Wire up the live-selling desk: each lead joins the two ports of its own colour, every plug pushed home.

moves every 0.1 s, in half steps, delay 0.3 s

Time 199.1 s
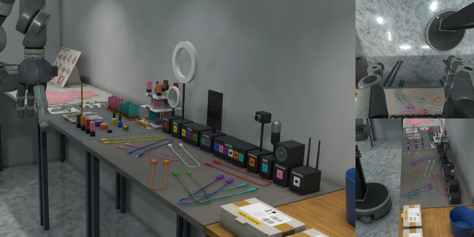C513 R397584601500600500453500588152t500408676i530590678m500590678r470590678e372453673

hold
Ri500503499r500503499
Ri500513494r500513494
Ri500520490r500520490
Ri500528482r500528482
Ri500522485r500522485
Ri500515489r500515489
Ri500508494r500508494
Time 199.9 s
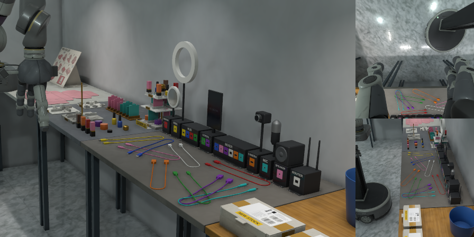C513 R397584601500600500453500588152t500408676i530609669m500590678r470609669e372453673

hold
Rt500501500m500499500
R510500505500496500500t500509500m500491500
R525500514500488500500t500512500m500488500
R538500521500482500500t500511500m500489500
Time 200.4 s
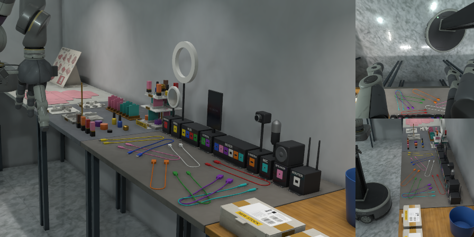C513 R397584601500600500453500588152t500407676i530624658m500590678r470624658e372453673

R546500527500480500500t500509499m500490499
R544500525500480500500t500508499m500489499
R538500521500482500500t500507500m500489500
R523500512500488500500t500507500m500488500
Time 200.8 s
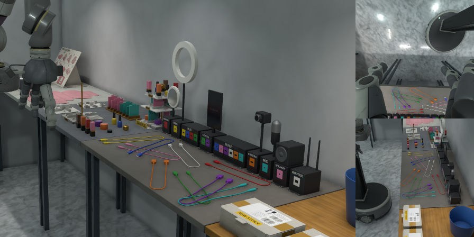C513 R405584605500600500443500582133t500420676i530623658m500576679r470623658e373453675

R508500505t500507500m500488500
Rt500507500m500488500
R500500500t500508500m500488500
Rt500508499m500488499
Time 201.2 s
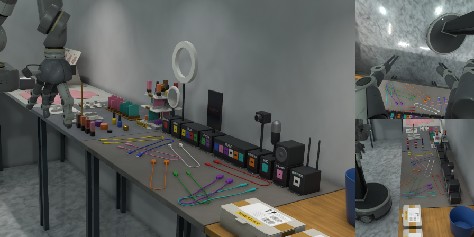C513 R410584608500600500435500576113t500427676i530623658m500564678r470623658e375453677

Rt500509500m500488495
Rt500510500m500488489
Rt500510500m500487483
R500502500t500510500m500489487
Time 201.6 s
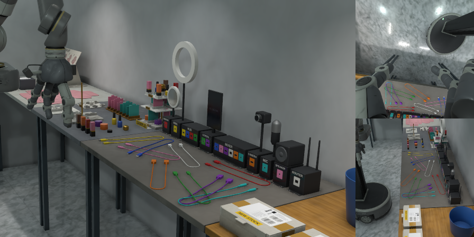C513 R411584608500600500435500576090t500436676i530623658m500549678r470623658e375453676

R500514500t500509499m500489492e496512498
R500530500t500511493m500490498e496530498
R498542500t500512488m500488499e500542500
R500550500t500512485m500495500e504544498
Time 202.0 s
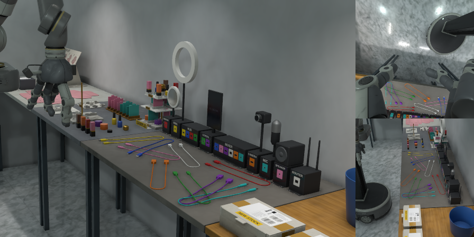C513 R411585608500600500435500576064t500446676i530623658m500533661r470623658e375455676

R500550500t500513487m500495500e504544498
R500544500t500510492m500497500e500542500
R500540500t500508496e500542500
R500538500t500506499e498540500
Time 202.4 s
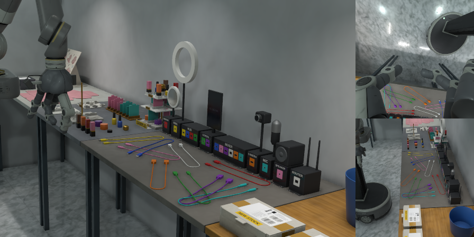C513 R410595608500600500435500576038t500461664i530623658m500523660r470623658e375464676

R500538500t500505500e498540500
R500534500t500507501e496538502
R500520500e494528504
Rt500505500
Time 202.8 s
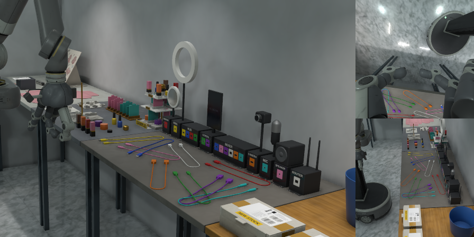C513 R410604608500600500435500576026t500471657i530623658m500520660r470623658e375473676

Rt500500499i500501499m500498499r500501499
Rt500503498i500498501m500491497r500498501
Rt500500499i500501499m500498500r500501499
Rt500505499i500499500m500494498r500499500
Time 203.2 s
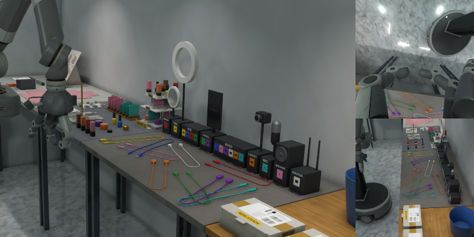C513 R410608608500600500435500576020t500476658i530623658m500520660r470623658e374477676

Rt500501501i500505496m500505502r500505496
R500502500500498500500
R500502500498492500500i500503497r500503497
R500502498496486502500i500505496r500505496
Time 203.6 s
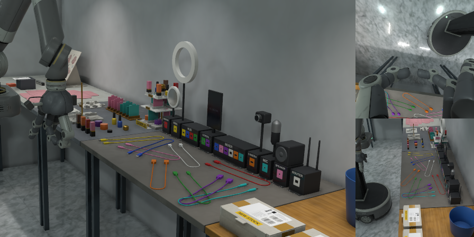C513 R410608608500600500435500576013t500478657i530619662m500515658r470619662e374477676

R500502496492480503500
R500502494490476503500
R501502492490470505500
R503502492488462507500
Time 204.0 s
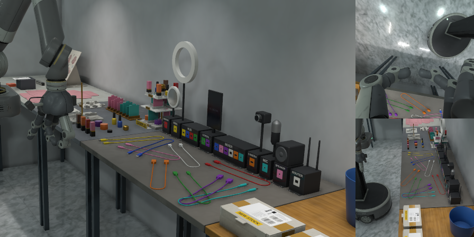C513 R410608608499600498430501571017t500479657i530621661m500519660r470621661e374477677

R507502489486456507500
R509502489486452507500
R511500489484448507500
R517498491483442509500
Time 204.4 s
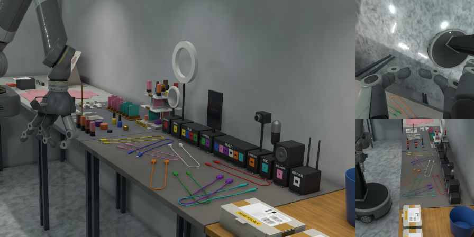C513 R411609605497599489413503550018t500479657i530624658m500519660r470624658e374476678

R524498492481436511500
R530498494481430513500
R536496496479426513500e503500522
R542492499477422514500e502498524
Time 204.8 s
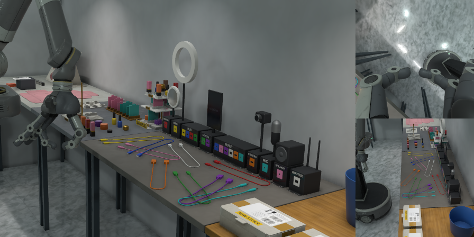C513 R414609603498597476400500509018t500479658i530624658m500519660r470624658e374476681

R551490507477418516500e500498522
R557490514475414516500e499498520
R564492524473410516500e497496520
R569490535473408518500e497496520
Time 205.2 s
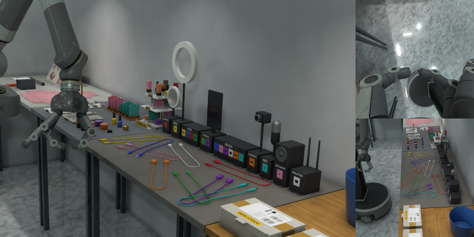C513 R423607602507592461413486452018t500479658i530624658m500519660r470624658e374475685

R571490547471404518500e498496522
R576490559469402516500
R575492575469400516500
R574492589467398514500
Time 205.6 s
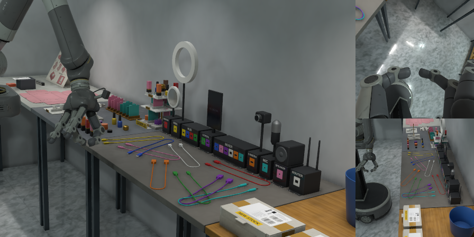C513 R438605608525585454468463413018t500479658i530624658m500519660r470624658e374475689

R569494602465398512500
R562496616465396510500e491496519
R551498629464394508500e489494511
R540498638464394504500e489496515
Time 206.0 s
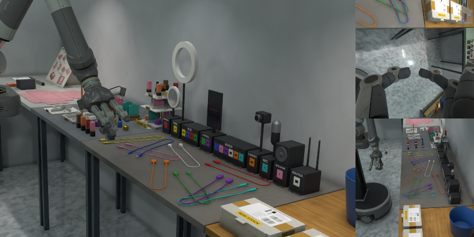C513 R458603629551578464548440436018t500479658i530624658m500519660r470624658e373474695

R526500649464394500500e491496517
R515500655466394496500
R509500656466392494500
R508498650461390491500
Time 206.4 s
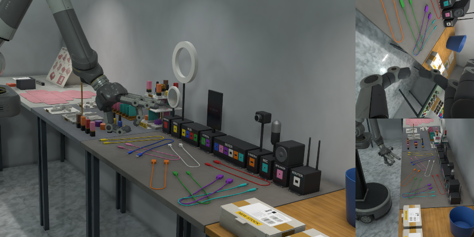C513 R467603656565575488575434500018t500479658i530624658m500519660r470624658e371473699

R512498644459390487500e514510529
R507502632459392485500e518514533
R496504621461396485500e518516531
R483508607465400484500e518514531
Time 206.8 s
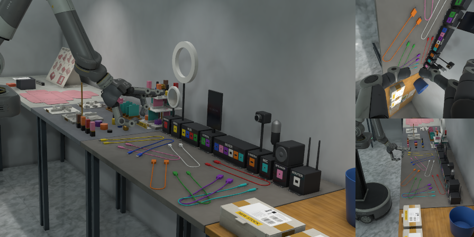C513 R469602691565573522539443573018t500479658i530624658m500519660r470624658e371474704

R475510598467402484500e516514531
R466514587469406486500e514516531
R461516573473410488500e512516531
R456516559475414490500e512516529
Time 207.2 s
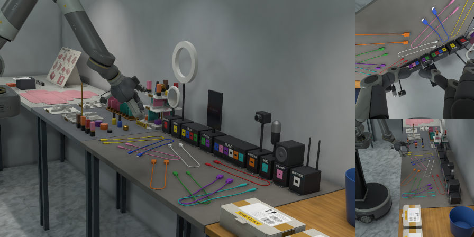C513 R467604718546577545464470588018t500479658i530624658m500520660r470624658e375477711

R455514547479418489500e508514528
R456514535481424491500e508514528
R458514527482428495500
R459512521484434495500
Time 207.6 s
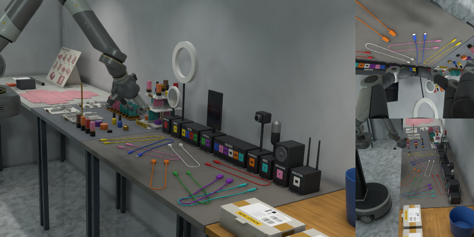C513 R457607733520584551413492548018t500479658i530624658m500520660r470624658e376480718

R463512513488440497500
R468508506488444499500
R474506502490452499500
R476506500492458501500e502510522
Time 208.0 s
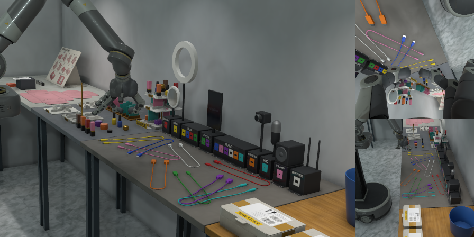C513 R447610739498590544400500496018t500479658i530624658m500520660r470624658e377482723

R480504499492464501500
R484502499492470501500
R490500497494476500500
R492500497496484500500
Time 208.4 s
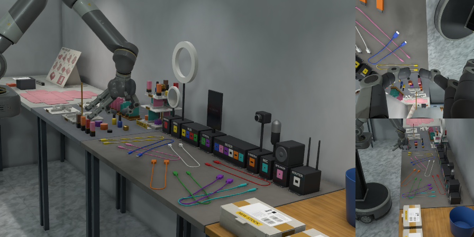C513 R441612739484593534408498460018t500479658i530624658m500520660r470624658e377484727

R496502498498490500500
R498502498
hold
hold
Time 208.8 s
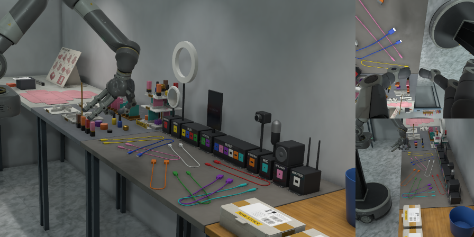C513 R438612738479594527416497446018t500479658i530624658m500520660r470624658e377484729

hold
B500500499
B500500494
B500500485
B500500475
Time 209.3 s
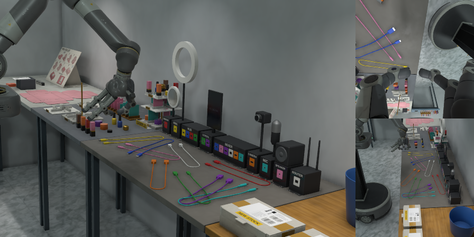C513 R438612738479594527417497445018t500479658i530624658m500520660r470624658e377485729

B500500465
B500500456
R500500498 B500500448
B500500441
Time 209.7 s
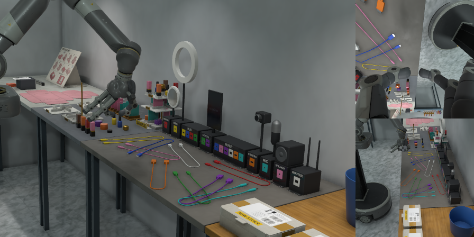C513 R442612729481594528413497451018t500479658i530624658m500520660r470624658e380484724

R500500498 B500500435
R500498498 B500500430
B500500427
R500500498 B500500424
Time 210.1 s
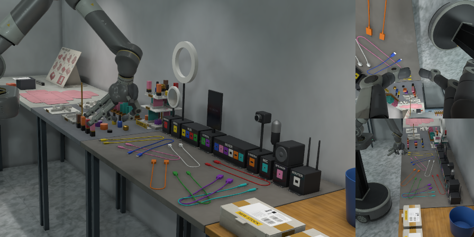C513 R447612705486594531406497467018t500479658i530624658m500520660r470624658e386485711

B500500422
B500500421
B500500422
B500500425
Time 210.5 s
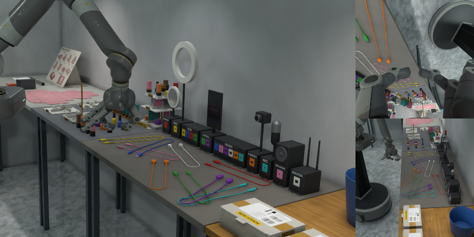C513 R447612669495594534400497493018t500479658i530624658m500520660r470624658e389485693

B500500429
B500500433
B500500439
B500500446
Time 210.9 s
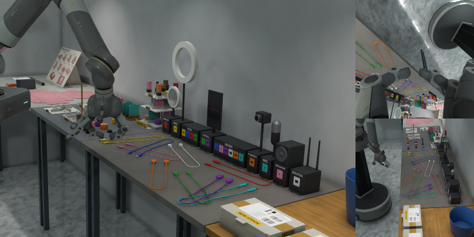C513 R439612638502594534401497516018t500479658i530624658m500520660r470624658e389485675

B500500454
R502500502 B500500463
B500500472
B500500481
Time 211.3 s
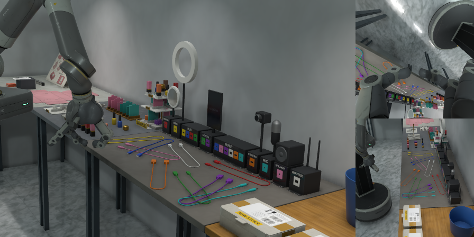C513 R430612621507594533405497530018t500479658i530624658m500520660r470624658e385485662

R500500502 B500500491
B503500498
B511500501
R502500500 B522500501
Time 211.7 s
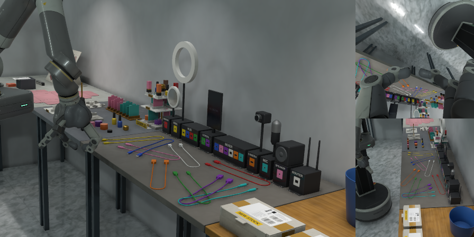C513 R426612613509594533407497536018t500479658i530624658m500520660r470624658e384485658

B532500501
B541500501
B549500501
B555500501
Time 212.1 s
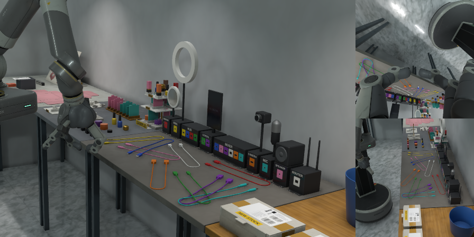C513 R436612609510594533407497536018t500479658i530624658m500520660r470624658e392484654

B561500501
B564500501
B566500501
B566500501
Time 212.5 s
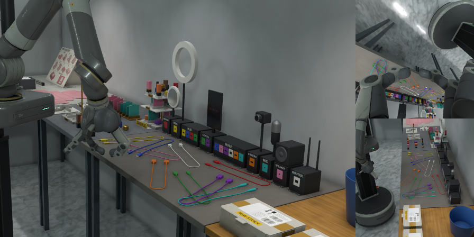C513 R456612600509594533407497536018t500479658i530624658m500520660r470624658e413484644

B565500501
B561500501
B557500501
B551500501
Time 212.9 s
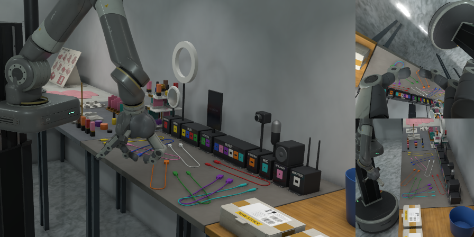C513 R483612587509594533407497536018t500479658i530624658m500520660r470624658e440484631

B544500501
B535500501
B525500501
B515500500
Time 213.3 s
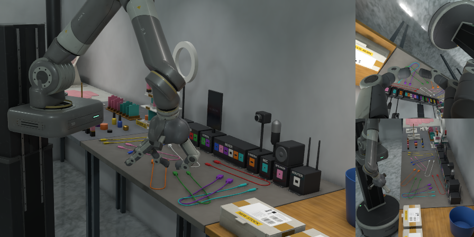C513 R504612577509594533407496535018t500479658i530624658m500520660r470624658e461485621

B506500500
B501500505
B499500514
B499500523
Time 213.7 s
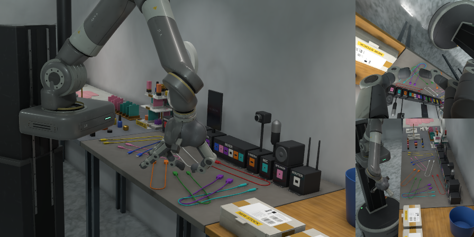C513 R511612574509594533406496535018t500479658i530624658m500520660r470624658e468485618

R502500502 B500500532
B500500541
R500500502 B500500548
B500500555
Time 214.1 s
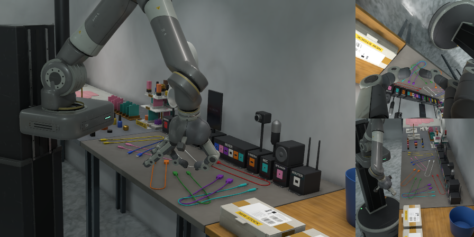C513 R515612582507594534404497529018t500479658i530624658m500520660r470624658e469484623

R500500502 B500500561
B500500567
B500500572
B500500575
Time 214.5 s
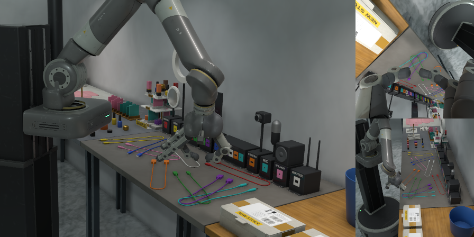C513 R524612603501594534401497513018t500479658i530624658m500520660r470624658e472484636

B500500577
B500500579
B500500580
R500500502 B500500579
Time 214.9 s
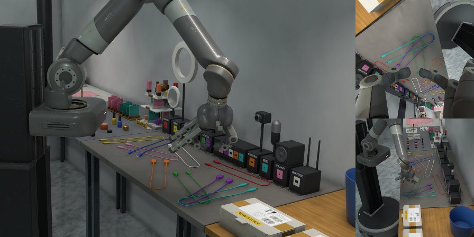C513 R531612634493594533401497490018t500479658i530624658m500520660r470624658e472484654

B500500577
B500500574
B500500571
R500498498 B500500566
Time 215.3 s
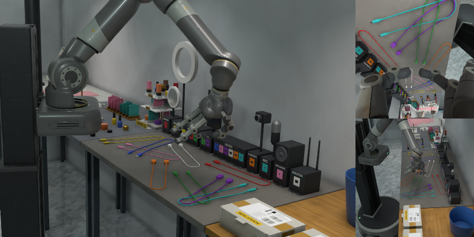C513 R529612671484594530407496463018t500479658i530624658m500520660r470624658e468484672

B500500560
R500500498 B500500554
B500500547
B500500539
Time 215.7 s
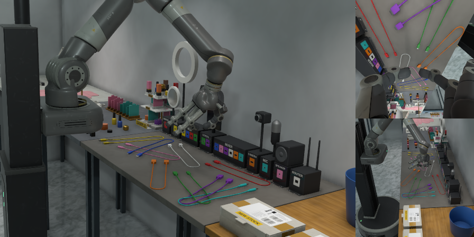C513 R523612695479594527415496447018t500479658i530624658m500520660r470624658e461484687

B500500530
R502500498 B500500521
B500500513
R502500498
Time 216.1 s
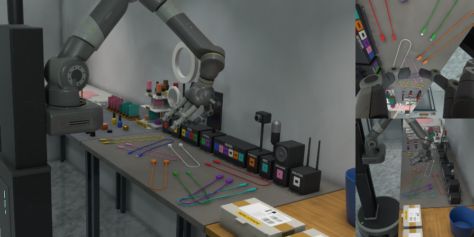C513 R515612711476594524423497436018t500479658i530624658m500520660r470624658e456484695

hold
hold
hold
hold
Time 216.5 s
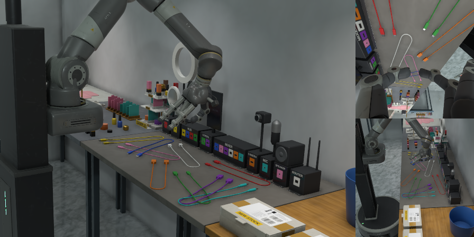C513 R514612712476594524424497435018t500479658i530624658m500520660r470624658e455485696

R510516503
R524536506502500502500
R539556509504500506500
R549572513504500506500
R557582514504500506500
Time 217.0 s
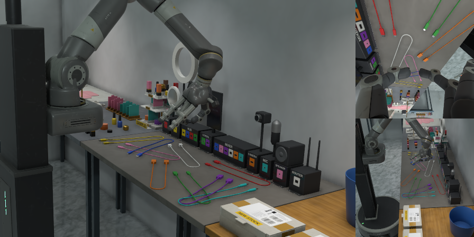C513 R517616713475594524424496435018t500479658i530624658m500520660r470624658e459488697

R559586514506500506500
R555582512506500504500
R549572513504500504500
R537554510504500502500
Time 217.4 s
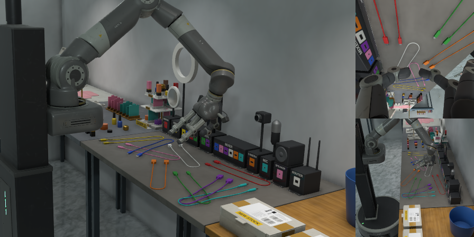C513 R527631716470592527424494435018t500479658i530624658m500520660r470624658e476505700

R524536506
R512516503502502500500
hold
hold
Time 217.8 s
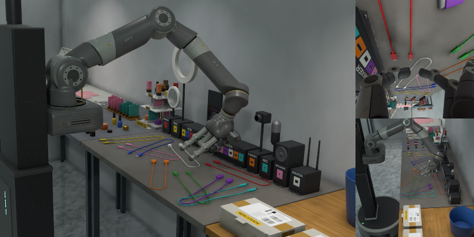C513 R537645718467590529425494434018t500479658i530624658m500520660r470624658e485519699

R500500500
hold
hold
hold
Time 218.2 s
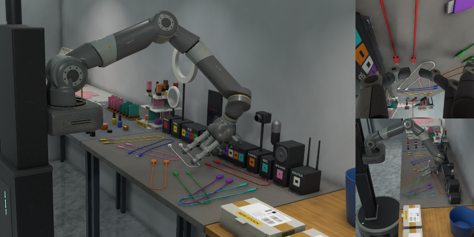C513 R538647718467590530424494435018t500479658i530624658m500520660r470624658e486520698

R498518502
R496536502500502498500
R496544502
R498542502500502500500
R500536500
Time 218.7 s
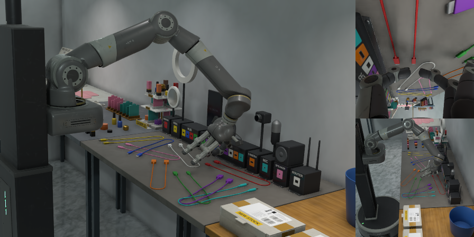C513 R538649719467590530424494435018t500479658i530624658m500520660r470624658e486523699

R500528500
R498520500t500500501i500498501
R494518500i500502498
Ri500501499
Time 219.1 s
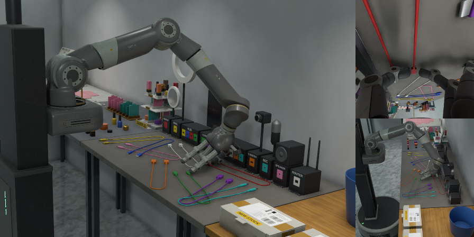C513 R538657719468590530424495436017t500479657i530625657m500520660r470624658e488527699

R492512503t500499502
Rt500498503m500499500
R494512500i500501499
hold
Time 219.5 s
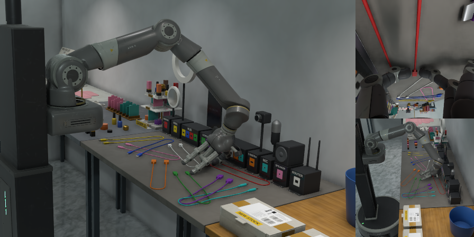C513 R538658719469590530423494436016t500480656i530626656m500519660r470624658e488528700

Rt500498504
R494510500t500497504
R494506496
R496502494t500496504
Rt500497504i500500499
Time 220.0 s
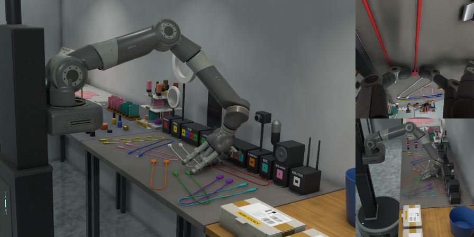C513 R538658719469590530423495436015t500480656i530626656m500519660r470624658e488528700

R498504496
Ri500500499
Rt500498502i500502497
Rt500504500i500501499m500496500r500501499
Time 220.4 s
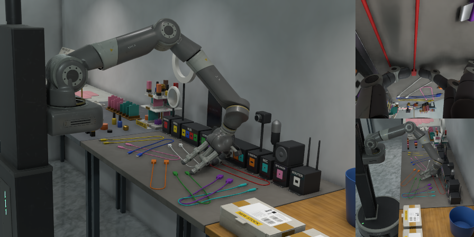C513 R538657718469590530423495436017t500478659i530624657m500519660r470624658e488527699

Rt500505499m500495500
Rt500506499m500495500
Rm500495500
Rt500504500m500495500
Rt500504500m500495500
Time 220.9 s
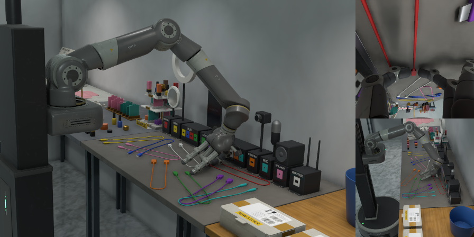C513 R538657718468590530423494436011t500481658i530623658m500515660r470623659e488527699

Rt500502498m500495497
Rt500509493i500498501m500483488r500499501
Rt500516488i500495505m500473479r500495504
Rt500519486i500491507m500470476r500491507
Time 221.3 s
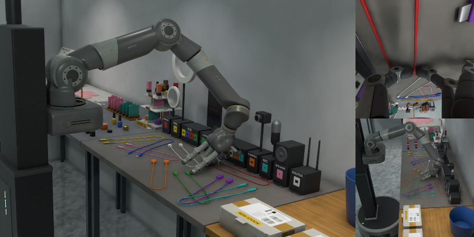C513 R538657718468590530423494436005t500484659i530623659m500512661r470623659e488527699

Rt500521486i500489509m500469476r500491507
Ri500492506m500469477r500492506
Rr500492505
Ri500489508r500492505
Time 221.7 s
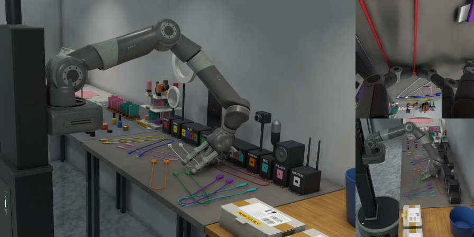C513 R538657718467590529424493436005t500483658i530622659m500512660r470615665e488528699

Ri500489509r500493504
Ri500504497r500509494
Ri500507494r500518487
Ri500508492
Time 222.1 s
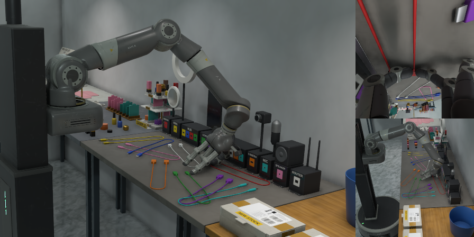C513 R537657717467590528424492436005t500483659i530618663m500512660r470606671e488528700

Ri500505496m500468476r500512490
Ri500500499
Ri500497502
Ri500494506
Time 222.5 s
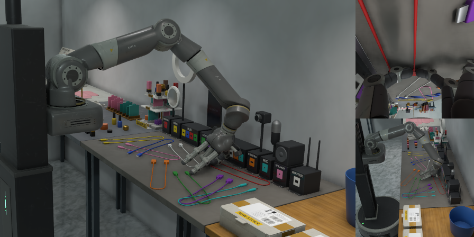C513 R537657717468590530424494436005t500484658i530624658m500512660r470623659e488527699

hold
hold
Ri500493506
hold
hold
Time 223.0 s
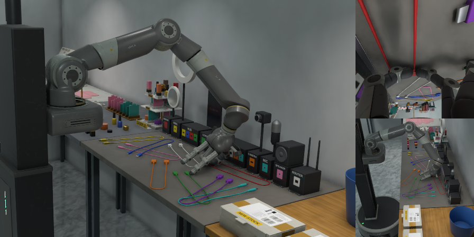C513 R537657717468590530424494436005t500484659i530623658m500512660r470626656e488527699

R498480506i500493506
R493456509
R475440522502502498500i500495504
R453438539
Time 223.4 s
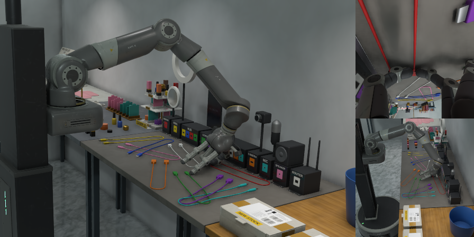C513 R537656718468590530424494436005t500484659i530619662m500512660r470626656e488526699

R430456559500504500500
R411478572500506502500
R403490577500506502500
R403492577500508500500
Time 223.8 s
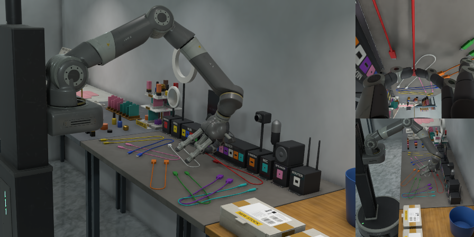C513 R528644726469590531422495438005t500483659i530614666m500512660r470626656e478513703

R403494577500510500500
R401494575498512500500
R399494573498516500500
R399494573500518502500
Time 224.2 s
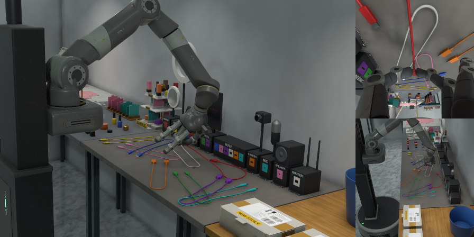C513 R506642744472590533418495443005t500483659i530614666m500512660r470626656e465503711

R399496573500520502500
R399496571500522500500
R397496571500526500500
R394496569500526500500
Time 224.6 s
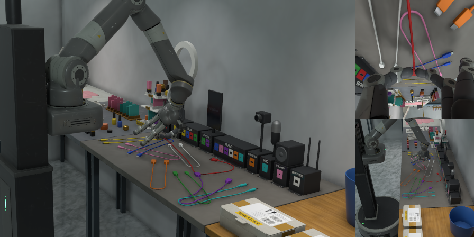C513 R484641761476590536411494455005t500483659i530614666m500511660r470626656e450496716

R394496569500526500500
R397494571502528500500
R403496571502536500500
R415496570500544500500e433496517
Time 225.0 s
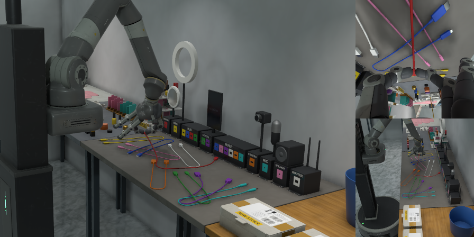C513 R461640777484590540404495474005t500483659i530614666m500511660r470626656e436491719

R455498569500552500500
R503500568500558500500
R542502563500558500500
R566502562502554500500
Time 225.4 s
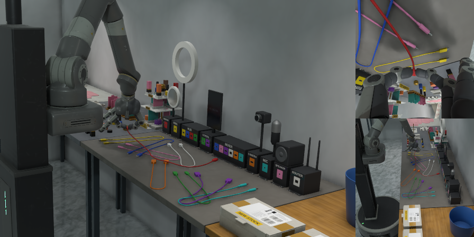C513 R444640793499590544400495508005t500483659i530614666m500511660r470626656e423490722

R582502563502554500500e565534514
R597502566500558500500
R597508568500554500500
R585514570500548498500
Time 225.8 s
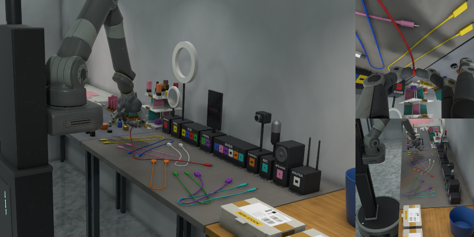C513 R457640807517590540413494549005t500483659i530614666m500511660r470626656e432496725

R551518573502536498500
R513518573502520498500
R494518565502508498500
R491520551
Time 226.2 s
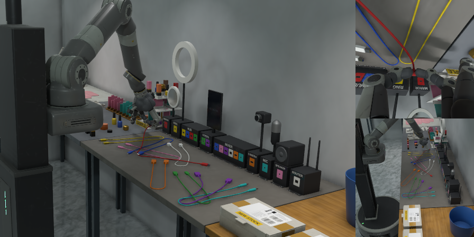C513 R475643822530590531437495578005t500483659i530614666m500511660r470626656e441510733

R496516530
R499506512
hold
hold
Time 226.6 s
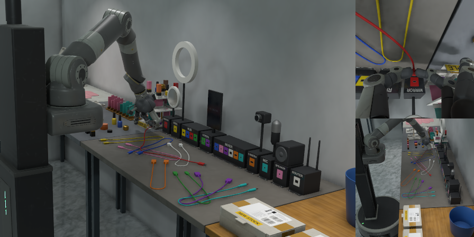C513 R473648833532590530440495580005t500483659i530614666m500511660r470626656e440520739

hold
hold
hold
R515500511498498498500
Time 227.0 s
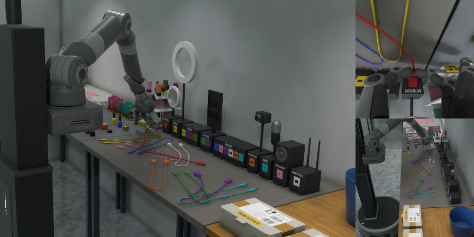C513 R473648833532590530440495580005t500483659i530614666m500511660r470626656e440520739

R528500522494496496500
R532502526494496496500
R530502524496498496500
R523498516
R517498511
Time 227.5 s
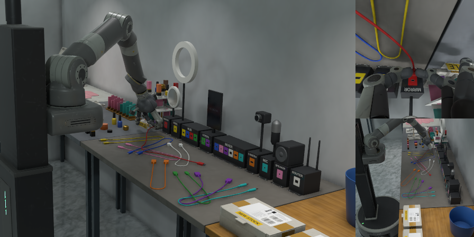C513 R477648836533590528438498579005t500483659i530614666m500511660r470626656e442526740

R513500509
R513500509502498500500
R515498511
R521498515
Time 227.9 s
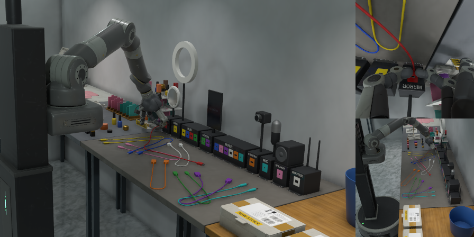C513 R482648839534590527438500579005t500483659i530614666m500511660r470626656e444530741

R525498518
R528496522
R528496522i500507494
hold
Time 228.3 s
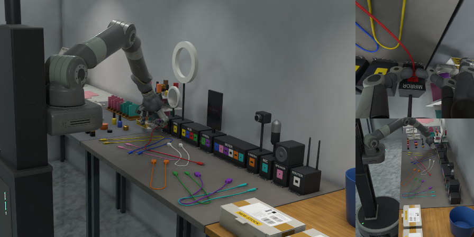C513 R482648840533590527438500578005t500483659i530614666m500511660r470626656e444531741

Ri500506495r500501498
Ri500501500r500503496
Rr500504496
R510498501498508502500i500500501r500506494
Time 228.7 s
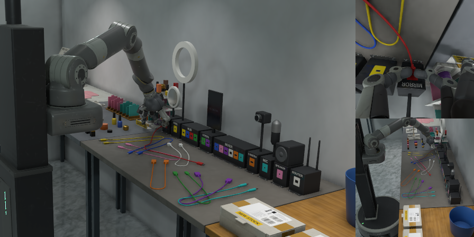C513 R485648842534590529435500576000t500483660i530619662m500502652r470627654e446532741

Ri500502498r500505495
R504496504r500502498
Ri500502499
Ri500499501
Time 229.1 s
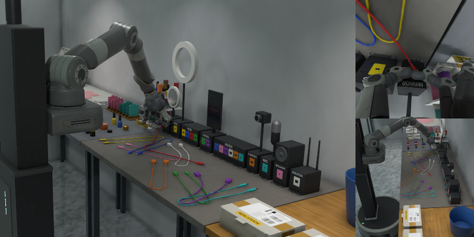C513 R486648842534590528436500576000t500483660i530620662m500502652r470630652e446533741

hold
R502494504t500510493i500503497m500489494r500495505
R494494498t500495499m500518508r500494505
R485496491i500505496r500494505
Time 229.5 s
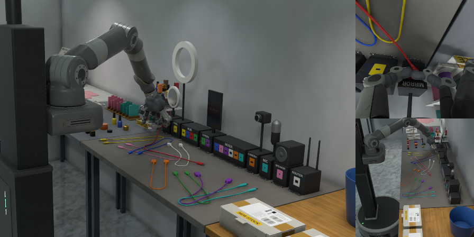C513 R486648842534590528436500577000t500483660i530621660m500502652r470630652e446533741

R479498485i500505496r500498502
R477500482t500497499
R477498480i500501499r500501499
R474496476498500502500i500501499
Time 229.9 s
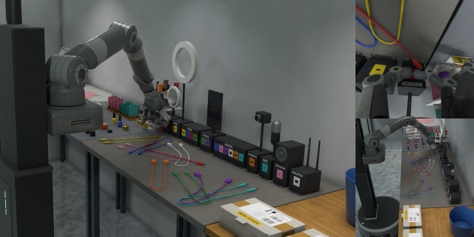C513 R484647841534590528437500578011t500480659i530623659m500515659r470623658e444530741

R474496470496498504500
R478494465496496506500
R479492459497494510500r500503497
R481488455495494512500r500503497
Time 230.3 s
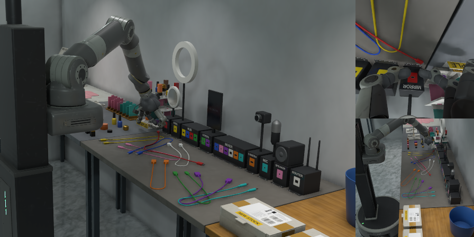C513 R478647836533590527437500578018t500479658i530623658m500519660r470621660e442524739

R483486451493494511500r500503497
R483488453493492511500r500503497
R485488457493492511500r500503497
R487490463495494510500r500503497
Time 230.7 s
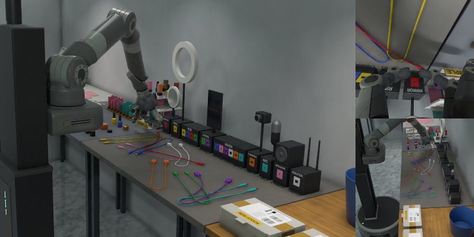C513 R473645827526593526434498575018t500478658i530623658m500519660r470619662e446516733

R492494476497496508500
R497498490r500505496
hold
hold
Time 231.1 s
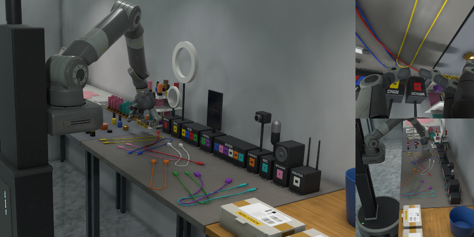C513 R470642817517596523430495571018t500478658i530623658m500519660r470616665e451511728

Rr500505496
Rr500505496
hold
hold
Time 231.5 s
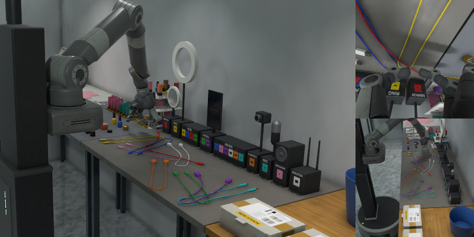C513 R470643817517596523430495571018t500478658i530623658m500519660r470620661e451511728

R515502509504494498500t500498500m500502500r500502498
R532504522510486495500
R543508543514478497500
R543508565518472497500
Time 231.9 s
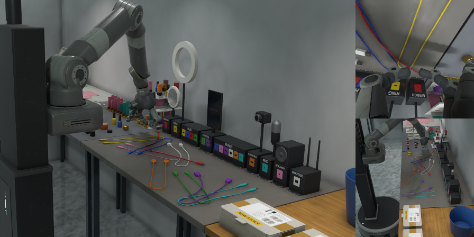C513 R471643818517596524428495570018t500478658i530623658m500520660r470623659e452511728

R527510578518474497500
R510506582516480497500
R500504564512486497500
R501502542508490499500
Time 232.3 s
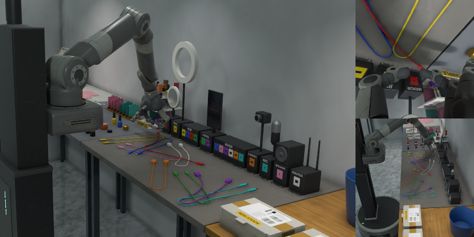C513 R479645831514592537417490555022t500476658i530623658m500521660r470623659e460521728

R502500522
hold
R496498502502500500500
R498498500
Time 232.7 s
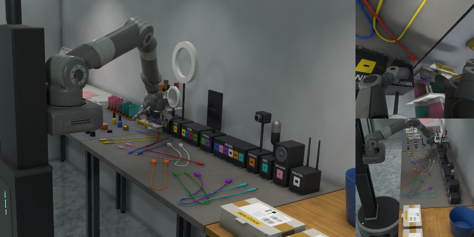C513 R480646841511590543413488548022t500476658i530623658m500521660r470623659e462529730

hold
hold
hold
hold
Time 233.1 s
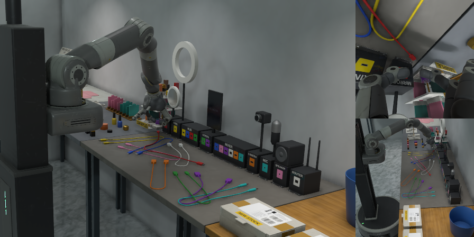C513 R479645842511589544413488547022t500476658i530623658m500521660r470623659e462528730

hold
R498500500
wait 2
R500498500
hold
R500502500
R502516496500502500500
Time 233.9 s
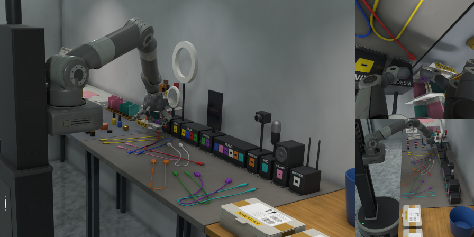C513 R479645842511589544413488547022t500476658i530623658m500521660r470623659e461528730

R504532494500504500500
R502540494500504500500
R502540496500504500500
R502534498
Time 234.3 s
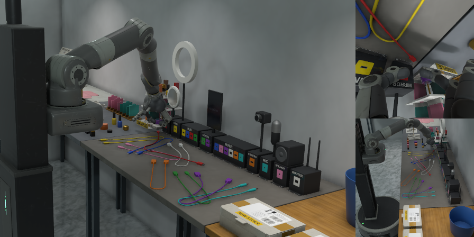C513 R479649841512589543414488549022t500476658i530623658m500521660r470623659e461530731

R500524500
R498512500
R500502500
hold
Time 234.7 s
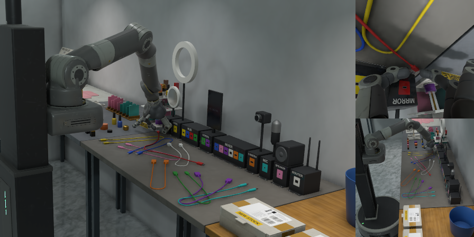C513 R480656841513589543414488550022t500476658i530623658m500521660r470623659e460534733

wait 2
Rt500506500m500495500r500502498
hold
Rm500495500
Rt500504500m500495500
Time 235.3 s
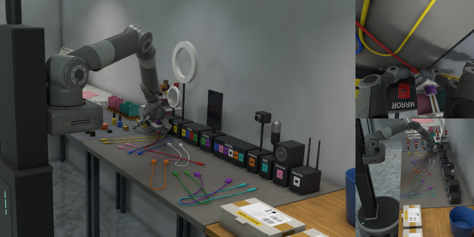C513 R480657841513589543414488550020t500477658i530623658m500521660r470623659e460535733

Rm500495500
Rt500499499i500501499m500498499
Rt500501498i500499501m500497498r500501499
Rt500503498i500498502m500495498r500499501
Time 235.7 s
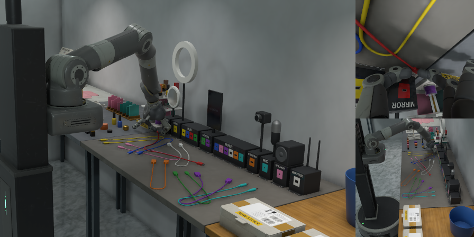C513 R480657841513589543414488550010t500482658i530623658m500515660r470622660e460534733

Ri500497502m500495498r500498501
Rt500504499i500497503m500495498r500498502
Rt500504498i500497503m500495498r500497502
Rt500505497i500494505m500495498r500494505
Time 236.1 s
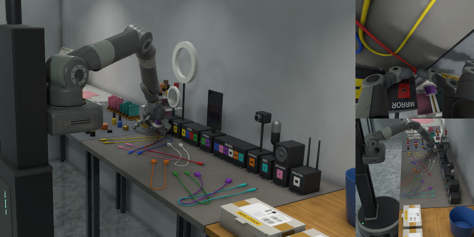C513 R479657841513589543414488550007t500482658i530620661m500512659r470619662e460534733

Rt500506497i500496503m500494498
Ri500503497r500506495
Ri500503497m500495499r500503497
R500502500t500504498i500504497
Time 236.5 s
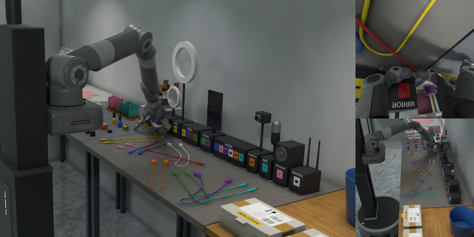C513 R480656841513589543414488550005t500483658i530614666m500511658r470615665e460534733

Rr500504496
Rr500508493
Ri500503497r500506494
Ri500503497r500504497
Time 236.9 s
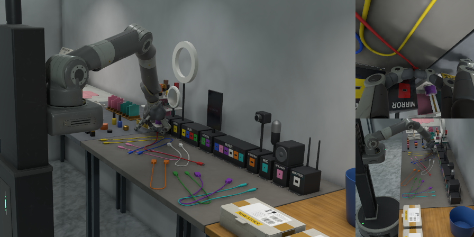C513 R480657841513589543414488550000t500486656i530615665m500507657r470619662e460534733

Ri500503497r500502498
Ri500504497r500501500
Ri500504497r500500499
Rr500503497
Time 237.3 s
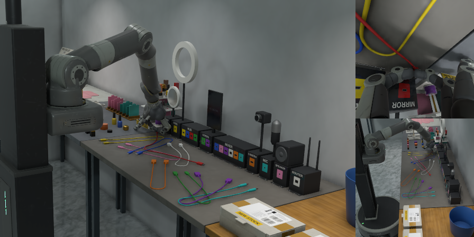C513 R480657841513589543414488550000t500486656i530615665m500507657r470627655e460534733

Ri500503497r500501499
Ri500503497
Rt500491502i500505496m500513503r500497503
Rt500490502i500504497m500514503r500498502
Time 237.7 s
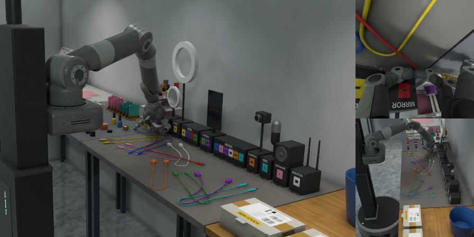C513 R480657841513589543414488550000t500486656i530618663m500507657r470627654e460534733

Rm500514503
Ri500505496m500511503
Ri500504496m500508503
Rt500499500m500506502
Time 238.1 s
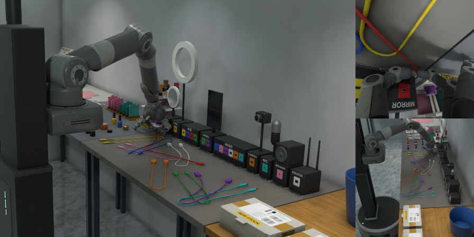C513 R480657841513589543414488550015t500479658i530620661m500517658r470625657e460534733

Ri500504497m500499500
hold
Ri500504496m500496499
hold
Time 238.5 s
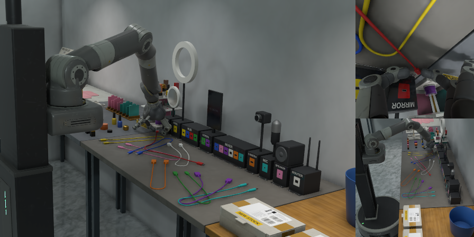C513 R479657841513589543414488550024t500477658i530622659m500524661r470625657e460535733

R500492500
R500478500
R500464500
R500460498
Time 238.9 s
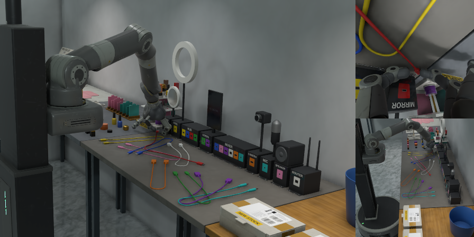C513 R480656841513589543414488550022t500476658i530625656m500521660r470625657e460534733

R500462500
R500466500
R500476500
hold
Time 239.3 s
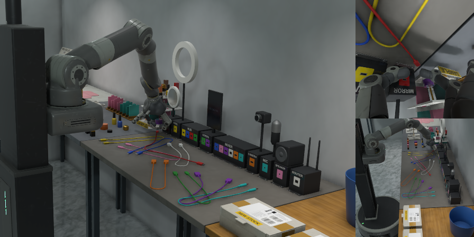C513 R479648841513589543414488550022t500476658i530625656m500521660r470625657e460529731

hold
hold
hold
hold
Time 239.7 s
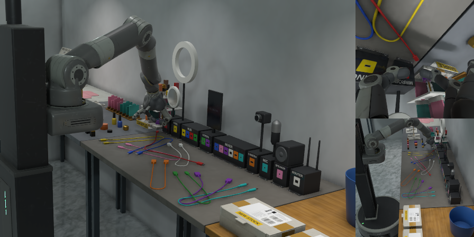C513 R479645841513589543414488550022t500476658i530625656m500521660r470625657e460527730

R497500510500498498500
R495502518
R495502514500498498500
hold
hold
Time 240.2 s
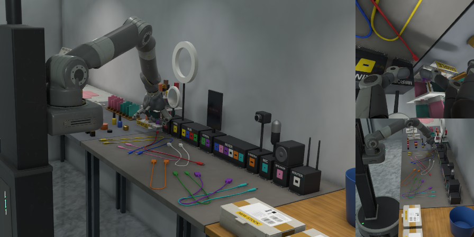C513 R479645843513589543414489550022t500476658i530625656m500521660r470625657e460528732

hold
hold
R502518502
R502536504500498500500
R500546504
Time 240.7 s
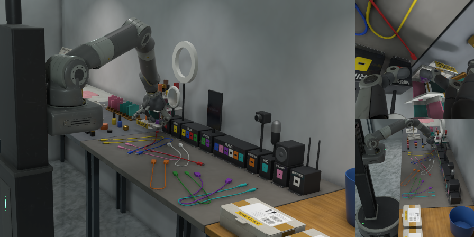C513 R479645843513589543413489549022t500476658i530625656m500521660r470625657e459529732

R500542502500498500500
R500534500
R502526498
R500516498
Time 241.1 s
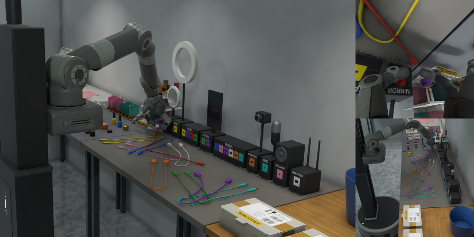C513 R479653844513589543413489548022t500476658i530625656m500521660r470625657e460536734

hold
hold
hold
hold
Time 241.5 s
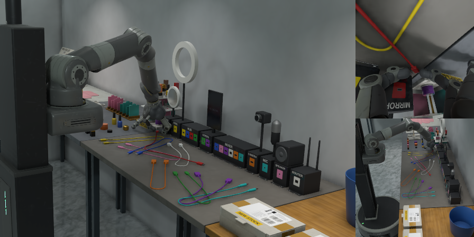C513 R479657844513589543413490548021t500477657i530625656m500521660r470625657e459538735

Rt500503501m500495500
hold
R498506500m500495500
Rt500503501m500495500
Rt500503501m500500499
Rm500501500
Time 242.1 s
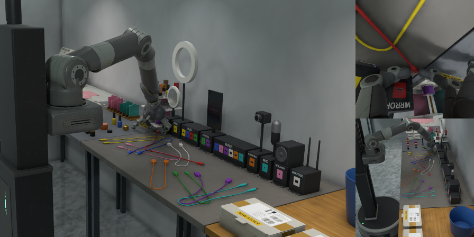C513 R479657844513589543413490548014t500479657i530625656m500517660r470625657e459538735

Rt500503501
R494506502t500504500
hold
Rt500499500m500499500
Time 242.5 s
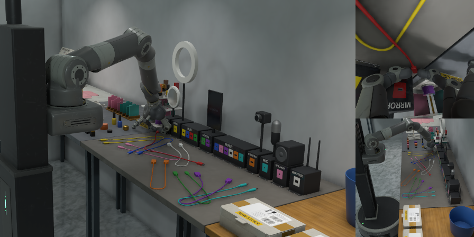C513 R479657844513589543413490548011t500482658i530625656m500517660r470625657e459538735

R498504498t500501499i500497503m500494497r500498502
Rt500501499i500494505m500493497r500495504
Rt500503499i500493506m500493497r500494505
Ri500492506r500494505
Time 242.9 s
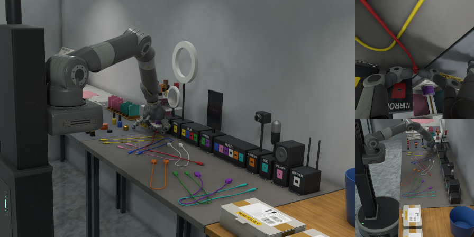C513 R479657844513589543413490548009t500484657i530625657m500516660r470625657e459538735

Rt500504498i500492506m500493497r500492506
Rt500505498i500492506m500492497r500492506
Ri500492505m500492496r500493505
R500504500t500506497i500492505m500491496r500493505
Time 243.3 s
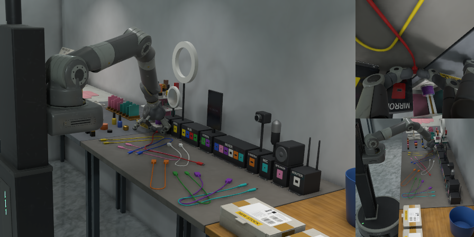C513 R479657844513589543413489548007t500484657i530617663m500514659r470617663e459538735

Ri500508493r500509493
Ri500509493r500509493
hold
Ri500506495r500508493
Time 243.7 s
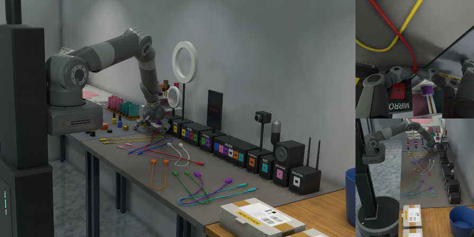C513 R479657844512589544413488548006t500484657i530615664m500514659r470611668e460538735

Ri500504497r500507494
hold
hold
hold
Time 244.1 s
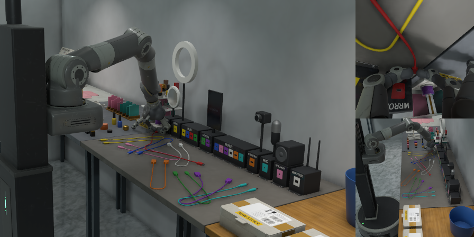C513 R479657844512589543413489548006t500484657i530625656m500514659r470623658e459538735

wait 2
R502486496
R501468492e509474485
R505456486
R508458471500496500500
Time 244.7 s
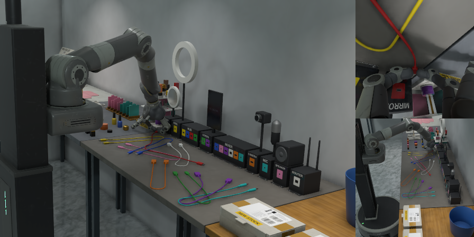C513 R479657844513589543413489548006t500484657i530626655m500514659r470625656e460537735

R505464458500488500500
R502474446500478500500
R488488437500468502500
R472500436498458502500
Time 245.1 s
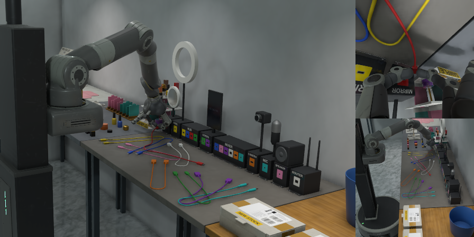C513 R480648839512589544412489546006t500484657i530626655m500514659r470626656e463527728

R452508449498452500500
R442512472500454502500
R446522496500466502500
R459528513500480502500
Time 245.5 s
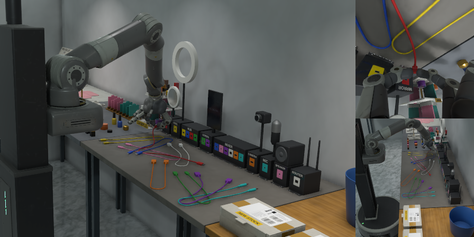C513 R476646826500589545403490521006t500484657i530626655m500514659r470626656e474524717

R469530520
R481530517500498500500
R491528511500498500500
R496526506
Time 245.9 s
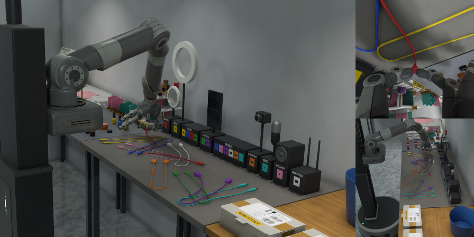C513 R464651826489589544401489498006t500484657i530626655m500514659r470626656e477531717

R498516502
hold
R500502500
hold
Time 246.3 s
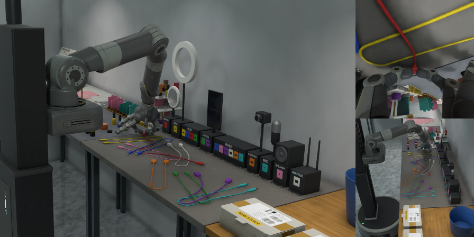C513 R463657828489589544401489497006t500484657i530626655m500514659r470626656e476535720

Rt500504498i500502498m500493497
Rt500501499i500501499m500498499
Rt500499500i500499500m500501500
Rt500498500i500499501m500502500
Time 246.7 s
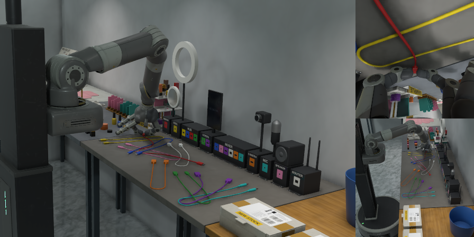C513 R463657828489589544401489497006t500484657i530627655m500514659r470626656e476535720

Rt500496500m500504500
Rt500495500m500505500
Rt500493501i500501499m500505500
Rt500493502m500504501r500499501
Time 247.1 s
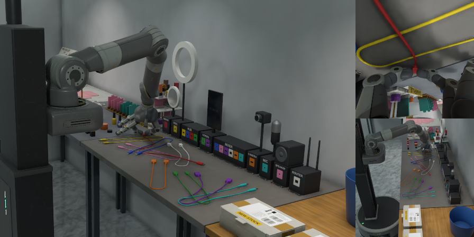C513 R462657828489589544401489497008t500483657i530624658m500515659r470626656e476535720

Rt500493502
hold
Rt500495502
Ri500501499
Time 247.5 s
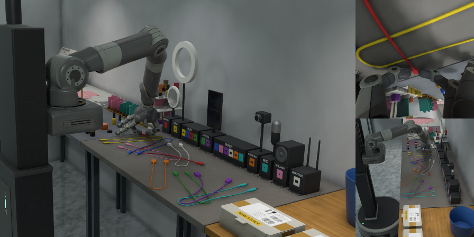C513 R462657828489589544401489497019t500478657i530624657m500520660r470625656e476535720

hold
Rt500498502
R502500500
R502488500t500498503
R502474500t500499502
R500462500t500501500
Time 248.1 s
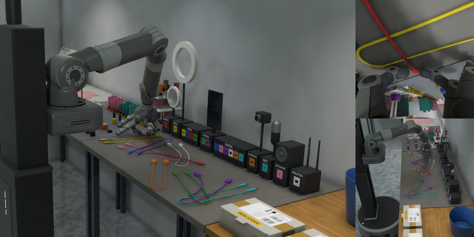C513 R463657828489589544401489497023t500475658i530623658m500521660r470625657e476535720

R498460498t500503499
R498464498
R500470500t500502499
R500482500
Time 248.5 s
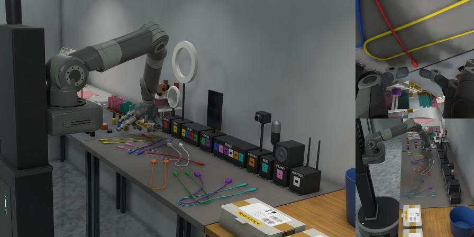C513 R463650828489589544401489497023t500475659i530623658m500521660r470625657e476530718

R500494500
hold
hold
hold
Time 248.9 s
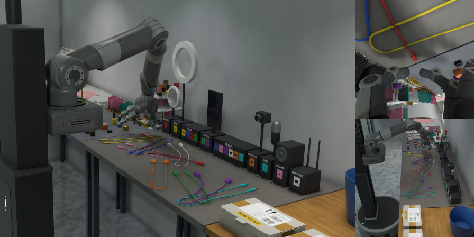C513 R463646828489589544401489497021t500476658i530623658m500521660r470625657e476528717

R502500498500490498500t500501499i500501499m500498499
R502500498500480498500t500504498i500499501m500494497r500496503
R504500496500468496500t500501499i500501499m500497499r500499500
R502498496500458496500t500504498i500499501m500494497r500496504
R502498496500456496500t500500501i500502498m500503502r500503498
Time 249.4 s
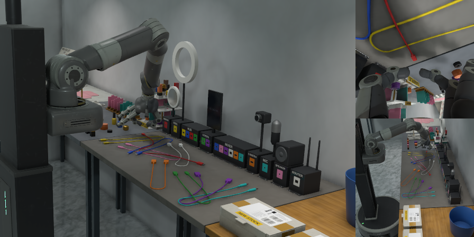C513 R463646828487589543401490490019t500477658i530623659m500519659r470624658e478530716

R504498496500458496500i500503497
R502500496500468496500i500503497
R500500498500480496500
R500500500502490498500i500504497
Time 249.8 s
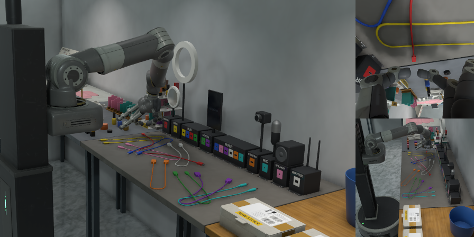C513 R463645827477590536409493459016t500479657i530622659m500518659r470624658e483538713

hold
R500500500500500500500i500502498
hold
hold
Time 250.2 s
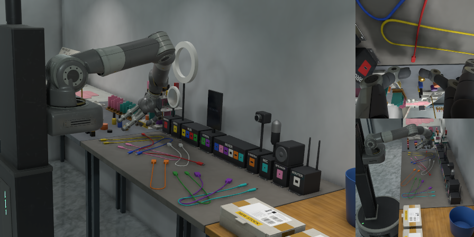C513 R463646826475590535414495450018t500479658i530624658m500520660r470624657e483540713

hold
R500518498
R500536498
R500544500
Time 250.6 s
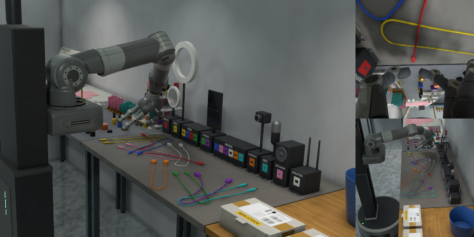C513 R463645826475591534413495450018t500478658i530625657m500520660r470624657e483540714

R500542500
R500534500
R500526498
R500516498
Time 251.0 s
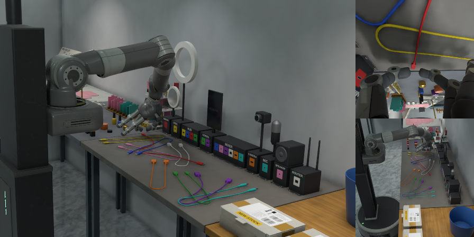C513 R463654826475591534413495450018t500478658i530624657m500520660r470624657e483546715

hold
hold
hold
hold
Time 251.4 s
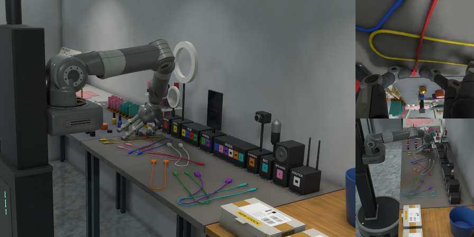C513 R463658826475591534413495450018t500479657i530625657m500520660r470624657e483548716

Rt500504501m500495500
Rt500504500
Rt500504500m500495500
Rt500504500m500495500
Rm500495500
Rm500495500
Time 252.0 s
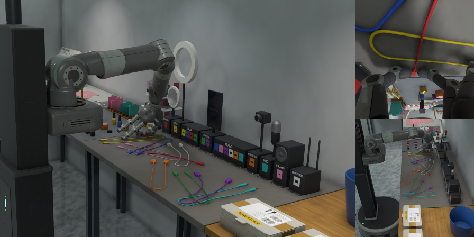C513 R463658826475591534413495450010t500482658i530625656m500515660r470624657e483548716

Rt500501499i500498501m500495497
Ri500496503r500498502
Rt500504498i500494505m500494496r500497502
Ri500496504m500494497r500496503
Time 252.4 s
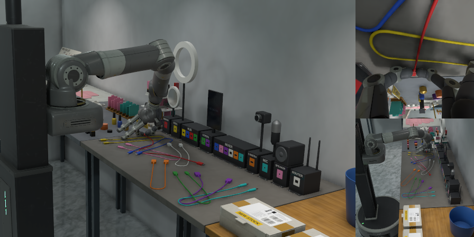C513 R463657826475591534413495450006t500483658i530625657m500512661r470624657e483548716

Rt500505498i500496504m500493497r500497502
R500504500500500500500t500506497i500494505r500495504
Ri500493506m500491496r500495504
Rt500506497i500493506m500491495r500495504
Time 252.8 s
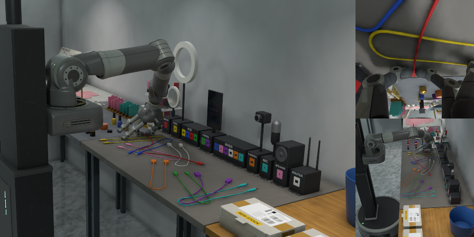C513 R463657826475591534413495450006t500483658i530624658m500512660r470620660e483548716

Rt500507497i500492506m500490494r500496503
Ri500493506m500489494r500497502
Rt500508496m500488493r500497502
Ri500492506m500487493
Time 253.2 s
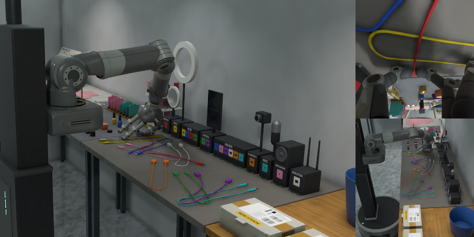C513 R463657826474591534414494450006t500483658i530622659m500512661r470615665e483548716

Rt500509495i500494505m500486492r500498501
hold
Rt500510495i500493506m500485491r500498502
Ri500494505m500484490
hold
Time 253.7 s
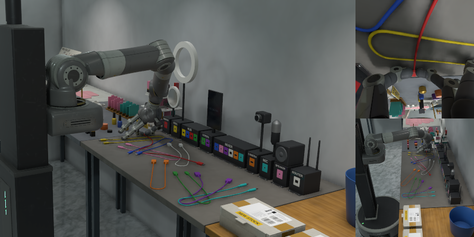C513 R463657826474591533414493450005t500483658i530622660m500512661r470611667e483548716

Rt500511493m500483489r500498501
hold
R502492502t500512493m500481489
R502468502502502498500i500494505m500481488r500498501
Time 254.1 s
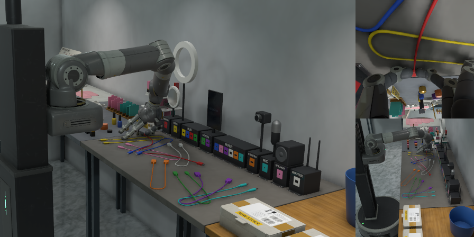C513 R463657826474591533414493450005t500483658i530621661m500512661r470610668e483548716

R502444502502510498500
R504430500502524498500t500514492i500498502m500479486r500495503e499434482
R510442497502540500500i500496503r500493504e491426487
R517468491500552500500t500514491i500496503m500477485r500492504e468412502
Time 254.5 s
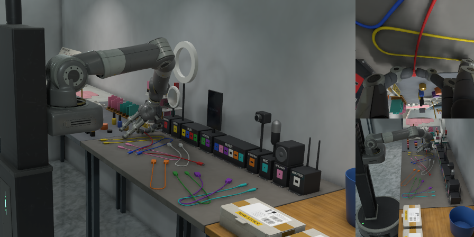C513 R463651826475591534412494453005t500483658i530615665m500512661r470608669e483543715

R523488482498560500500t500515491r500493503e443402518
R528496476500562500500t500515490m500476484r500497502e428406525
R530496474500562498500t500516490e418418530
R529496478498564500500t500516489i500501499m500475483r500502499e406434538
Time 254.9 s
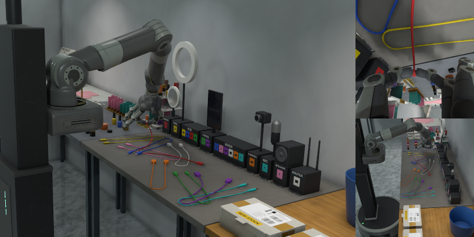C513 R468643824492591542400494495005t500484659i530611668m500512661r470599674e476524715

R521496491498564500500m500474482e395452549
R512498503498564498500t500517489r500501499e390472556
R509500509498562498500e392490558
R509500513500562498500t500518488i500503498m500473481r500499501e399504553
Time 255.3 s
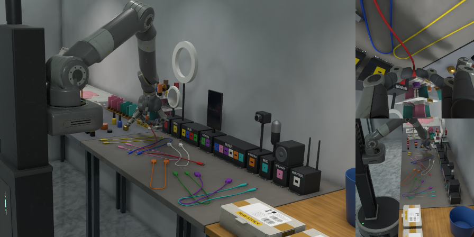C513 R474642820510591541407494536005t500484659i530609670m500512661r470600674e457509723

R504506526500552498500t500518487i500503498m500472480e419522550
R489518545498538498500e443546550
R484528553498522498500t500519487i500501499m500471479r500498501
R487532547498510498500
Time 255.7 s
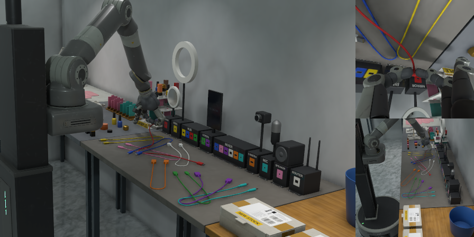C513 R476642825528590532434494575005t500484659i530609670m500512661r470600674e437510734

R494522528t500520486m500470478r500498501
R497510512t500519486i500502499m500471479r500497501
R498502502502500500500t500518487i500502498m500473481r500496502
Rt500515489i500500499m500477485r500493503
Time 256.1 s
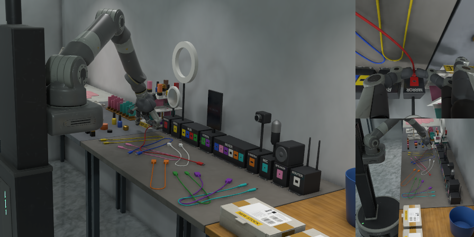C513 R474648833531591529440495580005t500483659i530606672m500511661r470599675e433520741

Rt500512492i500498501m500482489r500493503
Ri500514490r500516491
Ri500518487
Ri500515489r500519489
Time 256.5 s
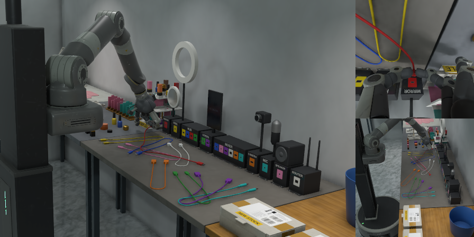C513 R473648833531590529440494580005t500483659i530606671m500511661r470592678e432521741

Ri500510491r500518487
Rr500515489
hold
Rr500507494
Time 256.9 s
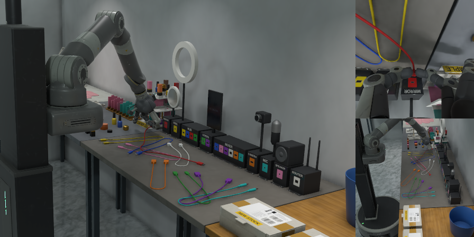C513 R473648833531590529440494580005t500483659i530623658m500511661r470616663e432521741

hold
hold
hold
R515500509495502492500
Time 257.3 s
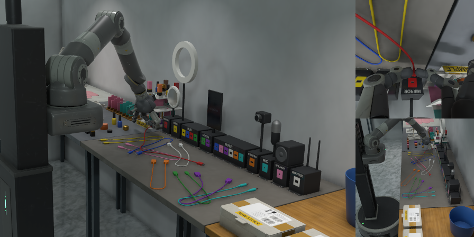C513 R473648833531590529440494580005t500483659i530626656m500511661r470625656e432521741

R527502518493502484500
R530502524493502484500
R527500520495502488500
R523498514497502492500
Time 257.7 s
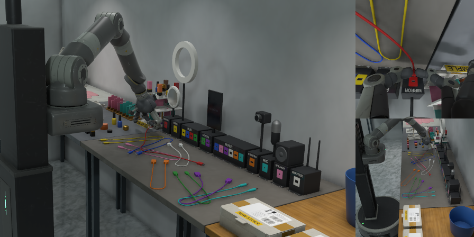C513 R477648835536589526441500581005t500483659i530626655m500511661r470626655e430524743

R517500511
R515500509
R515498509
R517496511
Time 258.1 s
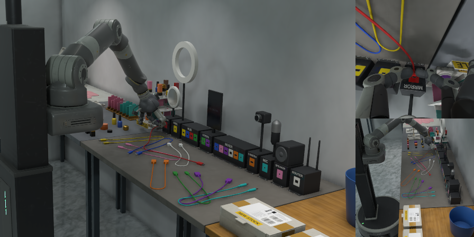C513 R482648839542588523442506581005t500483659i530626655m500511661r470626655e430530746

R519496513
R517498509
hold
hold
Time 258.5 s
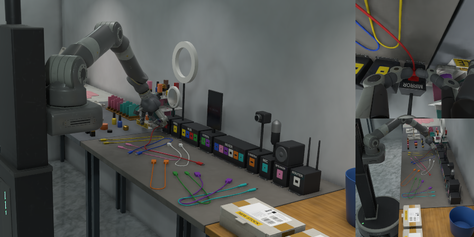C513 R483648840542588523442506581005t500483659i530626655m500512661r470626655e431532746

hold
hold
R500500496
R496500494
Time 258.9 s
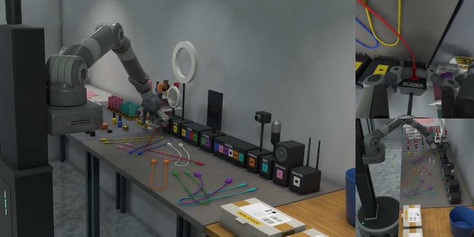C513 R484648841542588523442506581005t500483659i530626655m500512661r470626655e432533746

R495500492
hold
R500500500
hold
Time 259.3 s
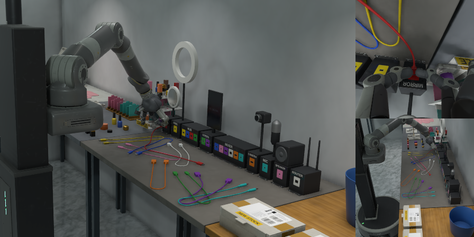C513 R484648840542588524442506581005t500483659i530626655m500512661r470626655e431532746

R498500500
hold
hold
R500498500502500506500
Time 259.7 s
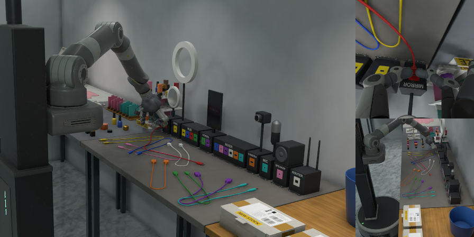C513 R484648840542588524442506581005t500483659i530626655m500512661r470626655e431532746

R500498502505500512500
R504498500
hold
hold
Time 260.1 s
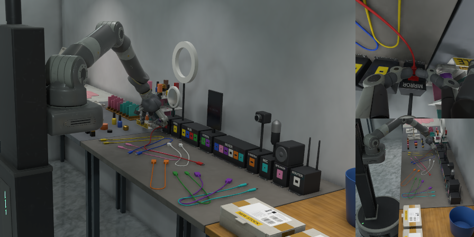C513 R484648840538589525442502582005t500483659i530626655m500512661r470626655e433531745

R502498500
R504498502
R504498502
R506498504
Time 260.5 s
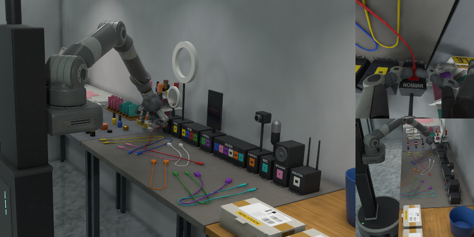C513 R484648840537589525442501581005t500483659i530626655m500512661r470626655e434530744

R508498505
R508498505
R508498503500500500500r500500501
Rr500497503
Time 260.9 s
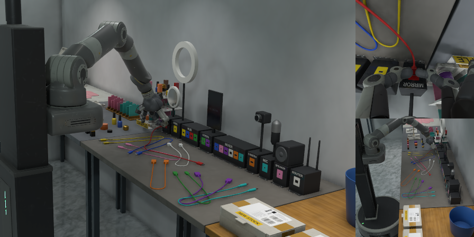C513 R484648841537589525442501581005t500483659i530626655m500512661r470626655e435531745

Rr500495505
hold
hold
R504498504
R502498502
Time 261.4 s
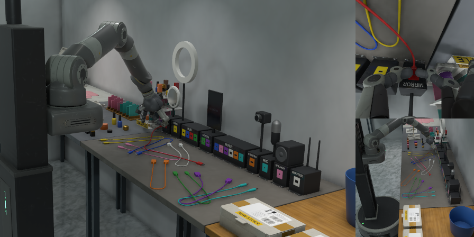C513 R484648841537589525441501581005t500483659i530626655m500512661r470625657e435531744

R500498500
R498498498
hold
R498498500r500507493
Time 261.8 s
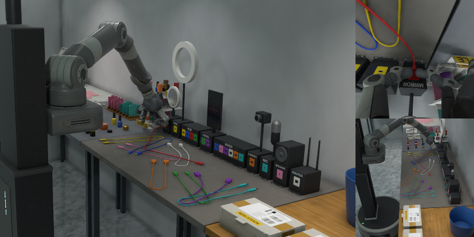C513 R484648841537589525441501581005t500483659i530626655m500512661r470623659e435531744

Rr500506494
hold
R502498502
R504496502r500500501
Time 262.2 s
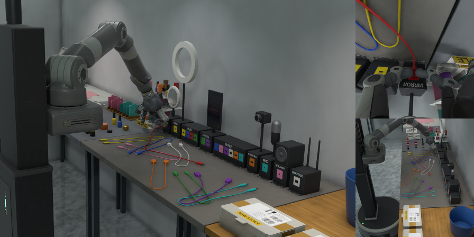C513 R484648840537589525442501581005t500483659i530626655m500512661r470626656e434531744

R504496502r500499502
R506498504
R508498503
R510498503r500499501
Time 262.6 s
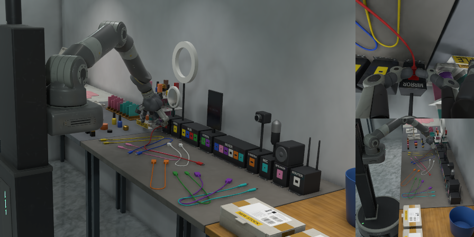C513 R484647841537589525442501581005t500483659i530626655m500512661r470627654e435531744

Rr500499501
hold
Rr500498502
hold
hold
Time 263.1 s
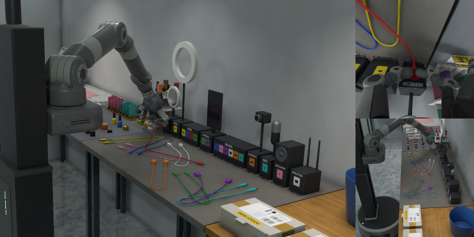C513 R484647841537589526441501581005t500483659i530626655m500512661r470626655e435531744

hold
hold
R510498501
hold
R512498501
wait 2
R512498501
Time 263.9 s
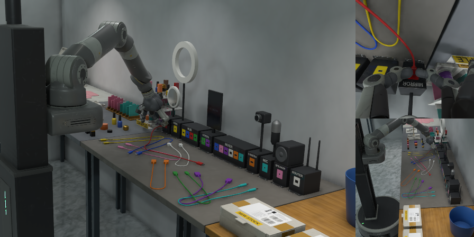C513 R484647841537589526441501581005t500483659i530626655m500512661r470626655e435531744

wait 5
R510498499502502498500t500506497i500496503m500493496r500496504
R508498497t500511494i500493506m500485491r500493506
R504500498502502498500t500516490i500493506m500477485r500493506
R502502496502504498500t500520487i500492506m500472479r500492506
R500502494502504498500t500522485i500492506m500469477r500492506
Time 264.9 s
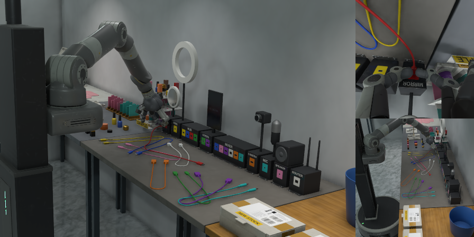C513 R484647841538589526441501580005t500483659i530624657m500512661r470626656e434530744

R496502496502502498500t500522484i500492506m500468475r500492506
R496500498t500523483i500492505m500469477r500492506
Rt500522484i500492505m500481491r500492505
Rt500518487i500492505m500486495r500492505
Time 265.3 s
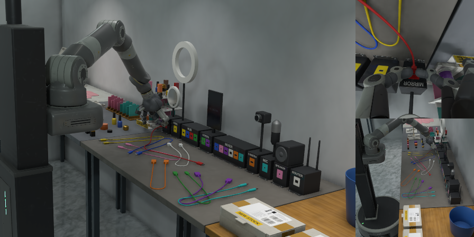C513 R484647840540588527442501581004t500483661i530615664m500510659r470617663e432529745

Rt500515490i500492505m500491498r500492505
R500500498t500517488i500492505m500488496r500492505
Rt500519486i500492504m500485493r500492505
Rt500522485i500491504m500482491r500491504
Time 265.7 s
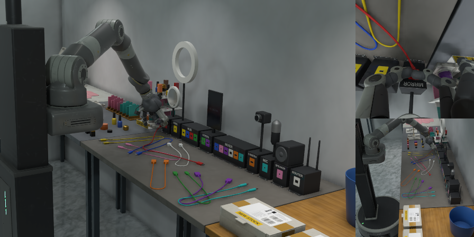C513 R484647840540587527442501581000t500483661i530607670m500502653r470608669e432529745

R504500500t500523483i500492504m500480489
Rt500525481m500477486
Rr500498501
Rt500525480
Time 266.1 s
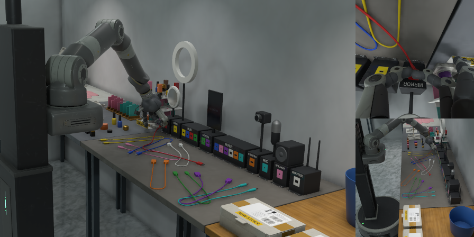C513 R483647840540588527441501581000t500484662i530599674m500502654r470597675e432529745

R502500500
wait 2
R491494493
R481488485
R471484482500498500500t500524482m500478487
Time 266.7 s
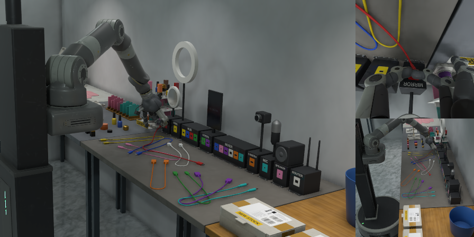C513 R483647840539588528441501581000t500484662i530597675m500502654r470594676e432529745

R468486478500488502500t500521484i500496502m500482491r500497501
R468494476500470506500t500518487i500493503m500487495r500493503
R468500474499454508500t500516489i500495502m500490497r500495502
R470502474499446510500t500518487i500499500m500487494r500499500
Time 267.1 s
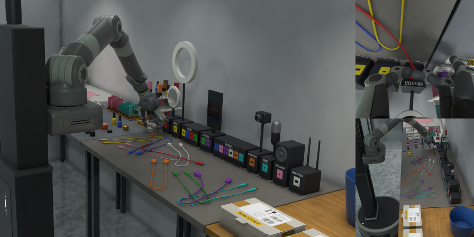C513 R478645836538588529438501578000t500484662i530594677m500502654r470594676e429522743

R470504476499442512500t500520485i500503498m500484492r500503499
R472504476497442512500t500522484i500504498m500481490r500504498
R472504478495442512500t500524482i500504499m500479487r500504499
R475506480495444512500t500526480m500476485
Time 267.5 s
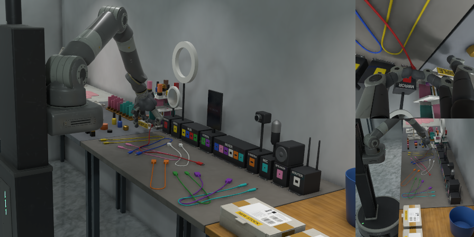C513 R471645832522590539416497554000t500484662i530590678m500502654r470590678e444515734

R479510481495448510500
R485520489496466506500
R494528494498486504500
R496528500500496504500i500500499
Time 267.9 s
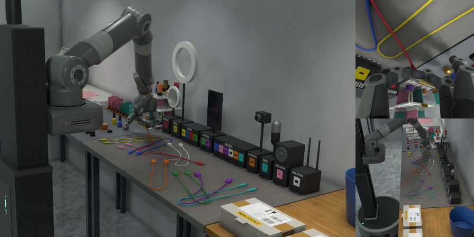C513 R465647827498592539401492514000t500484662i530594677m500502654r470594677e466521723

R500526500t500523482i500499500m500480488r500498500
R502524498t500520485i500496501m500484492r500495502
R500522498t500517488i500494502m500488496r500495502
R500512500t500516488i500497501m500489496r500498501
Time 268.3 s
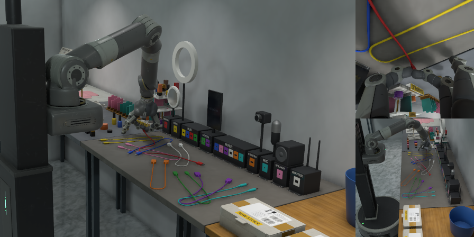C513 R463652826491592538401489503000t500484662i530594677m500502654r470594677e470527723

R500512500500500498500t500519487i500498501m500486494r500501499
R500510500t500521485i500499501m500483491r500503498
Rt500523483i500499501m500481489r500504498
R500500500500500500500t500524481m500478486
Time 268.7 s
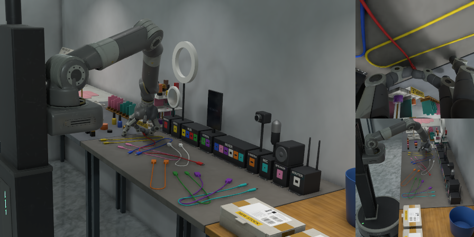C513 R463655826490592538401488503000t500484662i530594676m500502655r470590678e471530723

Rt500524482i500499500m500479487
Rr500502500
hold
Ri500501500r500501500
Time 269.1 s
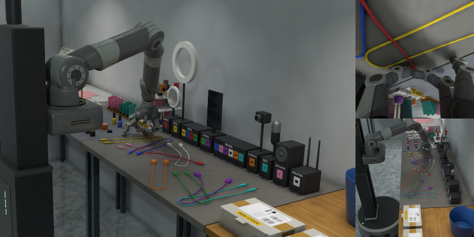C513 R463655826488592537401486503000t500484662i530595676m500502655r470593676e472531722

hold
R500500500500500500500
hold
Rm500479488
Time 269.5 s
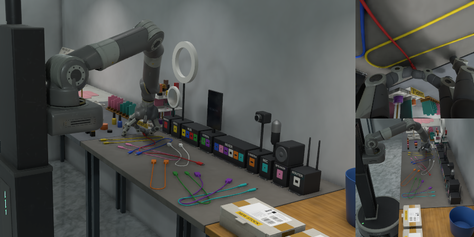C513 R463655826489592537401487503000t500484662i530595676m500502655r470595676e472530722

Rt500523482m500480488
Rr500501499
Rt500518486i500505497m500486492r500506497
Rt500506491i500512493m500502500r500517491
Rt500494497i500525484m500516505r500523486
Rt500491498i500521487m500519506r500521486
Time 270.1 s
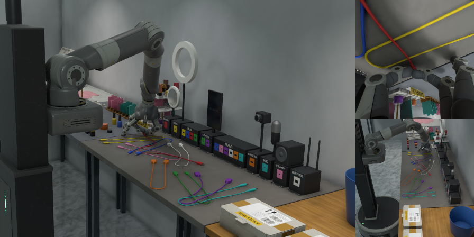C513 R463655826489592537401487503000t500484662i530596675m500502655r470596676e472530722

Rt500491499i500517488m500519506r500513490
Rt500495499i500508493m500509502r500508493
Rm500502501
Rt500501499i500502498m500499500r500505496
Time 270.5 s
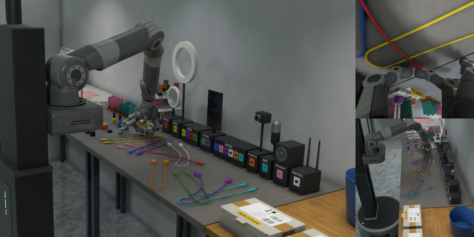C513 R463655826489592537401487503014t500479659i530619662m500516659r470619662e472530722

hold
hold
Rr500501499
hold
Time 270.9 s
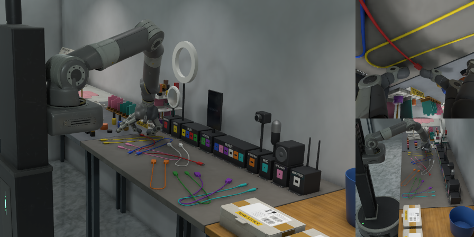C513 R463655826489592537401487503021t500477658i530624657m500521660r470622659e472530722

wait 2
R500490500502500496500
R498480498
R496470498500500498500
R500464500
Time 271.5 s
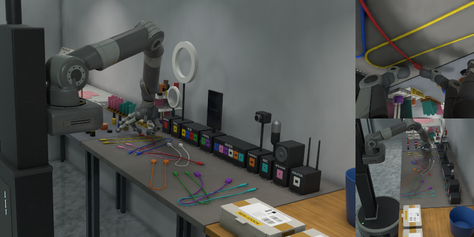C513 R463655826490592537401488503021t500477658i530625657m500521660r470625657e471529723

R502464500
R500466500
R500480500
R500492500
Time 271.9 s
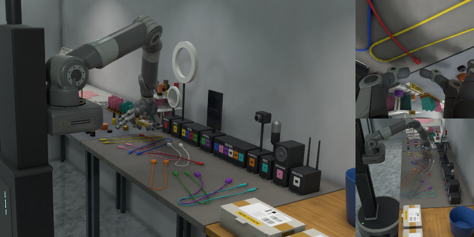C513 R463648826491592538401489503021t500477658i530625657m500521660r470625657e470523721

hold
R500500500
hold
hold
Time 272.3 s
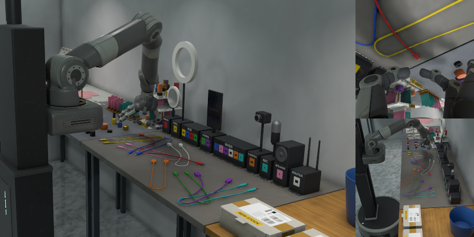C513 R463644826491592538401489503021t500477658i530625657m500521660r470625657e470522720

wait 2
R500500498500488498500t500501500m500498500
R500500498500476498500t500502499i500499501m500496498r500499501
R502500496500462498500t500499500i500500501m500499500r500500499
R500502494502452498500t500501500r500500499
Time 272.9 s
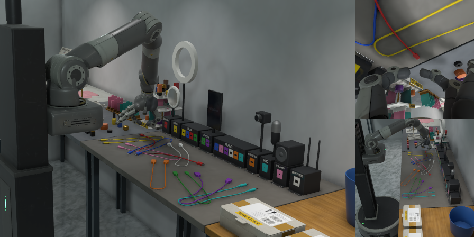C513 R463644826491592538401490501021t500477658i530625657m500521660r470625657e471522720

R500504494502446496500m500501501r500501499
R500504494502444496500
R498502494502446498500i500501499
R500502494502450498500
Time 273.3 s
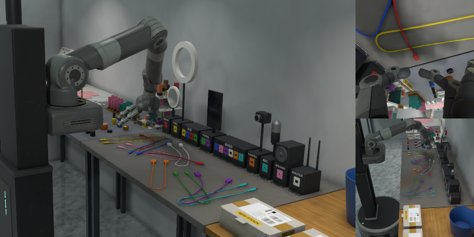C513 R462645824482592534405492470018t500478658i530625657m500519660r470624657e478531717

R500502496502462498500
R498502498502474498500
hold
R500500498500496500500
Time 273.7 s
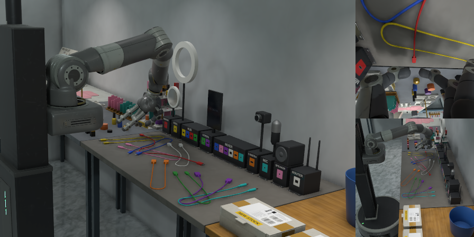C513 R462645823472593526423495436018t500478658i530623658m500520660r470625656e480538717

hold
hold
hold
R500518500500504500500
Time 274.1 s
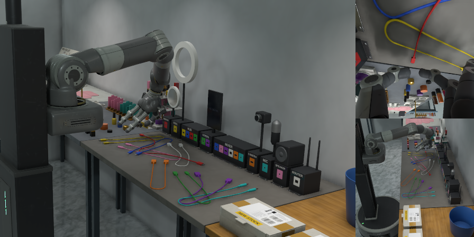C513 R462645823471593524430496429018t500478658i530623658m500520660r470625656e480539717

R500536500500506500500
R500544500500506502500
R502540500500506500500
R500536498
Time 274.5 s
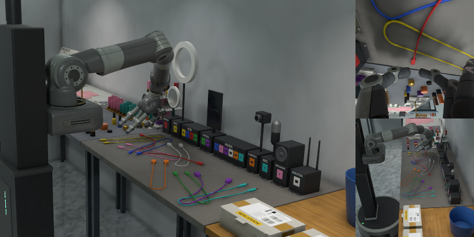C513 R462649823471593524428495431018t500478658i530623658m500520660r470625656e480541718

R498526500
R500514498
R500506498
R500504498502500500500i500501498
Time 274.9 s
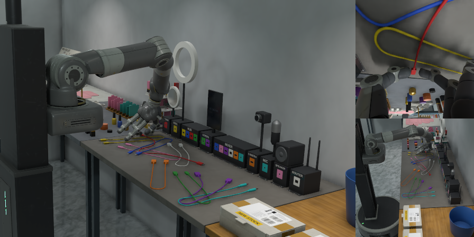C513 R462657823472593525426495433018t500478658i530624658m500520660r470625656e480546719

hold
Ri500502497
R498504500i500505495
hold
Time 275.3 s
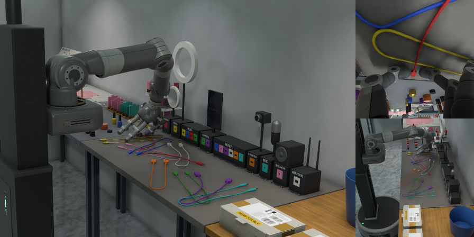C513 R462657823471592524426494433018t500478658i530623658m500520660r470625656e480547719

Ri500506494
Rt500499500i500504494
Ri500504495
Rt500503500i500501498m500496500
R500502500t500504501i500500499m500495500
Ri500500499m500495500
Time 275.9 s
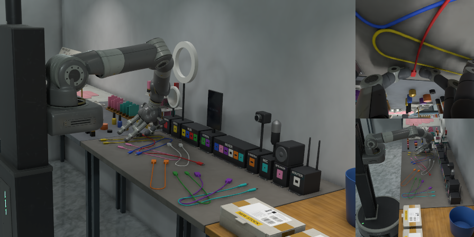C513 R462658823471593524426494433018t500479657i530625657m500520660r470625656e480547719

Rt500504500m500495500
Rt500504500i500501500m500495500
Rm500495500
Rt500499500m500499500
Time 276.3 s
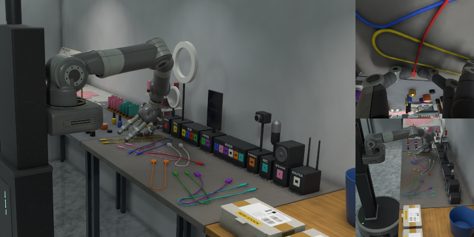C513 R462657823471593524426494433009t500482658i530624657m500514660r470625656e480547719

Rt500503498i500497503m500493496r500497503
Rt500504498i500494506m500492496r500494505
Ri500493506m500492496r500494505
Rt500505497i500494505m500491495
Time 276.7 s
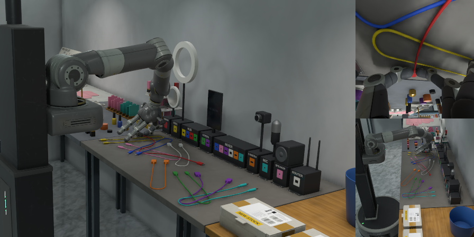C513 R462658823471592525426495433006t500483658i530626656m500512661r470625657e480547719

Rt500506497i500494505m500490495r500495504
Ri500493506m500489494r500495504
hold
Rt500507496m500488493r500497502
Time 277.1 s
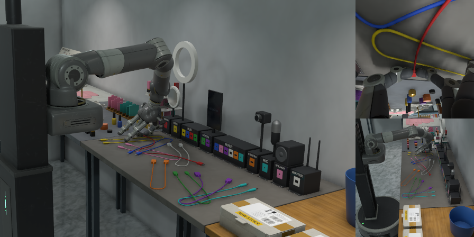C513 R462657822471592524426494433005t500484658i530625657m500512661r470618662e480547719

hold
Rt500508495m500486492r500497502
hold
Rt500509495m500485491r500498502
hold
Rt500510494m500483490r500498501
Rt500511494r500500499
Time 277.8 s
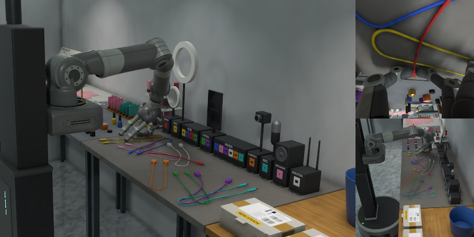C513 R462657822471592524426494433005t500484658i530625657m500512661r470612667e480547719

Rm500482489r500501499
Rt500512493m500481488r500498501
R504502500
R515500487t500513493i500493506m500480487r500495503
R528496472
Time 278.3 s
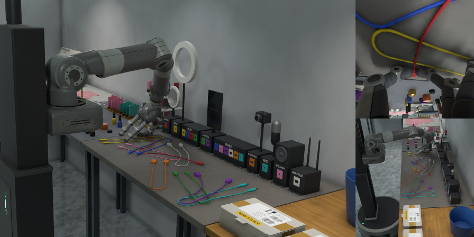C513 R462657822471592524426494433005t500484658i530625657m500512661r470612667e480547719

R538490463t500514492i500493506m500478486r500497502
R537482461t500514491i500492506m500477485
R530462470t500515491i500492506r500498501
R521442481500504500500t500516490i500493505m500476484r500498501
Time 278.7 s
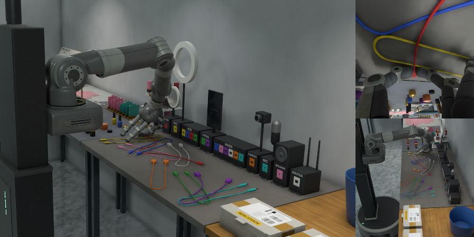C513 R465657819471593524426494433005t500484659i530621660m500512661r470607670e483544714

R510442493500522500500i500492505m500475484r500498501
R504456506500540500500
R501474516500552500500t500517489i500494504m500474483r500498501
R498490522500556500500t500517488i500494504m500474481r500498501
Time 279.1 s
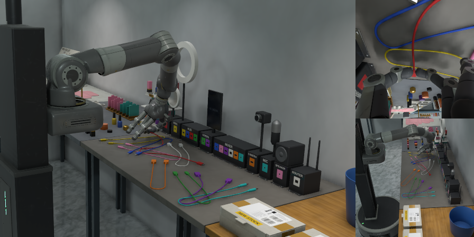C513 R472647813472592526423495436005t500484659i530613667m500512661r470604671e486535708

R496498524498558500500
R498498522498560498500t500518487m500473480r500498501
R499496516500560498500
R503496510500560500500t500519487i500499500m500471479r500497502
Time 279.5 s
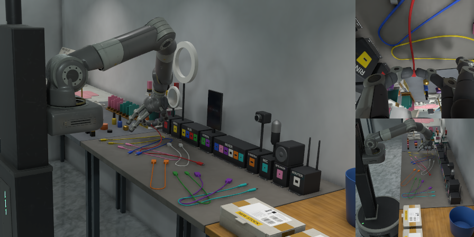C513 R472643817485592535404495471005t500484659i530605672m500512661r470603672e479524711

R510498503500560500500
R512498501500560498500t500520486i500498501m500470478r500497502
R510498501500560498500i500496502m500470477e417472542
R507496508500560498500
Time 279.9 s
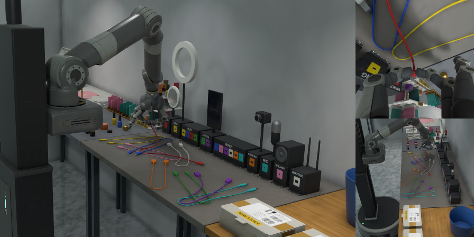C513 R472642820502593538402495517005t500484659i530602673m500511661r470601673e464513720

R507500512498560500500t500521485m500469476r500498501
R503502520498556500500t500522484i500497501m500468475r500498501
R495514538500544498500
R486522553500528498500
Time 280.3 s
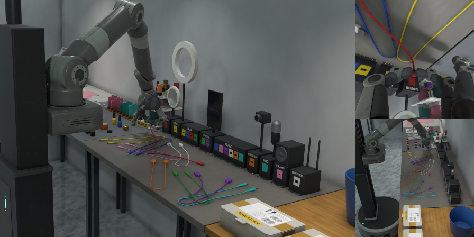C513 R475642821518592533419495559005t500484659i530599675m500511661r470598675e447510730

R485528549498514498500i500498501r500498501
R492526535500506498500
R497516518
hold
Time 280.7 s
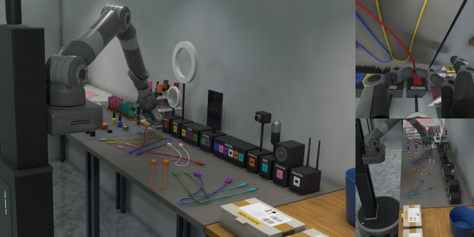C513 R474645830527593526440495580005t500484659i530596676m500511661r470597676e437519739

hold
hold
hold
hold
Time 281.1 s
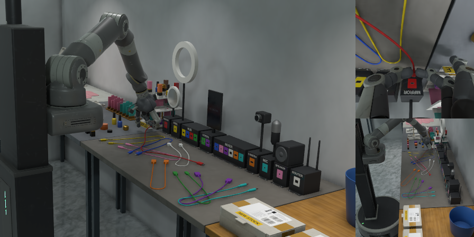C513 R473648834528592526441496581005t500484659i530595676m500511661r470596676e437522741

R502500498
hold
hold
hold
Ri500516491r500516491
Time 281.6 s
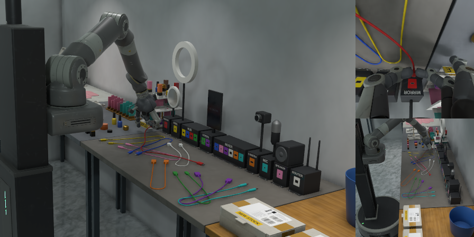C513 R474648834528592526441495580005t500484659i530595676m500511661r470596676e437522740

Ri500519489r500519489
Ri500519489r500519488
Ri500518487r500517487
Ri500514489r500514488
Ri500511491
hold
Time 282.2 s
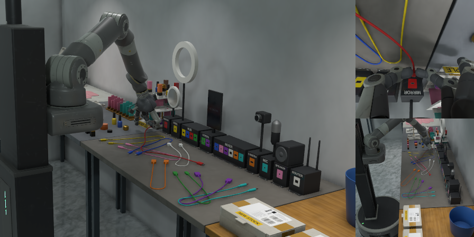C513 R474648834528592526441495580005t500484659i530613666m500511661r470614666e437522740

hold
hold
R513496507498500496500
R525494516497500490500
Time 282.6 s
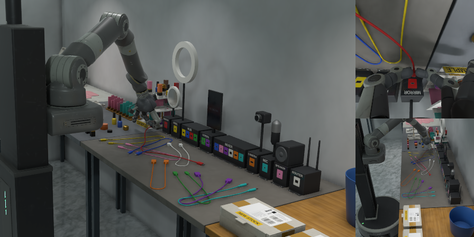C513 R474648834528592526441495580005t500484659i530627655m500511661r470626655e437522740

R527496520497500488500
R523498518497500490500
R519502513500500494500
R517504509
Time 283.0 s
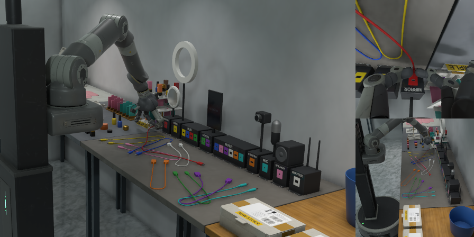C513 R478647836533591524441500580005t500484659i530627655m500511661r470626655e435526742

hold
R502502500
hold
hold
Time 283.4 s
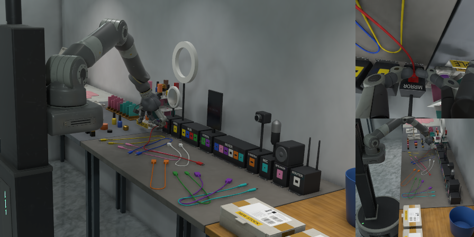C513 R481648838536590524441502580005t500484659i530627655m500511661r470626655e436529743

hold
R500500502
R502500504
R504502504
R506502504
R508500503
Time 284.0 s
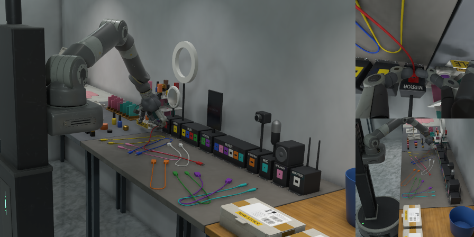C513 R481648839536590524441502580005t500484659i530627655m500511661r470626655e436529744

R512500505
R517498509
R523498512
R525496516
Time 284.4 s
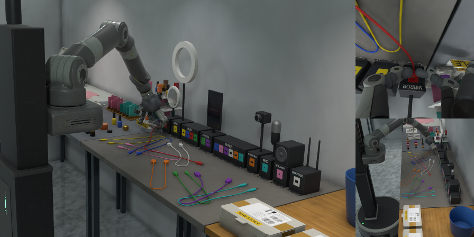C513 R482648839536590524441502581005t500484659i530627655m500511661r470626655e436531744

R525496518
R525494516
hold
hold
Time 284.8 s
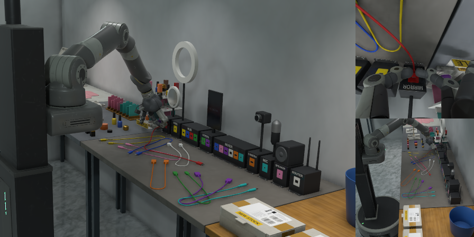C513 R483648840535591523441502581005t500484659i530627655m500512661r470626655e437532744

hold
R508498503t500512493m500482489
R496498496t500500501m500499500
R483494487t500498500m500501500
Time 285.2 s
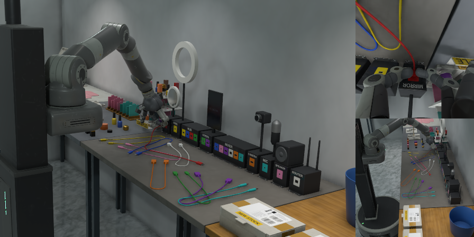C513 R483648840535591523441502581005t500484659i530627655m500512661r470626655e438533744

R468484476t500497500m500503500
R462464473498502500500t500495500m500504500
R460450475498510502500t500494499i500499501m500508499r500499501
R454460467498530504500t500496499
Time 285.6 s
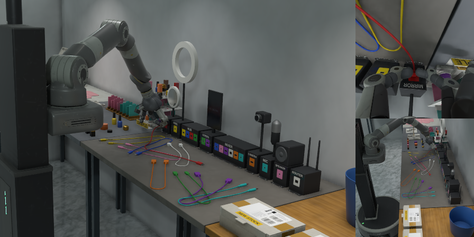C513 R480646838536590524441502581006t500483659i530627655m500512661r470626655e435527743

R453478455499550508500t500498499i500498501m500504499
R451492453501558510500i500499501r500499501
R457498453501560508500
R457500453501562508500
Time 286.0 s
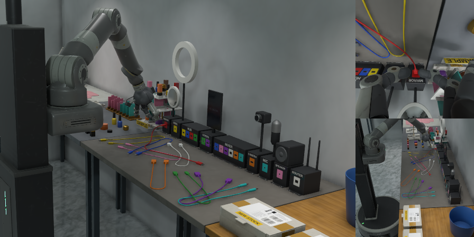C513 R470638830537592516459500591018t500478658i530625656m500519660r470625656e427517741

R457498457501562508500
R461498461501560508500
R468500466502560506500t500501500
R472500470502560504500
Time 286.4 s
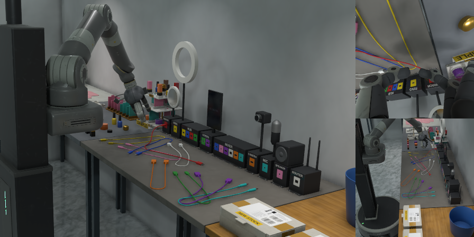C513 R461638820535594501505497600019t500478658i530625656m500520660r470625656e419515741

R474502474500560504500
R478502477500560502500
R482502477500560502500
R483502479500558502500
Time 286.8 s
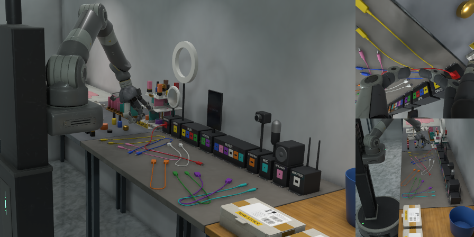C513 R454638812529595488550496587018t500478658i530625657m500520660r470625656e415515742

R482502477500558502500
R483502479500560502500
R485502479500560502500
R484502477500560502500
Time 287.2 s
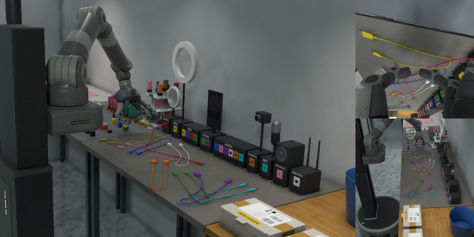C513 R449638807520595477583496555018t500478658i530625657m500520660r470625656e414518743

R484502477502558502500
R482502477502558502500
R482504477502560502500
R484504477502560500500
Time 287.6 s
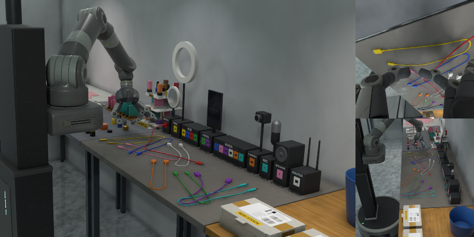C513 R445639802505596472600497506018t500478658i530625657m500520660r470625656e415518743

R484506475502560500500
R482506475502560500500
R482506477502560500500
R482508477502558500500
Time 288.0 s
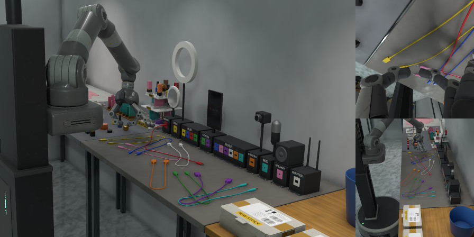C513 R441640797493596474594497465018t500478658i530625657m500520660r470625656e415515742

R482510475500558500500
R482510475500560500500
R482512475502560498500
R484510477502556498500
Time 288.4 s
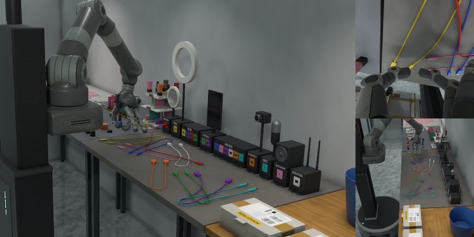C513 R437642792483597481568497426018t500478658i530625657m500520660r470625656e414511739

R484510477500550498500
R489510483500540498500
R491506489502526500500
R494502494500512500500
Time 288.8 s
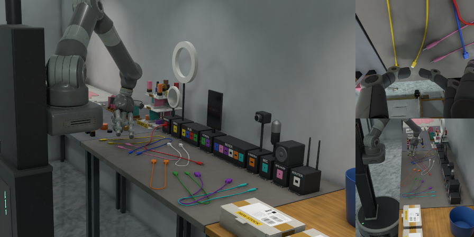C513 R433645787478597490530497405018t500478658i530625657m500520660r470625656e411506737

R498500498500504500500
hold
R502500500
hold
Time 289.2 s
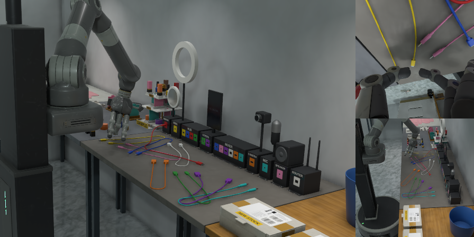C513 R431646786477597494517498402018t500478658i530625657m500520660r470625656e410505736

hold
hold
R500518500
R498536500
R498546502
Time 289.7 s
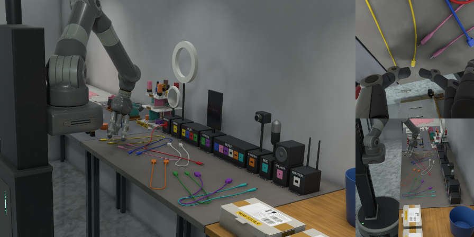C513 R432646786477597494517498402018t500478658i530625657m500520660r470625656e410505736

R500542502
R502534498500500500500
R502526498
R500514500
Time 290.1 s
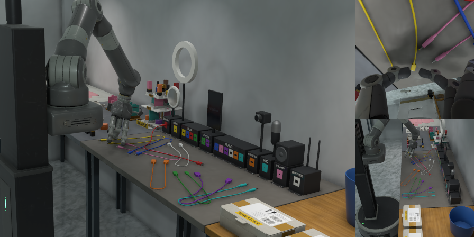C513 R431654786477597493518497402018t500478658i530625657m500520660r470625656e411511740

hold
Rt500499500
R500502500
hold
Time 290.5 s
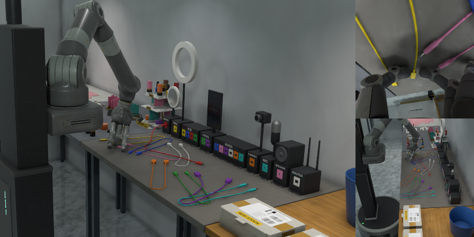C513 R431658786477597493518498402017t500479658i530625657m500519660r470625656e412513741

Rt500499501
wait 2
Rt500504501m500495500
hold
Rm500495500
Rt500504500m500495500
Rm500495500
Rt500503500m500495500
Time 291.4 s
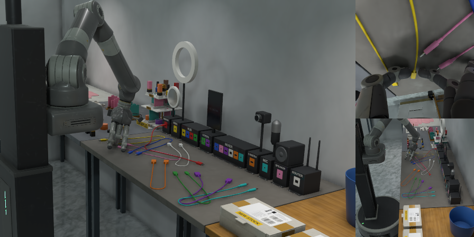C513 R431658786477597494518498402011t500482658i530625657m500516660r470625656e412513741

Rt500502499i500499501m500495497r500499501
Rt500509494i500496503m500483489r500496504
Rt500516489i500492506m500473480r500494505
R500502498t500519487i500492507m500470476r500493506
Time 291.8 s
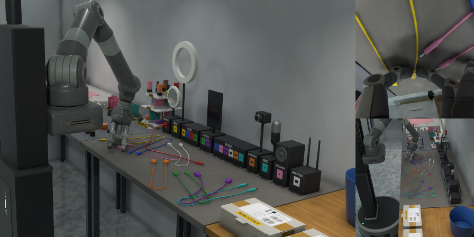C513 R431658786477597494518498402006t500483658i530625657m500513661r470625656e412513741

Rt500520487i500492506m500468476r500492506
Ri500492506r500492506
R500502500500500502500i500492506r500492506
Ri500492506r500492505
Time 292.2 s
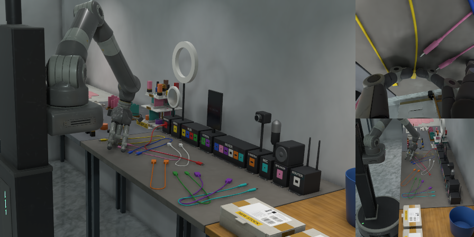C513 R432658786477597493518497402006t500484658i530622659m500512660r470619662e411513741

Rr500492505
Ri500508492r500516488
Rt500521486i500513488r500516488
Rr500516488
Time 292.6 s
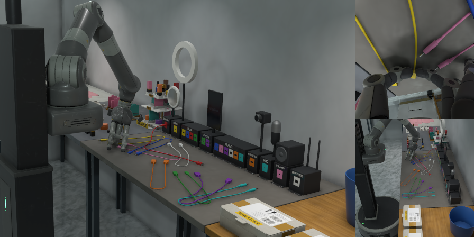C513 R432658786477597492518496402005t500484658i530620661m500512661r470608669e411514741

Ri500507494r500507494
Rt500520486i500497503
Ri500494506
hold
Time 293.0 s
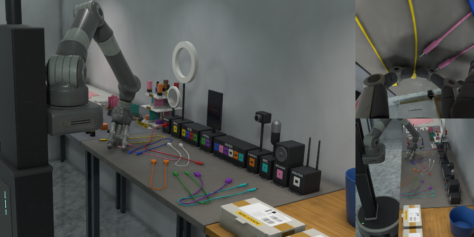C513 R432658786477597493518497402005t500484658i530632650m500512661r470624657e412513741

hold
hold
hold
R500478500
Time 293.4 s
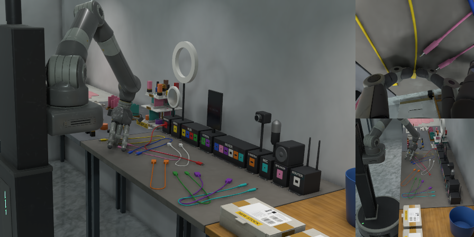C513 R432658786476597493518497402005t500484658i530626655m500512661r470626656e412513741

R500452502500496500500
R506434506500482500500
R517434507500466500500
R525456514500452500500
R529482518498442500500
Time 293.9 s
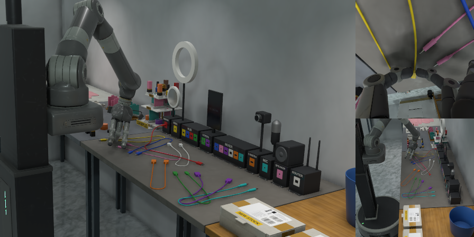C513 R432651786477597493521498402005t500484658i530626655m500512661r470626656e411508738

R529498518498438500500
R529500518500438500500
R531500516500438500500
R529498518500438500500
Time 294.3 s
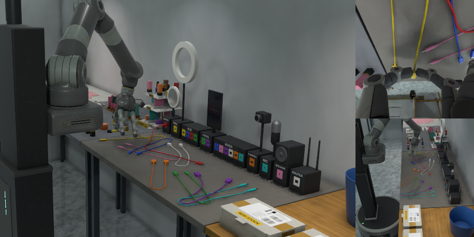C513 R437643789482597484556497417005t500484658i530626655m500512661r470626656e414509738

R529500518500438500500
R529500516500436500500
R529500516500436500500
R529500516500438500500
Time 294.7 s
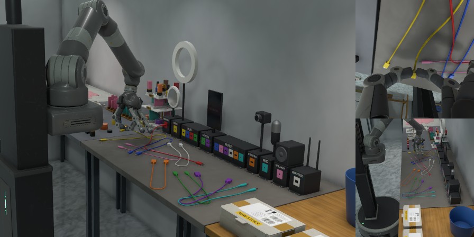C513 R444643793491597477588497453005t500484658i530626655m500512661r470626656e417513741

R529498516500438500500
R529498514502438500500
R527498514502438500500
R529498516500438500500
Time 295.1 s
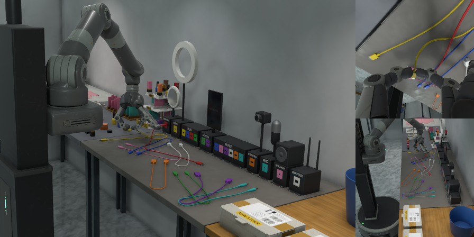C513 R451643797503597475600497501005t500484658i530626655m500512661r470626656e420516742

R529498516500438500500
R531500514502438500500
R529498514502436500500
R531498514500436498500
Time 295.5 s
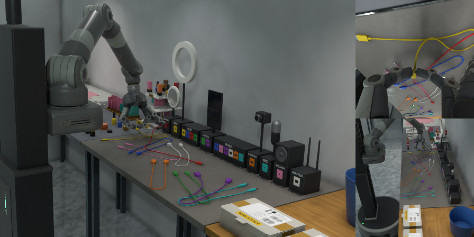C513 R458642800514597479588498548005t500484658i530626655m500512661r470626656e422515741

R531500514500438498500
R531500514500438500500
R531498514502438500500
R531498514502438500500
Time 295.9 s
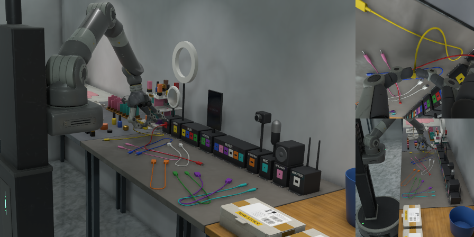C513 R466642804523597490549498587005t500484658i530626655m500512661r470626656e426513739

R531498512500438500500
R531498514500438500500
R531498514500438502500
R533500514500438502500
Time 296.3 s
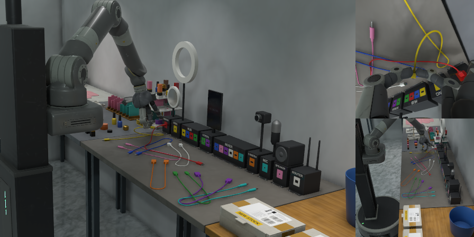C513 R472642807525597500508498600005t500484658i530626655m500512661r470626656e433510735

R535506516502440500500
R535514518502446500500
R531526516500464500500
R525536512500484500500
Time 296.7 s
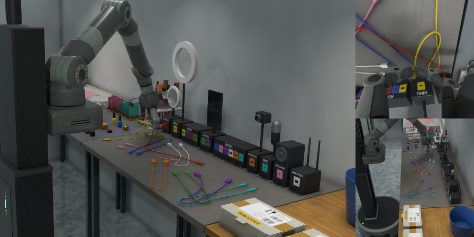C513 R480642811521597513455498589005t500484658i530626655m500512661r470626656e445510731

R513524509502494500500
hold
hold
hold
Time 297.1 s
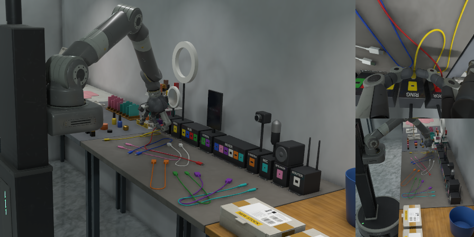C513 R485648814518597516440498580005t500484658i530626655m500512661r470626656e452517731

hold
hold
hold
R479500485500498500500
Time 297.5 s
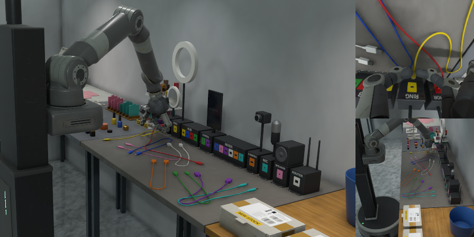C513 R485648814518597517440497580005t500484658i530626655m500512661r470626656e452516731

R456502471500496500500
R441500462500494500500
R435500458498494500500
R433502456498494500500
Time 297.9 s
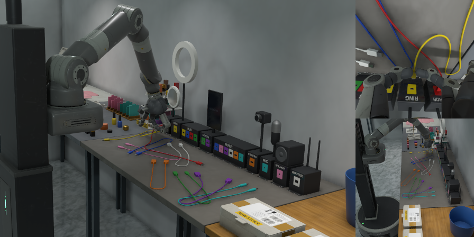C513 R481648811518597517439497579005t500484658i530626655m500512661r470626656e449513730

R433504456500494500500
R443514464500494502500
R458524473498496502500
R475528482
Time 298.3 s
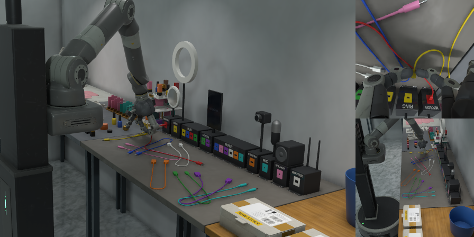C513 R466649802517597518435497576005t500484658i530626655m500512661r470626656e441505729

R485526489
R491524493
R494522494
R496514496
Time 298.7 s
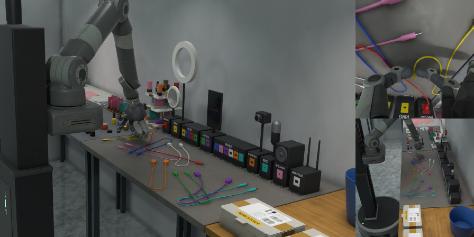C513 R459654798516597518434497575005t500484658i530626655m500512661r470626656e437506731

hold
hold
Rt500511493m500482489
Rt500499500m500499500
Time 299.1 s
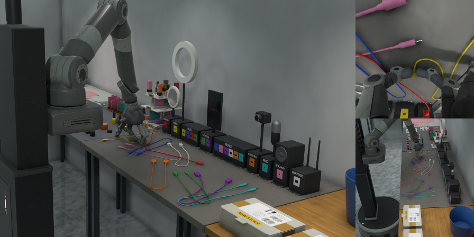C513 R458658797516597518434497575005t500484658i530626655m500512661r470626656e436507732

Rt500498500m500501500
Rt500497500m500503500
Rt500496500m500505500
R500500500t500494500m500508500
Rt500494500i500499501r500499501
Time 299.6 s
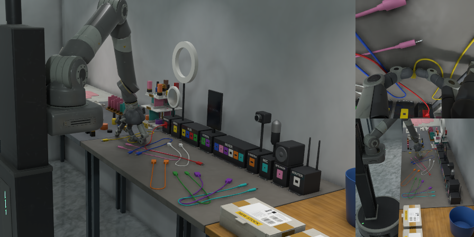C513 R458658797516597518434497575007t500482658i530626655m500513661r470626656e436507732

Rt500496500m500503499
Rm500501499
Rt500499500i500499501
Rt500501500
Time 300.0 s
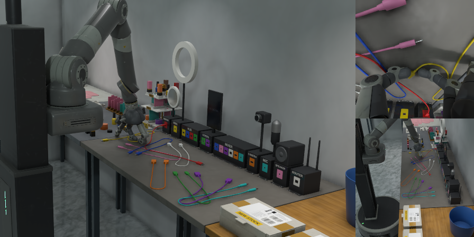C513 R458658797516597518434497575019t500478658i530626656m500520661r470626656e436507732

hold
Rt500502500
hold
R500492500
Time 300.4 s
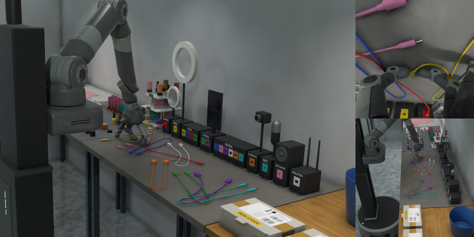C513 R458658797516597518434497575020t500477658i530625657m500520660r470625656e436507733

R500478500
R500466500
R500462500
R500462500
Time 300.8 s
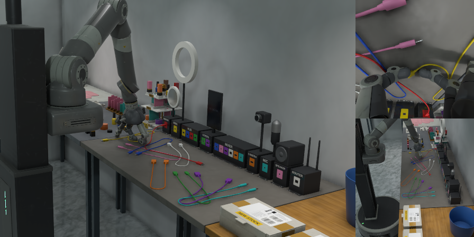C513 R458656797516597518434497575018t500478658i530625657m500520660r470625656e436506731

R500466498
R500476500
R500490500
hold
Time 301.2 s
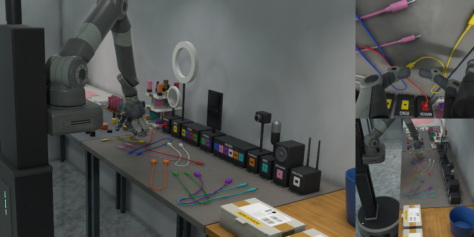C513 R458648797516597518434497575018t500478658i530625657m500520660r470625656e437500727

hold
hold
hold
R500500500500510500500
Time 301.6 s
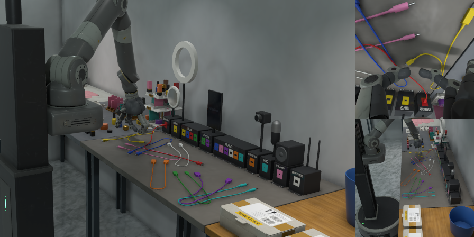C513 R458646797516597518434497575018t500478658i530625657m500520660r470625656e437500727

R500500500500522500500
R498498500500534498500
R500498500500544498500
R500498502500550500500
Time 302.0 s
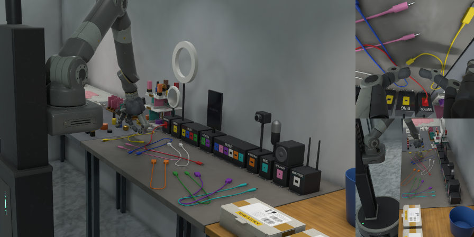C513 R458646797517597517438497578018t500478658i530625657m500520660r470625656e435500727

R502498502500552500500
R500500500500550498500
R498500502500546498500
R500500502500534500500
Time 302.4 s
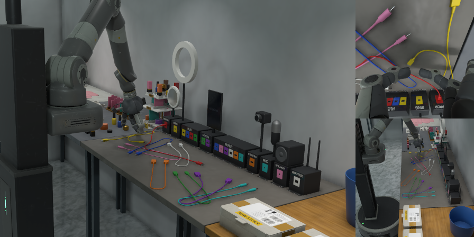C513 R458646797522597509473497596018t500478658i530625657m500520660r470625656e427501731

R502498500500522500500
hold
R500500500500502500500
hold
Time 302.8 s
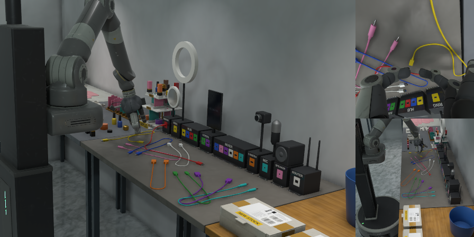C513 R458646797524597502501497600018t500478658i530625657m500520660r470625656e423503734

hold
hold
hold
hold
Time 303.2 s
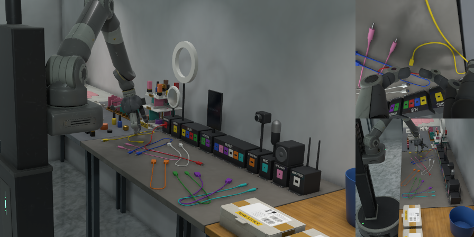C513 R458646797524597502502497600018t500478658i530625657m500520660r470625656e423504734

R500518496500506498500
R499536492498512498500
R498544494498512500500
R498542498500510500500
R500534498502506500500
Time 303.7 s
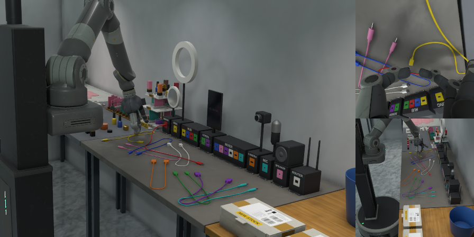C513 R458648796525597501505498600018t500478658i530625657m500520660r470625656e422507736

R500526498
R500514498
hold
hold
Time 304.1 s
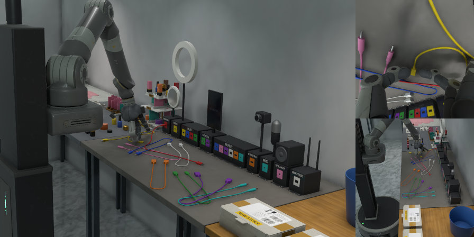C513 R458657796525597499511498599018t500478658i530625657m500520660r470625656e422512739

hold
hold
Rt500504500m500495500
hold
Rt500504500m500495500
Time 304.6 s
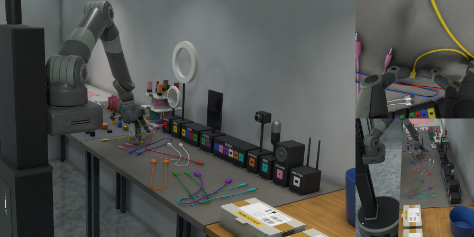C513 R458658796525597500511497599018t500478658i530626656m500520660r470625656e422512739

Rt500504500m500495500
Rm500495500
R500502500t500503500m500495500
Rt500502498i500498502m500494497r500499501
Rt500503498i500495504r500497502
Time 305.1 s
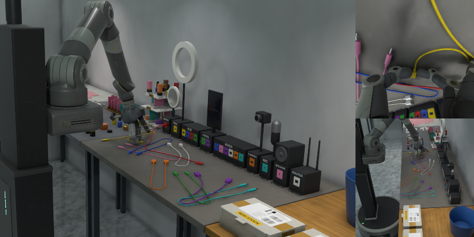C513 R458658796525597500511497599007t500483658i530626656m500513661r470625656e422512739

Rm500494496r500496503
Ri500495504m500494497
Rt500504498i500493506m500493497r500495504
hold
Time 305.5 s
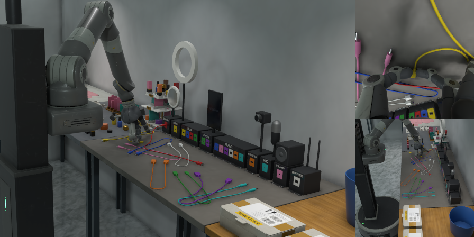C513 R458658796525597501511497599006t500483658i530625657m500512660r470622659e422512739

Rt500505498m500492496r500495504
hold
Rt500506497i500493506m500490495r500497503
hold
Rt500507496m500489494r500497502
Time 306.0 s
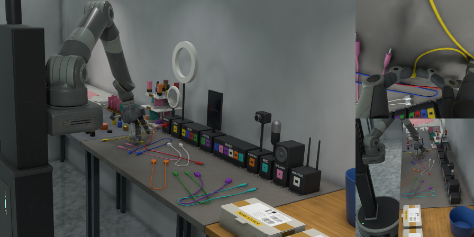C513 R458658796525597501511496599006t500483658i530624658m500512660r470617663e422512739

Rt500508496i500493506m500488493r500500499
hold
Rt500509495m500486492r500498501
hold
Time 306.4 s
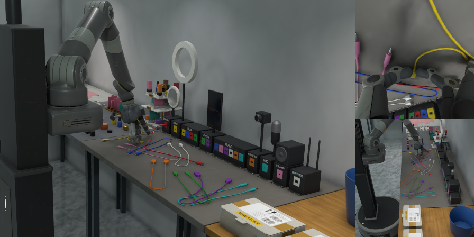C513 R458658796525597501511496599006t500483658i530624658m500512661r470614666e422512739

Rt500510495i500493506m500485491r500496503
Rm500484491r500497503
hold
R500492496t500511494i500492506m500483490r500497502
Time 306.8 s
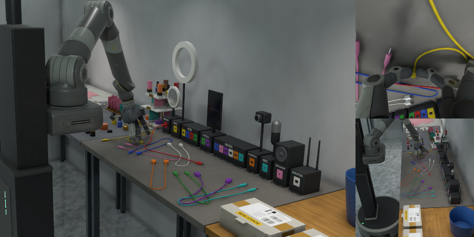C513 R458658796525597501511496599006t500483658i530623658m500512661r470613666e422512739

R502470498m500482489r500499500
R508450503496492500500t500512493i500493505m500481488
R521434515498482500500t500513493i500492505m500480488r500498501
R536440524498470500500t500513492i500492505m500479487r500497502
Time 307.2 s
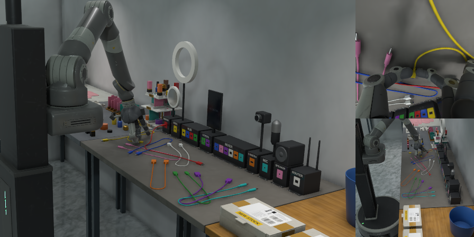C513 R458656796525597500511497599005t500483658i530619662m500512661r470610669e422510738

R552462534500456500500
R563482542500446500500t500514491i500495503m500478485r500497502
R567494544500442500500
R565502544500446500500i500497502m500477484r500498501
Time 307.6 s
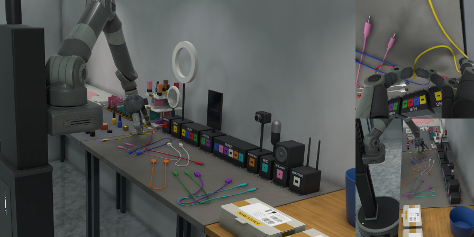C513 R464643800525597504493498600005t500484658i530609668m500512661r470608670e429504733

R565512544502450500500
R555522536502462500500t500515490i500497502m500475483r500498501
R538530523502480500500
R519524513502492500500t500516490i500497502m500474482r500498501
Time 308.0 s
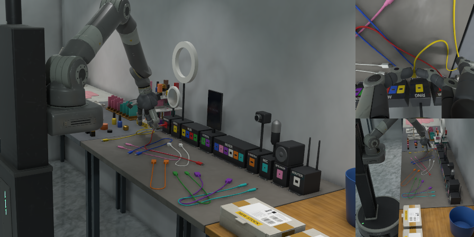C513 R480643811520597514448498586005t500484658i530605671m500512661r470605671e445510731

hold
R502502500t500517489i500498501m500473481r500497502
R500500498
Rt500518488i500498501m500472479r500497502
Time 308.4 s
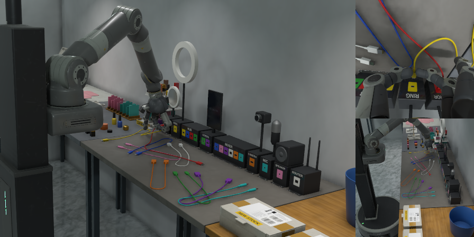C513 R486648814519597516440498580005t500484658i530603672m500512661r470604672e450516732

hold
Ri500498501m500471478r500498501
Rt500519487i500497501m500470477
hold
Rt500520486i500498501m500469476r500498501
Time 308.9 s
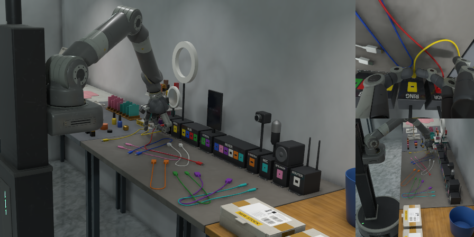C513 R486648814519597517440498580005t500484658i530598674m500512661r470600674e450516732

hold
Rt500521486i500498501m500468475r500497501
hold
Ri500498501r500497501
hold
Ri500514492m500467474r500515492
Ri500519489r500519489
Ri500519489r500519489
Ri500517488r500518487
Ri500513489r500514489
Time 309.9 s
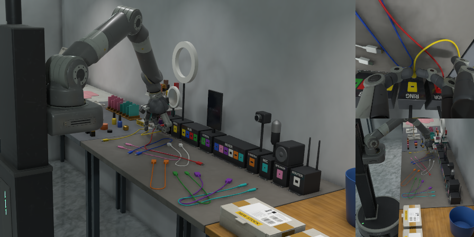C513 R486648814519597517440498580005t500484659i530606670m500512661r470606670e450516732

Ri500510492
hold
hold
hold
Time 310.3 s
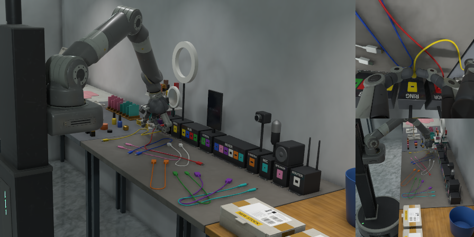C513 R486648814519597517440498580005t500484659i530624657m500512661r470625657e450516732

hold
R513494509498500498500
R527490516494500494500
R531492520493500492500
R527496520496500494500
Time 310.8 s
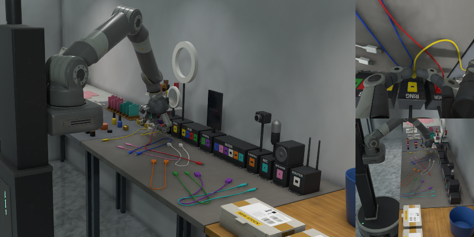C513 R487647815519597516440499580005t500484659i530626656m500512661r470626656e450517732

R521502515
R515506509
R506506504
hold
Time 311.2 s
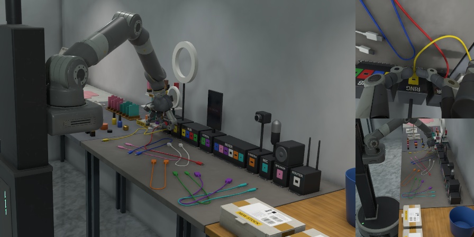C513 R493647819523597512440504580005t500484659i530626656m500512661r470626656e450522735

R500498502
hold
hold
hold
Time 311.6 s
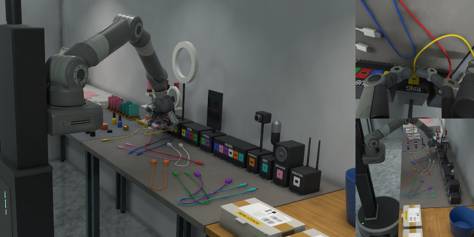C513 R494647819523597512441504580005t500484659i530626656m500512661r470626656e451524735

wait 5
R502500500
R504502502
R504504502
R504504504
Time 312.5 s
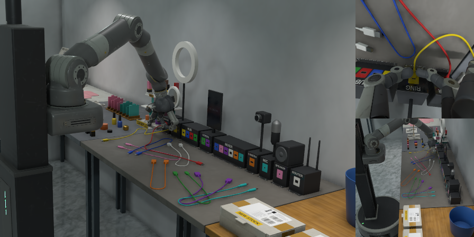C513 R494647820523596512441504580005t500484659i530626656m500512661r470626656e451524735

R508502505
R513500507
R517500511
R521500513
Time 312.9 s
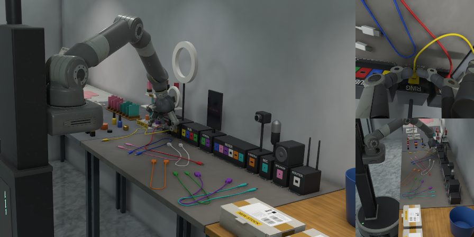C513 R495648820523597512441504580005t500484659i530626656m500512661r470626656e451525735

R525498514
R525498514
R525498514502498498500
hold
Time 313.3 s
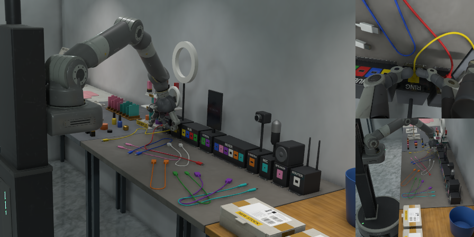C513 R496648821523597512441504580005t500484658i530626656m500513661r470626656e452527736

Rr500503496
Rr500505495
R523498512t500516490m500473482r500502498
R513498507t500506497m500490495
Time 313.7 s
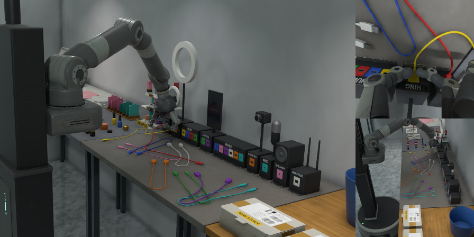C513 R496648821522597512441504580005t500484658i530626656m500513661r470626656e452527736

R502498498t500499500m500501500r500498502
R487496489t500498500m500502500
R475488480t500496500m500504500
R466468476500502500500t500494500m500504500
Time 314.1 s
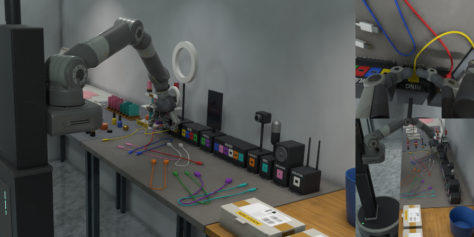C513 R496648821523596513440504580005t500484659i530626656m500513662r470628654e452526735

R463452481500508500500t500493500i500499501m500508499r500499501
R457460483500526500500m500506499
R453476485498546502500t500497500m500504499r500499501
R451490487498558502500
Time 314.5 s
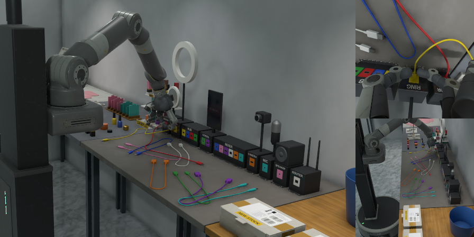C513 R490643817524596513441503581013t500480658i530626656m500516662r470626656e447516733

R457498489500562502500
R457500489500562502500
R457502489500562500500
R455502491500562500500
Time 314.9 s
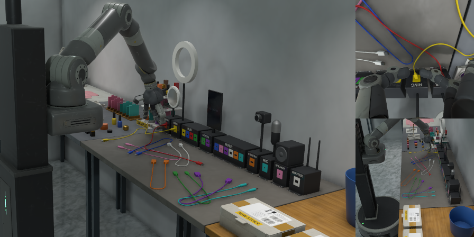C513 R480638814526597504474503596021t500477658i530625656m500521661r470625657e437513736

R455502491502560500500
R457502489502560500500
R457502489500560502500
R457500491500560502500
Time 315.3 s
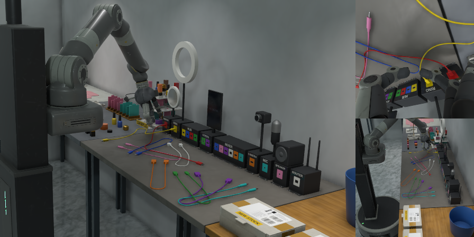C513 R469638811524597492527501596022t500477658i530625656m500521661r470625657e428515740

R459500489502560500500
R457502489502560500500
R457502489500560500500
R457504489500560500500
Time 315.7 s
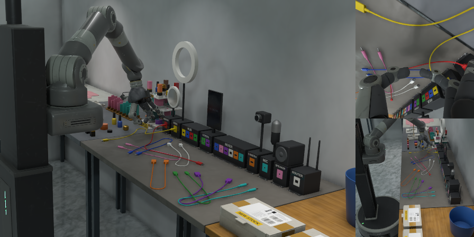C513 R460639809519597484564500577022t500477658i530625657m500521661r470625657e422517742

R459504489502562498500
R457504489502562498500
R459506489500560500500
R457508489500560500500
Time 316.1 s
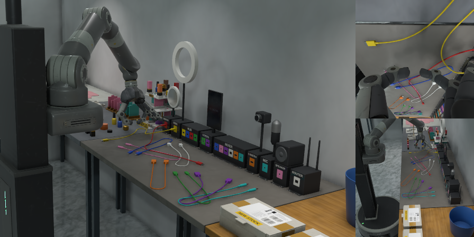C513 R451639807510597478592499539022t500477658i530625657m500521661r470625657e418518743

R459508487500560498500
R457506487502560498500
R457508489502560500500
R459510489500562500500
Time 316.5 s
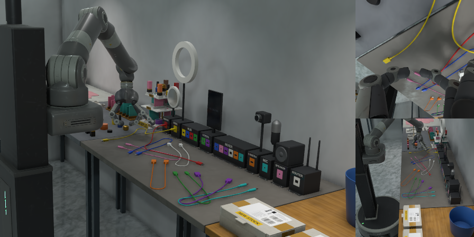C513 R441641804501597476600497492022t500477658i530625657m500521661r470625657e414518743

R459512487500560498500
R461512487500558498500
R463510488500552498500
R473508492500540500500
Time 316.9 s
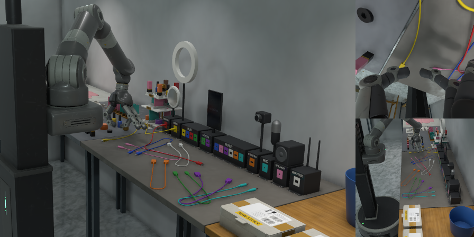C513 R431643802491597479585497447022t500477658i530625657m500521661r470625657e409516742

R479506493500528500500
R492502497500514500500
R498500498
hold
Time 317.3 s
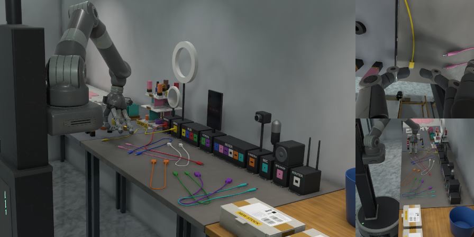C513 R423645800485597484559496420022t500477658i530625657m500521661r470625657e405514741

hold
hold
R500518500498500500500
R500536502
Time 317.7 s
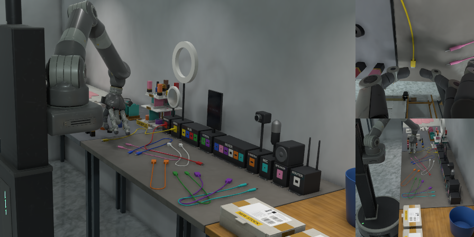C513 R423646799484597484558496419022t500477658i530625657m500521661r470625657e405514741

R500544502
R500540500
R500534500
R498528500
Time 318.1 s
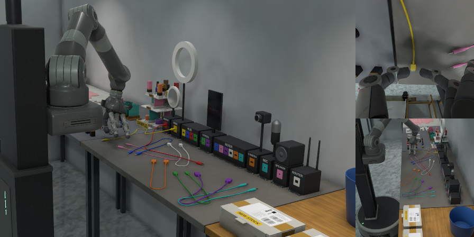C513 R423652800484597483558495419022t500477658i530625657m500521661r470625657e406519744

R498514500
hold
hold
hold
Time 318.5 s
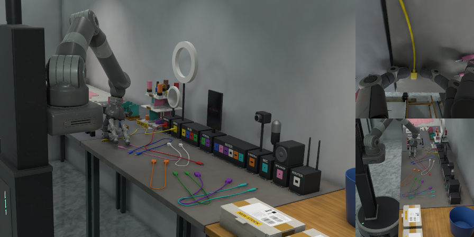C513 R423658800484597483558495419021t500477658i530625657m500521661r470625657e406522746

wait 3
Rt500506500m500494499
hold
hold
Rt500504500m500495500
Rt500503500m500496500
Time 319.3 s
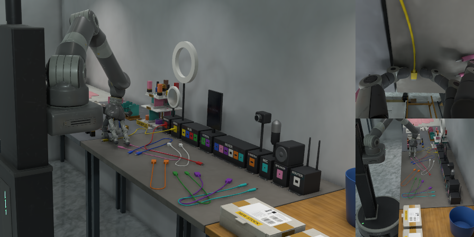C513 R423658800484597483558495419017t500479658i530625657m500519660r470625657e406522745

Rt500501499i500499501m500496498
Ri500498502r500498502
Rt500503498i500497503m500494497r500497503
Ri500496503r500496504
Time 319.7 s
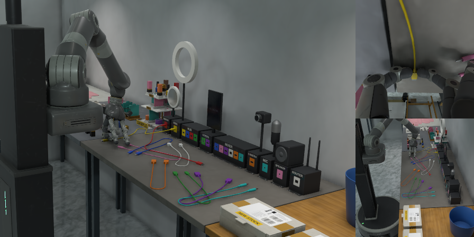C513 R423658800484597483558495419009t500483658i530625657m500515660r470625657e406522745

Ri500495504r500496504
Rt500504498i500496504m500493497r500495504
Rt500505498i500492506
Rt500505497i500494505m500492496r500497502
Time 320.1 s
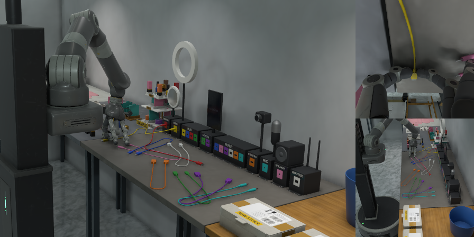C513 R423658800484597483558495419009t500482658i530621660m500514660r470621660e406522745

Rt500506497i500497502m500491496r500496503
Rm500490495r500496503
Rt500507496m500489494r500496503
Rm500488494
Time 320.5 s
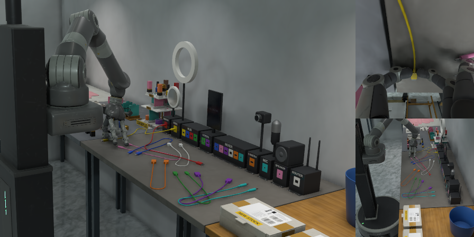C513 R423657800485597483558494419009t500482658i530616664m500514660r470616664e406522745

Rt500508496
Rm500487493
Rt500509495m500486492
hold
Rt500510494m500484491r500498501
hold
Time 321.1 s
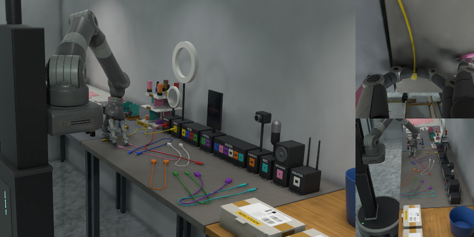C513 R423657800485597482558494419008t500483658i530616664m500514660r470611667e406523746

Rt500511494i500499500m500483490r500498501
Rm500482490r500497501
R500492500
R500470500t500512493i500499501m500481489r500498502
R504450498500492502500t500513492m500480488r500499501
R514438493500476502500
R523446488500460502500t500514492i500502498m500479487r500497501
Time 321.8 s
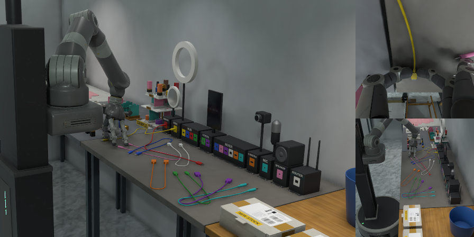C513 R423656800485597482558494419008t500483658i530612667m500514660r470608669e405520745

R529468484500448500500
R531486482500442500500t500515491i500500499m500478486r500498501
R531496480500442500500i500502499m500477485r500498501
R533496482500442500500
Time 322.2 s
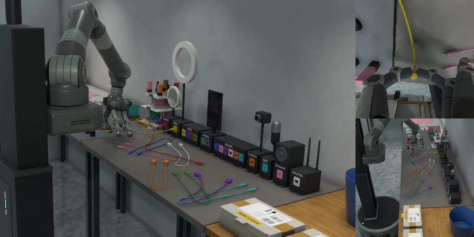C513 R428644797490597480578495438008t500483658i530611668m500514661r470605670e407513741

R533496482498440500500t500516490m500475484r500498502
R533498480498440500500
R533498480500442500500t500516489i500501499m500474482r500498502
R535496480500442500500
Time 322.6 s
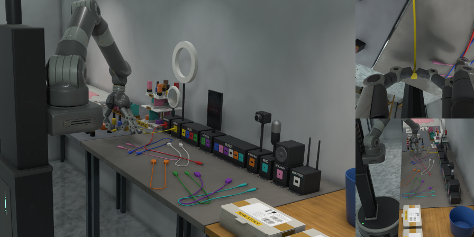C513 R435643793500597477598495480008t500483659i530610669m500514661r470604671e410510739

R533496482500440500500t500517488m500473481
R535496486500440500500
R539496487500442500500t500518488i500503498m500472480
R541498491500442500500
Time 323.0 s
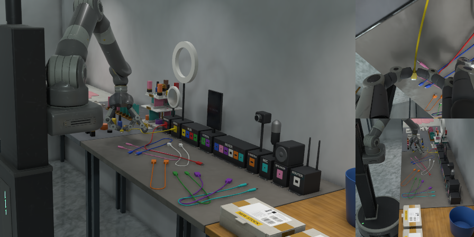C513 R442643789509597478598496520008t500483659i530608670m500514661r470602673e413506737

R544498495500442500500t500519487i500503498m500471479r500499500
R546498499498442500500
R550498505500442500500t500520486i500501499m500470477r500498501
R553500508500442500500m500469477r500496502
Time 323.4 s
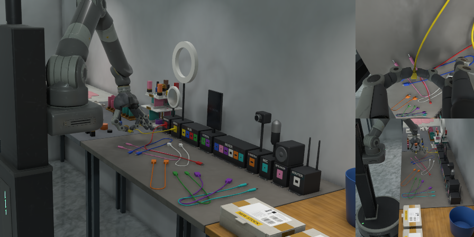C513 R451642787517597485579496562008t500483659i530608670m500514661r470602673e417502734

R555500510500440500500i500500499
R555500512500440500500
R555498512500442500500t500521486i500503498m500468476r500497501
R557498514500442500500
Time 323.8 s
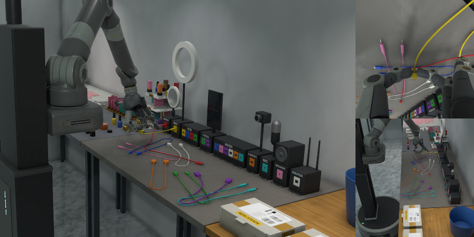C513 R464642789522597494537497593008t500483659i530605672m500514661r470598675e426501731

R557500514500440500500
R557500512500440500500
R557498512500442500500
R557504514500444500500
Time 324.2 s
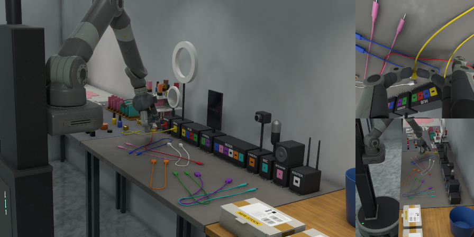C513 R475642792523597503498497600008t500483659i530605672m500514661r470595676e438501727

R557514516500446500500
R551522517502458500500
R537530514502476502500
R521528511500490500500
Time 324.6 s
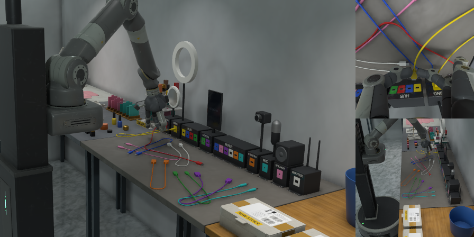C513 R489643795519597513450498587008t500483659i530605672m500514661r470595676e452504722

R508514505
R500502502502500500500
hold
hold
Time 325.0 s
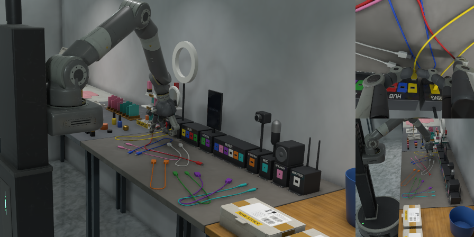C513 R495648798517597515440498580008t500483659i530605672m500514661r470595676e459511722

hold
Rt500522485i500507495m500467476r500514492
Rr500519489
Ri500507495r500519489
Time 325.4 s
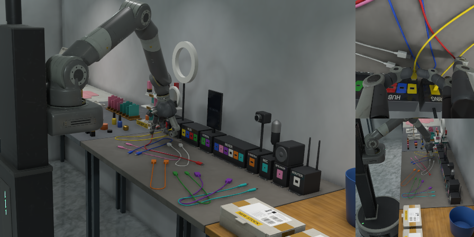C513 R494648798517597516440497580008t500483659i530605672m500514661r470595676e459510722

Ri500507495r500517488
Ri500507495r500514489
Ri500507495r500511491
Ri500507495
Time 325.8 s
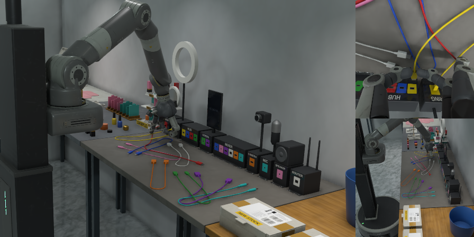C513 R494648798517597516440497580008t500483659i530608670m500514661r470614666e459510722

Ri500507494
hold
hold
R515494507
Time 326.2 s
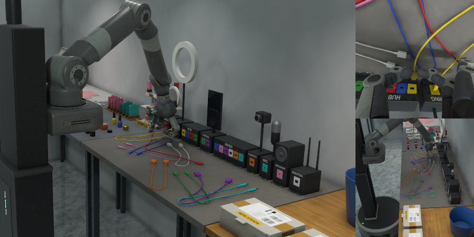C513 R494648798517597516440497580008t500483659i530615666m500514661r470627655e459510722

R529490516
R533492520500502498500
R531496518502502498500
R521500515
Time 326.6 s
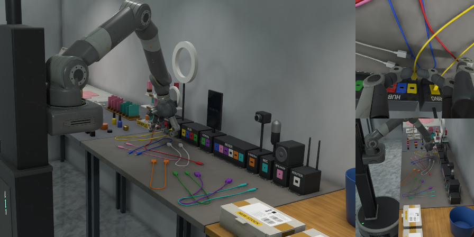C513 R497647799517597516440498580008t500483659i530613667m500514661r470627655e461512722

R515504507
R506504504
hold
hold
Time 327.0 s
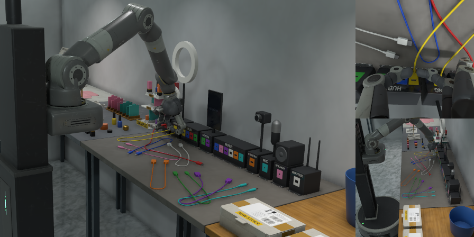C513 R502647802518597516441497581008t500483659i530613667m500514661r470627655e462515723

hold
hold
hold
hold
R500502502
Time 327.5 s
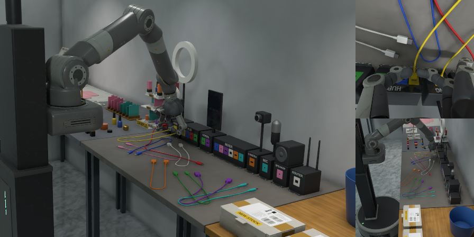C513 R503647803518597516441497581008t500483659i530613667m500514661r470627655e462515723

R502504504
R504504504
R506502504
R508500503
R510500505
R515500509
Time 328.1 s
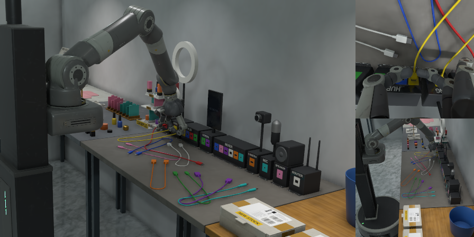C513 R503648803518597516441497581008t500483659i530613667m500514661r470627655e463516723

R521498513
R523496514
R523496514
hold
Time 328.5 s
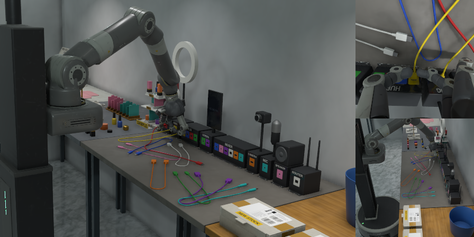C513 R505648804518597516441498581008t500483659i530613667m500514661r470627655e464518723

R519498511
hold
hold
R508498503t500512493i500504497m500481489
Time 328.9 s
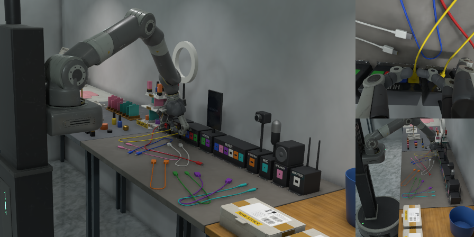C513 R505648805517597516442497581008t500483659i530613667m500514661r470627655e464519724

R496496494t500499500i500501500m500499500
R483490485t500498500m500501500
R470482478t500497500m500503500
R468466470498502500500t500494500i500502499m500506500
R471452464498508500500t500489500i500507495m500512499r500499501
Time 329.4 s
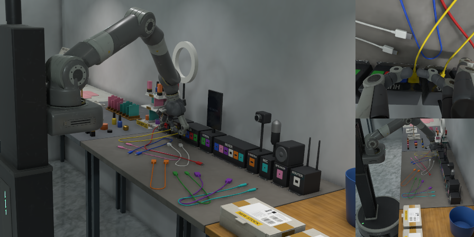C513 R505647804518597516441497581008t500483659i530614666m500514662r470627655e463516723

R484462435500522500500i500509493
R497482402498536502500t500493499i500508493m500507499r500498501
R506496385498542502500t500497499i500505495r500499501
R508502383498546502500i500503497
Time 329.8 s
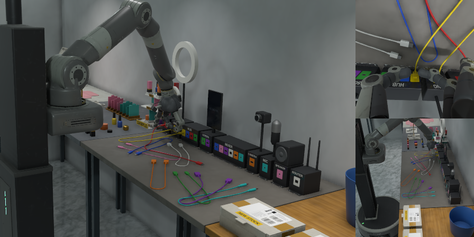C513 R499640797519597515445498584022t500476659i530617664m500522661r470626655e457503718

R510504383498546502500i500505496
R514502385498546502500i500503497
R524502386498548500500i500505496
R537502391498548500500i500502498
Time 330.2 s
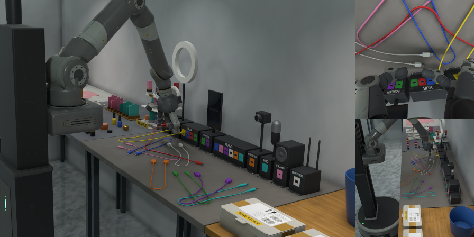C513 R499639771522597509476497597031t500472657i530620661m500526660r470626656e452494712

R553504400498546502500
R568506407498546502500
R572516417498542500500
R565526429498536500500
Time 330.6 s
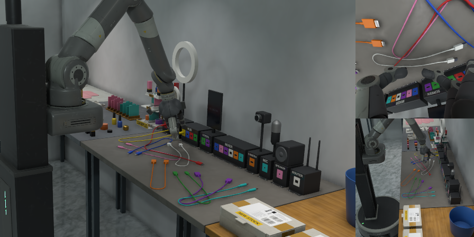C513 R506639747523597500512497599032t500471658i530624657m500526660r470625657e453490706

R550526446498528500500
R532522466500518500500
R515510485500508498500
R504502496
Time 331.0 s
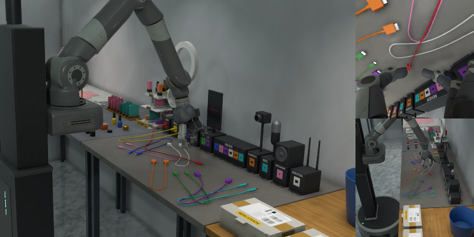C513 R520643729521598493542498591032t500471658i530625657m500526660r470625657e462494704

hold
R500500500500500500500
hold
hold
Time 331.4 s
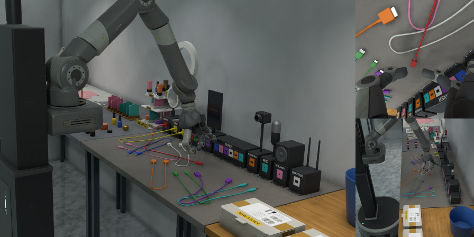C513 R524645726521597491547498588032t500471658i530625657m500526660r470625657e463495704

hold
R498518500500502500500
R500536498
R500544498500502500500
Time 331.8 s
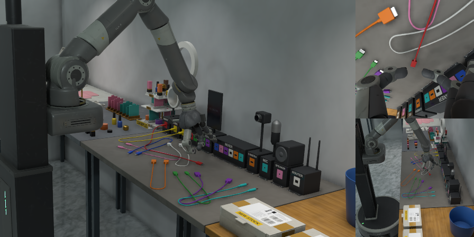C513 R524646726521597491547498588032t500471658i530625657m500526660r470625657e463495704

R500542498500502500500
R500536498
R500526498
R500514498
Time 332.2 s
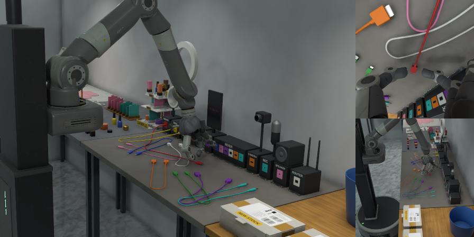C513 R523654725520597491549498587032t500471658i530625657m500526660r470625657e466502708

hold
hold
hold
hold
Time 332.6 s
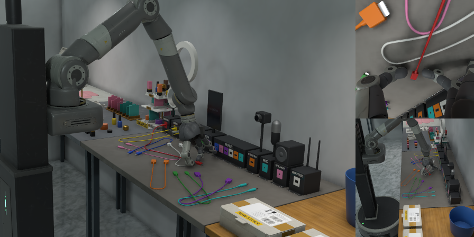C513 R523658725520597491549498587032t500471657i530625657m500526660r470625657e467504709

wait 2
Rt500505500m500495500
hold
Rm500495500
Rt500503500m500495500
Rt500502500m500495500
Rt500503500m500495500
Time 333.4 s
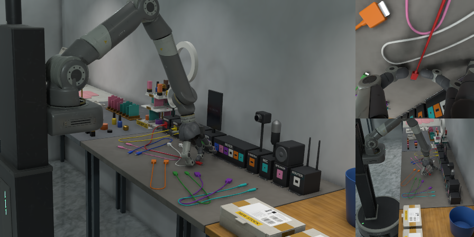C513 R523658725520597491549498587023t500476657i530625657m500522660r470625657e467504709

Rt500503500m500495500
Rt500504500m500495500
Rt500504500m500495500
Rt500504500m500495500
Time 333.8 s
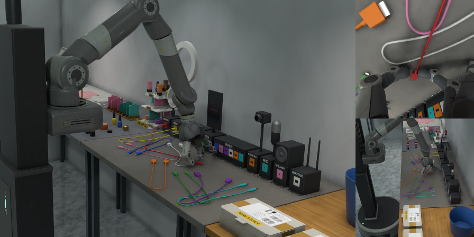C513 R523658725520597491549498587015t500478657i530625657m500517660r470625657e467504709

Rt500501500m500499500
Rt500506496i500497503m500488493r500498502
Rt500513492i500493506m500477485r500494505
Rt500519487i500493506m500469476r500491508
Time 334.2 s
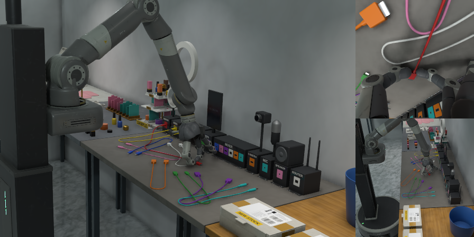C513 R523658725520597491549498587010t500480658i530625657m500514661r470625657e467504709

Rt500519488i500493506m500470477r500492507
Rt500521487i500492506m500469477r500492506
Rr500492506
Ri500492506r500493505
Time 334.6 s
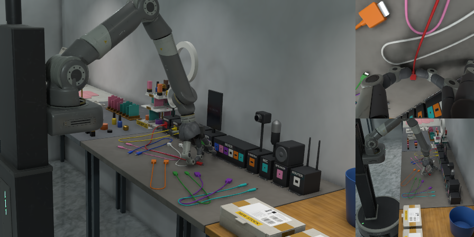C513 R524658725521597492548497587008t500481658i530622660m500512660r470617664e467504709

Ri500492506
Rt500521486i500509492r500507495
Ri500512488r500507495
Ri500514486r500507495
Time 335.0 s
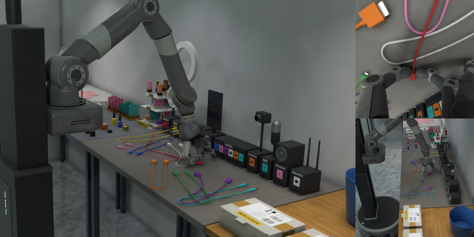C513 R524658725521597492548497587008t500481659i530620661m500512660r470607671e467504709

Ri500505495r500508494
Ri500498502r500509492
Ri500496504m500468476r500509492
Rr500509492
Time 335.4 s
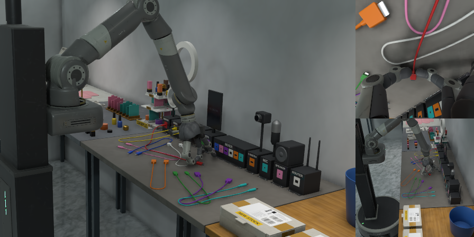C513 R524658725520597491549498587008t500481658i530630651m500512661r470615666e467504709

hold
hold
hold
R498480498
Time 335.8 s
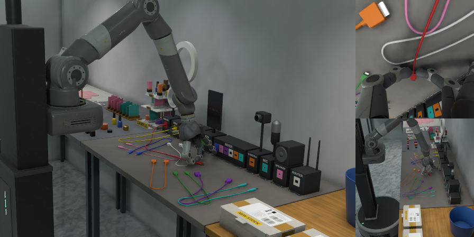C513 R524658725520597491549498587008t500481658i530627655m500512661r470626655e467504709

R494456502500496500500
R487440517500482498500
R478440536500468500500
R472458554500454500500
R470480564500446500500
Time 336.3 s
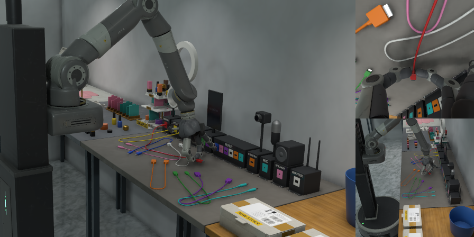C513 R523651726521597492546498589008t500481659i530626655m500512661r470627655e463498706

R467494574500442500500
R466496583500440500500
R462496591500440500500
R461496597500442500500
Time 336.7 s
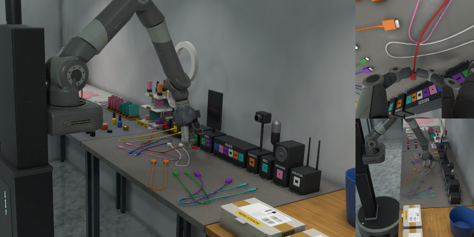C513 R516644739523597500510498599008t500481659i530626655m500512661r470627655e460493704

R461496605500448502500
R463498609500454502500
R471504604502462500500
R478514592502470500500
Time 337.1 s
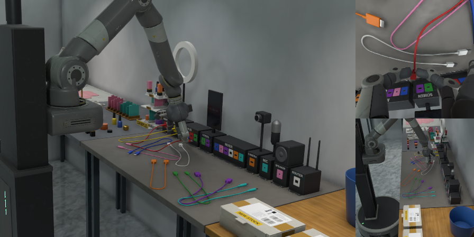C513 R507643763520597510461499592008t500481659i530626655m500512661r470627655e461496706

R494526563502482500500
R506532532
R507520512502498500500
hold
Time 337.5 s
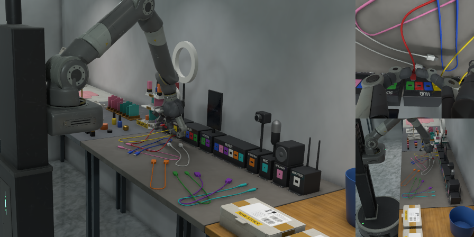C513 R502645781517597514442499581008t500481659i530626655m500512661r470627655e464504713

hold
hold
hold
hold
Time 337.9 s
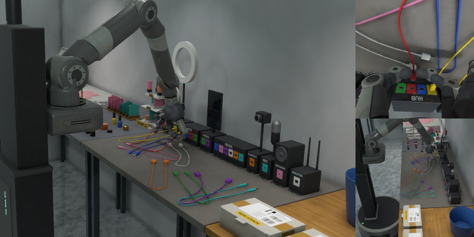C513 R503648784517597515440498580008t500481659i530626655m500512661r470627655e465507714

hold
R513498509500502496500
R525496516501504492500
R527496520501504492500
R527496518501502492500
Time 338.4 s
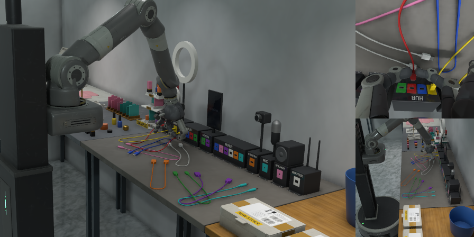C513 R505648785519597515441499581008t500481659i530626655m500512661r470627655e464507715

R521500513
R513506507500500498500
R506504504
hold
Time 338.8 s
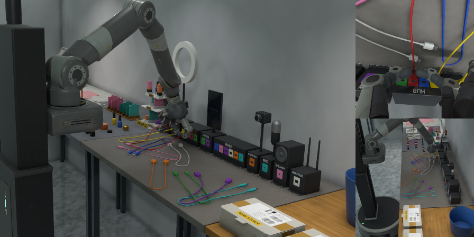C513 R510647789524596515442501582008t500481659i530626655m500512661r470627655e463509718

hold
hold
hold
hold
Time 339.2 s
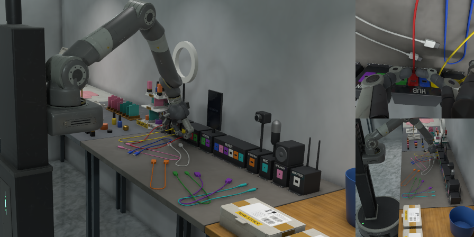C513 R511648789524596515442501582008t500481659i530626655m500512661r470627655e464510718

hold
R502502500
R504502502
R504502504
R504502504
R506502504
R510500505
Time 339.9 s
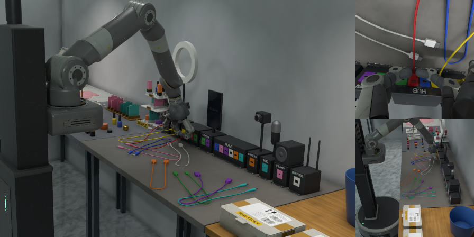C513 R512648790524596515442501582008t500481659i530626655m500512661r470627655e464511718

R515500509
R521498513
R523496512
R519496511
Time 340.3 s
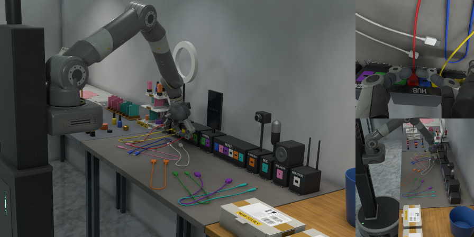C513 R513649790524596515442501582008t500481659i530626655m500512661r470627655e465512718

R517496509
R517496509
hold
Ri500499501r500499500
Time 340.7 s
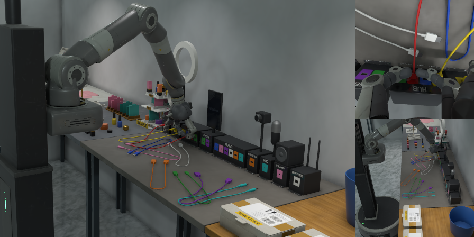C513 R514649791524596515442501582008t500481658i530626655m500512661r470627655e466513719

Rr500501499
hold
Rr500501499
Rr500499500
Rr500499501
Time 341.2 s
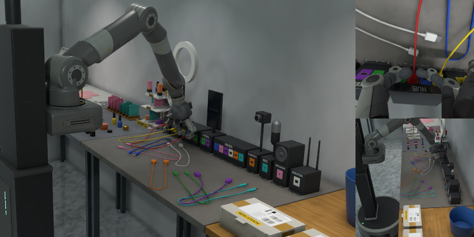C513 R514649792524596515442501582008t500481658i530625656m500513661r470627655e466513719

hold
hold
hold
R514496505t500520487m500469477
R506496500t500510495m500483491
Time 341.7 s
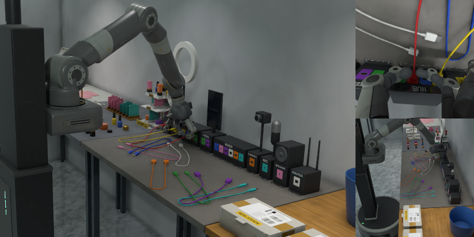C513 R514649792524596515442501582008t500481658i530625656m500513661r470627655e466513719

R495496492t500499500m500499500
R483490485t500498500m500501500
R470482478t500496500m500503500
R468466474500496500500t500493500m500509499
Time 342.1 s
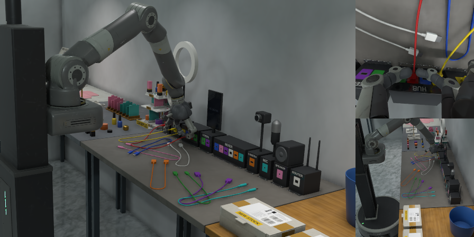C513 R514648791524596516442501582008t500481659i530625656m500513662r470626655e465512718

R474454474500488502500t500496500
R492472468498470506500t500498500r500499501
R508498463499454508500t500501500i500499501
R515514463501448508500
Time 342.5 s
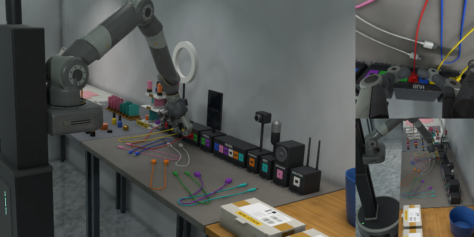C513 R508641786523596517439501579019t500476658i530625656m500519661r470626655e462503714

R516516465501446508500r500499501
R514518465499448508500m500499500
R516516469499454508500
R512512477500466506500
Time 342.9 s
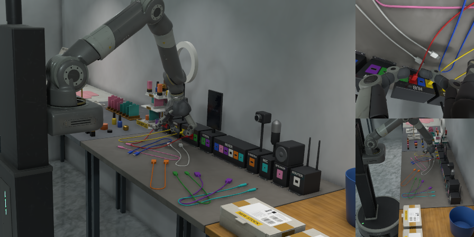C513 R509643778511597523414498551021t500477658i530625657m500521661r470625656e476505699

R507508485500476504500
R500504494498488502500
hold
R500500500500500500500
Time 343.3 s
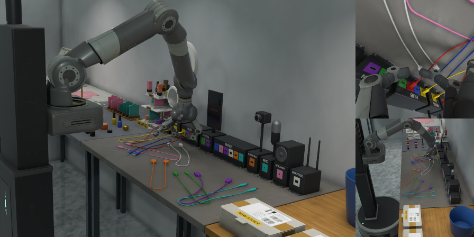C513 R512645773500597523403494525020t500477658i530625657m500520661r470625657e486512688

hold
hold
hold
R500518500
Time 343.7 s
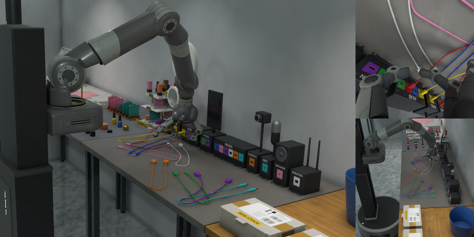C513 R512646773500597523403494523020t500477658i530625657m500520660r470625657e486512688

R502536500
R502544500
R502542500
R500536498
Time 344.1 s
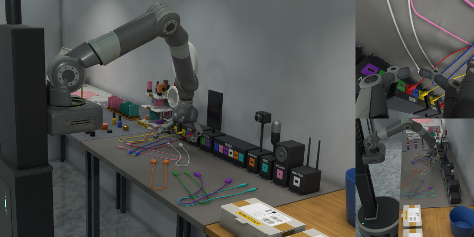C513 R512650773500597523403494523020t500477658i530625657m500520660r470625657e487515689

R502526500
R500514500
hold
hold
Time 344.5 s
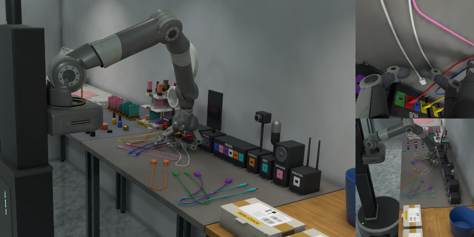C513 R512658773500597523403494523020t500477658i530625657m500520661r470625657e489520691

hold
Rt500499500
hold
hold
Rt500504501m500494500
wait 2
Rt500504500m500494499
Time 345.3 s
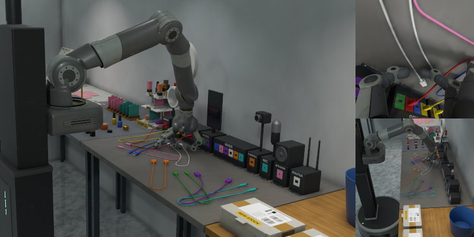C513 R512658773500597523403495523019t500477657i530625657m500520661r470625657e489520692

Rm500494499
Rt500503500m500495500
Rt500504500m500495500
Rt500504500m500495500
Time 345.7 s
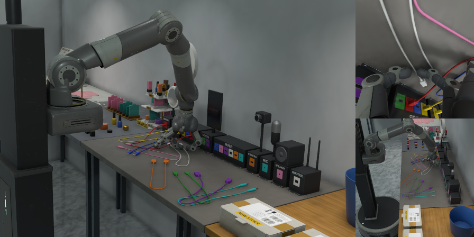C513 R512658773500597523403495523008t500482658i530625657m500513660r470625657e489520692

Rt500504500m500495500
Rt500504500m500495500
Rt500504500
Rt500505500
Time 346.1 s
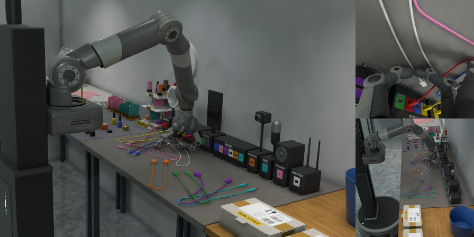C513 R512658773500597523403494523000t500485658i530625657m500508660r470625657e489520692

Rt500500499m500498499
Rt500504497i500497503m500492495r500498502
Rt500507495i500493506m500486491r500494505
Rt500510494i500493506m500483489r500492507
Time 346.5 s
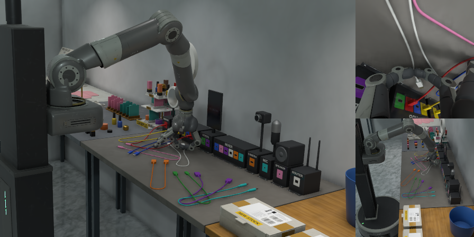C513 R512658773500597523403494523000t500487658i530625657m500506661r470625657e489520691

Ri500492506r500492507
Ri500492506r500492506
Ri500506495r500503497
Rr500504497
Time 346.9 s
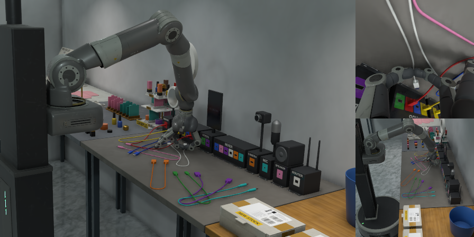C513 R512658773500597523403494523000t500487658i530621660m500506661r470619662e489520691

Rr500507494
Rr500507494
Rr500505496
Rr500505495
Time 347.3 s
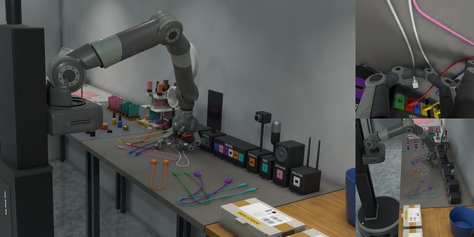C513 R512658773499597523403494523000t500487658i530625657m500506661r470619662e489520691

hold
Rr500503497
Rr500503497
hold
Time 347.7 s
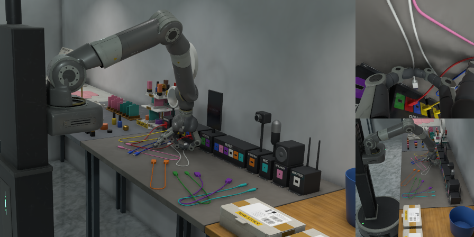C513 R512658773500597523403494523000t500487658i530626656m500506661r470624658e489520691

Rr500503497
hold
Rr500503497
R501500490r500503497
R502494472500498500500
R505490452500496500500
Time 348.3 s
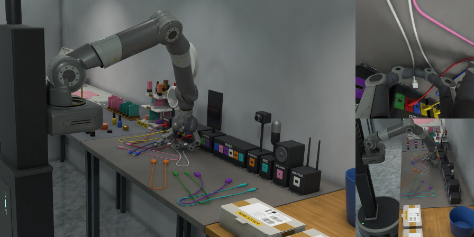C513 R512658773500597523403494523000t500487658i530626656m500506661r470623659e489520692

R506490439500492500500
R503496434500488500500
R505498431500486500500
R506502435500488502500
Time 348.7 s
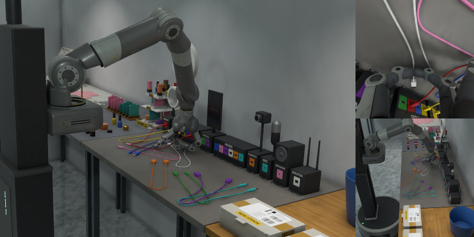C513 R513656763499597523402495520000t500487658i530626656m500505661r470622659e490516685

R504508448500490502500
R502510466500494500500
R499506486
hold
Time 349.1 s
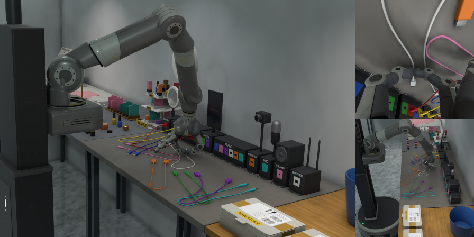C513 R514657749497597523401494511000t500487658i530626656m500505661r470622659e492515673

hold
hold
hold
hold
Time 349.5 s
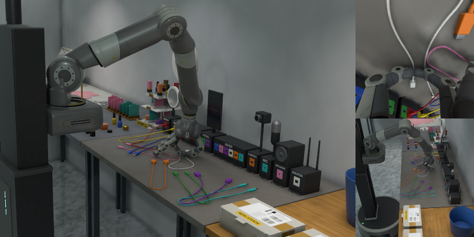C513 R514658748497597523401495510000t500487658i530626656m500505661r470622659e493515672

Rt500496500i500499501m500510499r500504496
Rt500488501m500519498
Rt500486500m500521498
Rt500491500i500499501m500512500
Rm500502501
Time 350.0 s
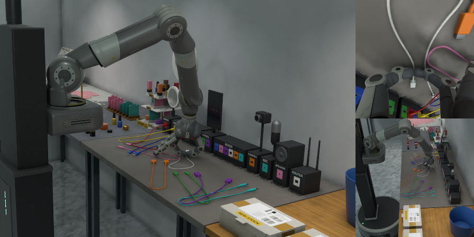C513 R514658748497597523401494510003t500485658i530626656m500511659r470622659e493515672

Rt500500499m500497501
Rt500501500
hold
R500492498
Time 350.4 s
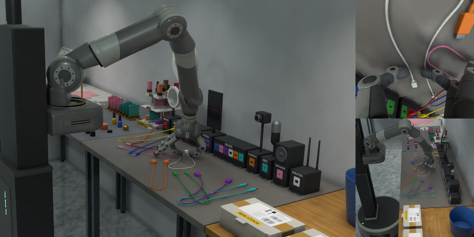C513 R514658748497597523401495510023t500476657i530625657m500522660r470622659e493515672

R500478498
R500466500
R500460500
R500460500
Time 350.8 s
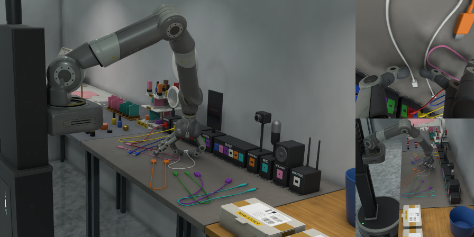C513 R514655748497597523401494510021t500477658i530625657m500521660r470622659e492514671

R500462500
R500472500
hold
hold
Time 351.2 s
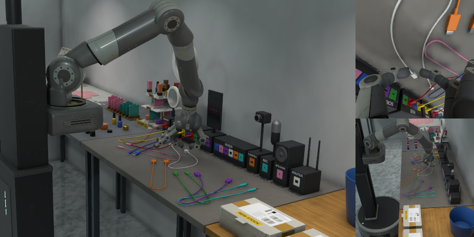C513 R514647747497597523401495510021t500477658i530625657m500521660r470622659e489508668

hold
R500500500
hold
hold
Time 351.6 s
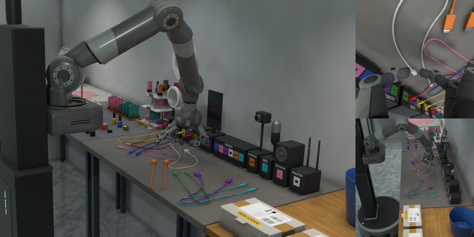C513 R514645748497597523401494510021t500477658i530625657m500521660r470622659e489507668

R503500508502486500500
R503500516506472500500
R506502524508458501500
R508502532510446501500
R508502536510442503500
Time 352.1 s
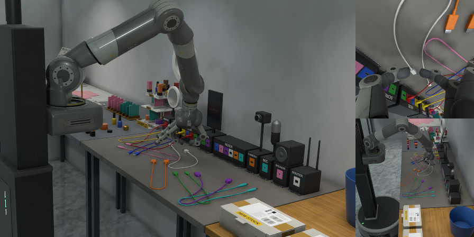C513 R514645750495597524400495499021t500477658i530625657m500521660r470622659e491510666

R506500534510446503500
R506500526508458503500
R503500518506472502500
R501502510504484502500
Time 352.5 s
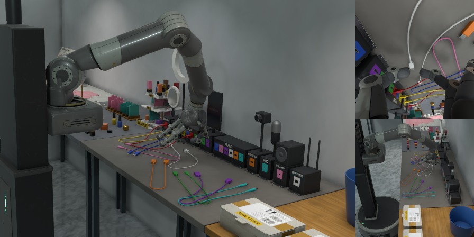C513 R515645757482595526409494458021t500477658i530625657m500521660r470622659e498524663

hold
hold
hold
hold
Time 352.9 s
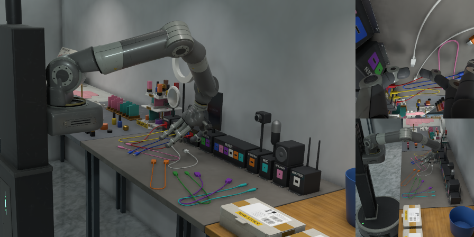C513 R516646759476594526417494445021t500477658i530625657m500521660r470622659e500529664

R500518498500502498500
R500536498
R500542500500502500500
R502540502
R500536500
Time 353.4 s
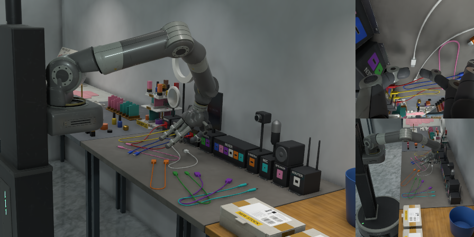C513 R516648759477594526416495446021t500477658i530625657m500521660r470622659e500530664

R498528498
R500514498
hold
R500502500500500498500
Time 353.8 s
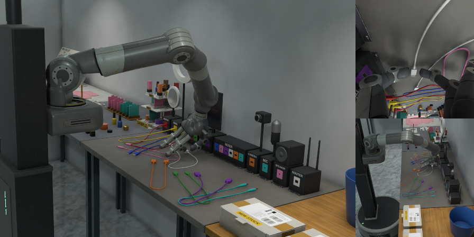C513 R516657759477594526416495447021t500477658i530625657m500521660r470622659e501536666

hold
hold
Ri500499500
hold
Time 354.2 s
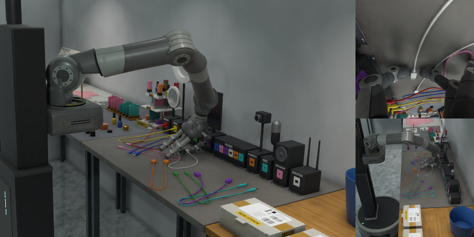C513 R516658759478594526415494447021t500477657i530625656m500521660r470622659e501536666

Rt500500501
Ri500500499
Ri500500498
Rt500504500m500496500r500502498
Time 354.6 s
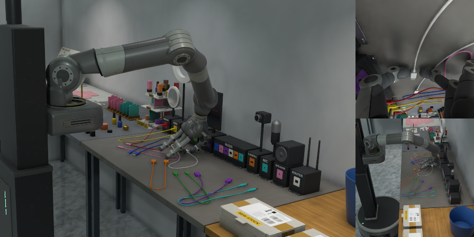C513 R516657759477594525416494447021t500477658i530623658m500521660r470622659e501536667

Rt500505500m500495500
hold
Rt500504500m500495500r500503497
Rt500503500m500495500
Rt500503500m500495500
Rt500503498i500501500m500494497r500503497
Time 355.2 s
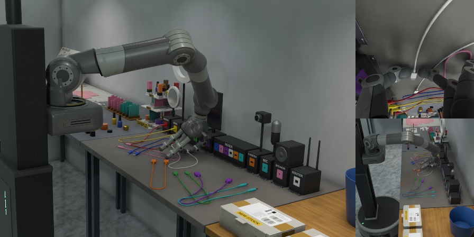C513 R516658759477594525416494447012t500481658i530623658m500516660r470621660e501536667

Rt500511493i500498502m500481489r500500499
Rt500519488i500494505m500471480r500497503
Rt500520487m500469477r500494505
Rr500494504
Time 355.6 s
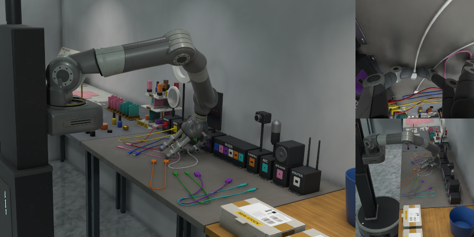C513 R516658759477594525415494447008t500483658i530624657m500514660r470620661e501536667

Rt500521486i500493506m500468477r500493505
Ri500493506
Rr500493504
hold
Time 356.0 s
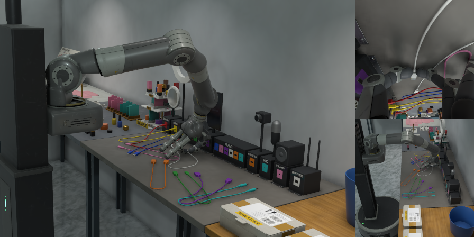C513 R516657759477594525415494447007t500483658i530624658m500513660r470613667e501535666

Rt500522486i500503497m500468476r500509493
Rr500517487
Rr500518487
Rr500512490
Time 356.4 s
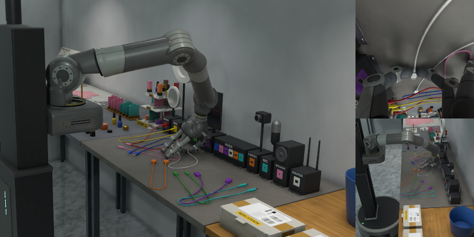C513 R516657759477594525415494447007t500483659i530623658m500513661r470605671e501535666

Rm500467475
hold
hold
hold
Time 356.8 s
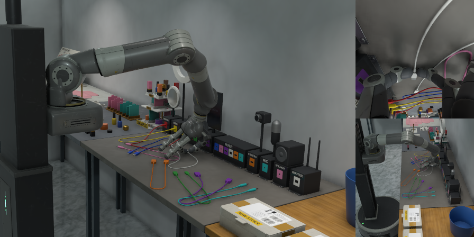C513 R516657759478594526415495447007t500483659i530626655m500514661r470624657e501535666

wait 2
R500480498
R501454492500504500500
R510434475500514500500
R525428456500524500500
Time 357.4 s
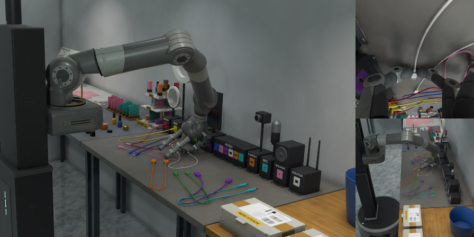C513 R516654759478594526415495447007t500483659i530626655m500514661r470626655e501534666

R544440435500536500500
R558454416500546500500
R564466405500550502500
R565472401500552502500
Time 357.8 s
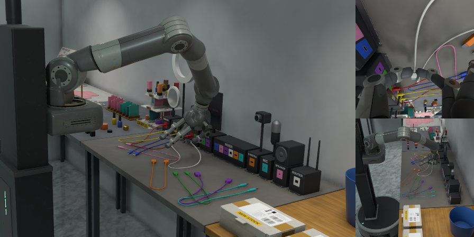C513 R522642749484594530407496463007t500483659i530626655m500514661r470626655e497521655

R565478399500550500500
R565482399500548498500
R565488399500546500500
R565494397500544500500
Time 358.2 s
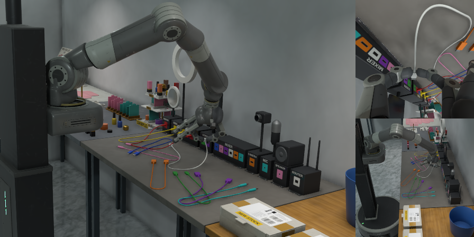C513 R536635728496594534400495502007t500483659i530626655m500514661r470626655e491512640

R565498397498540500500
R565500397498538500500
R565502397500538498500
R565504395500538498500
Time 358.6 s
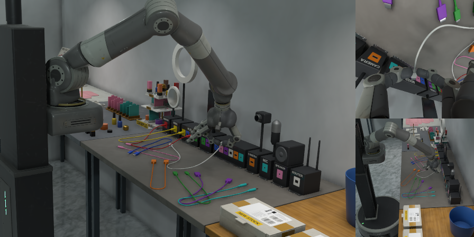C513 R551633705508594533407495536007t500483659i530626655m500514661r470626655e486508631

R565506397498536498500
R565508399498532500500
R563512399500528500500
R563516397500526498500
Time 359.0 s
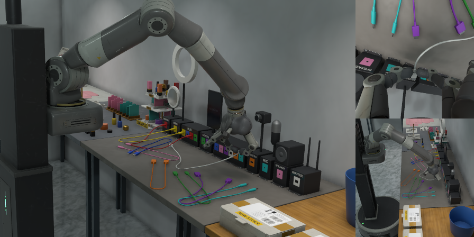C513 R565634681518594529421496561007t500483659i530626655m500514661r470626655e485509624

R563520397498522498500
R563524401498518498500
R560534414500512500500
R555540428500510500500
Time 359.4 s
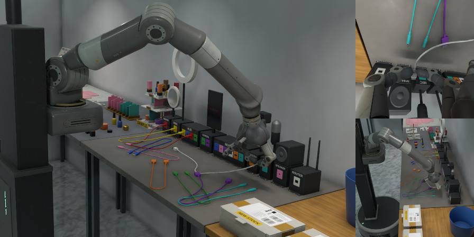C513 R580637658523594525435496575007t500483659i530626655m500514661r470626655e486516617

R541542459
R527536490
R514522503498502498500
hold
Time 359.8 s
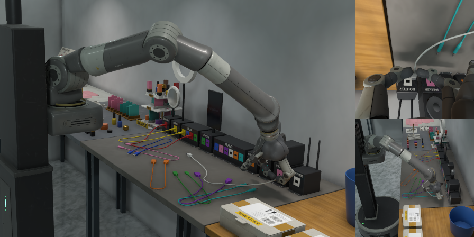C513 R591646643524594524440495580007t500483659i530626655m500514661r470626655e491530614

hold
R498498498500500498500
hold
hold
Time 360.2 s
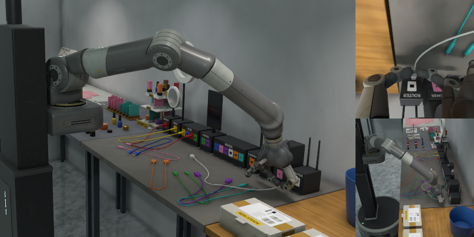C513 R593649643525594523441496581007t500483659i530626655m500514661r470626655e492533615

R500500502
hold
hold
hold
R513496507
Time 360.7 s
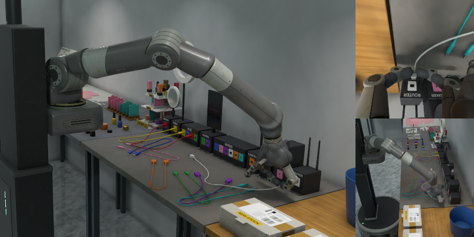C513 R593649643525594523441496581007t500483659i530626655m500514661r470626655e492533615

R525492514502498500500
R531492518502498498500
R529494518
R521500515
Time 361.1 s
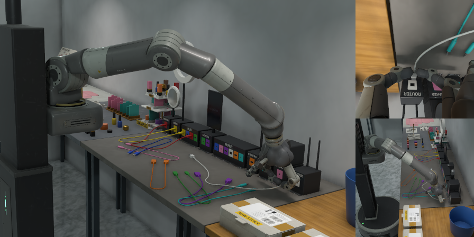C513 R596648644525594524440496580007t500483659i530626655m500514661r470626655e493535617

R513504509
R506502506
hold
hold
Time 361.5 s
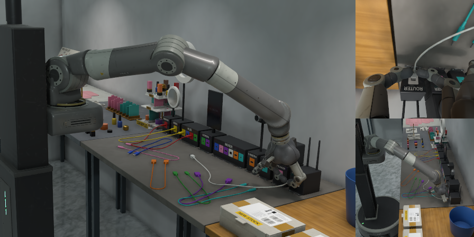C513 R601648648526594524440496580007t500483659i530626655m500514661r470626655e496538620

hold
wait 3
R502502500
R502504502
R504504504
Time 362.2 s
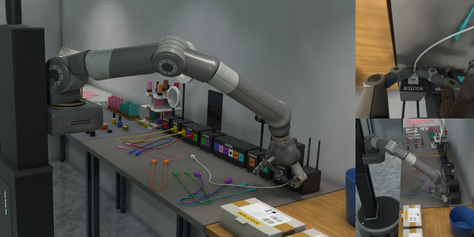C513 R601648648526594524440496580007t500483659i530626655m500514661r470626655e496538620

R506502504
R506502506
R508500505
R513498509
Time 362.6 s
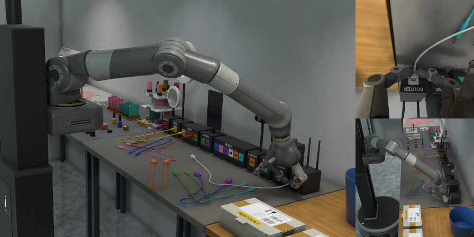C513 R602649648526594524440496580007t500483659i530626655m500514661r470626655e496540621

R517498513
R519500515
R521502515
R521500515
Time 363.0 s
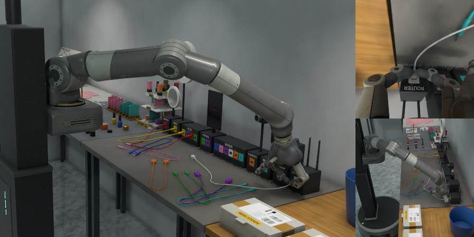C513 R604648649526594524440496580007t500484659i530626655m500514661r470626655e497541623

R523500514
R523500516500498498500
hold
R523500516
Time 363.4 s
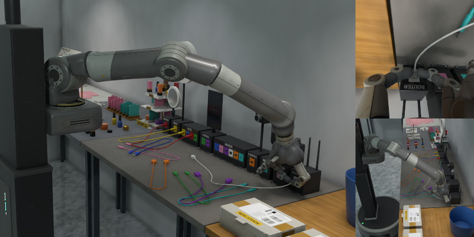C513 R605648650525594524441496580007t500484659i530626655m500515661r470626655e498543624

hold
R519500515t500516490m500473482
R509500509t500506497m500489495
R496500502t500499500m500500501
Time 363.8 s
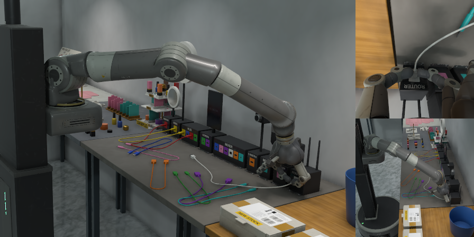C513 R605648650525594524440496580007t500484659i530626655m500515661r470626655e498543624

R482500495t500498500m500502500
R467496492t500497499m500504500
R461476485t500496499m500506500
R457458481i500499501m500504499e469446462
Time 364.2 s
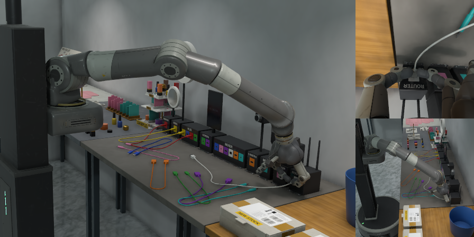C513 R603648650526593524440496580008t500483659i530626655m500514661r470626655e497540622

R435466488500502504500t500498500m500501499r500499501e464436466
R410484500498502506500e462428479
R397504517497502508500i500499501
R398518527499504508500
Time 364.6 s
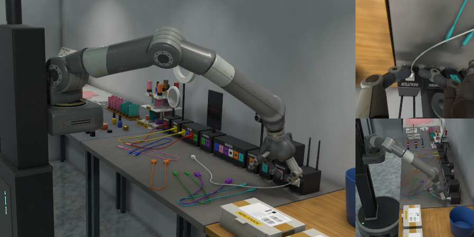C513 R592642647526594524440496580016t500479658i530626656m500519661r470626655e490527615

R419520524498502506500
R447512514498502506500
R472506508
hold
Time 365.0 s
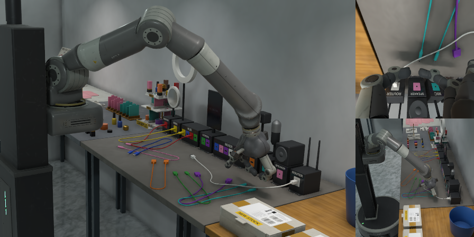C513 R571644651523595521442495582016t500479658i530625657m500519660r470625656e484514615

hold
hold
hold
hold
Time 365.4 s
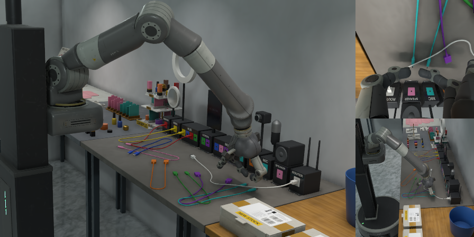C513 R568645652521596521443494582016t500479658i530625657m500519660r470625656e483513615

R502518502500498500500
R502536502500496500500
R502544500
R500542500500498498500
R500534500
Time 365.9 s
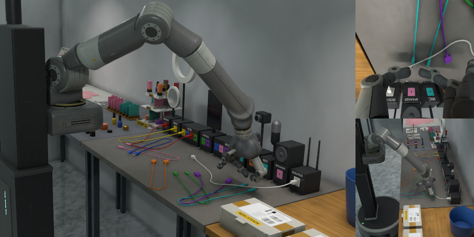C513 R568648652520596521442494581016t500479658i530625657m500519660r470625656e485516615

R500526500
R500514500
hold
Rt500501500
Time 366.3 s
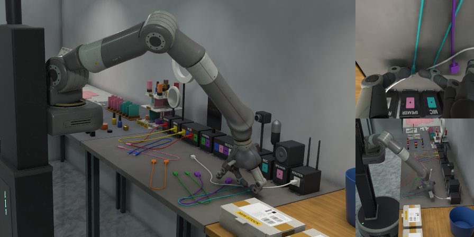C513 R568656652521595522441494581016t500479658i530625657m500519660r470625656e487521615

hold
hold
Rm500499500
hold
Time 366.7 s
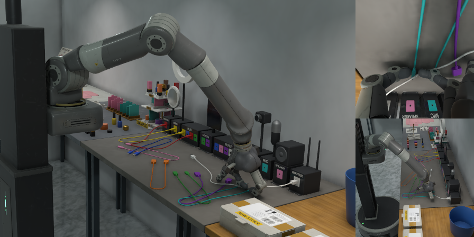C513 R568657652521595522441495581016t500479658i530625657m500519660r470625656e488522615

hold
hold
hold
hold
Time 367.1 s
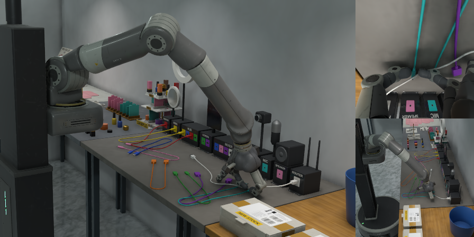C513 R568657652521595522441495581015t500480658i530625657m500518660r470625656e488522615

Rt500505500m500495500
R500502500
Rm500495500
Rt500504500m500495500
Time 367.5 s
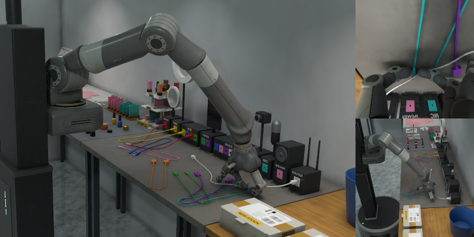C513 R568657652521595522441495581014t500480658i530625657m500518660r470625656e488522615

Rt500499500m500495500
Rm500494500
Rt500503498i500499501m500494497r500499501
Rt500505498i500495504m500493496r500495505
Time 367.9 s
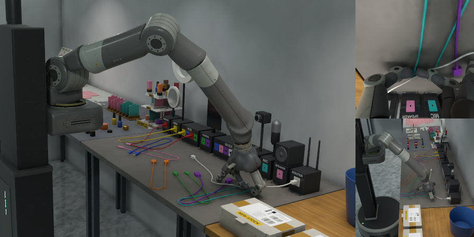C513 R568658652521595522441495581004t500485658i530625657m500512661r470625656e488522615

Rm500495497r500494505
Ri500495504m500494497r500494505
Rt500506497i500495504m500493496
Rm500492495r500496503
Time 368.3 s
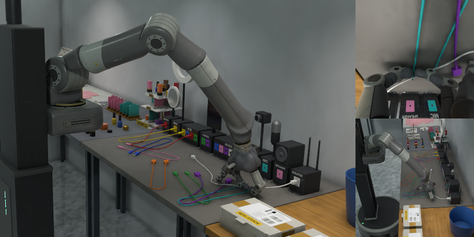C513 R568658652521595522441495581003t500484658i530622659m500510660r470623658e488522615

Ri500495504r500496503
Rt500507496m500491494r500496503
hold
Rt500508496i500495504m500489494r500498502
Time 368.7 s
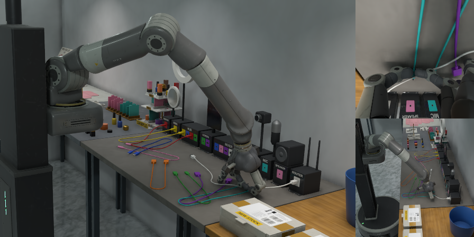C513 R568657652521595522441494581002t500484658i530619662m500510660r470617663e488522615

hold
Rt500509495i500494504m500488493r500497502
Ri500495504m500487492r500499500
hold
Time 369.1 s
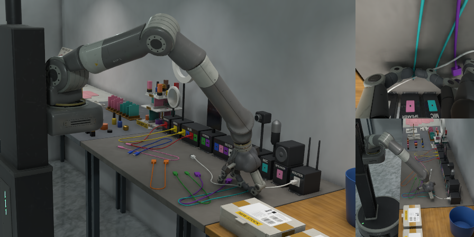C513 R568657652520595522441494581002t500485658i530618663m500510660r470615665e488522615

Rt500510494i500493505m500485491r500498501
Rt500511494i500495503
Rm500484490r500497502
R502492500t500512493i500494504m500483489r500497502
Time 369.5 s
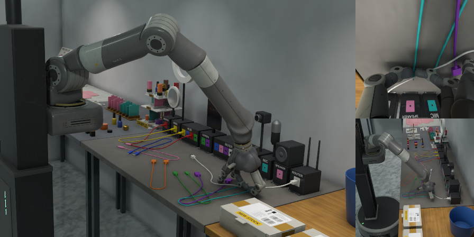C513 R568657652520595522441494581002t500485658i530617663m500510661r470613666e488522614

R502474500i500493505m500482489
R503460492498498498500
R504458476498494498500t500513492i500495503m500480488r500498501
R506476468498492498500
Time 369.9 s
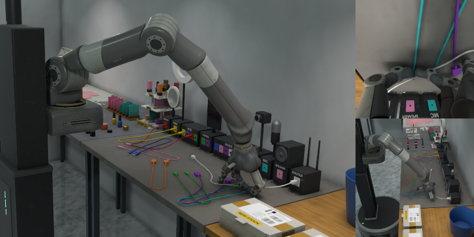C513 R568656652520595522441494581002t500485659i530613666m500510661r470610668e487520615

R500508468498494498500t500514491i500496502m500479486r500498502
R497526478
R493528488t500515491i500498502m500478485r500497502
R493524492t500516490i500498502m500477484r500499501
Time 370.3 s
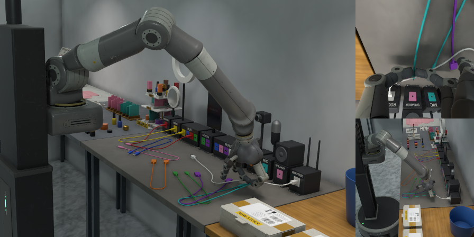C513 R569650647521595521438496578002t500485659i530608669m500510661r470607670e484518611

R491524493
R490524495t500517489i500495503m500475483r500499500
Ri500495503m500475482r500500499
hold
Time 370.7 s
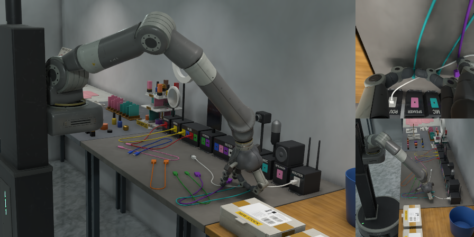C513 R568654644521595522438496578002t500485659i530608669m500510661r470606671e485522609

Rt500518488i500494503m500473481r500497501
hold
Rt500516489i500496502m500475483r500498501
Rt500508493i500505497m500487490r500509495
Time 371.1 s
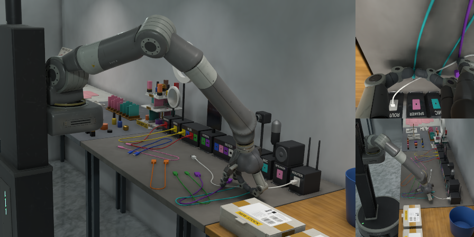C513 R568655644519595524439492579002t500486659i530608669m500510661r470605671e484523608

Rt500498498i500514490m500502497r500518488
Rt500494499i500516488m500508499
Rt500494500i500514489m500509500r500513490
Rt500495500i500511491r500508494
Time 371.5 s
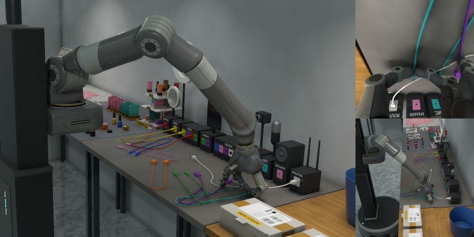C513 R568656644519595523439493579002t500485658i530612666m500511660r470611668e484523608

Ri500510491m500503500
Rt500499500i500506494
R500500500i500500501m500499500
R500500498498498498500i500497503
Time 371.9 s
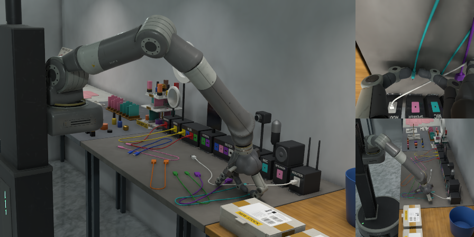C513 R567657644520595522438495578016t500480658i530626655m500519660r470625657e485523609

R500500500i500496504
hold
R500492500
R502478498i500499500
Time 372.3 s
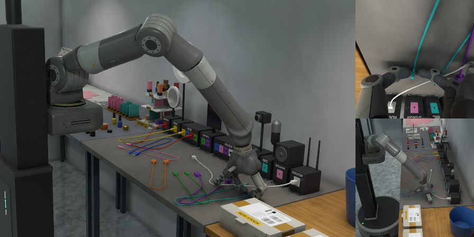C513 R567657644521596521437497577016t500479658i530626656m500518660r470625657e485522610

R502466500
R500462500i500504496
R498464500i500505496
R498468502
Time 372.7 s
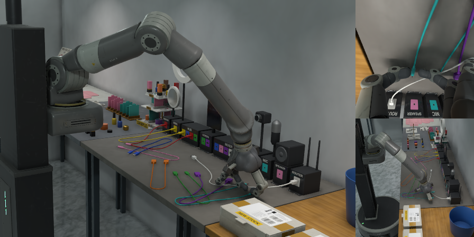C513 R567653644521596521437497577016t500479658i530620661m500518660r470625657e483519610

R500474502i500504496
Ri500501499
hold
hold
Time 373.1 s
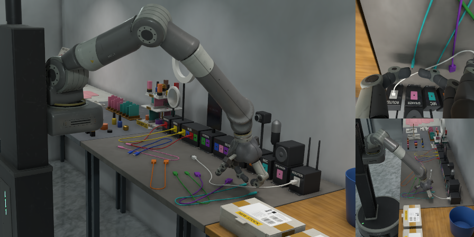C513 R567646644521596521437497577016t500479658i530624657m500518660r470625657e481514610

hold
hold
R498498498502508502500
R496498498504516504500
R494498498504516502500
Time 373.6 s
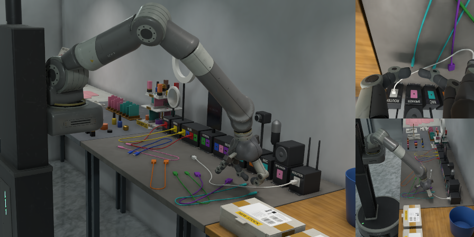C513 R567646644521596521437497577016t500479658i530625657m500518660r470625657e481514610

R494498498502514502500
R496498498502510502500
hold
hold
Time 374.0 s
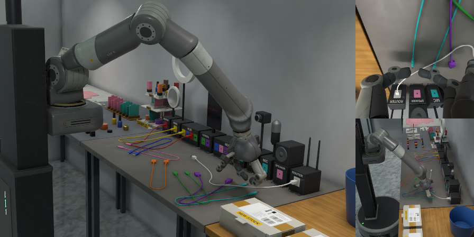C513 R566645643522595521446494584016t500479658i530625657m500518660r470625657e480513610

hold
hold
R504518504500494500500
R508536503500488500500
R510546503498488500500
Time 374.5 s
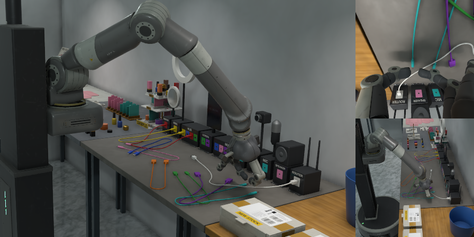C513 R566645643522595521448493585016t500479658i530625657m500518660r470625657e480513610

R508542503498492498500
R502536504
R500526500
R500516498500500500500
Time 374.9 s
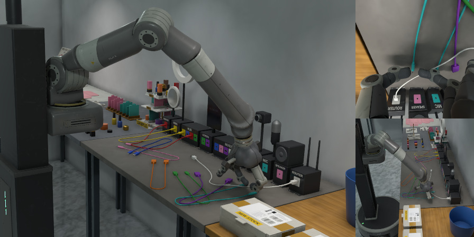C513 R567653644520596522442493581016t500479658i530625657m500518660r470625657e484521610

R500504500
hold
hold
hold
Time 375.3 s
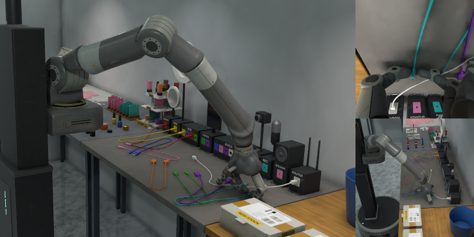C513 R568658644520595522441494580015t500480658i530625657m500518660r470625657e485523609

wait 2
Rt500505500m500495500
hold
Rm500495500
Rt500504500m500495500
Rt500503500m500495500
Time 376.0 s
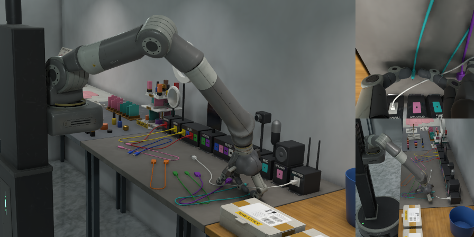C513 R568658644520595522441494580009t500482658i530625657m500515660r470625657e485523610

Rt500503500m500495500
Rt500502498i500499501m500494497
Rt500511493i500496504m500482488r500496503
Rt500518488i500493506m500472479r500493506
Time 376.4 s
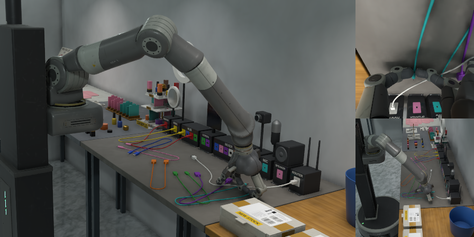C513 R567658644520595522441494580003t500485658i530625657m500511661r470625657e485523610

Rt500517490i500492507m500474482r500493506
Rt500517489i500489508m500474481r500492506
Rt500519487i500490508m500471478r500492506
R502502498t500521485m500468475r500492506
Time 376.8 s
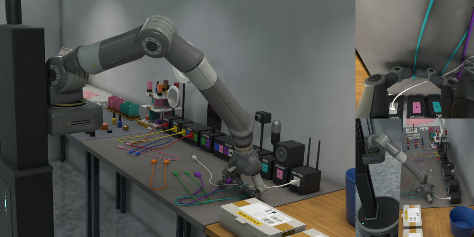C513 R567657644520595522441494580002t500485658i530620661m500510660r470619662e485523609

Ri500492506r500492505
Ri500490507r500492505
Rt500522485r500493504
Ri500507494r500517488
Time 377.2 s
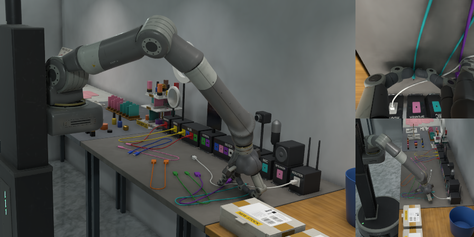C513 R567657645519595523441493580002t500485659i530617664m500510661r470610668e485523609

Ri500507494
Rr500517487
Ri500507494r500509492
hold
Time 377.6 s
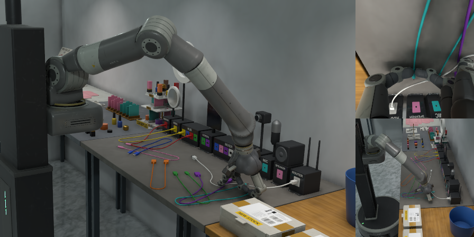C513 R567657644519595523441492580002t500486659i530618663m500511661r470617663e485523609

Ri500507494
hold
hold
hold
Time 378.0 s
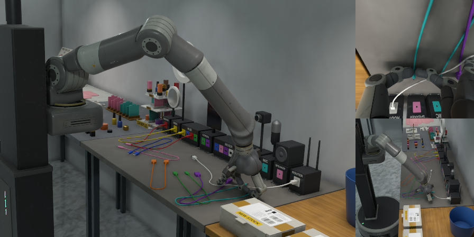C513 R567657644520595522441494580002t500486659i530624657m500511661r470626655e485523609

hold
R500480500
R500454504
R500436524
R500436552
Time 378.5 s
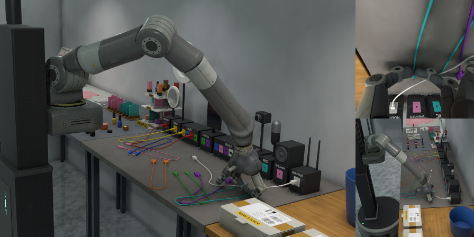C513 R567656644520595522441494580002t500486659i530626656m500510661r470626655e485522610

R500456584498498500500
R499478606496498498500
R502500610
R507514598498500498500
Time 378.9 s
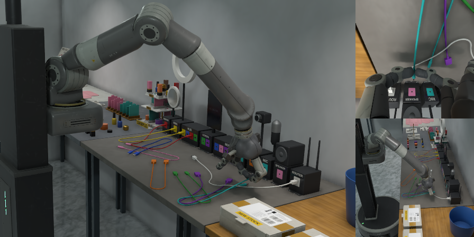C513 R568643655520595522441494580002t500486659i530626656m500510661r470626655e483512616

R512526565
R514530535
R509520513
hold
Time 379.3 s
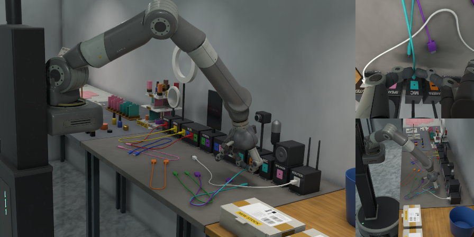C513 R569647676521596520440497580001t500486659i530626656m500510661r470626655e489512631

hold
hold
R500500500
hold
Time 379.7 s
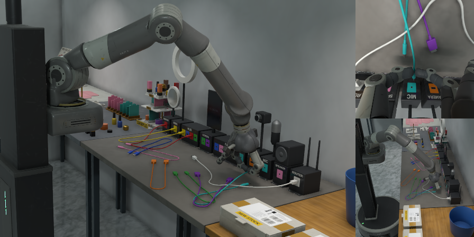C513 R570648677522596520440497580001t500486659i530626656m500510661r470626655e491514633

hold
R513496509498504500500
R525492518496508502500
R530492522496510504500
R527494520498508502500
R521498513
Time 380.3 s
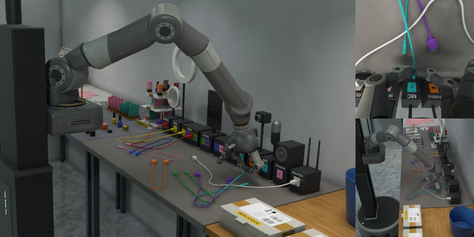C513 R572648679522596519442497581001t500486659i530626656m500510661r470626655e492515636

R513504507500502500500
hold
R502500502
hold
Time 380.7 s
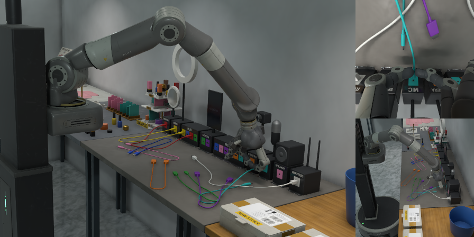C513 R577647682521596517446497584001t500486659i530626656m500510661r470626655e494517640

hold
hold
R500500500
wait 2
R502502502
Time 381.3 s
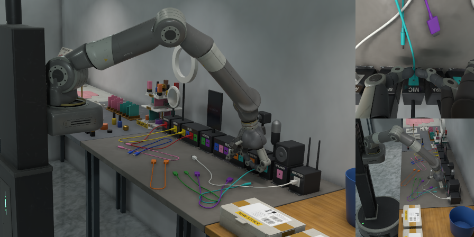C513 R578647682521596517446497584001t500486659i530626656m500510661r470626655e494517640

R504504502
R504504502
R504504504
R507502508
R511500509500498500500
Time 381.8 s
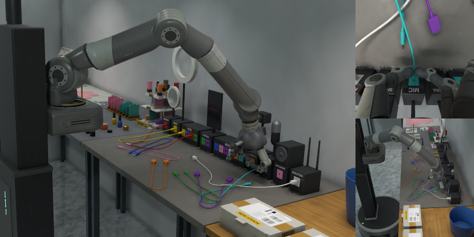C513 R579648683521596517446497584001t500486659i530626656m500510661r470626655e495518640

R517498511500496500500
R521498515500494500500
R521498517500494500500
R523496518500494498500
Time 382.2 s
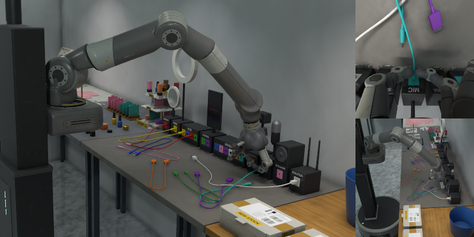C513 R581648684520596517445497584001t500486660i530626656m500510661r470626655e496521641

R523494516500494498500
R523494516500494498500
R523494518502494496500
hold
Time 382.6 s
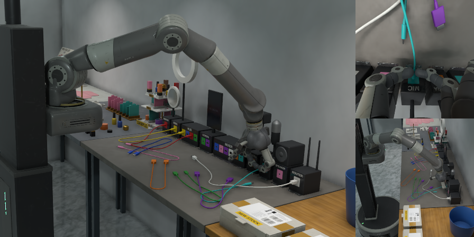C513 R582648685518597517442497581002t500486659i530626656m500511661r470626655e497523642

hold
hold
hold
R511494511
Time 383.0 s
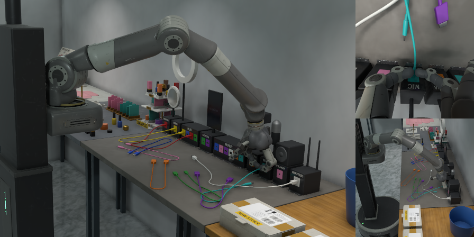C513 R583648686519597518439497579002t500486660i530626656m500511661r470626655e497524641

hold
hold
hold
hold
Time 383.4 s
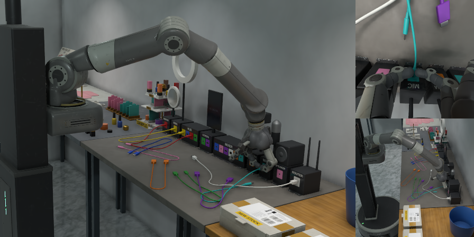C513 R583648686519596519438497579002t500486660i530626656m500510661r470626655e497524641

hold
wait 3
R498496502t500514491m500479486
R483494493t500502499m500496498
R471482484t500499500m500501500
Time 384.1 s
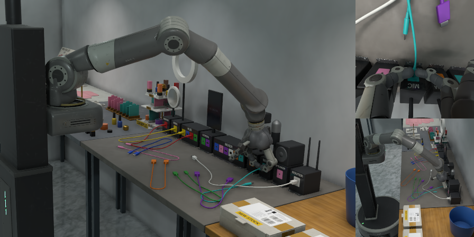C513 R583648686519596519438497579002t500486660i530626656m500510661r470626655e497524641

R459468481498502502500t500498499m500503500
R450456495500490502500t500496499m500506500
R443456518500476502500t500491499m500511500r500500501
R431474549498458502500t500493499i500499501r500499501
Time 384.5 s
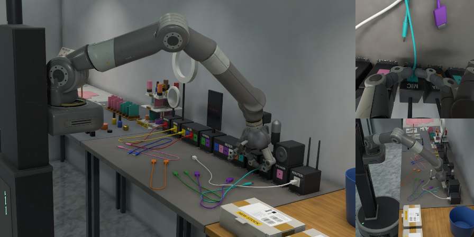C513 R578644684520596518439498579002t500485660i530626656m500510661r470626656e494517639

R423494575498444502500t500495499
R422504590498438502500
R420506590498436502500m500500499r500503497
R420508588500436502500r500503497
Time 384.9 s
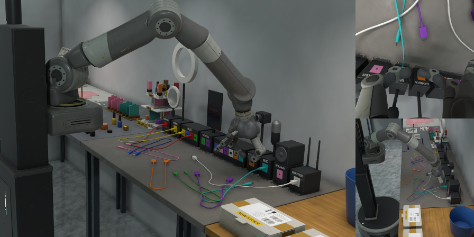C513 R565638691514597521422498562018t500478659i530626656m500520661r470625657e489510637

R420510588500438502500
R420512590498438502500r500504496
R420512590498438500500
R424516585498440500500
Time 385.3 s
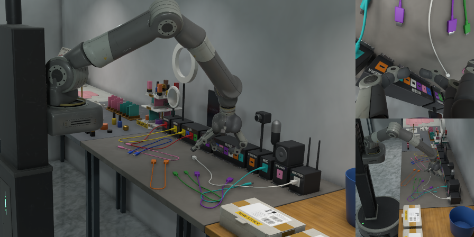C513 R548640711502597524402498518020t500477658i530625657m500520660r470622660e491512641

R429518579500444500500
R446516562500458502500
R463512541500472502500
R481506519500486500500
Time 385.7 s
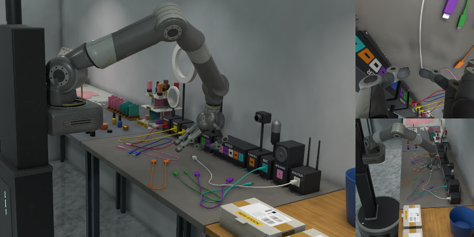C513 R530643730491597521404497471020t500477658i530625657m500520660r470622660e495516652

hold
hold
R500500500
hold
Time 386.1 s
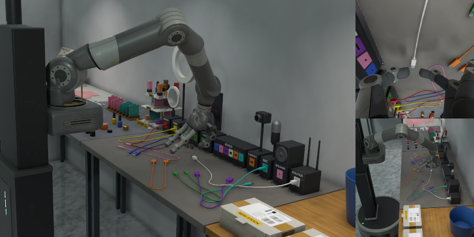C513 R523646738487597518411497454020t500477658i530625657m500520660r470622660e496518656

hold
hold
R502518496
R504536494
R504542496
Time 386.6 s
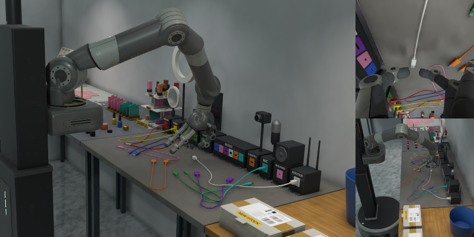C513 R523646738487597519411497454020t500477658i530625657m500520660r470622660e496518656

R502540498
R500536498
R500528498
R500514500
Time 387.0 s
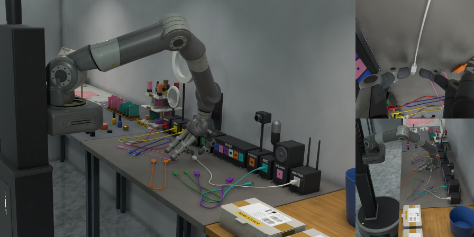C513 R524654737487597519411497454020t500477658i530625657m500520660r470622660e498523657

hold
Rt500501500
hold
hold
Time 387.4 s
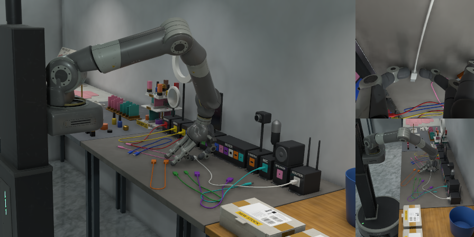C513 R524658737487597519411497454020t500477658i530625657m500520660r470622660e499526658

hold
hold
Rt500505500m500495500r500503497
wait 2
Rt500504500m500495500
Rt500501499m500495498
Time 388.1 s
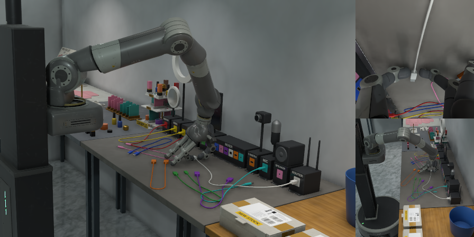C513 R524658737487597519411497454014t500480658i530625657m500517660r470621660e499526658

Rt500509494i500496503m500483490r500501499
Rt500516489i500493506m500473481r500497503
Rt500514491i500492507m500477485r500493506
Rt500512493i500492506m500481489r500491507
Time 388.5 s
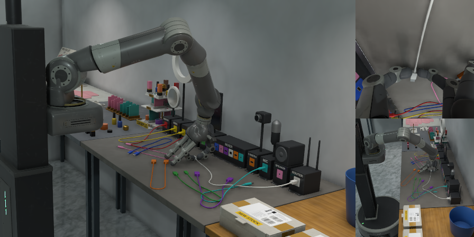C513 R524658737487597519411497454009t500482658i530624658m500514660r470620661e499526658

Rt500514492i500492506m500479487r500492506
R500502500500500500500t500516490i500492506m500476484r500494504
Rt500518489i500492506m500473482
Rt500519487m500471479
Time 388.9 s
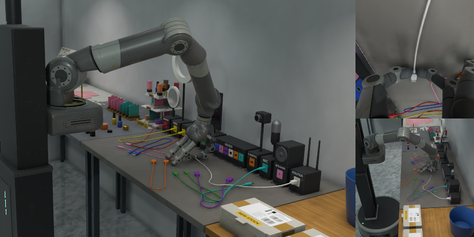C513 R524658737487597518411496454008t500482658i530619661m500513659r470612667e499526658

Ri500492506r500496502
R502488502t500521486m500469478r500495503
R502466502r500495503
R506444496502510498500i500492505r500495503
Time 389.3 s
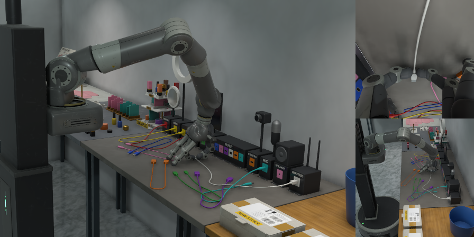C513 R523658737486597518411495454007t500483658i530618663m500513660r470608670e499526658

R511432487500526500500i500492505
R517442481500542500500i500492505e476450474
R520470477500554500500i500492505
R522490474500560500500
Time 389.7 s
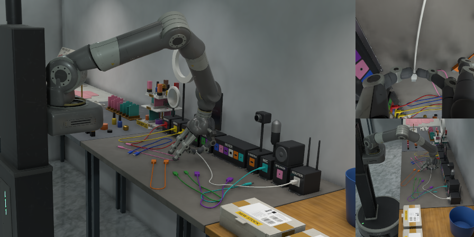C513 R525647736489597519407496463007t500483658i530608670m500514660r470602674e495517655

R524498474500562500500
R524498472500564500500
R524498472500564498500
R524500472500564498500
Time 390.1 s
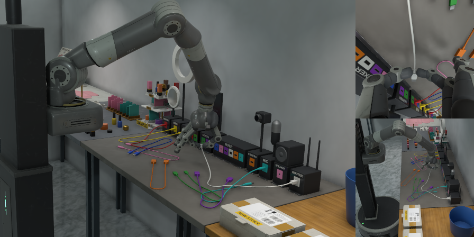C513 R530643730498597523400497507007t500483658i530600674m500514660r470601674e491509653

R524500474498564500500
R524502476498562500500
R529508480498558498500
R529518486500546498500
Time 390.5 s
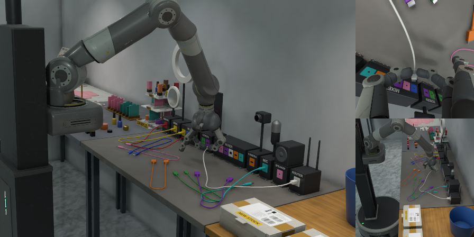C513 R536643724510597520416497554007t500483658i530600675m500514660r470601674e486502659

R526532498500528500500
R516532503498512500500
R508516503
hold
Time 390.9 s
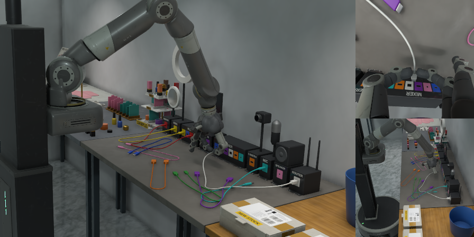C513 R542647721516597516439497579007t500483658i530600675m500514660r470601674e486503668

hold
hold
Ri500514491r500513491
Ri500518488r500517488
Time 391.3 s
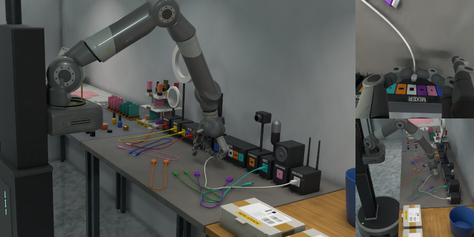C513 R543649721517597515440498580007t500483658i530600675m500514660r470601674e486504670

Ri500518488r500518488
Ri500516488r500516487
Ri500511491
hold
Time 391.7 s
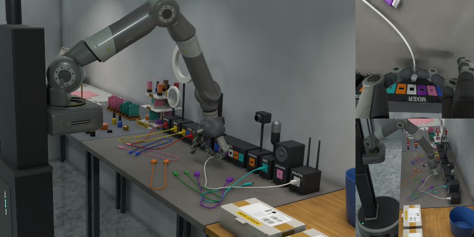C513 R543649722517597515440498580007t500483658i530615665m500514660r470616664e486504670

hold
hold
hold
R513496507504502498500
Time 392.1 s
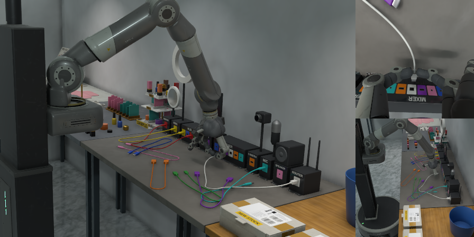C513 R543649722517597515440498580007t500483658i530626656m500514660r470626656e486504670

R525492514506504496500
R531492516508504495500
R529494518
R521500513504502498500
R511504509
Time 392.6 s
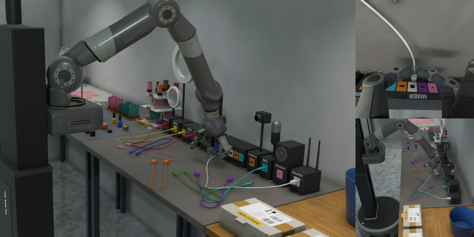C513 R547648724519597517442497581007t500483658i530626656m500514660r470626655e487505669

R504504504
R502500502
hold
hold
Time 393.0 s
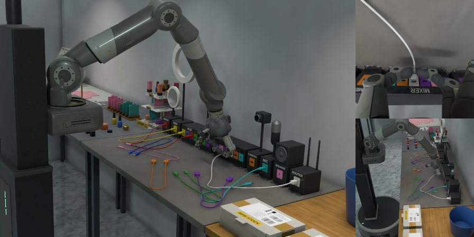C513 R551648726520596519443496582007t500483658i530626656m500514660r470626655e489507669

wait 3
R502502502
hold
R504504504
R504504504
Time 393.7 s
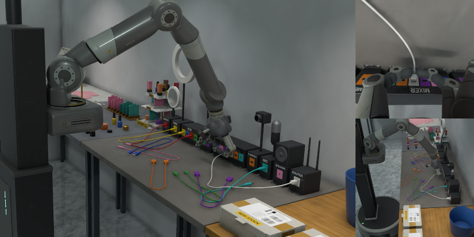C513 R551648726521596520443496582007t500483658i530626656m500514660r470626655e489507669

R506502506
R508500505
R511500507
R517498511
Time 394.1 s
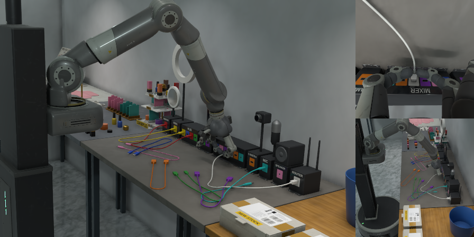C513 R552649727521596519442496582007t500483658i530626656m500514660r470626655e489508670

R519498513
R521496513
R523496514
R523496512r500499501
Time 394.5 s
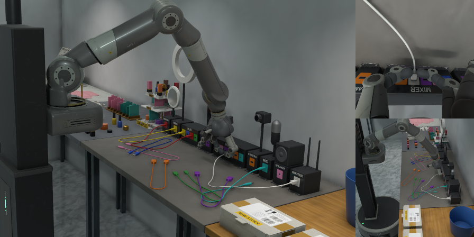C513 R553649728520596519443496582007t500483658i530626656m500514660r470626655e490510670

Rr500496505
R521496513r500494506
hold
hold
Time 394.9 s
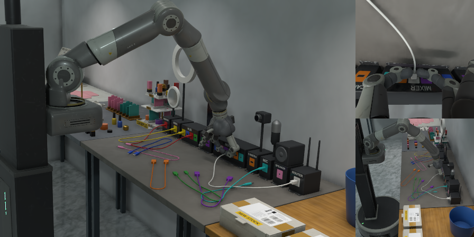C513 R554649729520596519442496581007t500484658i530626656m500514661r470626655e491511670

R508496503t500511494m500482490r500497502
R496496496t500500501m500499500r500501499
R483492487498502500500t500498500m500501500r500501499
R471486480t500497500m500503500
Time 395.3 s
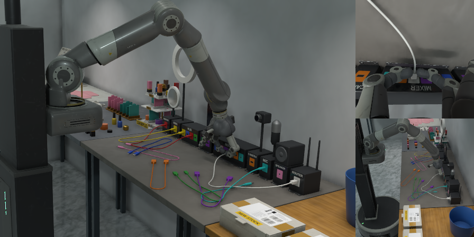C513 R554649729520596520442495581007t500483658i530626656m500514661r470625657e491511669

R462466479500504500500t500496499m500505500
R459452483500510500500t500495500i500499501m500507500r500499501
R450460497498526502500
R441480512498544502500m500503500
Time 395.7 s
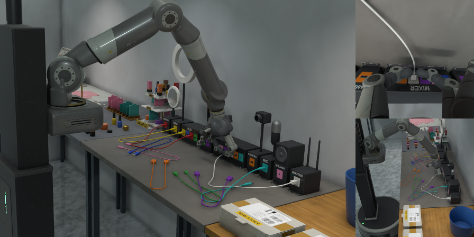C513 R550646726521596520442496582010t500482658i530626656m500515661r470626656e487504668

R439494520498552502500t500499500
R441498520498552502500e444476584
R443498518498552502500e449484572
R439500520498556502500m500500499e445488572
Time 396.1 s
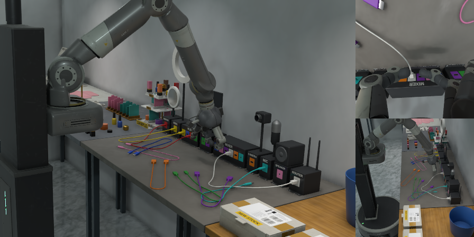C513 R538639726524596514464495593020t500478658i530625656m500521661r470625657e474493681

R436502524496558502500e439494576
R436500524496560500500e439498572
R435500522498562500500e442500564
R435500522500562502500e448502556
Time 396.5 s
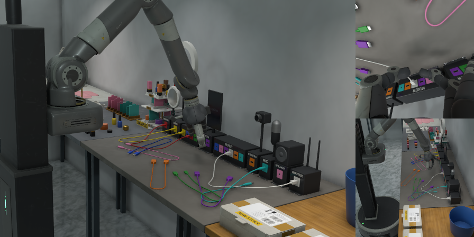C513 R525639731526596503505495600020t500477658i530625657m500520660r470625657e462490697

R434502525500562502500e453506549
R434504525498560502500
R435504522498560502500
R437504522500560502500
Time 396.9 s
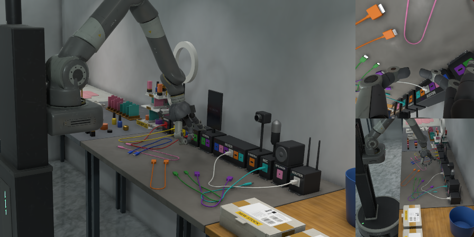C513 R511639736524597490551496586020t500477658i530625657m500520660r470625657e450490710

R436506524500560502500
R435508522500562502500
R435508522500562502500
R437508522500560502500
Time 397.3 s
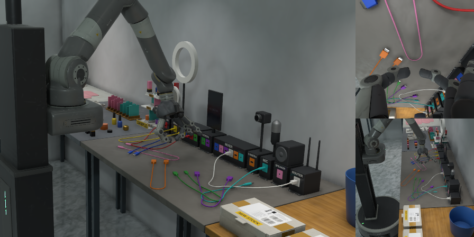C513 R496640741516597481585497553020t500477658i530625657m500520660r470625657e442492717

R437510522502560500500
R435510522502560500500
R437510520502560502500
R441512518502556502500
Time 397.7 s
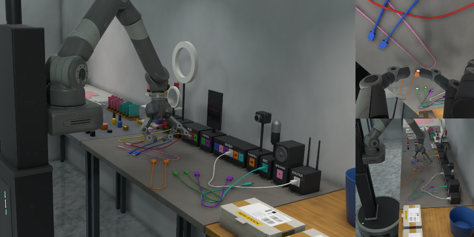C513 R480642747503597476600497502020t500477658i530625657m500520660r470625657e436495723

R449512518502548502500
R461510513500536500500
R474506508500524500500
hold
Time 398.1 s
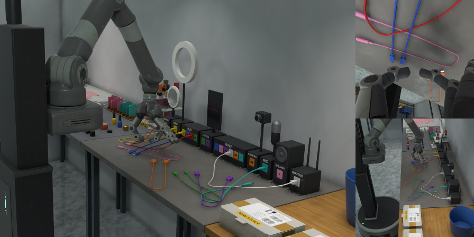C513 R468644751494597478593498464020t500477658i530625657m500520660r470625657e432496726

hold
hold
hold
hold
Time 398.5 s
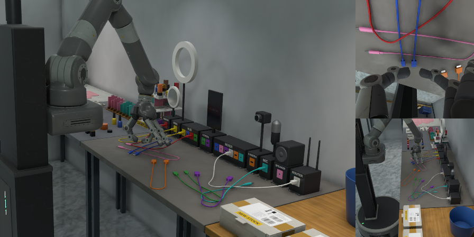C513 R463645752491597479587497450020t500477658i530625657m500520660r470625657e431497727

R500518498
R498538498
R498544498502500502500
R500542498
R502534498
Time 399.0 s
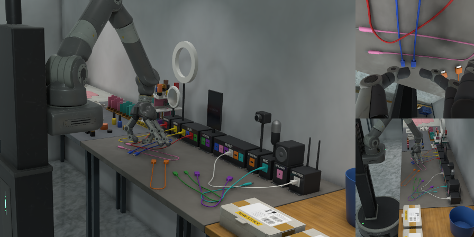C513 R463650752491597479587498451020t500477658i530625657m500520660r470625657e432499728

R500528500
R500516500
hold
Ri500499501
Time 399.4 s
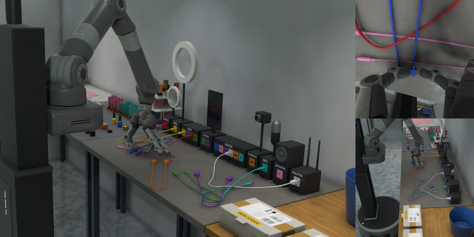C513 R463657752490597480587499451020t500477658i530625657m500520660r470625657e435504731

hold
Rt500498501
hold
hold
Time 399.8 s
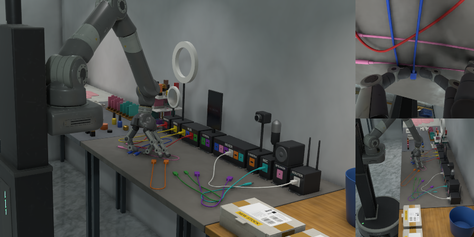C513 R463658752490598480587499451019t500478657i530625657m500520660r470625657e435505731

Rt500504501i500499500m500495500
hold
Rt500504501
Rt500504500i500501499m500495500
Rm500495500
Rt500499500m500495500
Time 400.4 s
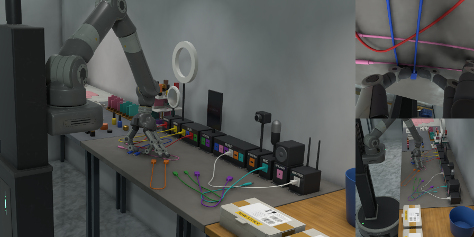C513 R463658752490598480587499450012t500481658i530623658m500516660r470625657e435505731

Rt500503498i500500499m500494497r500498502
Rt500504498i500499501m500493496r500495504
Rt500505498i500498502m500493496r500495505
Ri500497502m500492496
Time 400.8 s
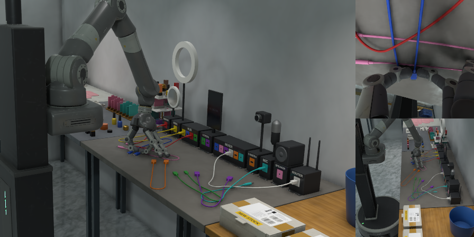C513 R463658752490598480587499451009t500482658i530623658m500514661r470625657e435505731

Rt500506497i500496503m500491495r500495504
Rr500497503
Rt500507497i500492506m500490494r500497502
Rm500489494r500497502
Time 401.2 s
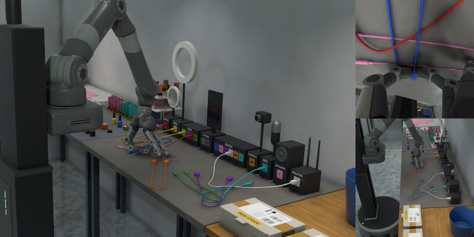C513 R463658752491598480587498450009t500482658i530623658m500514660r470619662e434505732

hold
Rt500508496m500488493r500496502
Rt500509496m500487493r500496502
Ri500493505m500486492r500497502
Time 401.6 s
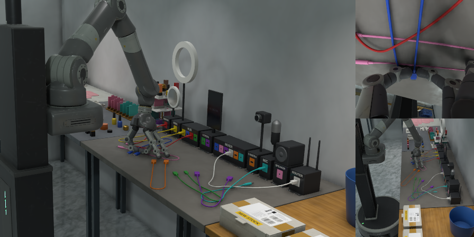C513 R463658752491598480587498450008t500482658i530621660m500514660r470615665e434505732

hold
Rt500510495m500484491r500498502
hold
Rt500511494m500483489r500498502
hold
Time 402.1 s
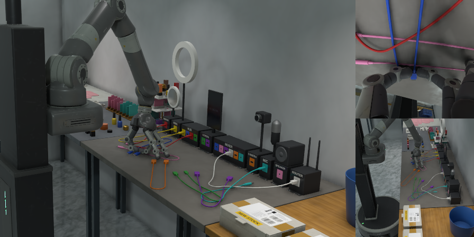C513 R463658752491598480587498450008t500482658i530621660m500514661r470611668e434505732

Rt500512493m500481488r500498501
R503502508r500499500
R512498527m500480487
R523492543t500513493m500479487r500498501
R527486548t500514492i500494505m500478486r500497502
R525466542500496502500i500494504
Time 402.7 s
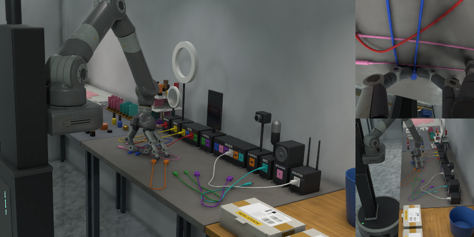C513 R464657753491598480587498450008t500483658i530620661m500514661r470608669e434506732

R518442531500494502500t500515491i500494504m500477485r500497502
R516438525500482500500i500493505m500476484
R518454523500460500500
R520474525500446500500t500516490i500495504m500475483r500498501
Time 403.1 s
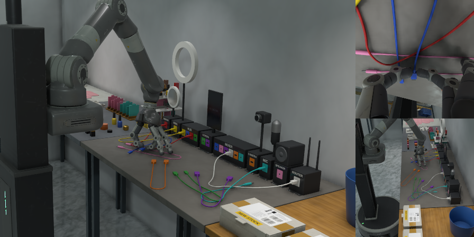C513 R469650763490597479588499452008t500483658i530611666m500514661r470605671e434505732

R519490521500440500500i500494504m500474483r500498501
R519498521500438500500
R519500519500436500500t500517489m500473481r500498501
R519500519500436500500
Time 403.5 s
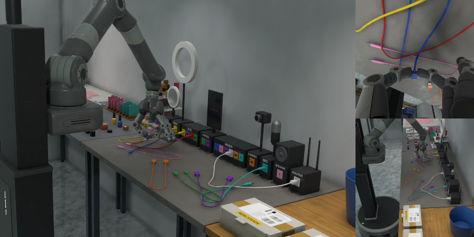C513 R474643768499597478599499488008t500483658i530606671m500514661r470603672e434503731

R517498519500438500500t500518489i500498501m500472480r500497501
R519498519500438500500t500519488i500498501m500471479r500497501
R519500519500438500500
R519500517502438498500t500519487i500497501m500470478r500498501
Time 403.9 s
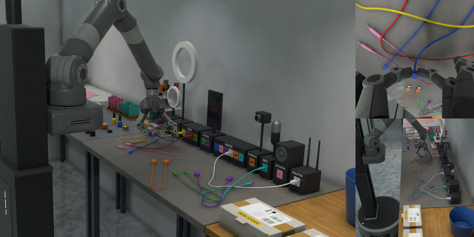C513 R478643772508597479595499531008t500483658i530603673m500514661r470602673e435503730

R519498517502438498500
R521498517500438500500t500520487i500497501m500468477r500498501
R521498519500438500500t500520486i500497501m500468476r500498501
R521498519502438500500
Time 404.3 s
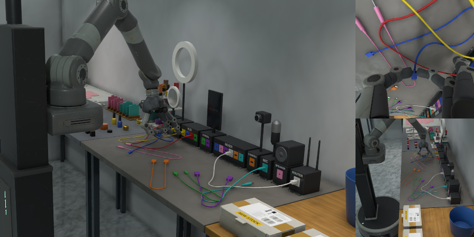C513 R482643776517597485569498572008t500483658i530600674m500514661r470599674e437502729

R519498517502436500500t500521486i500498501m500467475r500498501
R521498517500436500500
R521498519500438500500
R521500519502438500500
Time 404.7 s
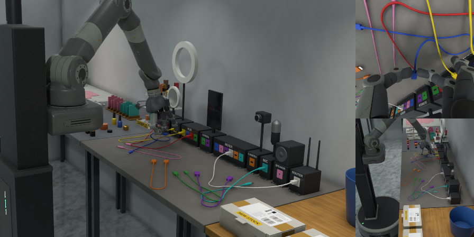C513 R487642781522597495527498596008t500483658i530596675m500514661r470597675e442501725

R521500517502438500500
R523502516500440500500
R525510520500442500500i500499501r500499501
R527520520502454500500
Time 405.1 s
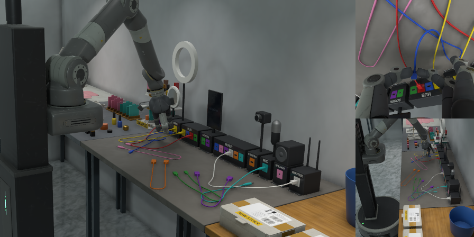C513 R492642785522597507478498598008t500483659i530596676m500514661r470596675e451501720

R525532516502474502500
R517530511500490500500
R506516504500498500500
hold
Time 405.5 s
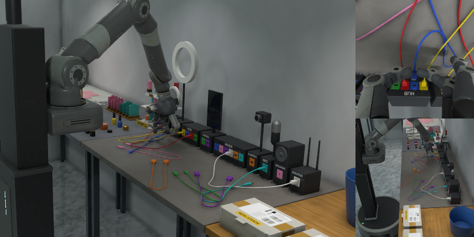C513 R497645789518597514443499582008t500483659i530595676m500514661r470595676e461507717

R500498498
hold
hold
hold
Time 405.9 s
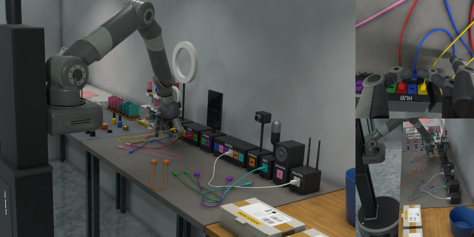C513 R499648790517597515441498581008t500483659i530595677m500514661r470595676e462508718

Rt500522485i500516491r500516491
Ri500519489r500519489
Ri500519489r500519489
Ri500518487m500466474r500518487
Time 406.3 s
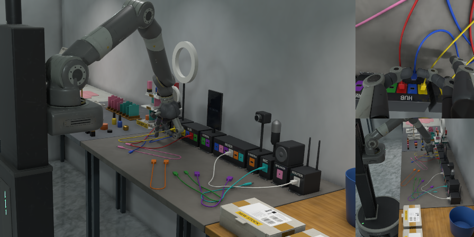C513 R499648790517597515441498581008t500483659i530595676m500514661r470595676e462508718

R500500500i500514488r500515488
Rr500508492
Rr500507494
Ri500506494
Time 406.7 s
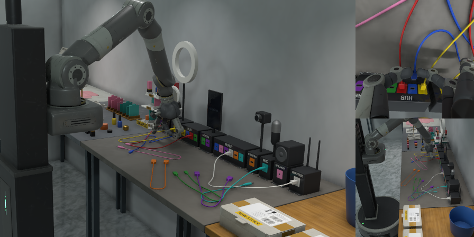C513 R499648790517597515441498581008t500483659i530619662m500514662r470619662e462508718

hold
hold
R513496509500500498500
R527492516502500494500
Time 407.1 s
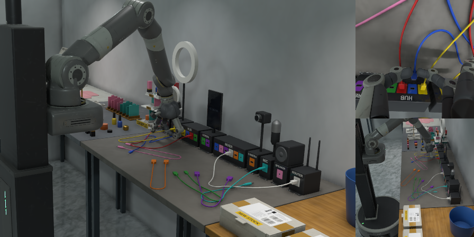C513 R499648791517597515441498581008t500483659i530623659m500514661r470627655e462508718

R531492520501500492500
R529494518502500494500
R521500517
R513506509
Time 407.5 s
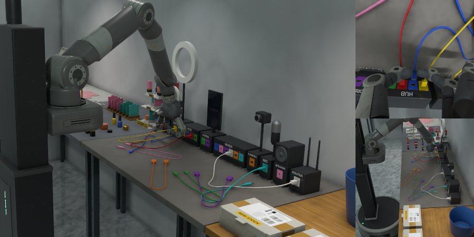C513 R504647793521597515441500581008t500483659i530623658m500514661r470627655e462510719

R504504504
R502500502502500498500
hold
hold
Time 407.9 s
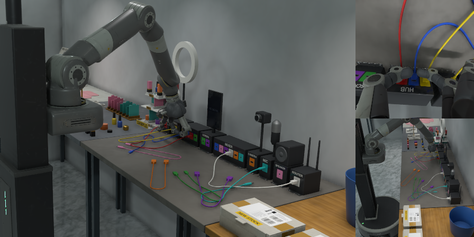C513 R507648796522596515441500581008t500483659i530623658m500514662r470627655e463512720

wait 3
R502500500
R504502500
R504504502
R504504504
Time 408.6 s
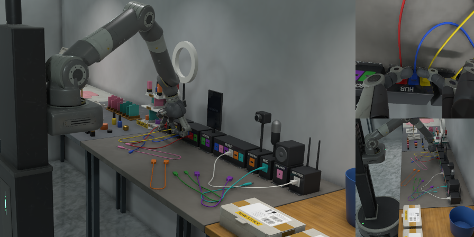C513 R507648796522596516441500581008t500483659i530623658m500514661r470627655e463512720

R506502506
R511500507
R517500509
R523498512500500500500
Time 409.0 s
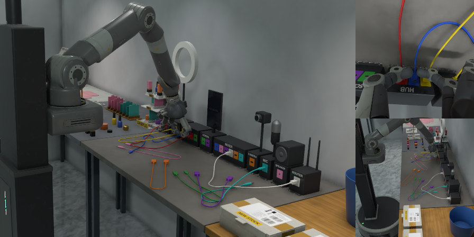C513 R508648796522596516441500581008t500483659i530624658m500514662r470627655e463513721

R525496514
R525498516
R525500514
R523500512
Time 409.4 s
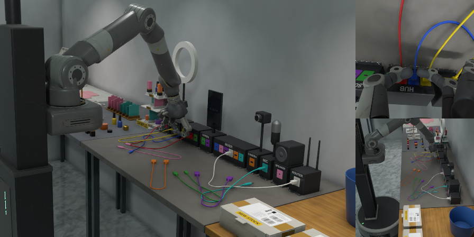C513 R509648797522596515442500581008t500484659i530624658m500515661r470627655e464515721

hold
hold
hold
R521502511
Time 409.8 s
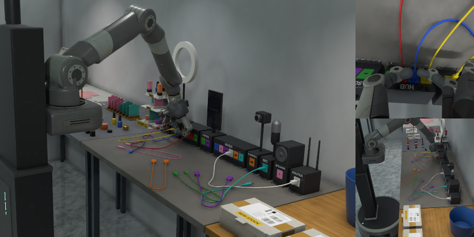C513 R510648798522596515442500581008t500484658i530624658m500515662r470627655e465515721

R523502512
R525502512
R525502514
hold
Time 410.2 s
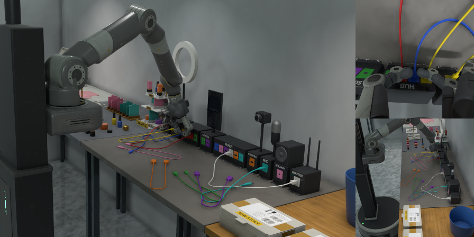C513 R510648798522596515442500581008t500484658i530624658m500515661r470627655e465515721

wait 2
R517504509
R510504503
R502504498
R496504494
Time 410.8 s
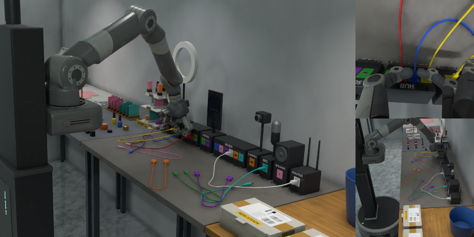C513 R510647798522596515442500581008t500483658i530624658m500515661r470627655e465515721

hold
hold
hold
Rt500493500i500503497m500505498r500498502
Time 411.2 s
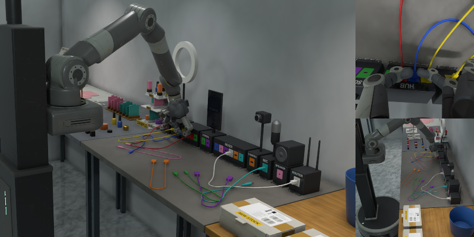C513 R510647798523596516441500581008t500484658i530624658m500515662r470627655e464514721

Rt500492500m500507497
Rt500491500m500508497
Rt500492501i500503497m500506500
R500502498t500494500m500501501
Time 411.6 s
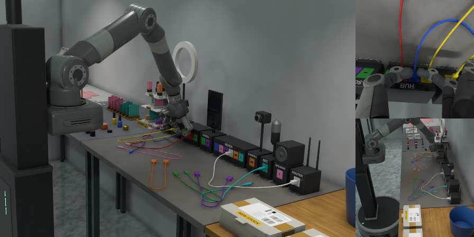C513 R509648797522596516441500581014t500481657i530623658m500518659r470625656e464514721

Rt500495501
hold
hold
R500504500500500504500t500499501m500499500
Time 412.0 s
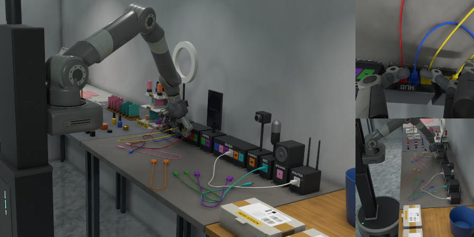C513 R509648797522596516441500581022t500476657i530623658m500521660r470625657e464514721

R496510500499500508500t500499502
R494512498499500510500t500500502
Rt500501502
Rt500501503
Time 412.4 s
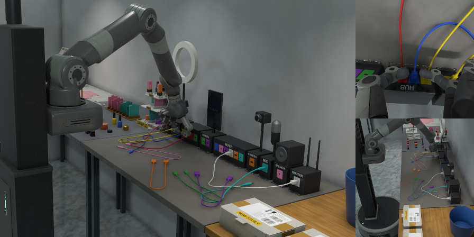C513 R509648797520597515441499581022t500475656i530623658m500520660r470625657e465515720

hold
hold
Rt500501502
hold
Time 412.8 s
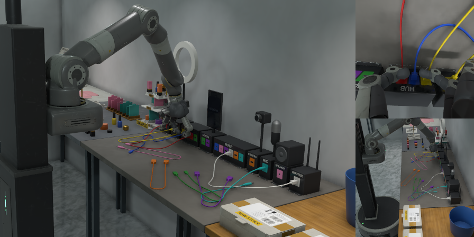C513 R508649797518597515441498581020t500476658i530623658m500520660r470625657e467516719

Rt500501501
Rt500501500
hold
hold
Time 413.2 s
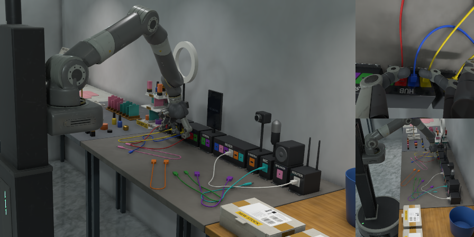C513 R508649797517597515442498581019t500477659i530623658m500520660r470625657e467516719

Rt500500499
hold
Rt500505499i500502498m500496500
R502498502
Rm500496501
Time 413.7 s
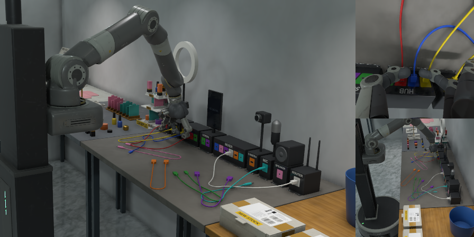C513 R508649797517597515442498581018t500478658i530623658m500520660r470625657e467516719

Rt500504500i500502498m500495500
Rt500503500m500495500
Rt500503500m500495500
Rt500504500m500495500
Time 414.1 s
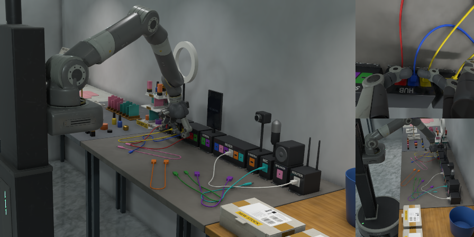C513 R508649797517597515442498581009t500483658i530622659m500515660r470625657e467516719

Rt500504500m500495500
Rt500504500m500495500
Rt500505497i500502498m500491495r500498501
R504502502t500512492i500498501m500480487r500495504
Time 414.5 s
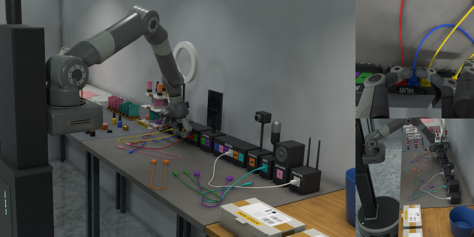C513 R508649797517597515442498581001t500486658i530622660m500510661r470625657e467516719

R510502505t500518487i500495504m500471478r500492506
R515502511t500516490i500493505m500475483r500492506
R523500514500502500500t500513492i500496503m500479486r500492506
R527498516t500511494m500483490r500492506
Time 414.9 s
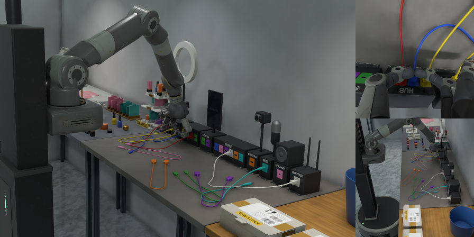C513 R509649797517597515442498581000t500487657i530615665m500507659r470619662e467516719

R531498518500500498500t500509495i500503498m500487492
R531496518t500506497i500505496m500490495
Rt500504498i500506495m500494497
R533496518t500503499i500506495m500495498r500497502
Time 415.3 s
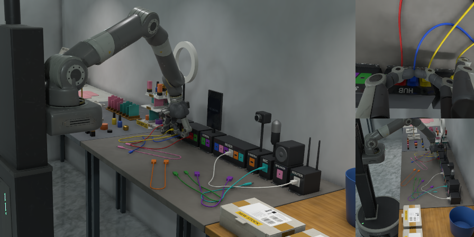C513 R509649798516598514442497582000t500487657i530610669m500507660r470616664e468518720

Ri500507494r500499501
R533496518i500508494
R529496516t500502499i500505496m500496498r500501500
R523494510t500498500i500505496m500502499r500503498
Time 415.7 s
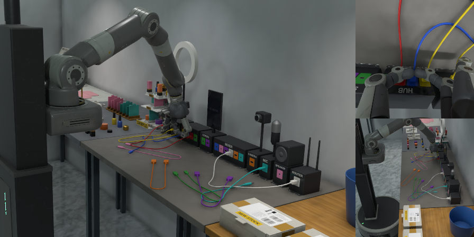C513 R508649798516598515442497582000t500487657i530612667m500508660r470616664e468518720

R514494503t500493500i500506495m500509500r500504497
R506492498t500491501i500508493m500511500r500506494
R493488492t500491502m500510501
R481484485t500491502r500504496
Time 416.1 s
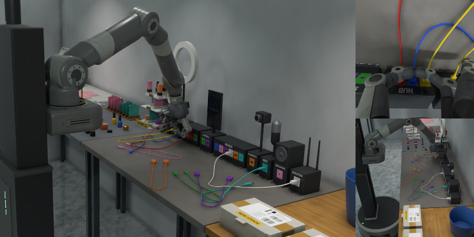C513 R509649798517597515442498582001t500486657i530619662m500510659r470620662e467517720

R471484480t500496501m500502501
R467482480t500499500i500503497
R467480480t500501500
R471482482
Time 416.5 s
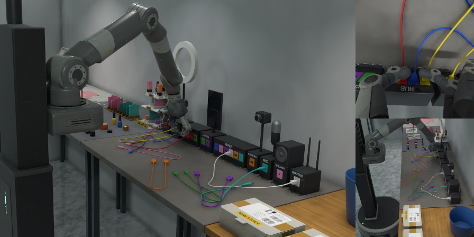C513 R505646795517597515442498582020t500477658i530623659m500520660r470620661e465511718

R479488485r500505496
R491494493
hold
hold
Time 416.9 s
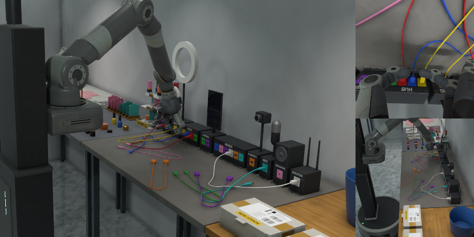C513 R499642791517597515442498581019t500478658i530623659m500520661r470621660e461505716

hold
hold
hold
hold
R522500495
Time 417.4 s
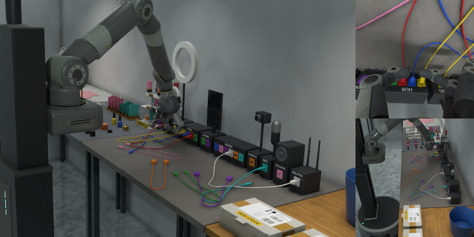C513 R499642791517597515442498581019t500478658i530622659m500520661r470625657e461505716

R543502491
R553508490
R552514492
R536520500
R520526505
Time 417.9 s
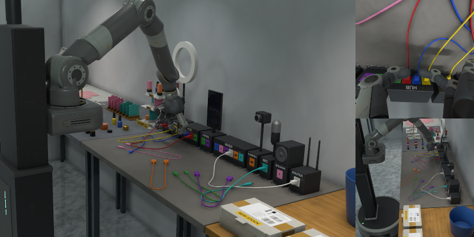C513 R506643789517597514442498582019t500478658i530622659m500520661r470625657e465507714

R509524507
R504520504
hold
R502504500m500501500
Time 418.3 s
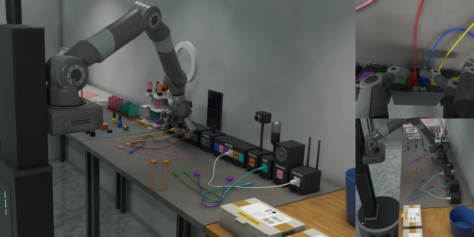C513 R512648790517598514442498581019t500478658i530622659m500520661r470625657e469513715

hold
R502502500500500500500m500501500
hold
hold
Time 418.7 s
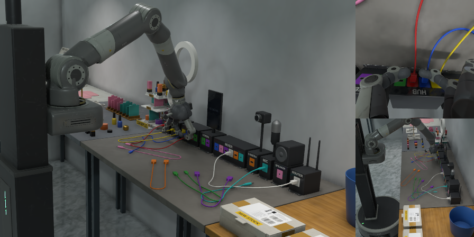C513 R512649790517597515442498581018t500478658i530622659m500520660r470625657e469514716

hold
R500506502t500505500i500502498m500495500
R502508504
R502508502t500505500
R504506500t500504500m500496501
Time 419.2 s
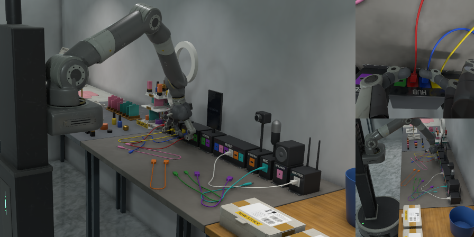C513 R512649790517597515442498581018t500478658i530622659m500519660r470625657e469514716

Rt500503500m500496501
Rt500504500
Rt500504500m500496501
Rt500504500m500496501
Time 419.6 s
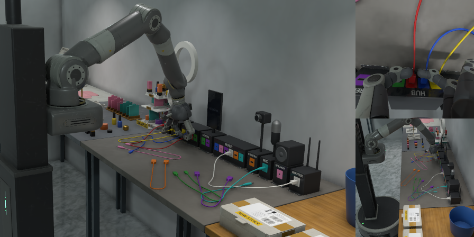C513 R512650791517597515441497581008t500484658i530621660m500515659r470625657e469514716

Rt500499499m500496500
Rm500495500
R508502499m500495500
R514498499
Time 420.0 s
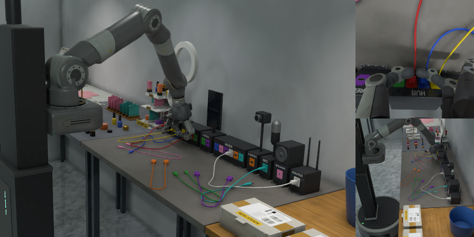C513 R512650791517597515441497581002t500487658i530621660m500512660r470625657e470514716

R516498503t500499500m500496500
R517498509t500504499i500502498m500496498r500498502
R521498513i500501499r500497503
R525498514
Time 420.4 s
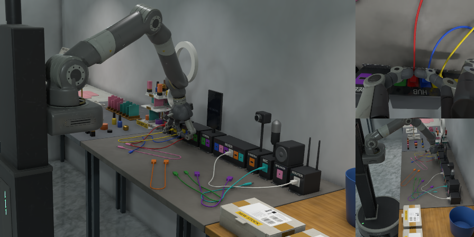C513 R513649790517597515442498581001t500484657i530621660m500508660r470625657e470515715

R527496516i500501499m500496498r500497503
R527496518t500504498i500500499m500495497
R527496518
Rt500505498i500501499m500493496r500498502
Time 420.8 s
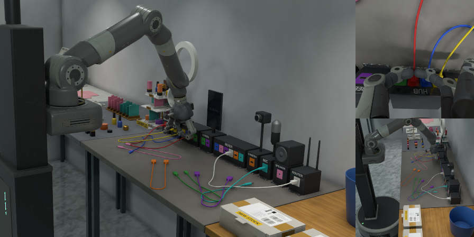C513 R513649791516598514442498582000t500485657i530619662m500509660r470622660e471516715

hold
Rt500506498i500503498m500491496r500498502
Ri500505496
R517496511t500503499m500496497r500501499
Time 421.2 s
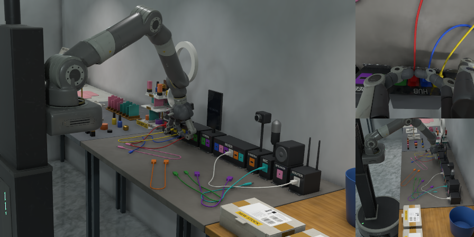C513 R513649791516598514443498582000t500486657i530616665m500509659r470620661e471516716

R504496504t500497500i500505496m500504499r500504496
R492496495t500493501i500505495m500510501r500506495
R479492485t500492501m500511501
R468476478t500493501i500504496
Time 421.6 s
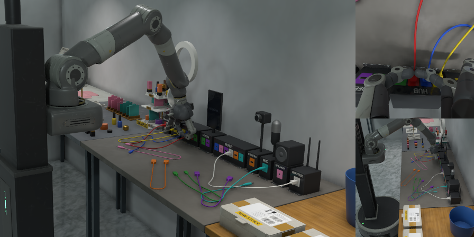C513 R513649791517597515442498582002t500485657i530621661m500510659r470620661e470514715

R464460478500504500500t500497500m500503500r500501499
R458458477500520500500
R454464475498536500500
R456480477498550500500
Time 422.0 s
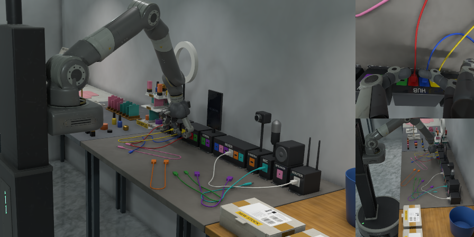C513 R508644787518597515443498582018t500478658i530620661m500520660r470624657e466507713

R458494477498558500500i500505496
R460500479498560502500
R460500479498560500500
R460502479498560500500i500501499
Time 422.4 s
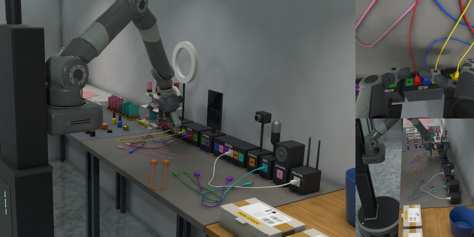C513 R498639781522597508476498597018t500478657i530621660m500520660r470625657e453499717

R458500479500560500500
R460500479500560500500
R460500479498560500500
R460502479498560500500
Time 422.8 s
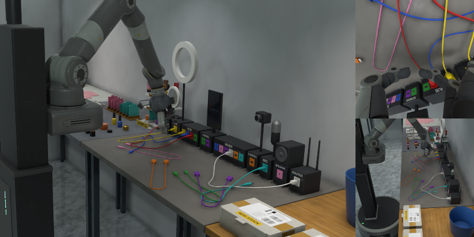C513 R489639776522597497522498597018t500478658i530625657m500520660r470625657e442497722

R460504479498560500500e477502510
R460504479500560500500
R460506479500560500500
R460506479498560500500
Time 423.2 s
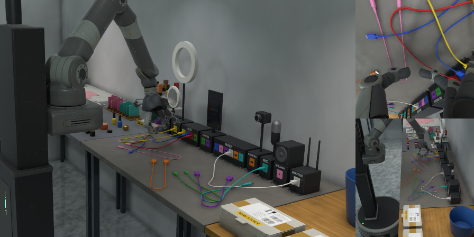C513 R480640772519597487564498577018t500478658i530625657m500520660r470625657e435497725

R462506479498560500500
R462508479500560500500
R462510477500560502500
R460510477500560502500
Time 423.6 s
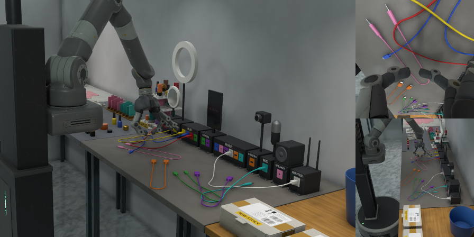C513 R471641767511597480592498539018t500478658i530625657m500520660r470625657e430497727

R462510479500558500500
R464512478500556500500
R466512478500552500500
R475510484500540500500
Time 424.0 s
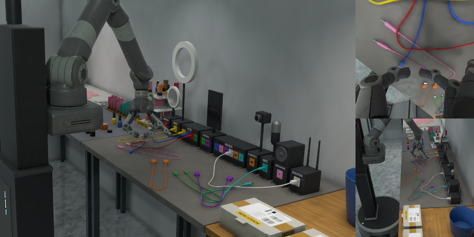C513 R461644761500597477599498488018t500478658i530625657m500520660r470625657e427497728

R483506491500526502500
R492504495500512502500
R498502496500504500500
hold
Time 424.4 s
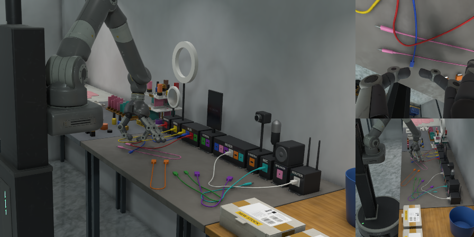C513 R456645758494597479593498462018t500478658i530625657m500520660r470625657e426497728

hold
hold
R500518500
R498536498
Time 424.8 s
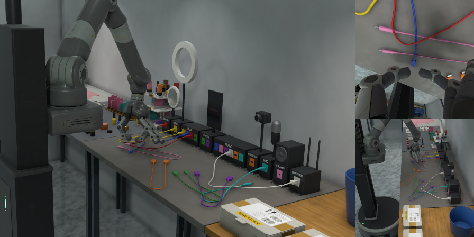C513 R455646758493597479592498461018t500478658i530625657m500520660r470625657e426497728

R500542498
R500540498
R500534498500500500500
R500526500
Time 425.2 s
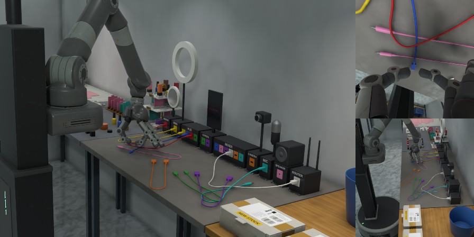C513 R455652758493597478592498461018t500478658i530625657m500520660r470625657e428501731

R500516500
hold
hold
Rt500500501
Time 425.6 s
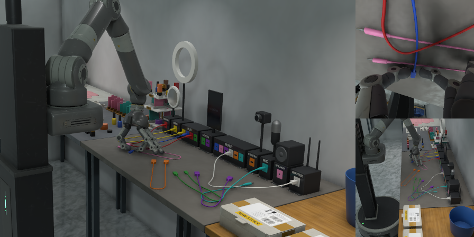C513 R455658758493597478592498461018t500478657i530625657m500520660r470625657e429506734

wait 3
Rt500504500m500495500
hold
Rt500504500
Rt500503500m500495500
Rt500503500m500495500
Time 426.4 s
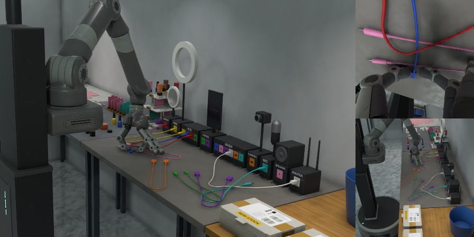C513 R455658757493597478592498461015t500480657i530625657m500518660r470625657e429505734

Rt500498500m500499500
Rt500505497i500497502m500489494r500497503
Rt500513492i500494505m500479485r500493506
Rt500515491i500493506m500477484r500493506
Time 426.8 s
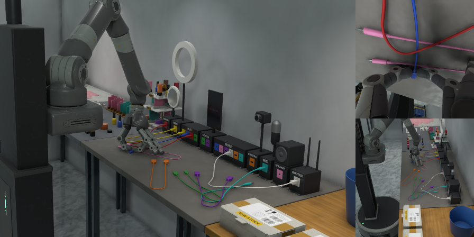C513 R455658757493597478592498461008t500483658i530625657m500513660r470625657e429505734

Rt500514492i500492506m500479486r500492506
R498502500500500502500t500516490i500492506m500477484r500492506
Rt500517488i500492506m500474481r500492506
Rt500518488i500492506m500473480r500492505
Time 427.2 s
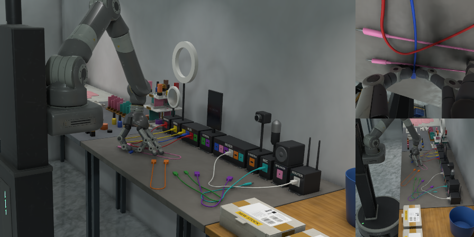C513 R455658757494597478592497461006t500483657i530622659m500512659r470619662e428505734

Rt500521487m500470479r500492505
Rr500492505
Ri500508492r500517487
Ri500512489r500518487
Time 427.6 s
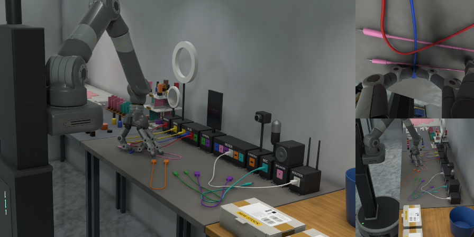C513 R455658757494597478592497461006t500483657i530620660m500512659r470609669e428505734

Ri500511490r500517487
Rr500508493
Ri500498502
Ri500496504r500504496
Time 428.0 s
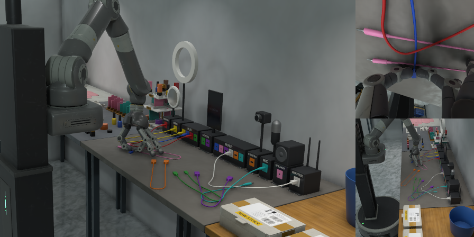C513 R455658758493597478592498461005t500484658i530630652m500513660r470623659e429505734

Ri500495504
hold
hold
hold
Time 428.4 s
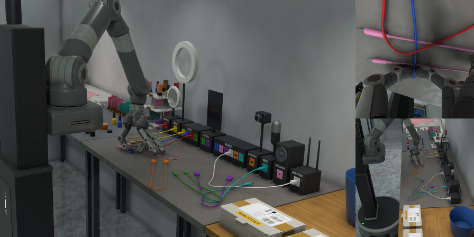C513 R455658758493597478592498461005t500484658i530625656m500513660r470623658e429505734

R507500518
R517496537
R521490549
R521480549
R519456537500498500500
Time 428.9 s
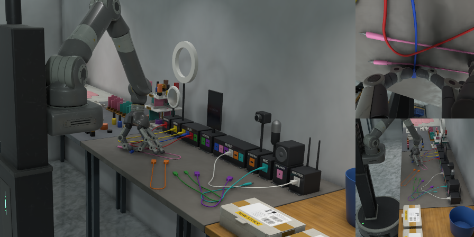C513 R457657761493597478592498461005t500484658i530624656m500512660r470624658e429507734

R518438523500492500500
R529444508502474500500
R542462493500456500500
R551480482500446500500
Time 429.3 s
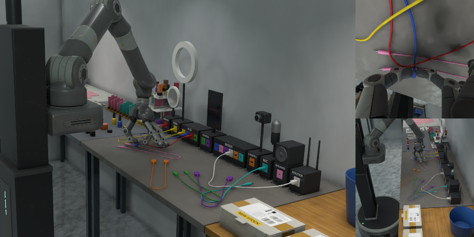C513 R461648770493597478593498463005t500484658i530624656m500512660r470624658e429505733

R553492476500440500500
R552498474500438500500
R553498476500440500500
R554498474500440500500
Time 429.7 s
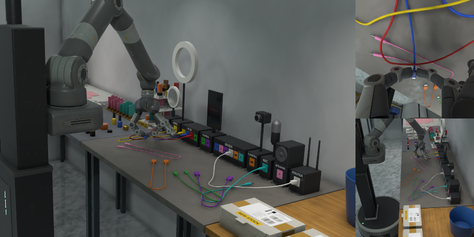C513 R472643766502597478600498502005t500484658i530624656m500512660r470624658e432501729

R554498474500438498500
R552498474500438498500
R553498476500440500500
R554498474500440500500
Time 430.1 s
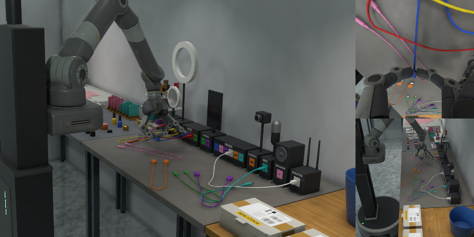C513 R484642761512597481588498548005t500484658i530624656m500512660r470624658e438498725

R554500472500440500500
R554500474500440500500
R554498474500440500500
R554496474502440500500
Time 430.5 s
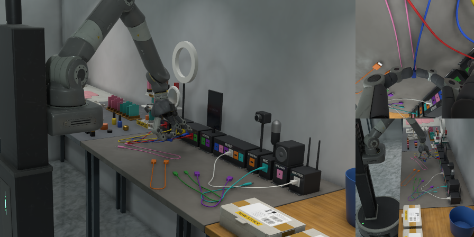C513 R496642755520597489556498583005t500484658i530624656m500512660r470624658e445495718

R554498472502440500500
R554498474500438500500
R556498474500438500500
R556498474502440500500
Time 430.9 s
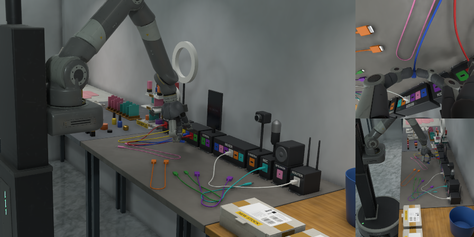C513 R508642750523597499511498599005t500484658i530624656m500512660r470624658e456493709

R556500474502440500500
R557506478500442500500
R555516484500450500500
R544528493502468500500
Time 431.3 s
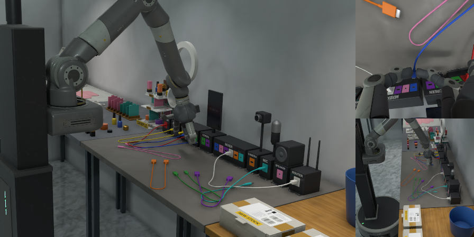C513 R521642744521597510464498593005t500484658i530624656m500512660r470624658e469494693

R528534502502484500500
R512522505500494500500
hold
hold
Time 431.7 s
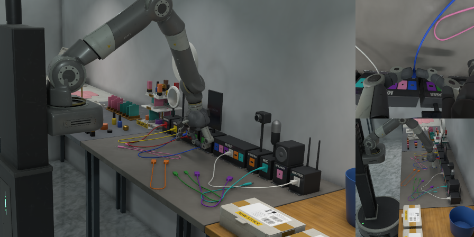C513 R530647743517597515441498580005t500484658i530624656m500512660r470624658e481502684

hold
hold
R500500500
hold
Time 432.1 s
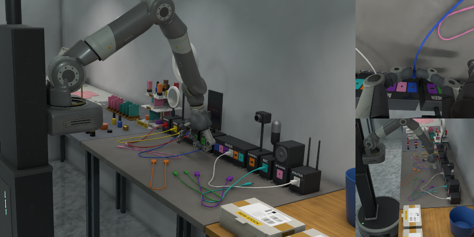C513 R531648743517597515440498580005t500484658i530624656m500512660r470624658e482503684

hold
R515496509
R527492516502498498500
R533494520
R531496518500500498500
R523500514500500498500
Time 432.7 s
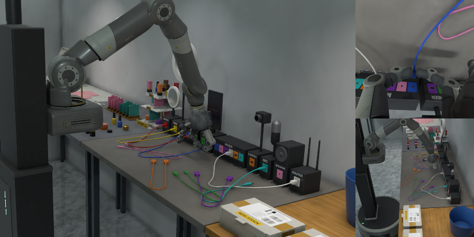C513 R533647744517597515440498580005t500484658i530624656m500512660r470624658e483504684

R513504509
R506502504
hold
hold
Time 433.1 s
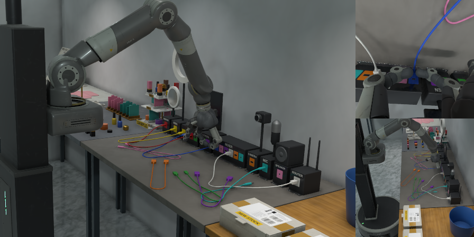C513 R539647748518597516440499580005t500484658i530624656m500512660r470624658e484507685

hold
R500500500
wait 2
R502502502
R502504502
R504506504
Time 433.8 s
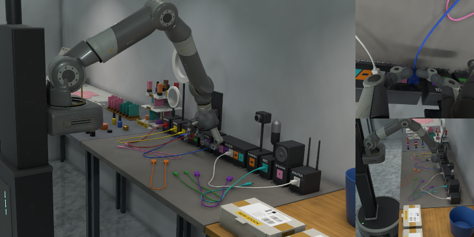C513 R539647748519597516439499580005t500484658i530624656m500512660r470624658e484508685

R504504504
R506502506
R513500507
R517500511
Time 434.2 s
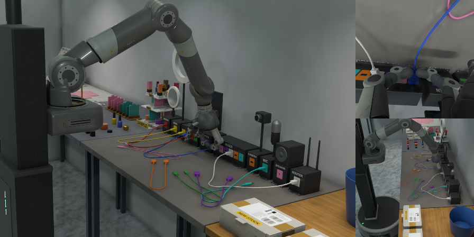C513 R540648749519597516440499580005t500484658i530624656m500512660r470624658e485509685

R523498514
R525496516
R521494515
R517494513i500501499r500506494
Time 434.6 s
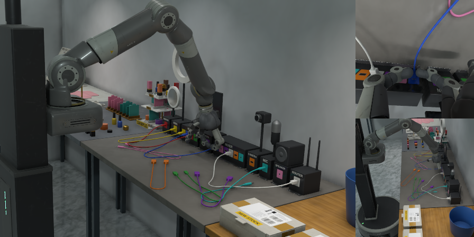C513 R542648750518597515439499579005t500484658i530624656m500513661r470624657e486510686

R515496511
hold
Rr500506494
R513496509r500506494
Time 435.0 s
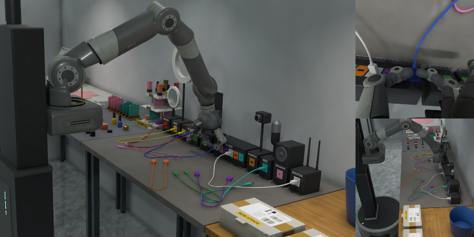C513 R543648750518597516437499578005t500485658i530624656m500513661r470625657e487511685

R504496504
R496496498
R494498496r500497503
Rr500497503
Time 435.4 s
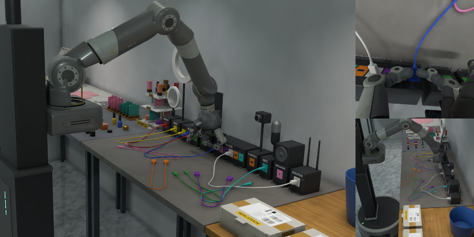C513 R542648750519597516438499578005t500484658i530624656m500513661r470629653e486511686

Rr500496503
Rr500498502
Rr500498502
Rr500497503
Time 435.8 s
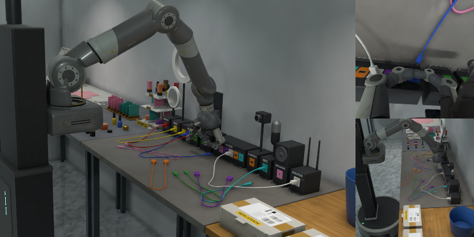C513 R542648750519597516439499579000t500489655i530624656m500505656r470627655e486510686

hold
R496500500500502500500t500492503i500501501m500505501r500499501
R486502501500510502500t500488503m500516504r500499501
R474504502498518502500t500488503i500499502r500499501
R470508502498520502500i500499501r500499500
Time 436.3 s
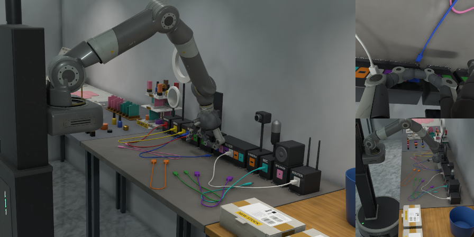C513 R542648750519597516439499579000t500489655i530624656m500505656r470625656e486510686

R472512500500516502500t500496501m500505501r500499500
R482520495500510502500t500499500m500501500
R488520495r500501499
R494512498r500501500
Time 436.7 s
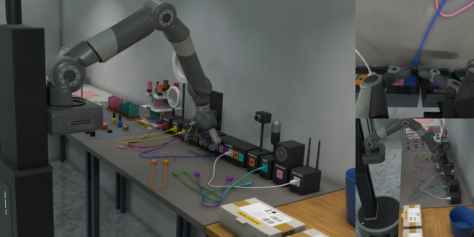C513 R536650750519597513450498587020t500477658i530624657m500521660r470624657e482508691

hold
Rt500501500m500499500
hold
R500504500
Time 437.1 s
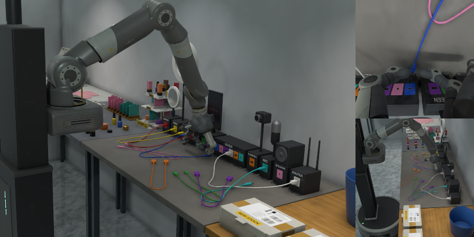C513 R534653750519597513452498588020t500477657i530624657m500521660r470626656e482509692

R500514500
R500524500
R500524500
R500518500
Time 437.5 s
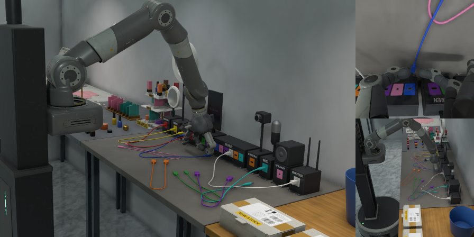C513 R534653750519597513452498588019t500478657i530624657m500520660r470625657e483510693

R500510498
hold
Rt500500501
hold
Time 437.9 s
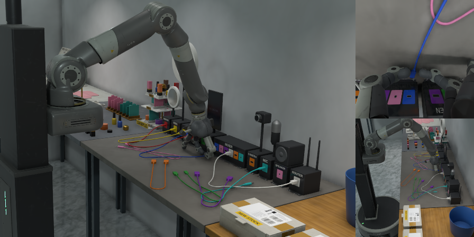C513 R534658750519597513452498588018t500478657i530624657m500520660r470625657e483512694

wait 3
Rt500504501m500495500
hold
Rm500495500
Rt500504500m500495500
Rm500495500
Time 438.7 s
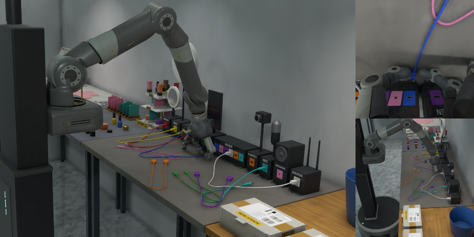C513 R534658750519597513452498588011t500482658i530624657m500516660r470625657e483512694

Rt500503500m500495500
Rt500500499m500498499
Rt500508495i500496504m500486491r500497502
Rt500515490i500493506m500475482r500494505
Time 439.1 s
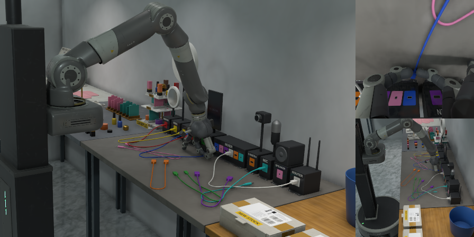C513 R534658750519597513452498588006t500483658i530624657m500513661r470625657e483512694

Rt500519487i500493506m500470477r500492507
Ri500492506r500492506
Rt500521486i500492506m500469477r500492506
Rr500492506
Ri500492506r500492505
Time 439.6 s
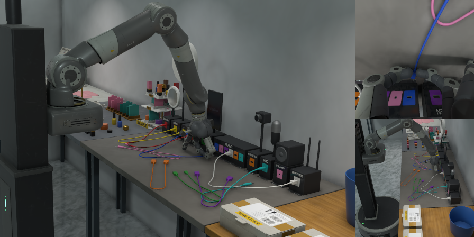C513 R534658750518597513452497588005t500483658i530621660m500512660r470619662e484512694

R502504500498500498500r500492505
hold
Ri500492506r500493504
R502504498i500508493r500511493
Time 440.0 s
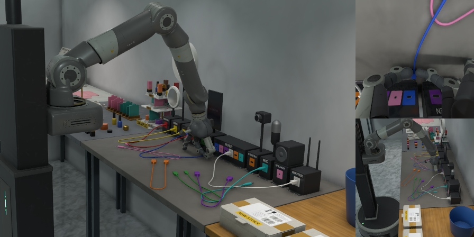C513 R534658750518597514452497588005t500484658i530619661m500512660r470607670e484512693

Ri500514487r500518487
Rr500518487
Rr500511491
Ri500498502r500507493
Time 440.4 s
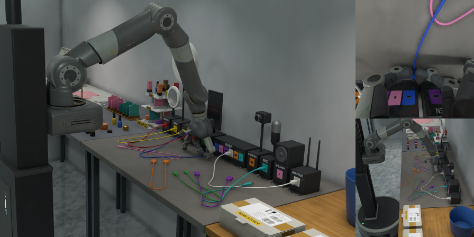C513 R534658750518597514452497588005t500484658i530621660m500512660r470610669e484512693

Ri500495505
Ri500494506
hold
hold
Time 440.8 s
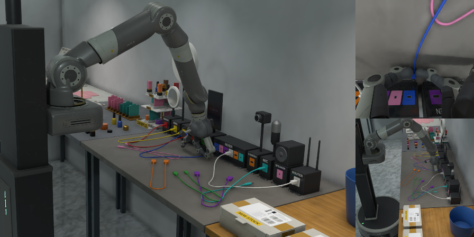C513 R534658750519597513452498588005t500484658i530631651m500512660r470623658e483512694

hold
R498490496
R495476492500498500500
R501462490500490500500
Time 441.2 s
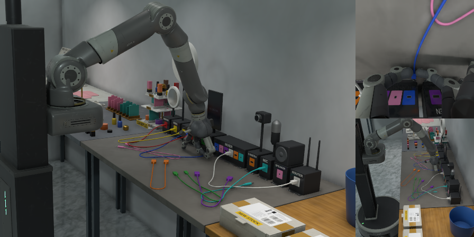C513 R534658750519597513452498588005t500484658i530626656m500512660r470621660e483512694

R507458487500484500500
R511462487500484500500
R511466489500486500500
R506480494
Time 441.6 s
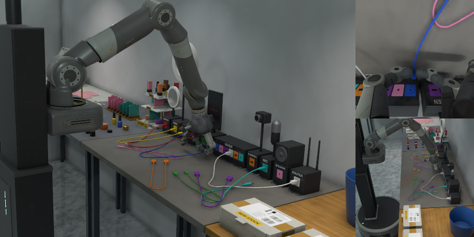C513 R534651748518597514446498584005t500484659i530626656m500512660r470621660e482507689

R502494498500498502500
hold
R500500500500500500500
hold
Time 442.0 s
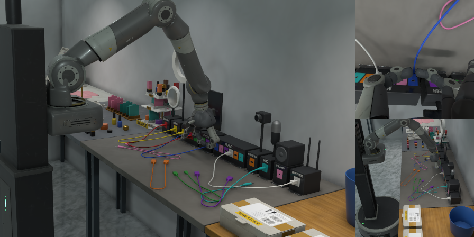C513 R535646746517597515441498581005t500484659i530626656m500512660r470621660e483505684

R500500500
hold
hold
hold
R508504503500500496500
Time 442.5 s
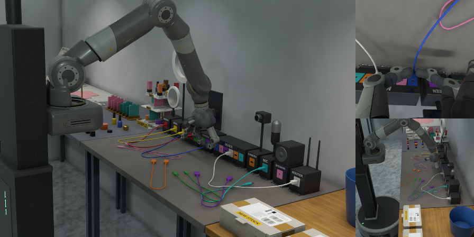C513 R535646746517597515441498580005t500484659i530626656m500512660r470621660e483505684

R515506507497500492500
R513506509
R509506507
hold
hold
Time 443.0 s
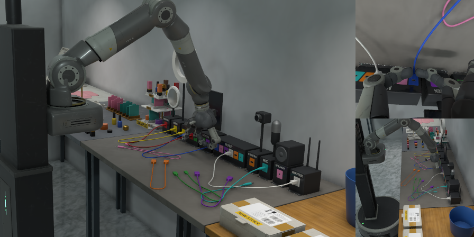C513 R537647747520597514441501580005t500484659i530626656m500512660r470621660e483506687

hold
hold
hold
hold
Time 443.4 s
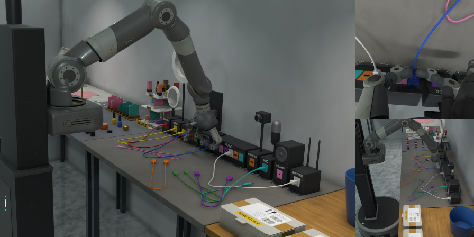C513 R538648748520597514441501581005t500484659i530626656m500512660r470621660e483507687

hold
R502502502
R504502504
R504504504
R504504504
R504502504
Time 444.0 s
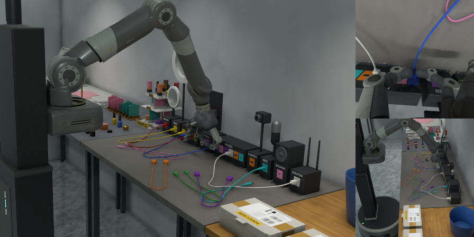C513 R539648748520597514441501581005t500484659i530626656m500512660r470621660e483507688

R508500505
R513498507
R517498509
R519498511
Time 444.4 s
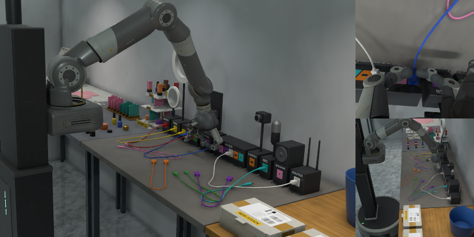C513 R540648749520597514441501581005t500484659i530626656m500512660r470621660e484508688

R519496513
hold
Rr500507494
hold
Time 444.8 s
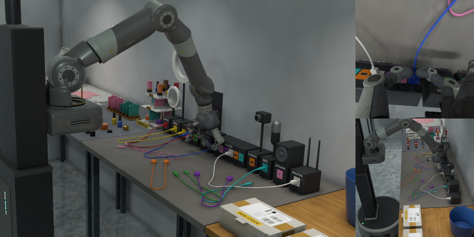C513 R541648750520597513440501580005t500484659i530626656m500512660r470621660e485510688

hold
Rr500506494
Rr500506494
hold
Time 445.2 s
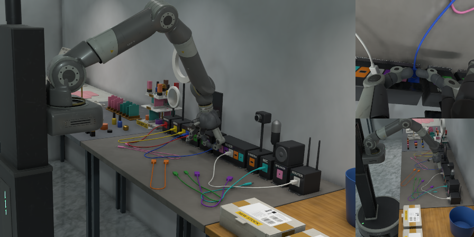C513 R542648750520597514439501579005t500484658i530626656m500512661r470624658e485510688

hold
R504496504t500517489m500474482r500503497
R502496502t500507496m500489494r500501499
Rt500499500m500501500r500500501
Rt500498500m500502500
Rt500496500m500504500
Rt500495500m500505500r500498502
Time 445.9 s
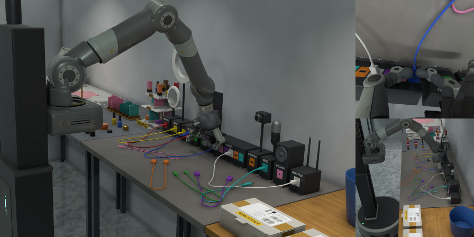C513 R542648750520597514439501579005t500484659i530626656m500512661r470623658e485510688

R498498498502504502500t500495500m500506500r500500501
R492498495502506504500t500497499i500499501r500501499
R487500493502506504500r500502498
R487504493502504504500m500501499
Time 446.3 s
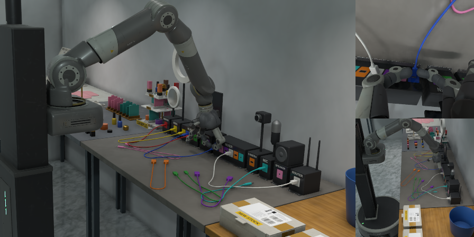C513 R541648750520597514439501580013t500480659i530626656m500516661r470623658e485509688

R492510495502502504500
R498512496
R500508500
R500502500
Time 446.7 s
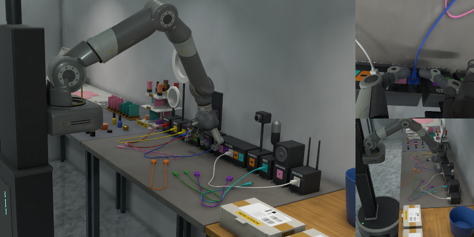C513 R539649749518597515442498581018t500478658i530625656m500519660r470622659e485509686

Rt500501500r500503497
hold
R500500500
Rr500504496
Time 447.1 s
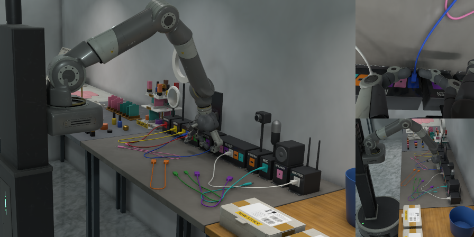C513 R539650749517597515442498581018t500478658i530625656m500519660r470622659e486510686

Rr500504496
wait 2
R500508504500498500500t500504500m500495500r500503497
R500514506500496500500
R500510504t500504500
Rt500504500m500495500r500503497
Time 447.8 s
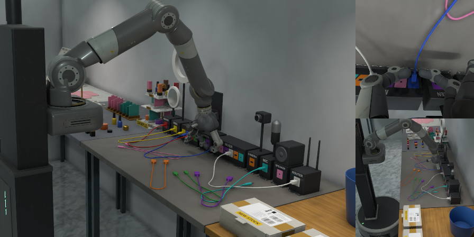C513 R539650749517597515442498581017t500479657i530625656m500519660r470622659e486510686

Rm500495500
Rt500503500m500495500
Rt500501500m500495500
Rt500503498i500499501m500495497
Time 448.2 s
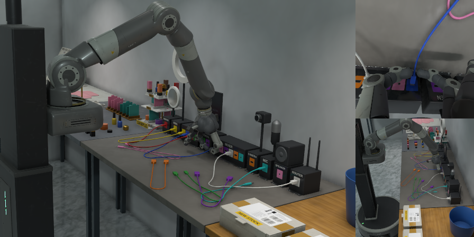C513 R539652749517597515441498580005t500484658i530625656m500513660r470621661e486511687

R500500500t500509495i500494505m500486491r500500499
Rt500514491i500493506m500478485r500497503
R502494500t500515491i500493506m500477484r500494505
R504488500t500516490i500492506m500475483r500494505
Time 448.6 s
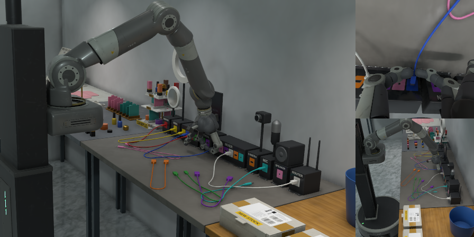C513 R539652749517597515441498580002t500485658i530625657m500510660r470620661e486511687

R504486502t500518489i500492506m500473481r500493505
R506488504t500519488i500492506m500472479r500494504
R513490507i500492505r500496503
R519492511t500519488i500492505r500495503
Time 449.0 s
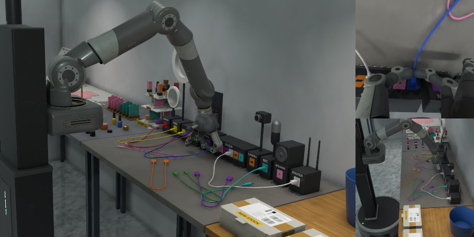C513 R539651749517597515441498581000t500487657i530616664m500508658r470614666e486510686

R523494514i500492505m500472479
R525496516t500516490i500492504m500475482r500499501
R523494516t500514491i500495502m500477485r500499500
R523494514t500512493i500499500m500480488
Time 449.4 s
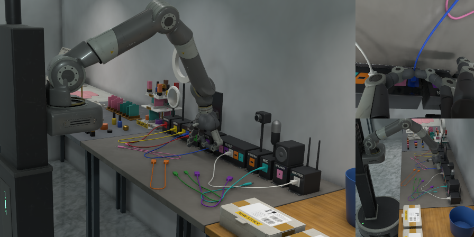C513 R540650749516598515441498581000t500488657i530606671m500508659r470607671e486511686

R523494516t500510494m500484490r500502498
Rt500508496i500505498m500487493r500500499
Rt500506497i500506497m500490495r500501499
Rt500503499i500508495m500494498r500504498
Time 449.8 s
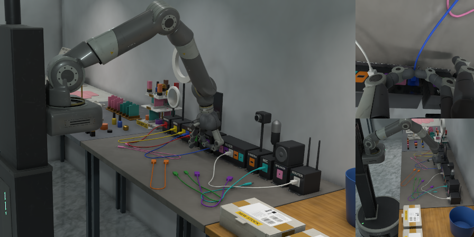C513 R540649749516598515440498580000t500488657i530600673m500508659r470606671e487512685

R523494514t500502499i500507495m500496499r500504497
R513494507t500500499i500508494m500499499r500506496
R498494500t500496500i500512492m500505500r500511492
R485492489500500500500t500493500i500512491m500508500r500513491
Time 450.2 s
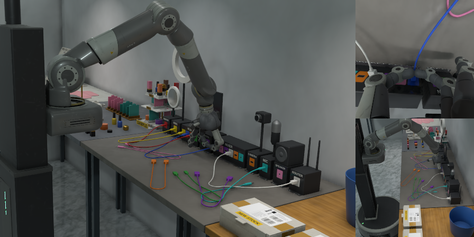C513 R540649749516598515440498580000t500487657i530609669m500509659r470607670e487511686

R473486480t500493500i500510492m500509501r500512491
R464468476500502500500t500495500m500506501r500508493
R461452481500508500500t500498500i500505496
R453458493500528500500
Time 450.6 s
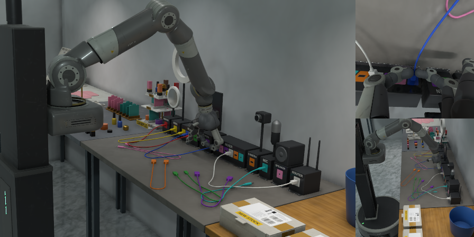C513 R537648747517597515440498580010t500482658i530620661m500515659r470620661e484507685

R446476506500550502500
R443492516498560500500
R445498516498562500500
R445498514500564498500
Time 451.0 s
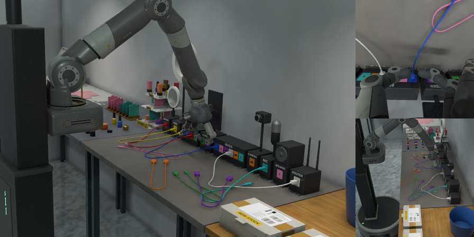C513 R527639745520597512458497591015t500480658i530624657m500518660r470624657e474496689

R445500512500564498500
R445500516498562500500
R447500518498562500500
R449500520498562498500
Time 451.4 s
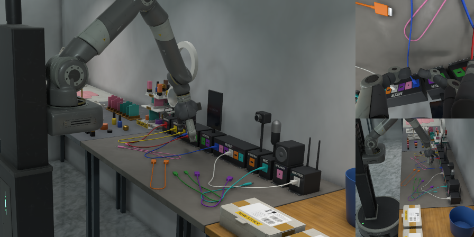C513 R516639748524597503500497600015t500480658i530625657m500518660r470624657e459492704

R451500519498562498500
R453500519498562498500
R453500517498562500500
R451500517500562500500
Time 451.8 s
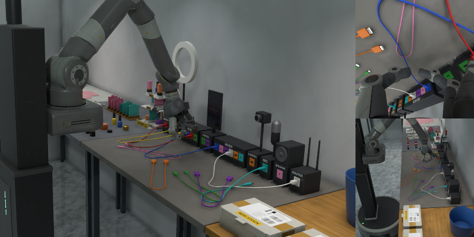C513 R503639752522597489552497585015t500480658i530625657m500518660r470624657e447494715

R449500516500562500500
R449500516498562500500
R451502515498562500500e483514521
R453502515498562500500e487512517
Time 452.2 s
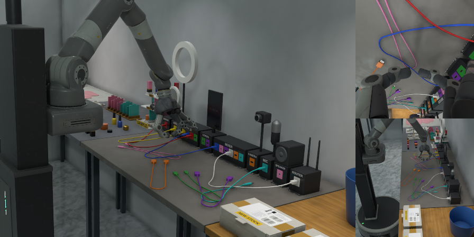C513 R494639756516597481583497556015t500480658i530625657m500518660r470624657e440496722

R451502515498562500500e485512517
R449502516498562500500e485512515
R451504515498562500500
R453504513500562500500
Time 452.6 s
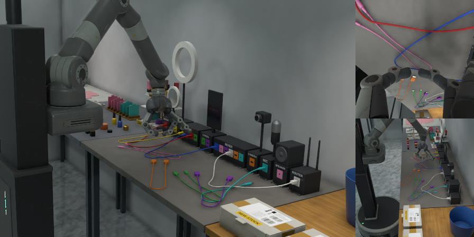C513 R482639759505596474599497510015t500480658i530625657m500518660r470624657e436499727

R451506513500562502500
R451506513498562502500
R451508513498562500500
R451508513500562500500
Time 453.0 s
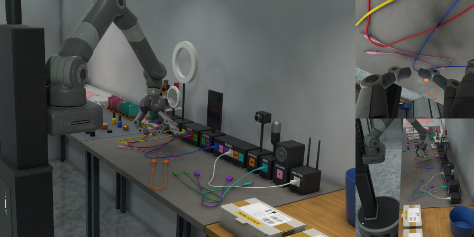C513 R471640762493596474593497462015t500480658i530625657m500518660r470624657e433501729

R451508511500562502500
R451508513500562502500
R451510513500562502500
R453510511500560502500
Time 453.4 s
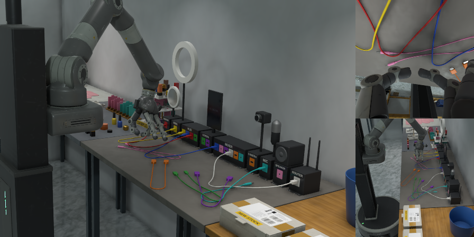C513 R460642766481596480564497423015t500480658i530625657m500518660r470624657e430501730

R457510509500556502500
R466508508500542500500
R476506506500528500500
R488502503500514500500
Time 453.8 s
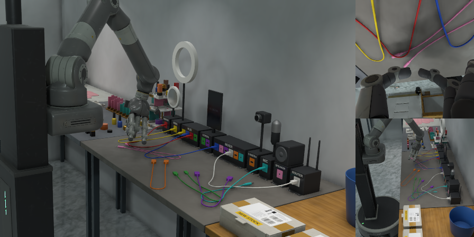C513 R448644769472596491521497402015t500480658i530625657m500518660r470624657e426500730

hold
hold
hold
hold
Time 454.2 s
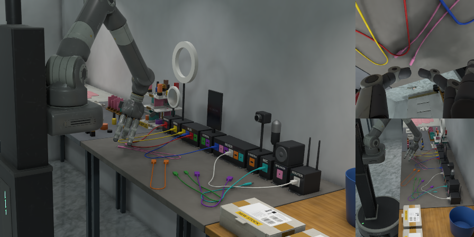C513 R444645770471596496503496400015t500480658i530625657m500518660r470624657e424499730

R500518500
R498536500
R498544500
R500542500502502500500
R502536500
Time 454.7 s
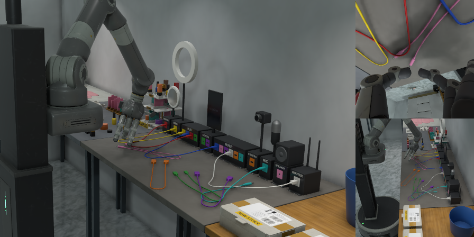C513 R444648770471596496503497400015t500480658i530625657m500518660r470624657e425502732

R502528500
hold
R500504500500500500500
Rt500499501
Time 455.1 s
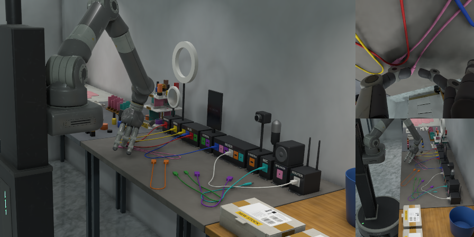C513 R444657770471596497502497400015t500480658i530625657m500518660r470624657e428507735

hold
R500504498
Rt500499502
hold
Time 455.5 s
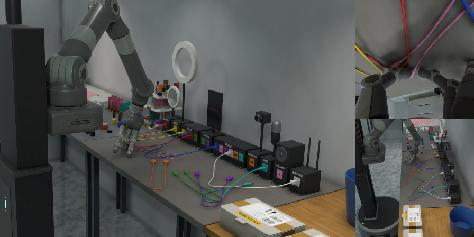C513 R444657770471596497502498400014t500480657i530625657m500518660r470624657e428507735

Rt500499502
hold
Rt500498501
Rt500504500m500496500
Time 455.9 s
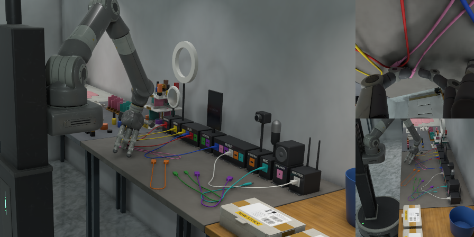C513 R444657770471596498502498400015t500480658i530625657m500518660r470624657e428507735

Rt500505500m500495500
Rt500505500m500495500
Rt500505500m500495500
Rt500504500m500495500
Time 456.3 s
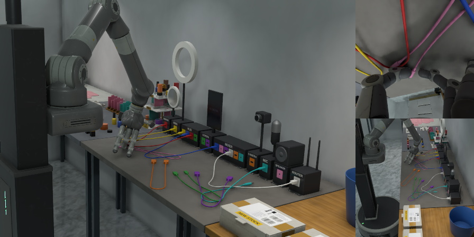C513 R444657771471596498503498400010t500482658i530625657m500516660r470624657e428507735

Rt500499500m500498500
Rt500507496i500497502m500488493r500498502
Rt500515490i500494505m500477484r500496504
Rt500521486i500493506m500470477r500493506
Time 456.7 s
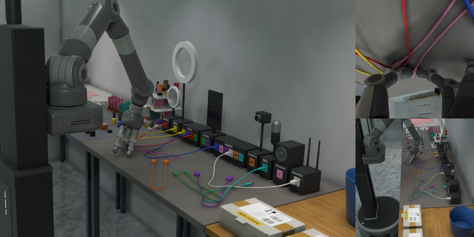C513 R444657771471596498503498400004t500485658i530625657m500512661r470624657e428507735

Ri500492506r500492506
Ri500492506m500470477r500492506
Rt500522485i500492506r500492506
Ri500492506r500492505
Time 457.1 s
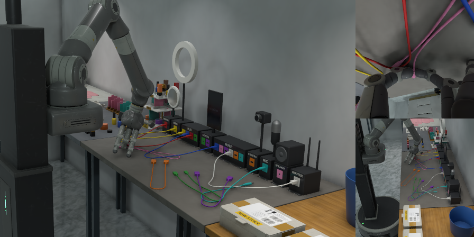C513 R444657770471596497503498400002t500485659i530623659m500510659r470620661e428507735

Ri500506495r500508494
Ri500511490r500514490
Ri500512489m500470478r500513490
Ri500506494r500507494
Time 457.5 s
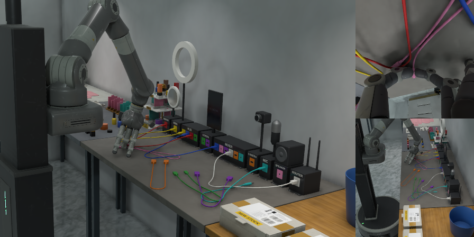C513 R444657770471596496502497400002t500485659i530620660m500510659r470610668e427507735

Rt500522484i500499501
Rr500505495
Ri500499501
hold
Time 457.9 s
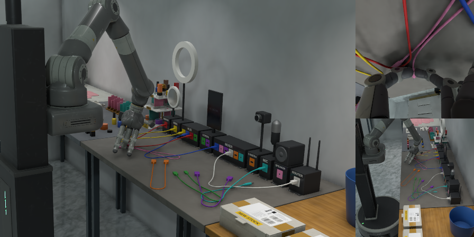C513 R444657770471596497502498400001t500485659i530631651m500509659r470622659e428507735

hold
hold
R500480498498498500500
R500454498498494500500
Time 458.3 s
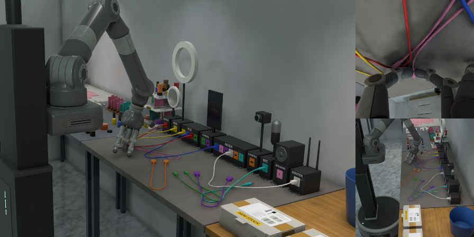C513 R444657770471596497502498400001t500485659i530627655m500510659r470623658e428507735

R499438492498480500500
R497438484498464502500
R499458480500452502500
R498482478500442500500
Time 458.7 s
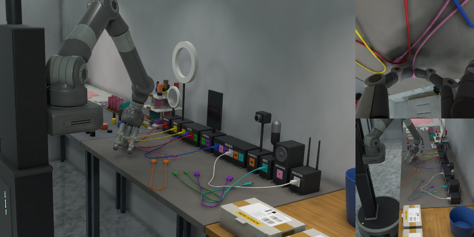C513 R444651770471596496507498400001t500485660i530627655m500509659r470623658e425502732

R500494476498438500500
R502494476498438500500
R508494475500438500500
R514496473500438500500
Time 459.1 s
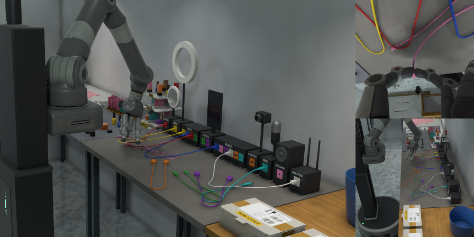C513 R444643765475596485544498410001t500485660i530627655m500509659r470623658e424498729

R522496472498440500500
R528494474498440500500
R536494473500440500500
R542496473500438500500
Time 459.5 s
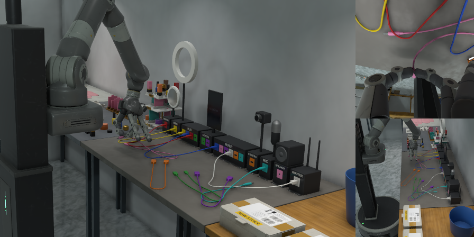C513 R446642759485596475581498441001t500485660i530627655m500509659r470623658e424496728

R548496471500438498500
R552496472500440498500
R556494472500440500500
R558496472500440500500
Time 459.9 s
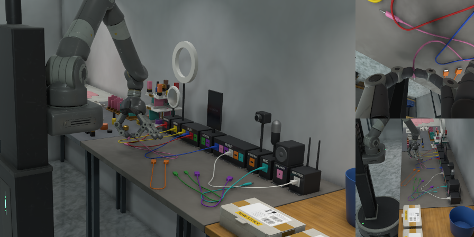C513 R455641753498595470599498485001t500485660i530627655m500509659r470623658e425494726

R558496472500438498500
R558498474500438498500
R560498476500440500500
R563500478500440500500
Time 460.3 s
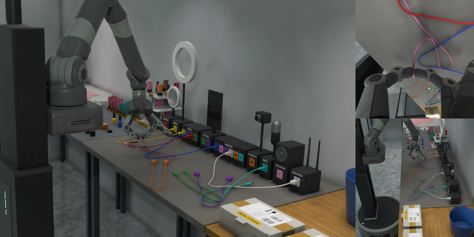C513 R468640747512596473595498532001t500485660i530627655m500509659r470623658e428491722

R565500480500440498500
R565500480500440498500
R567502479500438500500
R569502481502438500500
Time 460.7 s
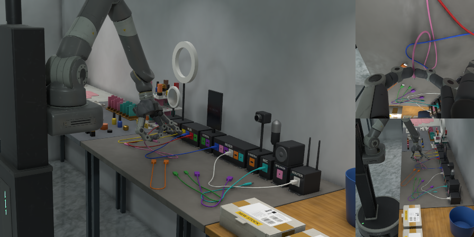C513 R482640742523596481569498572001t500485660i530627655m500509659r470623658e434488717

R569502481502440500500
R569502483500440500500
R573502485500440498500
R573502485502440500500
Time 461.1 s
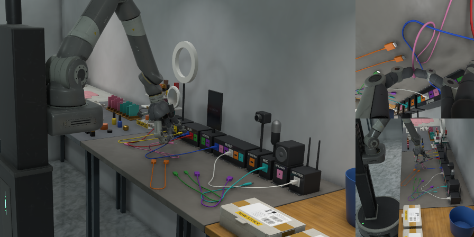C513 R497640738529596494527497596001t500485660i530627655m500509659r470623658e444487710

R569502487502444500500e574508437
R567504489502450500500e570514437
R566508495500452500500e575522431
R570514497500452500500e583534424
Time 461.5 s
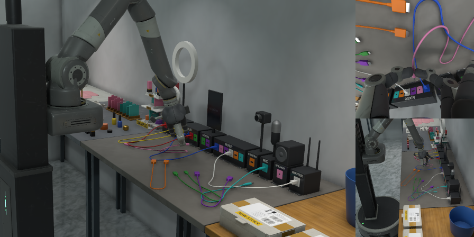C513 R513641735528596508482498598001t500485660i530627655m500509659r470623658e459488698

R566522499502458500500e578544433
R548532505502476500500e556544462
R527530508502490500500e533534490
R508516505
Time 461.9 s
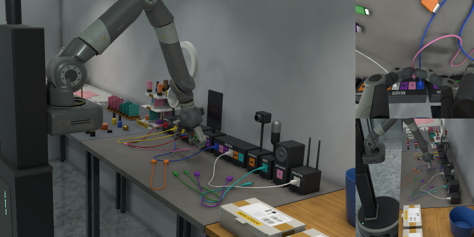C513 R528643734524596517447498585001t500485660i530627655m500509659r470623658e476495683

hold
hold
hold
hold
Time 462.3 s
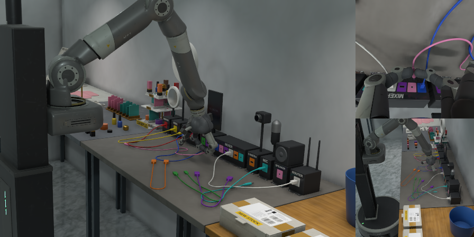C513 R533648735522596520441497580001t500485660i530627655m500509659r470623658e480500681

hold
hold
R515496511498504502500
R527492520498510502500
R534492524498514504500
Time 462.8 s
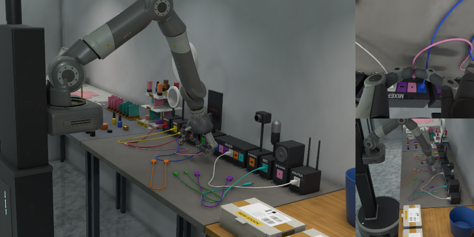C513 R533648735522595520441497580001t500485660i530627655m500509659r470623658e480500681

R530494522498512504500
R523498516
R515504509500502500500
hold
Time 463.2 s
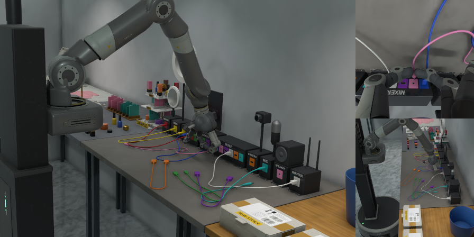C513 R539647739521596517447497585001t500485660i530627655m500509659r470623658e483503683

R502500500
R500500500
hold
R500500500
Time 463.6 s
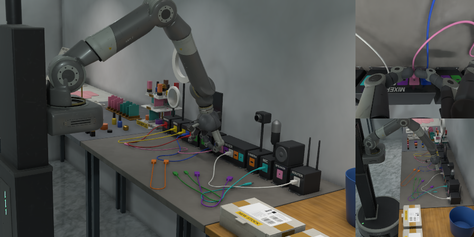C513 R542647741521596516449497586001t500485660i530627655m500509659r470623658e483505683

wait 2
R502502500
R504504502
R504504504
R504502504
R504502504498498500500
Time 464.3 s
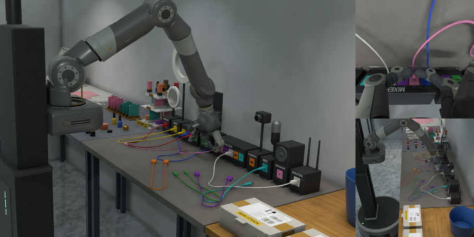C513 R542648741521596516449497586001t500485660i530627655m500509659r470623658e484505683

R506500506500494500500
R509500509500492500500
R511500511500490500500
R515498515500490498500
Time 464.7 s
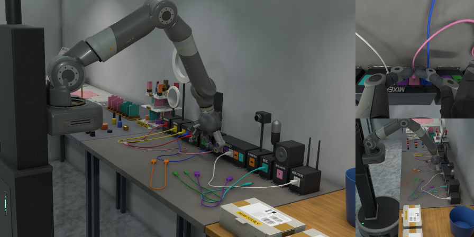C513 R543648742521596516447497584001t500485660i530627655m500509659r470623658e485507683

R515498515500492500500r500505495
R515498515502492500500r500506494
R515500515500494500500
R509498513
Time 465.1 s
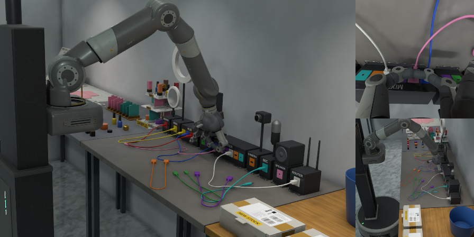C513 R545648743520596518441498581000t500488658i530627655m500505656r470623659e487509681

R505498512r500506494
hold
R500500502500500500500
hold
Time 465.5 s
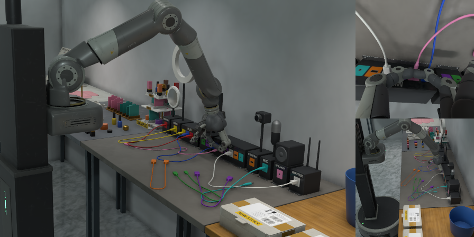C513 R547648744519596518437498577000t500488658i530627655m500505656r470623658e488510680

Rr500506494
Ri500501499r500504496
Rr500505495
R498500500t500494500i500498502m500503500r500496504
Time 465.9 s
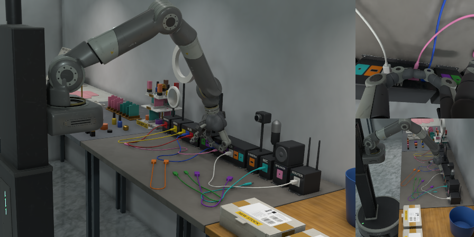C513 R547648744519596519436498577000t500488658i530627655m500505656r470627655e488510680

R492498497t500491501m500514504
R487498493500502500500t500491500m500515504
R485498493502504500500t500495500
R481500493502506500500
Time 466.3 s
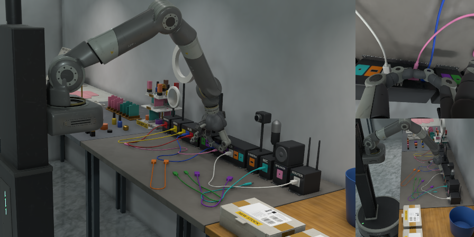C513 R546648744519596518437498577000t500484658i530626656m500507656r470627655e488510680

R481500493502506498500m500501500
R481502493502506498500
R488506495
R494512496502502500500t500501500m500499500
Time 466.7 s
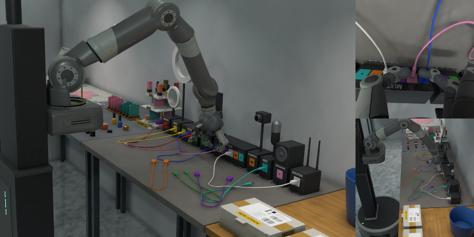C513 R543648742521596519440497580016t500479658i530625657m500519660r470625657e485506681

R496516498
R498514500
Rm500499500
hold
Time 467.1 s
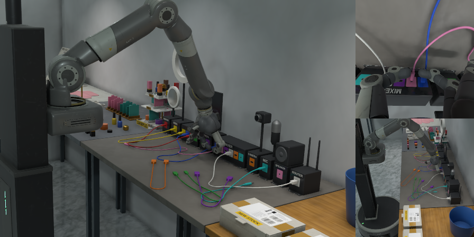C513 R541650741521596520442496581015t500480658i530625657m500518660r470625657e485506682

hold
hold
hold
hold
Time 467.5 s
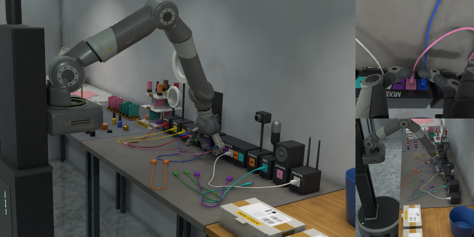C513 R541651742521596520441496581014t500480658i530625657m500518660r470625657e485507682

hold
R502500498504500502500t500505500m500495500
R502500496508502503500
R504498496506502504500
Rt500504500m500495500
Rt500503500m500495500
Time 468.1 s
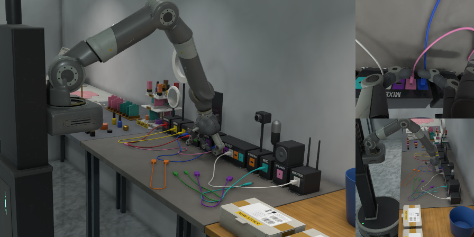C513 R541651741520595522442493581009t500483658i530625657m500515660r470625657e486507679

Rt500504500m500495500
Rt500499500m500498500
Rt500507496i500498502m500488493r500498502
R504498500t500514491i500494505m500477484r500494505
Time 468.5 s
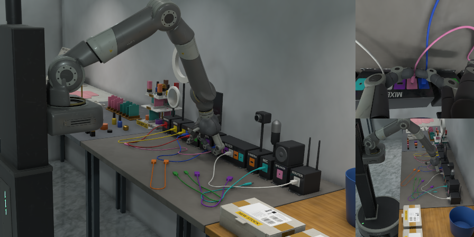C513 R541650741520595523442492581001t500486658i530625657m500510660r470625657e487508678

R510494499t500520486i500491508m500470476r500491508
R516492505i500491507m500471477r500491507
R519496511t500517489i500492506m500474481r500492506
R523496514t500515491i500492506m500477484r500492506
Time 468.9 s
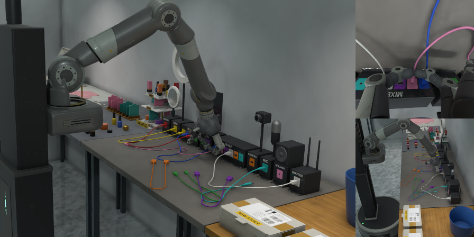C513 R542650741520595523442492581000t500488657i530620661m500508659r470620661e487508677

R527494516t500513493i500492505m500480487r500492505
R527492514t500510494i500495503m500483490r500495503
R525492512t500508495i500499500m500486492r500499500
Rt500506497i500499500m500489495r500499500
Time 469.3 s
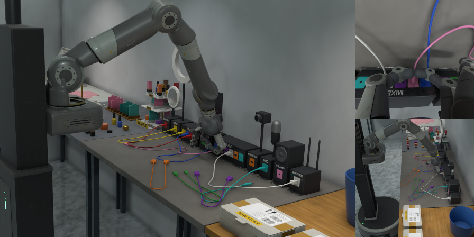C513 R543650742519596523442492581000t500488657i530611668m500508659r470610668e488509677

Rt500504498i500502499m500493497r500502499
Rt500502499i500504497m500495498r500504497
Ri500506496r500507496
R523494512i500506496m500495498r500506496
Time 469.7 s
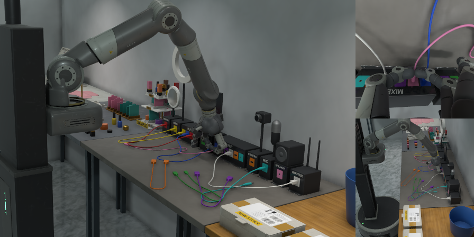C513 R543649742518596523443492581000t500488657i530608669m500508659r470608670e488510677

R512494505t500499500i500506496m500499499r500506496
R500492496t500492501i500509493m500508500r500507494
R485488487t500488501i500509492m500513501r500509492
R470484478t500488501m500513501r500508493
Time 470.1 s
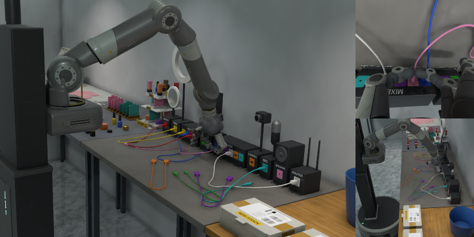C513 R543649742519595523442492581000t500487657i530616664m500510659r470616664e488509677

R468464468498498500500
R475450458498492500500t500496500i500502498r500502498
R497462430498482502500m500501500
R521484398496474502500i500501500
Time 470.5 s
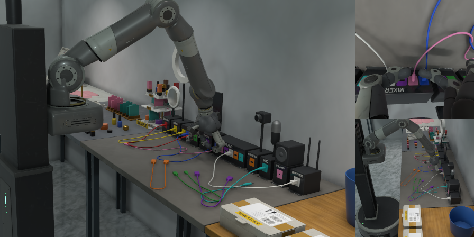C513 R539645738520595523442492581023t500476658i530623657m500522660r470624657e484502675

R534500381494468502500e518514384
R536506379494466502500e514524385
R536508379496466500500
R536512377496466500500
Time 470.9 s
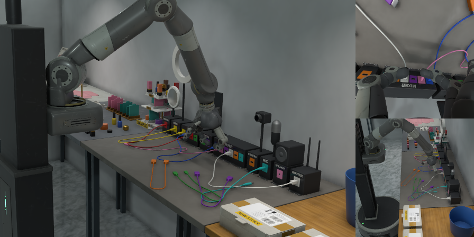C513 R541640717515596523428495569026t500474658i530626656m500523660r470624657e485500654

R534518383496468500500
R531522394494470498500
R524520416496476498500
R516514445498484498500
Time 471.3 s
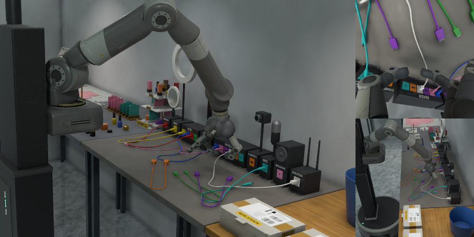C513 R548642691509597523412496548026t500474658i530625657m500523660r470624657e486508630

R508508471
R501502492
R500500500498500500500
hold
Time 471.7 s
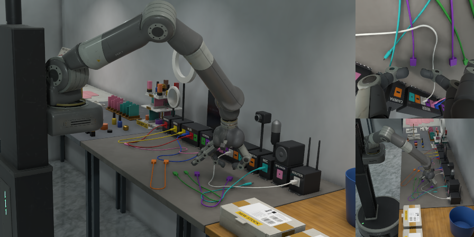C513 R552646677507597522407498536026t500474658i530625657m500523660r470624657e486513621

hold
hold
R500518500
R500536498500498502500
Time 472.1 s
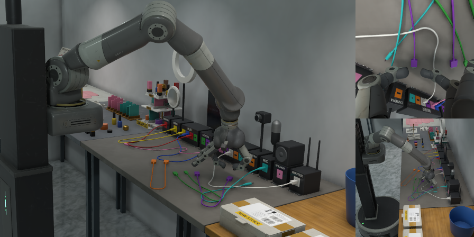C513 R552646677507597522407498536026t500474658i530625657m500523660r470624657e486513621

R500544498
R500542498
R500534498
R500528500
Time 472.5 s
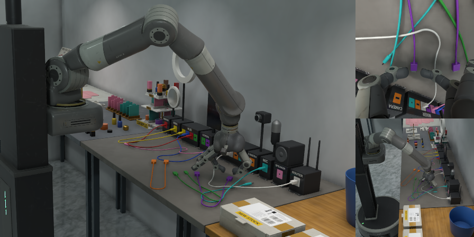C513 R552653677505597522407497535026t500474658i530625657m500523660r470624657e488517621

R500514500
hold
R498502500
hold
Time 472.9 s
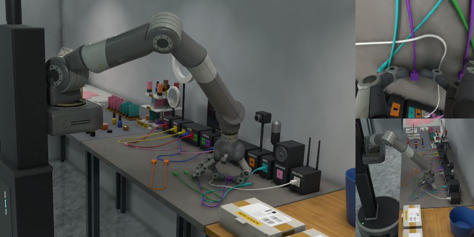C513 R552658676506597522406498535025t500475657i530625657m500523660r470624657e490521622

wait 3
R500502502t500505501m500495500
R500502504
Rm500495500
Rt500503500m500495500
Rt500503500m500495500
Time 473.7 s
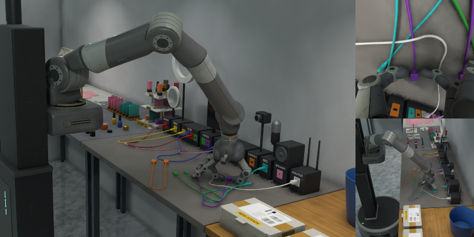C513 R552658676506597522406498535022t500476658i530625657m500521660r470624657e491521622

Rm500499500
Rt500506497i500498502m500488494r500497503
Rt500514492i500495505m500476485r500495505
Rt500519488i500491508m500468477r500493506
Rt500520488i500491507r500492506
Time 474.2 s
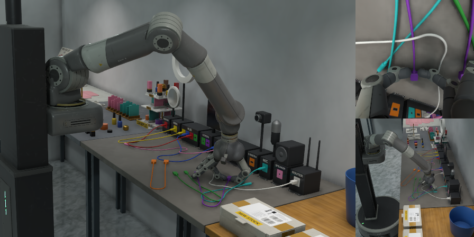C513 R552658677506597522406498535014t500480658i530625657m500517661r470624657e491521622

Rt500520487m500468477r500492506
Rt500521487i500492506r500492506
Ri500492506m500467477r500492505
Rr500492505
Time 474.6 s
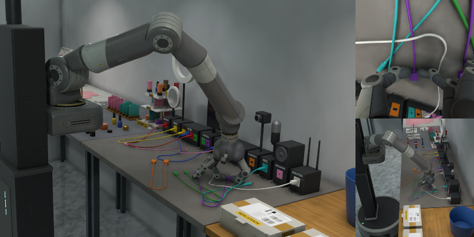C513 R552658677505597522407497535012t500480658i530620661m500516660r470615664e491521622

Ri500492506r500492505
hold
Rt500522486i500492506m500467476r500492505
hold
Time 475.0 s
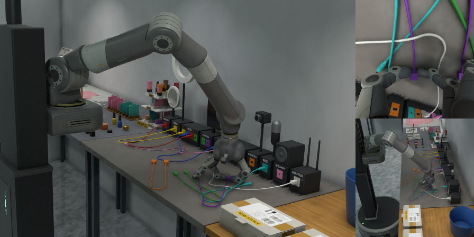C513 R552658677505597522407496536012t500480659i530619662m500515661r470611667e491521622

Ri500492506r500492505
Ri500506495r500506496
Ri500515486m500466475r500517486
Ri500516485
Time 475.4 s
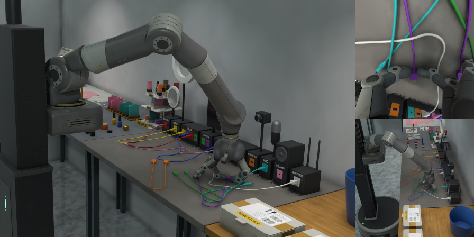C513 R552657677504597523407495536012t500480659i530617663m500515661r470609669e491522621

Ri500513487r500516486
Ri500501499r500506495
Ri500495505r500501500
Ri500494507
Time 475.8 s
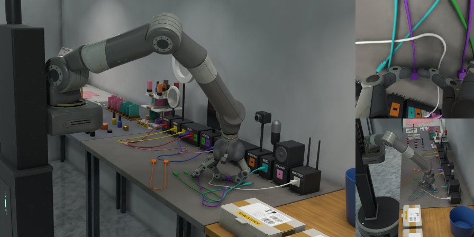C513 R552658677505597522407497535012t500481658i530632650m500516662r470625656e491521622

hold
hold
hold
R502482500
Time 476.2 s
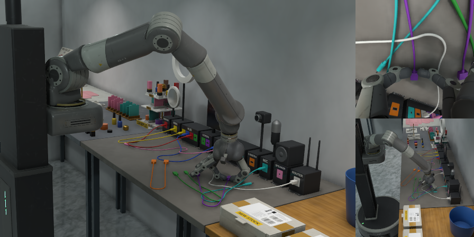C513 R552658677506597522407498535012t500481658i530628654m500516662r470626655e490521622

R500460502
R493442519500506500500
R485438539500512500500
R477452568500520500500
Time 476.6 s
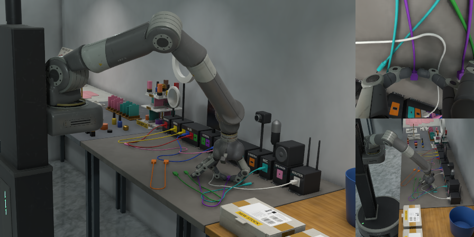C513 R552655677506597522407498536012t500481659i530625656m500516662r470625657e489518622

R468472590500530500500
R465488603500534500500
R463494609500534502500
R461498609500536502500
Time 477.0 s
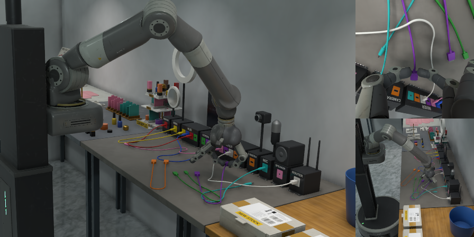C513 R548644688509597521412498547012t500481659i530625656m500516662r470625657e486506633

R463500607498536500500
R471508598498532500500
R480518586500526500500
R496526556500516500500
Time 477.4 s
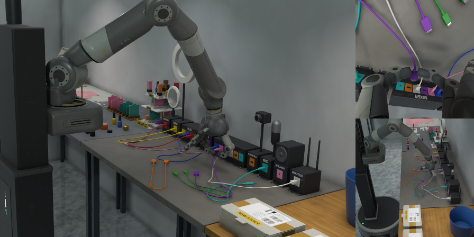C513 R541643712514597518428497569012t500481659i530625656m500516662r470625657e485500658

R506528530
R507520512500502500500
hold
hold
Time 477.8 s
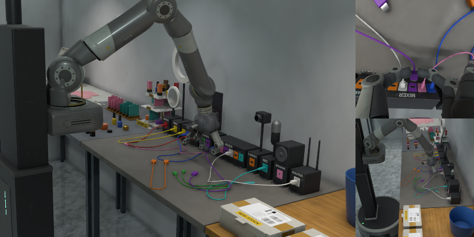C513 R538647728516598515440498580012t500481659i530625656m500516662r470625657e485503673

hold
hold
hold
hold
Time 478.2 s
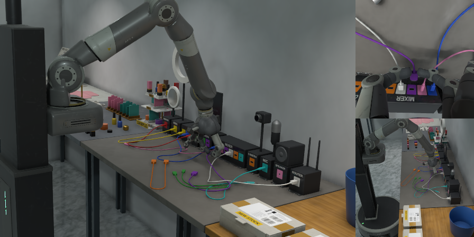C513 R538649729516598515441498581012t500481659i530625656m500516662r470625657e485504674

R513494507500502496500
R525490514500506494500
R529492518500506496500
R527494518500506496500
R521500513
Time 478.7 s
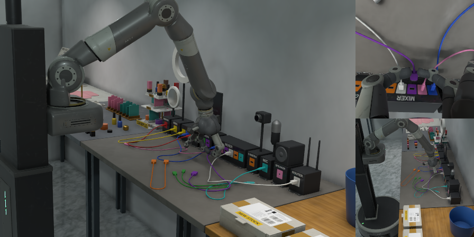C513 R540648730518597514442499581012t500481659i530625656m500516662r470625657e485504676

R511504509
R506504504
R502500500
hold
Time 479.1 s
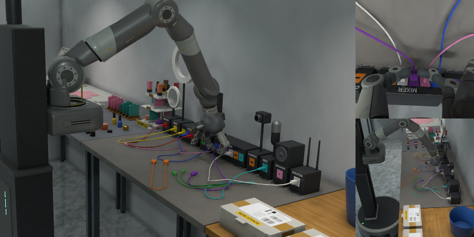C513 R546648733521597514445500583012t500481659i530625656m500516662r470625657e485506679

hold
hold
hold
hold
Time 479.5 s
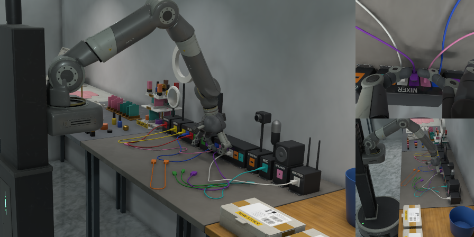C513 R546648733521597514444500583012t500481659i530625656m500516662r470625657e485506679

R502502502
R504504504
R504504504
R504504506
R508502505
R513500507
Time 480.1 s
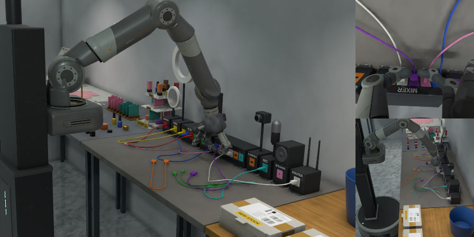C513 R547648734521597514444500583012t500481659i530625656m500516662r470625657e486507679

R517498511500498500500
R521500515500496500500
R525500516502496498500
R525500516502496498500
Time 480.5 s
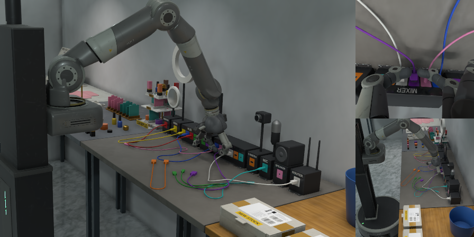C513 R547648734520597513444500583012t500481659i530625656m500515661r470625657e487508679

R521502515r500501499
hold
R521502513
Rr500501499
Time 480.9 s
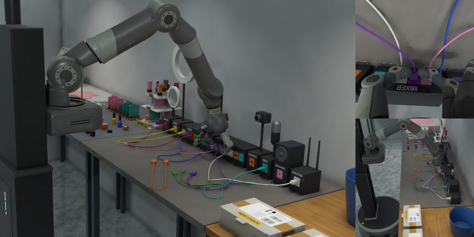C513 R549648735520597514443500582012t500481658i530625656m500516662r470625657e488509679

hold
Rr500503497
R504504502500500500500r500506494
hold
R504504502r500506494
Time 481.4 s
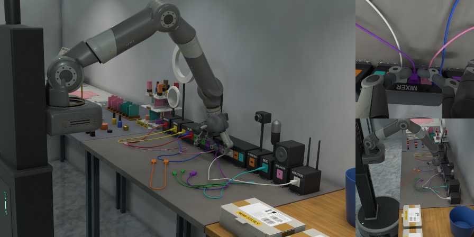C513 R549648735521597514443500582012t500481658i530625656m500516662r470625657e487509679

Rr500503497
Rr500498502
Rr500495504
Rr500495505
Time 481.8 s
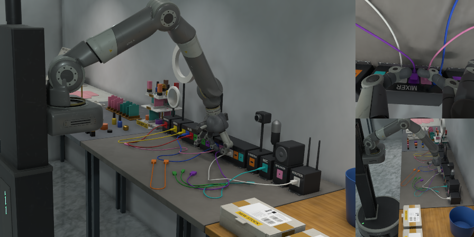C513 R549648735521597513444501583012t500481658i530625656m500516662r470630652e487508679

hold
hold
R508504503
R510504505
R515504509
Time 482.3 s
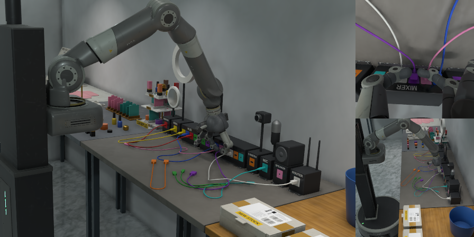C513 R549648735521597513444501583012t500481658i530625656m500516662r470626656e487508679

R517504511
hold
hold
hold
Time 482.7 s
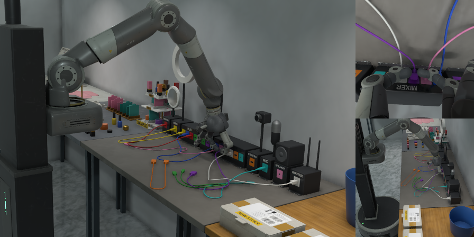C513 R549648735520597513444501583012t500481658i530625656m500516662r470626656e487509679

hold
hold
hold
hold
R519504511
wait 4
Rr500498501
Rr500499501
Rr500498501
hold
Rr500498502
hold
Rr500496504
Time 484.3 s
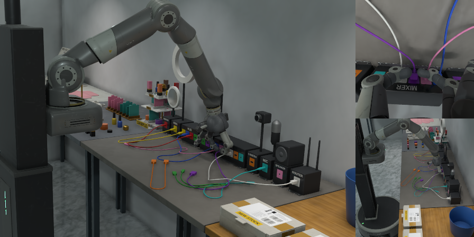C513 R549648735520597513444501583012t500481658i530625656m500516662r470625656e487509679

Rr500498502
hold
Rr500499501
Rr500500501
hold
Rr500500499
Rr500505495
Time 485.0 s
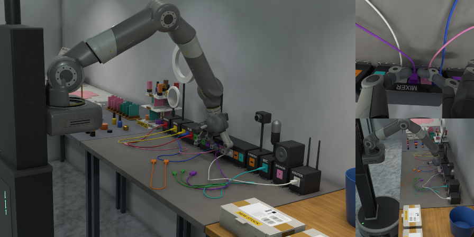C513 R549648735520597513444501583012t500481658i530625656m500516662r470625657e487509679

Rr500506494
hold
Rr500506494
R513504507t500512493m500479488r500502498
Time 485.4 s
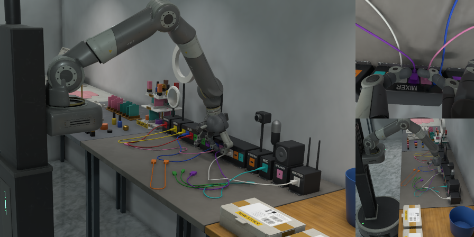C513 R549648735520597513444501583012t500481658i530625656m500516662r470626656e487509679

R500504498t500501499i500501500m500497499r500499501
R487498489t500499500m500501500r500497503
R473490480t500497500m500503500
R468472470500502502500t500496500m500504500
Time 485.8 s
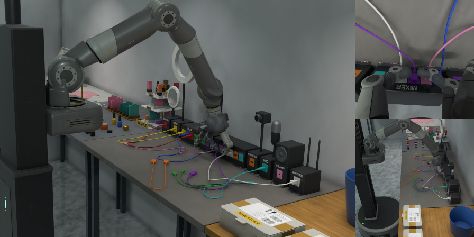C513 R549648735521597514444501583012t500481659i530625656m500516662r470629653e487508679

R477454457500504500500t500498500i500499500m500503499r500498501
R500456438500510500500t500500499i500499501r500498502
R530478412502520502500t500501500m500500499r500499501
R551498392504526502500m500499499
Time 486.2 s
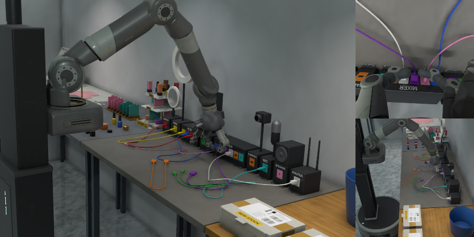C513 R543642729521597513445501583018t500478658i530625656m500519662r470626656e482500675

R558506386504528500500t500501500
R556508386502528498500
R556512388502526498500
R555518390502526498500
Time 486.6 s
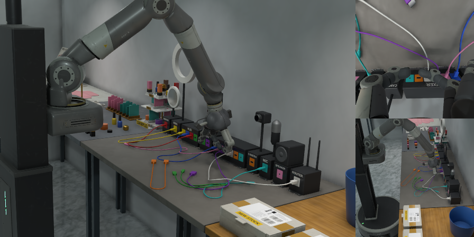C513 R552640706523597512461498592016t500479658i530625657m500518660r470624657e483498663

R553520394502526498500
R544520411502522498500
R534518434502516498500
R521512460500510498500
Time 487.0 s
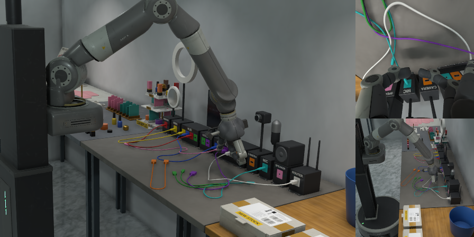C513 R564643682527596508480497598016t500479658i530625657m500518660r470624658e486502651

R509504483
hold
hold
hold
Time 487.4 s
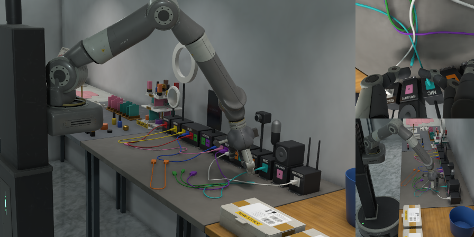C513 R570646672528596507488496599016t500479658i530625657m500518660r470624658e488506647

hold
R506508496
R513518489
R509528491500498498500
R500534498
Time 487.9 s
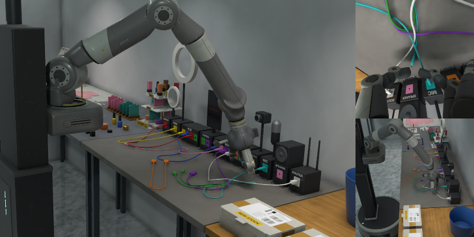C513 R570646672528596506488497599016t500479658i530625657m500518660r470624658e489506647

R494532502
R492530505
R490526505
R488522505
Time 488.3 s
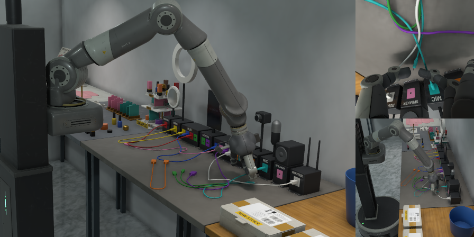C513 R571653671529595507487497599016t500479658i530625657m500518660r470624658e491511647

R492512503
hold
hold
Rt500501500
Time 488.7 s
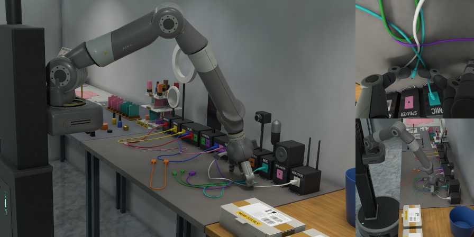C513 R569657671529595507487497599016t500479658i530625657m500518660r470624658e493512649

hold
hold
hold
R496506504
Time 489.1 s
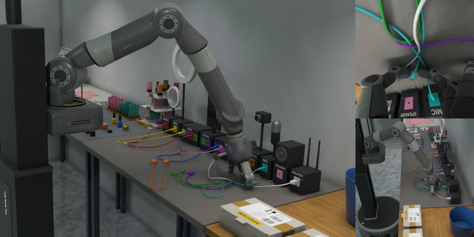C513 R569657671529595506487497599015t500479658i530625657m500518660r470624658e493512649

R499508508
Rt500501501
R498506506i500502498
hold
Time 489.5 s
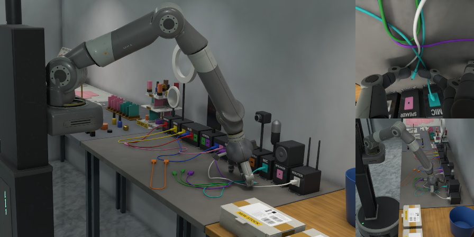C513 R569657672529595506487497599015t500479658i530625657m500518660r470624658e493513650

Ri500499500
Rm500496500
Rt500501500m500495500
Rt500500499m500495500
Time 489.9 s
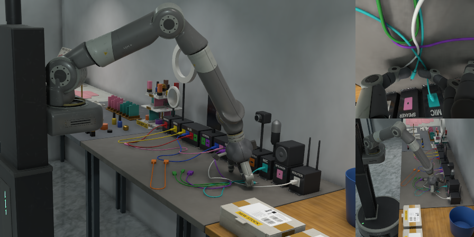C513 R569658672529595506487497599015t500479658i530625657m500518660r470624658e493513650

Ri500502498m500495500
Rm500495500
R498506500t500501500m500495500
Rm500495500
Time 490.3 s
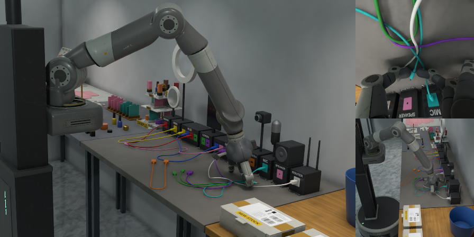C513 R569658673529595507487497599011t500479658i530622659m500513660r470624658e493513649

Rm500495500
Rm500495500
Rt500502500m500499500r500501499
Rt500508497i500501499m500492495r500499500
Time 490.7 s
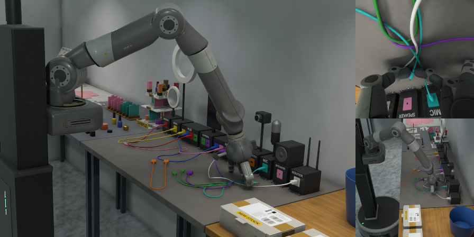C513 R569658673529595507487496599005t500479658i530622659m500508660r470624658e493513649

Rt500516493i500498502m500480486r500496503
Rt500522487i500494505m500471476r500493506
Rt500522487i500491508m500470476r500493505
Rt500523486i500490508m500469475r500494504
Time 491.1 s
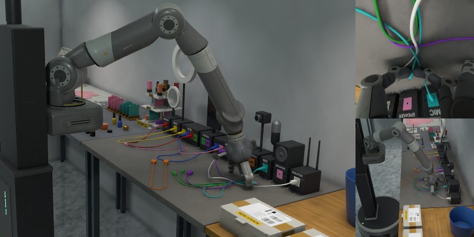C513 R569658673529595507487496599002t500480658i530622659m500506660r470621660e493513649

Rr500495504
Rt500524485i500489508r500492505
Rt500525484i500490508m500470476r500492505
Ri500505495r500508494
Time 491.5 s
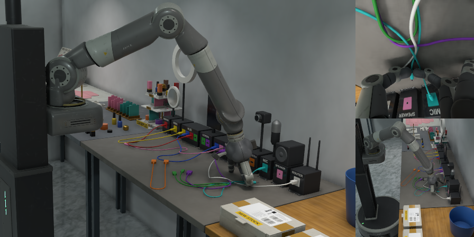C513 R569657673529595507487496599001t500480659i530619662m500504659r470612667e493512649

Ri500512490m500474479r500516488
Ri500514487r500516488
Ri500504496r500512490
Ri500500501
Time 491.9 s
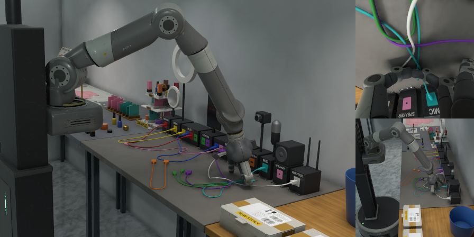C513 R569657673528595509487495599000t500484658i530620662m500501657r470610668e493513648

R500506500498500500500i500498502
Rr500502498
hold
Ri500499501
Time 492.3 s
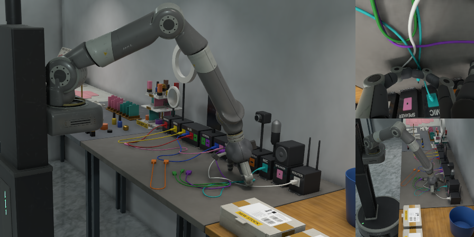C513 R569658673529595507487496599000t500484658i530626655m500501657r470625657e493513649

hold
hold
R500496500t500498500i500498502m500509501r500499501
R500486500t500495500m500524503
R502482504500492500500i500499501m500524503
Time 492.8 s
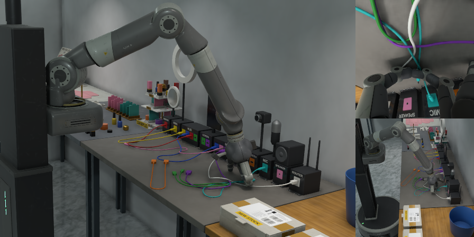C513 R569657673529595507487497599000t500484658i530626655m500501657r470626655e493513650

R503482508500484500500m500514503r500499501
R503488510500480500500
R503494512500478500500m500499501
R501498510500486500500m500498500
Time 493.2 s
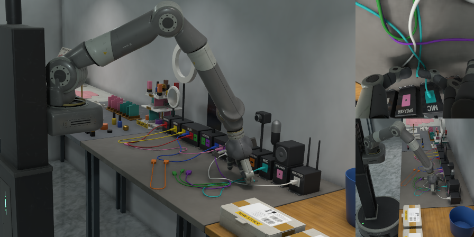C513 R569654674528596508482497598018t500480658i530625657m500521659r470625656e492511647

hold
Rm500498500
hold
Rm500499501
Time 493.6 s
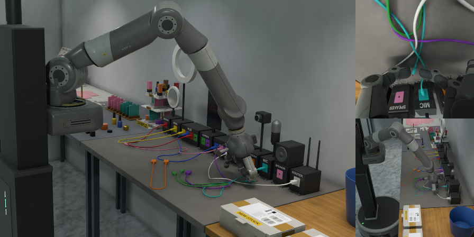C513 R569653675527596511471497596017t500479658i530625657m500519660r470625657e492512644

hold
hold
Rm500501500
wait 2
R502506504500508500500
R505514508500516500500
R504518506500512500500
R502516500
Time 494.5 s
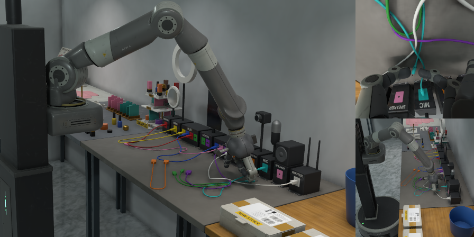C513 R570654675528595511473497596016t500479658i530625657m500518660r470625657e492512645

R499510490500496500500
R501506486500490500500
R503504484500486500500
R503502486500488500500
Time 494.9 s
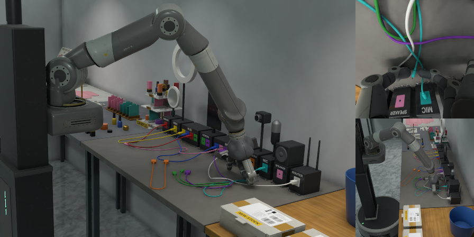C513 R570657676528595509479497598016t500479658i530625657m500518660r470625657e493514647

R501502490500492500500
R500502496
hold
hold
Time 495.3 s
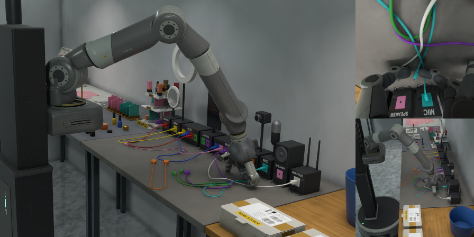C513 R571657673527595512470497595017t500479658i530625657m500519660r470625657e493516641

hold
hold
hold
R500502504500506500500m500499500
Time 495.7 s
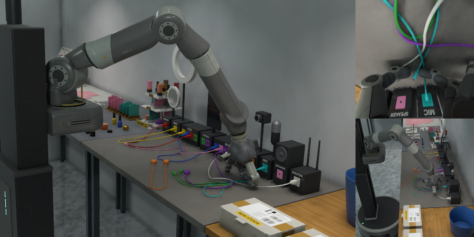C513 R571657673527595512470497595017t500479658i530625657m500519660r470625657e493516641

R501502508500512500500
R501502512498514500500
R503500510498514500500m500501501
R503500508500508500500
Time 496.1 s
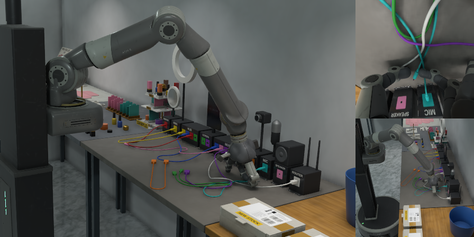C513 R571658674528595511475496597015t500479658i530625657m500517659r470625657e493515643

Rm500502502
Rm500503502
hold
Rm500503502
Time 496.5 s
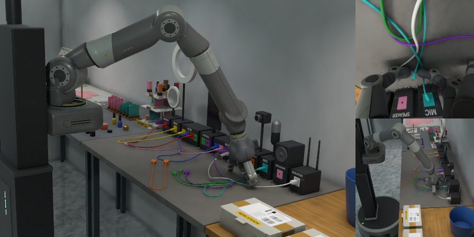C513 R571658675528596509480497598014t500479658i530625657m500517659r470625657e494515647

hold
Rm500504502
Rt500504500m500498501
Rt500505500m500496501
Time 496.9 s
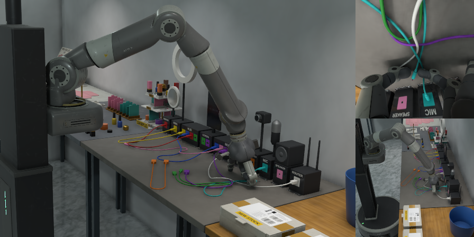C513 R571657675528596509480497598015t500479658i530625657m500517660r470625657e494515647

Rt500505500
Rt500504500m500495500
Rt500504500m500495500
Rt500504500m500495500
Rt500504500m500495500
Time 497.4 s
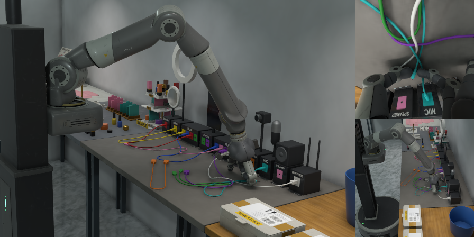C513 R571657675528596509480496598008t500484658i530625657m500515660r470625657e494515647

Rt500500499m500498499
Rt500502498i500497503m500494497r500497503
Rt500503497i500493506m500492496r500493506
Rt500504498i500493506r500493506
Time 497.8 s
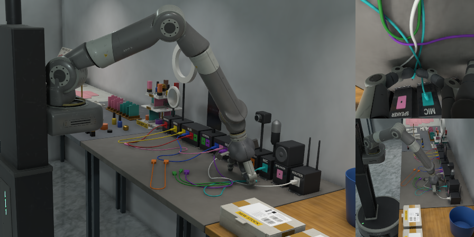C513 R571657675528595509480496598003t500486659i530625657m500512661r470625657e494514647

Ri500492506r500492506
Ri500492506r500492506
Rr500492506
Ri500492506r500492505
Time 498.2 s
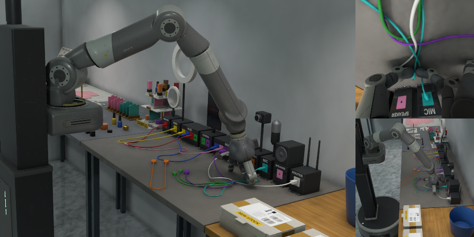C513 R571657675528596509480496598003t500486658i530621660m500512660r470619662e494515647

Rt500506497m500490495r500492505
Rt500512492m500481488r500496503
Rt500519487i500492506m500471479r500495503
Rt500521485m500469476r500495503
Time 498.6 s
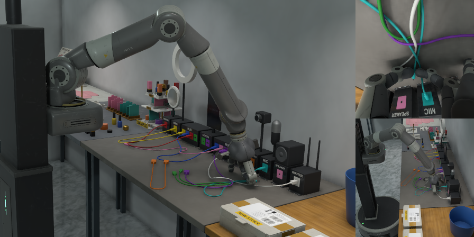C513 R571657675528596510480496598002t500486658i530619662m500511660r470609669e494515646

Rm500469476r500497502
Rt500522484m500469477r500496502
Rt500523483i500492506
Rm500475483r500498501
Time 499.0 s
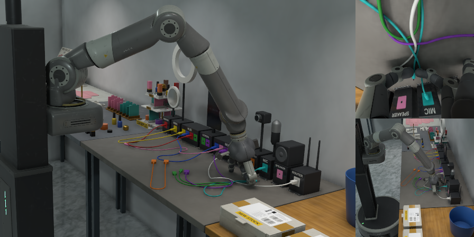C513 R571657675528596510480495598001t500485660i530618663m500510659r470603673e494515646

Rt500520485r500498501
Rr500498501
Ri500507494r500508495
Ri500514488r500518488
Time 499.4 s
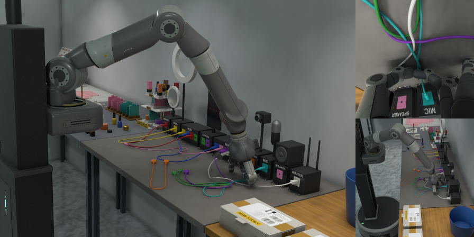C513 R571657675528596511480495598000t500488658i530617663m500505656r470600674e494515645

Rt500520485i500516485r500518488
Ri500513487r500518487
Ri500502499r500513489
Ri500495505
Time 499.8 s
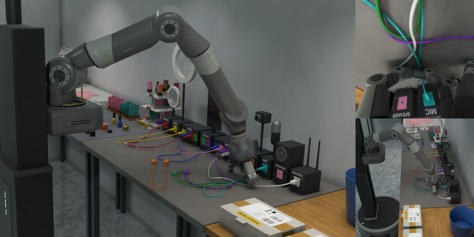C513 R571657675528596510480496598000t500488658i530628654m500505656r470613666e494515646

Rr500503497
Ri500496504r500505495
hold
Rr500505495
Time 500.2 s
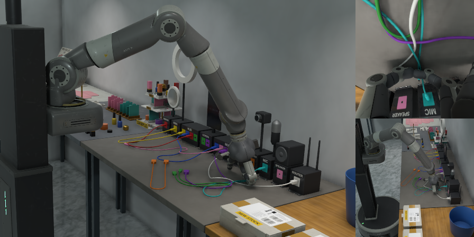C513 R571657675528596509480497598000t500488658i530628653m500505656r470622659e494515647

Rr500504496
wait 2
R500496500t500492500i500498502m500515505r500502498
R500488500t500490501m500520505
R500484500m500518505
R500486502t500494500
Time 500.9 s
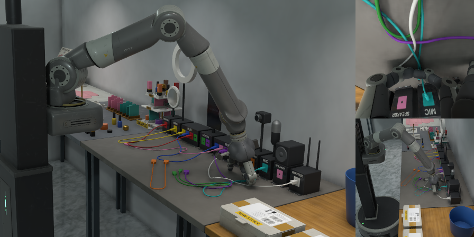C513 R571657675528596509480497598000t500488658i530627655m500505656r470624658e493514647

R500492506500492500500
R503496512500482500500
R503498514500478500500m500501500
R503500512500480500500
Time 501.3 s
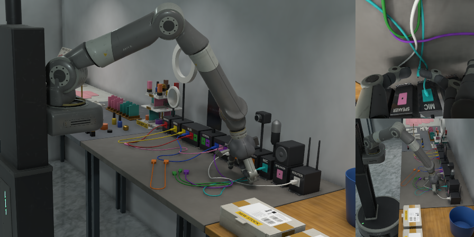C513 R571654675528596509479497598019t500479659i530625657m500522661r470623658e492513646

R503500508500488500500m500500499
R500502502
R498508502m500499500
R500514500
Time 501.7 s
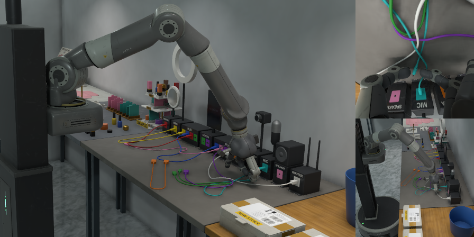C513 R572654678526596513464497593020t500478658i530625657m500521660r470623658e493515642

R500516500
R498514500
R498510500m500501502
R500504500
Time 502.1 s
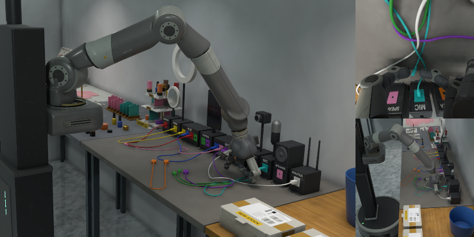C513 R572656678526596513464497593018t500478658i530625657m500519659r470623658e494516642

hold
hold
hold
Rm500502502
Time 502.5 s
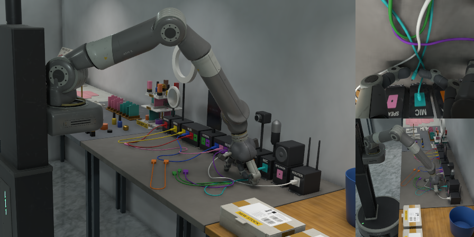C513 R572657678526596513464497593017t500478658i530625657m500519660r470623658e494517642

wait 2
Rt500505500m500495500r500501498
R500502502
Rt500505500m500495500
Rt500504500m500495500
Rt500504500m500495500
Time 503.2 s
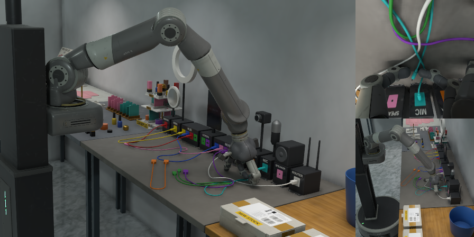C513 R572657678526596513464497593014t500480658i530625657m500517660r470622660e494517642

Rt500504500m500495500
Rt500504500m500495500
Rt500501499m500498499
Rt500503498i500496503m500494497r500503497
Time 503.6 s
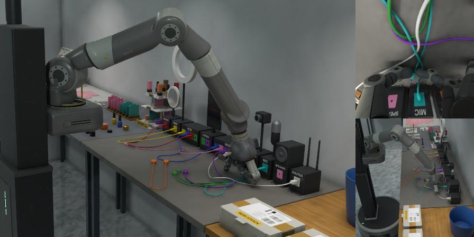C513 R572658678526596513464497593004t500485658i530625657m500511660r470619662e494517643

Rt500505497i500493506m500491495r500499501
Rt500505497i500493506m500490495r500495504
Ri500492506r500494505
Ri500492506m500491495r500493505
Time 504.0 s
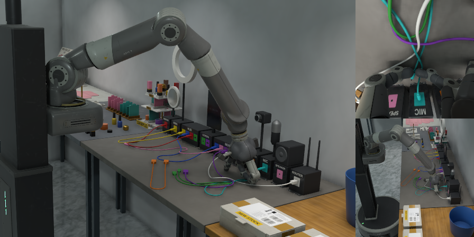C513 R572657678526596513464497593003t500485658i530623658m500511661r470618662e494517643

Rr500494504
R498502502500494500500i500492506
R491502511500486500500
R483502515500480500500i500492506r500502498
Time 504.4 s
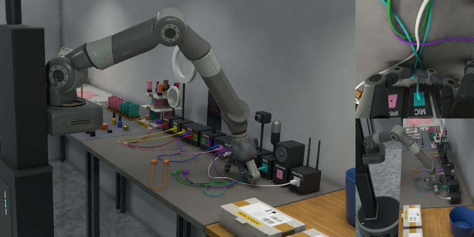C513 R572657678526596514464496593002t500485659i530620661m500511661r470610669e494517642

R479502519500478500500i500492506
R477504522500476500500t500506496i500492505
R476506524500476500500i500492505r500505497
R472508528500476500500i500492505
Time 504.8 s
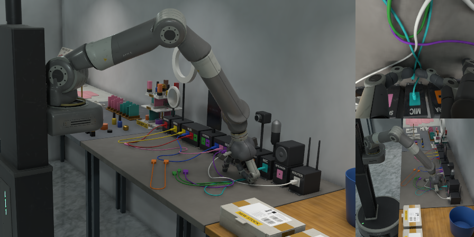C513 R570657681524595518455495589002t500485659i530615665m500510660r470603673e494518637

R470508530498476500500i500492505
R474506528498476498500
R474508528498478498500i500492505m500497501
R475510522498484498500t500508495i500492505m500499502
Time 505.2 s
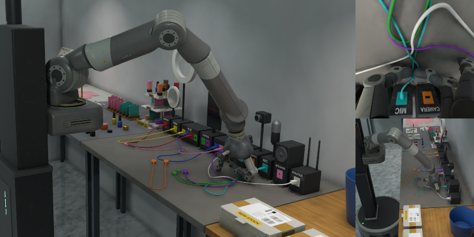C513 R565656686520595523440493580000t500483660i530609668m500506656r470606672e494520634

R483510513i500492505
R485514509496496498500i500492504
R486514507496496498500t500509495m500499501
hold
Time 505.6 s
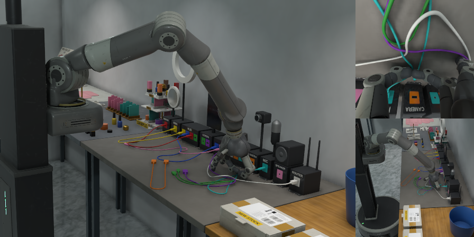C513 R563656690517595526431492572000t500483660i530604672m500502655r470608671e494520632

Ri500492504
hold
hold
R500500500500500500500i500491504
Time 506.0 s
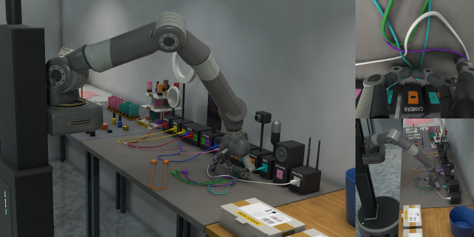C513 R562656690516595526431492572000t500483660i530603672m500502655r470608671e494521632

hold
hold
hold
hold
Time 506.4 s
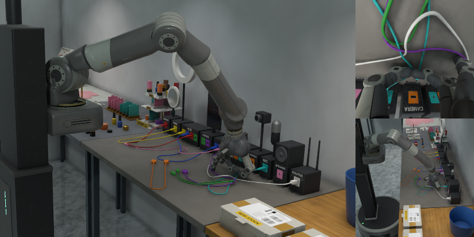C513 R563655690515595527431490572000t500484660i530598674m500502656r470608671e494522631

hold
R500500500500500500500m500498500
hold
hold
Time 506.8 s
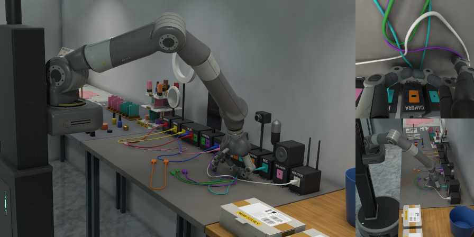C513 R563655690515595526431491572000t500484660i530598674m500502656r470608671e494521631

hold
R500500500500500500500
R500500500
hold
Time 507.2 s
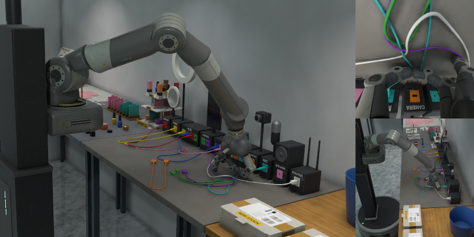C513 R563655690515595527431491572000t500484659i530596675m500503656r470608671e494521631

hold
hold
Rt500507496i500501500m500499500r500502499
Rt500502497i500512495m500505502r500505496
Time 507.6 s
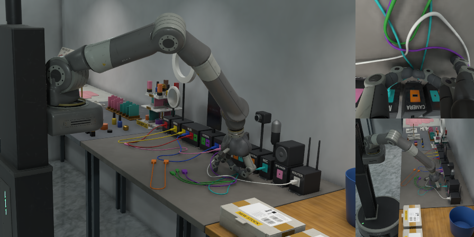C513 R563655690515595527431490572000t500485660i530596675m500503656r470608671e494522630

Rt500497498i500518491m500512503r500514489
Rt500495499i500521487m500514504r500513490
Rt500494499i500514490m500513503
Rt500495500i500510492m500506502r500507494
Rt500498500i500509492r500505496
Ri500510491r500505496
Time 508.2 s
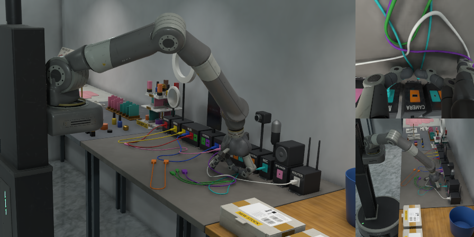C513 R563655690515595527431490572009t500482658i530615665m500514659r470616664e494522630

Rt500501500i500510490
Ri500510490r500505496
R494496502498498496500
R484492507494496494500i500506493
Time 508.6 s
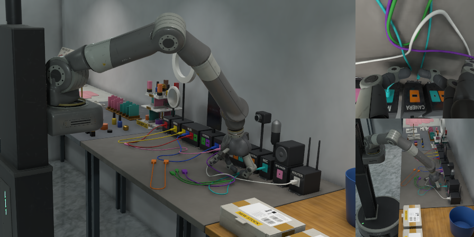C513 R563655690515595527431491572016t500479658i530624658m500518661r470621660e494521630

R483482509i500503495
R490470507i500502497r500502498
R496464500i500501497
R498464500i500502496
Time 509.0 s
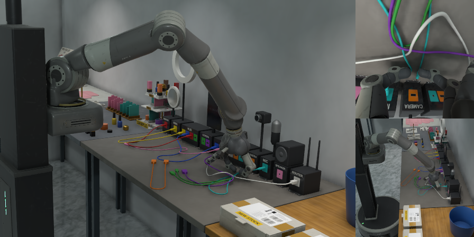C513 R562654690517595525430494571016t500479658i530629653m500518661r470623659e492517633

R498474502i500503495
Rt500502499i500505493
R498498500i500506491
Rt500503499i500508489
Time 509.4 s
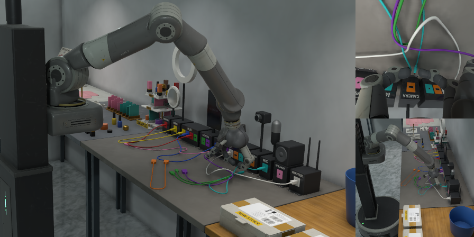C513 R561646691517595524430495571016t500479658i530624657m500518661r470623659e490512633

Ri500509488
Rt500503498i500509487
Rt500503498i500509487
Ri500509488
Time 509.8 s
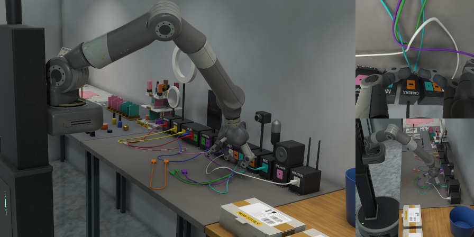C513 R561646691517596524430494572016t500478659i530625656m500518661r470623659e490512633

Rt500503498i500508488
Rt500504498i500507489
Ri500507489
Ri500506490
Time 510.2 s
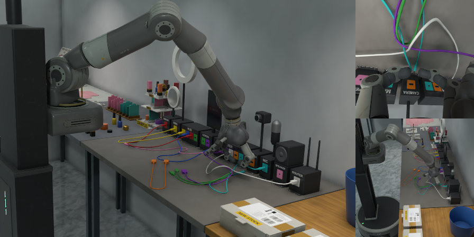C513 R561646691517596524431494572016t500479658i530630652m500518661r470623659e490512633

Ri500506490
Ri500505491
Rt500503498i500505491
R500496496502500500500i500505491
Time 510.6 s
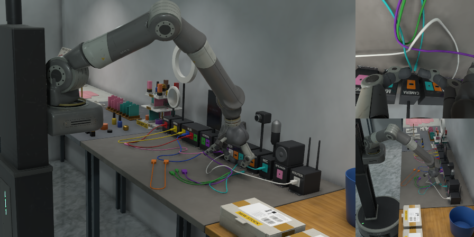C513 R561646691517596524431495572015t500480658i530632650m500518661r470623659e490512633

R505486488502508500500i500505491
R512476477500518500500i500505492
R518470473500524500500i500504492
R520470473500524502500t500499501i500504493
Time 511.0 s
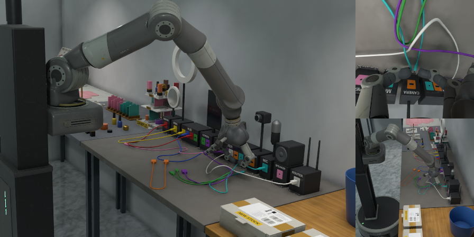C513 R562645690518595524432494573015t500480658i530632650m500518661r470623659e489511633

R520474473500522502500t500498501i500504493
R515480479500518500500i500503493
R507488489500510500500t500498501i500501497
Ri500495505
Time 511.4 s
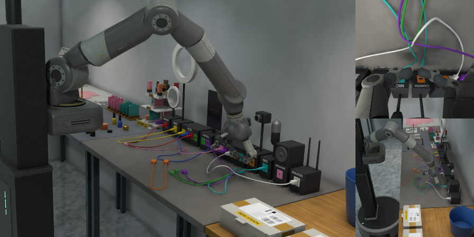C513 R566639684521596520446494584013t500482657i530632649m500518661r470623659e486506634

Ri500494506
Ri500495504
hold
hold
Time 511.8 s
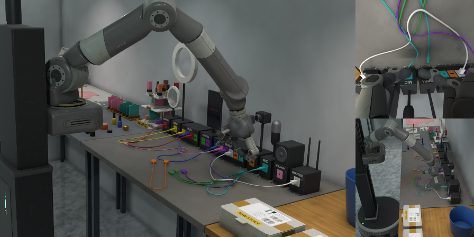C513 R567637682522596519452494588015t500480658i530627654m500518661r470623659e486505634

Ri500503497
Ri500503497
Ri500503497
Ri500503497
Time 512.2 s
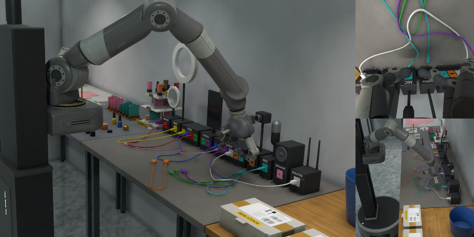C513 R567637682523596519452494588015t500480658i530619662m500518661r470623659e486505635

R498502506500496498500i500503497
R496510524498488498500i500503497
R491518545498478498500
R490524559498472498500
R490532557498472498500
R491546541498480498500i500506495
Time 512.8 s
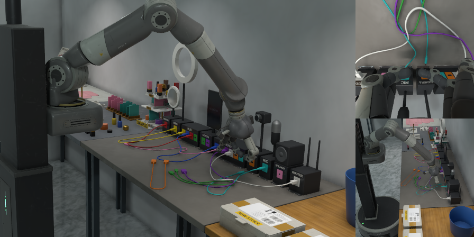C513 R566639688522596520444495583015t500480658i530616664m500518661r470623659e487507636

R496556524500488498500
R499556510
R498548502i500505496
R498536500i500505496
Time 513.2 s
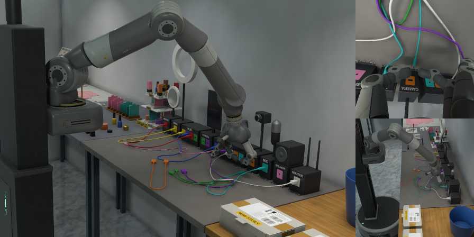C513 R564649697519596522431497573015t500480658i530617663m500518661r470623659e493514640

R500526498i500505495r500503497
R500516498i500505495r500503497
Ri500505495r500503497
Ri500507493r500503497
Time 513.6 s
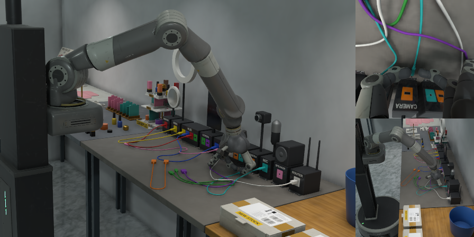C513 R564657698519595523431496573015t500480658i530622659m500518661r470624658e495520641

Ri500507493
Ri500506493r500502497
Ri500505494
Rr500502497
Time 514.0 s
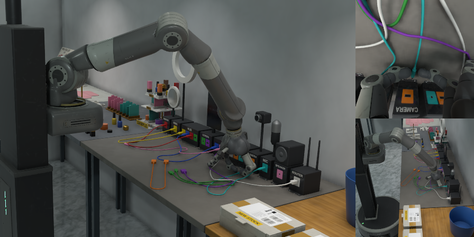C513 R565657697519595524431496573015t500480658i530625657m500518661r470626656e496521640

Ri500505494r500501497
Ri500505494r500501497
Ri500505493r500502496
Rt500505500i500501498m500494500r500502498
Ri500499500r500501499
R498504498m500494499
R500504498t500504500m500494499
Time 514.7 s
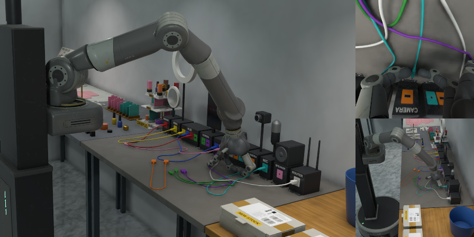C513 R564657698519595523431496573015t500480658i530626656m500518661r470624658e496521641

Rt500504500m500494500
Rt500501500m500498500
Rt500503498i500500501m500494497r500501499
Rt500504497i500499501m500492496r500499501
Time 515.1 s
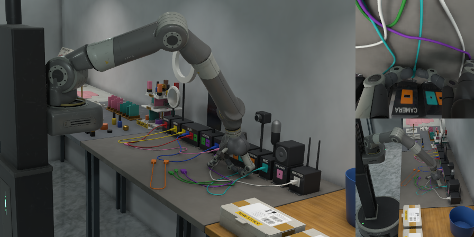C513 R564657698519595524431495573003t500485658i530624658m500511660r470623658e496521640

Rt500505497i500497503m500492496r500498502
Ri500495505m500491496r500497502
Rt500506497i500494505m500490495
Rt500507496m500490494r500496503
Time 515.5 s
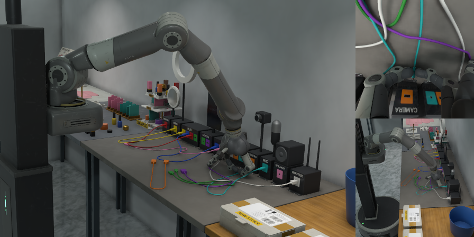C513 R564657698519595524431495573002t500485658i530625657m500510660r470622659e496521641

Rm500489494r500493505
hold
Rt500508495i500496504m500487493r500493506
hold
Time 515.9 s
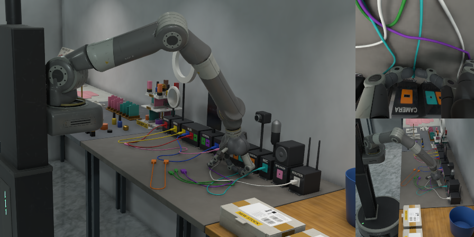C513 R564657698518595524431495572002t500485659i530622659m500510661r470621660e496521640

Rt500509495i500495504m500486492r500493505
Rt500510494m500485491r500495503
hold
Rt500511493i500492506m500484490r500494504
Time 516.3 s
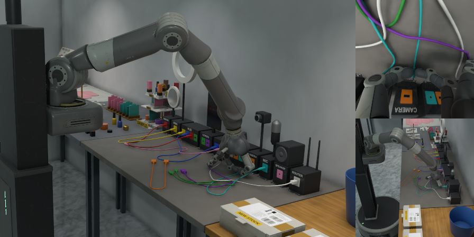C513 R564657698518595524431495573002t500485659i530623659m500510661r470618663e496521640

hold
Rt500512493m500482489
Rm500482488r500494504
Rt500513492m500481488r500494504
R502498496
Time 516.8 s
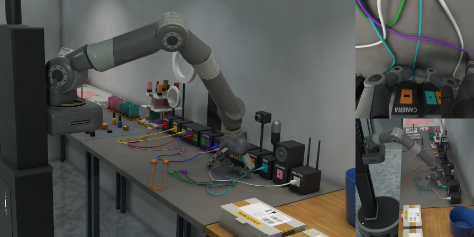C513 R564657698518595524431495573002t500485659i530623659m500510661r470614665e496521640

R502478496m500479487r500494504
R496454500t500514491i500492506m500479486r500494504
R481432509498504498500i500492506m500478485r500495503
R461434521498508498500t500515490i500492505m500477484r500496502
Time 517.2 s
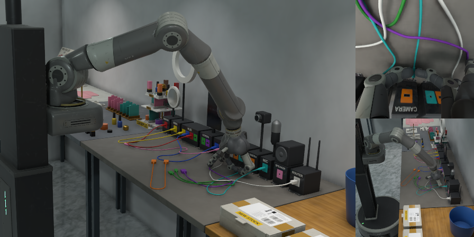C513 R564655697518595524431495573002t500485659i530618662m500510661r470611667e495519640

R438464536498514500500t500516490i500492505r500497502
R431498545498516500500i500492505m500476483r500498502
R460522537500512500500
R493530521t500517488i500496503m500475482r500497501
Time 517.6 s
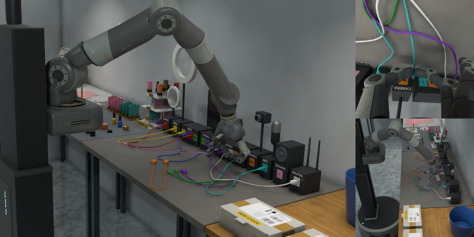C513 R556644702521595521436497577002t500485659i530609669m500510661r470605671e488505646

hold
R502506500t500518488i500497501m500473481r500498501
hold
Rt500519487i500498501m500472480r500498501
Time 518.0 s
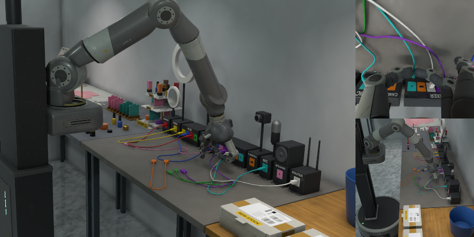C513 R551648707522595520440497580002t500485659i530603672m500510661r470602673e488505655

hold
Rt500519486i500498501m500471478r500497501
hold
Rt500520486i500497501m500470477r500498501
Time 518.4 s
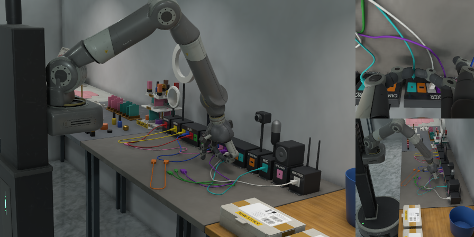C513 R551648707522595520440497580002t500485659i530601673m500510661r470600674e488505654

hold
Rt500521485i500498501m500469476r500498501
Rt500522484m500468475r500498501
hold
Ri500498501m500467474r500497502
hold
Ri500512494r500511494
Ri500519489r500519489
Ri500519489r500519488
Ri500518487r500518487
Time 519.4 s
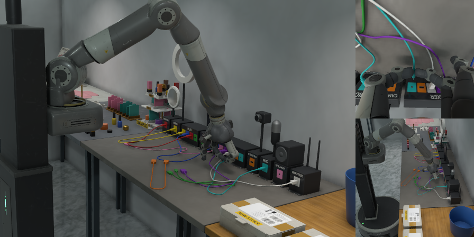C513 R551648707522595520440497580002t500485659i530596676m500510661r470597675e488505654

Ri500514488r500514489
hold
hold
hold
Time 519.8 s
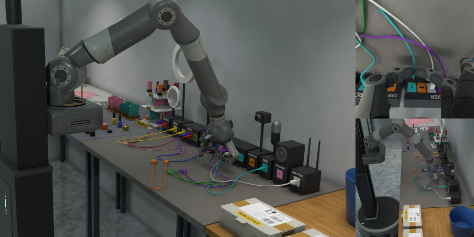C513 R551648707522595520440497580002t500485659i530619662m500510661r470619662e488505654

hold
hold
R513494511498504502500
R525490520496506504500
R530492524496506504500
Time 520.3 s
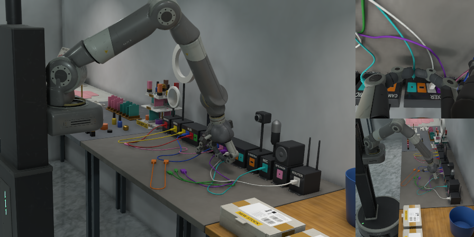C513 R551648707522595520440497580002t500485659i530626655m500510661r470626656e488505654

R530494522498506502500
R523498516
R513504511
R504504506500500500500
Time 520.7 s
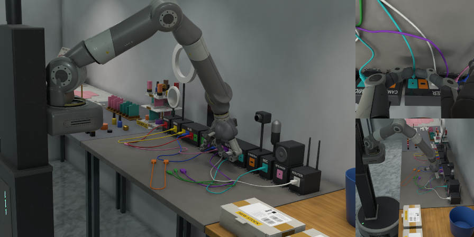C513 R557647711520596517444497583002t500485659i530626655m500510661r470626656e490508658

hold
hold
hold
R502500500
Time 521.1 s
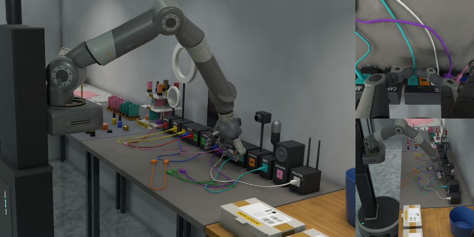C513 R559647713520596517445497583002t500485659i530626655m500510661r470626656e491510659

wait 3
R502502500
R504504502
R504504504
R504502504
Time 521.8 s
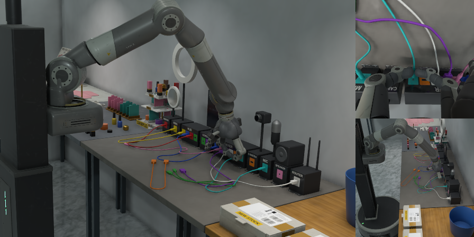C513 R560647713520596517444497583002t500485659i530626655m500510661r470626656e491510659

R504502504
R506502506500498500500
R511500507500496500500
R515498509500494500500
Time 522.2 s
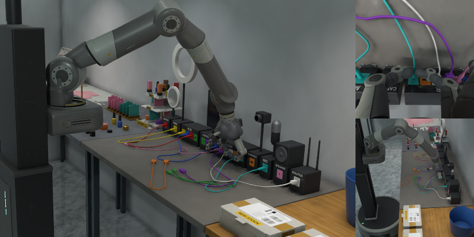C513 R561648714520596517444497583002t500485659i530626655m500510661r470626656e492511659

R515498511500492500500
R515498513500494500500
R517498513500496500500
R513496511502496498500
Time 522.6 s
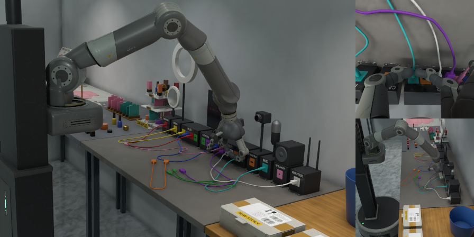C513 R562648715519597518441497581001t500485660i530626655m500510661r470626656e493513658

R511496507502496498500i500500501
R509496507r500502498
Rr500503497
Ri500499501r500501499
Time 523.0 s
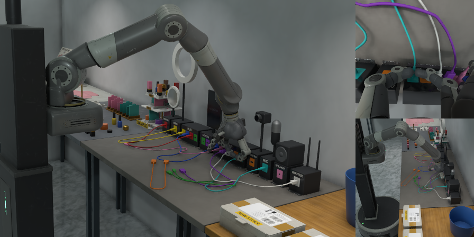C513 R563648716518597518439497579001t500485660i530626655m500510661r470626656e494515658

R511496507r500499501
R513496509
R517496513
hold
hold
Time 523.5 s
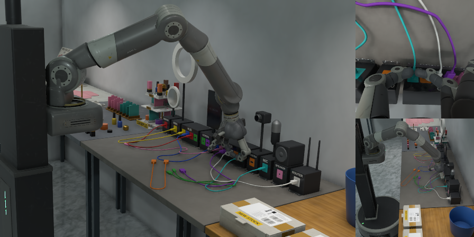C513 R563648716518597518439497579002t500485660i530625657m500510661r470627655e494515658

R504496504t500517488m500474481r500500499
R492494497t500506497m500490495r500499500
R477488488t500499500i500501500m500501500r500501500
R462480479t500498500m500502500r500500501
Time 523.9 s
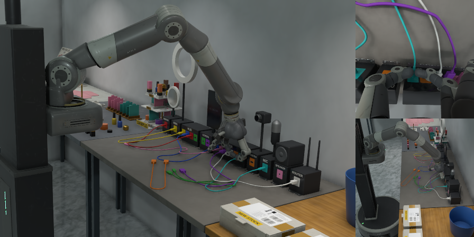C513 R563648716519597518439497579001t500485660i530625657m500509661r470626655e494515658

R454462471500494500500t500497499m500504500r500501500
R454450473500486500500t500492499m500510500r500499501
R444464472498466502500t500491498m500512499
R432486471498448502500r500498502
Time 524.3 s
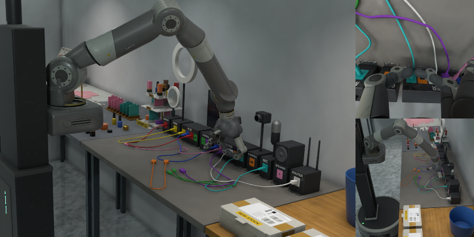C513 R557643712519596519437497578004t500483660i530625657m500511661r470627655e490507655

R428502471498438502500t500496499i500499500
R428506471498436502500
R428508473498438502500
R428508473498438502500
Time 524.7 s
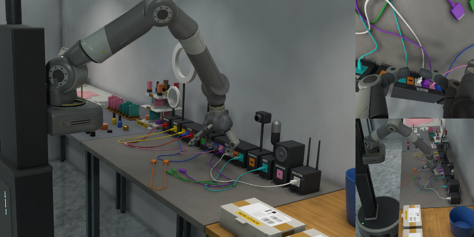C513 R543639706511597523414498552023t500475658i530625657m500522660r470626656e485502641

R428512473498438502500i500501500
R430514473498438500500
R432516475500440500500
R436518476500446502500
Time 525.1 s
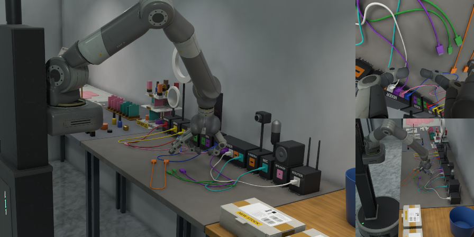C513 R526641700500597523400498506025t500475658i530625656m500523660r470625657e483503629

R451518481498458502500
R469514488498472500500t500501500
R484506495
R496502498500498500500
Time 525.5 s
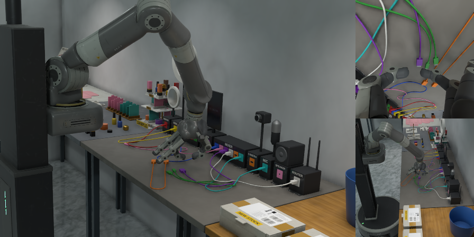C513 R513645695491597521406498466025t500475658i530625657m500523660r470625657e482506623

hold
R500500500
hold
hold
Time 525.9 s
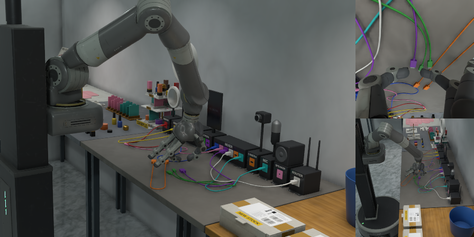C513 R511646694490597520408498460024t500475658i530625657m500523660r470625657e482506623

hold
R500518500
R500536502500500502500
R502544502
R502542502
R498536500
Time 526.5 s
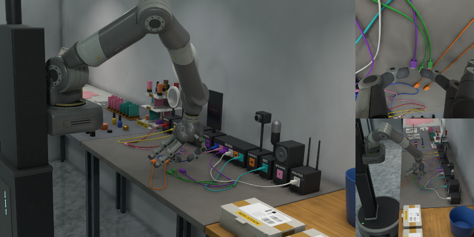C513 R510648694489597520408498460024t500475658i530625657m500523660r470625657e484509623

R498528500
R500514500
hold
hold
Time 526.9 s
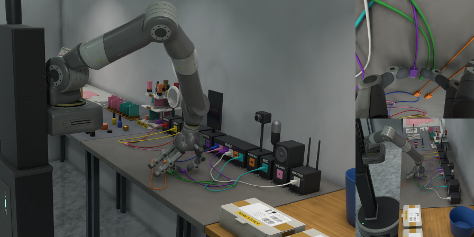C513 R510657694489597520408497460024t500475658i530625657m500523660r470625657e488514625

Rt500499500
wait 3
Rt500505500m500495500
hold
Rm500495500
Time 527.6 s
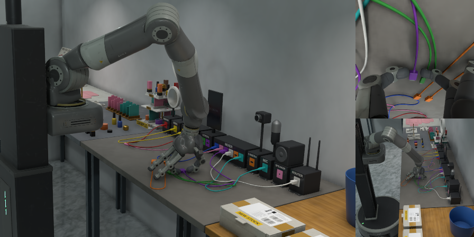C513 R510658694489597520408498460024t500475658i530625657m500523660r470625657e488514625

Rt500504500m500495500
Rt500501499m500495498
Rt500508495i500496503m500484491r500496503
Rt500515491i500493506m500475484r500493506
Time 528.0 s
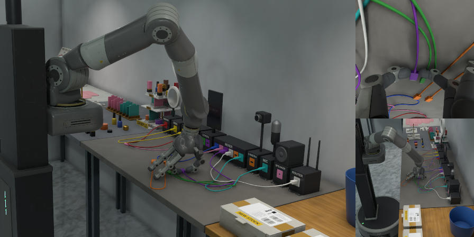C513 R510658694489597520408498460016t500479658i530625657m500519660r470625657e488514625

Rt500517490i500492507m500472482r500492506
Rt500518489i500492506m500471480r500492506
Rt500519488i500492506m500469479r500492506
Rt500521487i500492506m500468477r500492505
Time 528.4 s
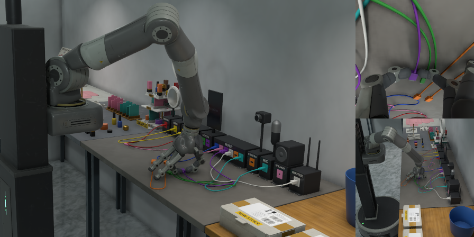C513 R510658694489597520408497460014t500480658i530622659m500517660r470620661e488514625

Ri500492506r500492505
Rr500492505
Ri500509492r500514489
Ri500514487
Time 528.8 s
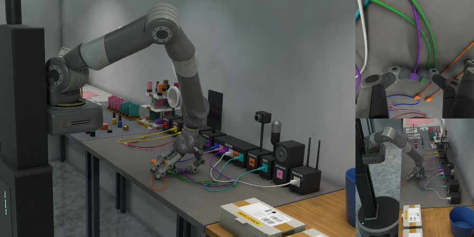C513 R510658694488597519408497461013t500480658i530620661m500516660r470610668e488514625

Ri500515486r500516488
Ri500506494r500508494
Ri500497503r500504497
Ri500494506r500502498
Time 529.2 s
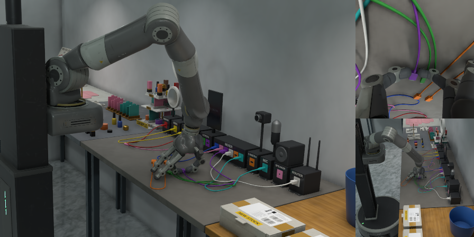C513 R511658694489597520408497460013t500480658i530630651m500517661r470621659e488514625

Ri500494506
hold
R500502500
hold
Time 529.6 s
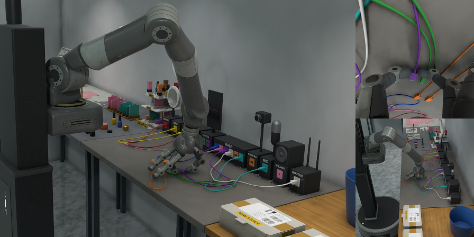C513 R511658694489597520408498460013t500480658i530628654m500516661r470625656e488514625

hold
R507498481
R515494463
R521488452
R521480454
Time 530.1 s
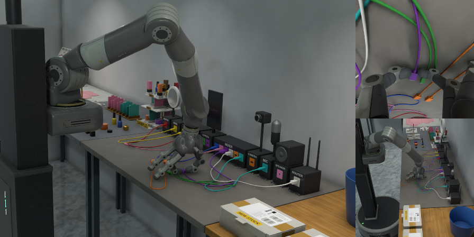C513 R511658694489597520408498460013t500480658i530625656m500516661r470626655e488514624

R516460467500502500500
R511442485498508500500
R508444528498524500500
R505458570500540500500
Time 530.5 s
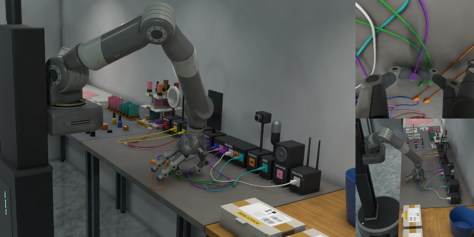C513 R515652683489597520408498461013t500480658i530625656m500516661r470626655e483512616

R503476598500550500500
R501492608500556500500
R500498610500556500500
R499498606500554500500
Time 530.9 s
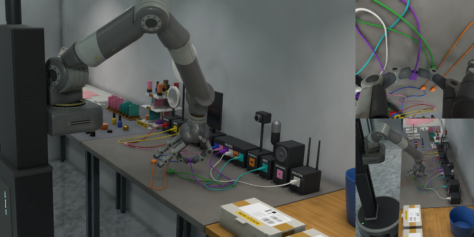C513 R517643693494597522402498483013t500480658i530625656m500516661r470626655e481503626

R501498598500552500500
R500498594500550500500
R500498592500548500500
R500498592500548498500
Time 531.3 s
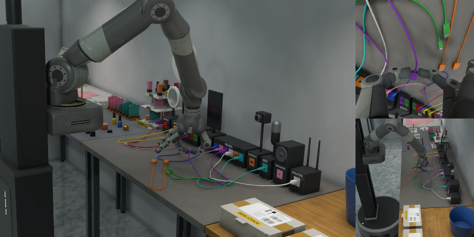C513 R517643719504597522405497530013t500480658i530625656m500516661r470626655e483498652

R500498592500548498500
R502504594500546498500
R506514592500544500500e481524600
R511524571500534500500e493532575
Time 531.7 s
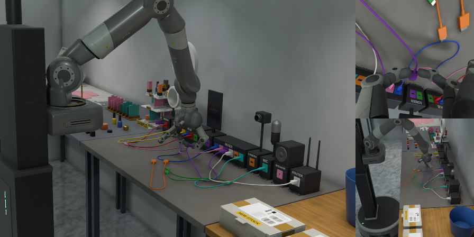C513 R518643738511597520419497559013t500480658i530625656m500516661r470626655e478496677

R515532541500518498500
R511524517
hold
hold
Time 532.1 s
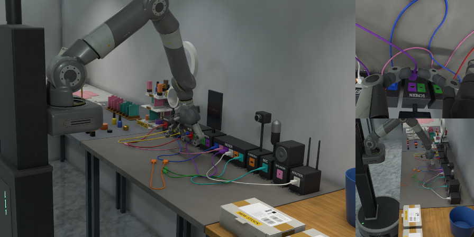C513 R520646755516598515439497580013t500480658i530625656m500516661r470626655e476502694

hold
hold
hold
hold
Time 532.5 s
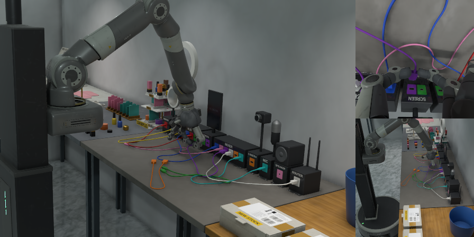C513 R521649756517597516440498580013t500480658i530625656m500516661r470626655e477503695

R515496507502496498500
R527494516502492496500
R531494520502490496500
R529496520502490496500
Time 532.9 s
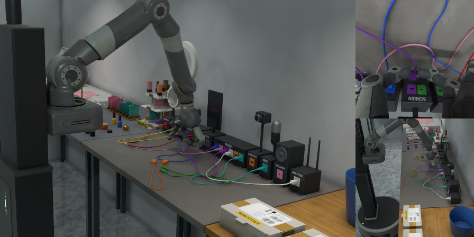C513 R522648757517597516439498579013t500480658i530625656m500516661r470626655e477503694

R521500515502494496500
R511504509
R504504506
hold
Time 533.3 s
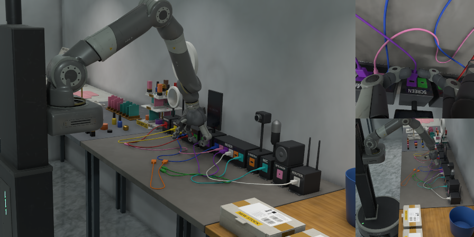C513 R528648761519596518434499575013t500480658i530625656m500516661r470626655e480506694

hold
hold
hold
hold
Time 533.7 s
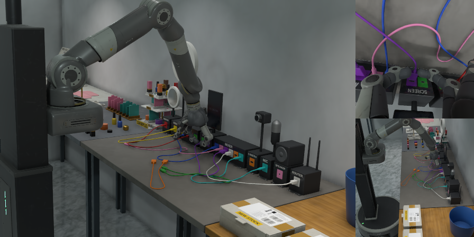C513 R529648762519596518434499575013t500480658i530625656m500516661r470626655e480507694

hold
R502500502
R502500504
R504502504
R504502504
R506502506
R511500507
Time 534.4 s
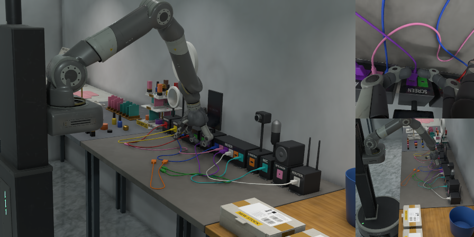C513 R529648762519596519434499575013t500480658i530625656m500516661r470626655e480508695

R515498511
R521498515
R523498514
R523494516
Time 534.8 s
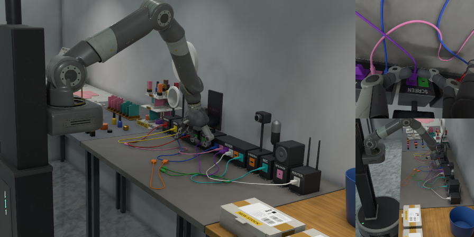C513 R530649763519596518434499575013t500480658i530625656m500517661r470626655e481509695

hold
hold
R504496506t500516491m500474484
R494494498t500506497m500490495
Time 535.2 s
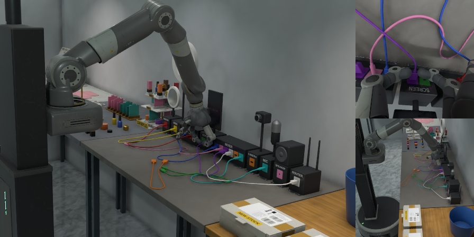C513 R532649763519597518434499575013t500480658i530625656m500517661r470626655e482510695

R479490489t500499500m500501500
R469482480t500498500m500502500
R462466475500496500500t500496500m500506501
R466452466500490500500m500506501r500500501
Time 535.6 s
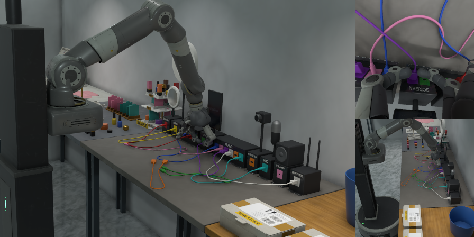C513 R531648763520596519434499575012t500480658i530625656m500516661r470626655e480507694

R462462444498472502500m500504500r500499501
R458482419498456502500
R458496407498446502500
R458502407498442504500
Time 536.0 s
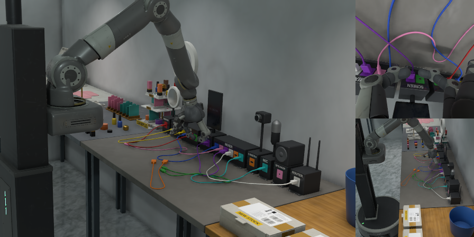C513 R523640757519596520429499571019t500477658i530625656m500520661r470626655e476497686

R457506405498440504500i500499501
R459506405498442502500
R457508405498442502500
R456510407498440502500
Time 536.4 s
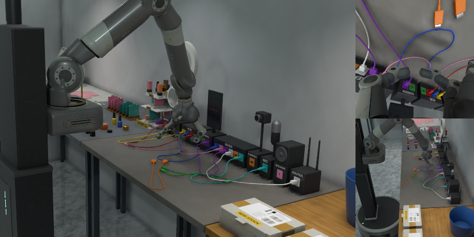C513 R513639737508597524407499536021t500477658i530625656m500521660r470625656e480495663

R458512407498442502500t500501500
R460514407498442502500
R460516413498444502500
R463518422498450502500
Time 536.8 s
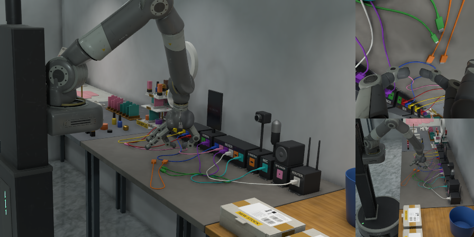C513 R503641716497597524400499491021t500477658i530625657m500521660r470625656e481497640

R472516440498464502500
R481510461498476500500
R491506481498488500500
hold
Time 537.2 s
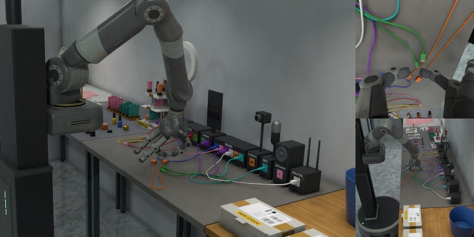C513 R494645697488597519412498453020t500477658i530625657m500521660r470625656e479501625

hold
R500500502500500500500
hold
hold
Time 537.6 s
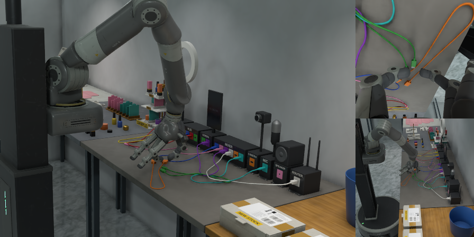C513 R493646693486597518416498446020t500477658i530625657m500521660r470625656e479501624

hold
R502518498
R502538496500498500500
R502546498
R500542500
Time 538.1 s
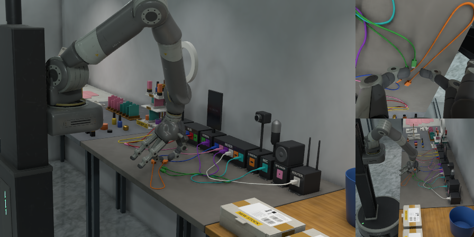C513 R493648693486597518416498446020t500477658i530624657m500521660r470625656e480502624

R498534502
R496526504
hold
R498502500
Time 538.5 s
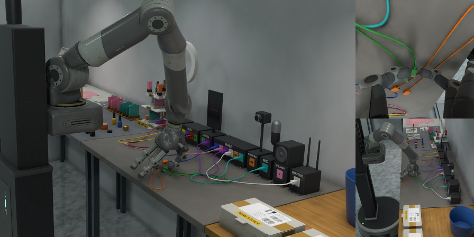C513 R493656694486597518416498445020t500477658i530624657m500521660r470625656e485508627

Rm500499500
hold
hold
hold
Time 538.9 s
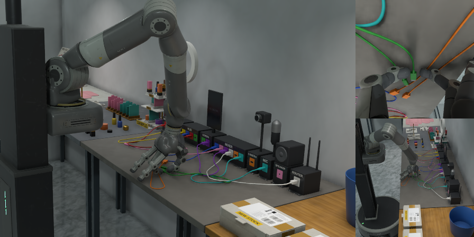C513 R492658694486597518416498446020t500478658i530625657m500521660r470625656e486509628

Rt500499500
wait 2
R502500504500488500500
R504500506500478500500
R504502504500484500500
R502500502500494500500
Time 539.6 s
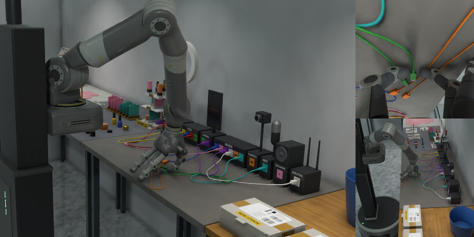C513 R493658694485597517420498440020t500477658i530625657m500520660r470625656e487509628

Rt500500501
hold
hold
R498502502t500504500m500496500
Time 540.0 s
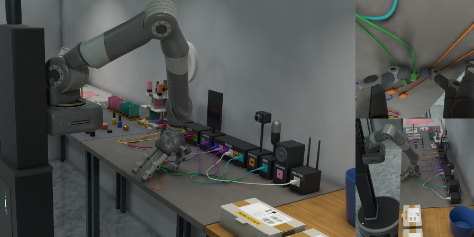C513 R493658694484597516423498436020t500477658i530625657m500520660r470625656e487511628

Rt500505500m500495500
R498502502m500495500
Rt500504500m500495500
Rm500495500
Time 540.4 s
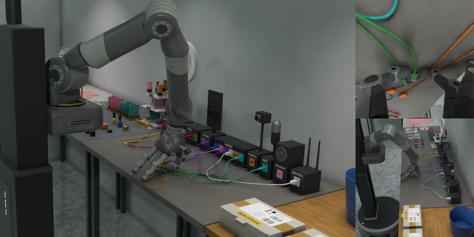C513 R493658695484597516423498437015t500480658i530625657m500518660r470625656e487511628

Rt500503500m500495500
Rt500502498i500499501m500494496r500499502
Rt500510494i500496504m500482489r500496504
Rt500517489i500493506m500472480r500493506
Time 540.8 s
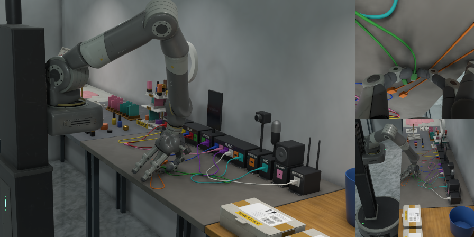C513 R493658695484597516423498437009t500482658i530625657m500514661r470625656e487511628

Rt500519488i500491507m500469477r500493506
Rt500520487i500489509m500468476r500492506
Ri500489509m500468477r500492506
Rt500521486i500489508r500492506
Rr500492505
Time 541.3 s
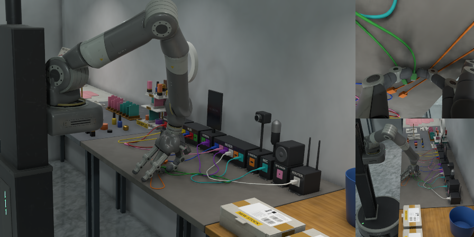C513 R492658695484597515423497437008t500482658i530620661m500514660r470618662e487511628

Rm500468476r500492505
R500504502i500492506r500492505
Ri500507494r500509494
Ri500513488r500518487
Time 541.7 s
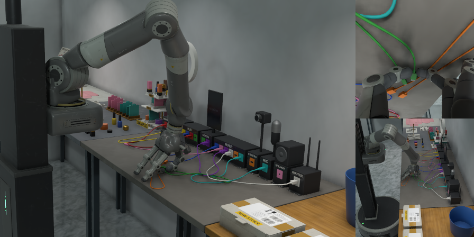C513 R492658695483598514423496437008t500482658i530618663m500514661r470607670e488511629

Ri500516484
Ri500511489r500513489
Ri500500501
Ri500495505
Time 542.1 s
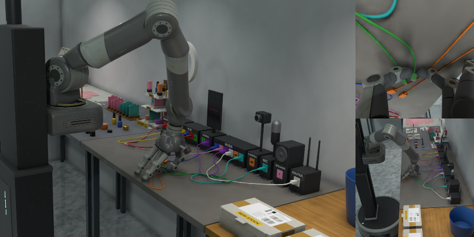C513 R493658695484597515423497437008t500483658i530629653m500514661r470620661e487511629

Ri500494506
hold
hold
hold
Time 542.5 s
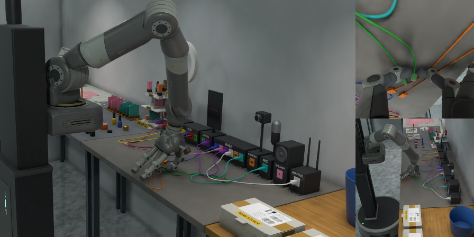C513 R492658695484597516423498437008t500483658i530625657m500514661r470626655e487510628

R500482502
R500458504500502500500
R503440518500510500500
R505438538500522502500
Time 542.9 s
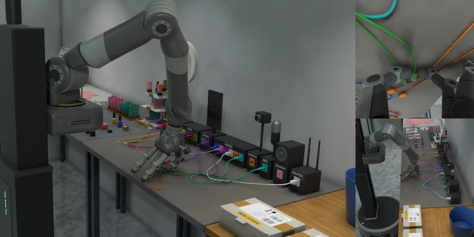C513 R493656695484597516423498437008t500483658i530623658m500514661r470626655e486509628

R508454564500538502500
R512474585500550500500
R513490597500554500500
R513496599500556500500
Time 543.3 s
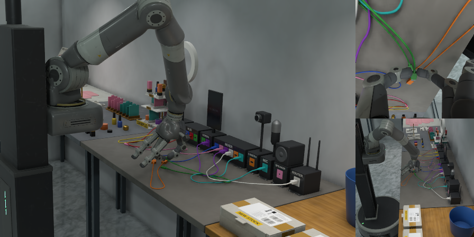C513 R494644703487597518413497451008t500483658i530623658m500514661r470626655e482501631

R515498599500558500500
R515498597502558498500
R513498597502556498500
R513498595500556500500
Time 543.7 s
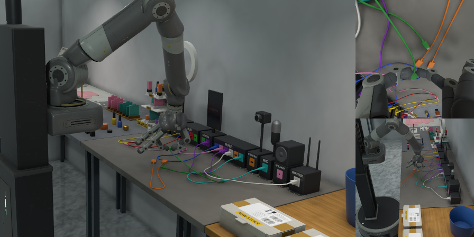C513 R497643725495598522400497493008t500483658i530623658m500514661r470626655e483497652

R515496595500556500500
R513496595500554498500
R513498595500554498500
R513500597500556498500
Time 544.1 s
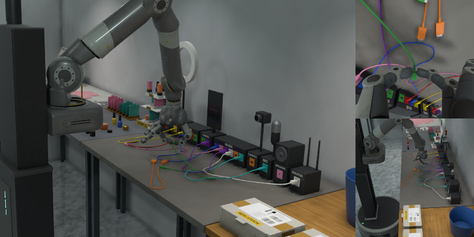C513 R501642747505597522407497536008t500483658i530623658m500514661r470626655e478495677

R516506593500554498500
R520516585500546498500
R520526559500530500500
R518532531500514500500
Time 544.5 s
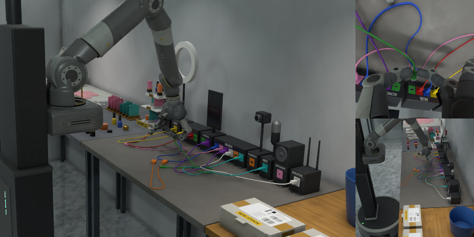C513 R504643768514597518429497571008t500483658i530623658m500514661r470626655e470498699

R513522511
hold
hold
hold
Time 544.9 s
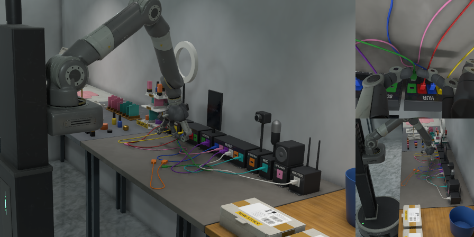C513 R508648777516598515441497580008t500483658i530623658m500514661r470626655e469506708

hold
hold
hold
R513496509498502498500
R527494516
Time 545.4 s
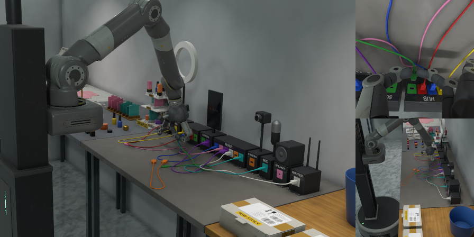C513 R508648777516597515440497580008t500483658i530623658m500514661r470626655e469506708

R531494520498502498500
R529496518498502498500
R519500515
R511504509500500498500
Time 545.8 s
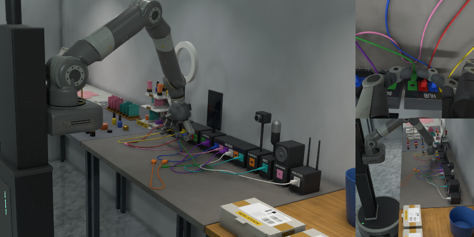C513 R513647780518597514441499581008t500483658i530623658m500514661r470626655e470508709

R506502506
R502500502
hold
hold
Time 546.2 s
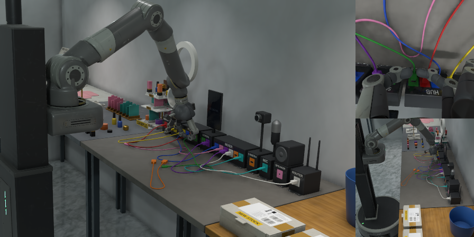C513 R516648782519597513441500581008t500483658i530623658m500514661r470626655e471510711

hold
hold
hold
hold
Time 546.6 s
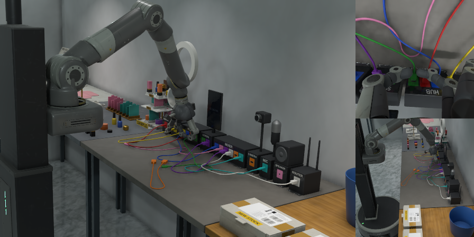C513 R516648782519597513441500581008t500483658i530623658m500514661r470626655e471510711

R502500502
R502502504
R504504504
R504504504
R506502506
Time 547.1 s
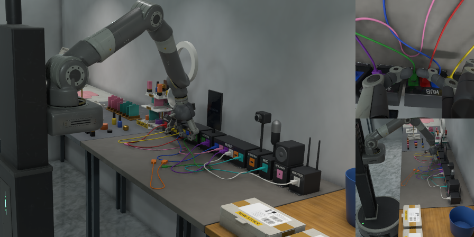C513 R516648782519597513441500581008t500483658i530623658m500514661r470626655e471511711

R511500507
R517498511
R523498514
R525496518
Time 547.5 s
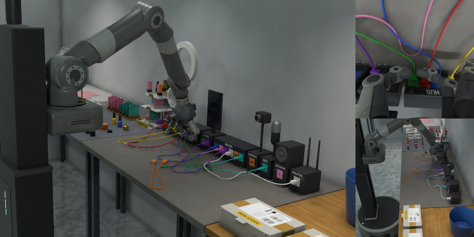C513 R517649783519597513441500581008t500483658i530623658m500514661r470626655e472512711

R525496518
R521496517
hold
R517500513i500503498
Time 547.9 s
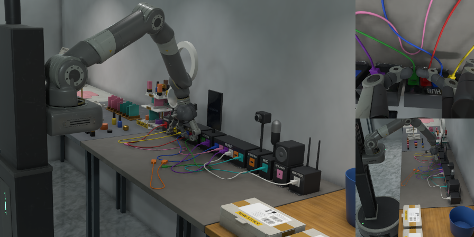C513 R518649784518598513442500581008t500483658i530623658m500514661r470626655e473514711

hold
hold
R519500513502498498500
R521498515502496498500
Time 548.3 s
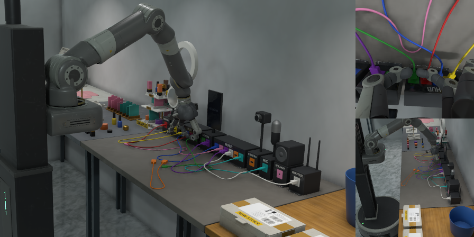C513 R519648784518598513441500581008t500482658i530624658m500514661r470626655e473514711

R521498517500494498500
R523498516500494498500
hold
hold
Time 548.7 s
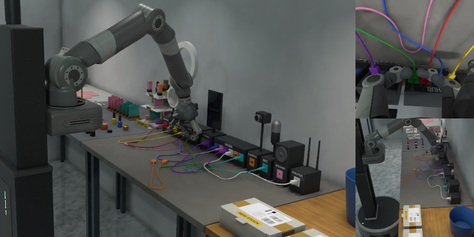C513 R519648784518598513440500580008t500482658i530626656m500514661r470626655e474514711

hold
hold
Rr500499501
hold
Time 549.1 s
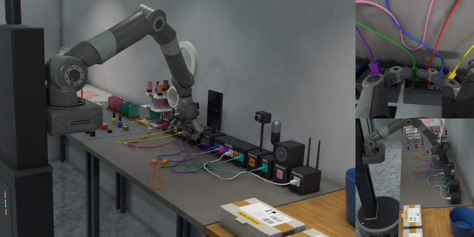C513 R520647785518597514438500579008t500482658i530626656m500514661r470626655e474515711

Rr500497503
Rt500516490m500474483r500498502
R504502506t500506497m500490495r500499501
R502500504t500499500m500501500r500500499
R500500502t500498500m500502500
R500498500t500496500m500504500r500501499
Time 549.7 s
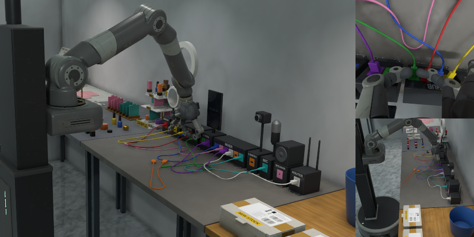C513 R521647785518597514438500578008t500482659i530626656m500513661r470626655e474514710

R498494500t500495499m500505500
R496490498t500494500m500509500
R489480493t500496499i500499501m500506499r500498502
R479472485r500498502e493470480
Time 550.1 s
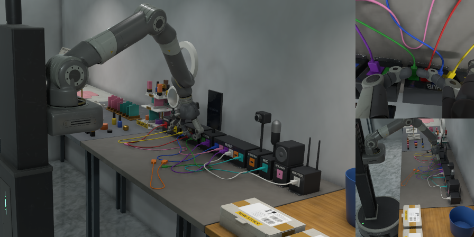C513 R520647785518597514438500578012t500480659i530626656m500516661r470626655e474514710

R466462474500498500500e486454473
R457460459500494500500
R450472437500482502500
R446492413500468502500
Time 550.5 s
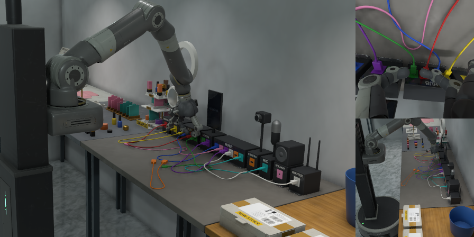C513 R517642783518597514438500578023t500476658i530625657m500522660r470625656e471507707

R447504397500462502500
R447508393500458502500
R447510395500458502500
R447514395500458502500
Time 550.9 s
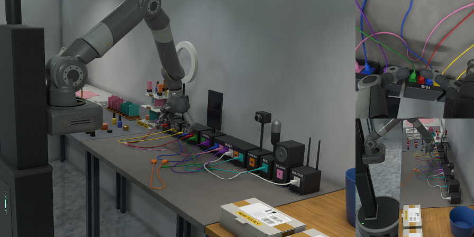C513 R506638767516597518425500566024t500475658i530625657m500522660r470625657e469494694

R447516393500458502500
R447518395500458502500
R451520403500460502500
R454522413500464504500
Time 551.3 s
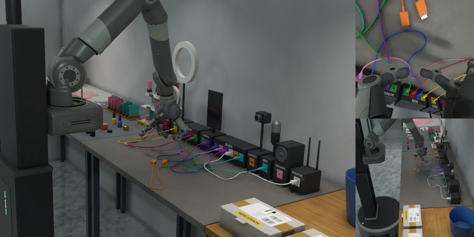C513 R493640744509597522408500539024t500475658i530625657m500522660r470625657e469488679

R465520432498474504500
R477514453498482502500
R489508479
hold
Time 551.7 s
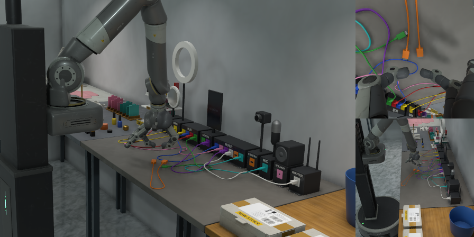C513 R482644724501597524401498511024t500475658i530625657m500522660r470625657e472487667

hold
R500500500500500500500
hold
hold
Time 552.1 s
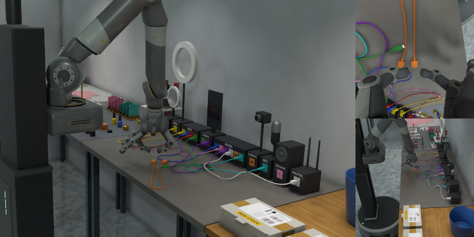C513 R480646719499597523400498505024t500475658i530625657m500522660r470625657e472487666

hold
R498518500498504500500
R498538498498506500500
R498544500498506500500
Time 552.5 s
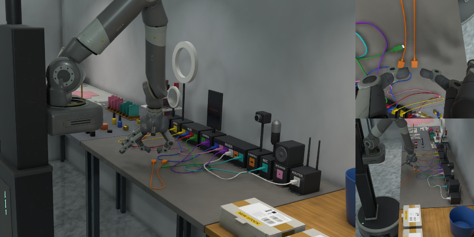C513 R480646719499597524400498505024t500475658i530625657m500522660r470625657e472487666

R500540500500506500500
R500534498
R502526500
R502514500
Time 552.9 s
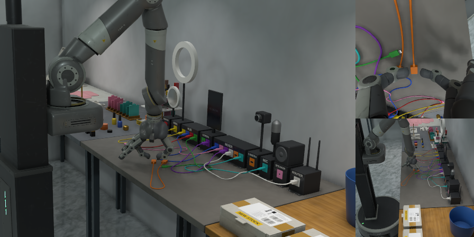C513 R480655719499597523400497509024t500475658i530625657m500522660r470625657e472491681

hold
Rt500500501
R500502502498500500500
hold
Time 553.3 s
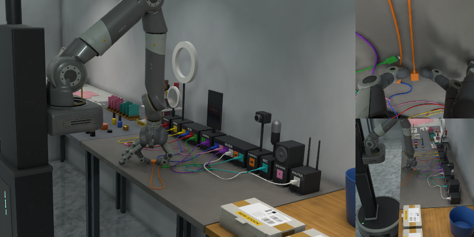C513 R480658719500597523400498510023t500476657i530625657m500522660r470625657e472494687

hold
Rt500499502
hold
Rt500498502
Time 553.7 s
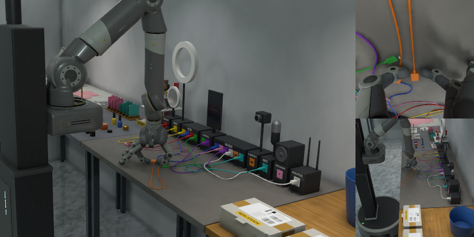C513 R480658719500597522401498510022t500477657i530625657m500522660r470625657e472493688

hold
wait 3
Rt500497501
hold
hold
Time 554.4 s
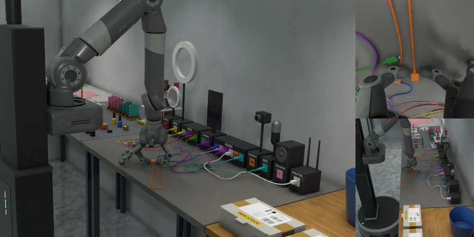C513 R480658719501597522401498510022t500477658i530625657m500522660r470625657e471493688

hold
hold
R498502500500492502500t500503501m500496500
R496502502500486502500t500505500m500495500
R498502502500488500500m500495500
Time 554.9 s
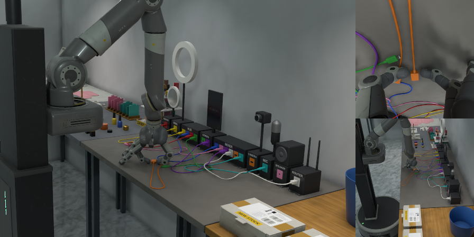C513 R480658719500597522401498510024t500475658i530625657m500522660r470625657e471493688

Rt500504500m500495500
Rt500503500m500495500
Rt500502498i500499501m500494497r500499501
Rt500511493i500494505m500482489r500494505
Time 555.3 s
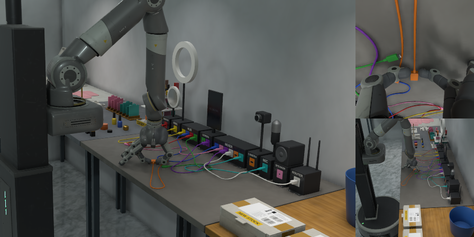C513 R480658720499598522400498502015t500480658i530625657m500518660r470625657e473494686

Rt500518489i500493506m500471480r500493506
R500502500t500520488i500493506m500469478r500492506
Ri500492506r500492506
Rt500521487m500468478r500492506
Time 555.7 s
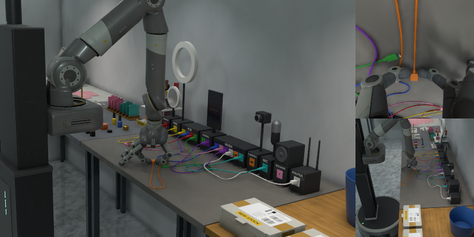C513 R479658720499598522400498502012t500480658i530623658m500516660r470620660e473494685

Ri500492506r500492505
Rr500492505
Rt500522486i500492506m500468477r500492505
Rr500492505
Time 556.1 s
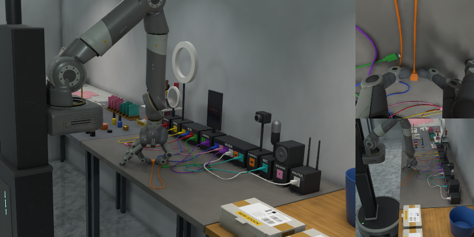C513 R479658720498598522400498502012t500480658i530620660m500515660r470611667e474494684

Rr500492505
Ri500506495r500509495
Ri500511490r500518488
Ri500512489r500518487
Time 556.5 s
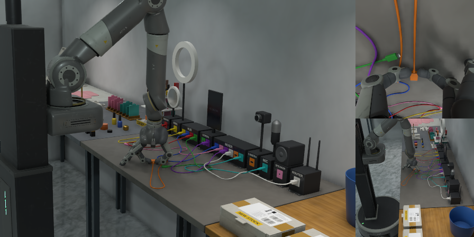C513 R479658720498598522400497502012t500480658i530620661m500515660r470602673e474494683

Rm500467476r500516487
Ri500499501r500511490
Ri500495505r500506494
Rr500502498
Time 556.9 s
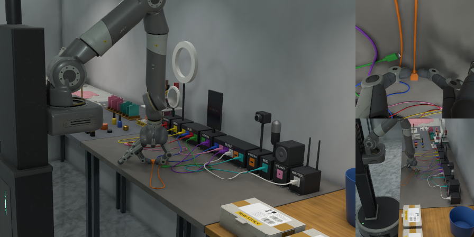C513 R479658720499597522400498502012t500481658i530631650m500516661r470620660e474494685

Ri500497503
hold
hold
R500480500
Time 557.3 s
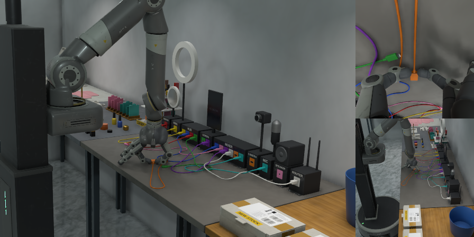C513 R479658720499597522400498502012t500481658i530626655m500516661r470627655e473494685

R502458500500502502500
R516448493500506500500
R529450488500510500500e504482408
R541456487500514500500e500488418
R569470477502522502500e507500425
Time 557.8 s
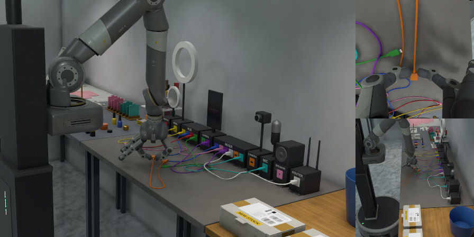C513 R482649719500598522400499506012t500481659i530626656m500516661r470627655e474490672

R596484465502530502500e515512431
R610494460500536500500e522520440
R612498460500538500500e521522454
R612498462500538500500e520522467
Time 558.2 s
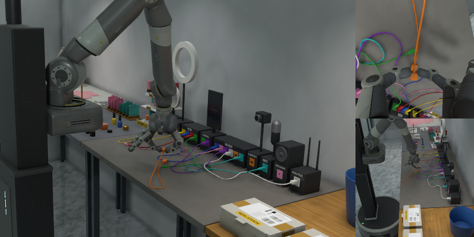C513 R496643714503597522402498521012t500481659i530626656m500516661r470627655e475489655

R612500462500538498500
R614500460500538498500
R614498460500538498500
R612498460500538498500
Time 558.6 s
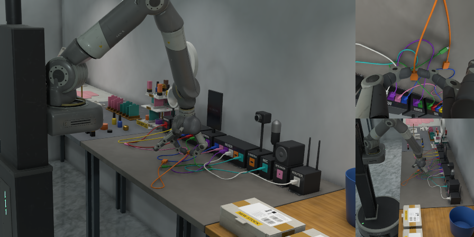C513 R521643705509597521413497549012t500481659i530626656m500516661r470627655e480494646

R610500462500536498500
R602510469500532498500
R587520478500526500500
R560528494500516498500
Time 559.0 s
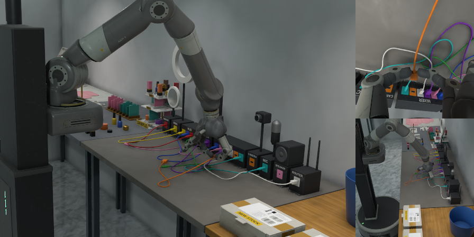C513 R546642696514597517430497572012t500481659i530626656m500516661r470627655e485501643

R534530504498506498500
R512518505
R502504502500500498500
hold
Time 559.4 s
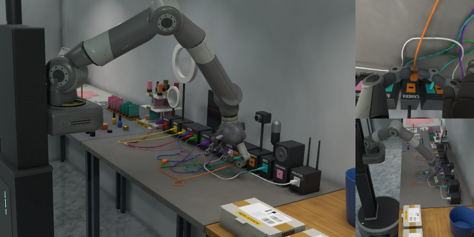C513 R560648693516598515441497580012t500481659i530626656m500516661r470627655e491510645

hold
hold
hold
hold
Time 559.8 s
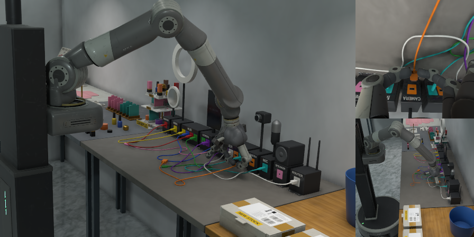C513 R561649693517597515441498580012t500481659i530626656m500516661r470627655e491511645

R513496509500502498500
R527492516498504498500
R531492520498504498500
R527496518498504496500
R519500513
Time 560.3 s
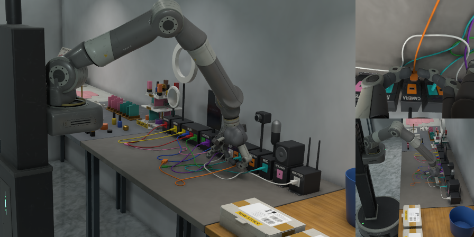C513 R564648695518597514442499581012t500481659i530626656m500516661r470627655e492511647

R513502509
R506504504
hold
hold
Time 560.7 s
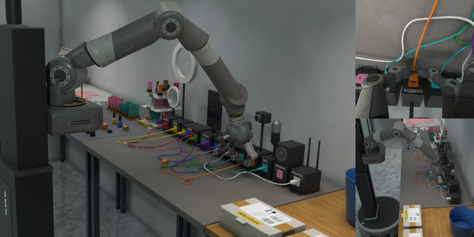C513 R568647698519597513443500582012t500481659i530626656m500516661r470627655e493513651

hold
hold
hold
hold
R502500500
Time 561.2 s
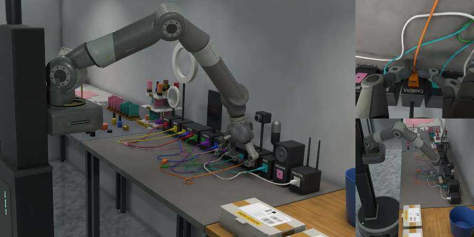C513 R568648698520597513443500582012t500481659i530626656m500516661r470627655e493514651

R504502502
R504502504
R504502504
R506502504
R510500505
R515498509
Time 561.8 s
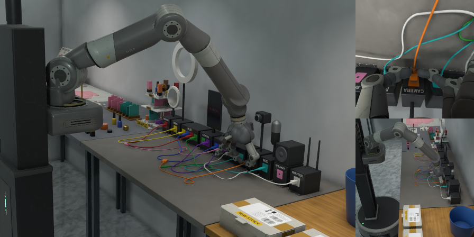C513 R570648699519597513443500582012t500481659i530626656m500516661r470627655e494515651

R521498513
R523498514
R521496513
R519496511
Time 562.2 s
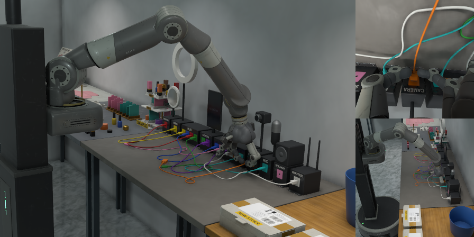C513 R571648700519597513443500582012t500481659i530626656m500516661r470627655e495516652

hold
hold
R508496501t500511494m500481490
R496494494t500501500m500499500
R485486487t500498500m500501500
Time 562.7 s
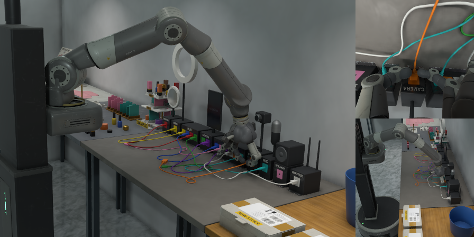C513 R571649700519597513443500582012t500481658i530626656m500516661r470627655e495517653

R475478486t500497500m500503500
R470474508500500502500t500495500m500506500
R468480534i500499501m500506499r500499501
R468490554500498504500t500497499
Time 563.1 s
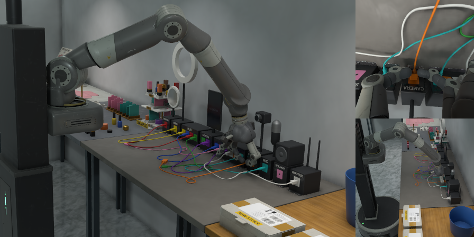C513 R569647699520597513443501582012t500481658i530626656m500516661r470626655e493512651

R468500560m500502499
R477514552502498502500r500499501
R486524537
R495528518
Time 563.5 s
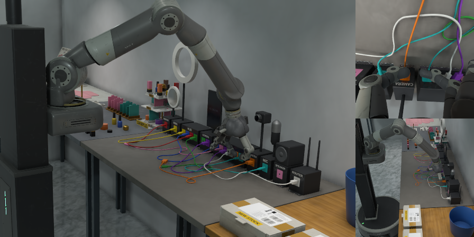C513 R562643707518597514443499582022t500476658i530625656m500522660r470626656e491509657

R500526506
R502516500
hold
hold
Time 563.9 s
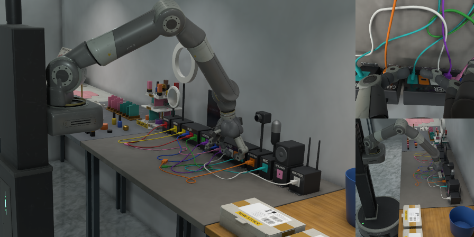C513 R560648714517597514442498581023t500476658i530625656m500522660r470625656e493512660

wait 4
Rt500505500m500495500
R502500502
Rm500495500
R500500500500500502500t500504500m500495500
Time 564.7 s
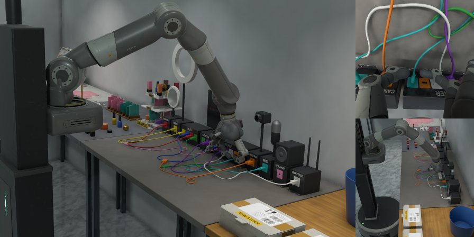C513 R560649714517597515442498581023t500476658i530625656m500522660r470625656e493513660

Rm500495500
Rt500503500m500495500
R500500500t500503500m500495500
Rt500504500m500495500
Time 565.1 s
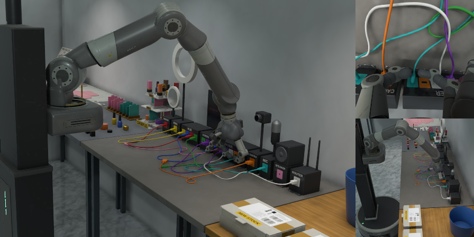C513 R560649714517597515442498581010t500481658i530625656m500515660r470625656e493513660

R506498504t500504500m500495500
R511498507t500504500m500496500
R515498509t500504500m500500499
R515498509t500503498i500498502m500493497r500497502
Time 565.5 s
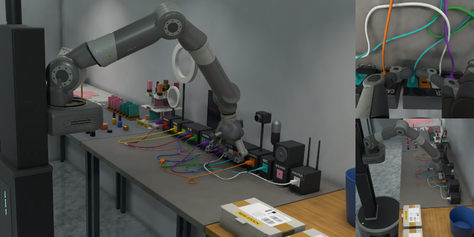C513 R561649714517598515442498581003t500484658i530625656m500510660r470625656e493513660

R515496511t500503498i500496503r500495505
R513496509m500493497r500495505
R515496509i500497503m500493497r500495505
Ri500496504m500492496r500497502
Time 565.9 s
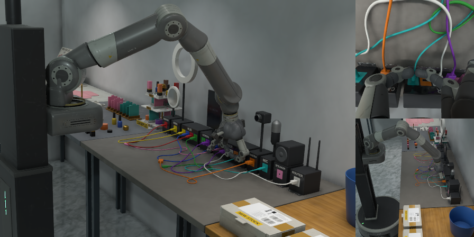C513 R562649715516598515442497582001t500486658i530625657m500510661r470624657e494515661

Rt500504497i500495504r500497502
Rt500505497i500497502m500491495
Rm500490495r500494505
R513498507i500499501r500495504
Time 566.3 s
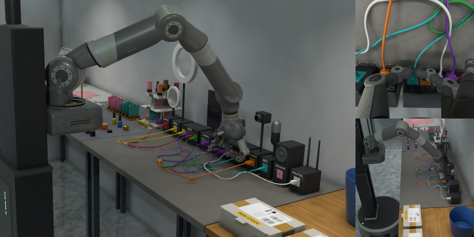C513 R562649715516598515442497581001t500485658i530619662m500509660r470621660e494515660

R506498506t500503498i500501499m500494496r500496503
R502498500t500498499i500504497m500503498r500502499
R498496498t500494500i500507494m500509500r500505496
R494494496t500493500i500507494m500510500
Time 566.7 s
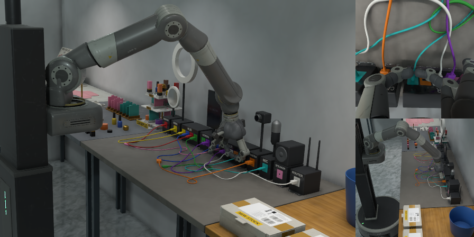C513 R562649715516597515442497581001t500485658i530617663m500509660r470619662e494515660

R481486489r500505496
R473472482500502500500t500497500m500503500r500502498
R467454480500508500500t500499500
R459448483500520500500
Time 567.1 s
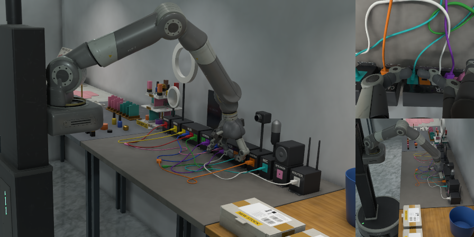C513 R560647714517597515442498581015t500480658i530624657m500518660r470624658e492512660

R457468491500538500500r500503497
R456490499498552502500
R454500499498560502500
R450500495498562500500
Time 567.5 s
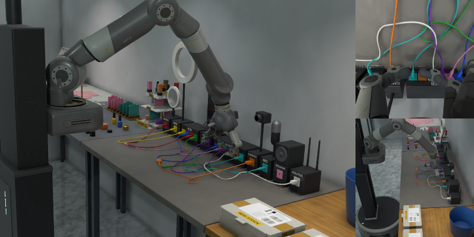C513 R552638710520597513456497590017t500478658i530625657m500519660r470622659e484499661

R447500494498562500500
R452502497500560500500r500503497
R458502501500560500500
R460500501498562502500
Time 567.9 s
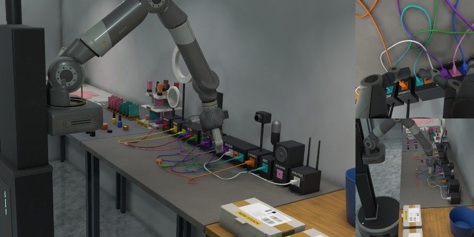C513 R540638709523597501507497600017t500478658i530625657m500519660r470623659e475492677

R462500505498562500500
R466502506498560500500
R468502506498560500500
R470502506500560500500
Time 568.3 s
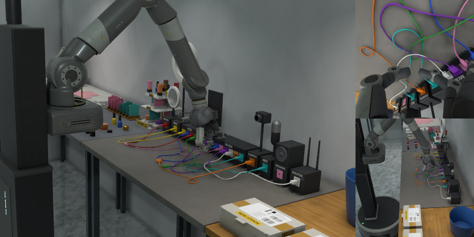C513 R532639710521597492547497588017t500478658i530625657m500519660r470622659e467490690

R468502506500560502500e486506529
R466502504498560502500e488508525
R466504502498560500500
R464506504500560500500
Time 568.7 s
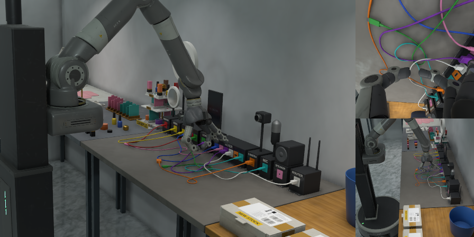C513 R525639711515598483582497557017t500478658i530625657m500519660r470622659e462491699

R464504504500560500500
R464506502500560500500
R464508500500560500500
R464508500500560502500
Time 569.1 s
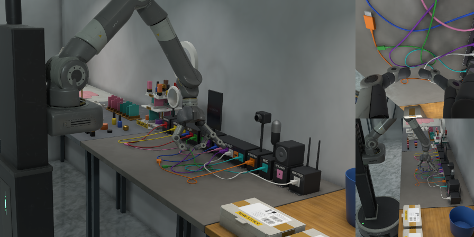C513 R516640712504597478600497507017t500478658i530625657m500519660r470622659e459493704

R464508500500560502500
R464510500500560500500
R462510501500560500500
R464510500500560500500
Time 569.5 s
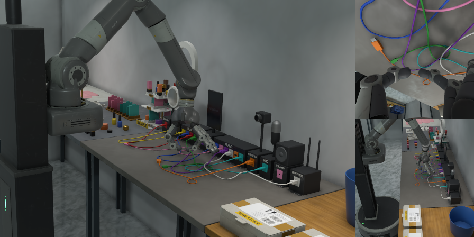C513 R507642712493597479592498461017t500478658i530625657m500519660r470622659e458494708

R466510500500558500500
R468512500500552502500
R476508500500540502500
R484506499500528500500
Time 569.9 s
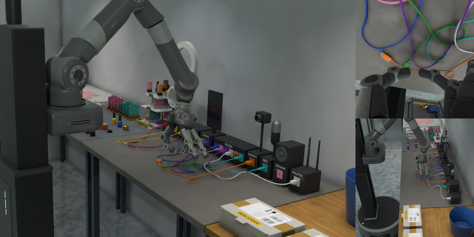C513 R499644712485597484565497424017t500478658i530625657m500519660r470622659e456495710

R490502499
R496500500
R500500502502500500500
hold
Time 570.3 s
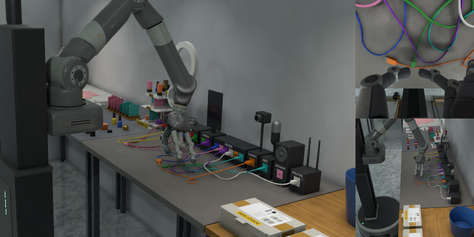C513 R496646712482597486551497414017t500478658i530625657m500519660r470622659e456495710

hold
R496516494498502500500
R489534491498504502500
R487540491500506502500
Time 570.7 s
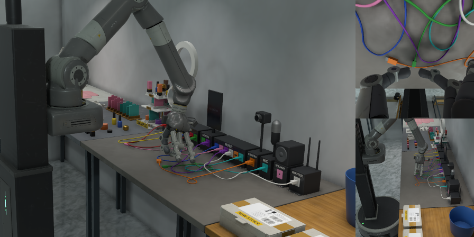C513 R496646712482598487551498414017t500478658i530625657m500519660r470622659e456495710

R491538493
R494532496500502500500
R498526500
R504518502
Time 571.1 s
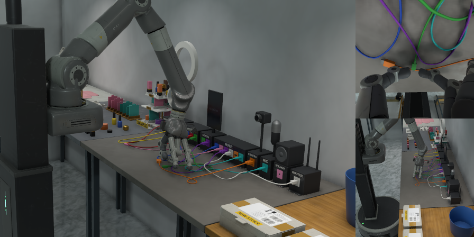C513 R494654711480597487547498412017t500478658i530625657m500519660r470622659e460500712

R510510503
R513504507
R510502505
R506500504
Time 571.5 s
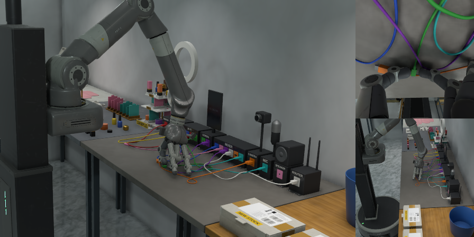C513 R494658711480597487547498412017t500479658i530625657m500519660r470622659e462503713

hold
Rt500501500
hold
hold
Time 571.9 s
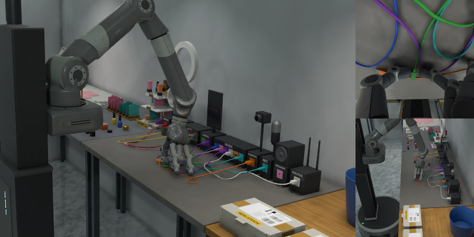C513 R496658712480597487547498412016t500479657i530625656m500519660r470622659e463504713

Rt500500501m500500501
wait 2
Rt500505500m500495500r500503498
R500502500m500494500
hold
R498502500t500504500m500494500
Rt500503500m500495500
Rt500501499i500499501m500494497
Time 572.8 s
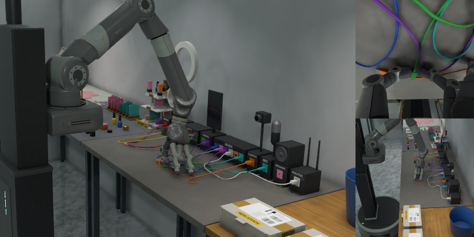C513 R496658712481597487547498412009t500483658i530625656m500515660r470624658e463504713

Rt500503498i500496504m500493496r500496503
Rt500504497i500494506m500491495r500494505
Ri500494505r500494505
Rt500505497i500496503m500490495r500496504
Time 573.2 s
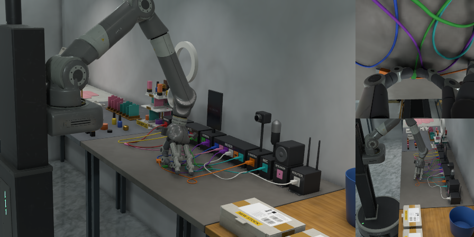C513 R496658712481597487547498412006t500484658i530625657m500513661r470624657e463504713

Ri500496503r500495504
Rt500506497i500493505m500489494r500495504
hold
Rt500507496i500492506m500487493r500497502
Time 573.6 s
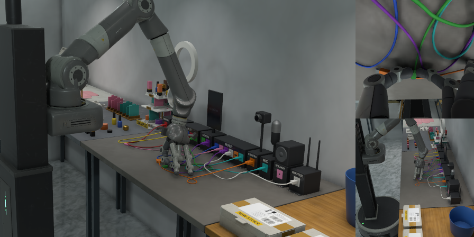C513 R496658712481597487547497412006t500484658i530622659m500513661r470619662e462504714

hold
Rt500508495i500494505m500486492r500498501
hold
Rt500509495i500493505m500484491r500498501
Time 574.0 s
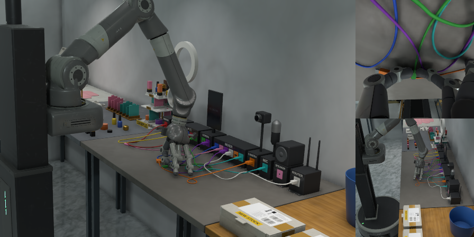C513 R496658712481597486547497412006t500484658i530621660m500513661r470612667e462504714

hold
R498502500502500502500t500510494i500492506m500483490r500498502
hold
R498490502t500511494i500494505m500481489r500498502
R498466502t500512493i500493506m500481488
R502442502502490502500i500492505m500480488r500499500
R510426503502474502500i500492505m500479487r500499500
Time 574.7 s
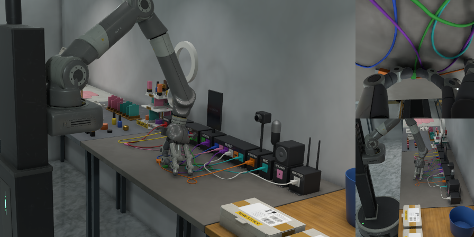C513 R496657712482597486547496412005t500484658i530619662m500513661r470610668e461503714

R516430505500458502500t500513492i500492505m500479486r500496502
R521448507498446500500t500514492i500492505m500478486r500493504
R521464509498440500500i500492505m500477485r500492504
R519472513500438500500t500514491i500494503m500477484
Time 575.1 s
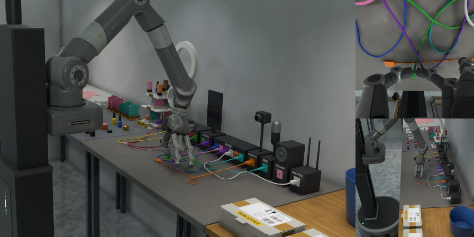C513 R497644712483597485559498419005t500484658i530609669m500512661r470608669e455494709

R519478513500438500500t500515491i500498501m500476484r500498501
R517482513500438500500t500515490m500475483r500501500
R513486517500438500500t500516490i500502499m500475482
R511490517500438500500i500501499m500474482
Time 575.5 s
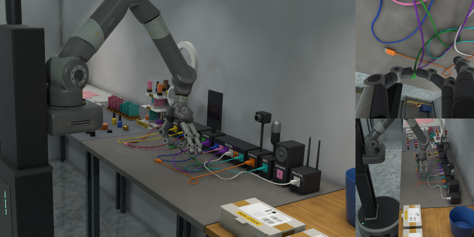C513 R502636714492597479589498454005t500484658i530600674m500512661r470600673e452490707

R509494519500440500500
R509496521500440500500t500517489i500499500m500473481r500499500
R507498522500438500500m500472480
R507498522500438500500
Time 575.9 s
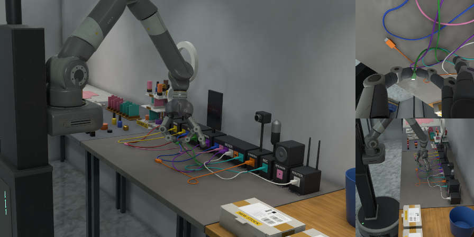C513 R505633718502597477600498501005t500484659i530601673m500512661r470602673e450488706

R507498522500440498500t500518488i500499501m500471479r500499501
R508498524500440498500
R508500526500438500500t500519487i500498501m500470477r500498501
R508502528500438500500
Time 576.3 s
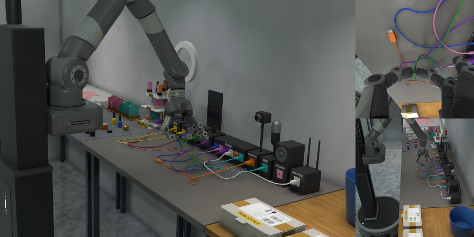C513 R507633723512597481588498547005t500484659i530600673m500512661r470600673e449486704

R508506534500440500500t500520486i500497501m500469476r500497501
R507508540502440500500
R509508545502438500500i500498501m500468475r500498501
R509510549500438500500
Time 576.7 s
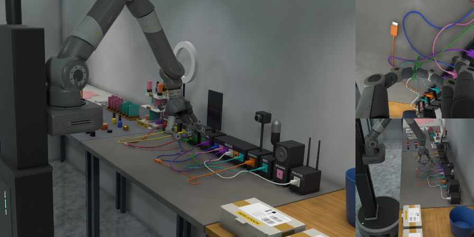C513 R509633729520597488556498583005t500484659i530598674m500512661r470598674e451486702

R508514554500438500500t500521485i500498501r500498501
R508516560502438500500
R508516562502440500500
R508516562502440500500
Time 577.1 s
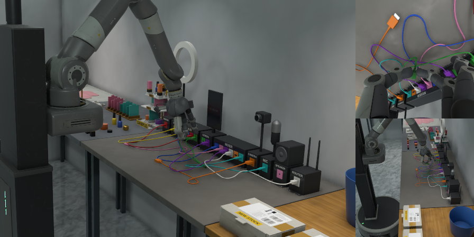C513 R511636740523597499511498599005t500484659i530596675m500512661r470596675e456488700

R510522561500440500500
R514528559500444500500
R517534549502458502500
R518538533502476502500
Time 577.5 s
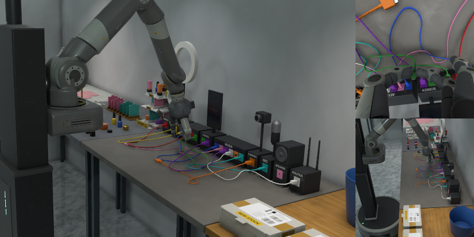C513 R513639754521597510465498593005t500484659i530595676m500512661r470596676e465494699

R513530517502490500500
Rt500519486i500499501m500469476r500498501
Rt500521486m500468476
R502500498t500522485m500467474
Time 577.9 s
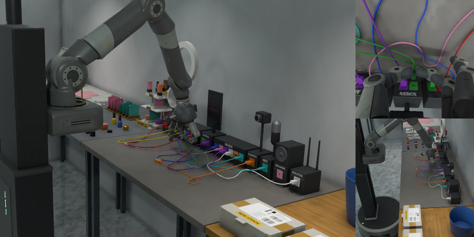C513 R517647763517598515441498580005t500484659i530595676m500512661r470596676e474504699

R502502500
Ri500516491r500515492
Ri500519489r500519489
Ri500519489r500519489
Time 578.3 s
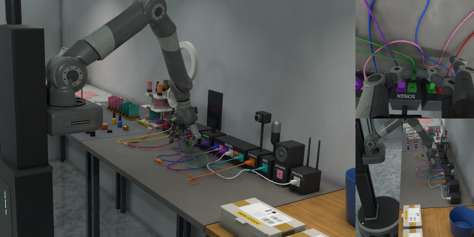C513 R517648764517597516440498580005t500485659i530595677m500513662r470595676e474504699

Ri500518487r500518487
Ri500515488r500514489
Rr500511491
hold
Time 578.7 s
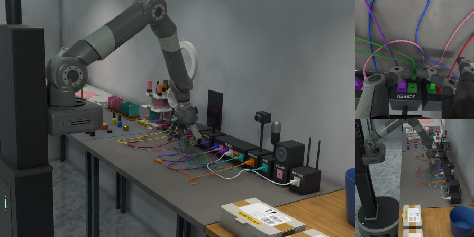C513 R517648764517597515440498580005t500485659i530616664m500513662r470615665e474504699

hold
hold
hold
R515494511496500502500
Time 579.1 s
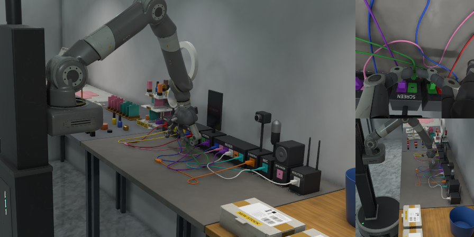C513 R517648764517597515440498580005t500485659i530626656m500513662r470626655e474504699

R527488520492500507500
R534490524491500509500
R531494520492500507500
R521500517496500504500
R513504509
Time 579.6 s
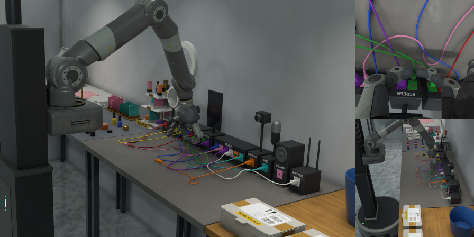C513 R521646766514598512440499580005t500485659i530626655m500513662r470626655e478508699

R506504504
hold
hold
hold
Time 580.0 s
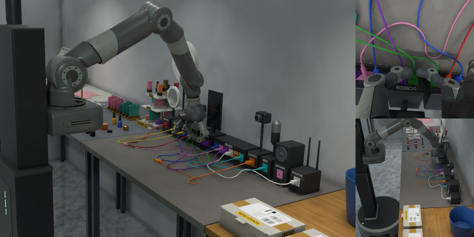C513 R525647769511599509440500580005t500485659i530626655m500513662r470626655e480512700

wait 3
R500502502
R502504504
R504506504
R504504504
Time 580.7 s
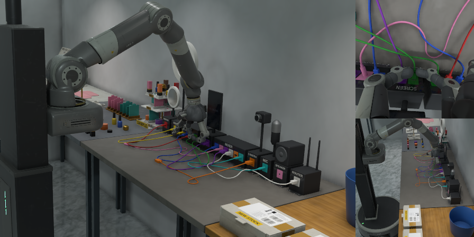C513 R525647769511599509441500580005t500485659i530626655m500513662r470626655e480512700

R506502504
R511502507
R515500509
R519500511
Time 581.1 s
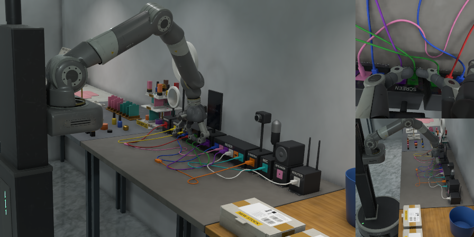C513 R526648770511599509441500580005t500485659i530626655m500513662r470626655e480513701

R523500512500498498500
R523500514
hold
R517502513
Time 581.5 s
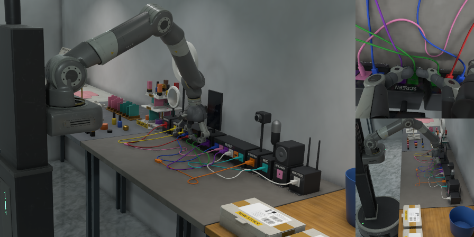C513 R527647770511599508441500581005t500485659i530626655m500513662r470626655e480514702

hold
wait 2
R519502515504496496500
R521502515506496494500
R523502516506496494500
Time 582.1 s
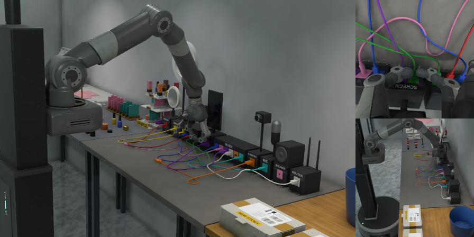C513 R527647770512599508441501581005t500485659i530626655m500513662r470626655e480515702

R523504516504498494500
R519504515504498494500
hold
hold
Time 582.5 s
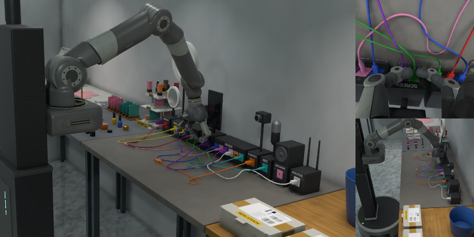C513 R528647771516598510440501580005t500485659i530626655m500513661r470626655e479513702

R513502509t500517489m500473482r500501499
R506500506t500506497m500490495r500499500
R504498504t500499500m500501500r500500501
R502496502t500498500m500502500
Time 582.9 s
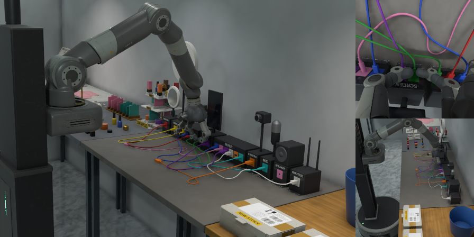C513 R528647771516598510440502580005t500485659i530626655m500513662r470626655e479512702

R500492500t500496500m500504500
R494488500t500495500m500505500
R482480505502502502500t500495499i500499501m500506499
R469478516504502502500t500497499m500504499r500499501
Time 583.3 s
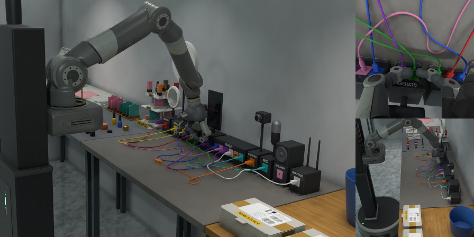C513 R528646771517598511439502579008t500483659i530626655m500514662r470626656e478511702

R458488535506502502500
R455500549508504501500
R463514547506504502500
R476524534506502502500
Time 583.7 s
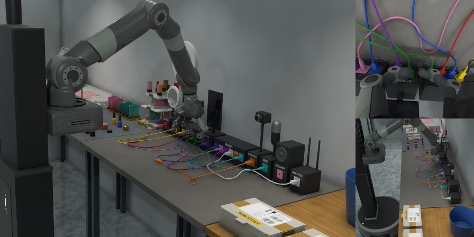C513 R522642775516598514440498580017t500479658i530625656m500519661r470625656e475508702

R491528519
R500526506
R502516502
hold
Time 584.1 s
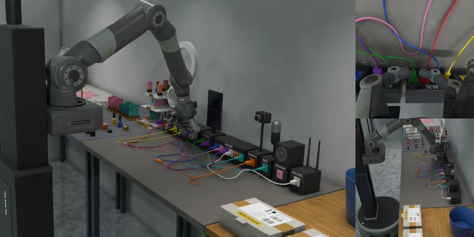C513 R516647783515597518442495581018t500478658i530625656m500519661r470625657e474511707

hold
hold
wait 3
R504502496t500507500m500494500
R506502494
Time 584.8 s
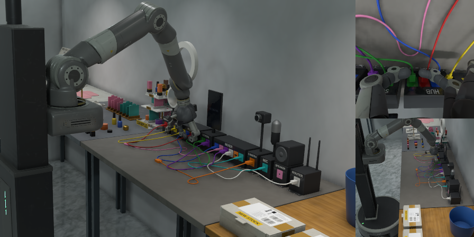C513 R516649783515597518442494581018t500478658i530625656m500519661r470625657e474512708

R504502494
Rt500504500m500494500
Rt500503500m500494500
R502500502t500503500m500494500
R504498506t500504499m500495499
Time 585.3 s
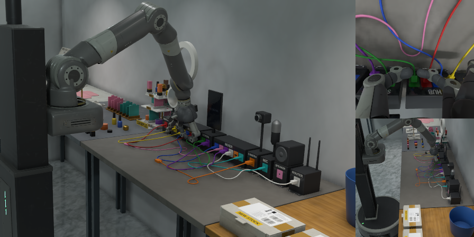C513 R517649782515597518442494581006t500485658i530625656m500514661r470625657e475512707

R507496512t500505499m500499499
R513496513t500503497i500498502m500494496r500499501
R517496515500500500500i500496504r500497502
R519496515t500502498i500495505m500493497r500497503
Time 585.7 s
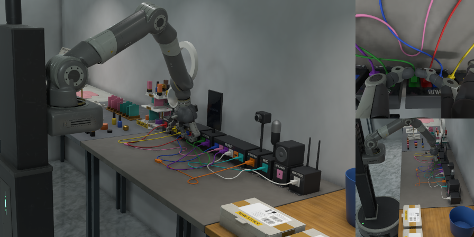C513 R517649783515597518442494581000t500487659i530625656m500509661r470625657e475513708

R521496515r500497502
R521496515i500499501r500496503
hold
hold
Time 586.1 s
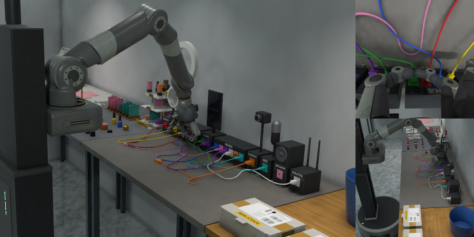C513 R518649783515598517443495582000t500487657i530621661m500508660r470621660e476514708

R515496511t500502499m500496498
R508496505t500497500i500501499m500503499r500502499
R504496504t500491500i500503497m500511500r500505496
R502496500500498500500t500489501m500514501r500505496
R494492494t500489501i500504496m500512501r500503497
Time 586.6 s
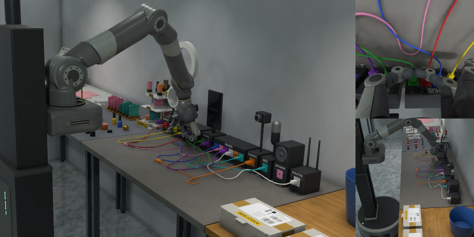C513 R518649784515597517443495582000t500486657i530621660m500508660r470619662e475513708

R485488487t500490501i500505496r500504497
R475470484t500496500m500502500
R470456478500496500500t500499500r500502498
R467456460500480500500t500501500i500501499
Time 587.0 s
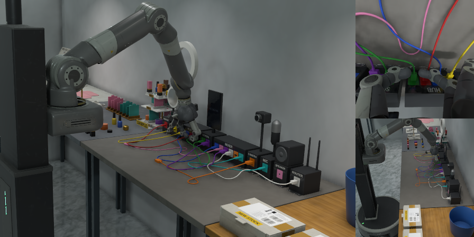C513 R517648783515597517442494581022t500477658i530621660m500521660r470622659e474511707

R466468442498462500500
R469484432498450500500
R469498430500442500500
R471504428500440500500
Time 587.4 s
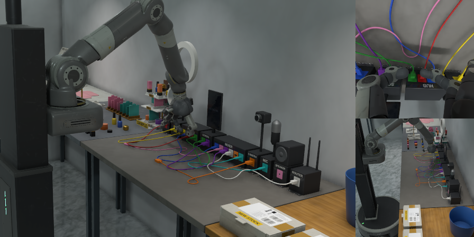C513 R509639774513597519430495571025t500474657i530625657m500522660r470625657e472500698

R473504428498440500500t500501500
R473504428498440500500
R471508428500442502500
R471510428500442502500
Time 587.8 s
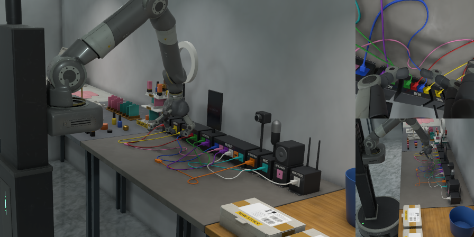C513 R502639758505597522406497533025t500475658i530625657m500522660r470625657e477497681

R473510430500440500500
R471512430500440500500
R471514430500442500500
R473516434500446500500
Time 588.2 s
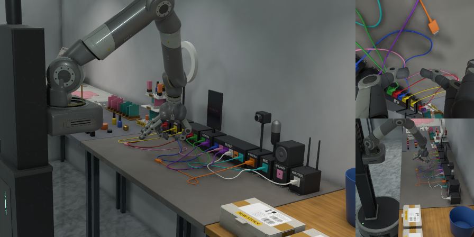C513 R496640744496597522400497494024t500475657i530625657m500522660r470625657e483499664

R476516440500450500500
R481514453500460500500
R486510469500474500500
R493506486498486500500
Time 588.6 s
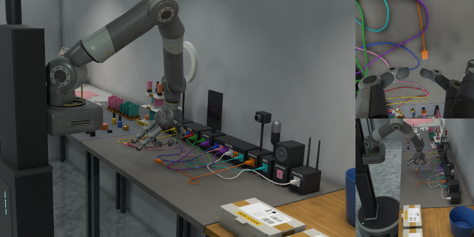C513 R490643729488597519412498452024t500475657i530625657m500522660r470625657e486502650

R498502496
hold
hold
hold
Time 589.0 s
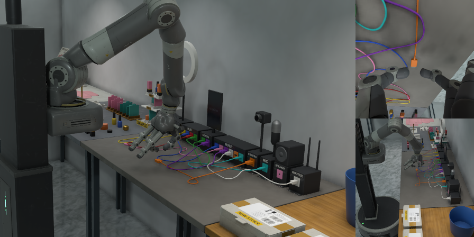C513 R487645723485598516422498437024t500475657i530625657m500522660r470625657e487503648

R500518500
R500536498502502500500
R500544498
R500542500
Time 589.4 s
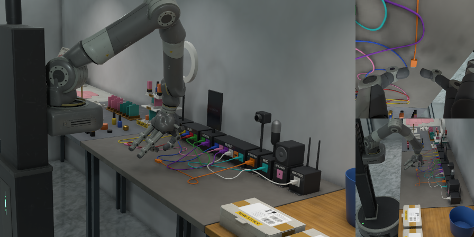C513 R487648723484598516422498437024t500475657i530625657m500522660r470625657e487504648

R500536500500500500500
R500526500
R500514498
hold
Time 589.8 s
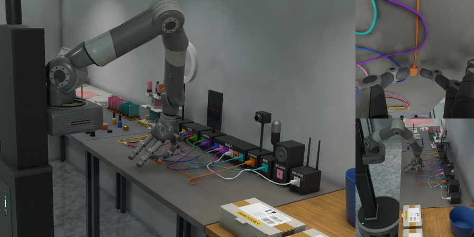C513 R487656723484597517422498438024t500475657i530625657m500522660r470625657e491510652

hold
hold
hold
hold
hold
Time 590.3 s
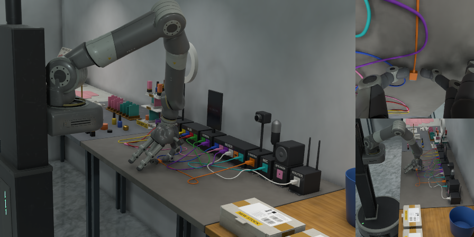C513 R487658723484597517422498438024t500475657i530625657m500522660r470625657e492511652

Rt500504501m500495500
hold
Rt500504500m500495500
Rt500504500m500495500
Rt500504500m500495500
Rt500499499m500499499
Rt500505496i500497503m500490494r500497503
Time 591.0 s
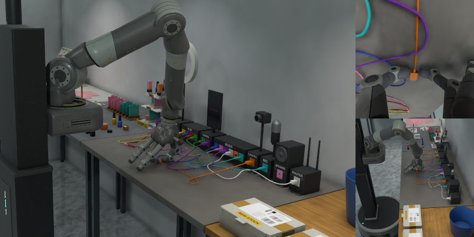C513 R487658723484597517422498438016t500479658i530625657m500518660r470625657e492511652

Rt500511492i500493506m500480487r500493506
Rt500517490i500493506m500473482r500493506
Rt500514492i500492506m500477486r500492506
Ri500492506m500477487r500492506
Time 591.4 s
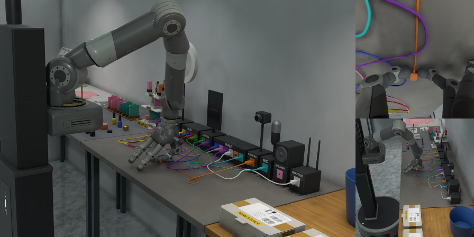C513 R487658723484597517422498438013t500480658i530623659m500516660r470622659e492511652

Rt500517490i500492506m500475484r500492506
Rt500519488i500492506m500472481r500492505
Rt500520487m500470479r500492505
Ri500492506m500469478r500492505
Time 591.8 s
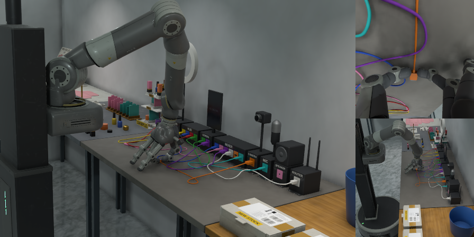C513 R487657722484597516422497438012t500480658i530619662m500515660r470613667e492511652

Rt500522486m500468478r500492505
Rr500493504
hold
hold
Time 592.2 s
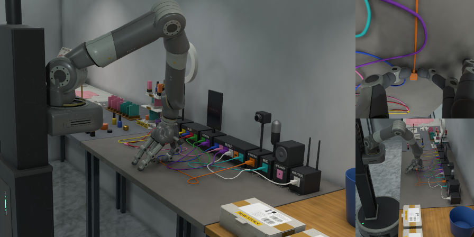C513 R487657722484597516422497438012t500480658i530617663m500515660r470604672e492511652

hold
Ri500492506m500468476r500498501
hold
hold
Ri500512489r500516490
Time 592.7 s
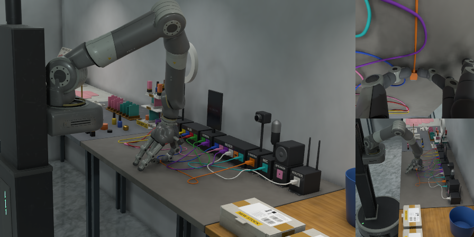C513 R487657722484597516422497438012t500480659i530617664m500515661r470598675e492511652

Ri500515486r500519488
Ri500516485r500518488
Ri500507493r500517487
Ri500498502r500512490
Ri500495505
Ri500496504
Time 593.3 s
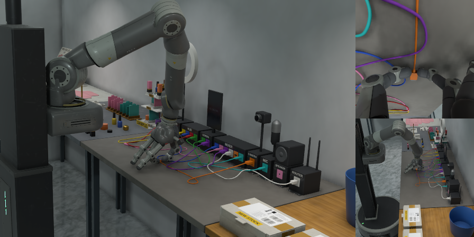C513 R487657723484597516422498438012t500480659i530631651m500515661r470616664e492511652

hold
hold
R500480500
R496454498500502500500
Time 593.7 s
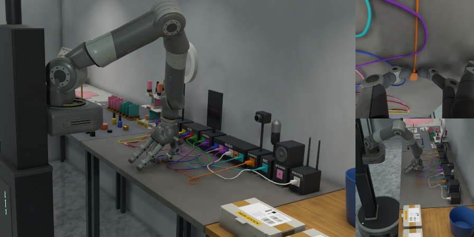C513 R487657723484597517422498438012t500480659i530625657m500515661r470624658e492511652

R475440486500508500500
R456440473500514500500
R451458461500530500500
R463478456500544502500
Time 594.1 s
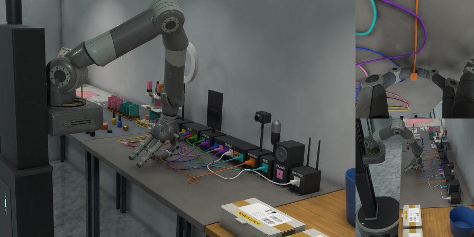C513 R485649721485597517420498440012t500480659i530624657m500515661r470624658e487504649

R506484470500554502500
R553482486500558502500
R584484498500560502500
R596486501500560500500
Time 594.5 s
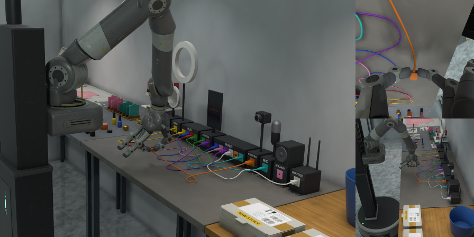C513 R478642714490597520407498462012t500480659i530624657m500515661r470624658e476491648

R602490503500560500500
R606496501500560500500
R612504498498560500500
R616508500498560498500
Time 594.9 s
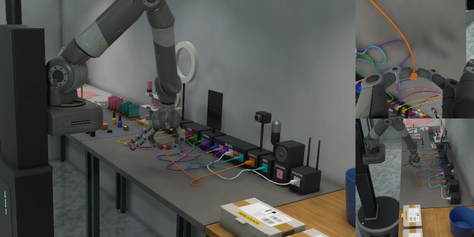C513 R497639713500597523400498508012t500480659i530624657m500515661r470624658e475490647

R618510500500560498500
R616514500500558498500
R604522501498550498500
R591528506498540498500
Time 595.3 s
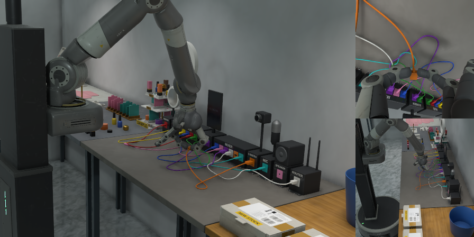C513 R522640713509597521415497553012t500480659i530624657m500515661r470624658e480494654

R563534510500524498500
R535534508500510498500
R514520505
hold
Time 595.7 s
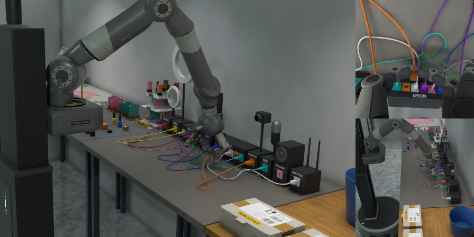C513 R544645714516598516439497579012t500480659i530624657m500515661r470624658e486503661

R498500500500500498500
hold
hold
hold
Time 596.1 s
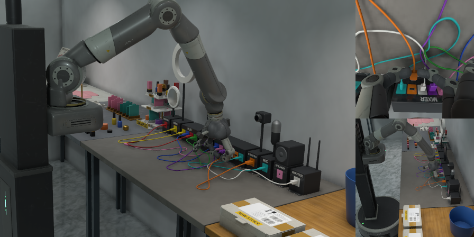C513 R547649715517597515441498581012t500480659i530624657m500515661r470624658e488505663

hold
R513492507498502500500
R525488516
R529488520498502500500
R527492518496504498500
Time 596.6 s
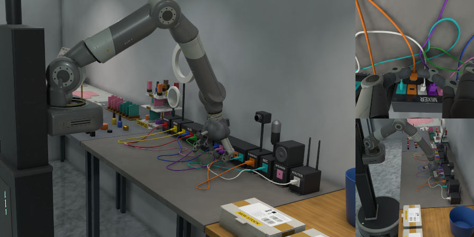C513 R547649715517597515441498581012t500480659i530624657m500515661r470624658e488505664

R519498515
R511504511
hold
R502500500
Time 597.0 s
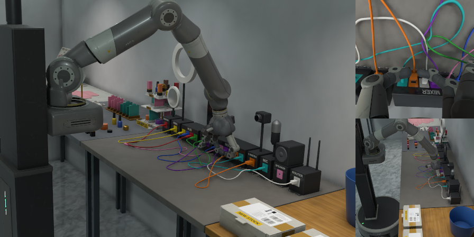C513 R554646719518598512443500582012t500480659i530624657m500515661r470624658e489507668

hold
hold
hold
hold
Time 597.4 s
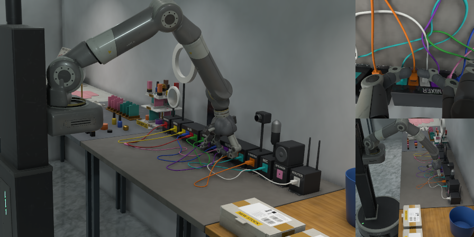C513 R555647719518598512443500582012t500480659i530624657m500515661r470624658e489508668

hold
R502502502
R504502502
R504504504
R504504504
R506502506
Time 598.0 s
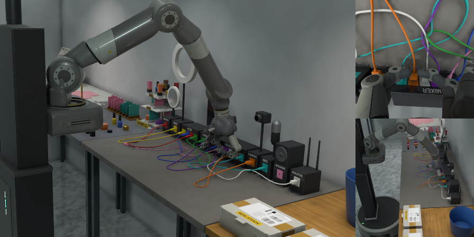C513 R555647720518598512443500582012t500480659i530624657m500515661r470624658e489508668

R511500507
R517498509
R521498513
R523498514
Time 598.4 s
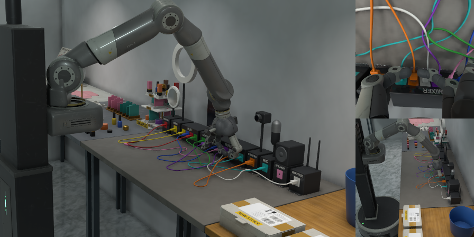C513 R556648720518598512443500582012t500480659i530624657m500515661r470624658e490510669

R525496516
Rr500503497
R517498511r500506494
hold
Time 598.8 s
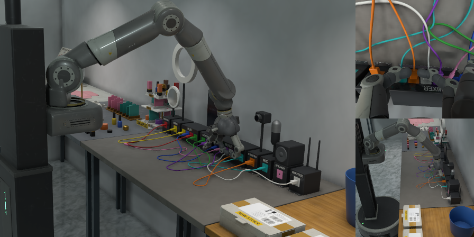C513 R558648721517598512443500582012t500480659i530624657m500515661r470624658e491511669

hold
R511498507t500511494i500501499m500482490r500502498
R504498502t500501500i500501500m500499500r500497503
R500498500t500498500m500501500r500497503
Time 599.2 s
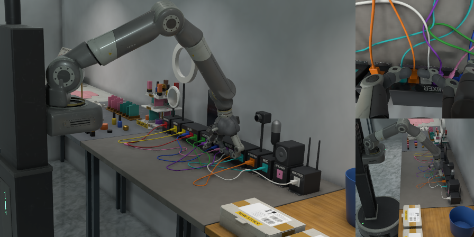C513 R558648721517598512443500582012t500480659i530624657m500516661r470627655e491511669

R496496496t500497500m500503500
R485488489t500496500i500500501m500505500
R473476484t500495500m500507500
R465458484500506500500t500497499i500500501m500505499
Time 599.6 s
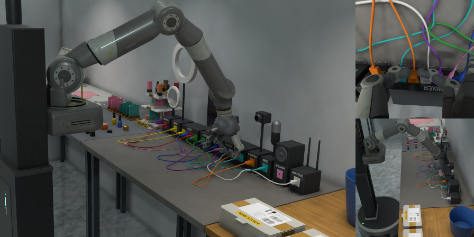C513 R557647721518598512443500582014t500479659i530624657m500516661r470625657e490510669

R459446489500516502500t500499499
R452462503500536502500i500501499
R445488516500554502500
R437502520500562500500
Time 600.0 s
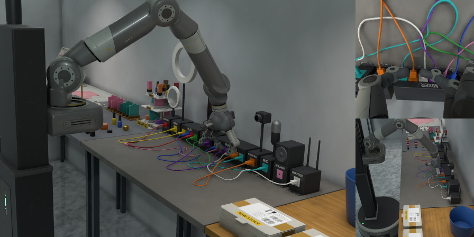C513 R549637718519598511451500587024t500475658i530624658m500522660r470624657e484500667

R431502515500562500500
R433500515500562500500e449478570
R439500518500564500500m500499500
R444502524498564500500
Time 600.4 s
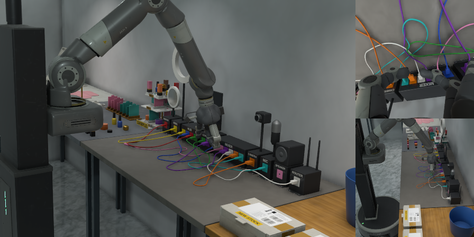C513 R536637721522598503490499599024t500475658i530625657m500522660r470624657e472492683

R448502528498562500500
R452502529500562500500
R458502529500562500500
R462502533500564500500
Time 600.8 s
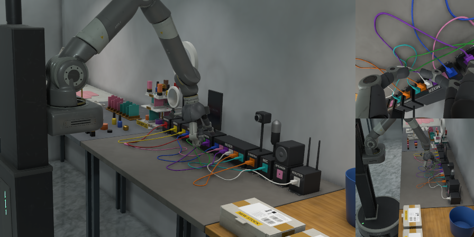C513 R524638726521597493538498592023t500475658i530625657m500522660r470624657e462490698

R464502537500564500500
R466502536500562500500
R466502534500562500500
R466502534500562500500
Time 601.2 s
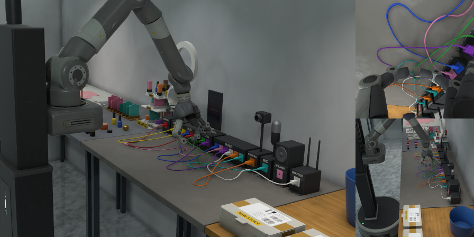C513 R515638733516597484578498563023t500475658i530625657m500521660r470624657e455493709

R466504536500562500500
R464502535500562500500
R462502531500562500500
R460502531500562498500
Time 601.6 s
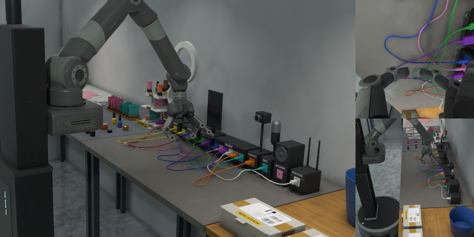C513 R507638741507597479598497519023t500475658i530625657m500521660r470624657e451497717

R460504529500562498500
R460506529500562500500
R460506529500562500500
R460506529500562500500
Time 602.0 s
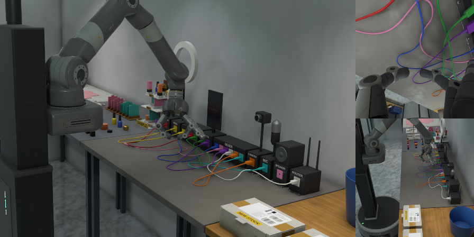C513 R498639748497597478596496471023t500475658i530625657m500521660r470624657e446500722

R460506529500562500500
R460506529500562500500
R458508529500562500500
R456508527500562500500
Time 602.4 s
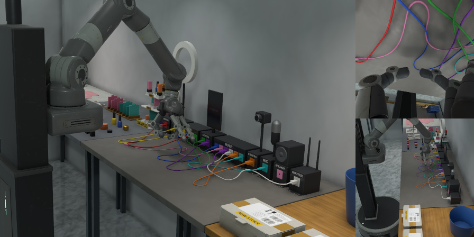C513 R489640755487597481570496429023t500475658i530625657m500521660r470624657e443503726

R456510525500562500500
R458510525500562500500
R456510525500562500500
R456510525500560500500
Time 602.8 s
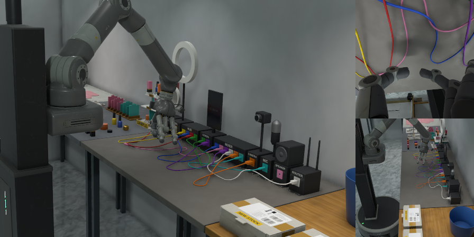C513 R478643762479597490523495403023t500475658i530625657m500521660r470624657e438503729

R459510523500554502500
R469508516500542502500
R481504511500528500500
R490500505500514500500
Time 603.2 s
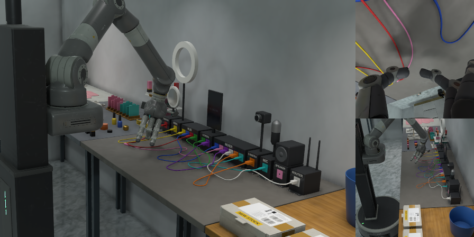C513 R469645767477597499483495402023t500475658i530625657m500521660r470624657e432503731

R496500500
hold
hold
hold
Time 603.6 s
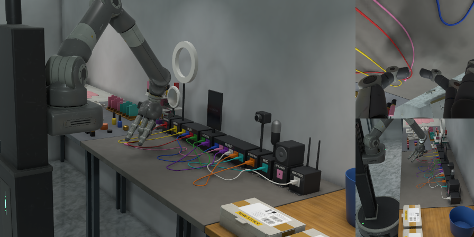C513 R466645769477597502470495405023t500475658i530625657m500521660r470624657e430503732

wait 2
R504520500t500505500m500495500
R506538498
R506544498
R504540498500502498500t500499500m500499500
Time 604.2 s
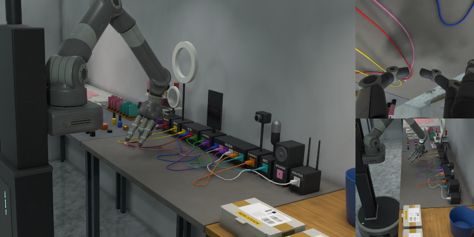C513 R467646769477597502470495405023t500476658i530625657m500521660r470624657e431504732

R502534498t500503498i500497502m500493497r500498501
R502528500t500502500i500499500m500499500r500500499
R502516500500500500500t500503498i500498501m500494497r500499500
Rt500507497i500495504m500490495r500494505
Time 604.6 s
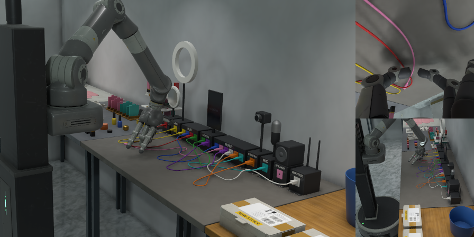C513 R468655768477597501470494405014t500479658i530625657m500517660r470624657e433510735

Rt500501501i500502499m500502501r500502499
Rt500500502i500502499
Rt500498503i500504497
Rt500497503i500501499
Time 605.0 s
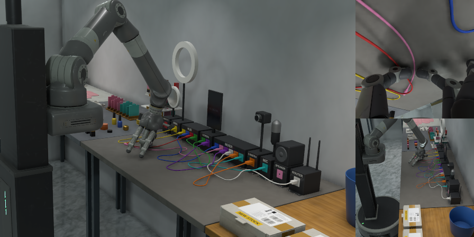C513 R468658768477597502470494405002t500483656i530621660m500509656r470621660e434512736

hold
hold
Rt500505501m500496500
hold
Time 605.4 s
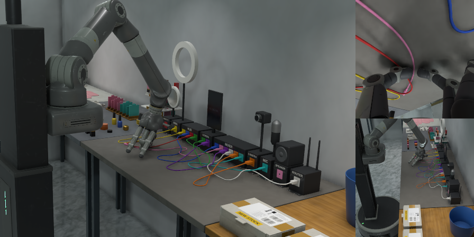C513 R468658768477597502470495405009t500483657i530624657m500515660r470625657e434511736

Rt500505500m500495500
Rt500504500m500495500
R498502498t500504500m500495500
Rm500495500
Rt500504500m500495500
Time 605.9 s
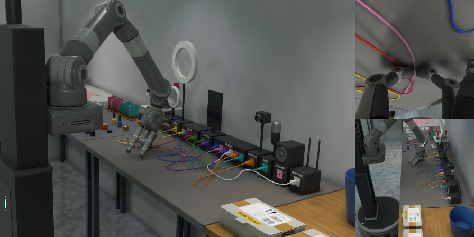C513 R468658769477597502470495405000t500488658i530625657m500511660r470625657e434511736

Rt500504500m500494500
Rt500504500m500494499
Rt500503498i500498502m500493496r500498501
Rt500507495i500493506m500487492r500495504
Rt500510493m500482488r500492506
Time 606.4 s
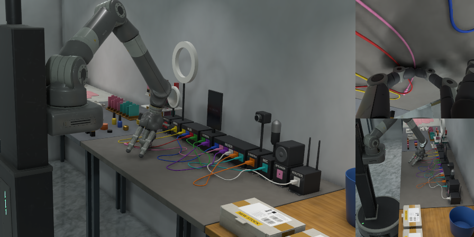C513 R468658768477597502470495405000t500490659i530625657m500508662r470625657e434511736

Ri500492506r500492506
Ri500492506r500492506
Ri500492506r500492506
Ri500492506r500492505
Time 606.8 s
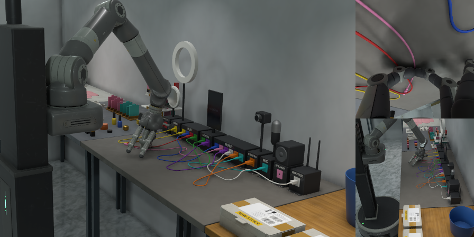C513 R468658768477597502470495405000t500490659i530619662m500508661r470619661e434511736

Rr500492505
Ri500492505r500492505
Ri500492505r500492505
Ri500492505r500492505
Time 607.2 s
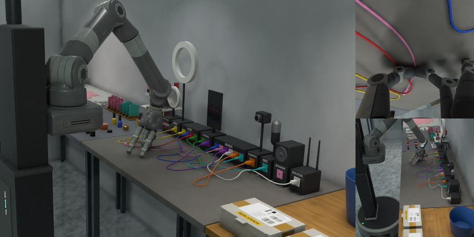C513 R468658768477597501470494405000t500490659i530616664m500508661r470609668e433512736

Ri500492505r500491504
hold
Ri500509493r500509495
Ri500509493r500510495
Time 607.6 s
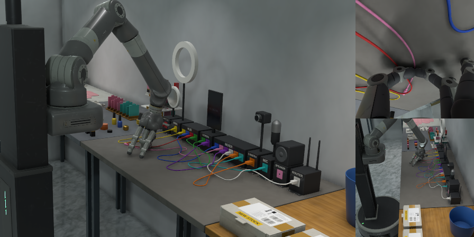C513 R468658768477597500470493405000t500490659i530614665m500508661r470600674e433512736

Rr500510495
Ri500508493r500509494
Ri500505496r500509494
Rr500509494
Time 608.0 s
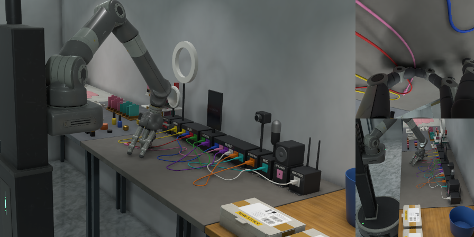C513 R468658768477597501470494405000t500490659i530622659m500508661r470605671e433511736

Rr500509494
Ri500501499r500509493
Rr500508493
Rr500508493
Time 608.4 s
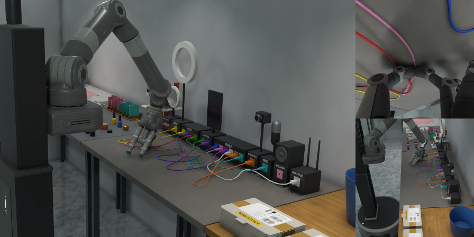C513 R468658768477597502470494405000t500490659i530627655m500508661r470614665e434511736

hold
hold
R491498487500494500500
R484492473500488500500
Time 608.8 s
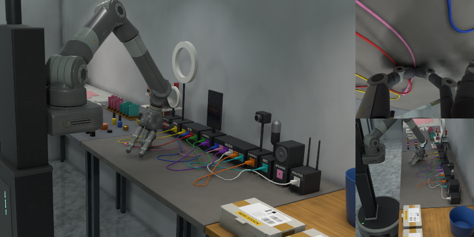C513 R468658768477597502470494405000t500490659i530627655m500508661r470624657e434511736

R485484461500484500500
R491478455500478500500
R497478450500472500500i500501499
R503478450500468500500
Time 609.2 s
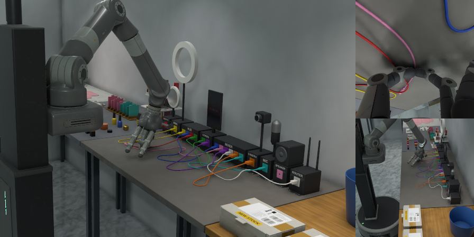C513 R466657764477597500475494403000t500490659i530627654m500508661r470627655e433507734

R513490457498468502500
R524506466498472502500
R527516480498482500500
R527522490500490500500
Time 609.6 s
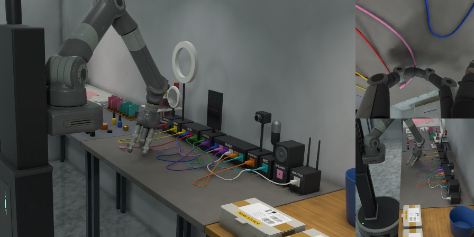C513 R465652753478597496497495400000t500490659i530628654m500508661r470627655e435502729

R526522496500492500500
R524520498500494500500
R512512497
hold
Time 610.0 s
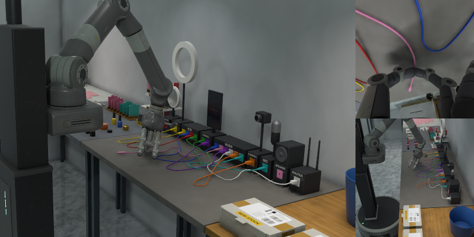C513 R472656749478597492511495401000t500490659i530628654m500508661r470627655e440506730

R500502500500500498500
hold
hold
Rt500497499i500497503m500503498r500498502
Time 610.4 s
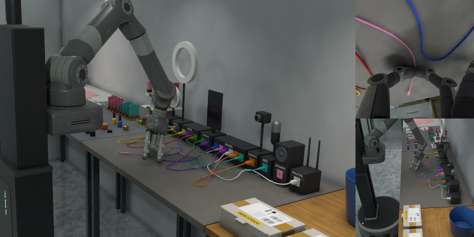C513 R474658749478597492513495401000t500490659i530628654m500508661r470627655e441507731

R500500500t500488499m500512498
Rt500487499m500514498
Rt500490500m500510500
Rt500497500m500503500
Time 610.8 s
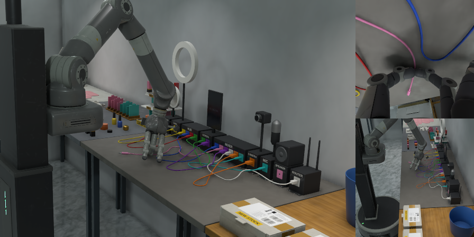C513 R474658749479597492513494401000t500487658i530626655m500510660r470626656e441507731

Rm500499501
R500496500
R500484500
R496470500m500499500
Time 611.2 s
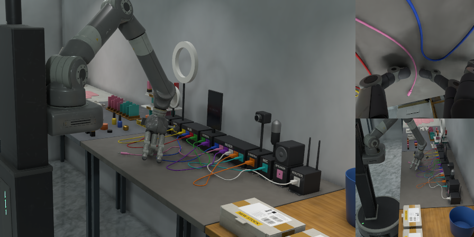C513 R474658749479597492513494401017t500479657i530625657m500519660r470625657e441507731

R478460500500504502500
R454458497500508506500
R426466497501512508500
R410476498503514508500
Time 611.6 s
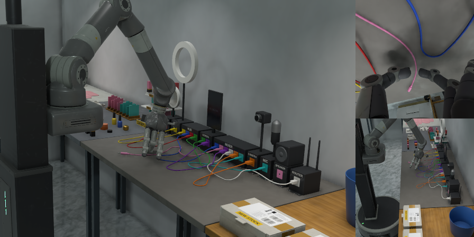C513 R472652749478597492511495401016t500479657i530625657m500518660r470625657e438503728

R422484497503512508500
R448490498500508506500
R476496500500504504500
R492500501
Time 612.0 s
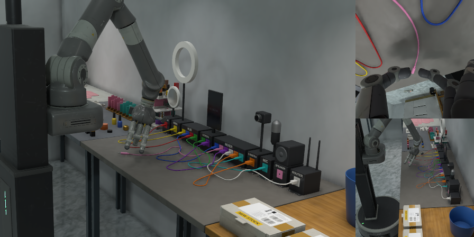C513 R454646749473596496502497400016t500479657i530625657m500518660r470625657e431494724

hold
hold
hold
R498518498500508500500
R496536494500514500500
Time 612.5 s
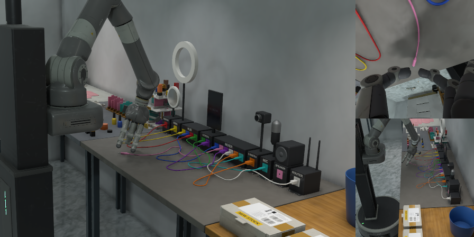C513 R451645749471596497500497400016t500479657i530625657m500518660r470625657e430494724

R496542494500514500500e525524512
R498540496500510500500
R498534498500506500500
R500528500
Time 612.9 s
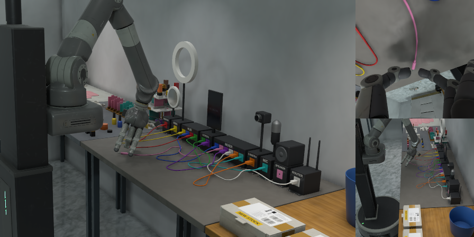C513 R450652748471596499492497400016t500479657i530625657m500518660r470625657e433497726

R500514500
R500504498
hold
hold
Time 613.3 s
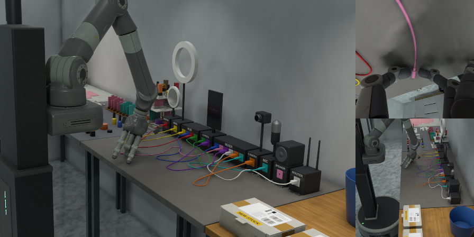C513 R450658748471596500490496401016t500479657i530625657m500518660r470625657e436501728

hold
Rt500501501
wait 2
Rt500505500m500495500
hold
Rm500495500
R500500500t500504500m500495500
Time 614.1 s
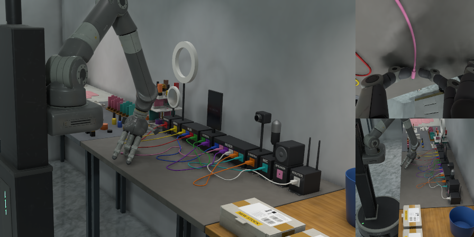C513 R450658748471596500490497401015t500480658i530625657m500518660r470625657e436501728

Rm500495500
Rt500503500m500495500
Rt500502498i500499501m500495497r500499501
Ri500497502r500497503
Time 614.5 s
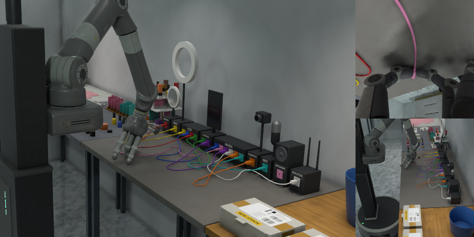C513 R450658748471596500490497401004t500485658i530625657m500512660r470625657e436501728

Rt500503498i500497503m500494497r500496503
Rt500504498i500497503m500494497
Rt500505498i500494505m500493497r500498502
Ri500496503m500492496r500496503
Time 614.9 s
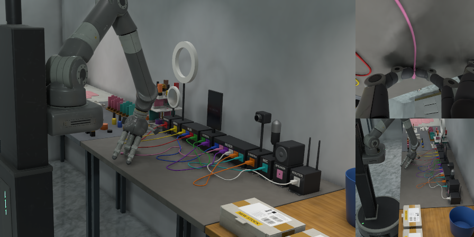C513 R450658748471596500490497401003t500485658i530624658m500511660r470623658e436501728

Rt500506497i500497503r500495504
Rm500491495r500498502
Ri500498501m500490494
hold
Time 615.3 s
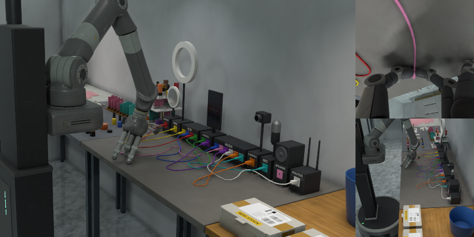C513 R450658747471596499490496401002t500485658i530620661m500511661r470619662e436501728

Rt500507496i500497502m500488493r500503498
hold
Rt500508495i500498502m500487492
hold
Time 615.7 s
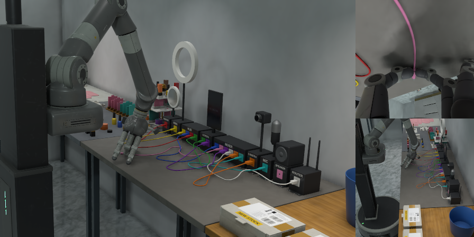C513 R450658747471596498490495401002t500485658i530620661m500511661r470617664e435501729

Rt500509494i500498502m500485491r500499501
hold
hold
R500476502t500511494i500495504m500483490r500498501
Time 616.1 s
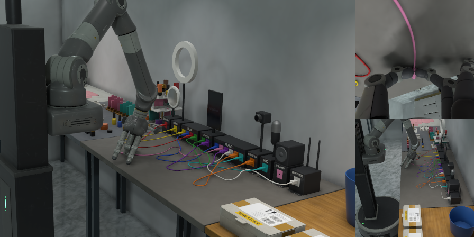C513 R450658747471596498490495401002t500485658i530620661m500511661r470618663e435501729

R502452500504496502500
R509436489502480502500t500511493m500482489r500499501
R517432483500464500500t500512493i500498501m500481488r500496503
R525450478500452500500
R526472474500442502500t500513492i500497502m500480487r500498502
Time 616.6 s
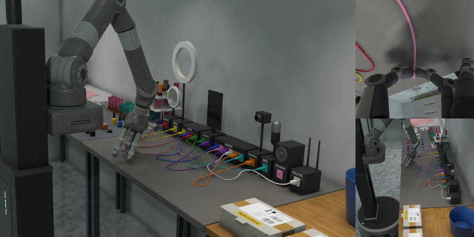C513 R450651747470596499493497400002t500486658i530616665m500511661r470615665e433495724

R530484470498438502500i500495504m500479486r500498501
R532486470498438500500t500513491i500494504m500478485
R532486470500438500500t500514491i500496502
R536486467500438500500i500500499m500477484r500496502
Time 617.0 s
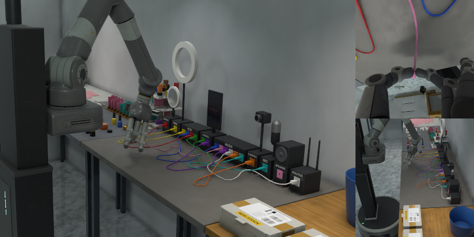C513 R457641741473595486537497407002t500486658i530613667m500511661r470612667e433491720

R542488465500438500500t500515490i500498501m500476484r500495503
R546490463500438498500i500495503m500476483r500495503
R553492460498438498500i500493504m500475483r500495503
R559492460498438500500
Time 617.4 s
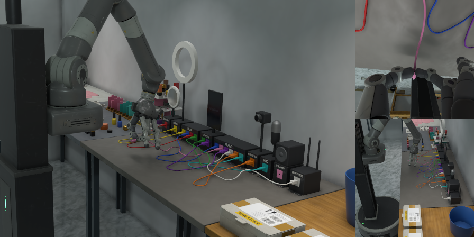C513 R464638734481596477572497431002t500486658i530609669m500511661r470609669e434489717

R565494457500440500500t500516489i500497502m500474481r500496502
R567494453500440498500
R569494453500438498500t500517488i500498501m500473480r500497501
R571496455500438498500
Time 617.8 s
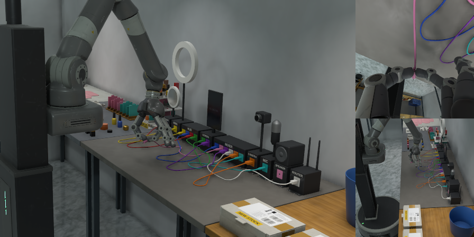C513 R478636724496596471597497478002t500486658i530603672m500511661r470603672e437487714

R573496453500438500500t500518488i500497501m500472479r500498501
R573496451500438500500
R573494451500440498500t500519487i500498501m500471478r500498501
R573494453500440498500t500519486i500498501m500470477r500497501
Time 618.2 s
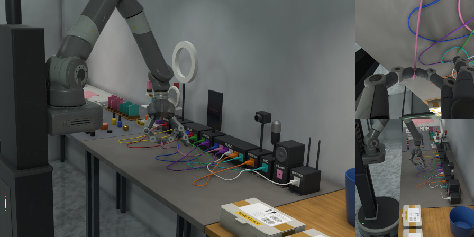C513 R492635715509596472598497520002t500486658i530600674m500511661r470600673e442485708

R569496455500440498500
R563496458500446498500t500520485i500498501m500469475r500498501
R550496467500460498500
R535496478500472500500i500498501m500468475r500498501
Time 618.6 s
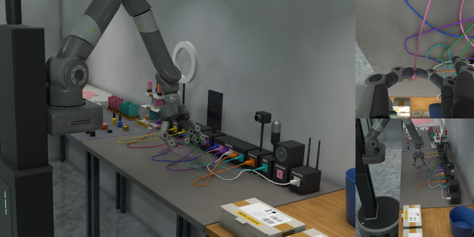C513 R509634704520596479578497563002t500486659i530598675m500511661r470598675e449483699

R517498491500486500500
hold
hold
hold
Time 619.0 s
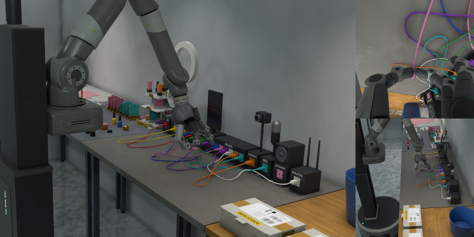C513 R519634698526596486557497582002t500486658i530596675m500511661r470596675e454482692

R500500498
hold
R500500498
hold
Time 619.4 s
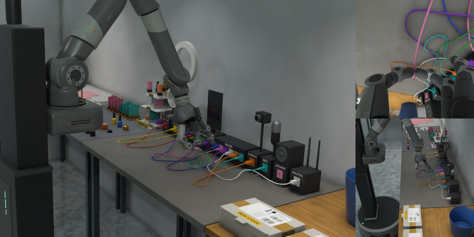C513 R519634698526596486557497582002t500486659i530596676m500511661r470595676e454482693

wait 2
Ri500516491r500513493
Ri500519489r500519489
Ri500519488r500519489
Ri500517487r500517488
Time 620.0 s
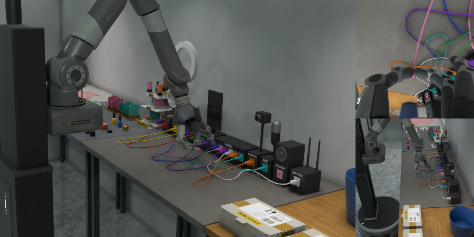C513 R519634697526596486557497582002t500486659i530596676m500511661r470595676e454482693

Ri500514489r500512491
Rr500510492
hold
Rr500504497
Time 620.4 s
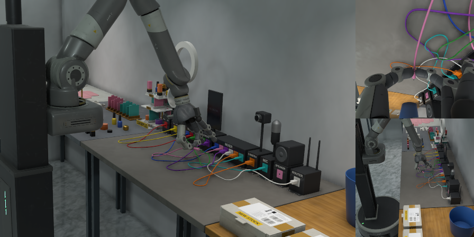C513 R519634697526596486557497582002t500486659i530619661m500511661r470617663e454482693

hold
hold
hold
hold
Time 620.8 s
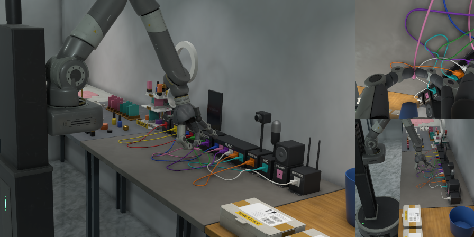C513 R519634697526596486557497582002t500486659i530627655m500511661r470626655e454482693

R500500502
hold
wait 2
R521502485500486500500
R542504471500474500500
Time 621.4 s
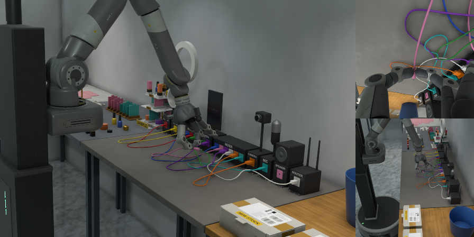C513 R519634698526596486557497582002t500486659i530627655m500511661r470626656e454482693

R561508458502464500500
R571508449502456500500e552512438
R575508447500454500500e551514430
R571508451500458500500e551518420
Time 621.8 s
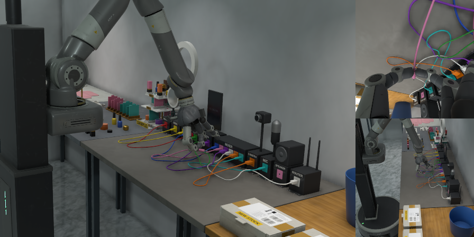C513 R527635692528596490542497591002t500486659i530627655m500511661r470626656e460483686

R569508453502458500500e548520411
R567508453502458500500e546524407
R567508453502458498500e543528403
R571508451500458498500e539536399
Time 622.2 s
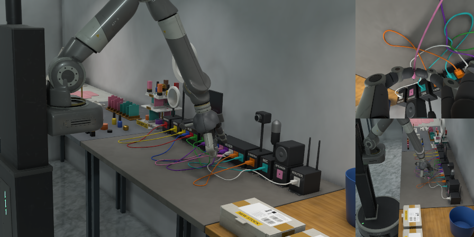C513 R543637681529596500509497600002t500486659i530627655m500511661r470626656e471487669

R573508449500456500500e537546395
R577510449502454500500e535556389
R581510446502452500500
R579516450502454498500
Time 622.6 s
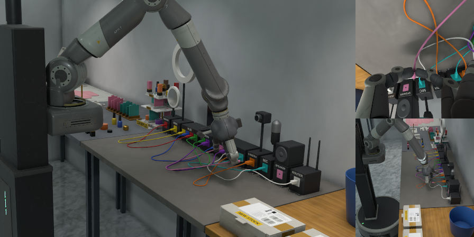C513 R559638671527596509477497597002t500486659i530627655m500511661r470626656e480495647

R572526461502462498500
R555534480500474498500
R536536498500486498500
R518528505
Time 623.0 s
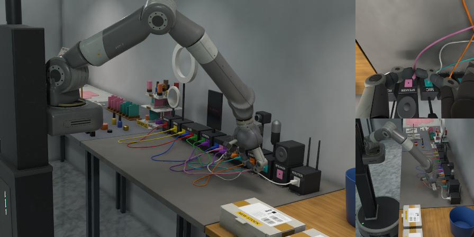C513 R576642660522596519446496584002t500486659i530627655m500511661r470626656e488512627

R506514504
hold
hold
R500498500
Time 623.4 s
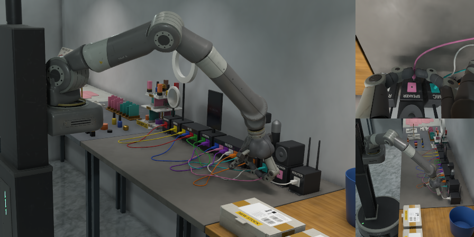C513 R581648660522596520441496580002t500486659i530627655m500511661r470626656e492520626

hold
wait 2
R515496511498502502500
R529492520498506504500
R534494524496506504500
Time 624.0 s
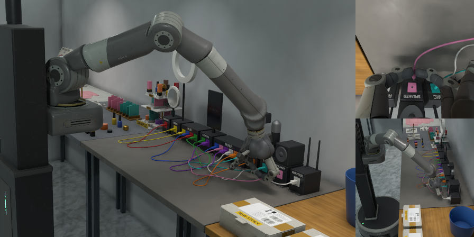C513 R581648660522595520441497581002t500486659i530627655m500511661r470626656e491520626

R530498522496506504500
R523500516
R515504509
R506504504
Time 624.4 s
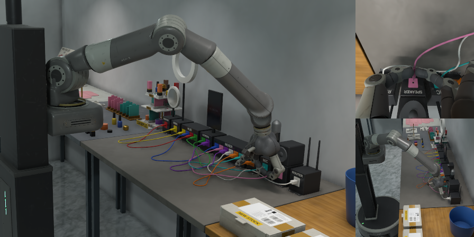C513 R587647664520597517445496583002t500486659i530627655m500511661r470626656e495524633

hold
hold
hold
hold
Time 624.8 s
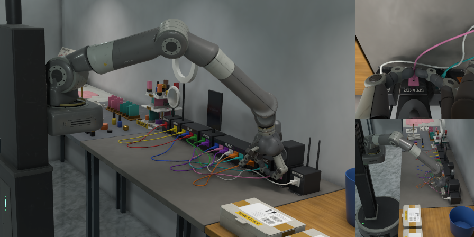C513 R589648666520597517445497583002t500486659i530627655m500511661r470626656e496526634

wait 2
R500502500
R502504502
R504504502
R504502502
R506500504500498500500
R509500507
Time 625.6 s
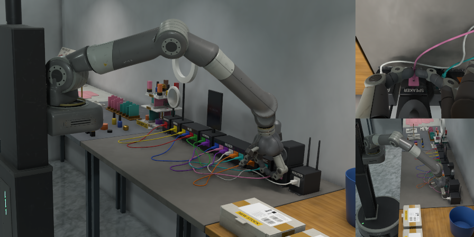C513 R590648666520597517445497583002t500486659i530627655m500511661r470626656e497526634

R511500509500496500500
R515500511500492500500
R515500513500492500500
R517498515500494500500
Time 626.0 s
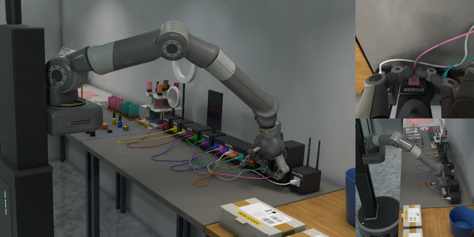C513 R591648667519597517443497582002t500486658i530627655m500511661r470626656e497528635

R517494515500496498500
R517496515500496498500
hold
R513496511
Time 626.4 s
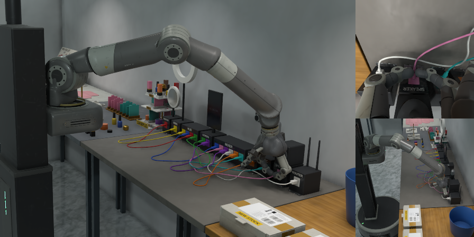C513 R593649668518597518440496580002t500486658i530627655m500511661r470626656e499531636

hold
hold
R506496506t500511493m500482489
R500496502t500501500m500499500
R498494500t500498500m500501500
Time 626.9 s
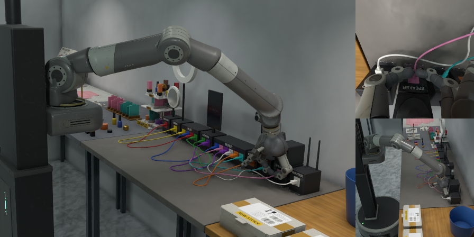C513 R593649668518597518439497580002t500486658i530627655m500511661r470626656e499531636

R494492500t500497500m500503500
R488482497t500496499m500504500
R482472499t500494500m500507500
R471474520t500496499i500499501r500499501
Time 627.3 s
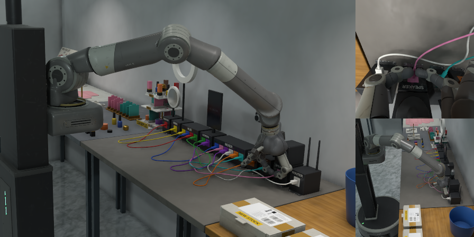C513 R593648668518597518439497579004t500484659i530627655m500512661r470626656e498529636

R461490545500502504500m500504499
R458498559498504504500i500498501
R460500559498504504500i500499501
R469510548498504502500
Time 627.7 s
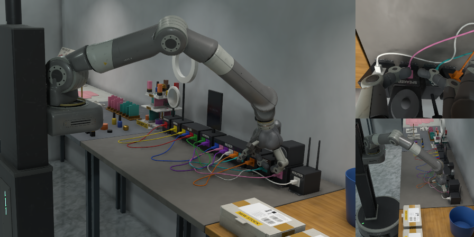C513 R586643673518597518439496579015t500480658i530626656m500518661r470626656e495522636

R480522535498502502500
R493528519500500502500
R500526506
R502514500
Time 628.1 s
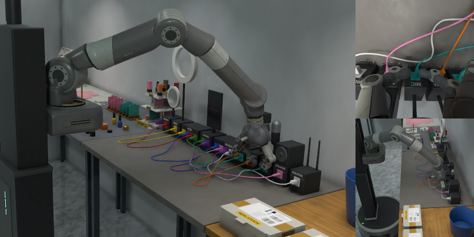C513 R580645683516597516442497581016t500479658i530625656m500518660r470625656e495519644

hold
hold
hold
R500500500
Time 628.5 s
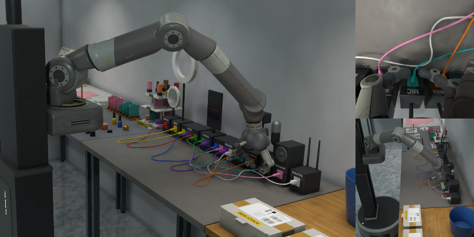C513 R580649684516597516442496581016t500479658i530625657m500519660r470625656e496521644

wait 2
R500502502t500505500m500495500
R500504502498500498500
Rm500495500
Rt500504500m500495500
Rt500503500m500495500
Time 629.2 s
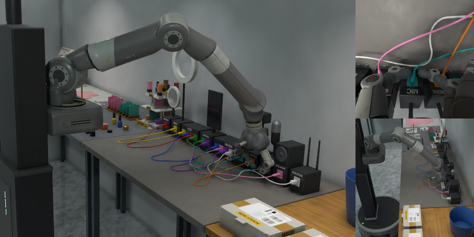C513 R580649684516597516442497581010t500482658i530625657m500516660r470625656e496521644

Rt500503500m500495500
R504498504t500499500m500498500
R510498505t500507496i500498502m500488493r500497502
R513498509t500515491i500494505m500477484r500494505
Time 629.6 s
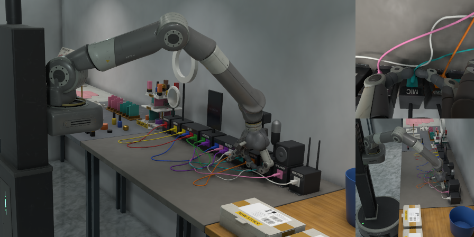C513 R580649684517597516442497581002t500485658i530625657m500511660r470625656e496521645

R513498509t500515491i500492507r500492507
R513496509t500515491i500492507m500477484r500492506
R515496511i500492506m500476484r500492506
Rt500515490m500476483r500492506
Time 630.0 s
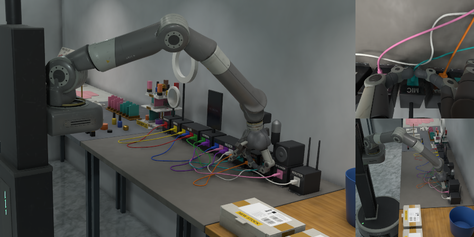C513 R581649685516597515442497581000t500487657i530620661m500509660r470621660e497522645

Rt500516490i500495503m500475482r500492506
R513496513i500494504m500474482r500492505
Ri500493504m500474481r500493505
R513496511i500493504
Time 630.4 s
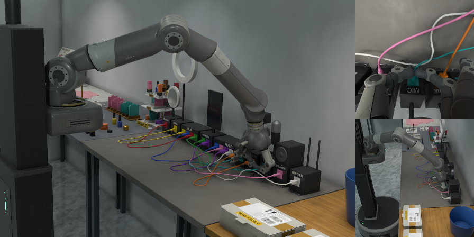C513 R581649685516597516442497581000t500487657i530612667m500509660r470613666e497523645

R507496508t500507495i500501499m500485490r500501499
R502496504t500489503i500513491m500509501r500508494
R500498502t500478505i500518488m500527505r500509493
R498496502t500475505i500515489m500531506r500512491
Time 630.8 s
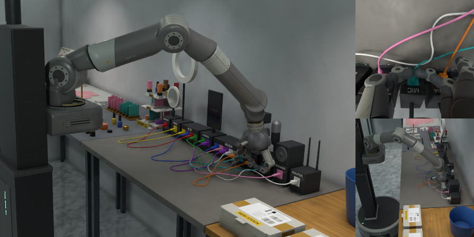C513 R581649685516597516442497581000t500487657i530605671m500509660r470610669e497522645

R494492500t500478504i500509493r500512490
R494480498t500488502m500510501r500512489
R492468495m500502500r500505496
R487458491r500505496
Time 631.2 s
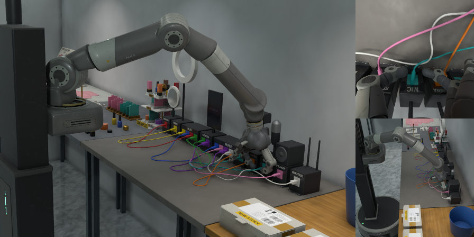C513 R581648685517597516441497581048t500465662i530624658m500536665r470622660e496521645

R471450482r500503497
R454444475r500499500
R436442474r500499501
R420446479r500502498
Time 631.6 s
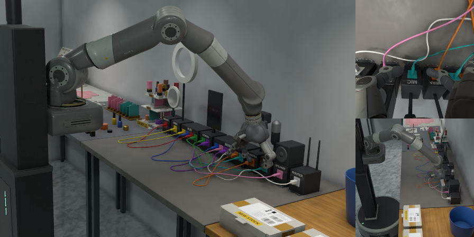C513 R577639683517597516442497581056t500459664i530625657m500538665r470626656e492513643

R401452489498502500500
R387456496498504500500r500502498
R384458500r500502498
R384460500498502502500
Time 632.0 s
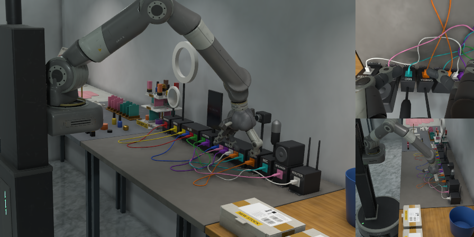C513 R560628678518597515442498582056t500459663i530625657m500538665r470623658e479495639

R384460498498504502500
R382460500
R386462500500502502500
R396464499498504502500
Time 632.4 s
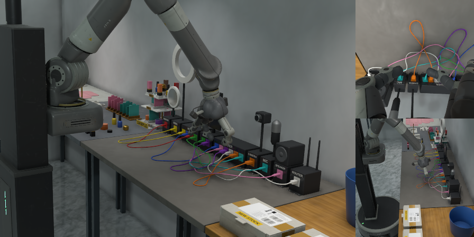C513 R534618678519597513444499583056t500460663i530625657m500538665r470623659e460478642

R420474501
R446484502
R476492500500500502500
hold
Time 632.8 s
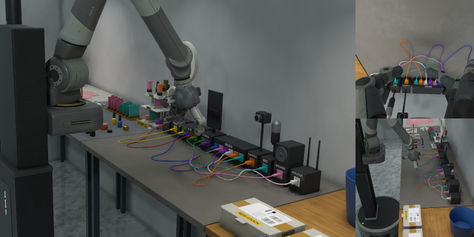C513 R511611678520597512446501584055t500460663i530625657m500538665r470623659e439468646

hold
hold
hold
hold
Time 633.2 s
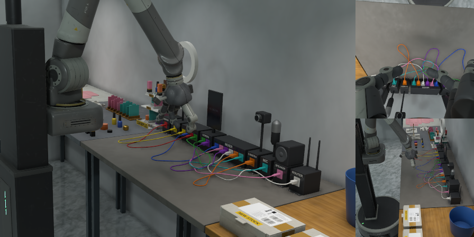C513 R508610678519597512446500584055t500460663i530625657m500538665r470623659e436467647

hold
hold
hold
hold
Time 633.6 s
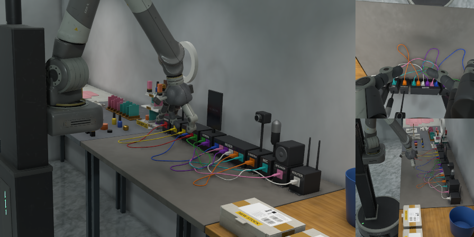C513 R508610678519598512446500584055t500460663i530625657m500538665r470623659e436467647

hold
hold
hold
hold
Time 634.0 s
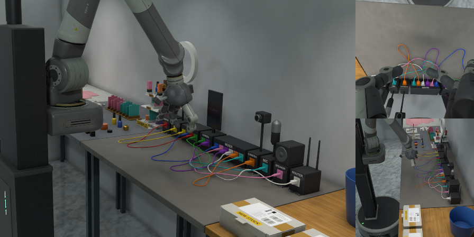C513 R508610678519598512446500584055t500460663i530625657m500538665r470623659e436467647

done
